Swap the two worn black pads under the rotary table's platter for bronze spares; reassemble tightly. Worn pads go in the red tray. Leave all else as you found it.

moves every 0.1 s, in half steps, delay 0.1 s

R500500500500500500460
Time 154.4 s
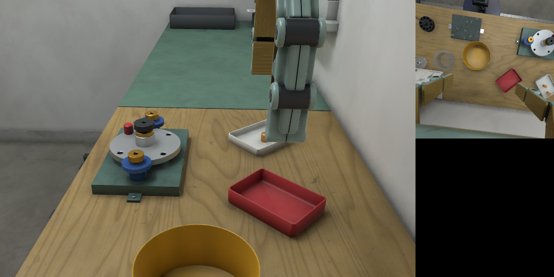C527 R516540351500600500502500600176e434371336

R494504506500516500460
R484512516500540500460
R467524535500556500460
R452534553500560500460
R442542564500562500460
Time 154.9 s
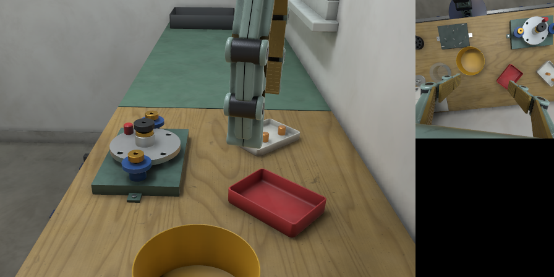C527 R512543356500600500532500595135e434371338

R438544569500562500460
R438544569503560501460
R438544569503560501460
R439544566503562501461
R438544569503560501500
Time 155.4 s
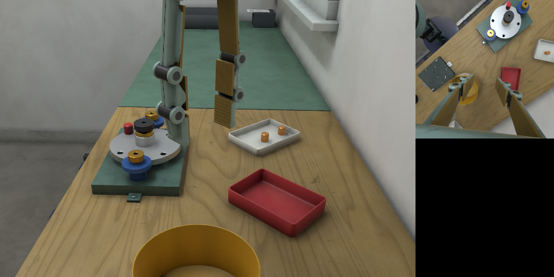C527 R496555373501600499578500563062e433372350

R437542567503560501500
R438544569504562502500
R438546569504562502500
R438544569504562502500
R439542566503562501500
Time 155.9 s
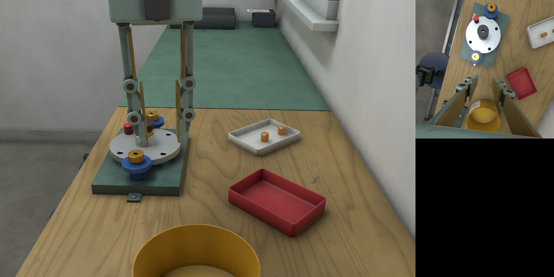C527 R479567391501600499599499511045e432376365

R443540561503560501500
R453534551504560502500
R468524537504562502500
R482514520504546502500
R493504509
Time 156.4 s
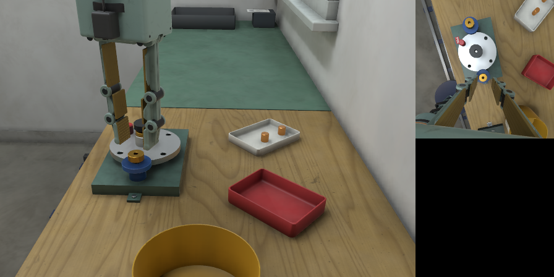C527 R468575404501600499592499461045e431381379

R500498500503504501500
hold
R500500500
hold
R500510500
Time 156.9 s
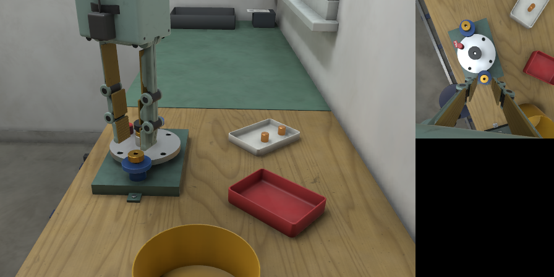C527 R467575405500600500588500453045e431381380

R499524503
R499534503
R498532501
R500524500
R500516500500500500475
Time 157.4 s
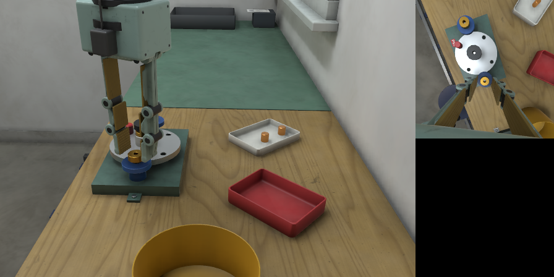C527 R467582405500600500588500453045e435385383

R500508500
R500504500
R500502500
hold
hold
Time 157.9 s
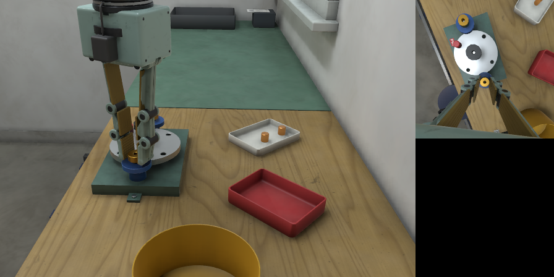C527 R467584405500600500588500453028e437387384

R500502500500466500500
R500502500500432500500
R500502500500416500500
R500502500500416500500
R502502499500416500500
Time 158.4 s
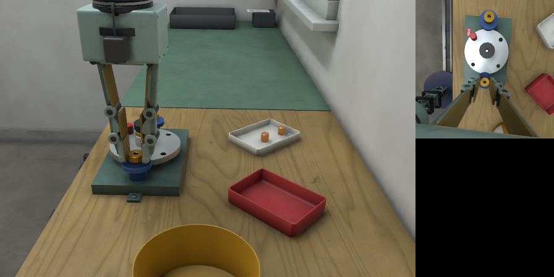C527 R467584405500600500600500498028e437387384

R502502499500416500500
R502502499500416500500
R500502500500416500500
R500502500500416500500
R502502499500416500500
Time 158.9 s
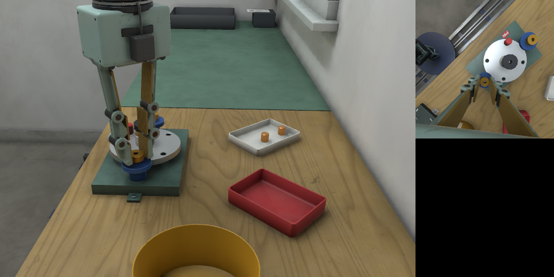C527 R467583405500600500579500562028e437387384

R502502499500414500500
R502502499500414500500
R502502499500416500500
R503502501500416500500
R503502501500416500500
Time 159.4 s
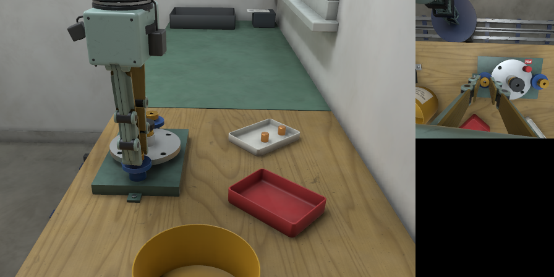C527 R467583405500600500506500600028e437387384

R503502501500414500500
R503502501500416500500
R503502501500416500500
R503502501500416500500
R503502501500414500500
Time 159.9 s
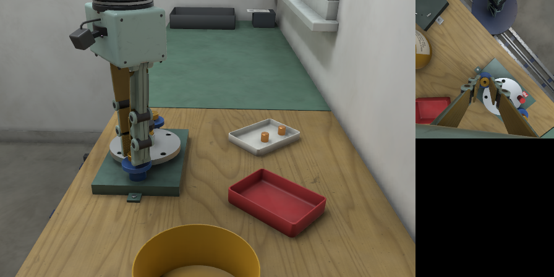C527 R467583405500600500435500576028e437387384

R501502502500416500500
R501502502500416500500
R501502502500416500500
R501502502500416500500
R501502502500414500500
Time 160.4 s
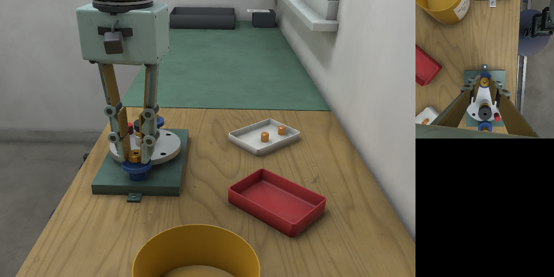C527 R467583405500600500400500510028e437387384

R501502502500414500500
R501502502500416500500
R501502502500416500500
R501502502500416500500
R501502502500414500500
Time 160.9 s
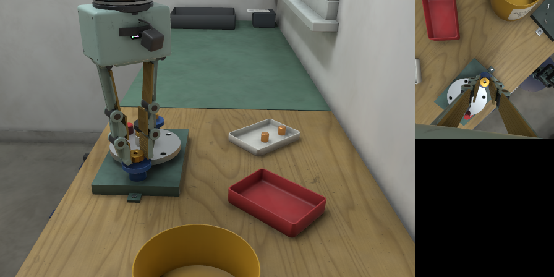C527 R467583405500600500422500438028e437387384

R500502500500416500500
R500500500500416500500
R500500500500416500500
R500500500500414500500
R500500500500416500500
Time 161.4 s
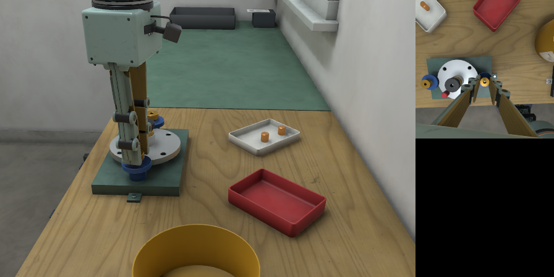C527 R467583405500600500488500401028e437387384

R500500500500418500510
R500500500500438500507
R500500500500468500500
R500500500500490500500
hold
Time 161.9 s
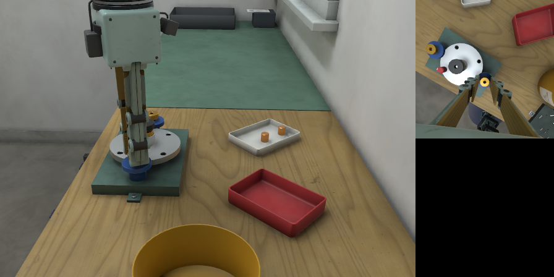C527 R467583405500600500540500408035e437387384

hold
hold
hold
R500502500500534500500
R500502500500568500500
R500500500500584500500
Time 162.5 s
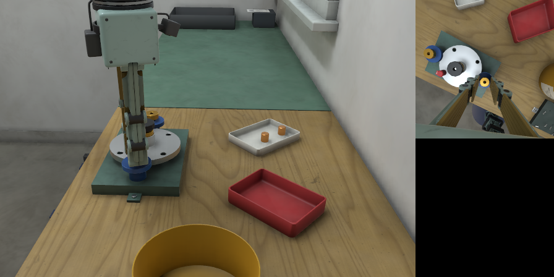C527 R467584405500600500525500403035e437387384

R500498500500584500500
R500500500500584500500
R500502500500584500500
R500500500500584500500
R500500500500584500500
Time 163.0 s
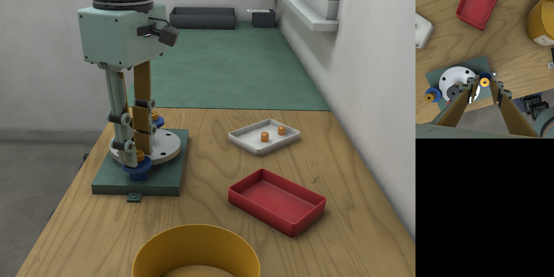C527 R467584405500600500450500414035e437387384

R500500500500584500500
R500500500500584500500
R500500500500584500500
R500500500500584500500
R500502500500582500500
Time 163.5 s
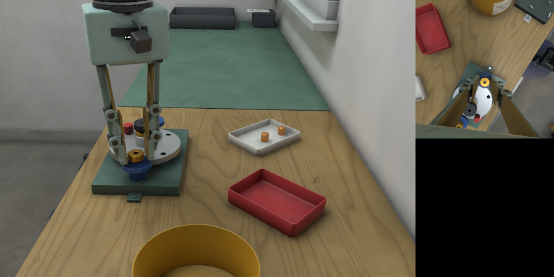C527 R467583405500600500406500466035e437387384

R500500500500584500500
R500500500500584500500
R500500500500584500500
R500500500500584500500
R500500500500584500500
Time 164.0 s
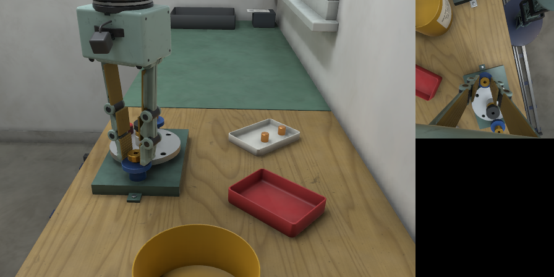C527 R467584405500600500413500548035e437387384

R500500500500582500500
R500500500500582500500
R500500500500584500500
R500500500500584500500
R500500500500584500500
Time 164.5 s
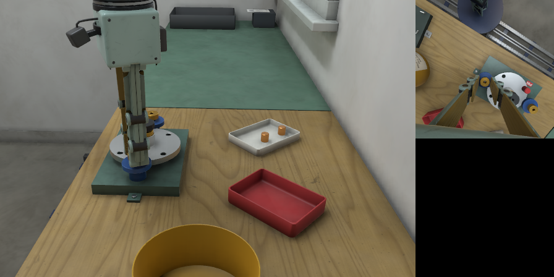C527 R467584405500600500471500596035e437387384

R500500500500584500500
R500500500500584500500
R500500500500584500500
R500500500500582500500
R500500500500582500500
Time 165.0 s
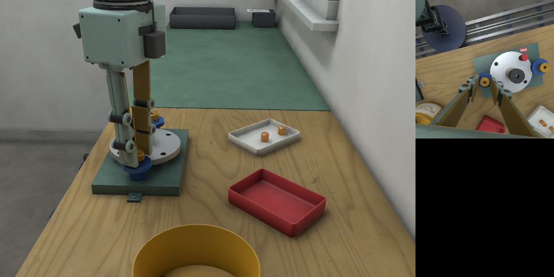C527 R467584405500600500539500592035e437387384

R500500500502584499500
R500502500502584499500
R500500500500584500500
R500500500500584500500
R500500500500584500500
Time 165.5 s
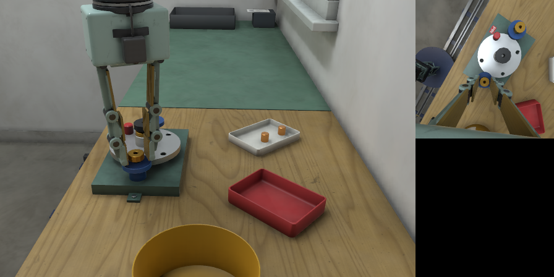C527 R467584405500600500595500532035e437387384

R500500500500584500500
R500500500500584500500
R498500501500584500500
R500500500500584500500
R500502500500574500488
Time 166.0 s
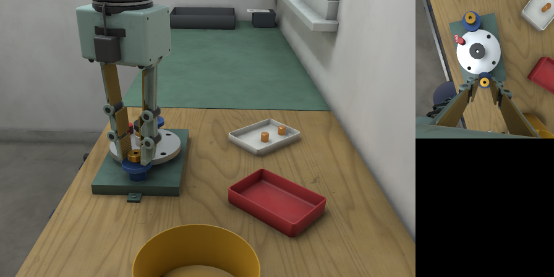C527 R467584405500600500590500456035e437387384

R500500500500544500500
R500500500500518500500
hold
hold
R500500500500498500493
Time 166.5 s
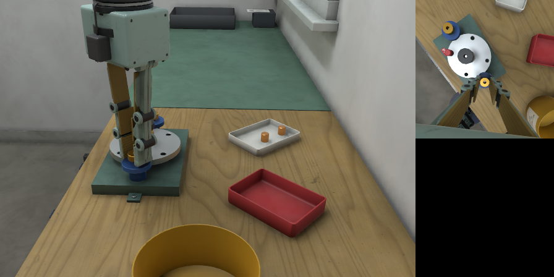C527 R467584405500600500573500432028e437387384

R500500500500498500504
hold
hold
R500500500500466500500
R500500500500432500500
R500500500500416500500
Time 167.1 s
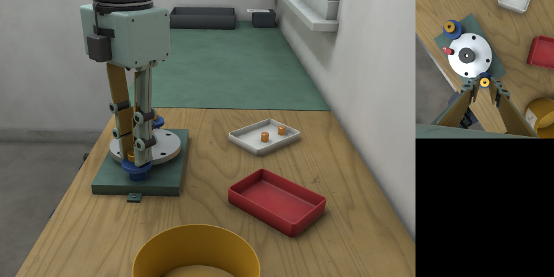C527 R467584405500600500580500440028e437387384

R500500500500416500500
R500500500500418500500
R500500500500416500500
R500500500500416500500
R500500500500416500500
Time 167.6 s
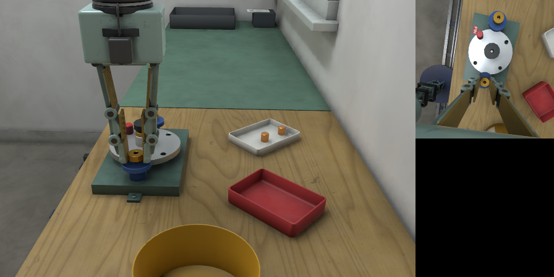C527 R467584405500600500600500504028e437387384

R500500500500416500500
R500500500500416500500
R500500500500416500500
R500500500500416500500
R500500500500418500500
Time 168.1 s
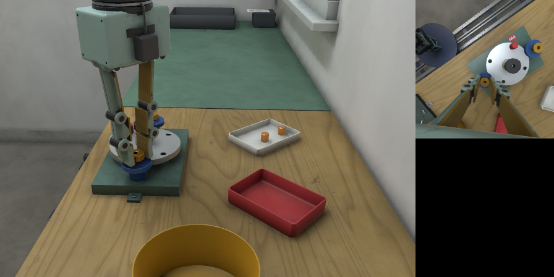C527 R467584405500600500562500578028e437387384

R501500502500418500500
R501498502500416500500
R500498500500416500500
R500498500500416500500
R500498500500416500500
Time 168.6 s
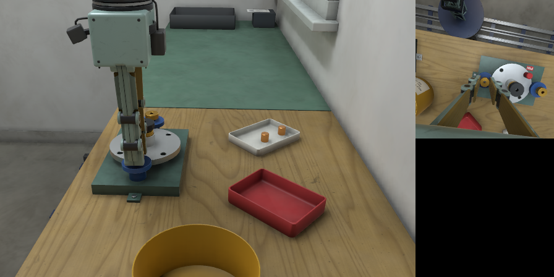C527 R467584405500600500490500600028e437387384

R501498502500416500500
R501498502500416500500
R501498502500416500500
R500498500500416500500
R500498500500416500500
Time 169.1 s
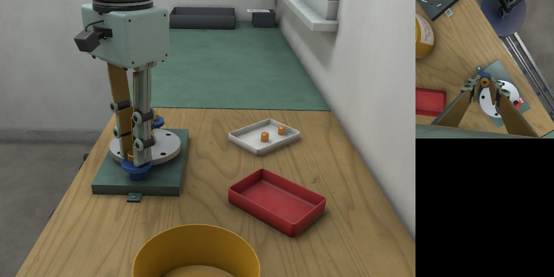C527 R467584405500600500424500564028e437387384

R500498500500416500500
R501498502500416500500
R501498502500416500500
R500498500500416500500
R500498500500416500500
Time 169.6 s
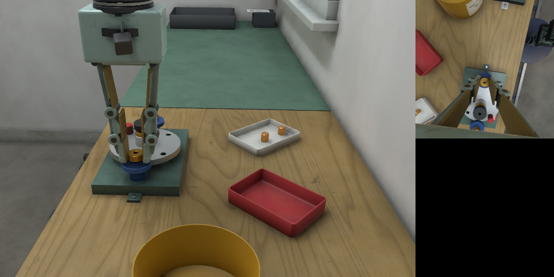C527 R467584405500600500400500493028e437387384

R500498500500416500500
R500498500500418500500
R500498500500416500500
R500498500500416500500
R500498500500416500500
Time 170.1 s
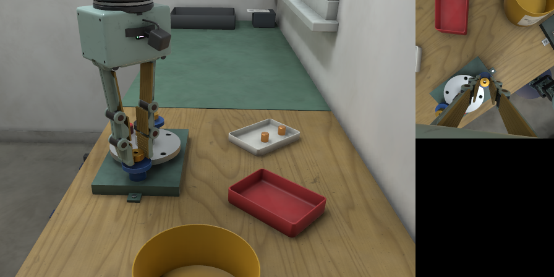C527 R467584405500600500434500425028e437387384

R500498500500416500500
R500498500500416500500
R500498500500418500500
R500498500500416500500
R500498500500426500510
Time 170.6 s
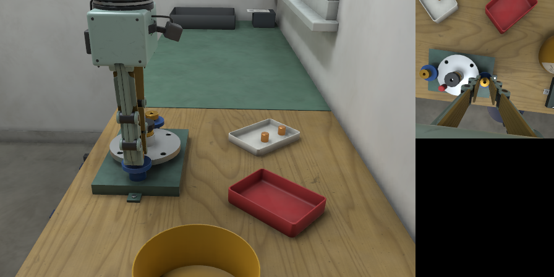C527 R467584405500600500505500400028e437387384

R500498500500454500507
R500498500500482500500
hold
hold
hold
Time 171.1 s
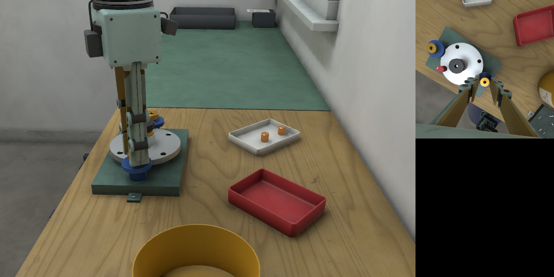C527 R467583405500600500540500409035e437387384

hold
hold
R500502500500534500500
R500500500500570500500
R500500500500584500500
R500500500500584500500
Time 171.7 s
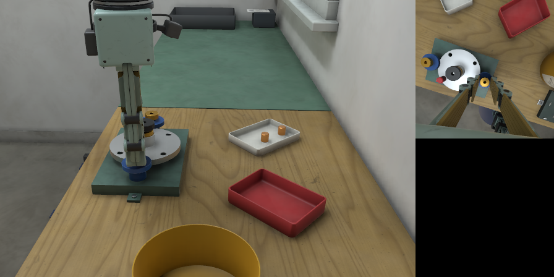C527 R467583405500600500509500400035e437387384

R500500500500584500500
R500500500500584500500
R500500500500584500500
R501500502500584500500
R500500500500584500500
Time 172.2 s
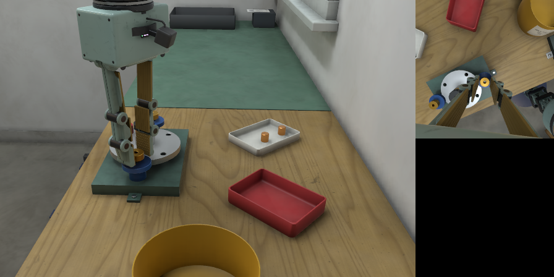C527 R467583405500600500437500422035e437387384

R500500500500584500500
R502500499500584500500
R500500500500584500500
R500500500500584500500
R500500500500584500500
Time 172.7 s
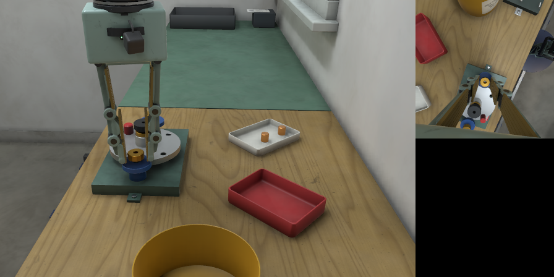C527 R467583405500600500401500488035e437387384

R500500500500584500500
R500500500500584500500
R500500500500582500500
R500500500500582500500
R500500500500584500500
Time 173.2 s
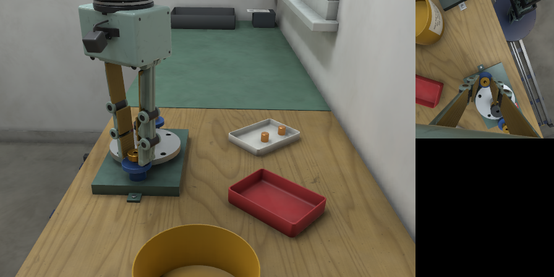C527 R467583405500600500421500561035e437387384

R500500500500584500500
R500500500500584500500
R500500500500584500500
R500500500500582500500
R500500500500582500500
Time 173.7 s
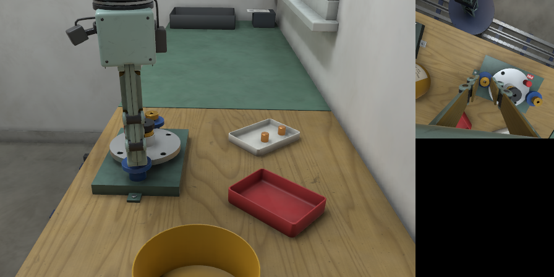C527 R467583405500600500486500599035e437387384

R500500500500584500500
R500500500500584500500
R500500500500584500500
R500500500500584500500
R500500500500584500500
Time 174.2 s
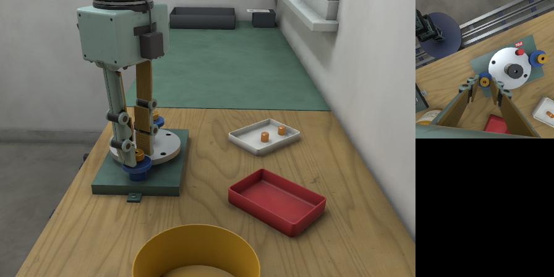C527 R467583405500600500559500581035e437387384

R500500500500584500500
R500500500502584499500
R500500500502584499500
R500500500500584500500
R500500500500584500500
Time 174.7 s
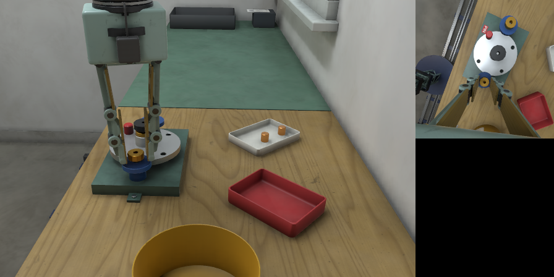C527 R467583405500600500599500516035e437387384

R500500500500584500500
R497500499500582500500
R500500500500582500500
R500500500500574500489
R500500500500546500500
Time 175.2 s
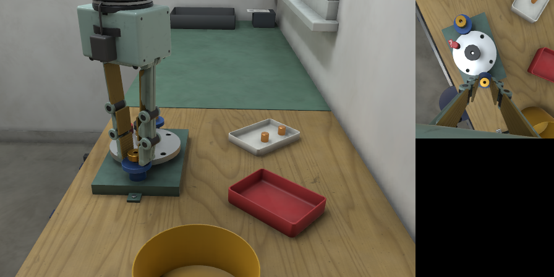C527 R467583405500600500583500444035e437387384

R500500500500518500500
hold
R500500500500500500492
hold
hold
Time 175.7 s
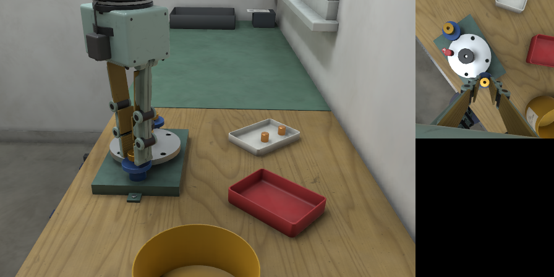C527 R467583405500600500574500432028e437387384

R500500500500500500504
hold
hold
R500500500500464500500
R500500500500430500500
R500500500500416500500
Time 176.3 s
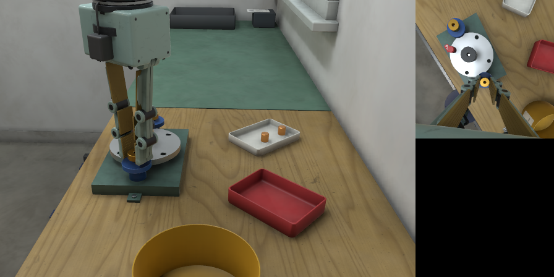C527 R467583405500600500584500446028e437387384

R500500500500416500500
R502500499500416500500
R502498499500416500500
R502498499500416500500
R500498500500416500500
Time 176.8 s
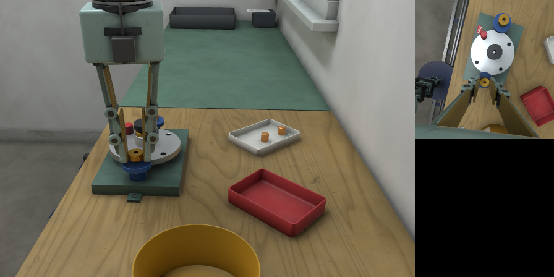C527 R467583405500600500598500520028e437387384

R500498500500416500500
R502498499500416500500
R502498499500416500500
R502498499500416500500
R503498501500416500500
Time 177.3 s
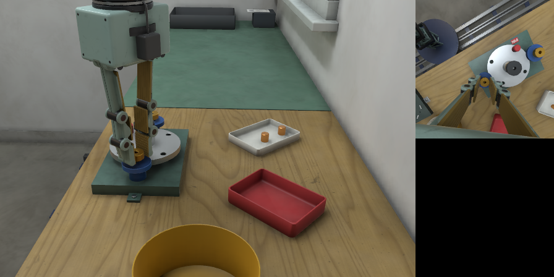C527 R467583405500600500556500583028e437387383

R503498501499416498500
R501498502499416498500
R503498501500416500500
R503498501500416500500
R503498501499416498500
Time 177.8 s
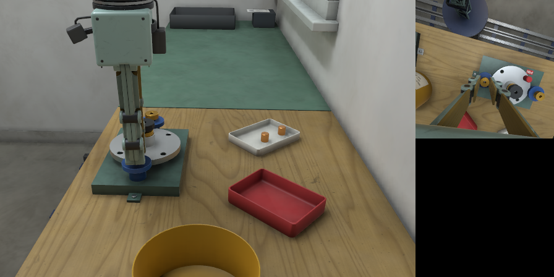C527 R467583405499600500482500598028e437387383

R501496502499416498500
R501496502500416500500
R503496501500416500500
R503496501499416498500
R501496502502416499500
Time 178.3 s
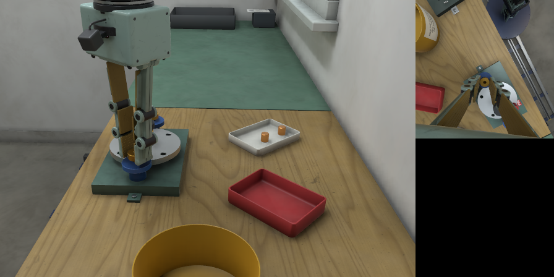C527 R467583405499600500418500557028e437387384

R501496502502416499500
R501496502502416499500
R501496502500416500500
R501496502500416500500
R501496502500416500500
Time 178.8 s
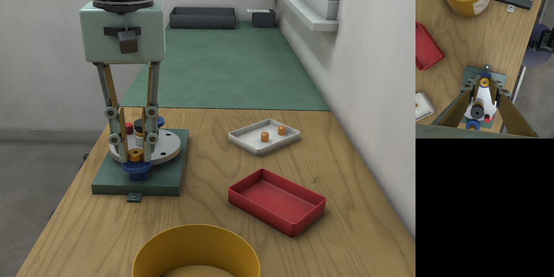C527 R467583405500600499401500484028e437387384

R500496500502416499500
R501496502502416499500
R500494500500416500500
R501494502502416499500
R500494500502416499500
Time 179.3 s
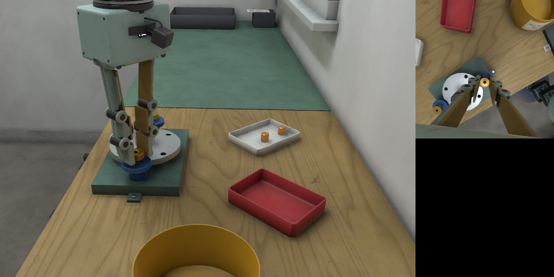C527 R467583405500600500434500424028e437387384

R500494500500416500500
R500494500499416498500
R500494500500416500500
R501494502501416502500
R500494500500426500500
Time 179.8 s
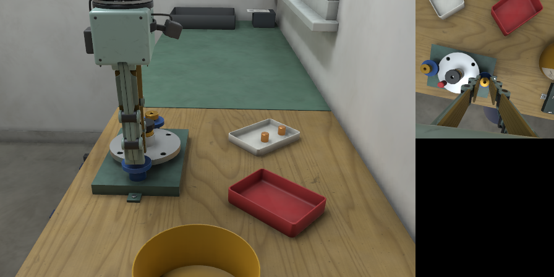C527 R467583405500600500514500401028e436387384

R500494500502456499500
hold
R500494500500498500500
hold
hold
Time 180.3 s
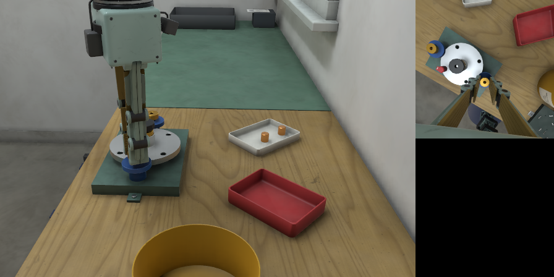C527 R467583405500600500540500408028e437387384

R500500500500500500500
hold
hold
hold
R500500500500500500510
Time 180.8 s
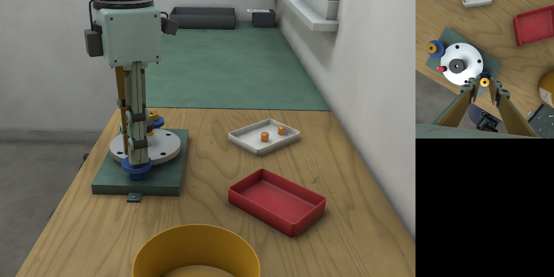C527 R467583405500600500540500409028e437387384

R500500500500500500507
hold
hold
R500500500500506500500
R500498500500534500500
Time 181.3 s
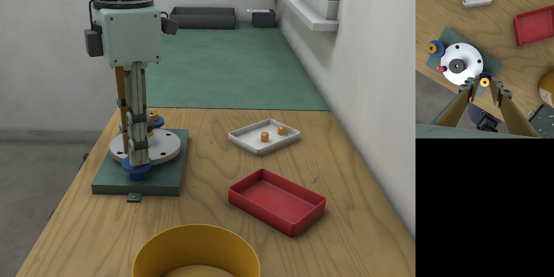C527 R467583405500600500540500408036e437387384

R500496500500564500500
R500496500500580500500
R500498500500582500500
R500500500500584500500
R500500500500584500500
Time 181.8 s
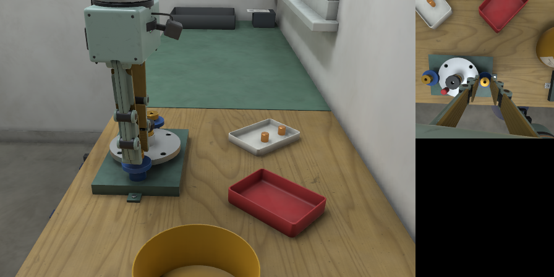C527 R467582405500600500480500402035e436386383

R500500500500584500500
R500500500500584500500
R500500500500584500500
R500500500500584500500
R500500500500584500500
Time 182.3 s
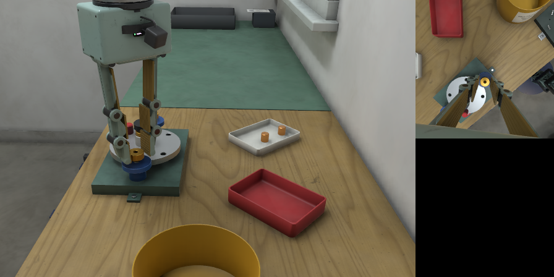C527 R467582405500600500417500444036e436386383

R500500500500582500500
R500502500500582500500
R500502500500584500500
R500500500500584500500
R500500500500584500500
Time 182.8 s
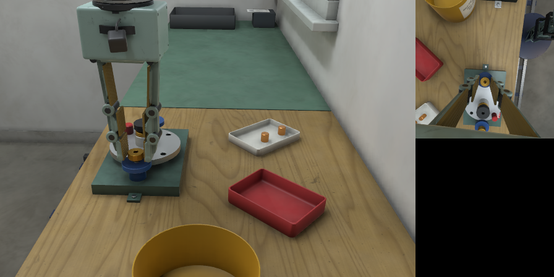C527 R467583405500600500402500518036e436386383

R500500500500584500500
R500500500500584500500
R500500500500584500500
R500500500500582500500
R500502500500582500500
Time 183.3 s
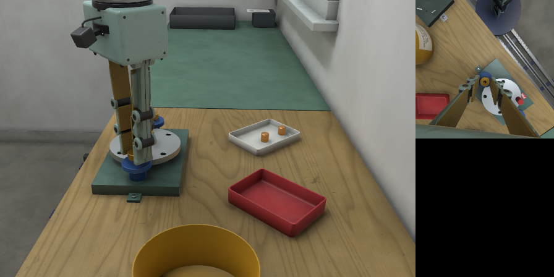C527 R467583405500600500442500582035e436386383

R500500500500584500500
R500500500500584500500
R500500500500584500500
R500500500500584500500
R500500500500584500500
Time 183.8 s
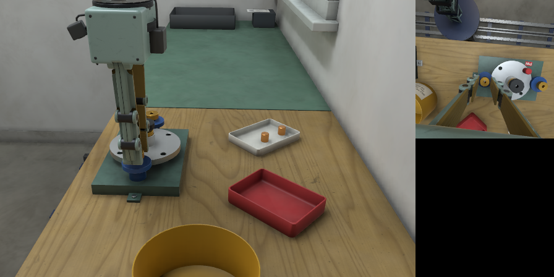C527 R467583405500600500516500599036e436386384

R500500500500582500500
R500500500502582499500
R500502500502584499500
R500500500500584500500
R500500500501584502500
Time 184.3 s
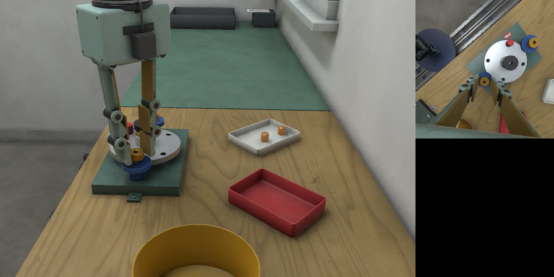C527 R467583405501600500575500566036e436386383

R500500500500584500500
R500500500500584500500
R498502501500584500500
R500500500500584500500
R500500500500584500500
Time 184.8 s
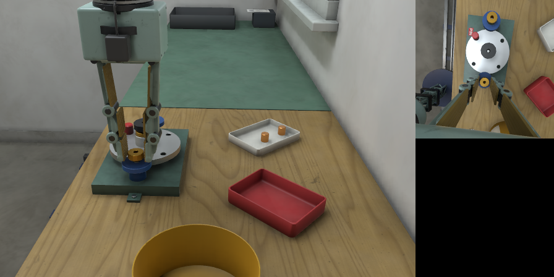C527 R467583405500600500599500487035e436386384

R500500500500584500500
R500500500500576500488
R500500500500548500500
R500500500500520500500
hold
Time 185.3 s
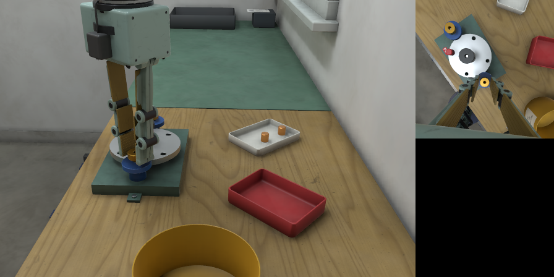C527 R467583405500600500574500433036e436386384

hold
hold
hold
hold
hold
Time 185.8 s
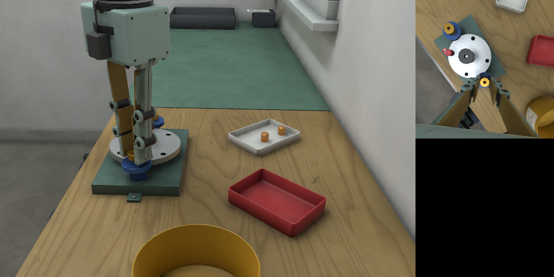C527 R467583405500600500574500433029e437387384

R500500500500466500493
R500500500500432500500
R500500500500416500500
R500500500500416500500
R502500499500416500500
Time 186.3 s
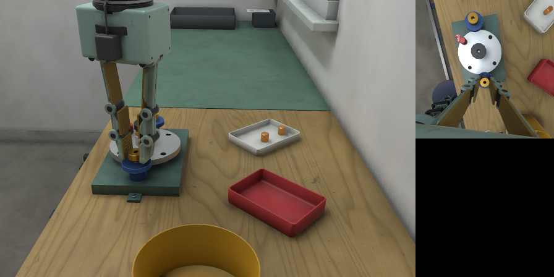C527 R467583405500600500594500467028e436386384

R502498499500416500500
R502498499500416500500
R500498500500416500500
R500500500500416500500
R500500500500416500500
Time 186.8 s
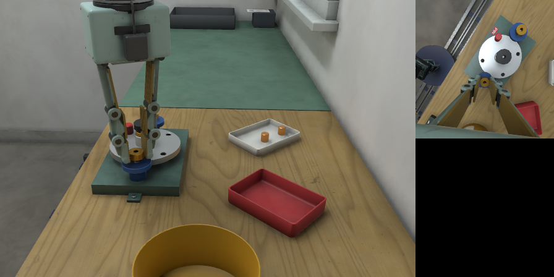C527 R467583405500600500587500549028e436386383

R500500500500416500500
R502498499500416500500
R502498499500416500500
R500498500500416500500
R500500500502418499500
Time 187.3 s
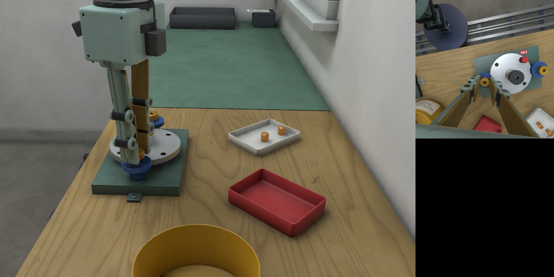C527 R467583405499600500535500594028e436386383

R500500500502418499500
R502498499500416500500
R503498501499416498500
R501498502499416498500
R501500502500416500500
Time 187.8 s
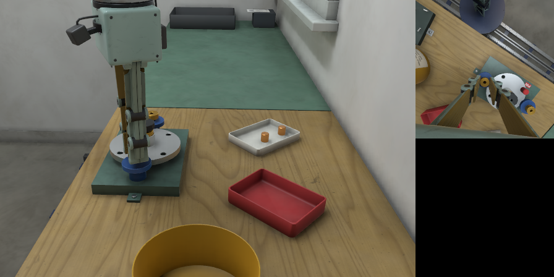C527 R467583405500600500453500588028e436386383

R501500502500416500500
R502500499500416500500
R500498500502416499500
R501498502500416500500
R501498502500416500500
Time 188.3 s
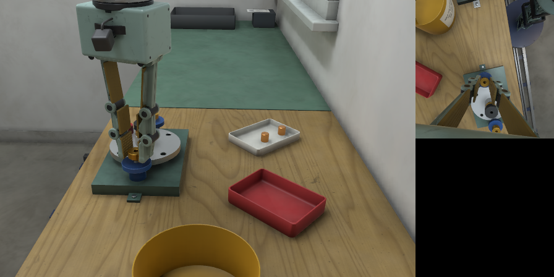C527 R467583405500600500405500530028e436386383

R500500500500416500500
R500500500502416499500
R500498500502416499500
R500498500498416501500
R500500500498416501500
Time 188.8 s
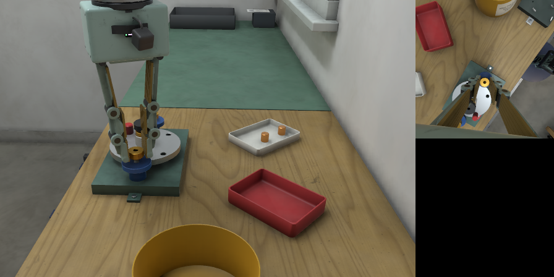C527 R467582405500600500411500455028e436386383

R500500500500416500500
R500498500502416499500
R500498500500416500500
R500498500500416500500
R500500500500416500500
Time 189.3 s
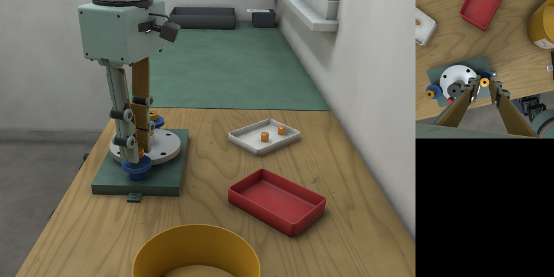C527 R467582405500600500461500408028e436386383

R500498500500416500500
R500500500500416500500
R500500500500426500500
R500500500500458500500
R500498500500486500500
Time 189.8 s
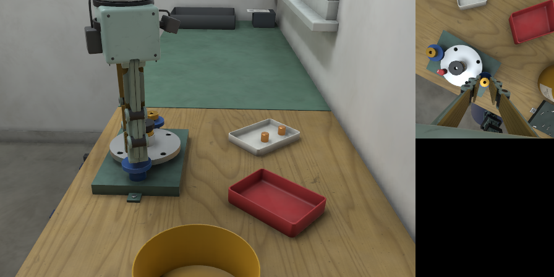C527 R467582405500600500538500407028e436386383

hold
hold
R504488500500512500500
R513478499500524500500
R538482498500540500500
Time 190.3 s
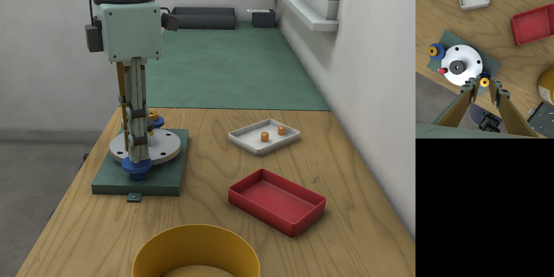C527 R468581405500600500535500406028e435385383

R566500498500554500500
R587518498500560500500
R594530498501562497500
R595542495500562496500
R585552494500562496500
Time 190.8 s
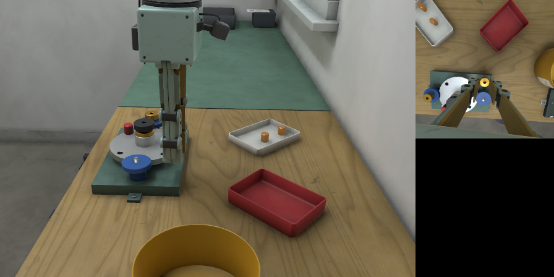C527 R487583405498600500485500401028e444390379

R563554498500560496500
R538552498500558496500
R518542499500548496500
R504528500500534496500
R498516501501518497500
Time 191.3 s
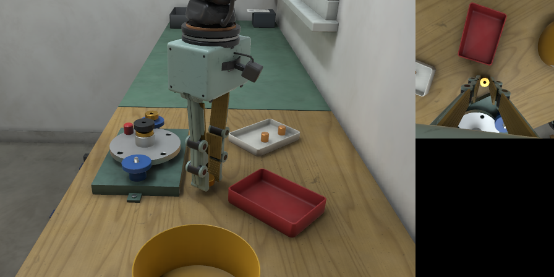C527 R499596404499600500439499421028e458403381

R498510501501506497511
R500506500
R500502500500500500500
hold
hold
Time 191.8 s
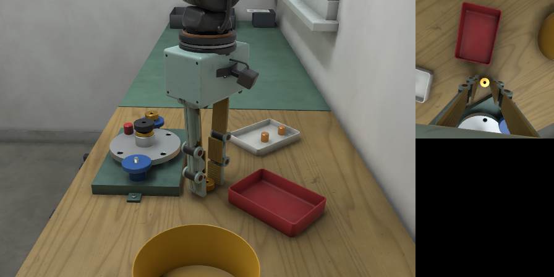C527 R499598404500600500435500424040e459404382

hold
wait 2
R500480500
R496460500500506500523
R475436501500530500500
R453428502500554500500
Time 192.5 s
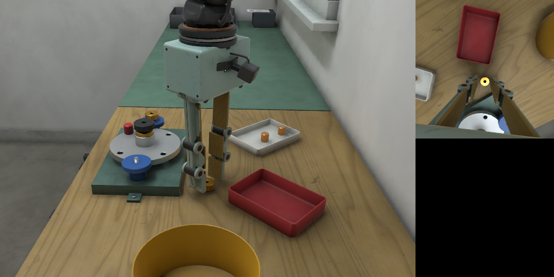C527 R498594404500600500434500425041e456402381

R423434503498566501500
R404452503499570503500
R394472504499570503500
R394484502499568503500
R423510503499560503500
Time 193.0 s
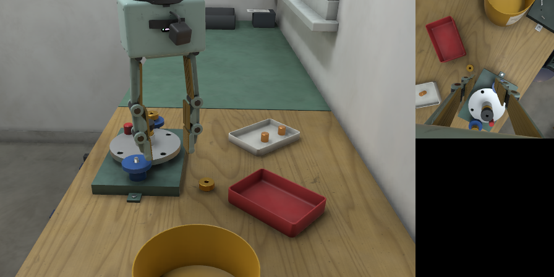C527 R479580405501600500404502473063e439386380

R454534501500548504500
R481542499500526504500
R493534500500508504500
R500522500
R502516499499500503485
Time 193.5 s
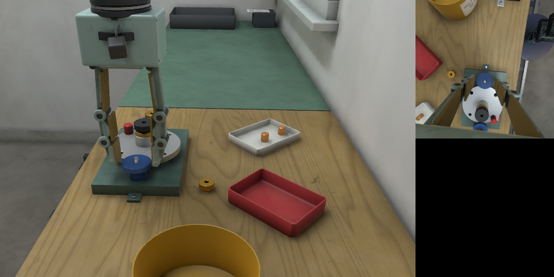C527 R467586405501600500400501507063e438388385

hold
R500504500500500500500
R500502500
hold
hold
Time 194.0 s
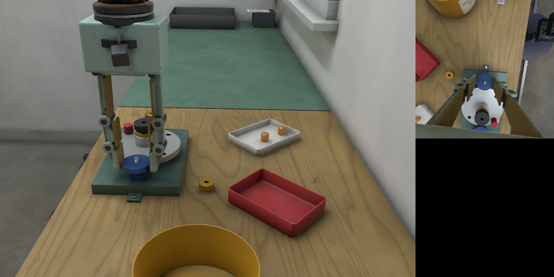C527 R467588405500600500400500508052e440390386

R500502500500500500493
hold
hold
R500490500
R500476500
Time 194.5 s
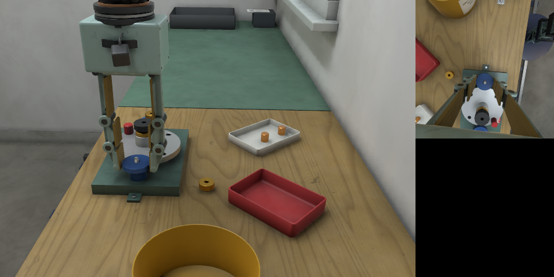C527 R467588405500600500400500508052e440390386

R500450500
R501434497500504500500
R511438484502528499500
R521460469502556499500
R532488451500572500500
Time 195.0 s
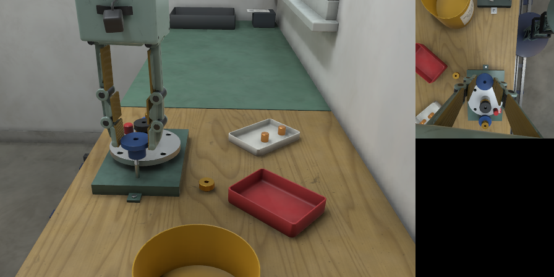C527 R468576404500600500401500515052e432381379

R536506442498576501500
R539520440498576501500
R537528444497576499500
R531538450497576499500
R526548457496576498500
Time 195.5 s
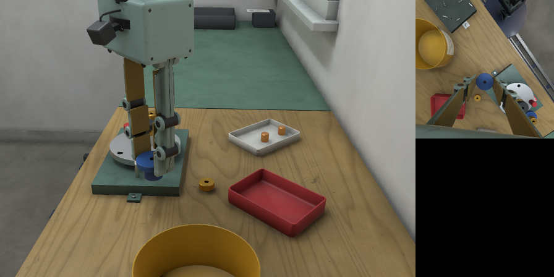C527 R478578389499600501439499579052e440383369

R520556470498574497500
R511556484499572498500
R506544494499560498500
R501530497499544498500
R497516499499524498500
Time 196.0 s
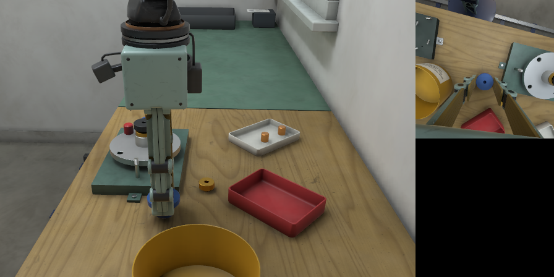C527 R481592383500600500497500600052e452393369

R498512501500508500511
hold
hold
R500500500500500500500
hold
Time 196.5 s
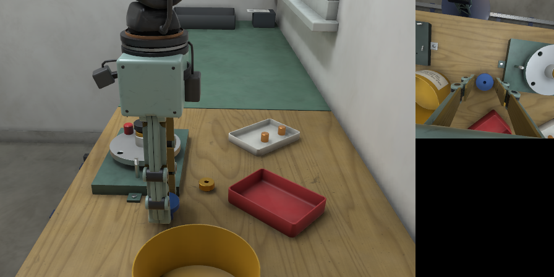C527 R481594383500600500504500600063e454395370

hold
hold
R500484500
R499464503500504500500
R497436511500526500500
R495422526500550500477
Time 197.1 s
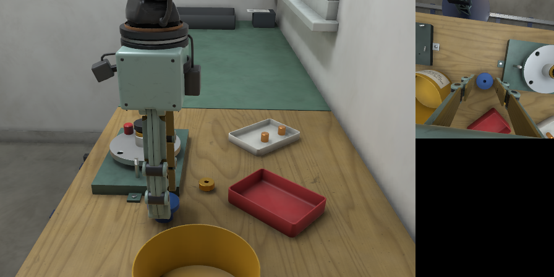C527 R481591383500600500504500600063e452392369

R491426552500564500500
R487444577500566500500
R484468595499566503500
R481482602501564502500
R482490603503564501500
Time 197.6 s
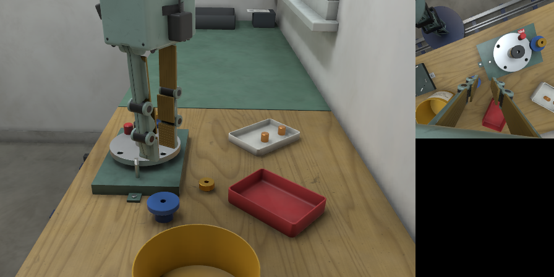C527 R478574398501600499555500584040e436382374

R480494604503564501500
R480494604503564501500
R480496604503564501500
R480496604504566500500
R480498604504564500500
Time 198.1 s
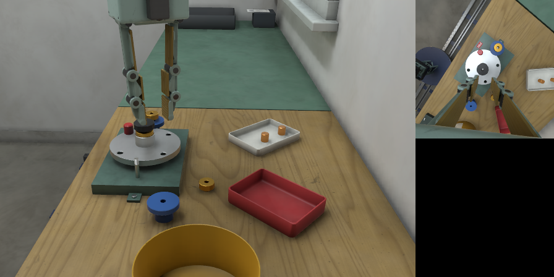C527 R473572425501600498592500539040e429384389

R480508600505564501500
R483520593505564501500
R489540569504560500500
R494552541504552500500
R496548516504532500500
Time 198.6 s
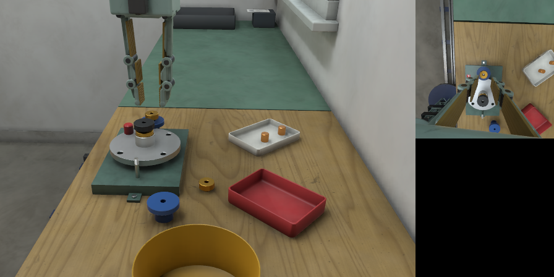C527 R469575449500600498598499482040e425391403

R500536504
R500520500503502501500
R502514499503500501481
hold
R499504498
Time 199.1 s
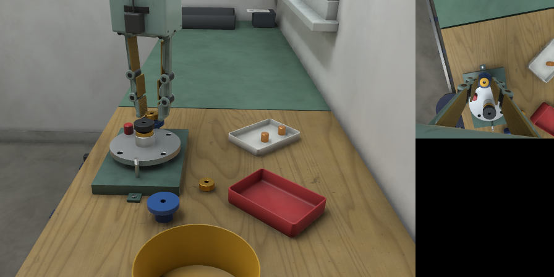C527 R468583451500600500594500467040e429396408

hold
hold
hold
hold
R502502499500466500490
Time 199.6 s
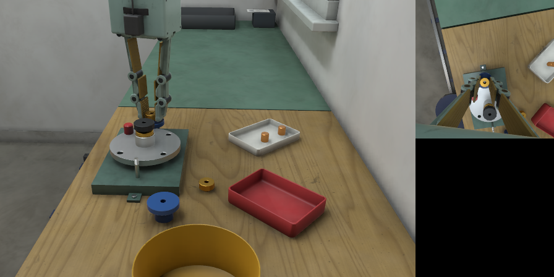C527 R468584451500600501595500468028e429396408

R502502499499432498500
R502502499499416498500
R502502499499414498500
R502502499499414498500
R502502499499414498500
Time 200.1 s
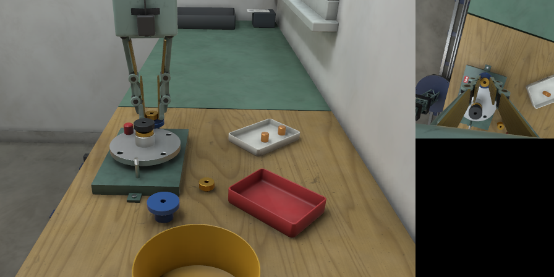C527 R468584451500600500598500521027e429396408

R503502498499416498500
R503502498499416498500
R503502498499414498500
R503502498499414498500
R504502500501414497500
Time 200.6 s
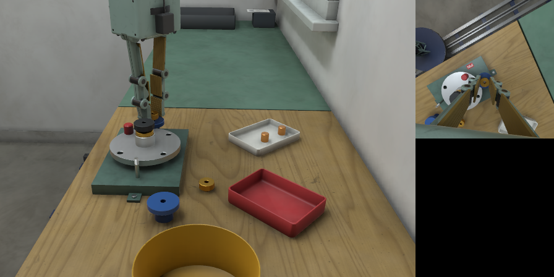C527 R468584451499600500555500584027e429397408

R504502500501414497500
R504502500501416497500
R504502500502416499500
R504502500502414499500
R504502500502414499500
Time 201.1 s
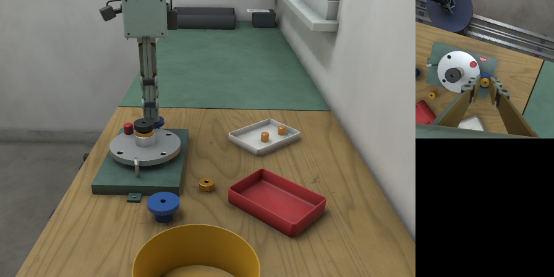C527 R468584451499600500481500598027e429397408

R503502501502414499500
R503502501502414499500
R503502501502416499500
R504502502502416499500
R504502502502416499500
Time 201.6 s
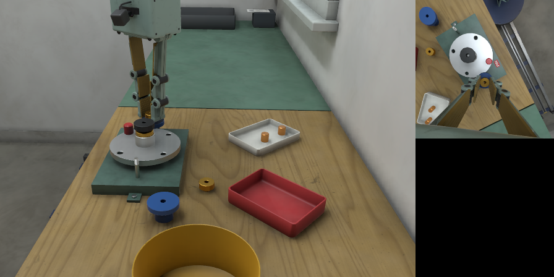C527 R468584451500600499417500556027e429396408

R504502502502414499500
R503502501502414499500
R503502501503416501500
R503502501501416502500
R501502502500416500500
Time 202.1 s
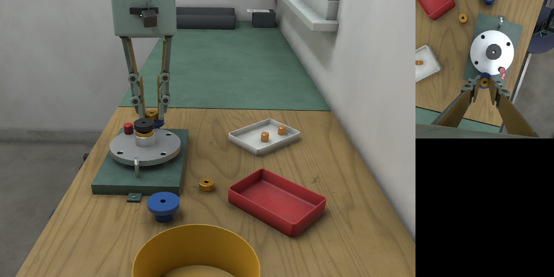C527 R468584450500600500402500483027e429396408

R501502502500414500500
R501502502500414500500
R501502502500416500500
R501500502500416500500
R501500502500416500500
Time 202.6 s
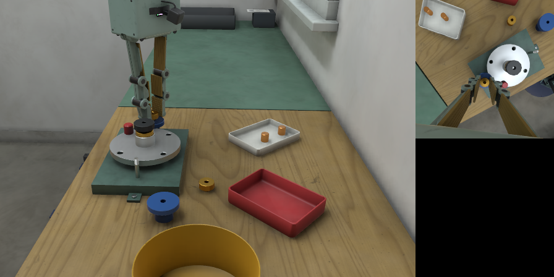C527 R468584451500600500442500419027e429396408

R501500502500416500500
R500500500500414500500
R500500500500416500500
R500500500500416500500
R500500500500416500510
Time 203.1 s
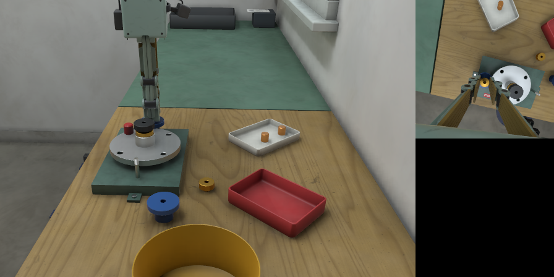C527 R468584451500600500516500401027e429396408

R500500500500436500508
R500500500500468500500
R500500500500490500500
hold
hold
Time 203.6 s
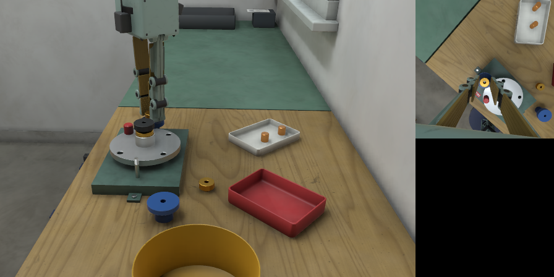C527 R468584451500600500558500418036e429396408

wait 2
R500502500500534500500
R500502500500568500500
R500500500500584500500
R500498500500584500500
R500500500500584500500
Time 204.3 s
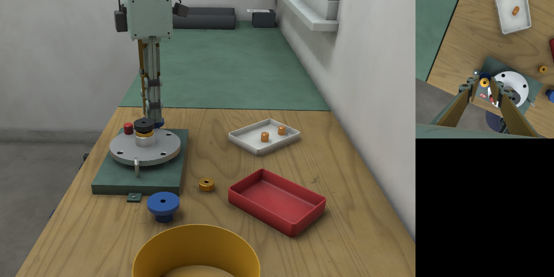C527 R468584451500600500522500402036e429396408

R500500500500584500500
R500500500500584500500
R500500500500584500500
R500500500500584500500
R500500500500584500500
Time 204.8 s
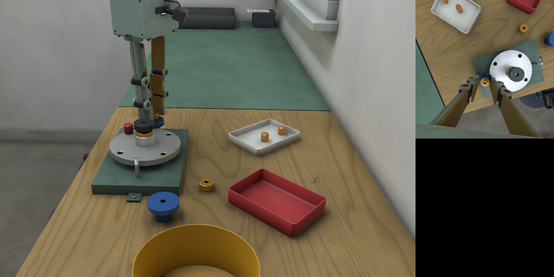C527 R468584451500600500448500415036e429396408

R500500500500582500500
R500500500500584500500
R500500500500584500500
R500500500500584500500
R500500500501584502500
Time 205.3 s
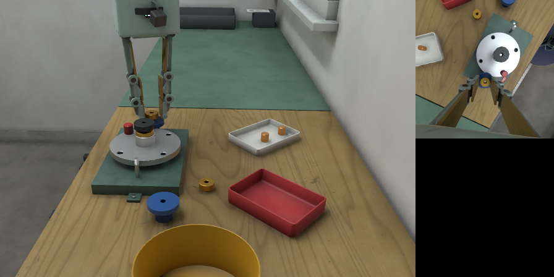C527 R468584451500600500403500476036e429396408

R500500500501584502500
R500500500500582500500
R498500501500582500500
R500500500500584500500
R500500500500584500500
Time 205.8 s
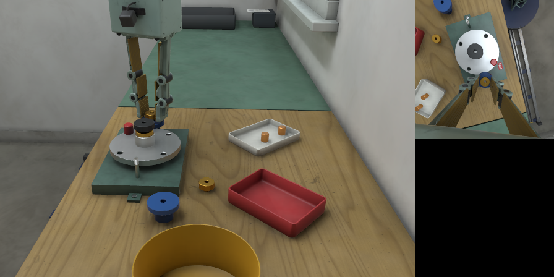C527 R468584451500600500410500543036e429396408

R500502500500584500500
R500500500500584500500
R500500500500584500500
R500500500500582500500
R500500500500582500500
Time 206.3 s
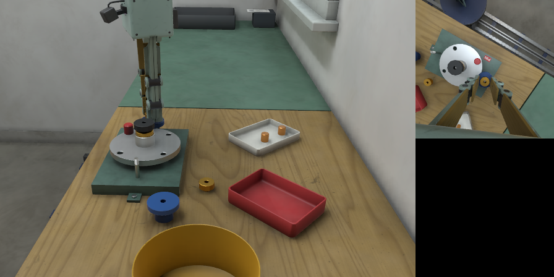C527 R468584451500600500474500596036e429396408

R500500500500584500500
R500500500500584500500
R500500500500584500500
R500500500501584502500
R500500500500584500500
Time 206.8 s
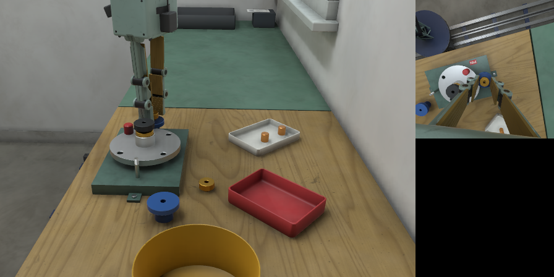C527 R468584451500600500548500588036e429396408

R500500500500584500500
R500500500500584500500
R501500497500582500500
R500500500500582500500
R498500501500584500500
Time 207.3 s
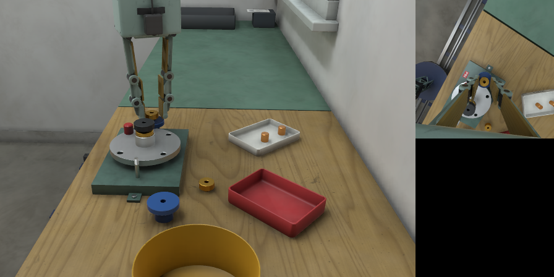C527 R468584451500600500596500529036e429396408

R500500500500584500500
R500500500500584500500
R500500500500574500488
R500500500500546500500
R500500500500518500500
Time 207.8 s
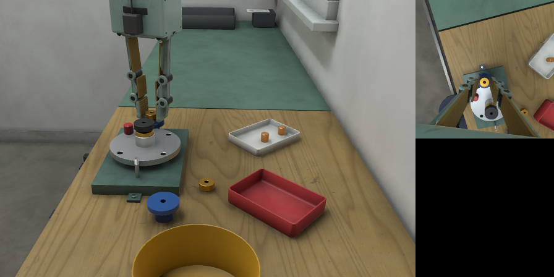C527 R468584451500600500590500456035e429396408

hold
hold
R500500500500498500494
hold
hold
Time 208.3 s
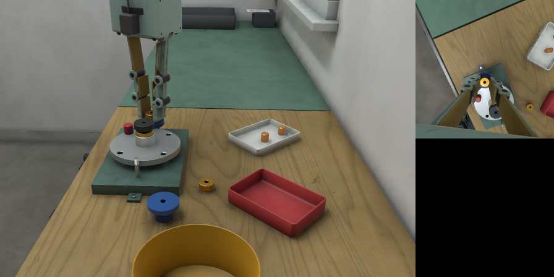C527 R468584451500600500586500449028e429396408

R502500499500466500500
R502500499500432500500
R502500499502416499500
R502500499502414499500
R502500499500414500500
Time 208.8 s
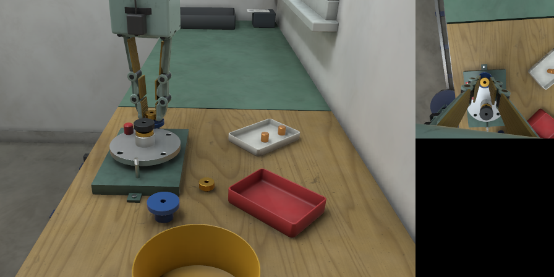C527 R468584451500600500599500486028e429396408

R502500499499416498500
R502500499499416498500
R502500499499414498500
R502500499499414498500
R502500499499414498500
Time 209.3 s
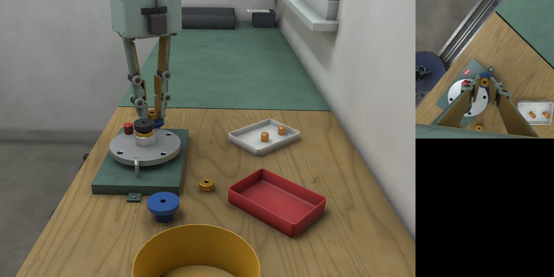C527 R468584451499600500581500559028e429396408

R502500499499416498500
R502500499501416497500
R502500499501414497500
R502500499501414497500
R503500501502416499500
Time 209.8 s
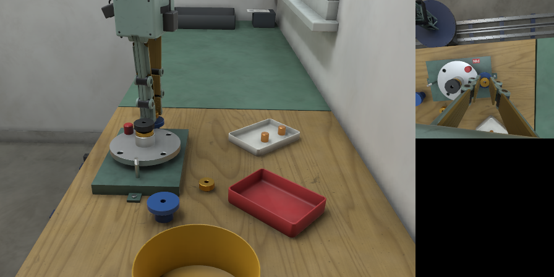C527 R468584451500600500516500599028e429396408

R503500501500416500500
R503500501502414499500
R503500501502414499500
R503500501502414499500
R503500501502414499500
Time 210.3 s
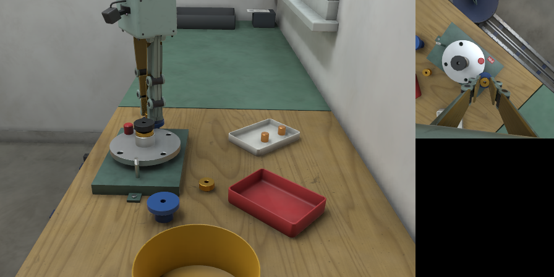C527 R468584451500600500443500582028e429396408

R503500501500416500500
R503500501500416500500
R503500501502414499500
R503500501500414500500
R503500501500416500500
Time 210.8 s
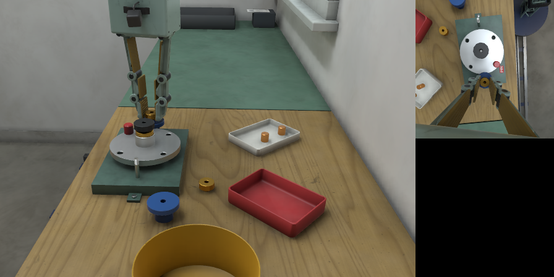C527 R468583451500600500402500519028e429396408

R501500502500416500500
R501500502500414500500
R501500502500414500500
R503500501500416500500
R501500502500416500500
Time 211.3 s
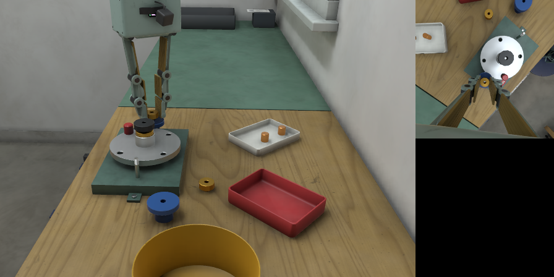C527 R468583451500600500417500445028e429396408

R500500500500416500500
R500500500500414500500
R500500500500416500500
R500500500500416500500
R500500500500416500500
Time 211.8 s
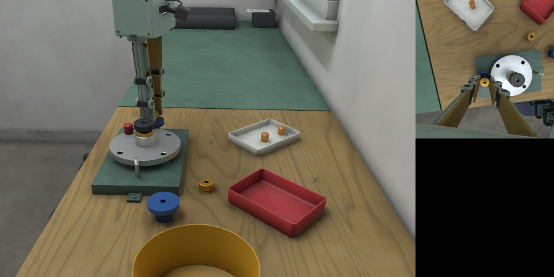C527 R468583451500600500479500402028e429396408

R500500500500416500500
R500500500500416500500
R500500500500426500510
R500500500500454500507
R500500500500482500500
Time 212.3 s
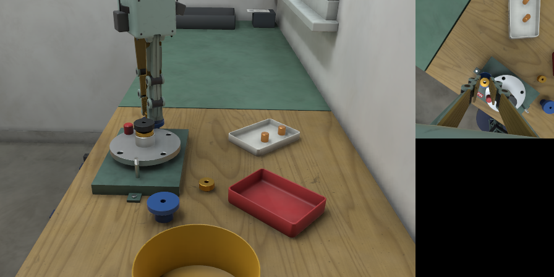C527 R468583451500600500551500414028e429396408

hold
hold
hold
hold
R500500500500534500500
R500500500500568500500
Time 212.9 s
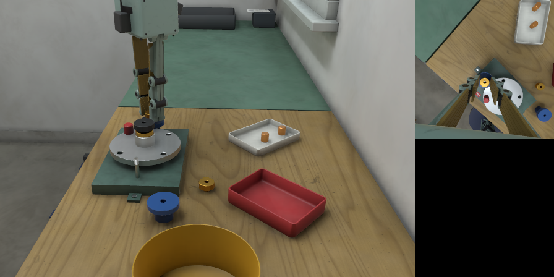C527 R468583451500600500558500418035e429396408

R500500500500584500500
R500500500500584500500
R500500500500584500500
R500500500500584500500
R500500500500584500500
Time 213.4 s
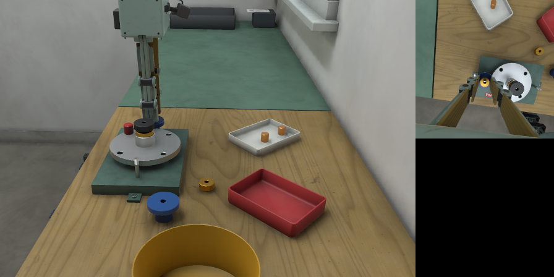C527 R468583451500600500491500400035e429396408

R500500500500584500500
R500500500500584500500
R500500500500584500500
R500500500500584500500
R500500500500584500500
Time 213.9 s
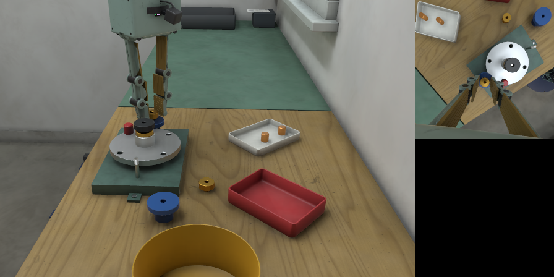C527 R468583451500600500424500435035e429396408

R500500500500584500500
R500500500500584500500
R500500500500584500500
R500500500500582500500
R500500500500584500500
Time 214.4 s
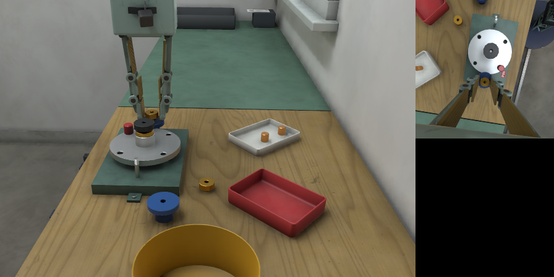C527 R468583451500600500400500499035e429396408

R500500500500584500500
R500500500500584500500
R500500500500584500500
R500500500500584500500
R500500500501584502500
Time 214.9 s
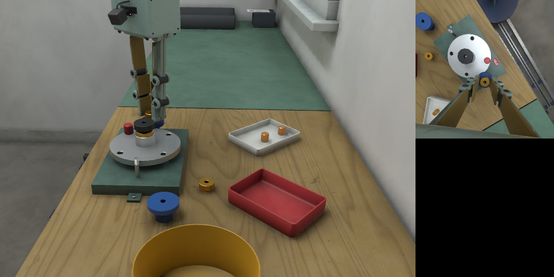C527 R468583451500600500433500574035e428396408

R500500500500584500500
R502500499500582500500
R500500500500582500500
R500500500500584500500
R498500501500584500500
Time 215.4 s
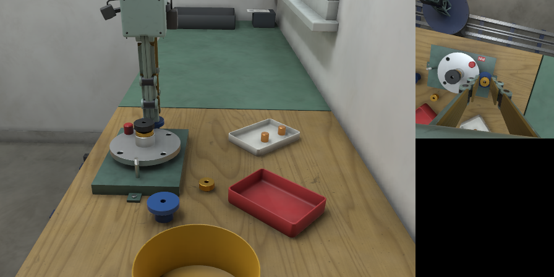C527 R468583451500600500503500600035e429396408

R500500500500584500500
R502500499500584500500
R500500500500584500500
R500500500500584500500
R500500500500584500500
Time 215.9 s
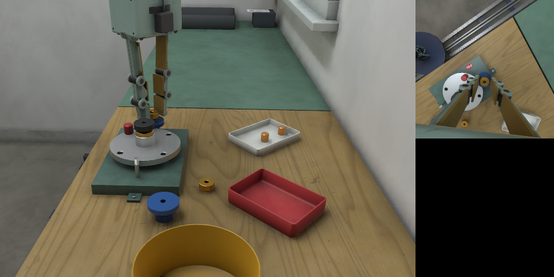C527 R468583451500600500572500569035e429396408

R500500500502584499500
R500500500500584500500
R500500500500584500500
R500500500500584500500
R497500499500584500500
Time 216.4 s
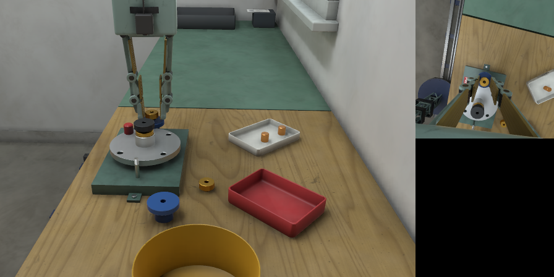C527 R468583451500600500600500499035e429396408

R500500500500574500489
R500500500500546500500
R500500500500518500500
hold
hold
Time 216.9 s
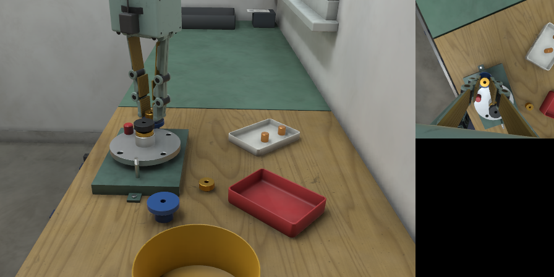C527 R468583451500600500586500449028e429396408

R502500499500498500494
hold
hold
R500500500500466500500
R500500500500432500500
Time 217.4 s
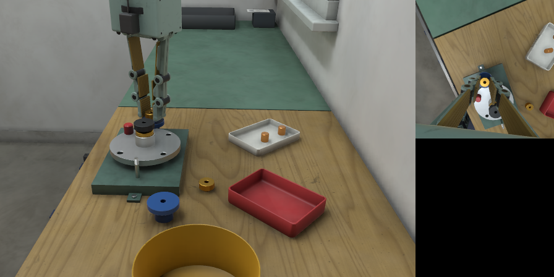C527 R468583451500600500586500449028e429396408

R502500499500416500500
R502500499500416500500
R502500499500416500500
R502500499500416500500
R502500499500416500500
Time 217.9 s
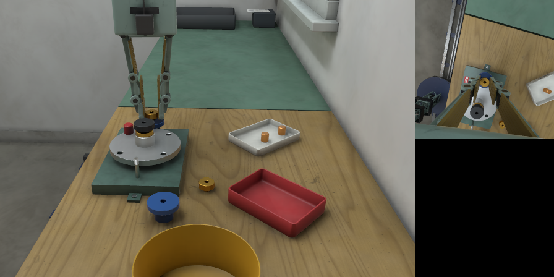C527 R468583451500600500599500517028e429396408

R502500499500416500500
R502500499500416500500
R502500499500416500500
R502500499500416500500
R502498499500414500500
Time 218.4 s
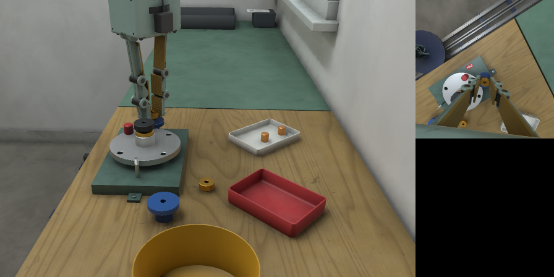C527 R468583451500600500559500581028e429396408

R502498499500416500500
R502498499500416500500
R502498499500416500500
R502498499500416500500
R503498501500416500500
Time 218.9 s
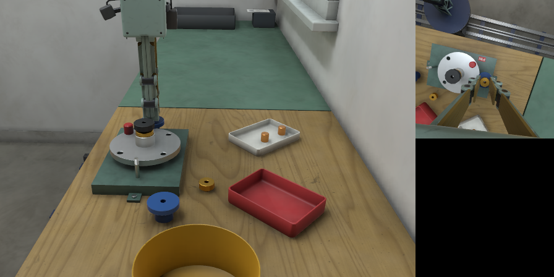C527 R468583451500600500485500599028e429396408

R503498501500416500500
R503498501500416500500
R503498501500416500500
R503498501500416500500
R503498501500416500500
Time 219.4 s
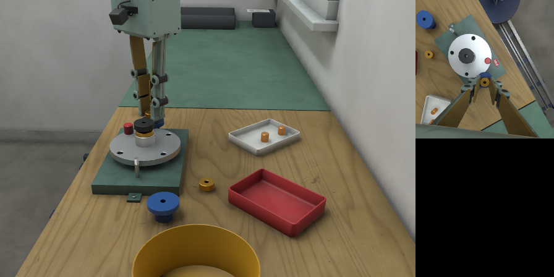C527 R468583451500600500420500561028e429396408

R503498501500416500500
R503498501500416500500
R503498501500416500500
R503498501500414500500
R502498499500416500500
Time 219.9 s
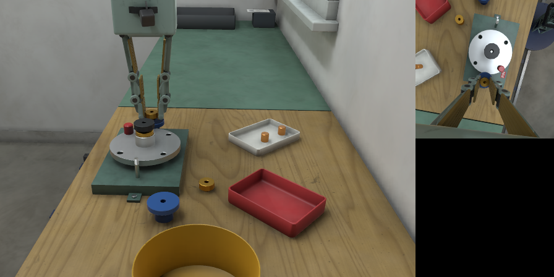C527 R468583451500600500400500496028e429396408

R500498500500416500500
R500498500500416500500
R500498500500416500500
R502498499500416500500
R502498499500416500500
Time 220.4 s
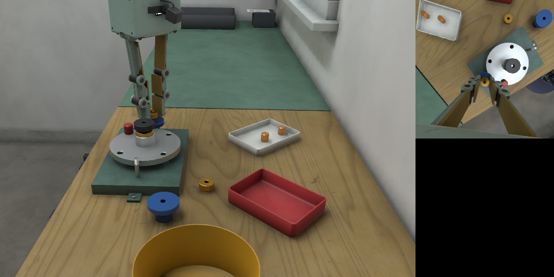C527 R468583451500600500437500422028e429396408

R502498499500416500500
R500498500500416500500
R500498500500416500500
R500498500500416500500
R502498499500416500500
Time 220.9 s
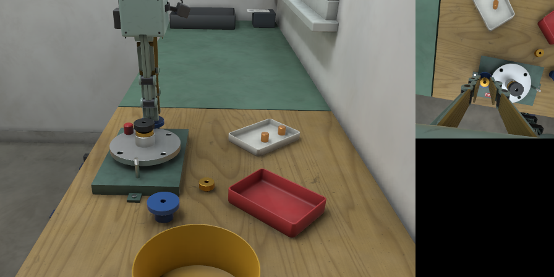C527 R468583451500600500510500400028e429396408

R502498499500426500510
R502498499500456500507
R500498500500482500500
hold
hold
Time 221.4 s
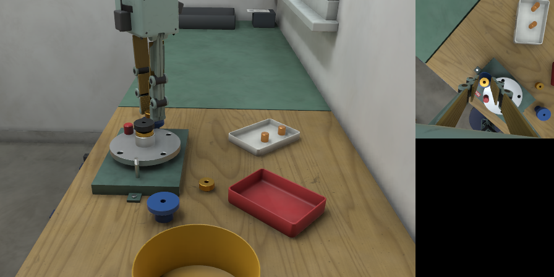C527 R468583451500600500558500418036e429396407

hold
hold
hold
R500500500500534500500
R500500500500568500500
R500500500500584500500
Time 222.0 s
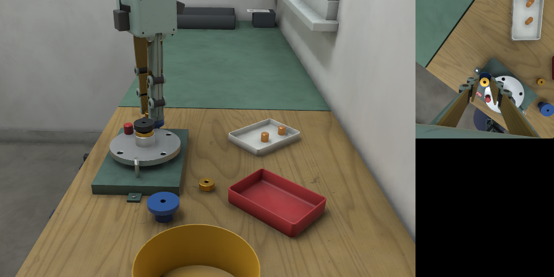C527 R468583451500600500544500410035e428396407

R500500500500584500500
R500500500500584500500
R500500500500582500500
R500500500500582500500
R500500500500584500500
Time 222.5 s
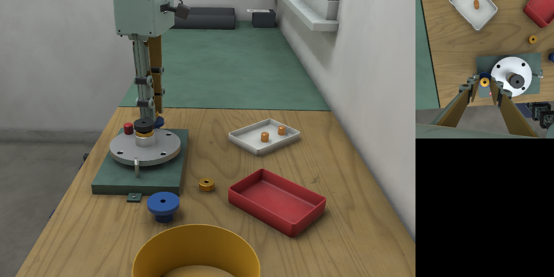C527 R468583451500600500469500405035e428396407

R500500500500582500500
R500500500500582500500
R500500500500584500500
R500500500500584500500
R500500500500582500500
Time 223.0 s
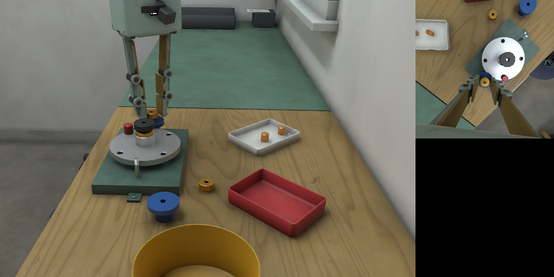C527 R468583451500600500416500446035e428396407

R500500500500582500500
R500500500500582500500
R500500500500584500500
R500500500500584500500
R500500500500584500500
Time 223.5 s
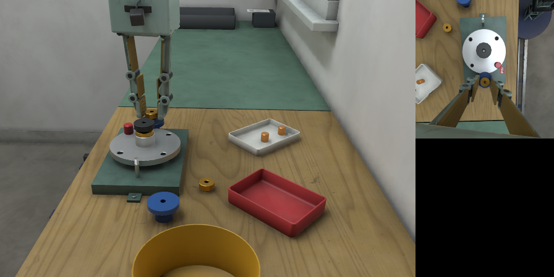C527 R468583451500600500404500527035e428396407

R500500500500582500500
R500500500500582500500
R500500500500582500500
R500500500500584500500
R500500500500584500500
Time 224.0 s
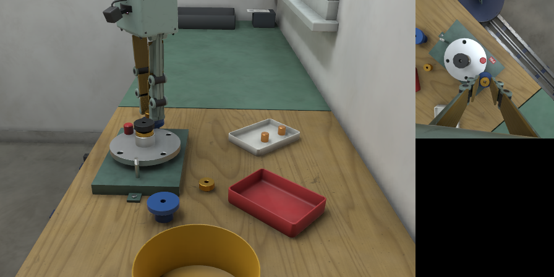C527 R468583451500600500449500586035e428396408

R500500500500582500500
R500500500500582500500
R500500500500584500500
R500500500500584500500
R500500500502582499500
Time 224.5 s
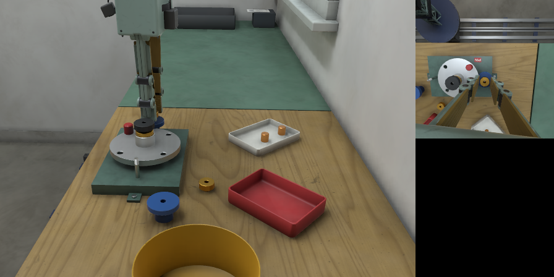C527 R468583451500600500524500597035e428396408

R500502500502582499500
R500500500500582500500
R500500500501584502500
R500500500500584500500
R500500500500584500500
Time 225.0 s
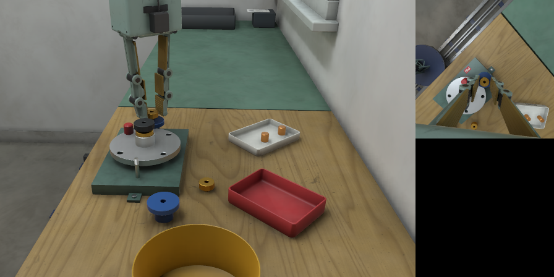C527 R468583451500600500584500554035e428396407

R500500500500582500500
R502500499500582500500
R500500500500582500500
R498500501500584500500
R500500500500574500489
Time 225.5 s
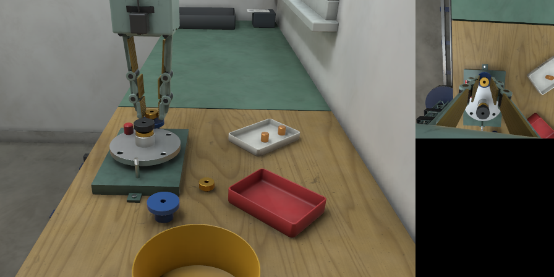C527 R468583451500600500598500480035e429396407

R500500500500544500500
R500500500500518500500
hold
hold
R502500499500498500494
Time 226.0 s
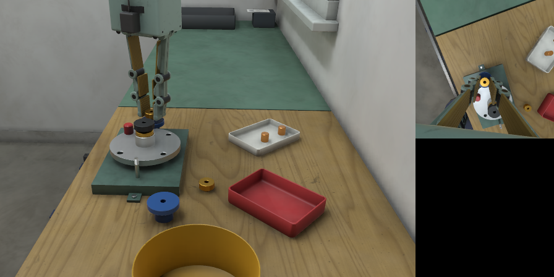C527 R468583451500600500588500453028e428396408

hold
hold
R500500500500466500500
R502500499500432500500
R502500499500416500500
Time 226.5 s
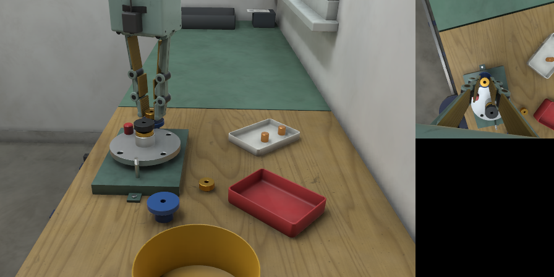C527 R468583451500600500592500461028e429396407

R502498499500416500500
R502498499500414500500
R502498499500414500500
R502498499500414500500
R502498499500416500500
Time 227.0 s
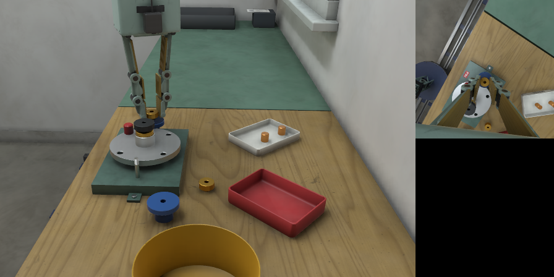C527 R468583451500600500590500544028e428396407

R500498500500416500500
R500498500500416500500
R502498499499416498500
R502498499501416497500
R502498499502416499500
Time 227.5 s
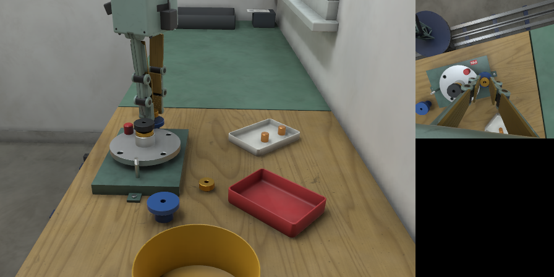C527 R468582451500600500533500594028e428396407

R502498499500416500500
R501498502500416500500
R500500500499416498500
R500500500499416498500
R500498500500418500500
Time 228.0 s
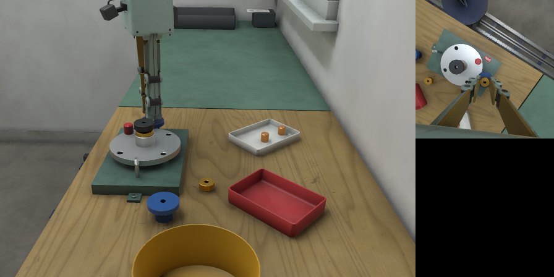C527 R468582451500600500457500590028e428395407

R502498499501426502500
R502498499500454500500
R502500499499484498500
hold
hold
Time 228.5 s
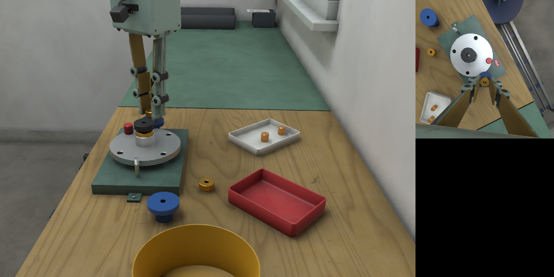C527 R468582451500600500423500563028e428395407

R504488500500512500500
R512478497500528500500
R536480495500550500500
R564498490500566500500
R585518487501574502500
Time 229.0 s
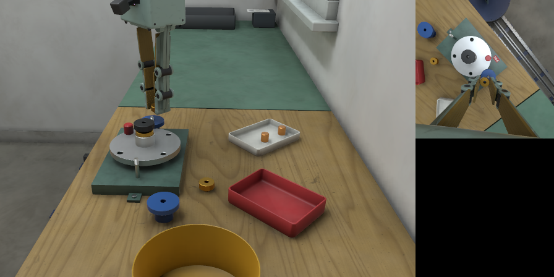C527 R473579450500600500442500581028e429394405

R593530485500576500500
R591542486501576497500
R585550487500574496500
R563554489500576496500
R538554494500572496500
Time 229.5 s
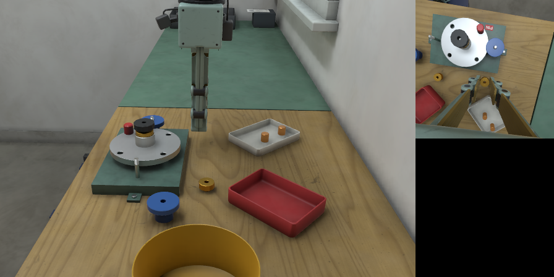C527 R496589446498600499507501600028e445406403

R517542497501560495500
R504530500501542495500
R497516499501522497500
R498512501499508498512
hold
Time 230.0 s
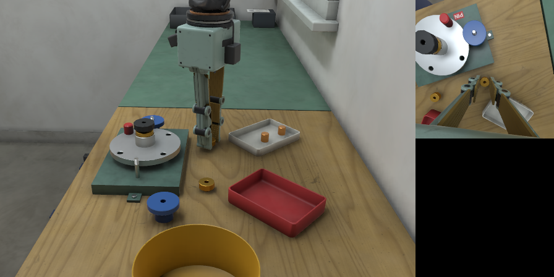C527 R500597446500600500546500589028e451413405

hold
hold
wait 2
R500484500
R497468499500504500523
R485444502500526500500
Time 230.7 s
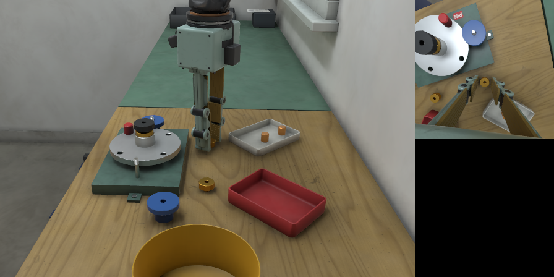C527 R500598446500600500547500589040e450413405

R469434507501550502500
R446436511501566502500
R427452510498570501500
R415468513498570501500
R411474515499568503500
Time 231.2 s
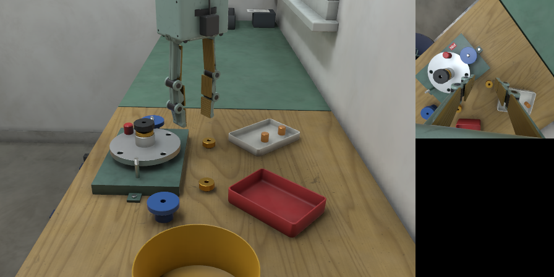C527 R489582447501600501580499560063e439400402

R418486514499568503500
R423500511499568503500
R447522508499554503500
R474538504500536504500
R494542501500518504500
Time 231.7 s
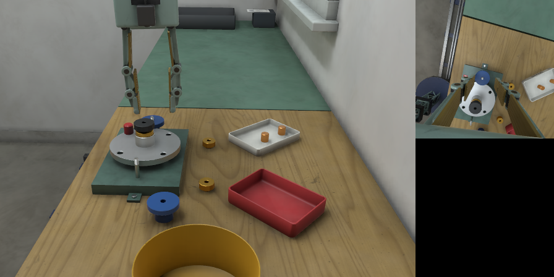C527 R470579450502600500600498508063e427394406

R500530500
R500518500
R500512500500498500484
hold
R500502500
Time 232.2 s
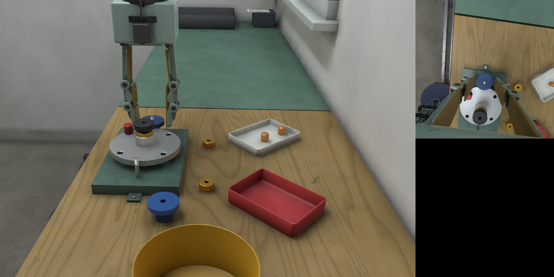C527 R468588451500600500600500497063e430399410

hold
hold
R500502500500500500492
hold
hold
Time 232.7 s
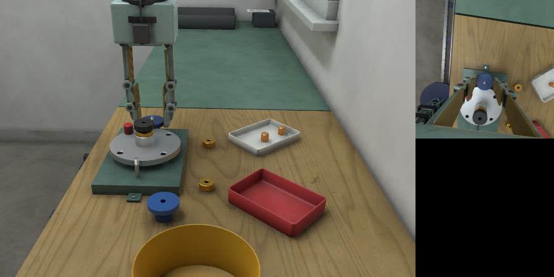C527 R468588451500600500600500497052e430399410

R500492500
R500478500500500500504
R500450500
R498432501
R492440514500504500500
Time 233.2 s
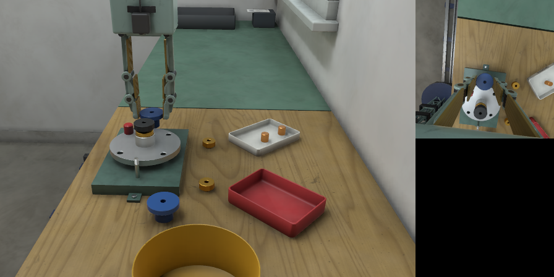C527 R468581451500600500600500497052e428396407

R479462531500506500500
R463492556498506501500
R452514572500506500500
R451544575500508500500
R458562562503508501500
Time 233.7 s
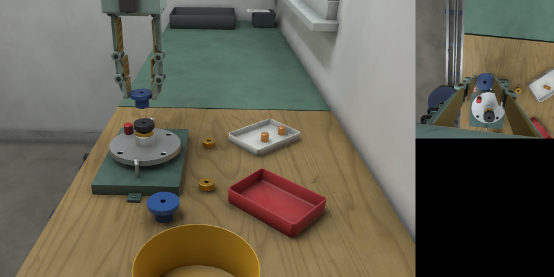C527 R460577463501600499600499492052e420393410

R471568542503508501500
R484562521504506502500
R495546507505506501500
R501530502
R502516499502502499500
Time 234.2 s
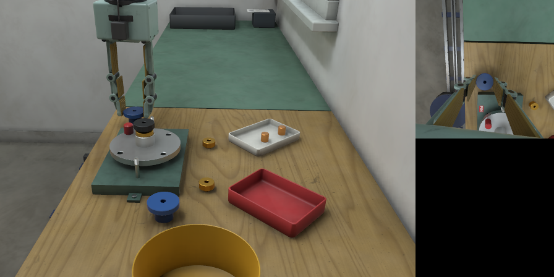C527 R455591471500600500599500486052e421404423

R502512499500500500510
hold
R499504498500500500500
hold
R500500500
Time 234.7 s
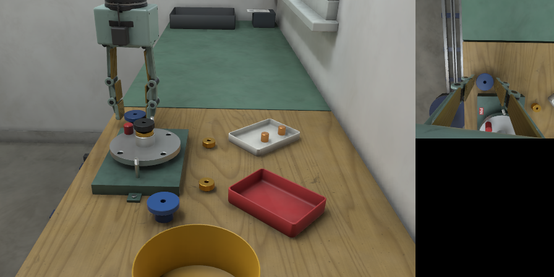C527 R455594471500600500599500485062e422406424

hold
hold
hold
R500482500
R500462496500504500500
R507438477500512500500
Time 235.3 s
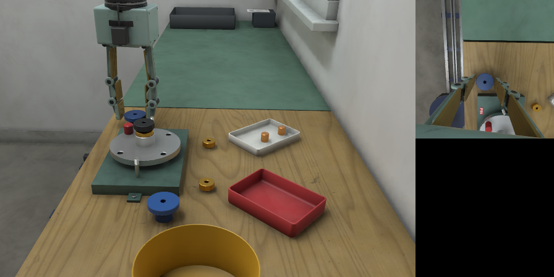C527 R455593471500600500599500485062e421405423

R515430454500520500489
R522434427500524500500
R527446408498526501500
R533460397498526501500
R533466395498526501500
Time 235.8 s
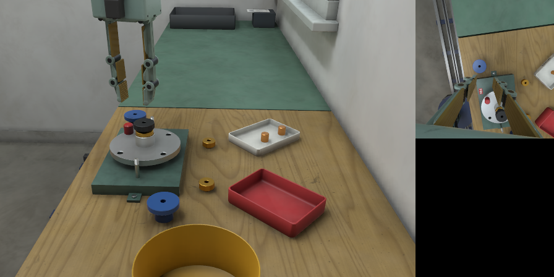C527 R459577457501600501595500468051e420391408

R531474394497526502500
R531486398497526502500
R524508419496526500500
R517528446496524500500
R508540474496514500500
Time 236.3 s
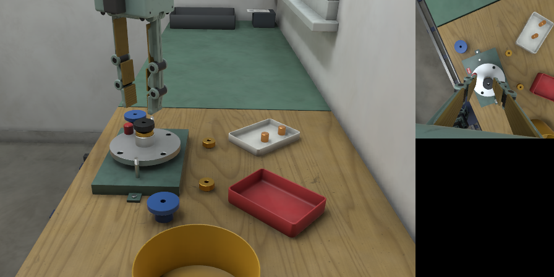C527 R467571431500600502585501447051e425383391

R504536491
R499522498
R498514501497500499481
R500508500499500498500
hold
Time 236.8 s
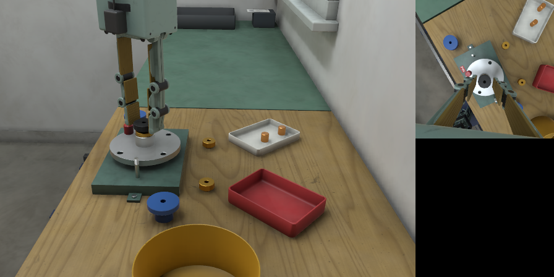C527 R468579428499600500581501442051e430388394

hold
R500500500
hold
hold
R500500500500500500490
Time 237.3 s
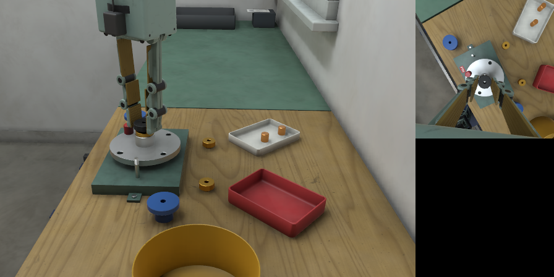C527 R468579428500600500581500442040e430388394

hold
hold
R500500500500466500500
R500500500500432500500
R500500500500416500500
R500500500500416500500
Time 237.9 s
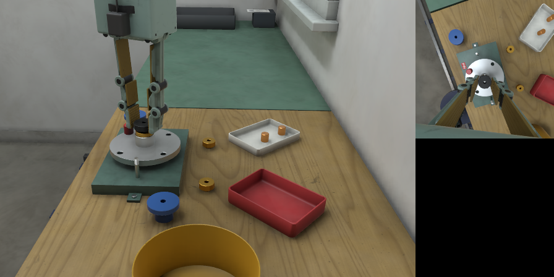C527 R468579428500600500593500463039e430388394

R502500499500416500500
R502500499499416498500
R502500499499416498500
R500500500500416500500
R502500499499416498500
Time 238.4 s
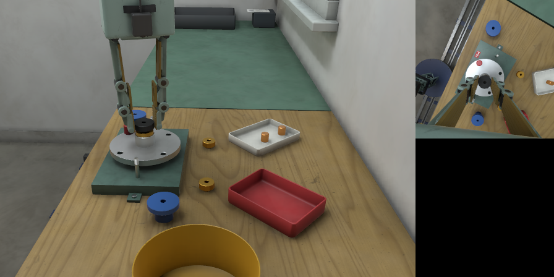C527 R467579428500600500592500538039e430388394

R502500499499416498500
R502500499500416500500
R502500499500416500500
R502500499499416498500
R502500499502416499500
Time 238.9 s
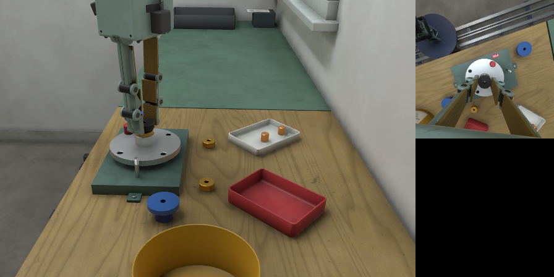C527 R467579428499600500547500588039e430388394

R503500501502416499500
R503500501500416500500
R503500501502416499500
R503500501502416499500
R503500501502416499500
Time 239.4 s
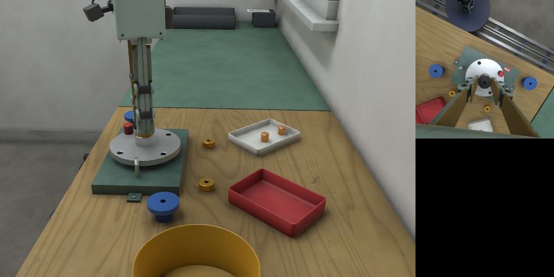C527 R467579428500600500472500596039e430388394

R503500501502414499500
R503500501502416499500
R503500501502416499500
R501500502502416499500
R501500502500416500500
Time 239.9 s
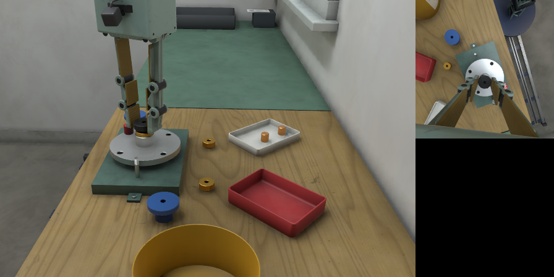C527 R467579428500600500409500542039e430388394

R501500502500416500500
R503500501500416500500
R501500502501416502500
R501500502500416500500
R501500502500414500500
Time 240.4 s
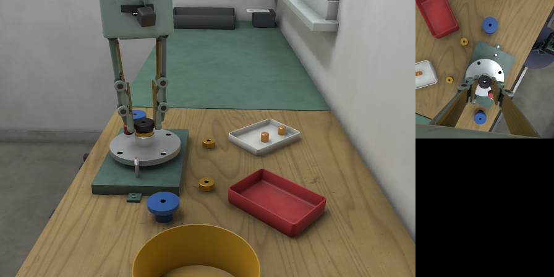C527 R467579428500600500405500467039e430388394

R501500502500416500500
R501500502500416500500
R501500502500416500500
R500500500500416500500
R500500500500416500500
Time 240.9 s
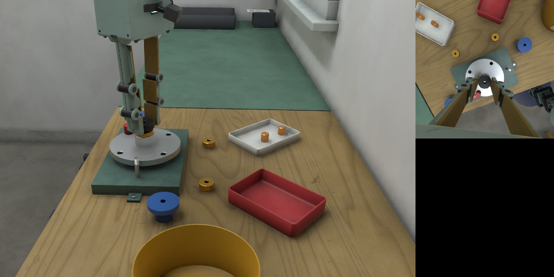C527 R468579428500600500455500410039e430388394

R500500500500416500500
R500500500500416500500
R500500500500416500500
R500500500500426500510
R500500500500454500507
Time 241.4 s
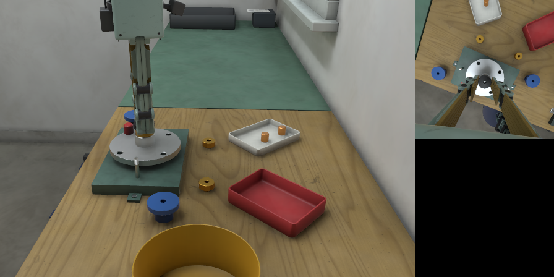C527 R468579428500600500531500405039e430388394

R500500500500482500500
hold
hold
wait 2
R500500500500534500500
R500500500500568500500
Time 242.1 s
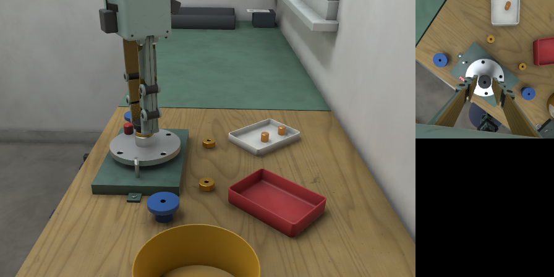C527 R468579428500600500550500413047e430388394

R500500500500584500500
R500500500500584500500
R500500500500584500500
R500500500500584500500
R500500500500584500500
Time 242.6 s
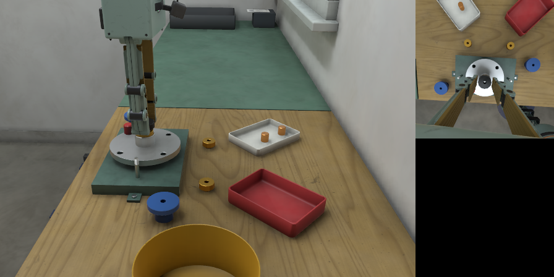C527 R468579428500600500482500402047e430388394

R500500500500584500500
R500498500500584500500
R500498500500584500500
R500500500501584502500
R500502500501584502500
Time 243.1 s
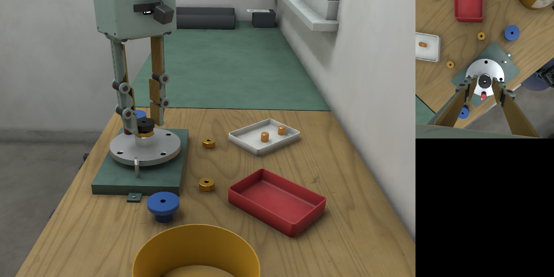C527 R468579428501600500418500442047e430387394

R500500500500582500500
R500498500500582500500
R500500500500584500500
R500500500500584500500
R498500501500584500500
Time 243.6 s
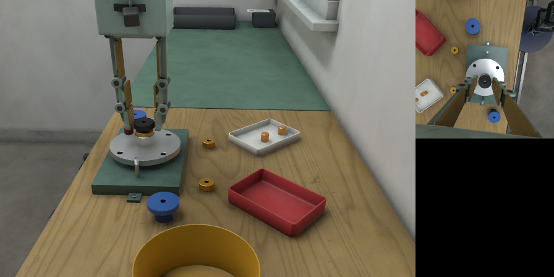C527 R468579428500600500401500515047e430387394

R500500500500584500500
R502500499500584500500
R500500500500584500500
R500500500500584500500
R500500500501582502500
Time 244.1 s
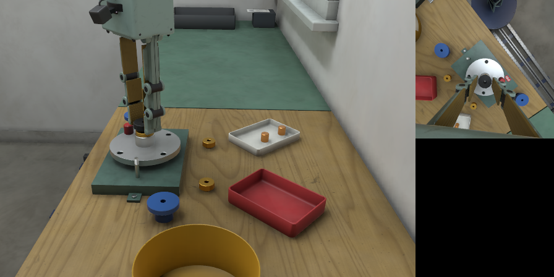C527 R468579428500600500441500580047e430387394

R500500500501582502500
R500500500500584500500
R501500502500584500500
R500500500500584500500
R500498500500584500500
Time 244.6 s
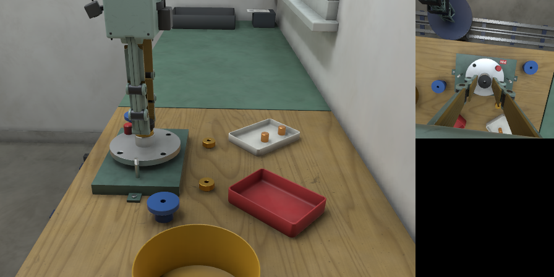C527 R468579428500600500506500600047e430388394

R500500500500584500500
R500500500500582500500
R500500500500582500500
R500500500500584500500
R500500500500584500500
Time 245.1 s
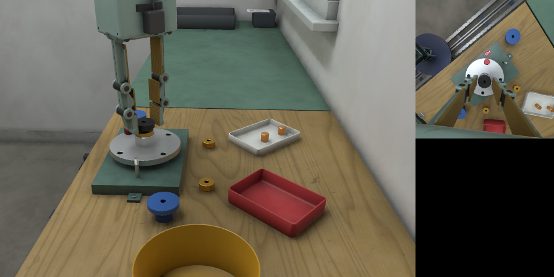C527 R468579428500600500573500568047e430388394

R500500500500584500500
R500500500500584500500
R500500500500584500500
R500500500500582500500
R500498500500582500500
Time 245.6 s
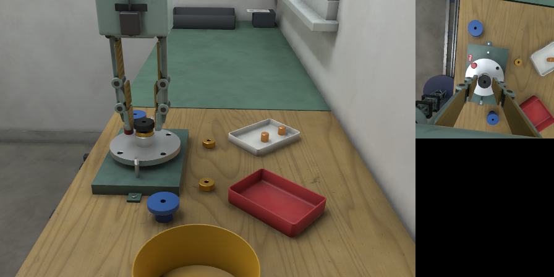C527 R468579428500600500599500489047e430388394

R500500500500574500489
R500500500500546500500
R500500500500518500500
R501500502500504500491
hold
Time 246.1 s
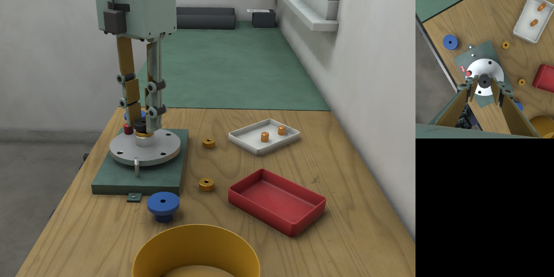C527 R467579428500600500581500441040e430388394

hold
R500500500500498500504
hold
hold
R501500502500466500500
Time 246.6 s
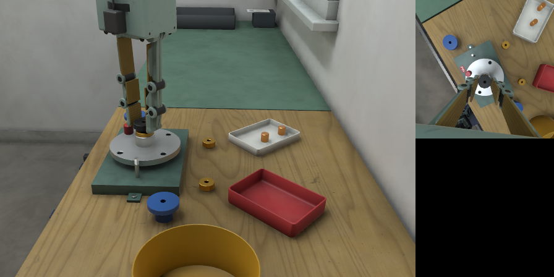C527 R467579428500600500581500441040e430388394

R501500502500432500500
R501500502502416499500
R500500500502414499500
R500500500500416500500
R501500502500416500500
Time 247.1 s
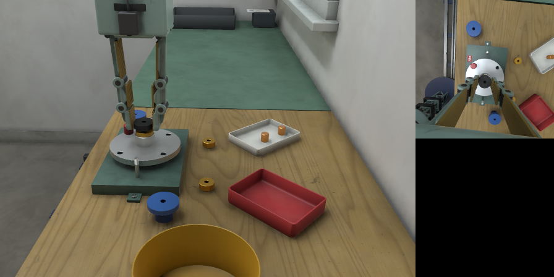C527 R467579428500600500600500501040e430387394

R501500502500416500500
R501500502500416500500
R500500500500416500500
R500500500500416500500
R500500500500416500500
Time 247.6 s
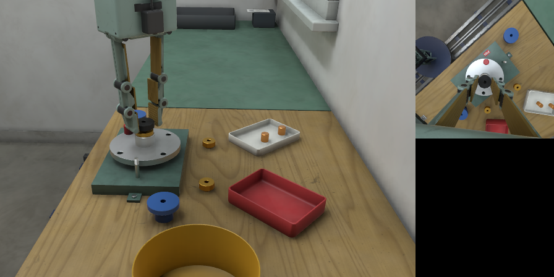C527 R468578428500600500571500570040e430387394

R500500500500416500500
R500500500500418500500
R500500500500416500500
R500500500500416500500
R500500500500416500500
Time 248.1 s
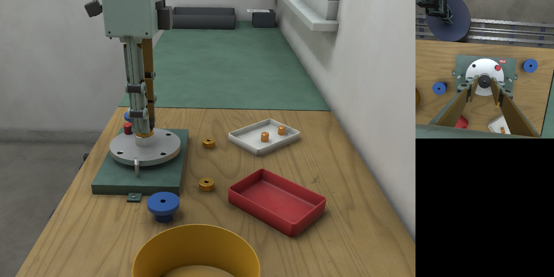C527 R468578428500600500502500600040e430387394

R500500500500416500500
R500500500500416500500
R500500500500416500500
R500500500500416500500
R500500500500416500500
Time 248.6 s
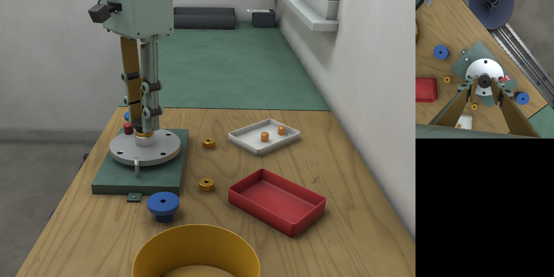C527 R467578428500600500431500573040e430387394

R500500500500418500500
R500500500500416500500
R500500500500416500500
R502500499500416500500
R502500499500416500500
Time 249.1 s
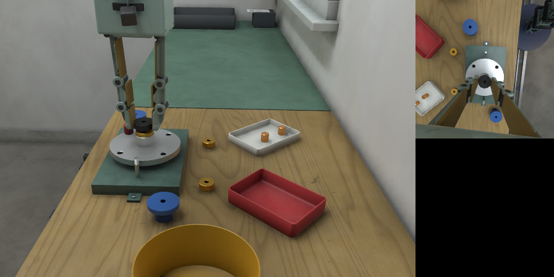C527 R467578428500600500400500505040e429387394

R500500500500416500500
R500500500500416500500
R500500500500418500500
R502498499500418500500
R502498499500416500500
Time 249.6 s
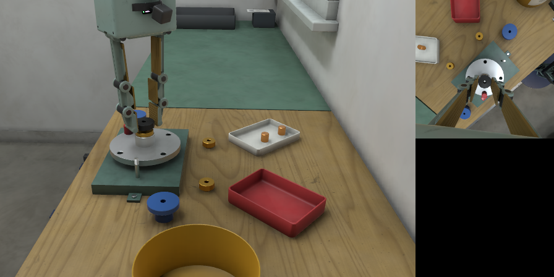C527 R467578428500600500425500434040e429387394

R502498499500416500500
R500498500500416500500
R501498502500416500500
R503498501500416500500
R502498499500416500500
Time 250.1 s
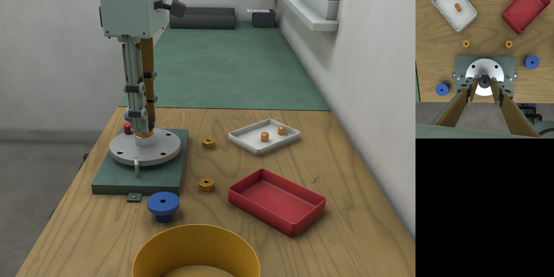C527 R467578428500600500493500400040e430387394

R502498499500416500500
R501498502500426500510
R501498502500454500507
R501500502500482500500
R500500500
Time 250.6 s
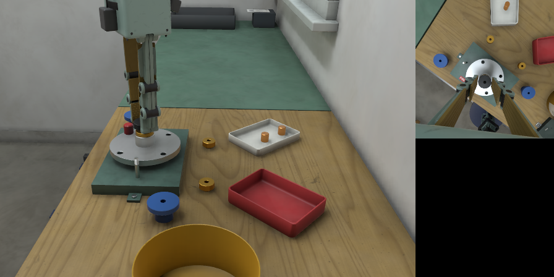C527 R468578428500600500550500413050e430387393

hold
hold
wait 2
R500500500500534500500
R500500500500568500500
R500500500500584500500
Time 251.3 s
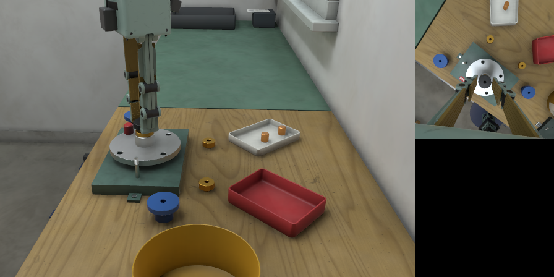C527 R468578428500600500548500412047e430387394

R500500500500584500500
R500500500500584500500
R500500500500584500500
R500500500500584500500
R500500500500584500500
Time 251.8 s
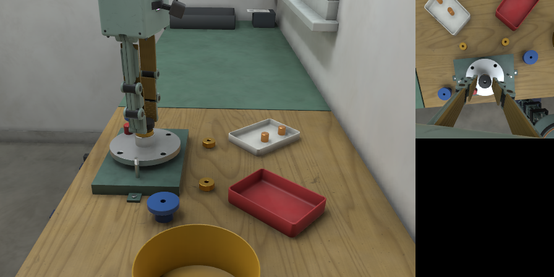C527 R468578428500600500474500403047e430387393

R500500500500584500500
R500500500500584500500
R500500500500584500500
R500500500500582500500
R500500500500582500500
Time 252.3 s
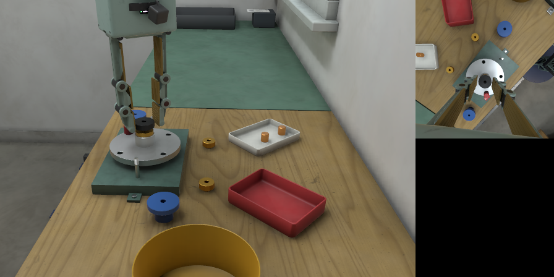C527 R468578428500600500410500456047e429387394

R500500500500584500500
R500500500500584500500
R500500500500584500500
R500500500500584500500
R500500500501584502500
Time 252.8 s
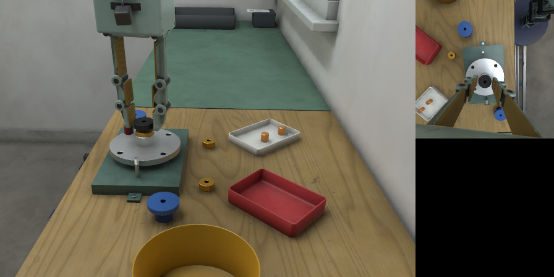C527 R468578428501600500405500531047e429387394

R500500500501582502500
R502500499500582500500
R500500500500584500500
R500500500500584500500
R500500500500584500500
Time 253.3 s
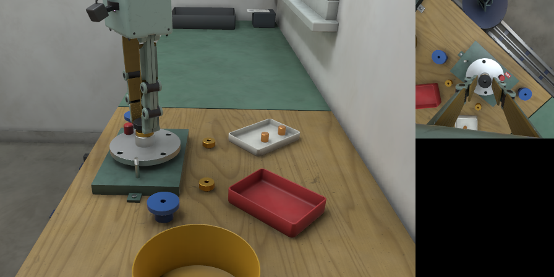C527 R468578428500600500453500588047e430387394

R500500500500584500500
R500500500500584500500
R500500500500584500500
R500500500500584500500
R500500500500582500500
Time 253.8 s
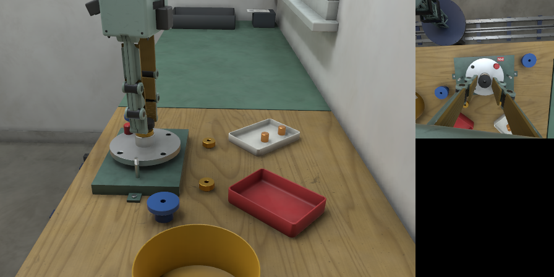C527 R468578428500600500528500596047e429387394

R500500500500582500500
R500500500500584500500
R500500500500584500500
R500500500500584500500
R500500500500584500500
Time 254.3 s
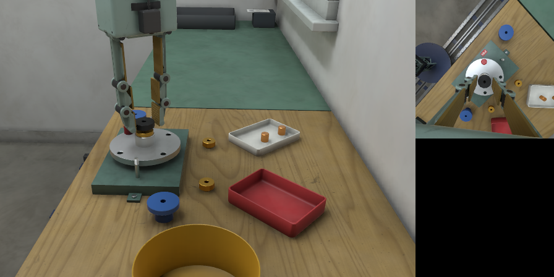C527 R468578428500600500583500556047e429387394

R500500500500584500500
R500500500502584499500
R500500500502584499500
R500500500500584500500
R500500500500574500488
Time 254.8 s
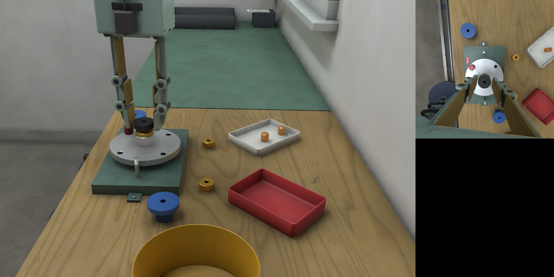C527 R468578428500600500597500474047e429387393

R500500500500544500500
R500500500500518500500
R500500500
hold
hold
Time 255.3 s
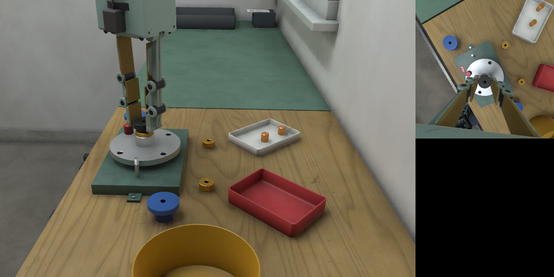C527 R467578428500600500581500441040e429387394

R500500500500498500493
R500500500500498500504
hold
R502500499500500500500
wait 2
R500500500500466500500
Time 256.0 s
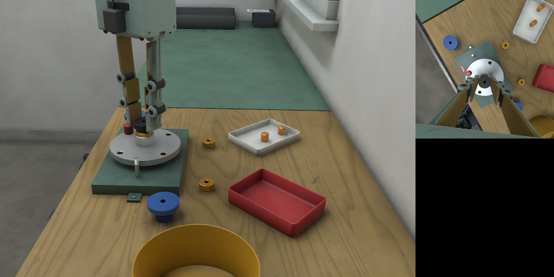C527 R467578428500600500581500442039e429387394

R500500500500432500500
R500500500500416500500
R502500499500416500500
R502500499500416500500
R502500499500416500500
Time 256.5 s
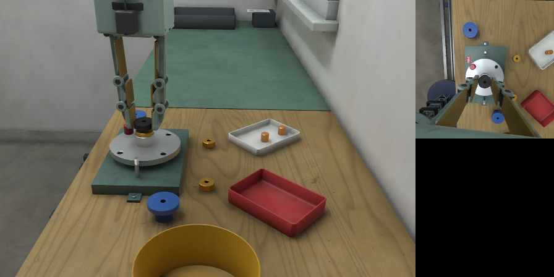C527 R467578428500600500599500485039e429387394

R502500499500416500500
R500500500500418500500
R502500499500418500500
R502500499500416500500
R502500499500416500500
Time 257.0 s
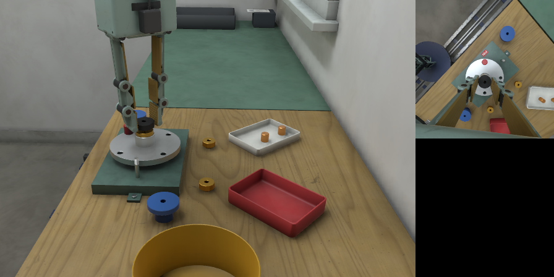C527 R467578428500600500577500564039e430387393

R502500499499416498500
R502500499499416498500
R502500499499416498500
R502500499500416500500
R502500499500416500500
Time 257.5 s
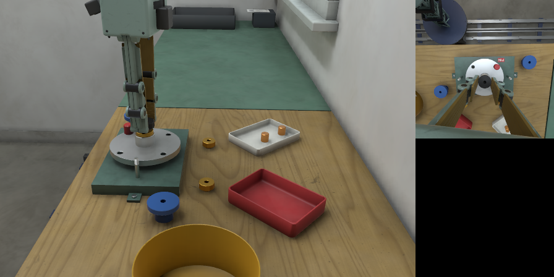C527 R467578428500600500510500599039e429387393

R502500499499416498500
R501500502499416498500
R501500502500416500500
R502500499500416500500
R502500499500416500500
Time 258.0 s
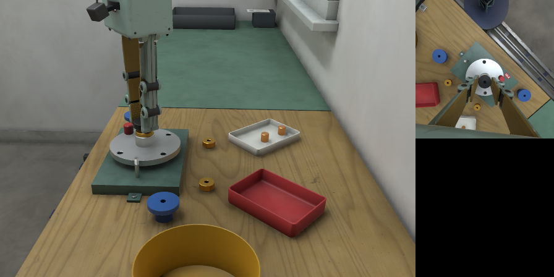C527 R467578428500600500438500578039e430387393

R502500499500416500500
R501500502500416500500
R501500502500416500500
R501500502502418499500
R502500499502418499500
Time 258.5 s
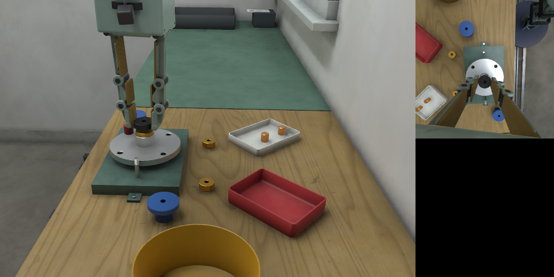C527 R467578428500600500401500512039e429387394

R502500499500416500500
R500500500499414498500
R500500500499416498500
R501500502500416500500
R500500500500416500500
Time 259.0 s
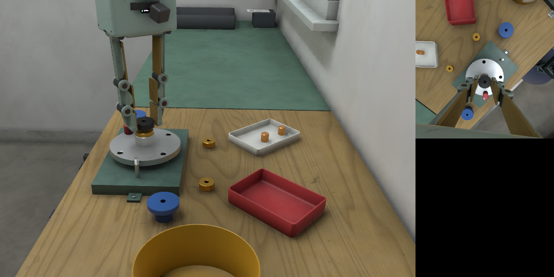C527 R468578428500600500420500440039e429387394

R500500500500416500500
R500500500500416500500
R500500500500416500500
R500500500502416499500
R500500500500416500500
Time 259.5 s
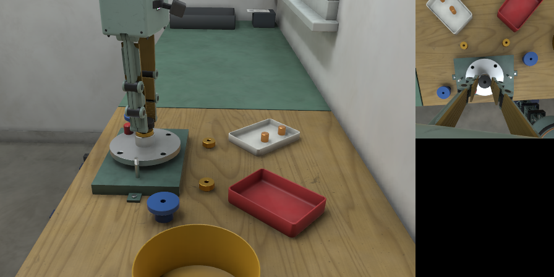C527 R468578428500600500485500401039e429387393

R500500500500416500500
R500500500500426500510
R500500500500456500507
R500500500500482500500
hold
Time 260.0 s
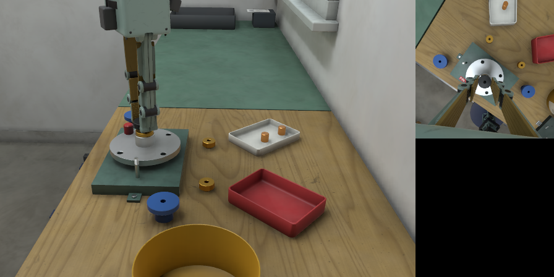C527 R468578428500600500549500413043e429387394

hold
hold
hold
hold
R502500499500534500500
R500500500500568500500
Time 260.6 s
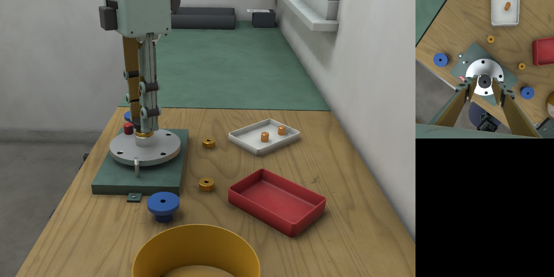C527 R468578428500600500550500413047e429387394

R500500500500584500500
R500500500500584500500
R500500500502586499500
R500500500502584499500
R500500500500584500500
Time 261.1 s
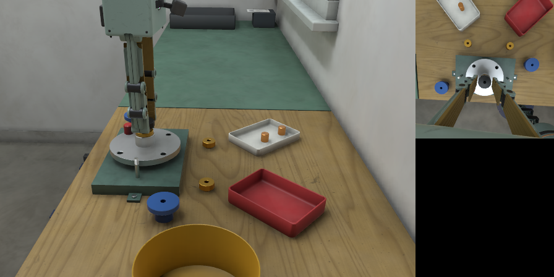C527 R468578428500600500482500402047e429387393

R500500500500584500500
R500500500500584500500
R500500500500584500500
R500500500500584500500
R500500500500584500500
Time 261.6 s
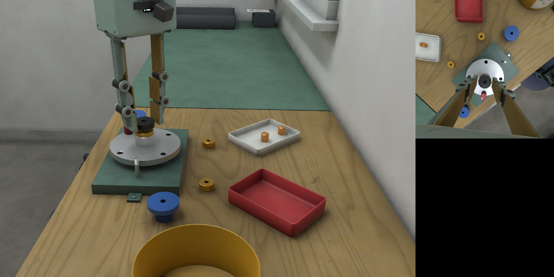C527 R468578428500600500418500443047e429387393

R500500500500584500500
R500502500501584502500
R500500500501584502500
R500500500500584500500
R500500500500584500500
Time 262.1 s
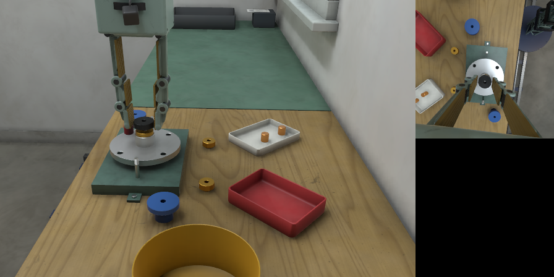C527 R468578428500600500400500509047e429387393

R500500500500566500488
R500500500500536500500
hold
hold
hold
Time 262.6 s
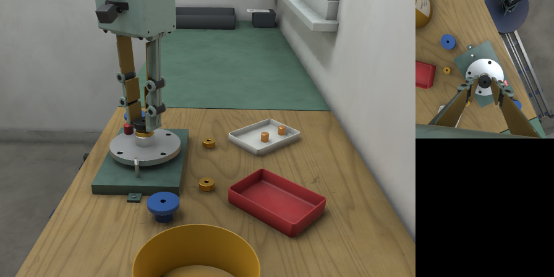C527 R467578428500600500420500560039e429387393

R502500499500500500494
hold
hold
R501500502500464500500
R500500500500430500500
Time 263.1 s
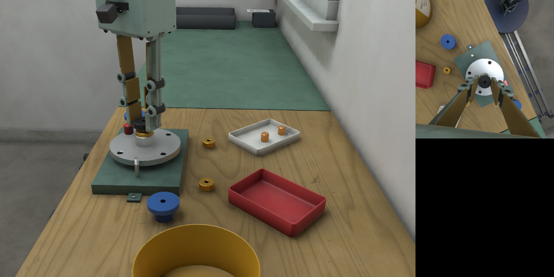C527 R467578428500600500420500560039e429387393

R500500500500416500500
R502500499500416500500
R502498499500414500500
R500498500500414500500
R500498500499416498500
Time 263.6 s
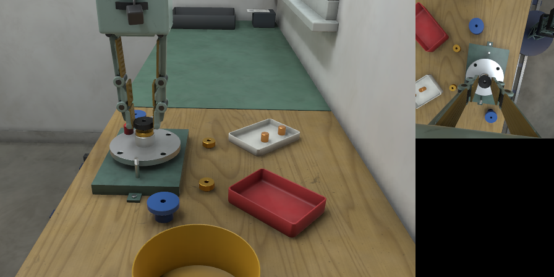C527 R468578428500600500400500492039e429387393

R500500500499416498500
R500500500500416500500
R500500500500416500500
R500498500500416500500
R500498500500416500500
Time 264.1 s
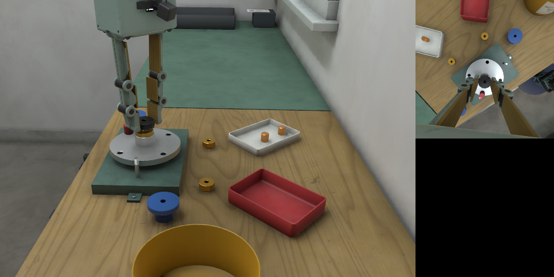C527 R468578428500600500435500424039e429387393

R500498500500414500500
R500500500500416500500
R500500500500416500500
R500500500500416500500
R500498500500416500500
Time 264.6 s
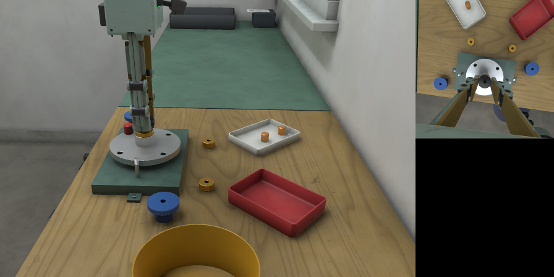C527 R468577428500600500507500400039e429387393

R500498500500434500500
R500500500500466500500
hold
hold
hold
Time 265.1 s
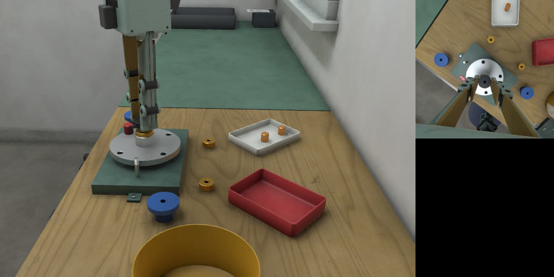C527 R468577428500600500550500414039e429387393

R506486499500506500500
R515474498500510500500
R545478497500518500500
R573498499500526500500
R597520496501528502500
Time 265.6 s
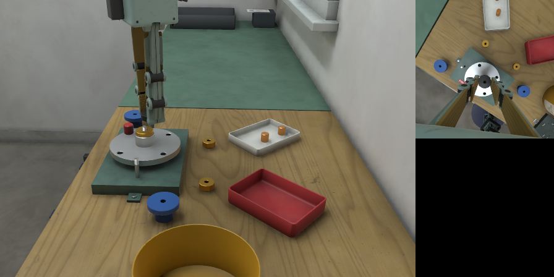C527 R474573428500600500542500409039e429385391

R603532493500528500500
R598550493501530497500
R586566496500530496500
R559576498500528493500
R534574499500528493500
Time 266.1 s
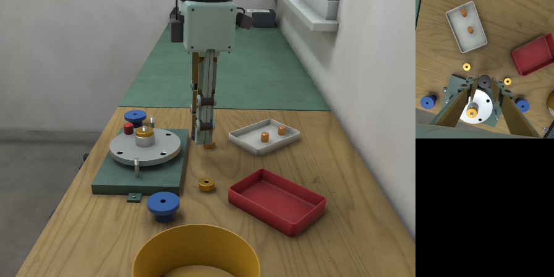C527 R498586426497600500516500401039e447399390

R513556499500524493500
R504538500500518496500
R498520501501510497500
R498512501502504499512
hold
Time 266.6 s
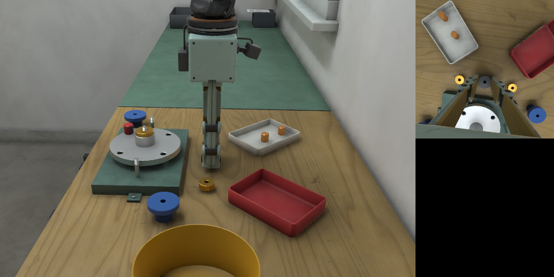C527 R501597426500600500500500400039e454408394

R500502500500500500500
R500500500
hold
hold
R500482500
R497462499
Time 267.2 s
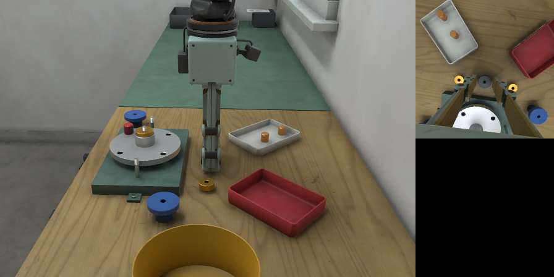C527 R501597426500600500499500400051e455409394

R484432500500508500500
R469418502500516500500
R441418502498518501497
R417436505498518501500
R399456506499518503500
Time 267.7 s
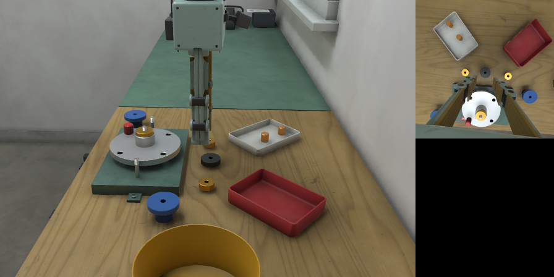C527 R494581426501600501491501400051e444395390

R394470504499518503500
R405488505499518503500
R424508505498518504500
R455536503499512505500
R482556501500506504500
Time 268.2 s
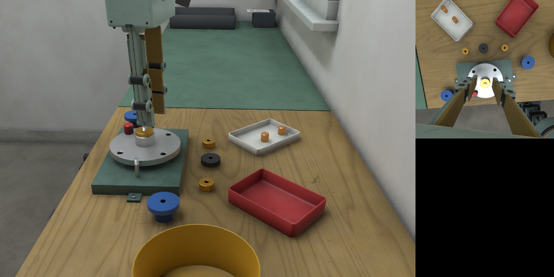C527 R470575428502600500474501403048e428385392

R497552499
R500536500
R500520500
R502514499500500500481
R499506498
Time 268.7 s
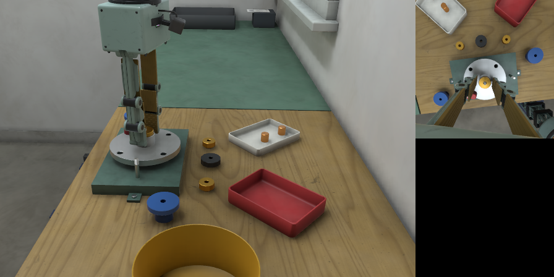C527 R468585428500600500471500404048e433392397

R500504500
R500502500
hold
hold
hold
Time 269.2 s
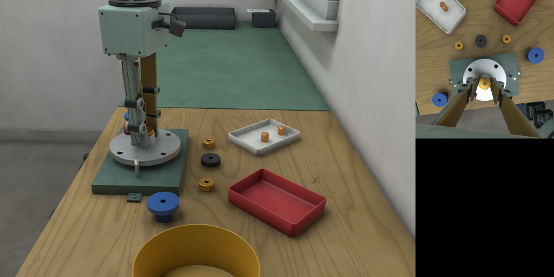C527 R468586428500600500471500404037e434392397

hold
R500496500
R500488500
R500472500
R500454500
R500436500
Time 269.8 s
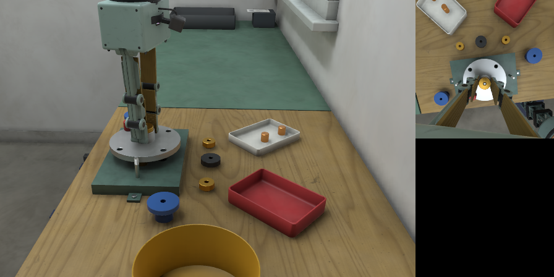C527 R468583428501600500471500404037e432391396

R501430502
R503440510
R507458519
R514476540
R523488559
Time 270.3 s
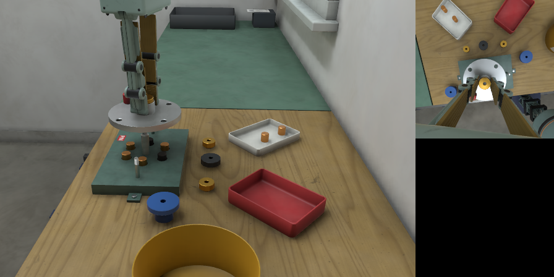C527 R469569431500600500471500404037e425382390

R528500576
R531506584
R531508588
R532510590
R532512590
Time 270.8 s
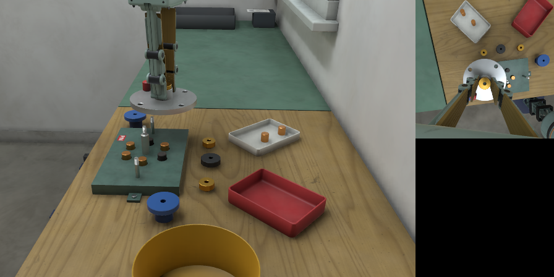C527 R476570451499600498471498404037e427390400

R534514589
R532520586
R530528580
R524542565
R518554550
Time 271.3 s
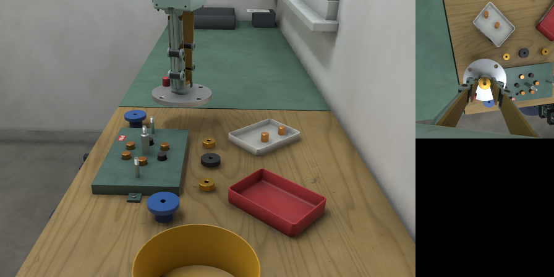C527 R485576474499600498471498404037e431403414

R510558529
R505554513
R501542502
R499532498
R499524498
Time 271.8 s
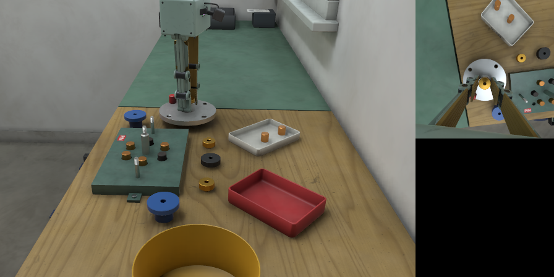C527 R486589479500600500471500404037e436415422

R500522500
R502518499
R500512500500500500512
R500504500
hold
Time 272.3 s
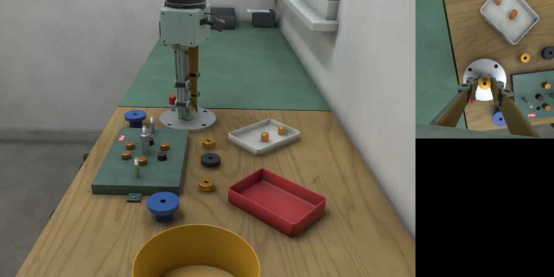C527 R487594479500600500471500404037e438418423

hold
hold
hold
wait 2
R500482500
R498460497
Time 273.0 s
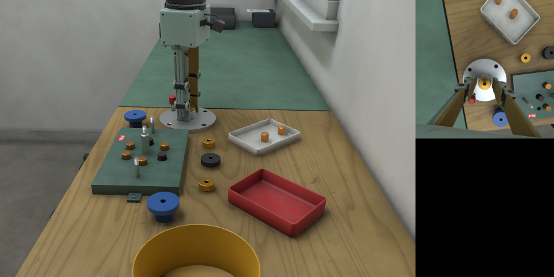C527 R486595479500600500471500404050e438418423

R492442482500510500500
R483440463501522502476
R471440438499530503500
R460442417498534501500
R453446405498536501500
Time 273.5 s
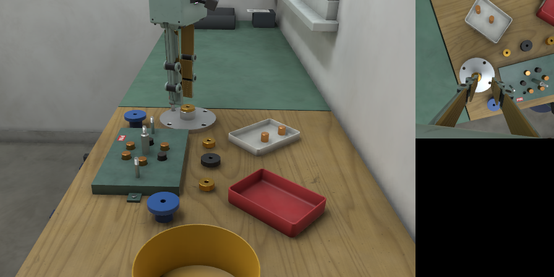C527 R482580470501600501456501410035e433406415

R453450400498538501500
R456462401498538504500
R456482405496536505500
R464522424496536505500
R474560443495536503500
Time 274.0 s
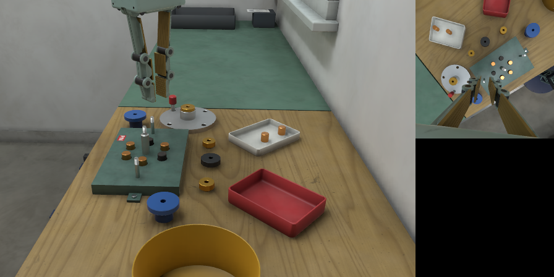C527 R470571445501600502429502430025e425387399

R486586469495528503500
R493588488497518502500
R498568497
R500544500498502501500
R500522500
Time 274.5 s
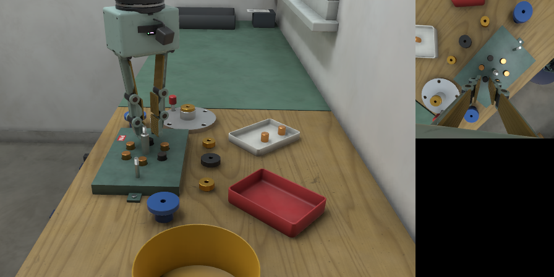C527 R468590439500600500417500444025e433397404

R500516500500500500488
hold
R500502500
hold
hold
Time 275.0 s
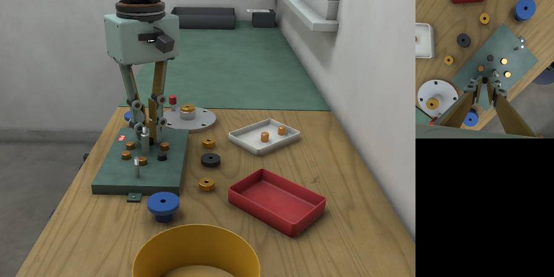C527 R468593439500600500417500444016e435400406

R500502500500500500495
hold
hold
R500488500
R500472500500502500500
R502446499500506500500
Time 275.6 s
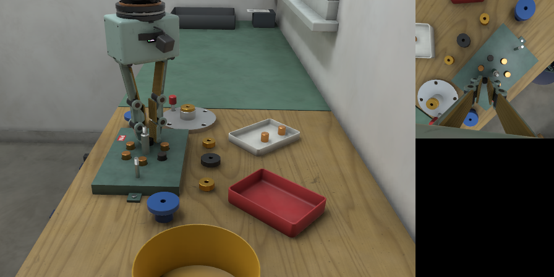C527 R468592439500600500417500444016e435399406

R510432494500512500500
R531442475500522500500
R557466455500532500500
R576492439500538500500
R585506432498540501500
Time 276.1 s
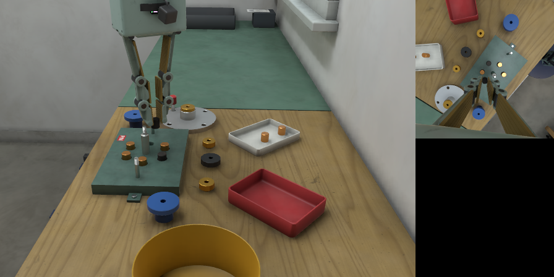C527 R474579434500600501409501458016e432390396

R588514430497538499500
R588516430499538498500
R587516431498538497500
R588518430498538497500
R588516430498538497500
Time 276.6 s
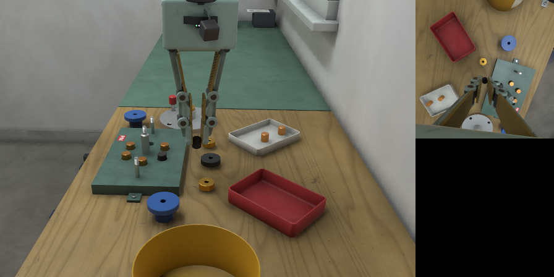C527 R496582416499600501400499492016e447395383

R587514431498538497500
R583514435498538497500
R577514441496538498500
R556512453496538498500
R537508469498536497500
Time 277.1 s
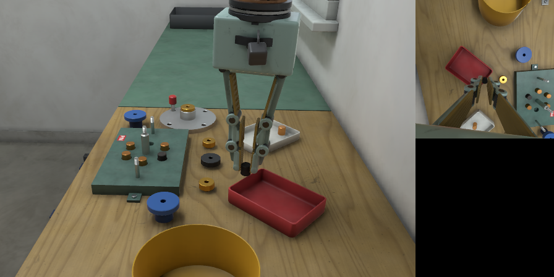C527 R516585400498600501403498524016e461402371

R518502487497522495500
R505500497498508497500
hold
hold
R500518500
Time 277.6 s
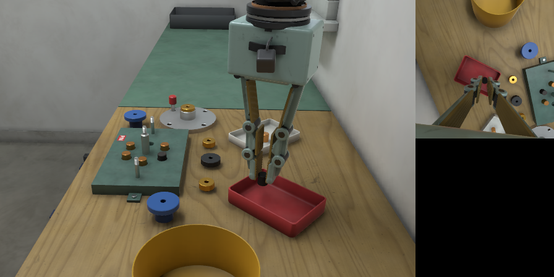C527 R523586395500600500410500543016e463403369

R500534500
R500542500
R500534500
R500522500
R500514500499500498510
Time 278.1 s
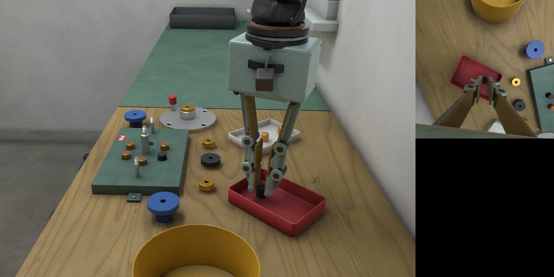C527 R523594395500600500410500543016e467408371

R500506500499500498509
R500502500
hold
hold
hold
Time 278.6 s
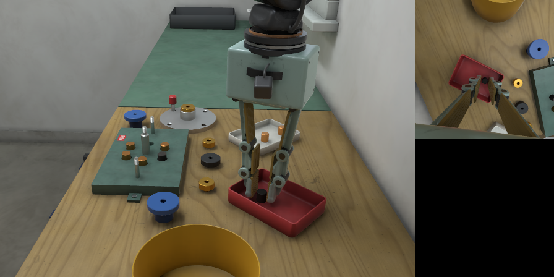C527 R523596395500600500410500543026e468409372

hold
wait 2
R500482500
R500466504500502500503
R505454525500508500500
R517460553501514502500
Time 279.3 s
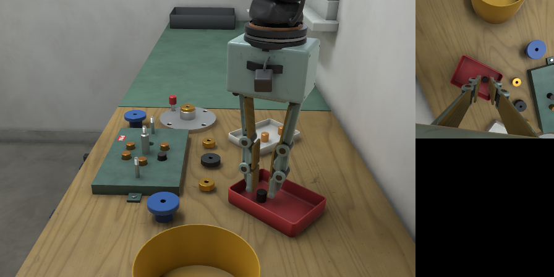C527 R523592395500600500410500543025e466407371

R524474581501516502500
R530490598500516500500
R531504607500516500500
R533506611500516500500
R533508608502516499500
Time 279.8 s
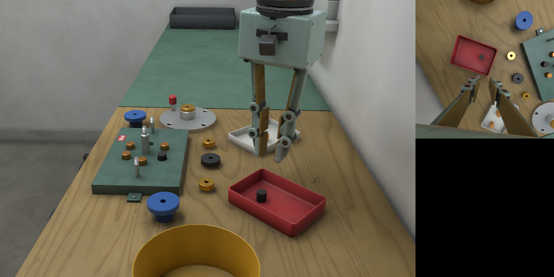C527 R529586416500600499417500555028e464410381

R532508609503516498500
R532508606503516498500
R531510607503516498500
R530510603502516496500
R528508595502518496500
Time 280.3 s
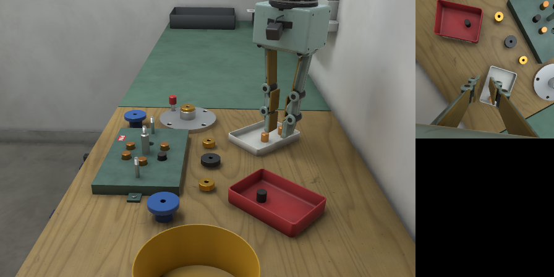C527 R538588444499600499426500567028e466424397

R521506571503516498500
R515504545505514497500
R508502521505510497500
hold
hold
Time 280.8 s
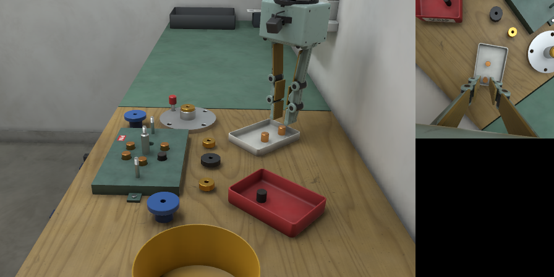C527 R542589460499600499435500576028e466433406

hold
R501510502
R501520502
R501524502
R500520500
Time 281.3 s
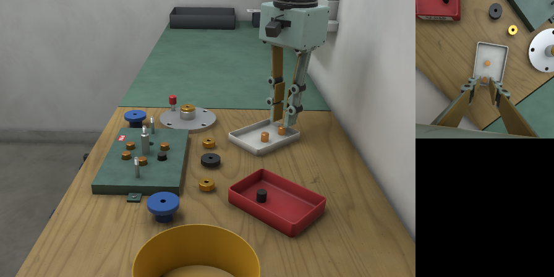C527 R543591460500600500436500577028e467434406

R500514500
R500510500500500500485
R500504500
hold
R500502500
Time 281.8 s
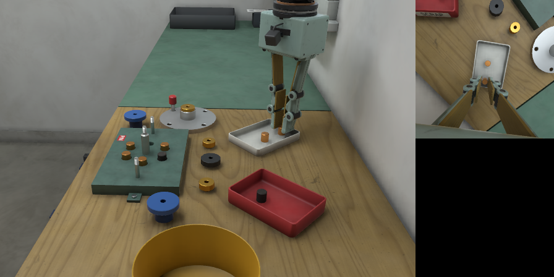C527 R543595460500600500436500577017e468437406

hold
R501502502500500500495
hold
R500502500
hold
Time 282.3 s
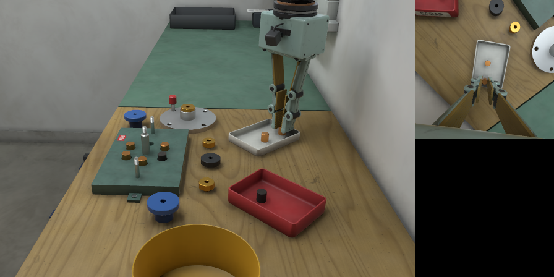C527 R543595461500600500436500577016e468437406

hold
R495486499500498500500
R484472496500496500500
R455464487500494500500
R424472477500490500500
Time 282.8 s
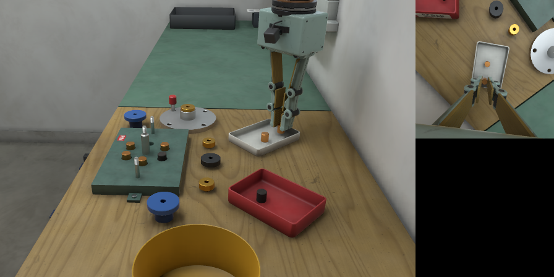C527 R541592460500600500435500576016e466434406

R402478472498488501500
R393480468497488502500
R390484467496488505500
R387484466498488504500
R387484466498488504500
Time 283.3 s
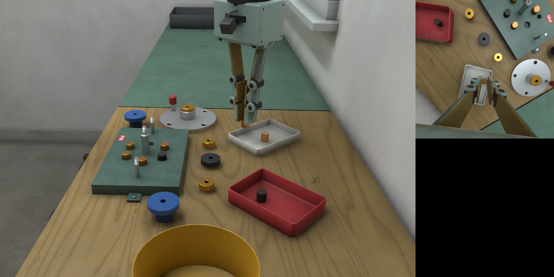C527 R517587453502600501428501569016e453414403

R390484467497488506500
R390484467497488506500
R390484467497488506500
R390488467498488504500
R394492469498488504500
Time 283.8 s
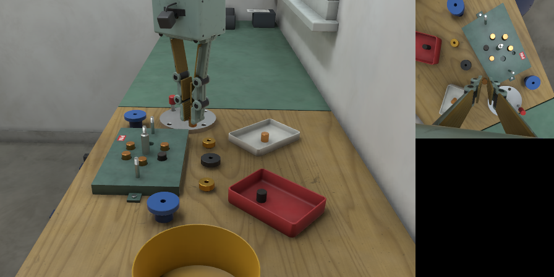C527 R491583445502600501421501562016e438398401

R413506474496490505500
R439520483496490505500
R470536492
R492536498
R500524500
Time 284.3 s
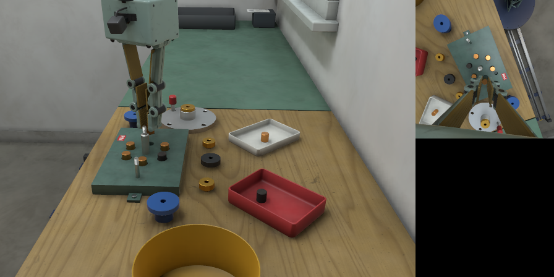C527 R468585439501600500415501553016e431394403

hold
R500498500502500499500
hold
hold
R500508500
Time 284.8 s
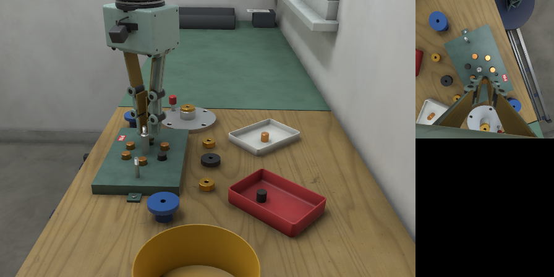C527 R468588439500600500416500554016e433396404

R499516498
R499520498
R500516500
R501512502
R501508502
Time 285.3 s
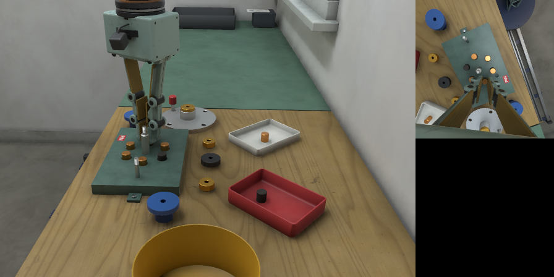C527 R468592438500600500416500553016e434399405

hold
hold
R500500500
hold
hold
hold
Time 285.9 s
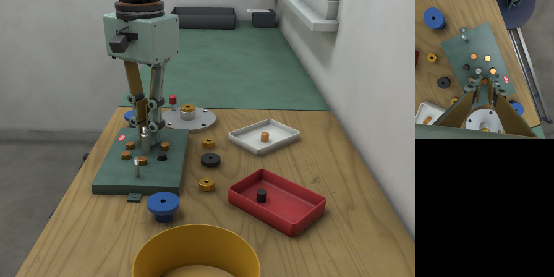C527 R468592438500600500416500554016e435399406

hold
hold
hold
hold
R500500500500500500510
R500500500500500500508
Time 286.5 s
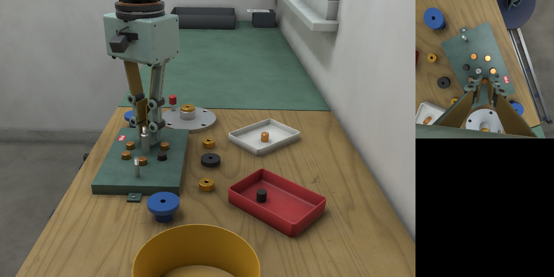C527 R468592438500600500416500554016e435399406

hold
hold
R500498500
R500486500
R500466500500502500500
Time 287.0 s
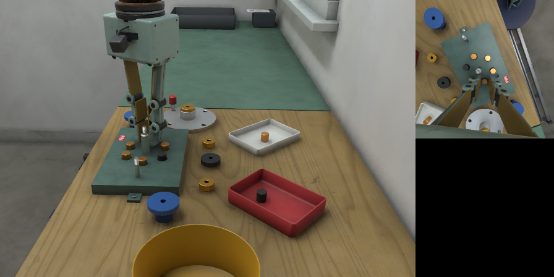C527 R468592438500600500416500554024e435399406

R502436499500514500500
R504418495500530500500
R511420480500552500500
R520442463501568502500
R534478443499576503500
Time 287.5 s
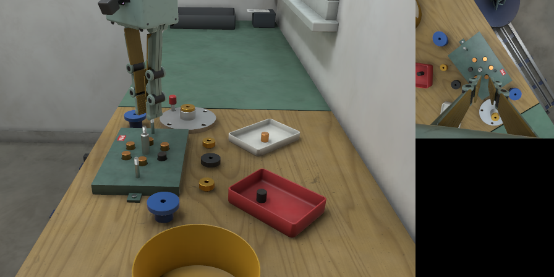C527 R469575436501600500433500575024e427388397

R539512436499576503500
R535546445498576501500
R523566461497570499500
R510572482499544498500
R503564494499516498500
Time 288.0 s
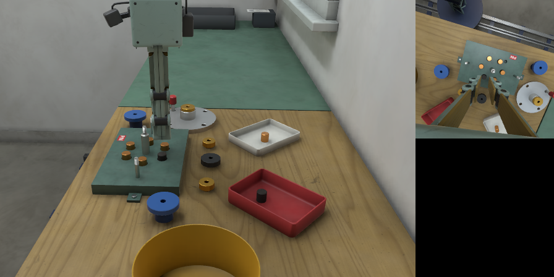C527 R477583423499600500493500600024e436390390

R500544500
R499528503
R498516501
R500512500500500500489
R500506500500500500500
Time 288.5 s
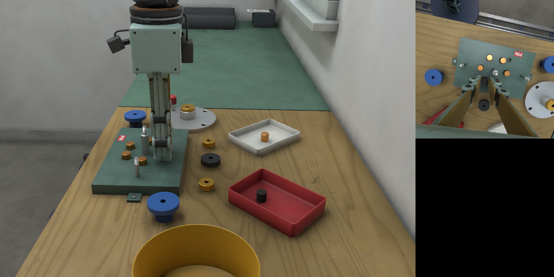C527 R477592423500600500496500600024e442398395

R500502500
R500500500
hold
R500500500500500500495
hold
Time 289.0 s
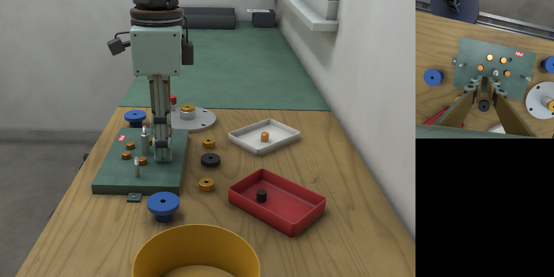C527 R477593423500600500496500600016e443398395

hold
hold
R500488500
R500472500
R502452499
R508444493500504500500
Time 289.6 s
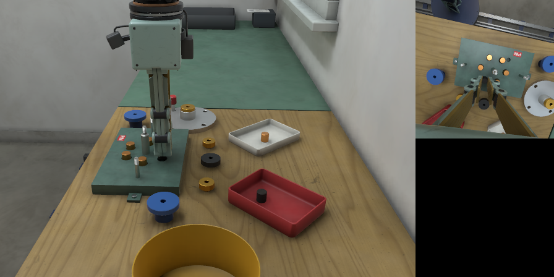C527 R477589423500600500496500600016e441396394

R529458478500508500500
R555480463500514500500
R577500450499516503500
R587504442498516501500
R589508438499516498500
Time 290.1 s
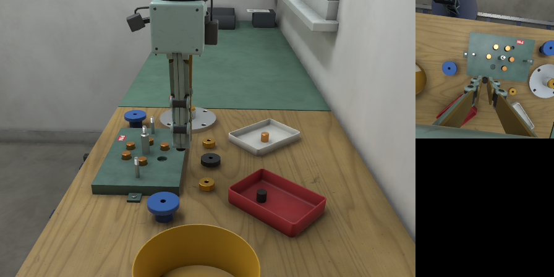C527 R489582414499600500506500600016e443392385

R589510438498518497500
R591510437500518496500
R592510439498516497500
R589510438498516497500
R587510439498516497500
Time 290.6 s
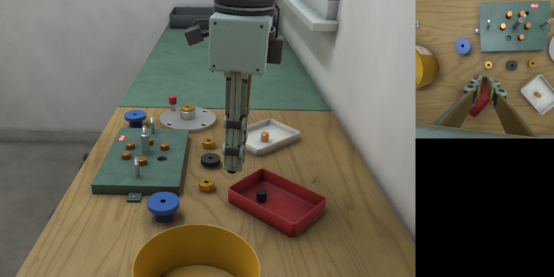C527 R513584398498600501521500598016e457398373

R582508442497516495500
R576508448498518497500
R557506462498518497500
R539504475498516497500
R517502490
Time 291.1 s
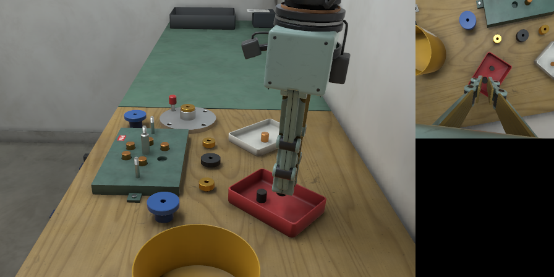C527 R531586385498600501536500593016e468405363

R505502497
hold
hold
R500516500
R500534500
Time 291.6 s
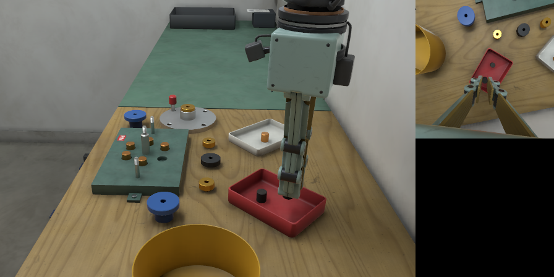C527 R533586384500600500538500592016e468405362

R501542502
R500534500
R500522500501500497500
R500514500501500497510
R500504500500500500509
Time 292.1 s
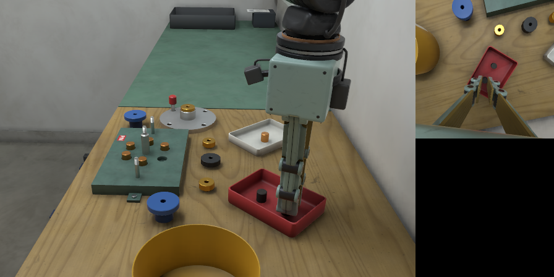C527 R533595384500600500538500592016e472411364

hold
hold
hold
hold
R500484500
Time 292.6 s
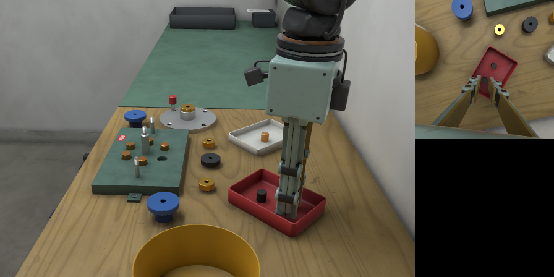C527 R533595385500600500538500593025e473411364

R500468504
R499462526502498499503
R497468555500494500500
R497482585498492501500
R498492603500492500500
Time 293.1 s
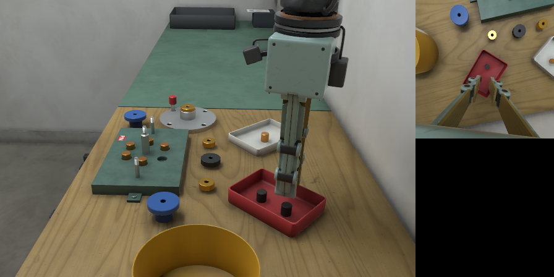C527 R533589390500600500536500593028e469408366

R498502610500494500500
R497504609500494500500
R497504609502492499500
R498504608502492499500
R498504610504492500500
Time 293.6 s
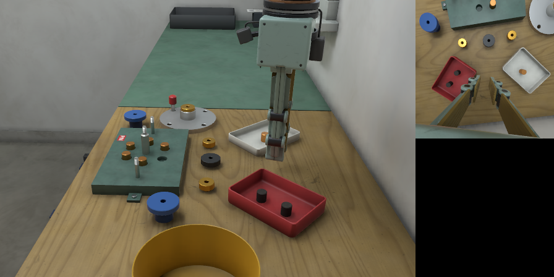C527 R532588418500600499530501595029e465413383

R498506610504492500500
R497504602503494498500
R498504592503494498500
R499502570503492498500
R501502546503492501500
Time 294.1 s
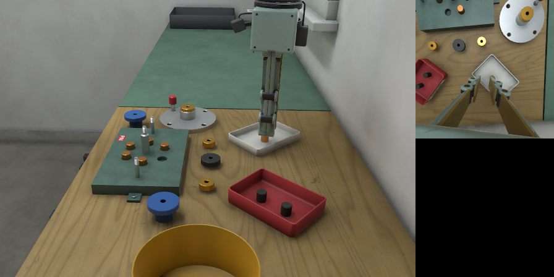C527 R531589447500600499523501597028e462421399

R500502521
hold
R499500498503500498500
R500500500
hold
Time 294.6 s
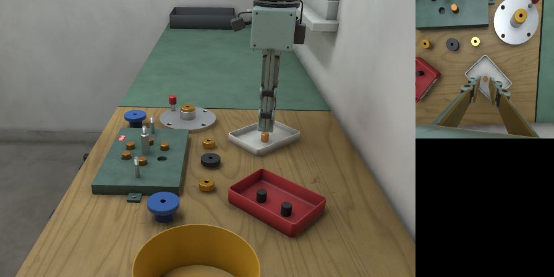C527 R531589451500600500520500598028e462423402

hold
R501510502
R500520504
R499526503
R500520500
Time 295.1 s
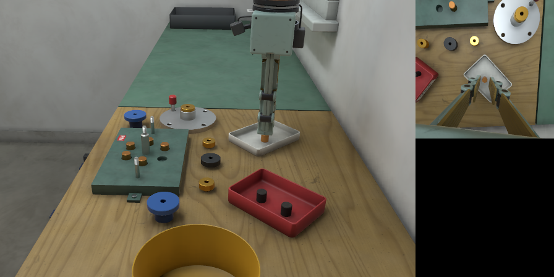C527 R532592452500600500521500598028e463424402

R500514500
R500510500500500500485
R500506500
hold
R500502500
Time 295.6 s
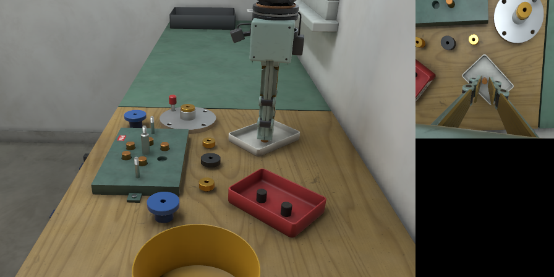C527 R532595452500600500521500598018e464427403

hold
hold
R500500500500500500495
hold
hold
R494486497500498500500
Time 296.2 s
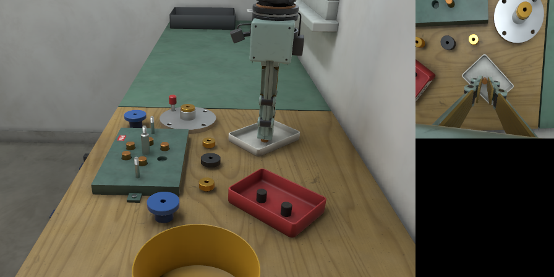C527 R532595452500600500521500598016e464427403

R483470491500494500500
R456458477500492500500
R430460464500492500500
R413468454498492501500
R405474449498492504500
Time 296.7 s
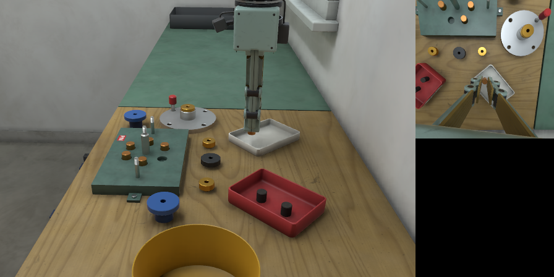C527 R523588447501600501516499599016e458416400

R402484448497492506500
R401484449498492504500
R403484450498490504500
R402486448496490505500
R404488447497492506500
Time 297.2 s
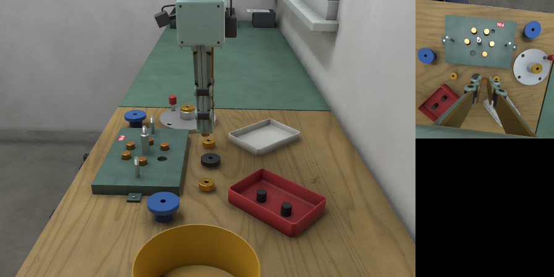C527 R495582433503600501507498600016e445399394

R409494451496492505500
R429508463498492504500
R451526476498494504500
R477536488
R494534497
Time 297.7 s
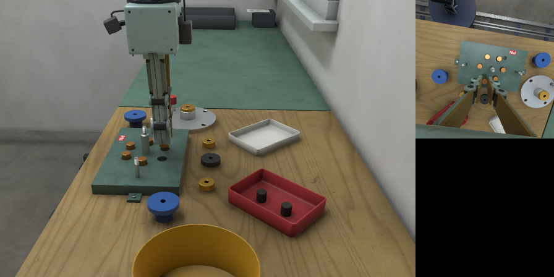C527 R477585423501600501501499600016e437392392

R502522499
hold
hold
R500500500500500500500
hold
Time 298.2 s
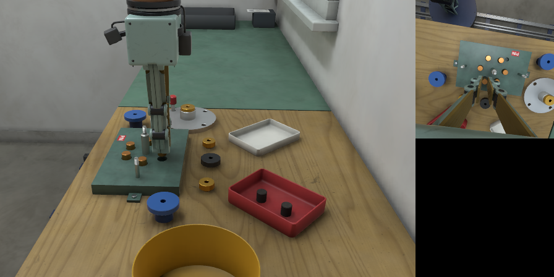C527 R476588423500600500501500600016e440395394

hold
R500506500
R500516500
R500520500
R500516500
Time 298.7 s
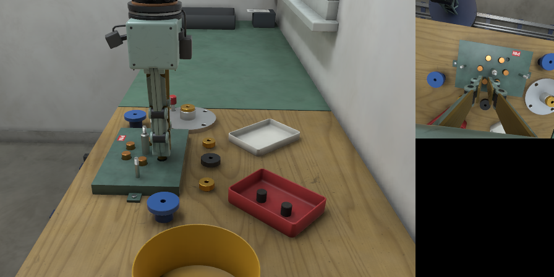C527 R476590423500600500500500600016e441396394

R500510500
R500508500
hold
hold
R500500500
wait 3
R500500500500500500510
R500500500500500500508
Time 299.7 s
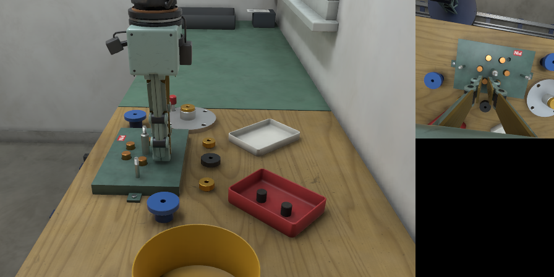C527 R476593423500600500500500600016e443398396

hold
hold
R500494500
R500478500
R498452501500492500525
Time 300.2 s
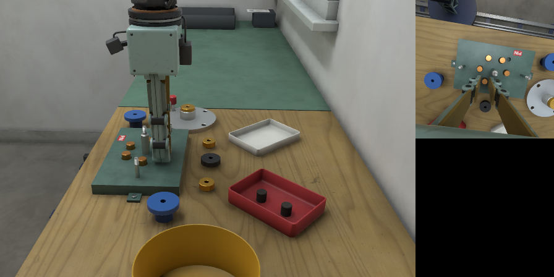C527 R477592423500600500500500600024e442398395

R500420504500476500500
R502404515500458500500
R506412538500442500500
R511444566498430501500
R517482592498424501500
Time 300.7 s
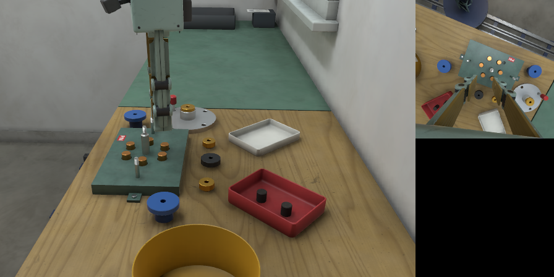C527 R477573426501600501473499596049e431386389

R520514609498424501500
R522534612500424500500
R520540613502424499500
R519540612503424501500
R520540609504424500500
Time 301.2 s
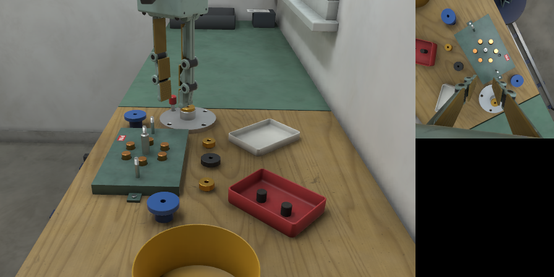C527 R482575452500600499418501557049e432396404

R520540604504426500500
R515534593505424497500
R511526570505424497500
R508516542506436499500
R504508519504464500500
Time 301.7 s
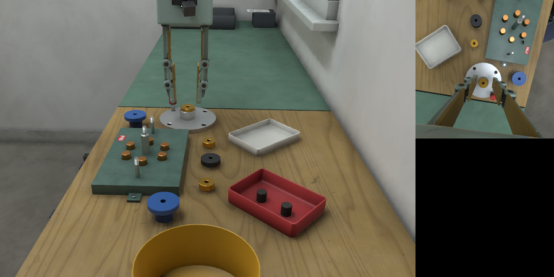C527 R486584477499600498400499492049e435411419

hold
hold
hold
R500512500
R498524501
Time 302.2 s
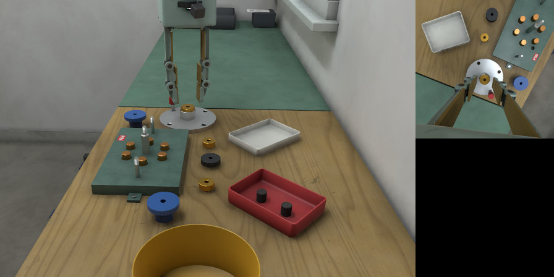C527 R486585479500600500403500476049e435412420

R500536500
R500536500
R501530502
R501522502
R500514500
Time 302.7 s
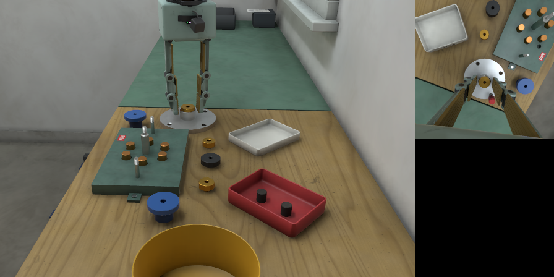C527 R486592479500600500403499477049e437417423

R500508500502500499480
hold
R500502500
hold
hold
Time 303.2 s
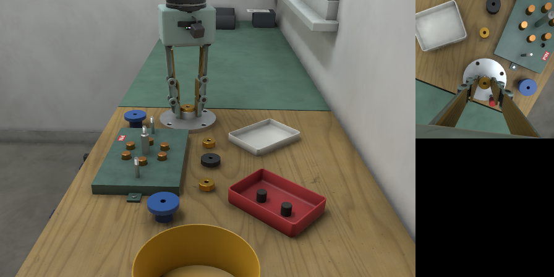C527 R486595479500600500403500477038e438418423

hold
hold
R500494500
R500486500
R500468500
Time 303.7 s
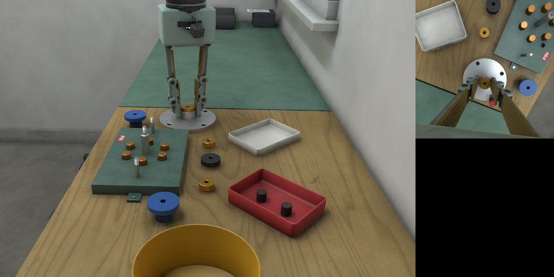C527 R486595479500600500403500477037e438418423

R499452498
R498434492
R494426482
R486428464498500501500
R479440445
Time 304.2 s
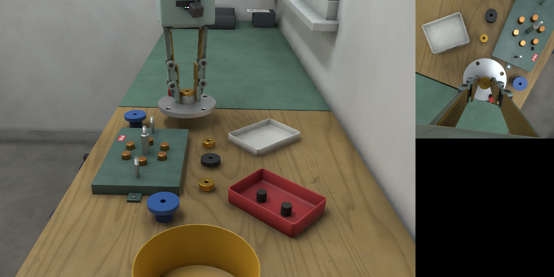C527 R486584478500600501403501477037e434409418

R473456426
R468466414
R468476410
R467478408
R467482408
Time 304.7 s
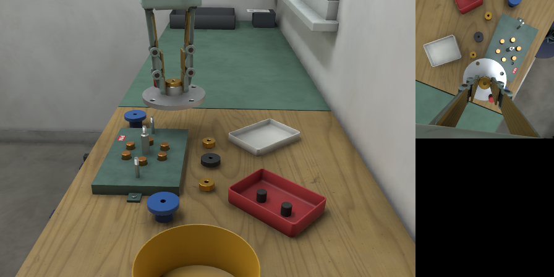C527 R479571458501600502403501477037e428393404

R467482408
R469486412
R470490418
R475500434
R481510448
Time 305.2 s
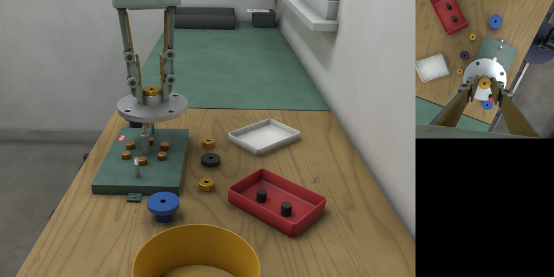C527 R470568435501600502403501477037e424383391

R491518473
R496518489
R499510498
hold
hold
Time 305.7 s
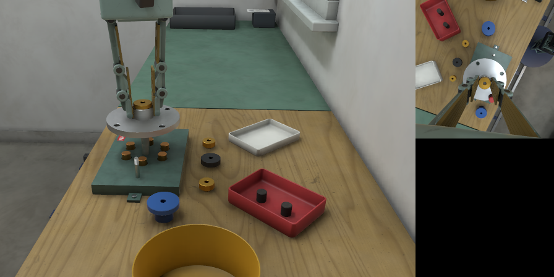C527 R467572428500600500403500477037e426383390

hold
R500504500
R500512500
R500520500
R500524500
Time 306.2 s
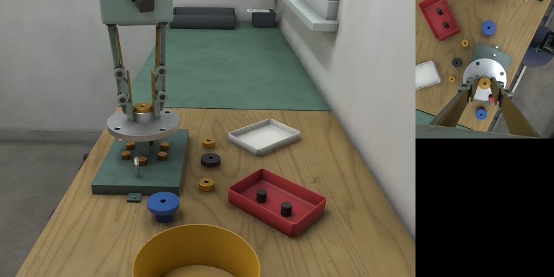C527 R467574428500600500403500477037e427384391

R500532500
R500536500
R500532500
R500524500
R498518501
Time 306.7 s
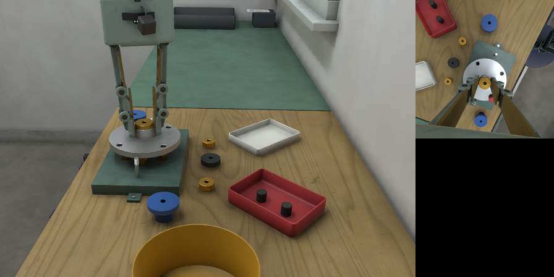C527 R468583428500600500403500477037e432390395

R500516500
R500510500
R499508498
hold
hold
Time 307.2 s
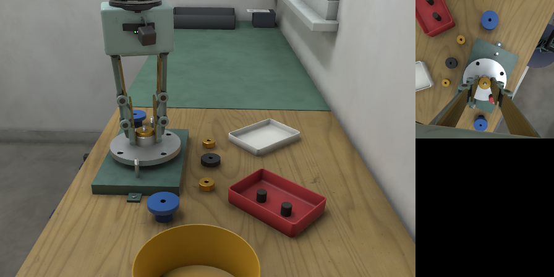C527 R467586428500600500403500477037e434393398

hold
R500498500
hold
hold
hold
R500500500500500500512
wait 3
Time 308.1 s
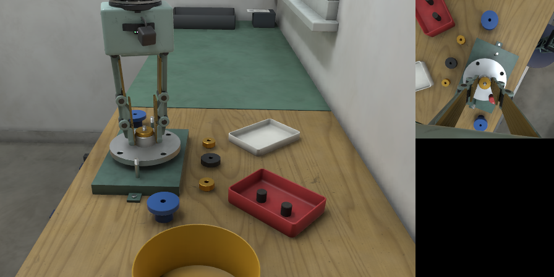C527 R467586428500600500403500477046e434393398

R500494500
R500478500
R502458499500498500500
R509438499500488500500
R528442500500476500503
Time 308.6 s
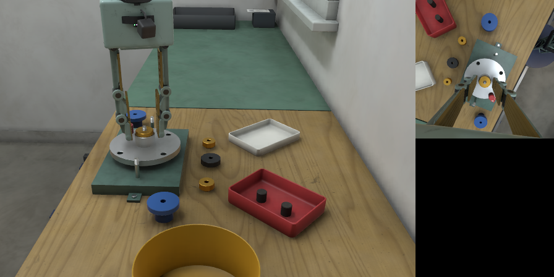C527 R468582428500600500403500476050e431390395

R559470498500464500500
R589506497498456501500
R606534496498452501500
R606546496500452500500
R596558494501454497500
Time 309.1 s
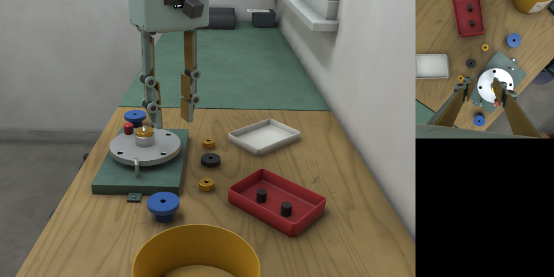C527 R484577427499600500416499446053e437391390

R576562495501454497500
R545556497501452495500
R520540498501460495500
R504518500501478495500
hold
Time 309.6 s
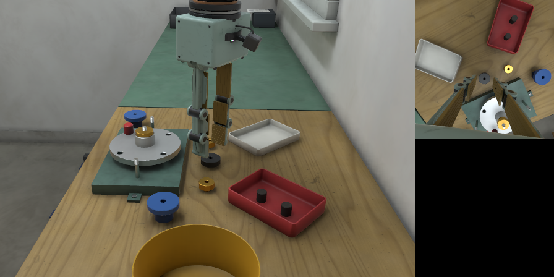C527 R500590426498600500445499417053e452404392

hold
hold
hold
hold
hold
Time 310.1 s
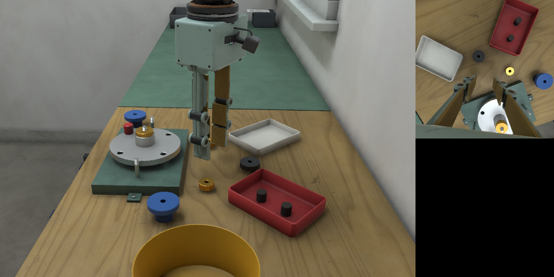C527 R501591426500600500447500415053e452404392

hold
R512498497500506500500
R532496495500512500500
R558494489500516500500
R578492487500516500500
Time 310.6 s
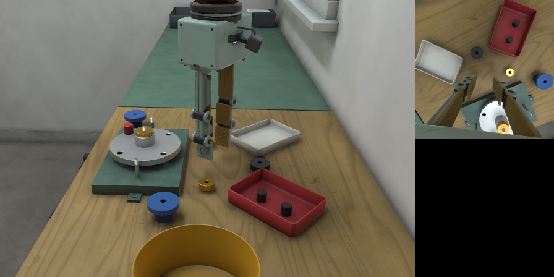C527 R504590426500600500444500417053e453405392

R584488485500518500500
R578488487500516500500
R558492489501516497500
R540496493501514497500
R517498497501510497500
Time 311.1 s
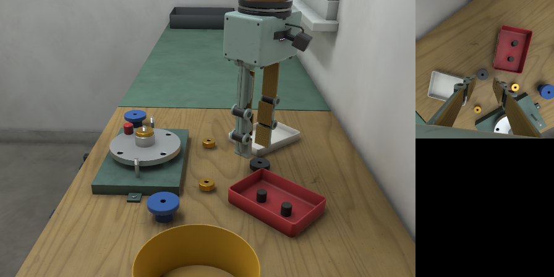C527 R523588422499600500432499427053e461410386

R506500499
R500500500
hold
hold
hold
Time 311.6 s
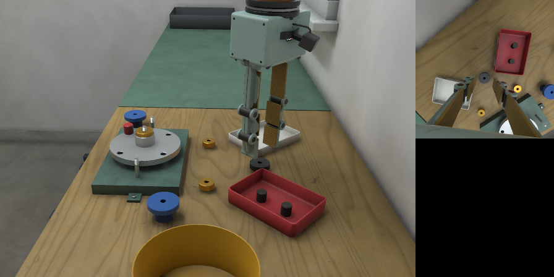C527 R525588422500600500429500430053e462410385

R500512500
R501524502
R503536501
R500536500
R500530500
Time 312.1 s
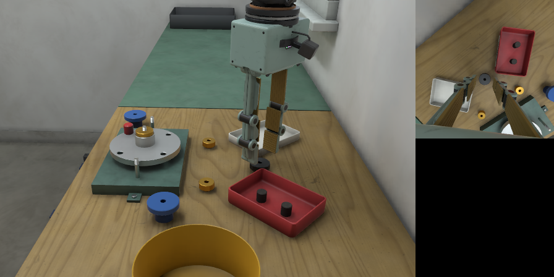C527 R525592422500600500429500430053e464413387

R500520500
R500512500
R500510500500500500483
R500506500
hold
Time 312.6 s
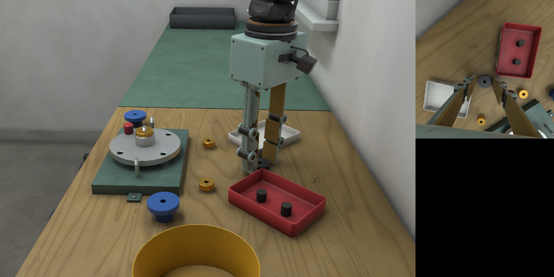C527 R525597422500600500429500430052e466417388

hold
R500502500
hold
R500502500500500500493
hold
hold
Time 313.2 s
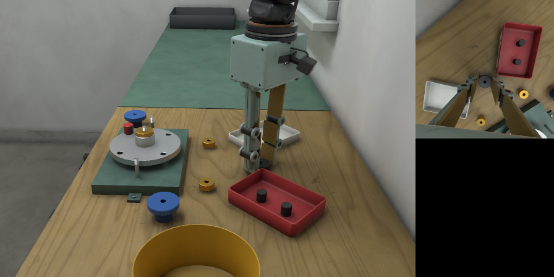C527 R525598422500600500429500430040e466417388

R493486500500488500500
R482468501500476500500
R454452504499462498500
R425450507500452500500
R404452510498446501500
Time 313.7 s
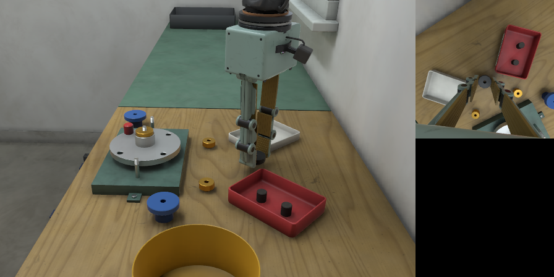C527 R521592422500600500441501419040e461411387

R395456511498444504500
R393460512498444504500
R393460512498446504500
R393462512499446505500
R393464512499444505500
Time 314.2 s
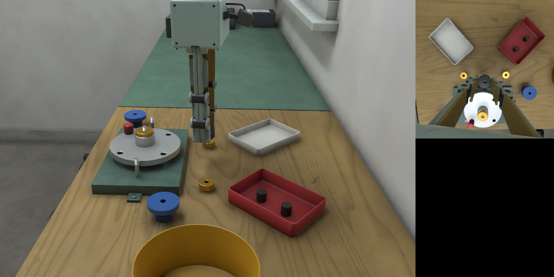C527 R494581425502600500487500401040e443395389

R398468511499444505500
R406476509499446505500
R432492507499446505500
R459506505500448504500
R481510504500468504500
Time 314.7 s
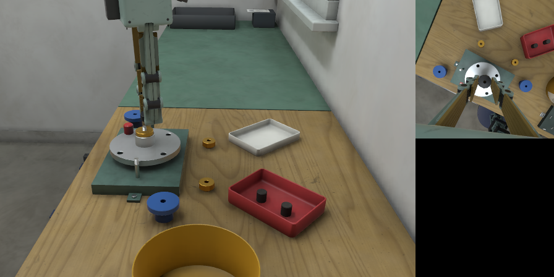C527 R470574428502600500537499407040e428385391

R494504501499488503500
hold
hold
R500510500
R500518500
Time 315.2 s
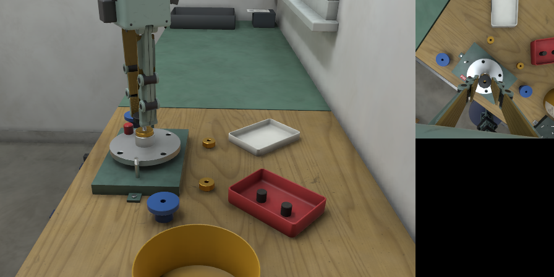C527 R467575428500600500550500413040e428385392

R500520500
R500514500500506500500
R500506500502534499500
R500504500500566500500
R500504500500582500500
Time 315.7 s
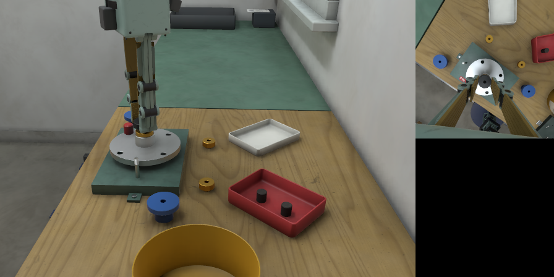C527 R467578428500600500541500409040e429387394

R500504500500586500500
R500504500500586500500
R500504500500586500500
R500504500500584500500
R500504500500586500500
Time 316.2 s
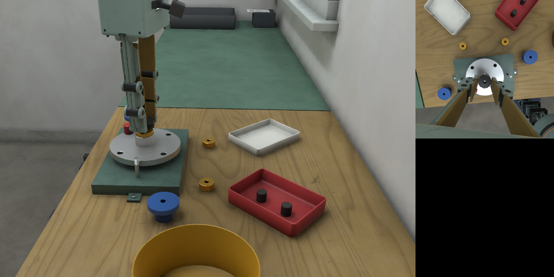C527 R467578428500600500467500406040e429387394

R500504500500586500500
R500504500500584500500
R500504500500584500500
R500504500500586500500
R500504500500586500500
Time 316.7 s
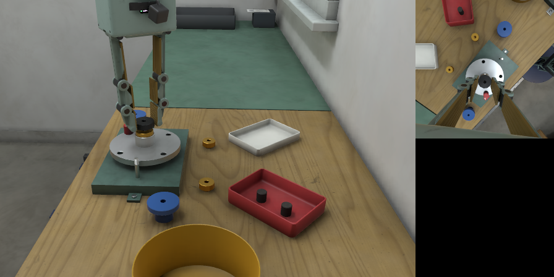C527 R467578428500600500411500455040e429387394

R500504500500586500500
R500504500500584500500
R500504500500586500500
R500504500500586500500
R500504500500586500500
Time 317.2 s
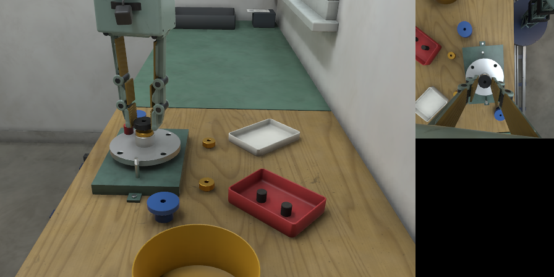C527 R468578428500600500405500531040e430387393

R500504500500584500500
R500504500500584500500
R500504500500586500500
R500504500500586500500
R500504500500586500500
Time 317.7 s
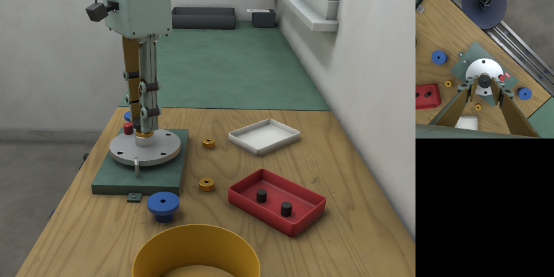C527 R468578428500600500454500589040e429387394

R500504500500586500500
R500504500500586500500
R500504500500586500500
R500504500500584500500
R500504500500586500500
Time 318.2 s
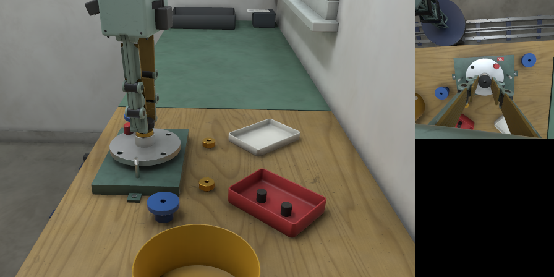C527 R468578428500600500529500596040e429387394

R500502500500584500500
R500502500500584500500
R500502500500586500500
R500502500501586502500
R500502500500586500500
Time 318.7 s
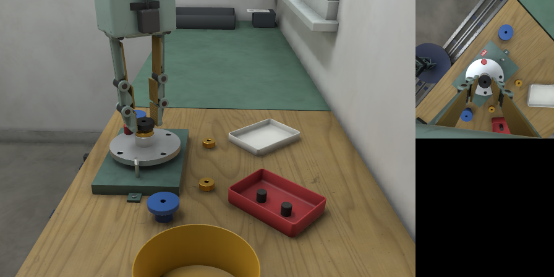C527 R467578428500600500588500548040e429387394

R500502500500584500500
R500502500502584499500
R500502500500584500500
R500502500500584500500
R500502500502574499500
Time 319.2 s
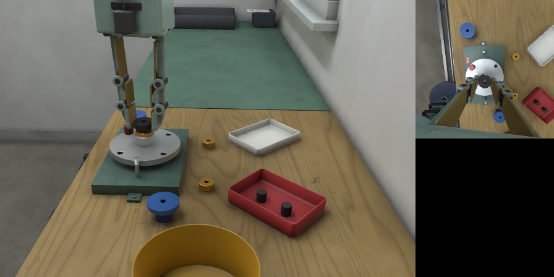C527 R467578428500600499596500473040e429387394

R500502500500544500500
hold
hold
R500502500500500500510
R500502500500500500507
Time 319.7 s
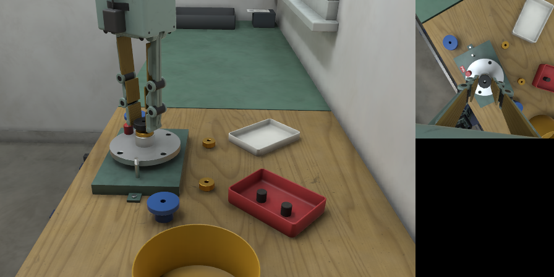C527 R467578428500600500581500441040e429387394

hold
hold
R500500500500498500500
R500500500500474500500
R501500502500442500500
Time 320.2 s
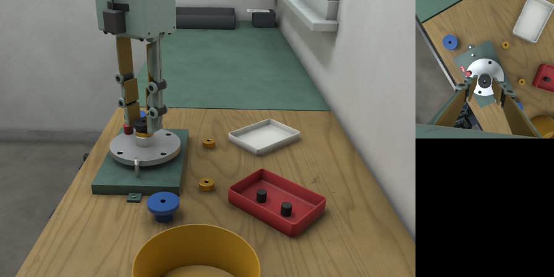C527 R467578428500600500582500443047e430387394

R500500500500422500500
R500500500500416500500
R500500500500416500500
R500500500500416500500
R500500500500416500500
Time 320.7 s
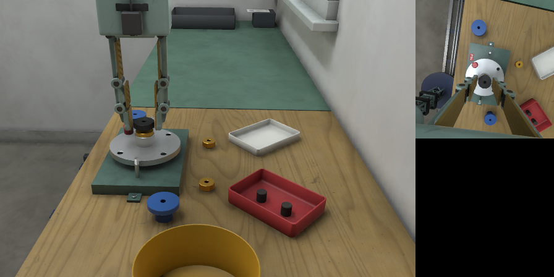C527 R467579428500600500599500511047e430387394

R500500500500416500500
R500500500500416500500
R500500500500416500500
R500498500500416500500
R500500500500416500500
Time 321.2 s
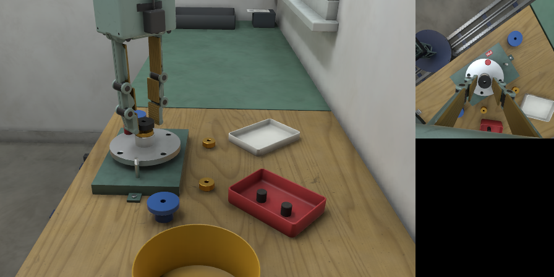C527 R467578428500600500569500572047e429387394

R500500500500416500500
R500500500500416500500
R500500500500416500500
R500500500500416500500
R500500500500418500500
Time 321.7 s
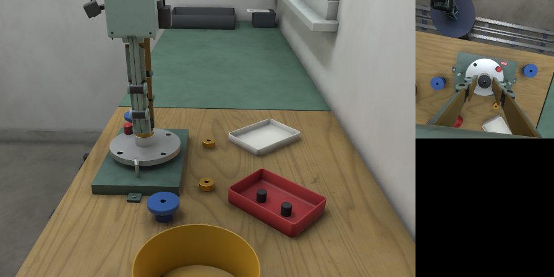C527 R467578428500600500491500600047e429387394

R500500500500418500500
R500500500500416500500
R500500500500416500500
R500498500499416498500
R500500500499416498500
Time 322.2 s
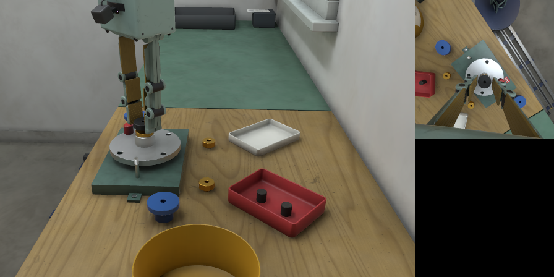C527 R467578428500600500424500565047e430387393

R500500500500416500500
R500500500500416500500
R500500500500416500500
R500500500500416500500
R502500499500418500500
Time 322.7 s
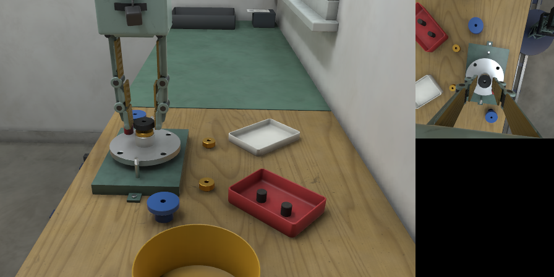C527 R467578428500600500400500501047e429387394

R500500500500416500500
R500500500500416500500
R500500500500416500500
R500500500499416498500
R500500500499416498500
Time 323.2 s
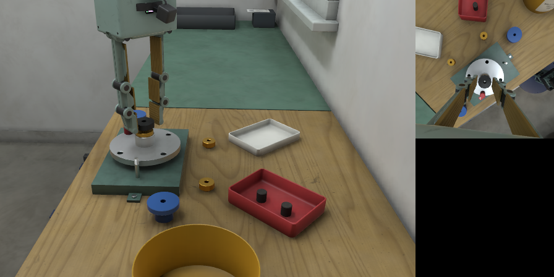C527 R468578428500600500433500426047e430387393

R500500500500418500500
R500498500500416500500
R500500500500416500500
R500500500500416500500
R500500500500418500500
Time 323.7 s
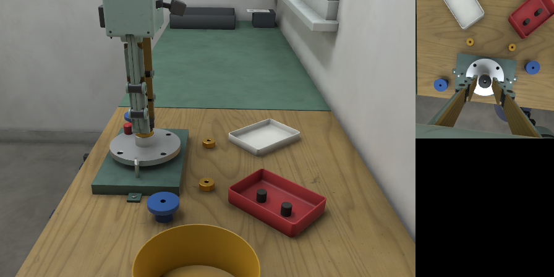C527 R467578428500600500504500400047e429387394

R500500500500420500488
R500500500500446500500
R500500500500476500500
R500500500500494500500
hold
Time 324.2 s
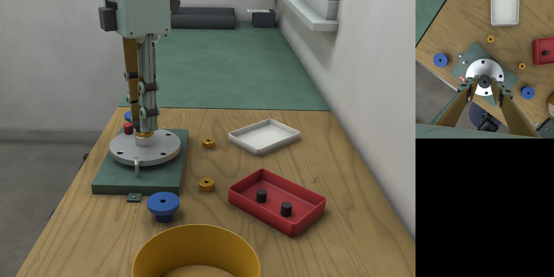C527 R467578428500600500550500413040e429387394

R500500500500500500493
R500500500500500500504
hold
hold
R500500500500536500500
R500500500500570500500
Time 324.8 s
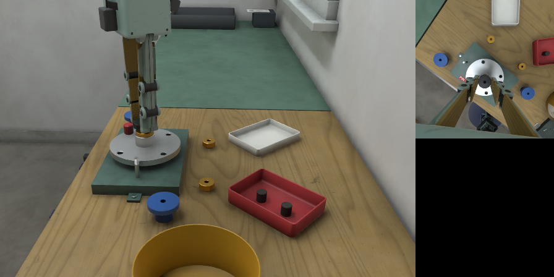C527 R467578428500600500548500412040e429387394

R500500500500584500500
R500500500500582500500
R500500500500584500500
R500500500500584500500
R500500500500582500500
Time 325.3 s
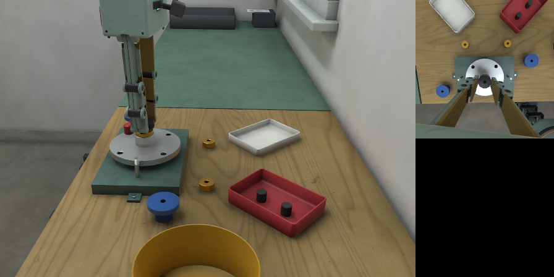C527 R467578428500600500474500403040e429387394

R500500500500584500500
R500500500500584500500
R500500500500584500500
R500500500500584500500
R500500500500584500500
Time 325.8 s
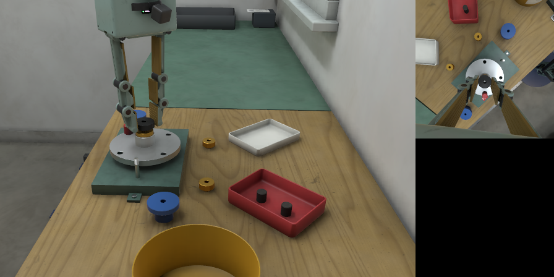C527 R467578428500600500418500442040e429387394

R500500500500584500500
R500500500500584500500
R500500500500584500500
R500500500500584500500
R500500500500584500500
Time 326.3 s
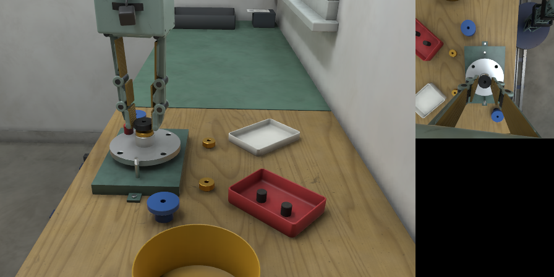C527 R467578428500600500403500524040e430387394

R500500500500582500500
R500500500500582500500
R500500500500584500500
R500500500500584500500
R500500500500584500500
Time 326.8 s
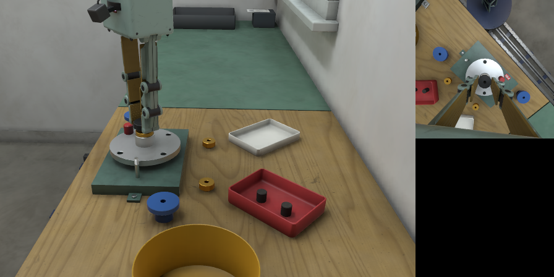C527 R467578428500600500447500585040e430387394

R500500500500584500500
R500500500500584500500
R500500500500584500500
R500500500500584500500
R500500500500584500500
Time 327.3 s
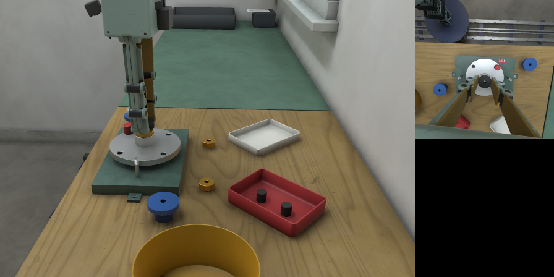C527 R467578428500600500521500598040e430387394

R500500500500582500500
R500500500500584500500
R500500500500584500500
R500500500500584500500
R500500500500584500500
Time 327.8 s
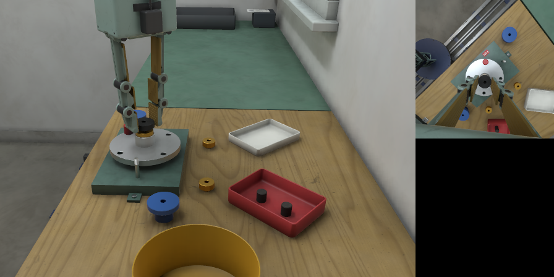C527 R467578428500600500583500555040e430387394

R500500500500582500500
R500500500500584500500
R500500500500584500500
R500500500500584500500
R500500500500584500500
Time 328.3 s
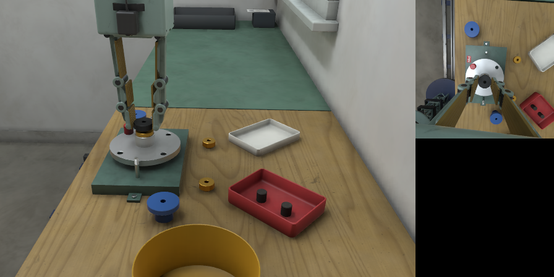C527 R467578428500600500598500482040e430387394

R500500500500574500510
R500500500500544500507
R500500500500518500500
hold
hold
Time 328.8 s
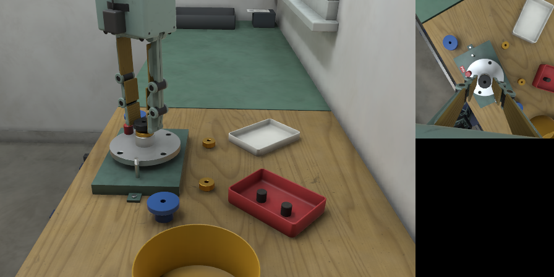C527 R467578428500600500581500441047e430387394

hold
hold
R500500500500466500500
R500500500500432500500
R500500500500416500500
R500500500500416500500
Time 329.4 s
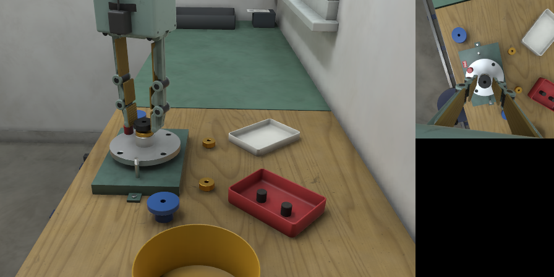C527 R467578428500600500595500469047e430387394

R500500500500416500500
R500500500500416500500
R500500500500416500500
R500500500500418500500
R500500500500418500500
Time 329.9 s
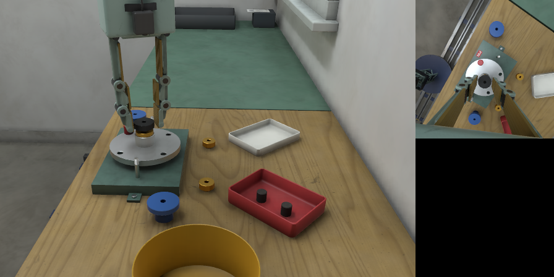C527 R467578428500600500589500545047e430387394

R500500500500418500500
R500500500500416500500
R500500500500416500500
R500500500500416500500
R500500500500416500500
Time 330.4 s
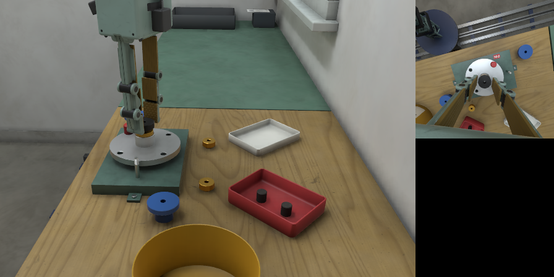C527 R467578428500600500533500594047e430387394

R500500500500418500500
R500500500500418500500
R500500500499416498500
R500500500499416498500
R500500500500418500500
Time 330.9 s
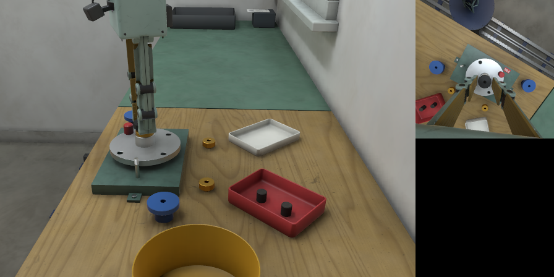C527 R467578428500600500465500594047e430387394

R502500499500418500500
R500500500500416500500
R500500500500416500500
R500500500500416500500
R500500500500418500500
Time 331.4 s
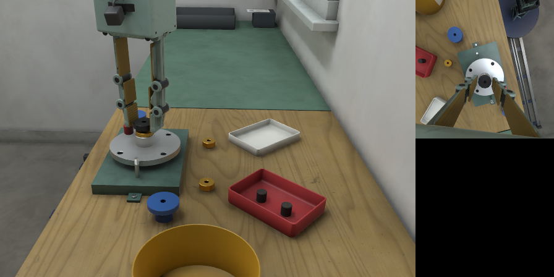C527 R468578428500600500407500536047e430387394

R500500500500418500500
R500500500500418500500
R500500500500416500500
R500500500500416500500
R500500500500418500500
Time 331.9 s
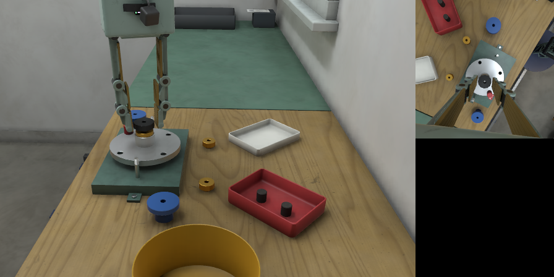C527 R467578428500600500408500461047e430387394

R500500500500416500500
R500500500500416500500
R500500500500418500500
R500500500500418500500
R500500500500416500500
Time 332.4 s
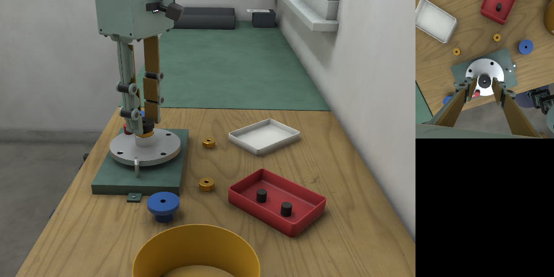C527 R467578428500600500460500408047e430388394

R500500500500420500485
R500500500500446500500
R500500500502476499500
R500500500502494499500
hold
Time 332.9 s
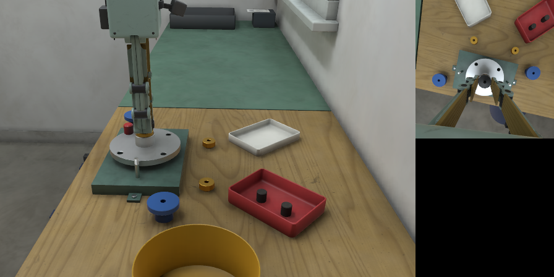C527 R467578428500600500508500400039e430387394

R500500500500500500500
hold
R500500500500500500490
hold
hold
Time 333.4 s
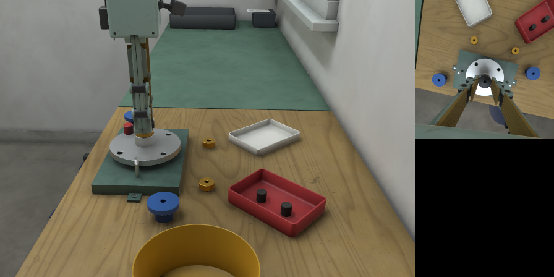C527 R467578428500600500508500400039e430387394

R500500500500534500500
R500500500500570500500
R500500500500584500500
R500500500500584500500
R500500500500582500500
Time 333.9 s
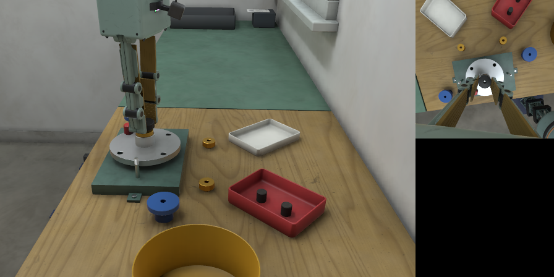C527 R467578428500600500461500408038e430387394

R500500500500582500500
R500500500500584500500
R500500500500584500500
R500500500500584500500
R500500500500584500500
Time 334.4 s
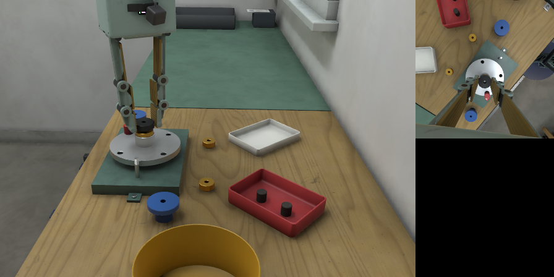C527 R467579428500600500408500461038e430387394

R500500500500584500500
R500500500500584500500
R500500500500584500500
R500500500500584500500
R500500500500582500500
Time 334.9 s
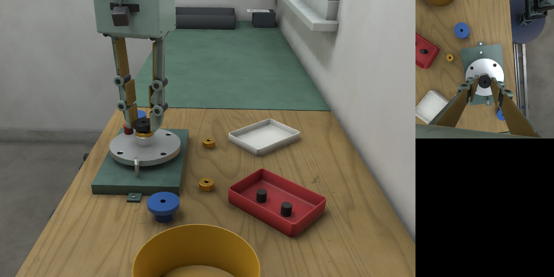C527 R467579428500600500407500536038e430387394

R500500500500584500500
R500500500500584500500
R500500500500584500500
R500500500500584500500
R500500500500584500500
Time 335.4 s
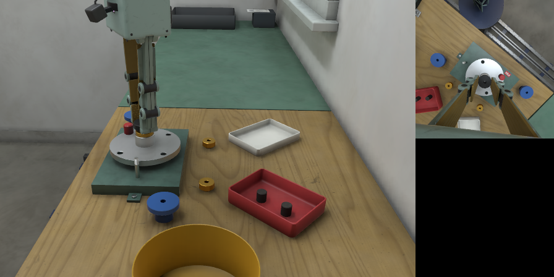C527 R467579428500600500451500587038e430388394

R500500500500584500500
R500500500500582500500
R500500500500582500500
R500500500500584500500
R500500500500584500500
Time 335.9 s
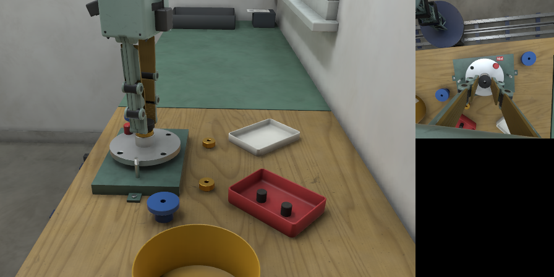C527 R468579428500600500533500594038e430388394

R500500500500584500500
R500500500500584500500
R500500500500584500500
R500500500500584500500
R500500500500584500500
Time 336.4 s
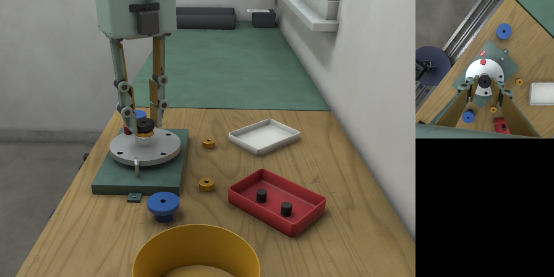C527 R467579428500600500590500544038e430388394

R500500500500584500500
R500500500500584500500
R500500500500584500500
R500500500500584500500
R500500500500578500500
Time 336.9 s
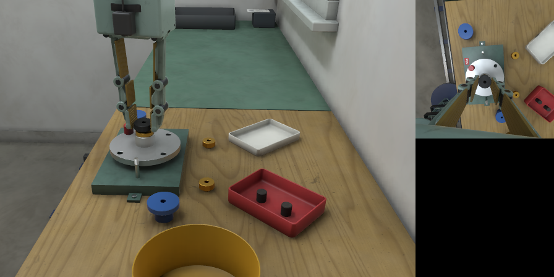C527 R467579428500600500595500469038e430388394

R500500500500552500500
hold
R500500500500504500500
hold
hold
R500500500500500500510
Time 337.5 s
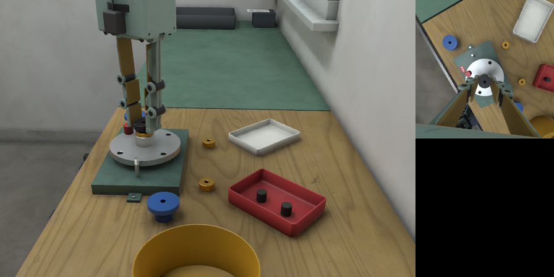C527 R467579428500600500581500441038e430388394

R500500500500500500508
hold
hold
R500500500500496500500
R500500500500468500500
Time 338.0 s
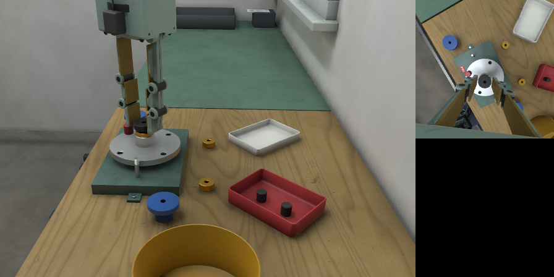C527 R467579428500600500581500441047e430388394

R500500500500436500500
R500500500500418500500
R500500500500414500500
R500500500500416500500
R500500500500416500500
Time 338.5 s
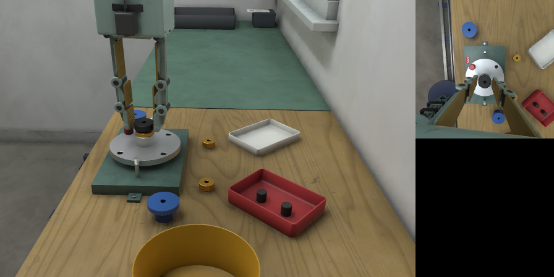C527 R467579428500600500600500492047e430388394

R500500500500414500500
R500500500500414500500
R500500500500416500500
R500500500500416500500
R500500500500416500500
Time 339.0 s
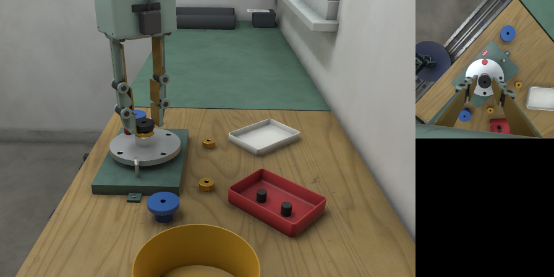C527 R467579428500600500576500564047e430388394

R500500500500414500500
R500500500500414500500
R500500500500416500500
R500500500500416500500
R500500500500416500500
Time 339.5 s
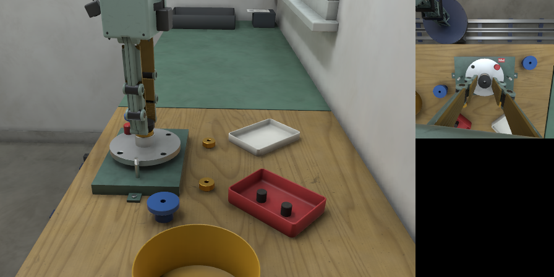C527 R467579428500600500509500600047e430388394

R500500500500416500500
R500500500500416500500
R500500500500416500500
R500500500500414500500
R500500500500414500500
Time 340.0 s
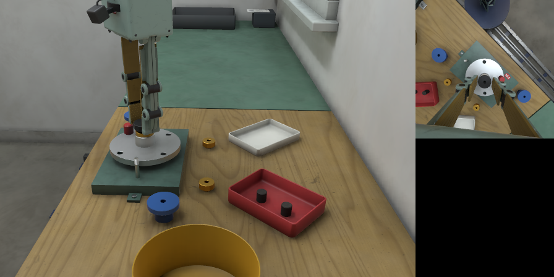C527 R467579428500600500436500577047e430388394

R500500500500416500500
R500500500499416498500
R500500500499416498500
R500500500500416500500
R502500499500414500500
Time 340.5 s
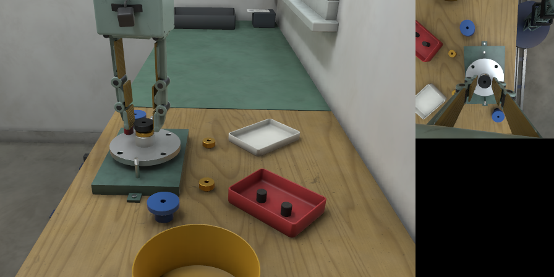C527 R467579428500600500400500510047e430388394

R502500499500414500500
R500500500500416500500
R500500500500416500500
R500500500500420500485
R500500500500446500500
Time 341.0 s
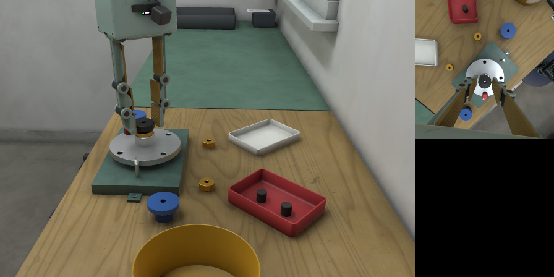C527 R468579428500600500423500436047e430388394

R500500500500476500500
R500500500500494500500
hold
hold
hold
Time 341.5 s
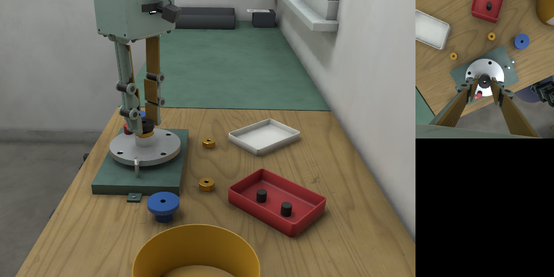C527 R468579428500600500442500419039e430388394

R500500500500500500490
hold
hold
R500500500500534500500
R500500500500568500500
R500500500500582500500
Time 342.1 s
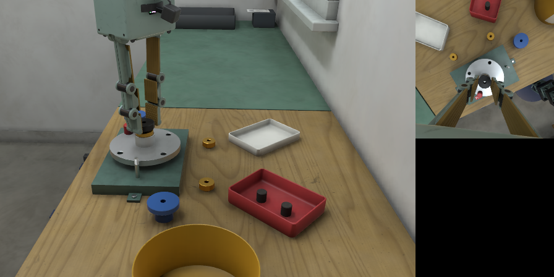C527 R468579428500600500435500424038e430388394

R500500500500582500500
R500500500500582500500
R500500500500582500500
R500500500500582500500
R500500500500582500500
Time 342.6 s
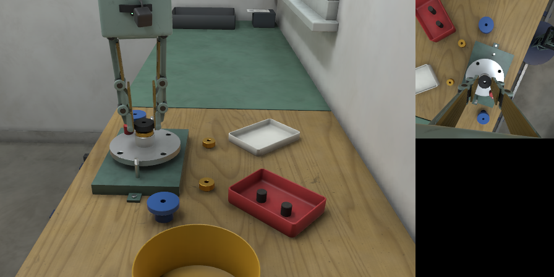C527 R467579428500600500401500489038e430388394

R501500502500584500500
R501500502500584500500
R501500502500570500500
R501500502500550500500
R501500502500536500500
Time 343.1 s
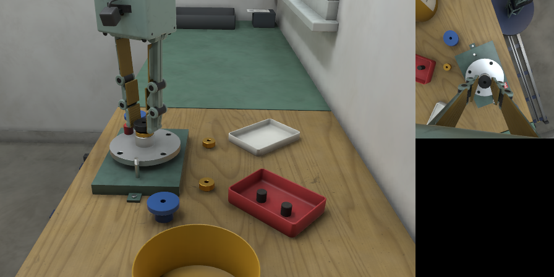C527 R467579428500600500415500552038e430388394

R501500502500532500500
R500500500500494500500
hold
hold
hold
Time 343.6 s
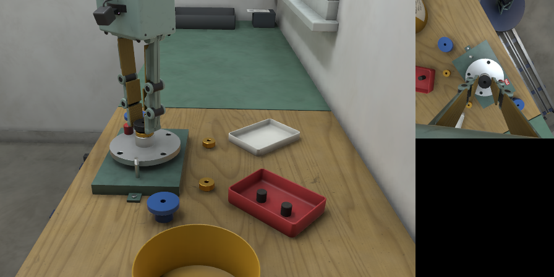C527 R467579428500600500424500565038e430388394

hold
R501500502500516500500
R501500502500534500500
R501500502500534500500
hold
hold
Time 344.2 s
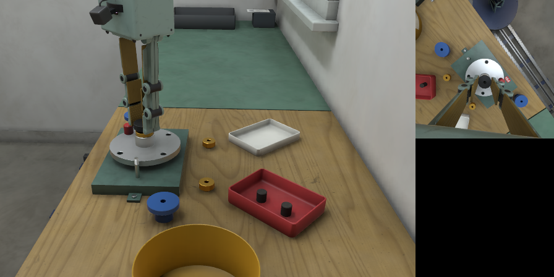C527 R467579428500600500434500575038e430388394

hold
R501500502500506500513
hold
hold
hold
R500492500
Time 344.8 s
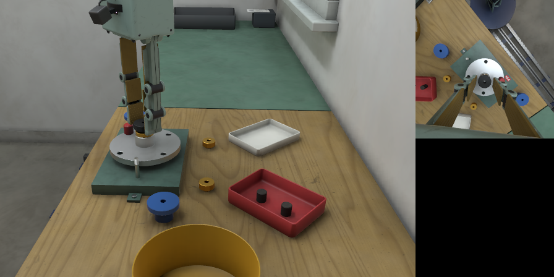C527 R467579428500600500436500577052e430388394

R500478500
R496466509500494500511
R491466528500484500500
R484478556500476500500
R476494581500474500500
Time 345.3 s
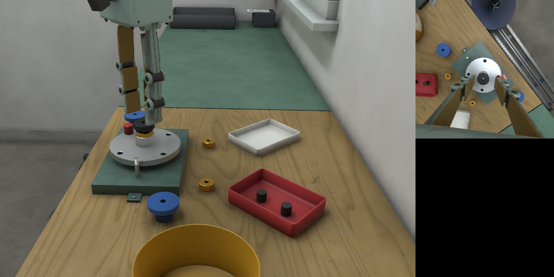C527 R467573431500600500432500574063e426384393

R470508594498472501500
R469514602500472500500
R468518600503472501500
R469522597503472501500
R473534588503472501500
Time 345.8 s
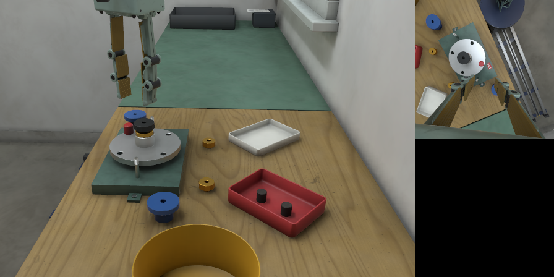C527 R459574455500600499416501554063e419390407

R476550574503472501500
R484554549505472501500
R492544526505472501500
R498526508504478500500
R500512500
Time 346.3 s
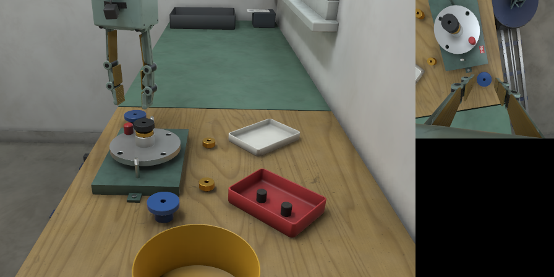C527 R454585471500600499405500531063e419400421

hold
hold
hold
R502512499
R503524498
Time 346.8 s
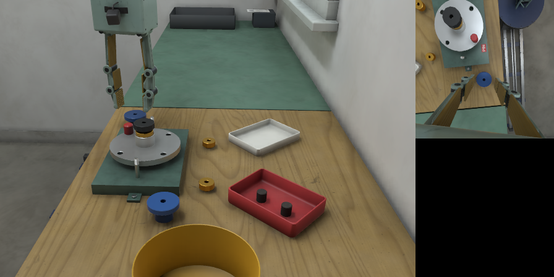C527 R454587471500600500404500527063e419401421

R504530500
R502522499
R500516500
R500512500500500500485
R500506500
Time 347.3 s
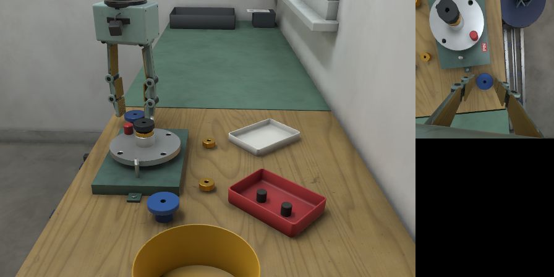C527 R455592471500600500404500527063e421405424

R500502500
hold
R500500500500500500492
hold
hold
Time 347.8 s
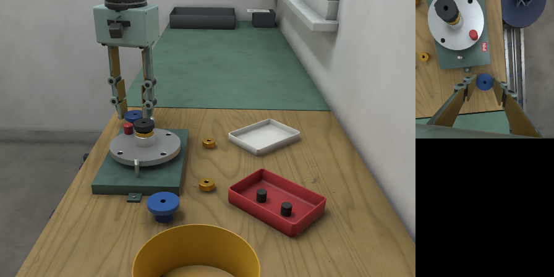C527 R455593471500600500404500527052e422406424

R500500500500500500504
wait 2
R500486500500496500500
R501468497500494500500
R508442486500490500500
R519426473500486500500
R532426451501484502500
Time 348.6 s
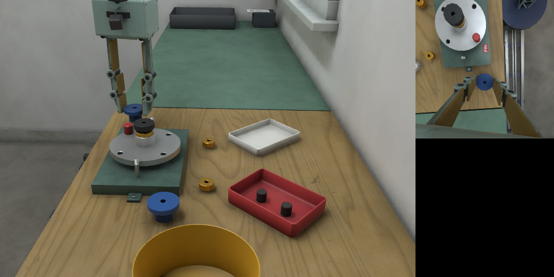C527 R455587470501600500403501523051e420401420

R542440438498484501500
R547462430498484501500
R544478433497484499500
R533498450497484499500
R519512473497486499500
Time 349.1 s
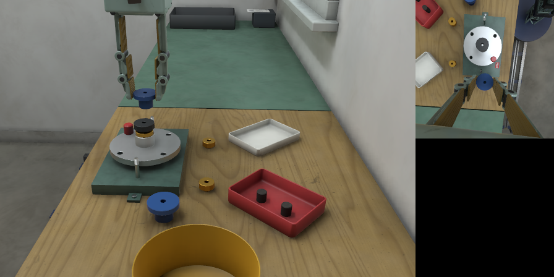C527 R466573454500600502400500508051e423390405

R507514489
R502504496497496499500
hold
hold
R500510500
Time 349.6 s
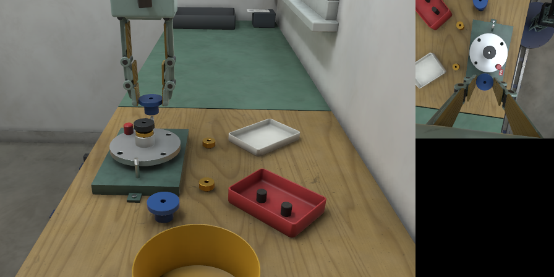C527 R468575451500600500400500500052e425391404

R500518500
R501526502
R500530500
R500536500
R500540500
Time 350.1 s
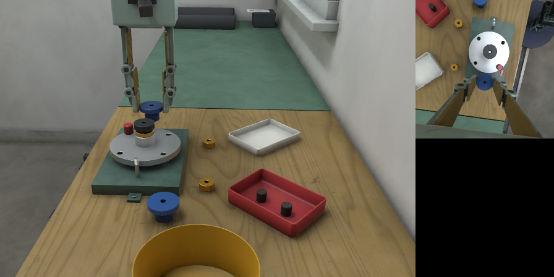C527 R468580451500600500400500501052e428394406

R500532500
R500522500
R500512500
R500508500
hold
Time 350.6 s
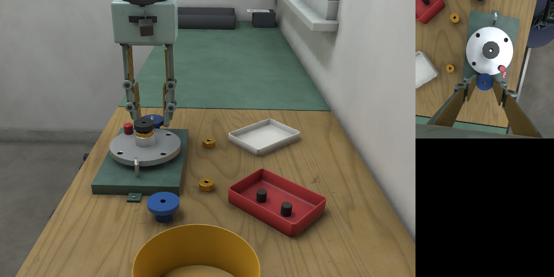C527 R468588451500600500400500501052e431399409

hold
R500500500
hold
hold
hold
R500500500500500500511
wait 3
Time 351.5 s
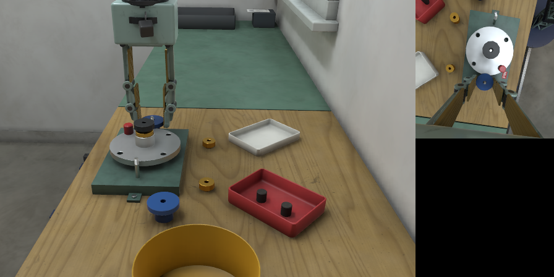C527 R468588451500600500400500501054e431399410

hold
hold
R500494500
R500482500
R504468500500496500500
R515458498500482500500
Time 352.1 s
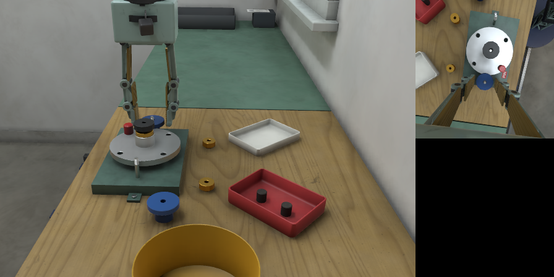C527 R468586451500600500400500501063e430398409

R534462494500466500477
R563480489500452500500
R588500488500446500500
R600518485500444500500
R596528485500444500500
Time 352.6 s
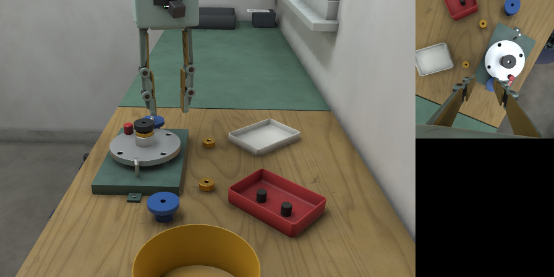C527 R480579449500600500405500469050e434396403

R585540487501444497500
R564548490501444497500
R536544495500444496500
R515532498501452495500
R500514500501474495500
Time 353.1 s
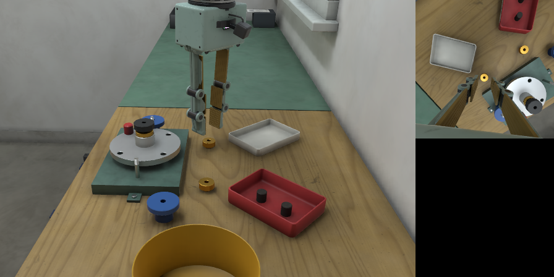C527 R500589446498600500433498426040e448408402

hold
R498500501
hold
R500506500
R498516501
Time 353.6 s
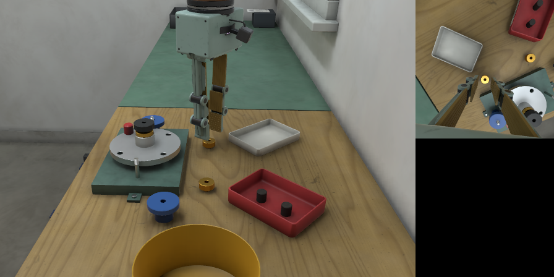C527 R500591446500600500442500418040e448409403

R498524501
R500526500
R500520500
R500516500
R500510500500500500484
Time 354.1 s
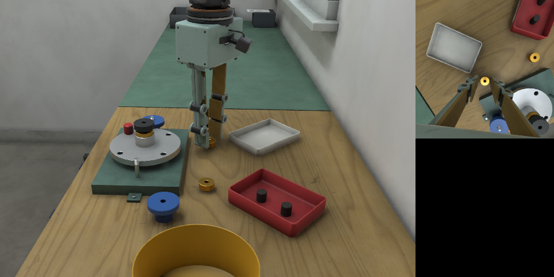C527 R500596446500600500442500419040e450412405

hold
R500502500
hold
hold
hold
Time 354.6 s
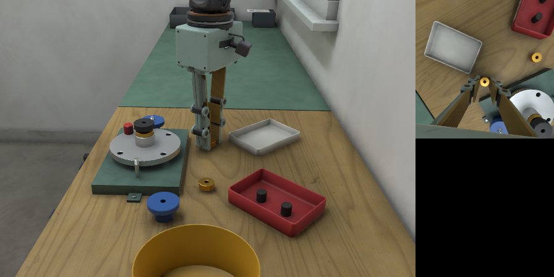C527 R500598446500600500442500419029e451413405

R500502500500500500493
R500502500500500500504
hold
hold
R497484499500486500500
R491464501500468500500
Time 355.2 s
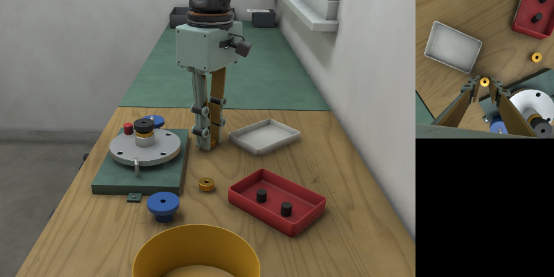C527 R500598446500600500442500418028e451413405

R468442505500448500500
R442432511500434500500
R416436515498426501500
R404448515498424501500
R402464516498426504500
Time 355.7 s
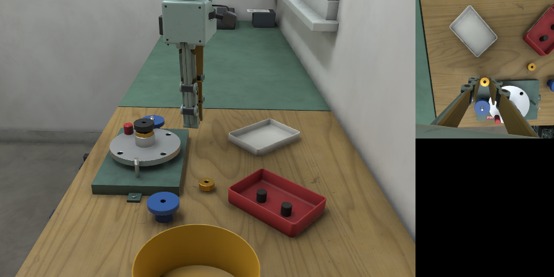C527 R488584448501600501487501401028e439401403

R409474514498426504500
R434492511498424504500
R460506507499430503500
R483510503500456504500
hold
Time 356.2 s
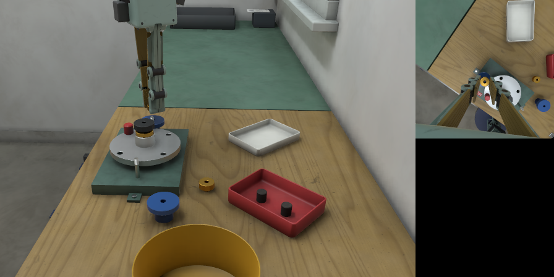C527 R469579451502600500547499412028e426393406

hold
hold
R499506498500500500500
R499512498
R500516500
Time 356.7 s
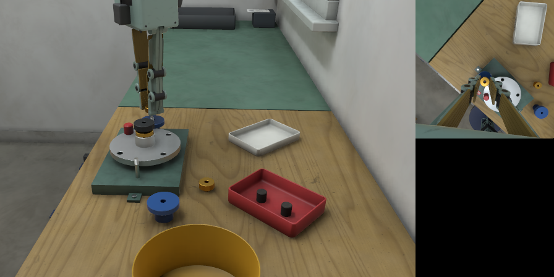C527 R468580451500600500558500418028e427394406

R500512500
R500508500
R500506500500506500500
R500504500500534500500
R500504500500566500500
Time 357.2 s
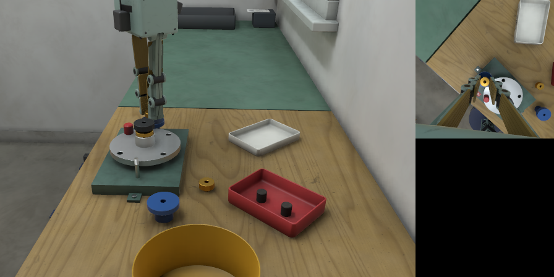C527 R468583451500600500557500418028e428396407

R500504500500582500500
R500504500500584500500
R500504500500586500500
R501504502500586500500
R500504500500586500500
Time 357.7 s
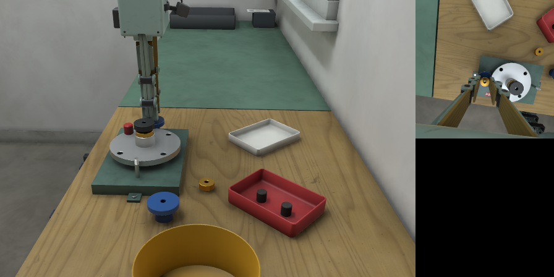C527 R468583451500600500492500400028e428396407

R500504500500584500500
R502504499500586500500
R502504499500586500500
R502504499500586500500
R500504500500586500500
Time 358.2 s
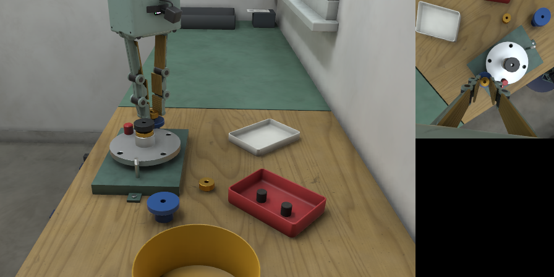C527 R468583451500600500424500435028e428396407

R502504499500584500500
R502504499500586500500
R502504499500586500500
R502504499500584500500
R502504499500586500500
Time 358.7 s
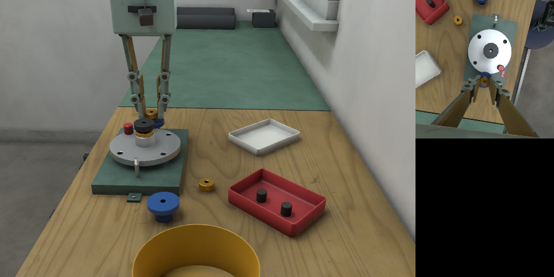C527 R468583451500600500400500506028e428396408

R502504499500586500500
R502504499500586500500
R502504499500586500500
R502502499500584500500
R502502499500584500500
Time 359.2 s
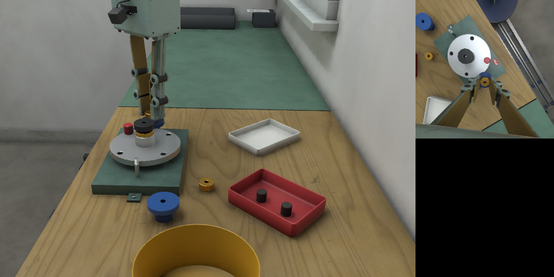C527 R468583451500600500433500574028e429396408

R502502499500586500500
R502502499500586500500
R500502500500584500500
R502502499500586500500
R500502500500584500500
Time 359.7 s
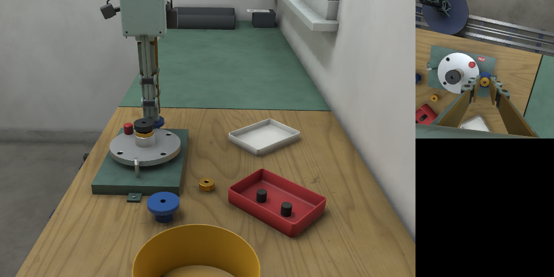C527 R468583451500600500504500600028e429396407

R502502499500584500500
R500502500500586500500
R500502500500586500500
R500502500500584500500
R500502500500584500500
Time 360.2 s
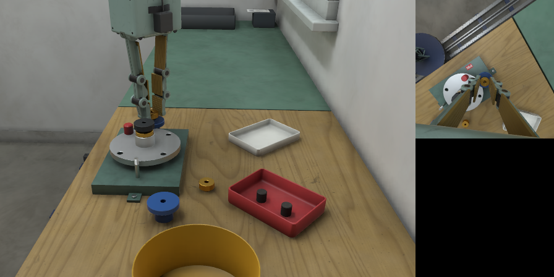C527 R468583451500600500573500568028e429396407

R500502500500584500500
R500502500500584500500
R500502500500584500500
R500502500500584500500
R500502500500584500500
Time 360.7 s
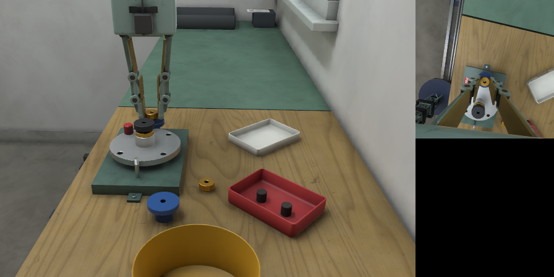C527 R468583451500600500600500497028e429396407

R500502500500574500500
R500502500500542500500
R500502500500514500500
hold
hold
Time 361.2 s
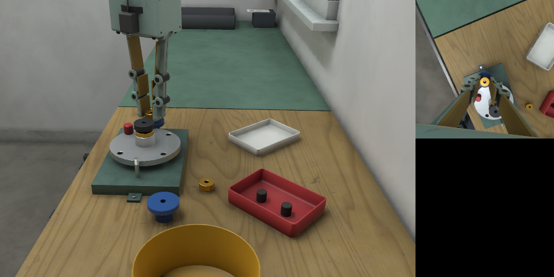C527 R468583451500600500586500449028e429396407

R500502500500498500510
R500502500500498500507
hold
hold
hold
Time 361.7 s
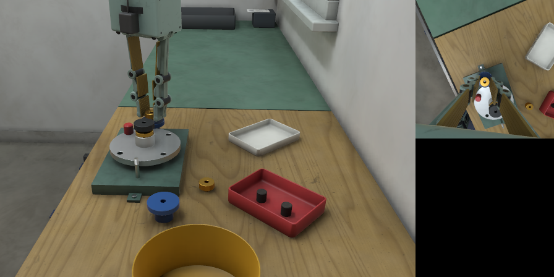C527 R468583451500600500586500450036e429396407

hold
R500500500500490500500
R500500500500460500500
R501500502500430500500
R501500502500416500500
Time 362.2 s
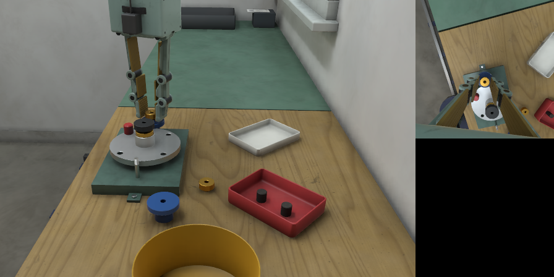C527 R468583451500600500592500461035e429396408

R500500500500416500500
R499500498500416500500
R500500500500416500500
R500500500500416500500
R500500500500418500500
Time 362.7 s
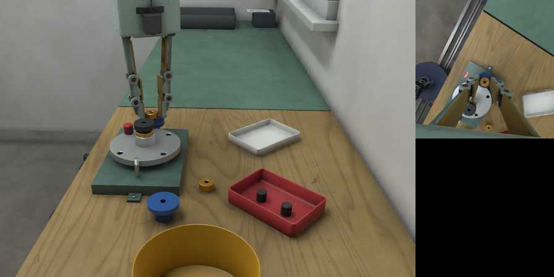C527 R468583451500600500593500536035e429396408

R500500500500416500500
R500500500500416500500
R500500500500416500500
R500500500500416500500
R500500500500416500500
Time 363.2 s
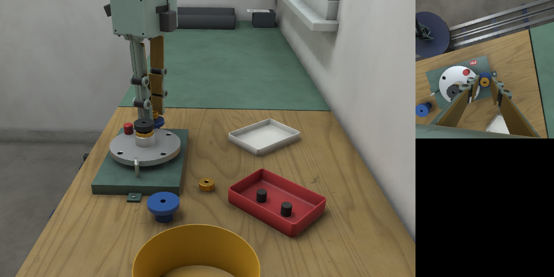C527 R468583451500600500535500594035e429396408

R500500500500418500500
R500500500500416500500
R500500500500416500500
R500500500500416500500
R500500500500418500500
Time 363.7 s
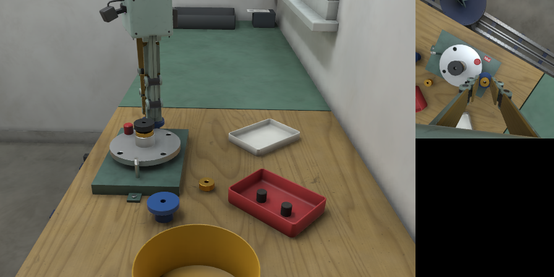C527 R468583451500600500460500592035e429396408

R500500500500416500500
R500500500500416500500
R500500500500416500500
R500500500500416500500
R500500500500416500500
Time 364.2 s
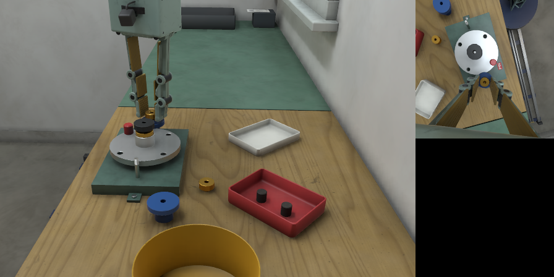C527 R468583451500600500407500537035e429396408

R500498500500418500500
R500498500500418500500
R500500500500416500500
R500502500500416500500
R500500500500416500500
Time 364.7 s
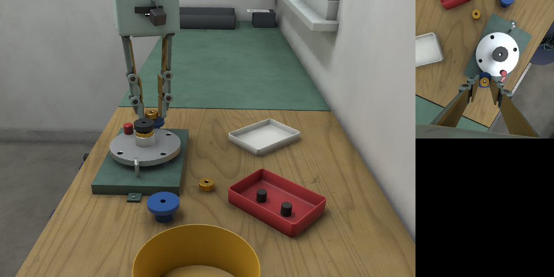C527 R468583451500600500408500462035e429396408

R500498500500416500500
R500500500500416500500
R500500500500416500500
R500500500500418500500
R500500500500418500500
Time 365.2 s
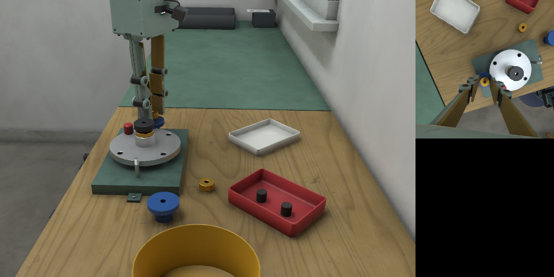C527 R468583451500600500460500408035e429396408

R500500500500416500500
R502500499500416500500
R500500500500416500500
R500500500500416500500
R500500500500432500489
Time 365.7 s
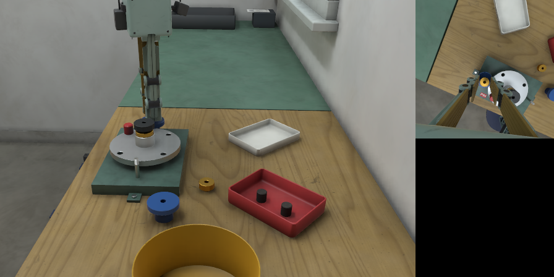C527 R468583451500600500536500407035e429396408

R500500500500462500500
R500500500500486500500
hold
R500500500500500500493
hold
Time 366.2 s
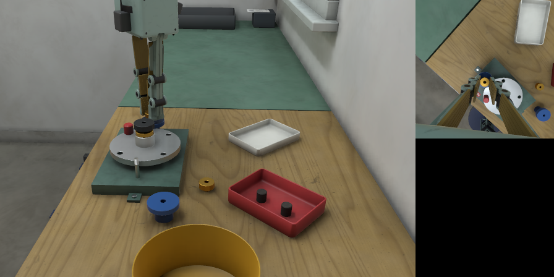C527 R468583451500600500558500419028e428396408

hold
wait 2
R500500500500536500500
R500500500500570500500
R500500500500584500500
R500500500500582500500
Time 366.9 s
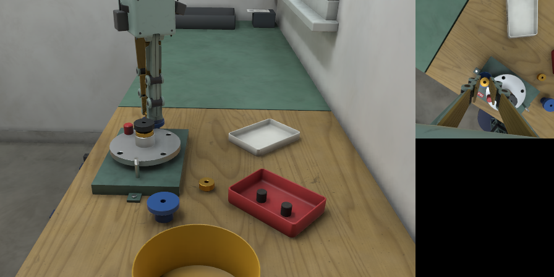C527 R468583451500600500536500407028e429396408

R500500500500584500500
R500500500500584500500
R500500500500584500500
R500500500500584500500
R500500500500584500500
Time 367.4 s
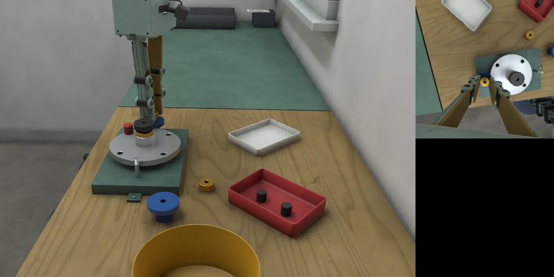C527 R468583451500600500469500405028e429396408

R500500500500584500500
R500500500500584500500
R500500500500584500500
R500500500500582500500
R500500500500582500500
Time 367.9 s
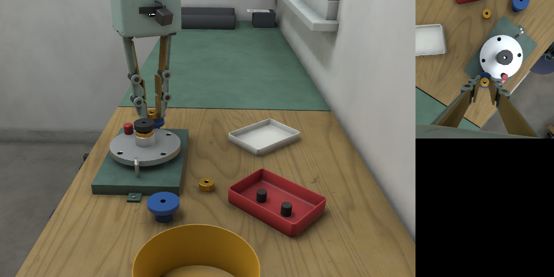C527 R468583451500600500408500461028e429396408

R500500500500584500500
R500500500500584500500
R500500500500584500500
R500500500500584500500
R500500500500584500500
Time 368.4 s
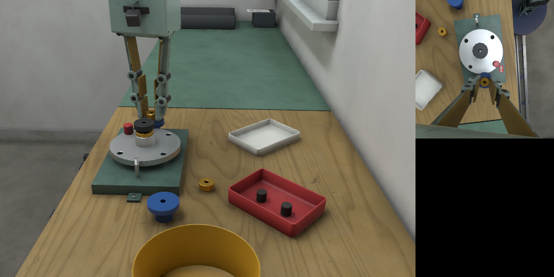C527 R468583451500600500407500536028e429396407

R500500500500584500500
R500500500500582500500
R500500500500582500500
R500500500500584500500
R500500500500584500500
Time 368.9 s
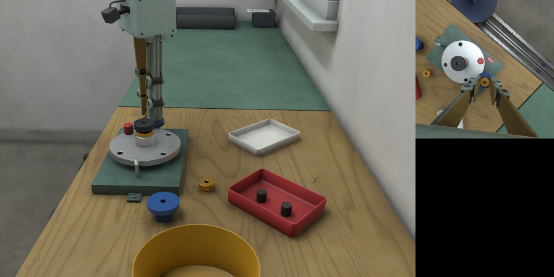C527 R468583451500600500458500591028e429396407

R500500500500584500500
R502500499500584500500
R502500499500584500500
R502500499500584500500
R500500500500584500500
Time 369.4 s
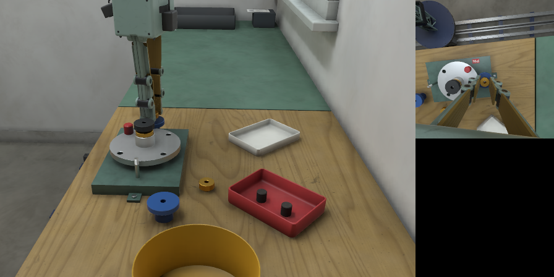C527 R468583451500600500534500594028e429396408

R500500500500584500500
R502500499500584500500
R502500499500584500500
R502500499500584500500
R500500500500584500500
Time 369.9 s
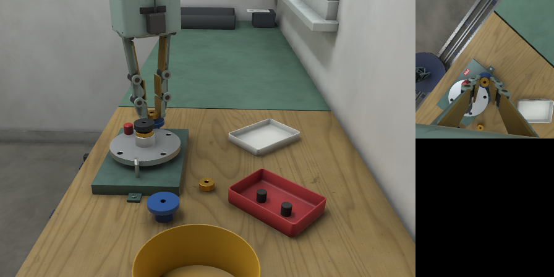C527 R468583451500600500590500544028e429396408

R500500500500584500500
R502500499500584500500
R502500499500582500500
R502500499500574500510
R500500500500546500507
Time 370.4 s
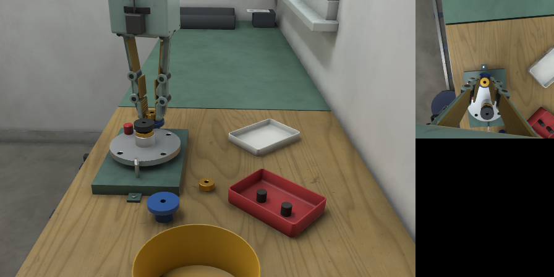C527 R468583451500600500597500476028e429396408

R500500500500518500500
hold
hold
hold
hold
R500500500500466500500
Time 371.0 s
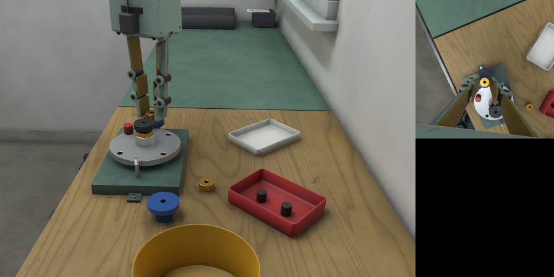C527 R468583451500600500586500449035e429396408

R500500500500432500500
R500500500500416500500
R500500500500416500500
R500500500500416500500
R500500500500416500500
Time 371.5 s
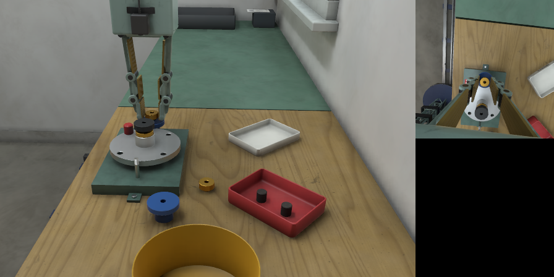C527 R468583451500600500600500502035e429396408

R500500500500416500500
R500500500500418500500
R500500500500418500500
R502500499500416500500
R502500499500416500500
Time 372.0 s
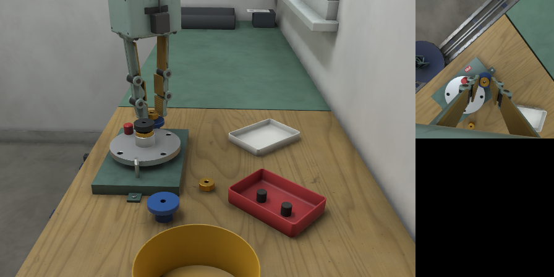C527 R468583451500600500571500570035e429396408

R500500500500418500500
R498500501500418500500
R500500500500418500500
R500500500500418500500
R500500500500416500500
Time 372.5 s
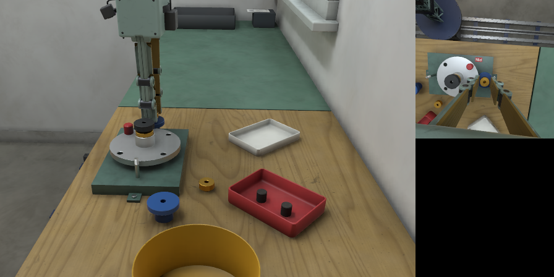C527 R468583451500600500502500600035e429396408

R500500500500416500500
R500500500500416500500
R500500500500418500500
R500500500500418500500
R500500500500418500500
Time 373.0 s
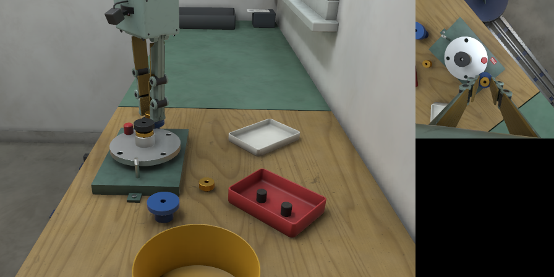C527 R468583451500600500432500573035e429396407

R500500500500416500500
R500500500499416498500
R500500500499416498500
R500500500500418500500
R500500500500418500500
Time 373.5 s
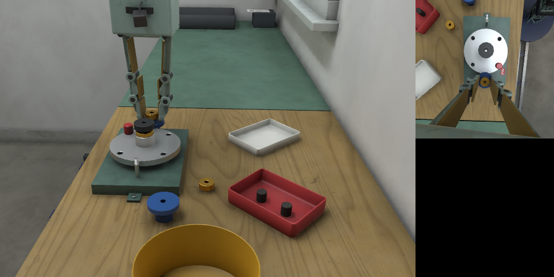C527 R468583451500600500400500506035e429396408

R500500500500418500500
R500500500500416500500
R502500499500416500500
R499500498500418500500
R497500499500418500500
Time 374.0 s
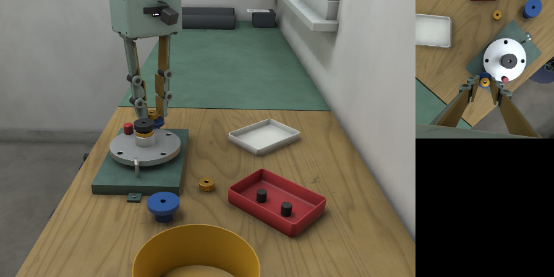C527 R468583451500600500424500435035e429396408

R500500500500416500500
R501500502500416500500
R500500500500418500500
R500500500500418500500
R500500500500418500500
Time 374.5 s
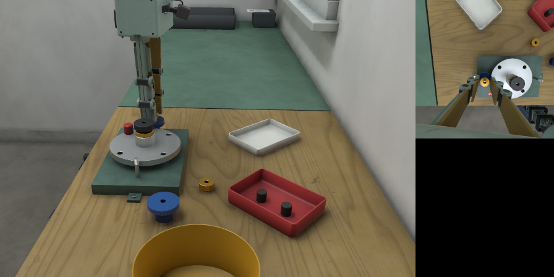C527 R468583451500600500491500400035e429396408

R500500500500416500500
R500500500500426500486
R500500500500456500500
R500500500500482500500
hold
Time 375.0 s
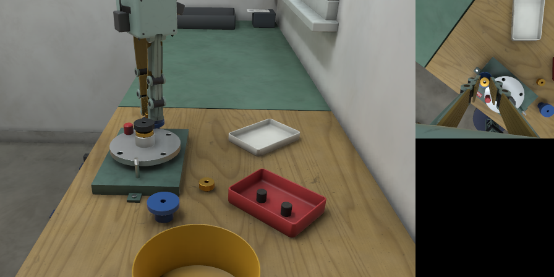C527 R468583451500600500553500415028e429396408

hold
hold
R500500500500500500490
hold
hold
R500500500500534500500
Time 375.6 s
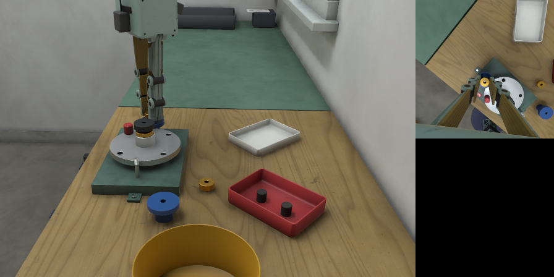C527 R468583451500600500554500416028e429396408

R500500500500570500500
R500500500500584500500
R500500500500582500500
R500500500500584500500
R500500500500584500500
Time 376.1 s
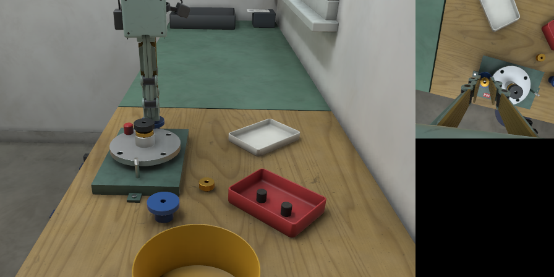C527 R468583451500600500503500400027e429396408

R500500500500582500500
R500500500500582500500
R500500500500584500500
R500500500500584500500
R500500500500584500500
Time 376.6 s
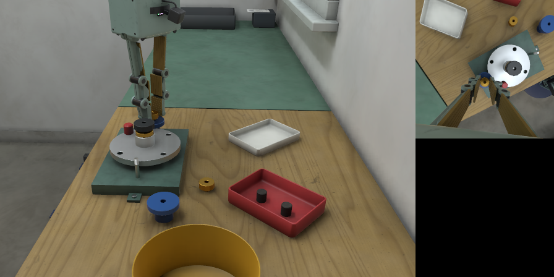C527 R468583451500600500432500427027e429396408

R500500500500584500500
R500500500500582500500
R500500500500582500500
R500500500500584500500
R500500500500584500500
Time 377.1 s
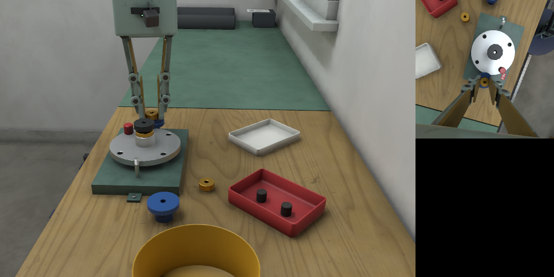C527 R468583451500600500400500494027e429396408

R500500500500582500500
R500500500500582500500
R500500500500584500500
R500500500500584500500
R500500500500584500500
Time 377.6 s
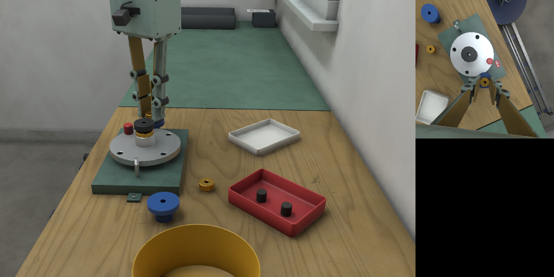C527 R468583451500600500424500565027e429396408

R500500500500582500500
R502500499500582500500
R502500499500584500500
R502500499500584500500
R500500500500584500500
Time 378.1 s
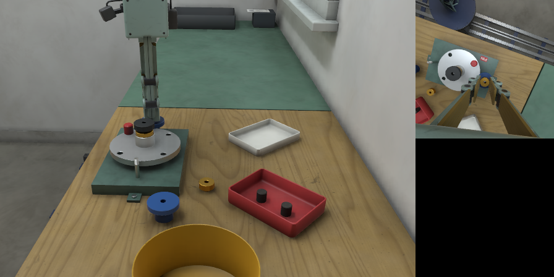C527 R468584451500600500491500600027e429396408

R500500500500584500500
R502500499500584500500
R502500499500582500500
R502500499500582500500
R502500499500584500500
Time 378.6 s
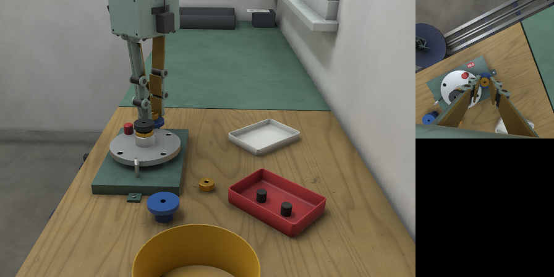C527 R468584451500600500563500578027e429396408

R502500499500584500500
R502500499500582500500
R502500499500582500500
R502500499500584500500
R502500499500584500500
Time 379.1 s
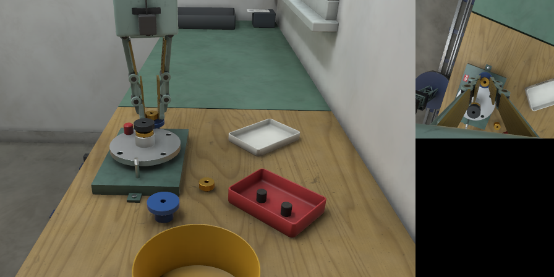C527 R468584451500600500599500512027e429396408

R502500499500584500500
R502500499500572500500
R500500500500542500500
hold
hold
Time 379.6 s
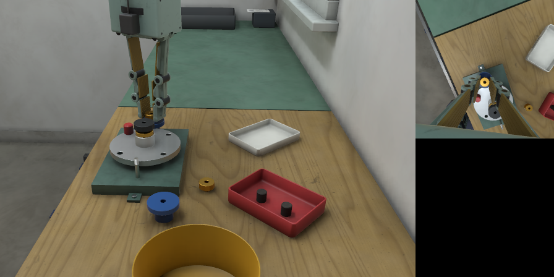C527 R468584451500600500587500450027e429396408

R502500499500500500510
R502500499500500500508
hold
hold
hold
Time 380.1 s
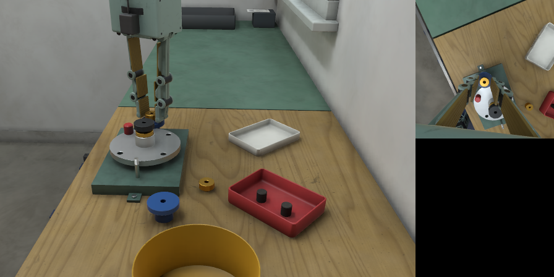C527 R468584451500600500586500449035e429396408

R500500500500476500500
R498500501500442500500
R500500500500422500500
R500500500500418500500
R500500500500418500500
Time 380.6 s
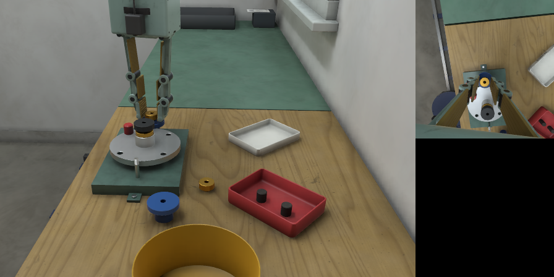C527 R468584451500600500598500482036e429396408

R500500500500418500500
R500500500500416500500
R500500500500416500500
R500500500500418500500
R500500500500418500500
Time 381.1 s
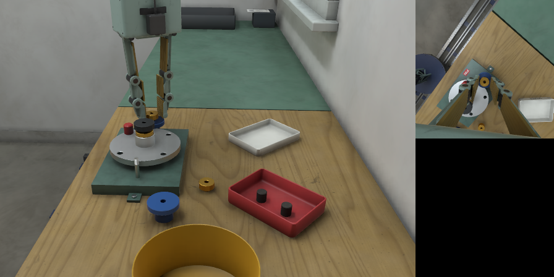C527 R468584451500600500584500555036e429396408

R500500500500418500500
R500500500500418500500
R500500500500418500500
R500500500500422500485
R500500500500446500500
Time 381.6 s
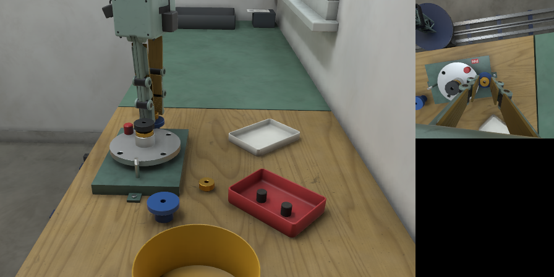C527 R468584451500600500523500597036e429396408

R500500500500476500500
R500500500500494500500
hold
hold
R500500500500500500490
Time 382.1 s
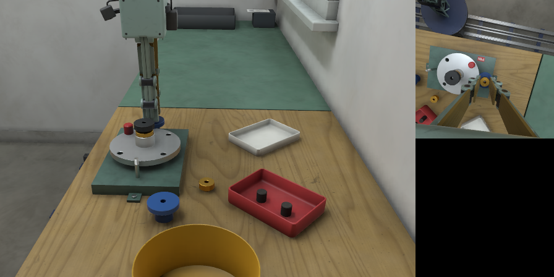C527 R468584451500600500498500600028e429396408

hold
hold
R500500500500534500500
R500500500500570500500
R500500500500584500500
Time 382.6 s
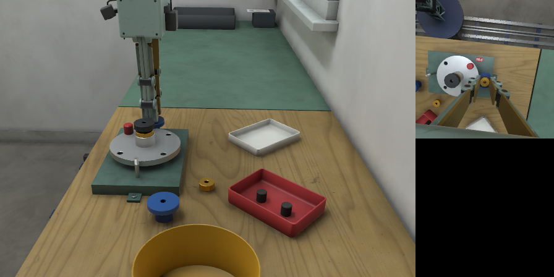C527 R468584451500600500514500599027e429396408

R500500500500584500500
R500500500500584500500
R500502500500584500500
R500502500500580500500
R500502500500562500500
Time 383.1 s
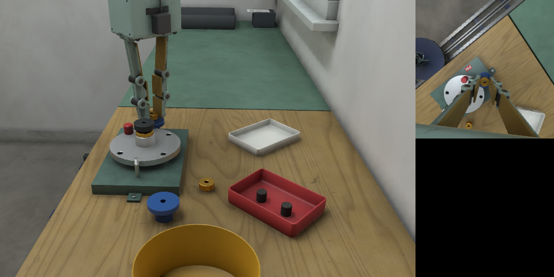C527 R468584451500600500577500563027e429396408

R500500500500476500500
hold
R500500500500468500500
hold
hold
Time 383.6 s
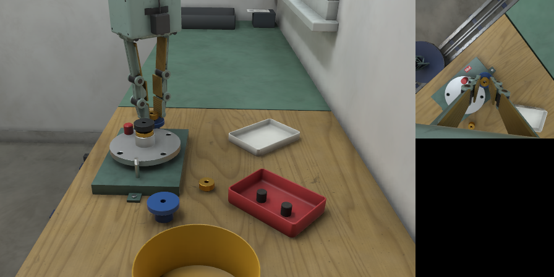C527 R468584451500600500576500565027e429396408

R500500500500508500500
R500500500500520500500
R500500500500522500500
hold
hold
R500500500500508500512
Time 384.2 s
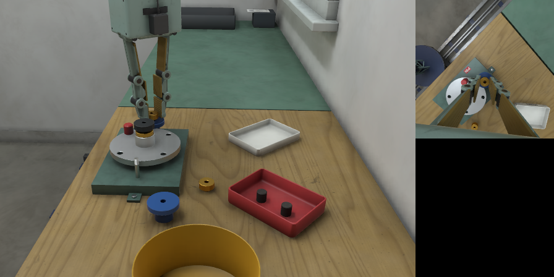C527 R468584451500600500580500560027e429396408

hold
hold
hold
R500498500
R500484500
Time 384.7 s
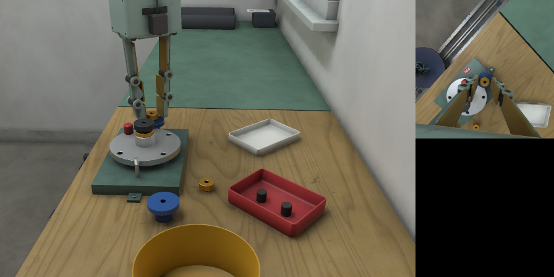C527 R468584451500600500582500557040e429396408

R501466497500498500523
R505448481500482500500
R510444457500466500500
R516458428500458500500
R521478406498458501500
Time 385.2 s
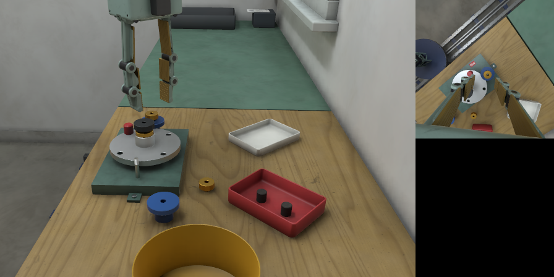C527 R469573445501600501572499570063e426389401

R525494393498458501500
R523500389498458501500
R523502389497458499500
R524504391496458500500
R524506391496458500500
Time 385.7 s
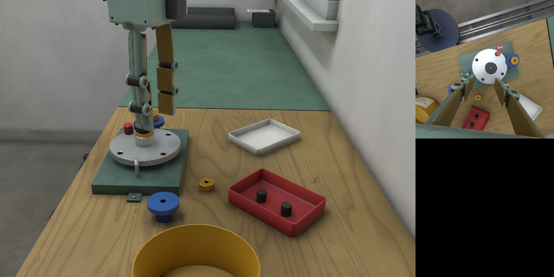C527 R475571420500600502544498590063e431383384

R524506391496458500500
R522514392497458499500
R522526399496458498500
R519548417495458499500
R514562441495458499500
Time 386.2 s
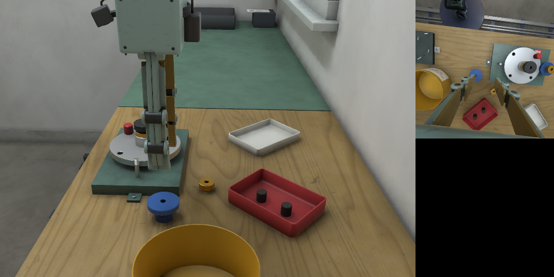C527 R481576389500600502502498600063e439382368

R507560468496458500500
R501544486497460499500
R501522497496476498500
hold
R500500500499498498500
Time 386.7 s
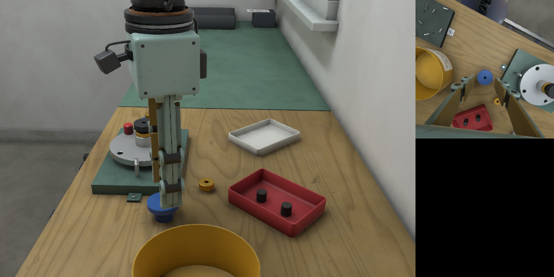C527 R483587383500600500472500596063e450390368

R500500500500500500500
hold
hold
R495512499
R490524499
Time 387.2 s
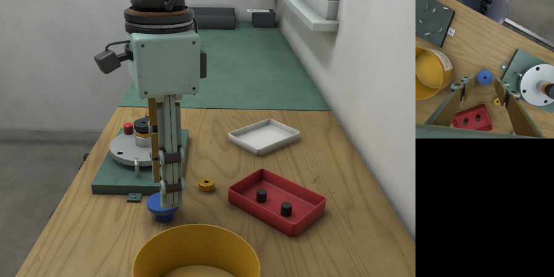C527 R483587383500600500472500596063e450390368

R493528500
R497522499
R497516499
R500512500500500500485
R500506500
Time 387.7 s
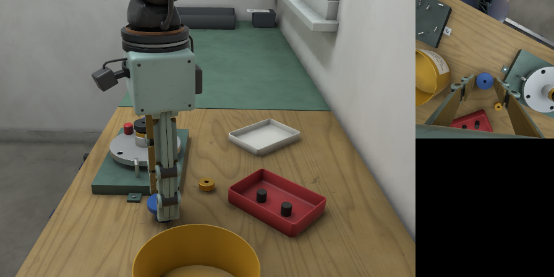C527 R481593383500600500472500596063e454394370

R500504500
hold
R501500502500500500494
hold
hold
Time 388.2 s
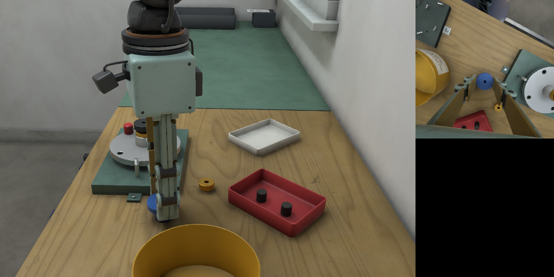C527 R481593383500600500472500596050e454395370

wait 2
R500484500500484500500
R498466504500466500500
R489440516500446500500
R479426531500432500500
R464428554498426501500
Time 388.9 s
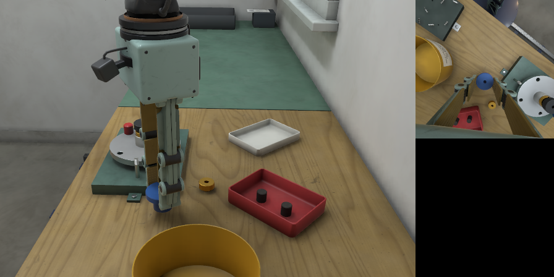C527 R481587385500600500451500587050e449389369

R453444570498424501500
R451466578499424503500
R454480571501424502500
R466498552504424502500
R479512531504430502500
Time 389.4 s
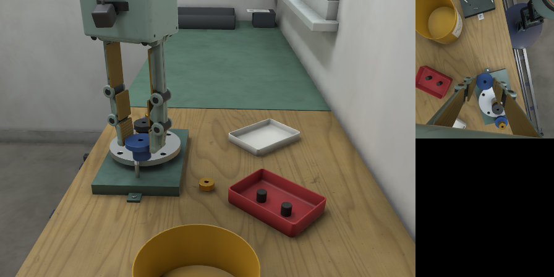C527 R470574401501600498406502535050e431380377

R492514514502456503500
R498506504502484503500
hold
hold
R500508500
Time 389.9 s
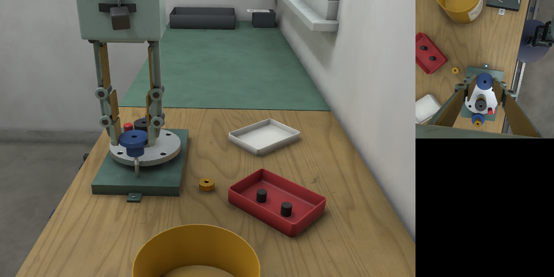C527 R467575406500600500400500502050e431381380

R500518500
R501528502
R500530500
R500536500
R500538500
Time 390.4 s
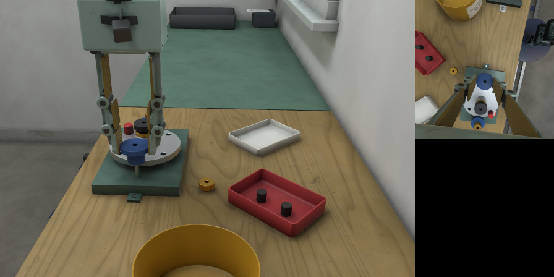C527 R467580406499600500400499502050e435385382

R500532500
R500522500
R500514500
R500510500
hold
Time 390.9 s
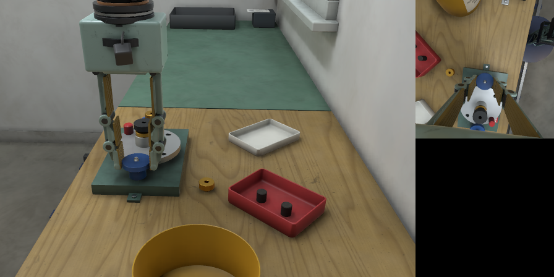C527 R467588406500600500400500502050e440390386

hold
R500502500500500500512
hold
hold
hold
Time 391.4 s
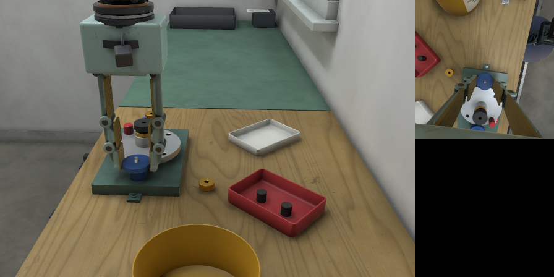C527 R467588406500600500400500502054e440390386

hold
hold
R500498500
R500486500
R502470499500498500500
R511456498500486500500
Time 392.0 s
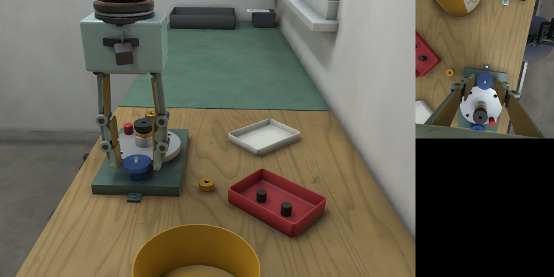C527 R467587406500600500400500502063e439390386

R525456499500472500477
R555474498500460500500
R583496495500452500500
R599514495498450501500
R600524497500448500500
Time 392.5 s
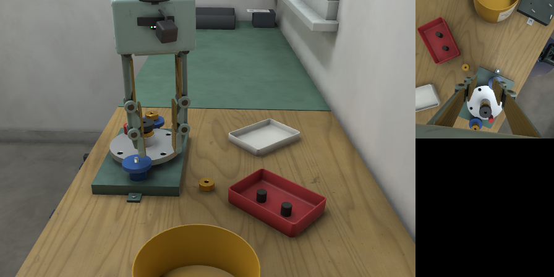C527 R480580405499600500405500470042e439386380

R591536497501448497500
R574548496500448496500
R545544497500448496500
R521536500500452496500
R507520500501470495500
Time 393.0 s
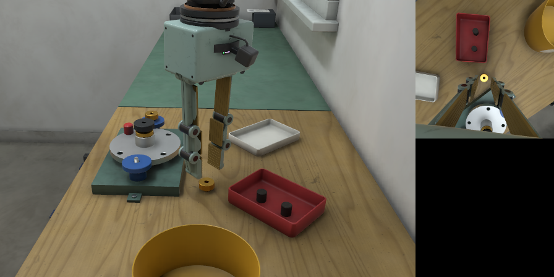C527 R498589404498600500429498430040e454398379

hold
hold
hold
R497512499
R497524499
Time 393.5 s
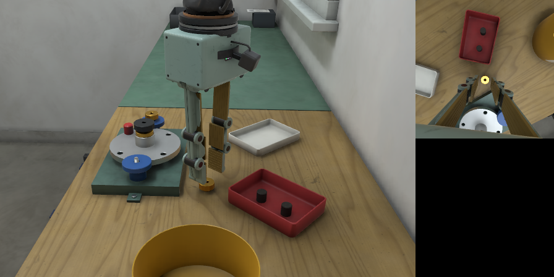C527 R499591404500600500435500424040e455400380

R500528500
R500524500
R500514500500500500500
R500510500500500500485
R500506500
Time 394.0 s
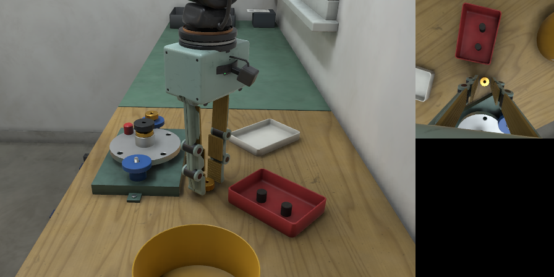C527 R499597404500600500435500424040e458404381

hold
R500502500
R500502500500500500492
hold
hold
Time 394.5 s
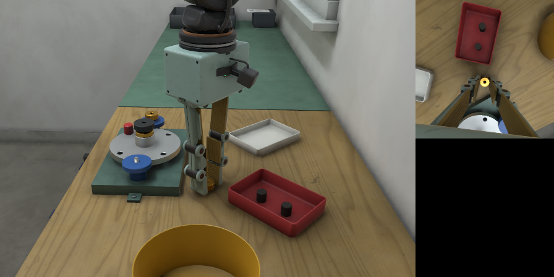C527 R499598404500600500435500424028e458404382

R500500500500500500504
hold
hold
R497484499500486500500
R491466501500470500500
R466442501500454500500
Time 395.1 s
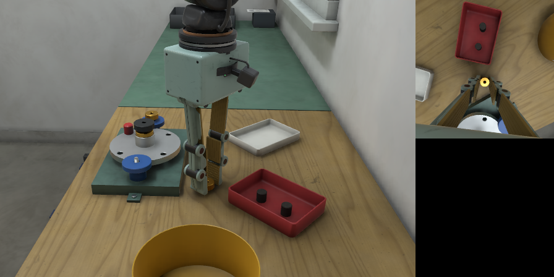C527 R499597404500600500438500421028e458403381

R441432502500442500500
R416436503498434501500
R404448503499432503500
R403464504498432504500
R409474503498432504500
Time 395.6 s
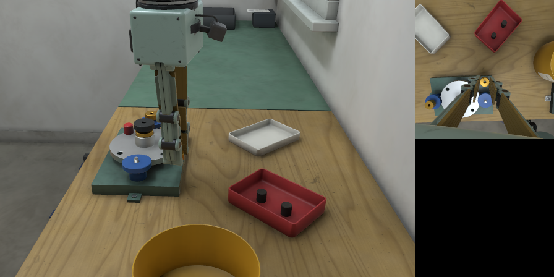C527 R482582405502600501486501401028e442388380

R431492501498432504500
R459506501499438505500
R481510499499460505500
hold
hold
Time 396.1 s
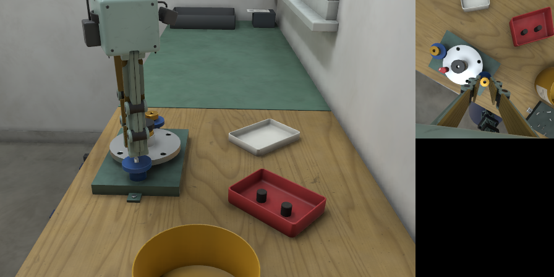C527 R467580405501600500539499408028e434384382

hold
R502508499
R502514499
R501516502
R500512500
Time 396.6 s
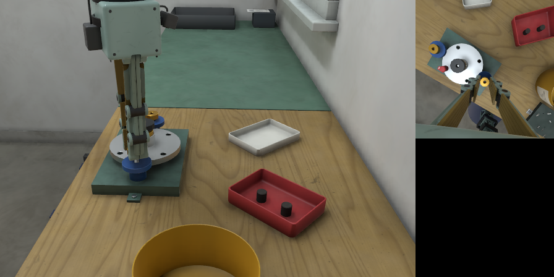C527 R467581405500600500540500408028e435385383

R500508500
R500506500502506499500
R500504500500534500500
R500504500500564500500
R500504500500582500500
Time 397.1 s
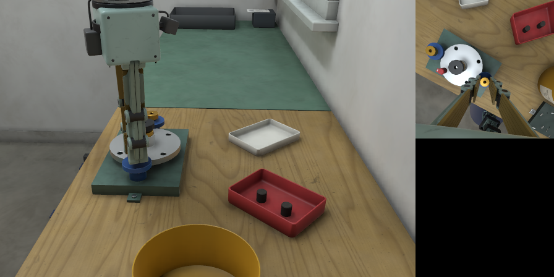C527 R467583405500600500531500405028e436386384

R500504500500586500500
R500504500500586500500
R500504500500586500500
R500504500500586500500
R500504500500586500500
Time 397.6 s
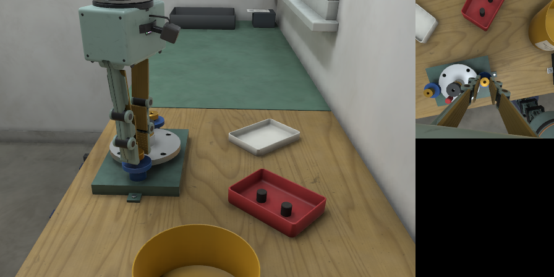C527 R467583405500600500457500410028e436386383

R500504500500584500500
R500504500500584500500
R500504500500586500500
R500504500500586500500
R500504500500586500500
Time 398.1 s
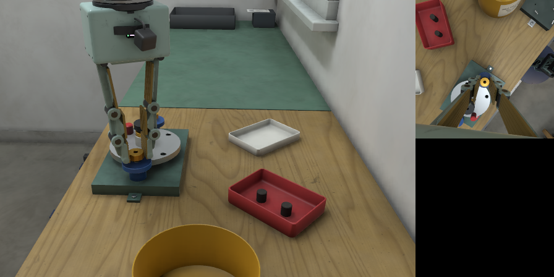C527 R467583405500600500406500465028e436386383

R500504500500586500500
R500504500500586500500
R500504500500586500500
R500504500500586500500
R500504500500584500500
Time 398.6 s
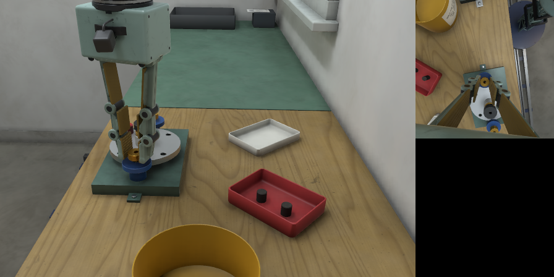C527 R467583405500600500409500541028e436386383

R500504500500584500500
R500504500500586500500
R500504500500586500500
R500504500500586500500
R502504499500586500500
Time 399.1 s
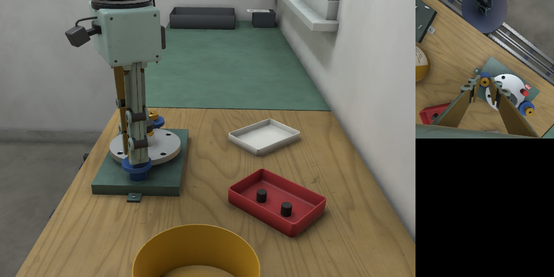C527 R467583405500600500464500593028e436386383

R500504500500586500500
R500504500500584500500
R500504500500584500500
R502504499500584500500
R502502499501586502500
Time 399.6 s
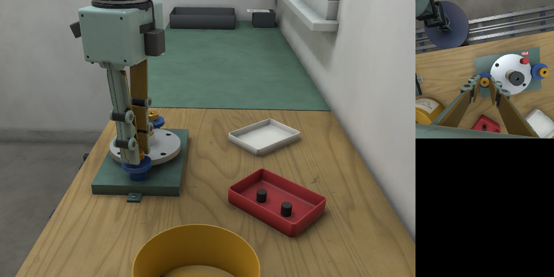C527 R467583405501600500539500592028e436386384

R500502500500586500500
R500502500499586498500
R500502500500586500500
R500502500500584500500
R502502499500584500500
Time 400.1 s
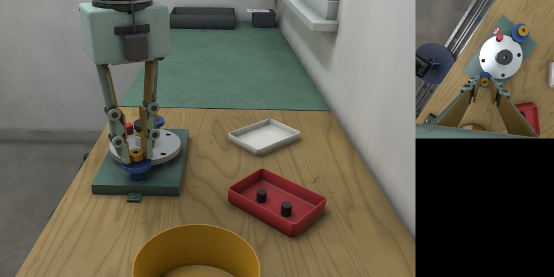C527 R467583405500600500593500538028e437386384

R502502499500584500500
R500502500502584499500
R500502500500584500500
R502502499500584500500
R500502500500574500500
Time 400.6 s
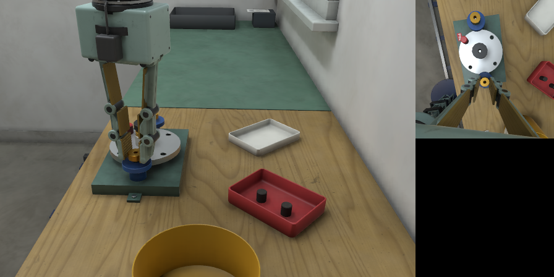C527 R467583405500600500593500463028e437386383

R500502500500544500500
hold
hold
R500500500500500500500
hold
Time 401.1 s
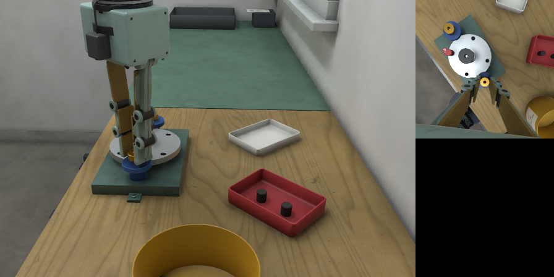C527 R467583405500600500574500433028e436386383

hold
hold
hold
R500500500500500500510
R500500500500500500507
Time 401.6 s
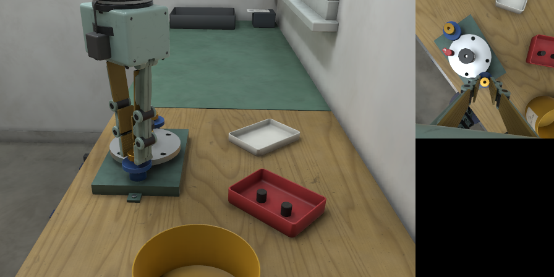C527 R467583405500600500574500433028e436386383

hold
hold
R500500500500482500500
R500502500500450500500
R500502500500428500500
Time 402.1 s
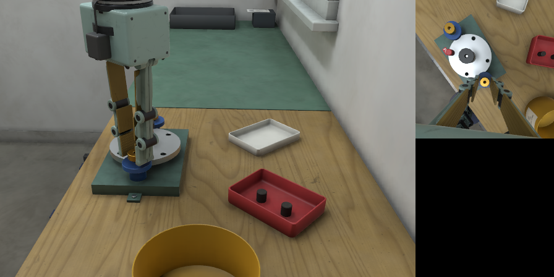C527 R467583405500600500575500433036e436386383

R500502500500422500500
R500500500500418500500
R500500500500416500500
R500500500500416500500
R500500500500416500500
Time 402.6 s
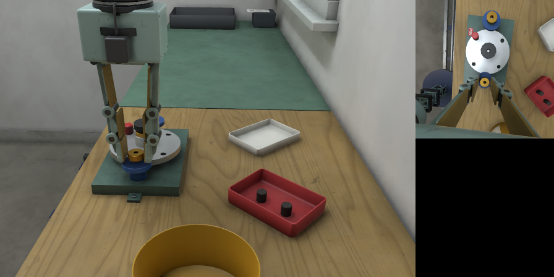C527 R467583405500600500600500502036e437387384

R502500499500416500500
R500500500500416500500
R500500500500416500500
R500500500500416500500
R500500500500416500500
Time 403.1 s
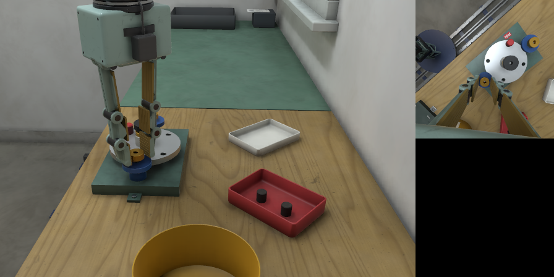C527 R467583405500600500570500571035e437387384

R500500500500418500500
R500500500500418500500
R500500500500416500500
R500500500500416500500
R500500500500416500500
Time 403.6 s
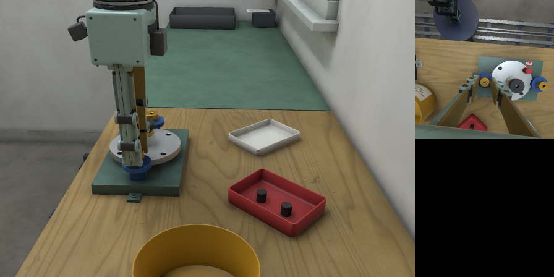C527 R467583405500600500501500600036e437387384

R500500500500416500500
R500500500500416500500
R500500500500416500500
R500500500500416500500
R500500500500416500500
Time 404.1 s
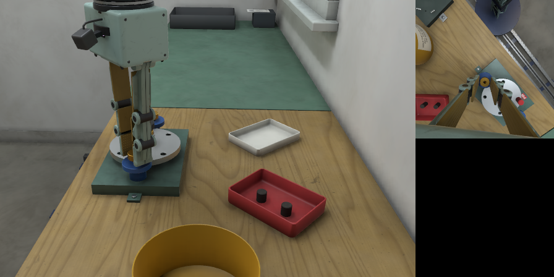C527 R467583405500600500431500572036e437387384

R500498500500416500500
R500498500500418500500
R500500500502418499500
R500502500500416500500
R500500500500416500500
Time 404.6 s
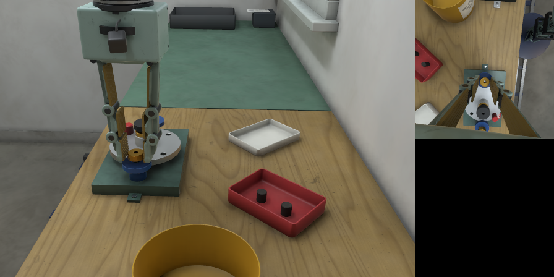C527 R467583405500600500400500503035e437387383

R500500500500416500500
R500500500500416500500
R500500500500418500500
R500500500500418500500
R500498500500416500500
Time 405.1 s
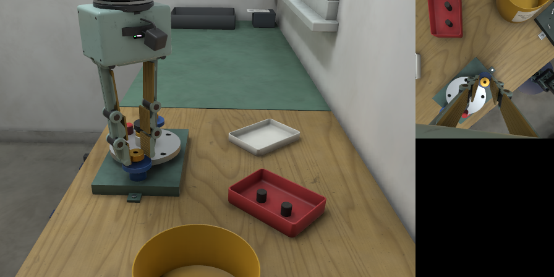C527 R467583405500600500421500438036e437387384

R500500500500416500500
R500500500500416500500
R500500500500416500500
R500500500500416500500
R500500500500416500500
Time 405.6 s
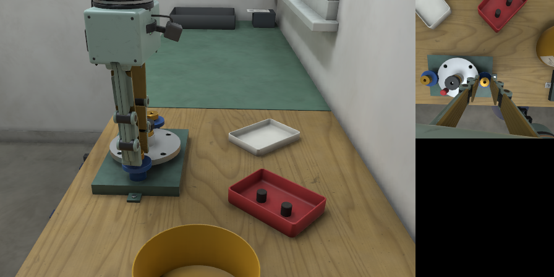C527 R467583405500600500494500400036e437387384

R500500500500434500488
R500500500500464500500
hold
hold
hold
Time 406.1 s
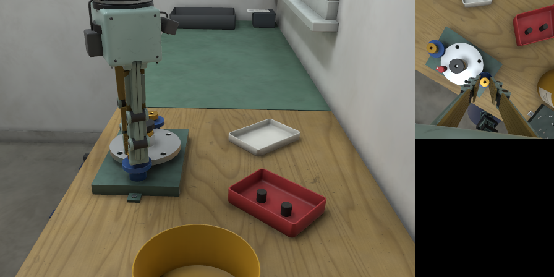C527 R467583405500600500540500409029e436387384

R500500500500500500493
R500500500500500500504
hold
hold
R500500500500534500500
R500500500500568500500
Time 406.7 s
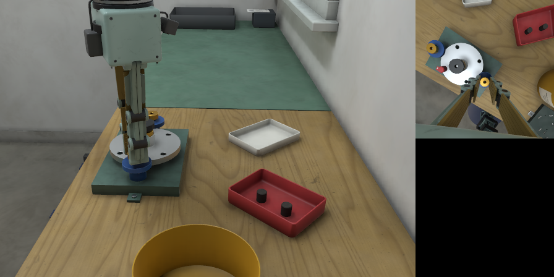C527 R467583405500600500540500408028e436387384

R500500500500584500500
R500500500500584500500
R500500500500584500500
R500500500500584500500
R500500500500584500500
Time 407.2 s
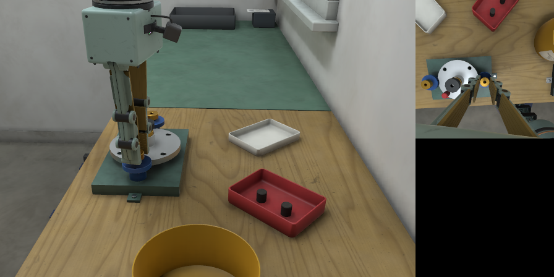C527 R467583405500600500471500404028e437387384

R500500500500584500500
R500500500500584500500
R500500500500584500500
R500500500500584500500
R500500500500584500500
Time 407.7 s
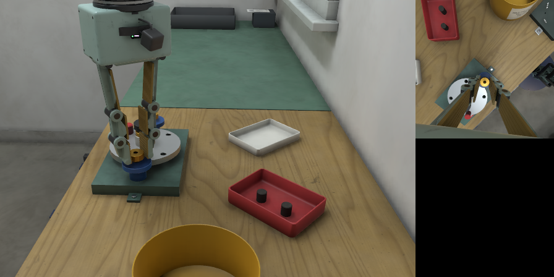C527 R467583405500600500412500452028e437387384

R500500500500584500500
R500500500500584500500
R500500500500584500500
R500500500500584500500
R500500500500582500500
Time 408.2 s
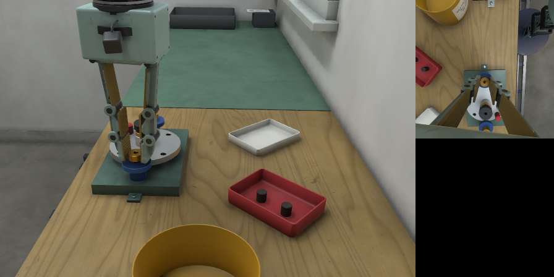C527 R467583405500600500404500527028e437387383

R500500500500584500500
R500500500500584500500
R500500500500584500500
R500500500500584500500
R500500500500584500500
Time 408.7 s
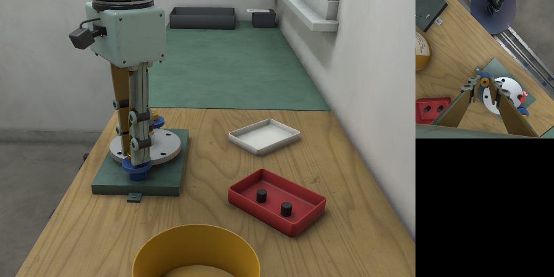C527 R467583405500600500449500586028e437387383

R500500500500584500500
R500500500500584500500
R500500500500584500500
R500500500500584500500
R500500500500584500500
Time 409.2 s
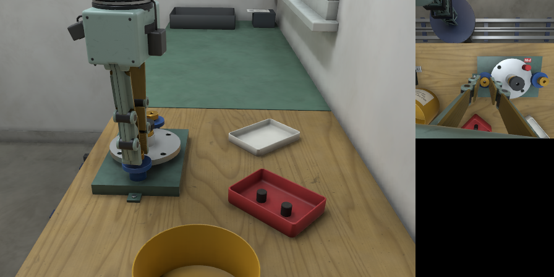C527 R467583405500600500524500597028e437387384

R500500500500584500500
R500500500500582500500
R500500500500584500500
R500500500500584500500
R500500500500584500500
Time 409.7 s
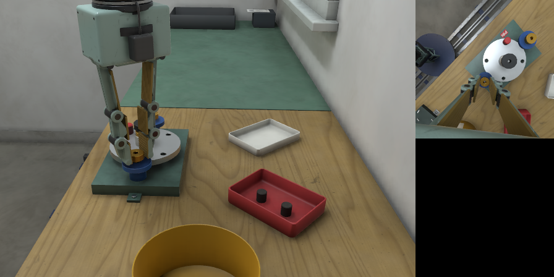C527 R467583405500600500585500553028e437387384

R500500500500584500500
R500500500500584500500
R500500500500582500500
R500500500500582500500
R500500500500584500500
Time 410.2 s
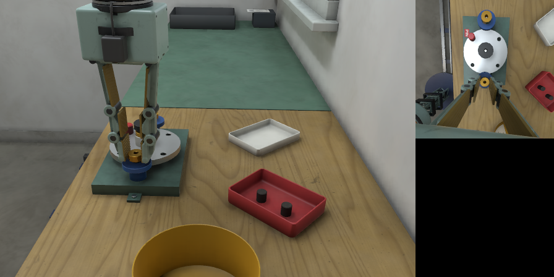C527 R467583405500600500598500479028e437387384

R500500500500576500510
R500500500500546500507
R500500500500518500500
hold
hold
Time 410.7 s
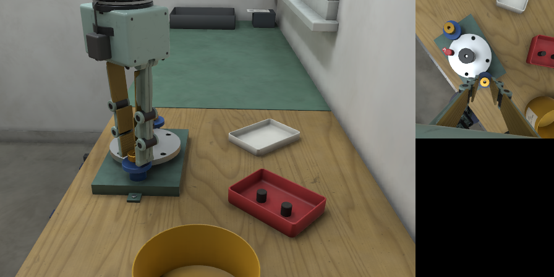C527 R467583405500600500574500433035e437387384

hold
hold
R500500500500466500500
R500500500500432500500
R500500500500418500500
R500500500500416500500
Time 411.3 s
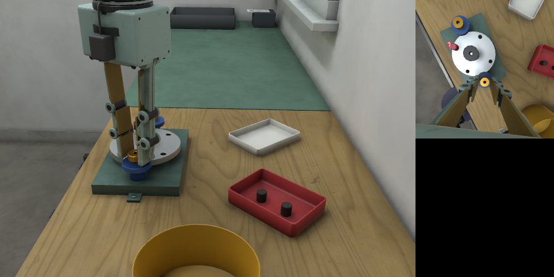C527 R467583405500600500584500446036e437387384

R500500500500416500500
R500500500500418500500
R500500500500418500500
R500500500500418500500
R500500500500416500500
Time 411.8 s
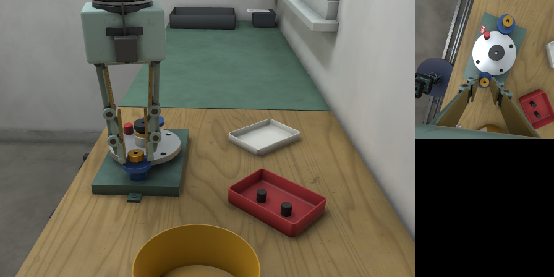C527 R467583405500600500596500526036e437387384

R500500500500416500500
R500500500500418500500
R500500500500418500500
R500500500500418500500
R502500499500418500500
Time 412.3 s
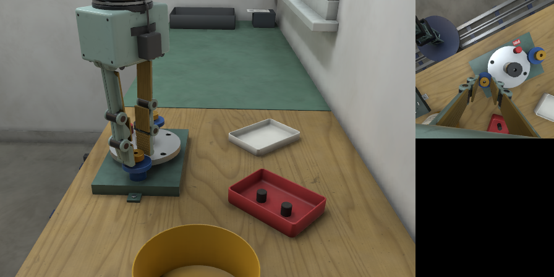C527 R467583405500600500551500586036e437387384

R502500499500418500500
R500500500500416500500
R500500500500416500500
R500500500500418500500
R500500500500418500500
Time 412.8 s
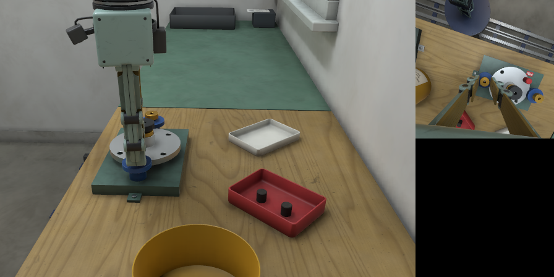C527 R467583405500600500477500597036e437387383

R500500500499418498500
R500500500499416498500
R500500500500418500500
R500500500500418500500
R499500498500418500500
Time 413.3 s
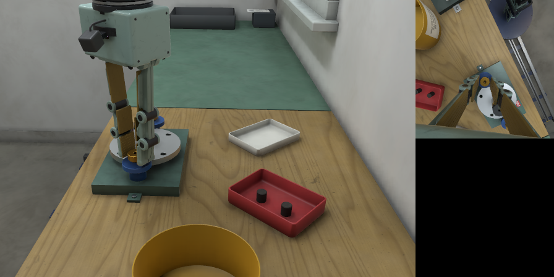C527 R467583405500600500421500561036e437387384

R499500498500418500500
R500500500500418500500
R500500500500416500500
R500500500500416500500
R500500500500418500500
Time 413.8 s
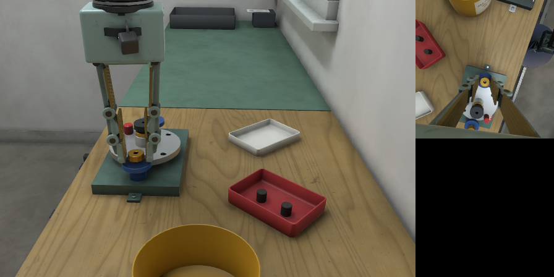C527 R467583405500600500402500482036e437387383

R500500500500418500500
R500500500499418498500
R500500500499418498500
R500500500500416500500
R500500500500416500500
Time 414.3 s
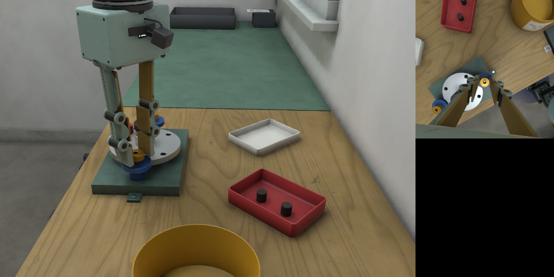C527 R467583405500600500441500419036e437387384

R500500500500418500500
R498500501500418500485
R500500500500438500500
R500500500500468500500
R500500500500490500500
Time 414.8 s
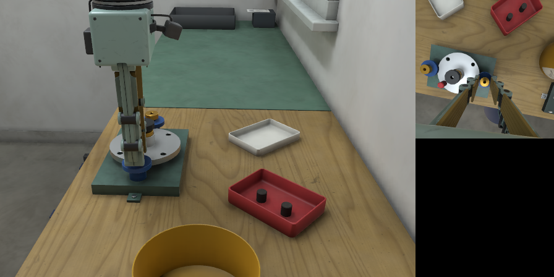C527 R467583405500600500509500400034e437387384

hold
hold
hold
R500500500500502500490
hold
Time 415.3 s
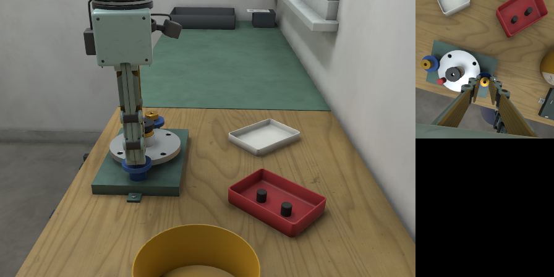C527 R467583405500600500513500401028e437387384

R500500500500500500500
hold
R500500500500508500500
R500500500500538500500
R500500500500566500500
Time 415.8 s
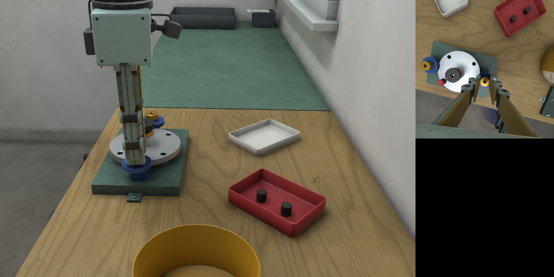C527 R467583405500600500508500400027e437387384

R500500500500580500500
R500500500500582500500
R500500500500584500500
R500500500500584500500
R500500500500584500500
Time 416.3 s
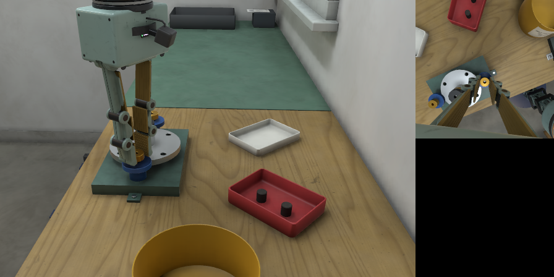C527 R467583405500600500445500417027e437387384

R500500500500584500500
R500500500500582500500
R500500500500582500500
R500502500500584500500
R500502500500584500500
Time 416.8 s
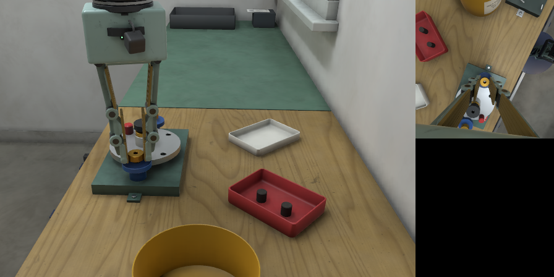C527 R467583405500600500401500486027e437387384

R500502500500584500500
R500502500500582500500
R500502500500582500500
R500502500500582500500
R500502500500584500500
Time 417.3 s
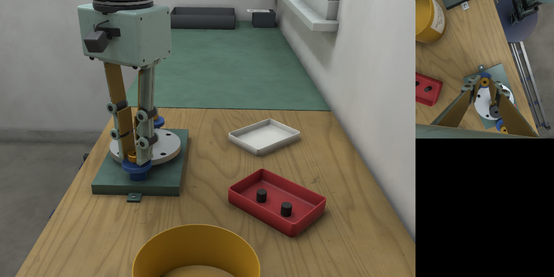C527 R467583405500600500419500558027e437387384

R500502500500584500500
R500502500500584500500
R500502500500584500500
R500502500500582500500
R500502500500582500500
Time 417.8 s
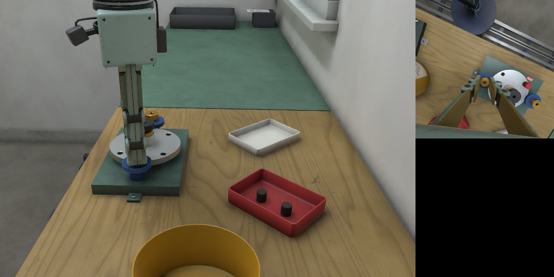C527 R467583405500600500482500598027e437387384

R500502500500584500500
R500502500500584500500
R500502500500582500500
R500502500500582500500
R500502500500584500500
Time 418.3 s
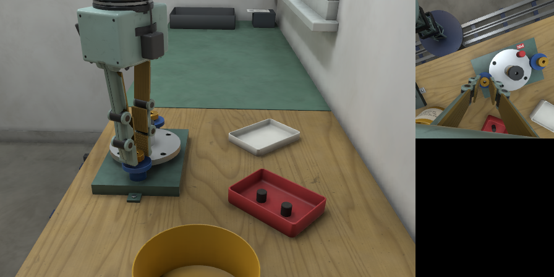C527 R467584405500600500555500584027e437387384

R500502500500584500500
R500502500500582500500
R500502500500582500500
R500502500500584500500
R500502500500584500500
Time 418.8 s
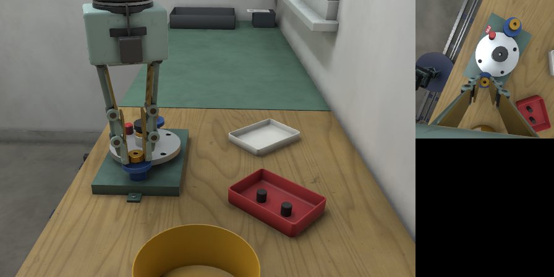C527 R467584405500600500598500522027e437387384

R500502500500582500500
R500502500500582500500
R500502500500584500500
R500502500500582500500
R500502500500560500500
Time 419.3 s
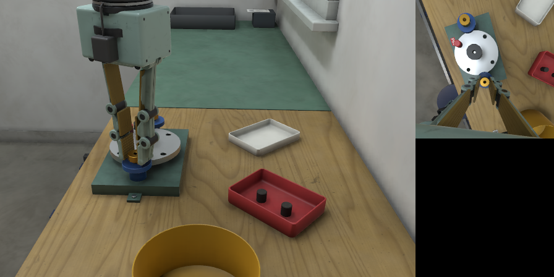C527 R467584405500600500589500455027e437387384

R500502500500526500500
hold
hold
R500502500500498500510
R500502500500498500508
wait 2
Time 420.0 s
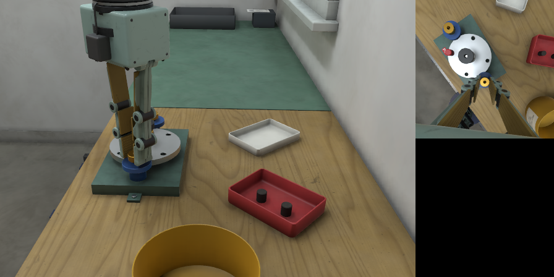C527 R467584405500600500574500433028e437387384

R500500500500500500500
hold
R500500500500490500500
R500500500500458500500
R500500500500428500500
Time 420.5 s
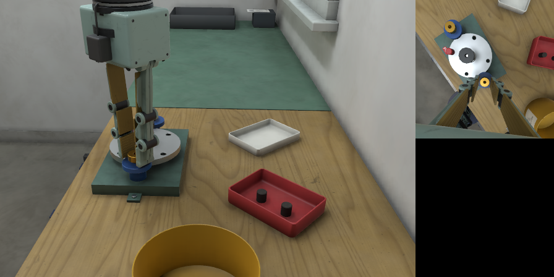C527 R467584405500600500576500435036e437387384

R500500500500416500500
R500500500500416500500
R500500500500416500500
R500500500500416500500
R500500500500414500500
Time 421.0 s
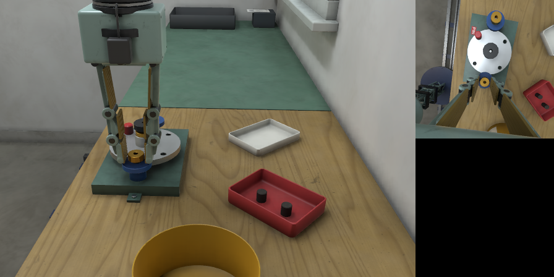C527 R467584405500600500600500509036e437387384

R500500500500414500500
R500500500500416500500
R502500499500426500485
R502500499500454500500
R500500500500482500500
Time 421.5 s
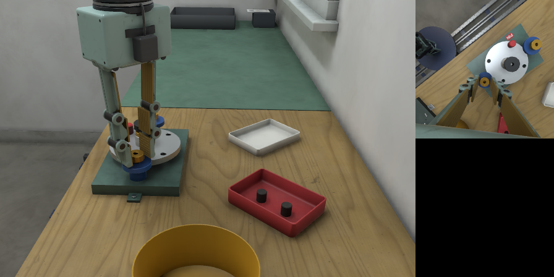C527 R467584405500600500569500573036e437387384

hold
hold
R500500500500500500500
hold
R500500500500500500490
hold
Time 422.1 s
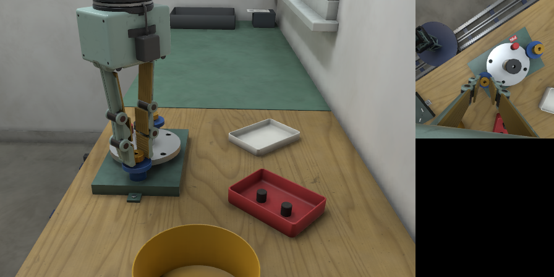C527 R467584405500600500566500575028e437387384

hold
R500500500500534500500
R500500500500568500500
R500500500500582500500
R500500500500582500500
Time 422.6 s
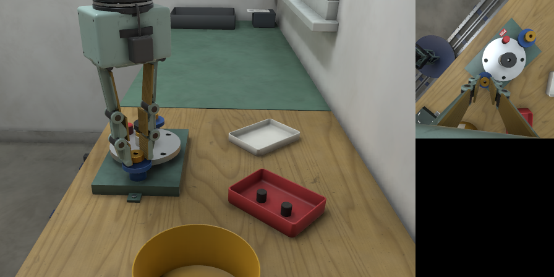C527 R467584405500600500586500551027e437387384

R500500500500582500500
R501500502500582500500
R501500502500582500500
R501500502500584500500
R501500502500586500500
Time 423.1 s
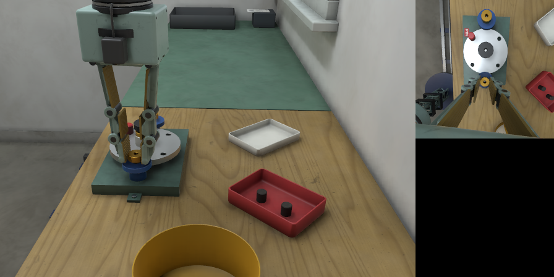C527 R467584405500600500598500479027e437387384

R500500500500490500500
hold
hold
hold
hold
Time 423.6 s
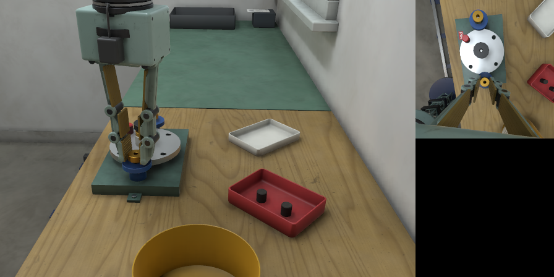C527 R467584405500600500597500474027e437387384

R500500500500508500500
R500500500500520500500
R500500500500520500500
R500500500500514500500
hold
hold
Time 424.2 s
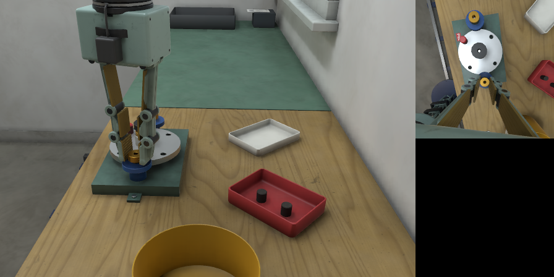C527 R467584405500600500595500468027e437387384

R500500500500508500512
hold
hold
hold
R502498499
R500488500
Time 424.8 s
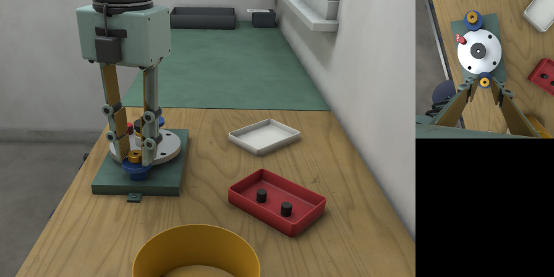C527 R467584405500600500594500465040e437387384

R500472500
R500446500
R505424497
R514412492
R525412488
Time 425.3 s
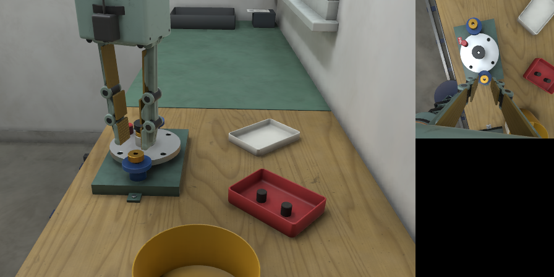C527 R467573405500600500594500465040e430380379

R537424483
R540438481
R535460484
R525476488
R513490495
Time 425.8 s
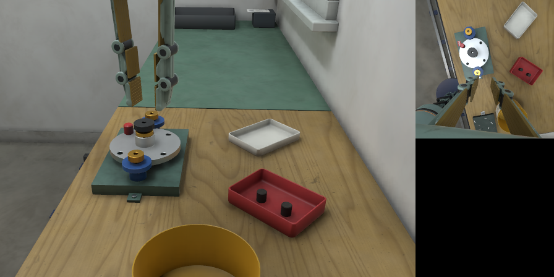C527 R475555401500600501594500465040e422371367

R506498499
hold
hold
hold
hold
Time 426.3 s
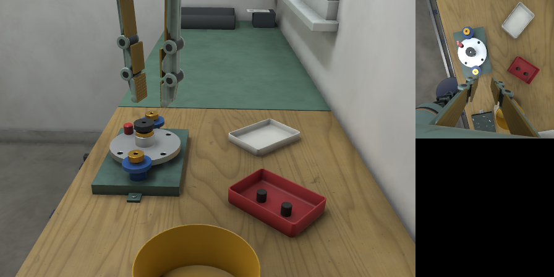C527 R477554400500600500594500465040e422371366

hold
hold
hold
hold
hold
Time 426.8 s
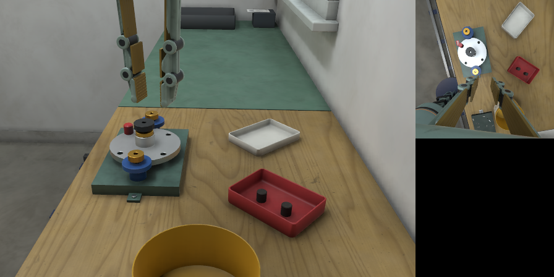C527 R477554400500600500594500465040e422371366

hold
hold
hold
hold
hold
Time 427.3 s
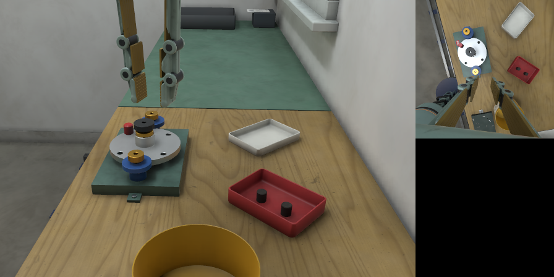C527 R477554400500600500594500465040e422371366

done
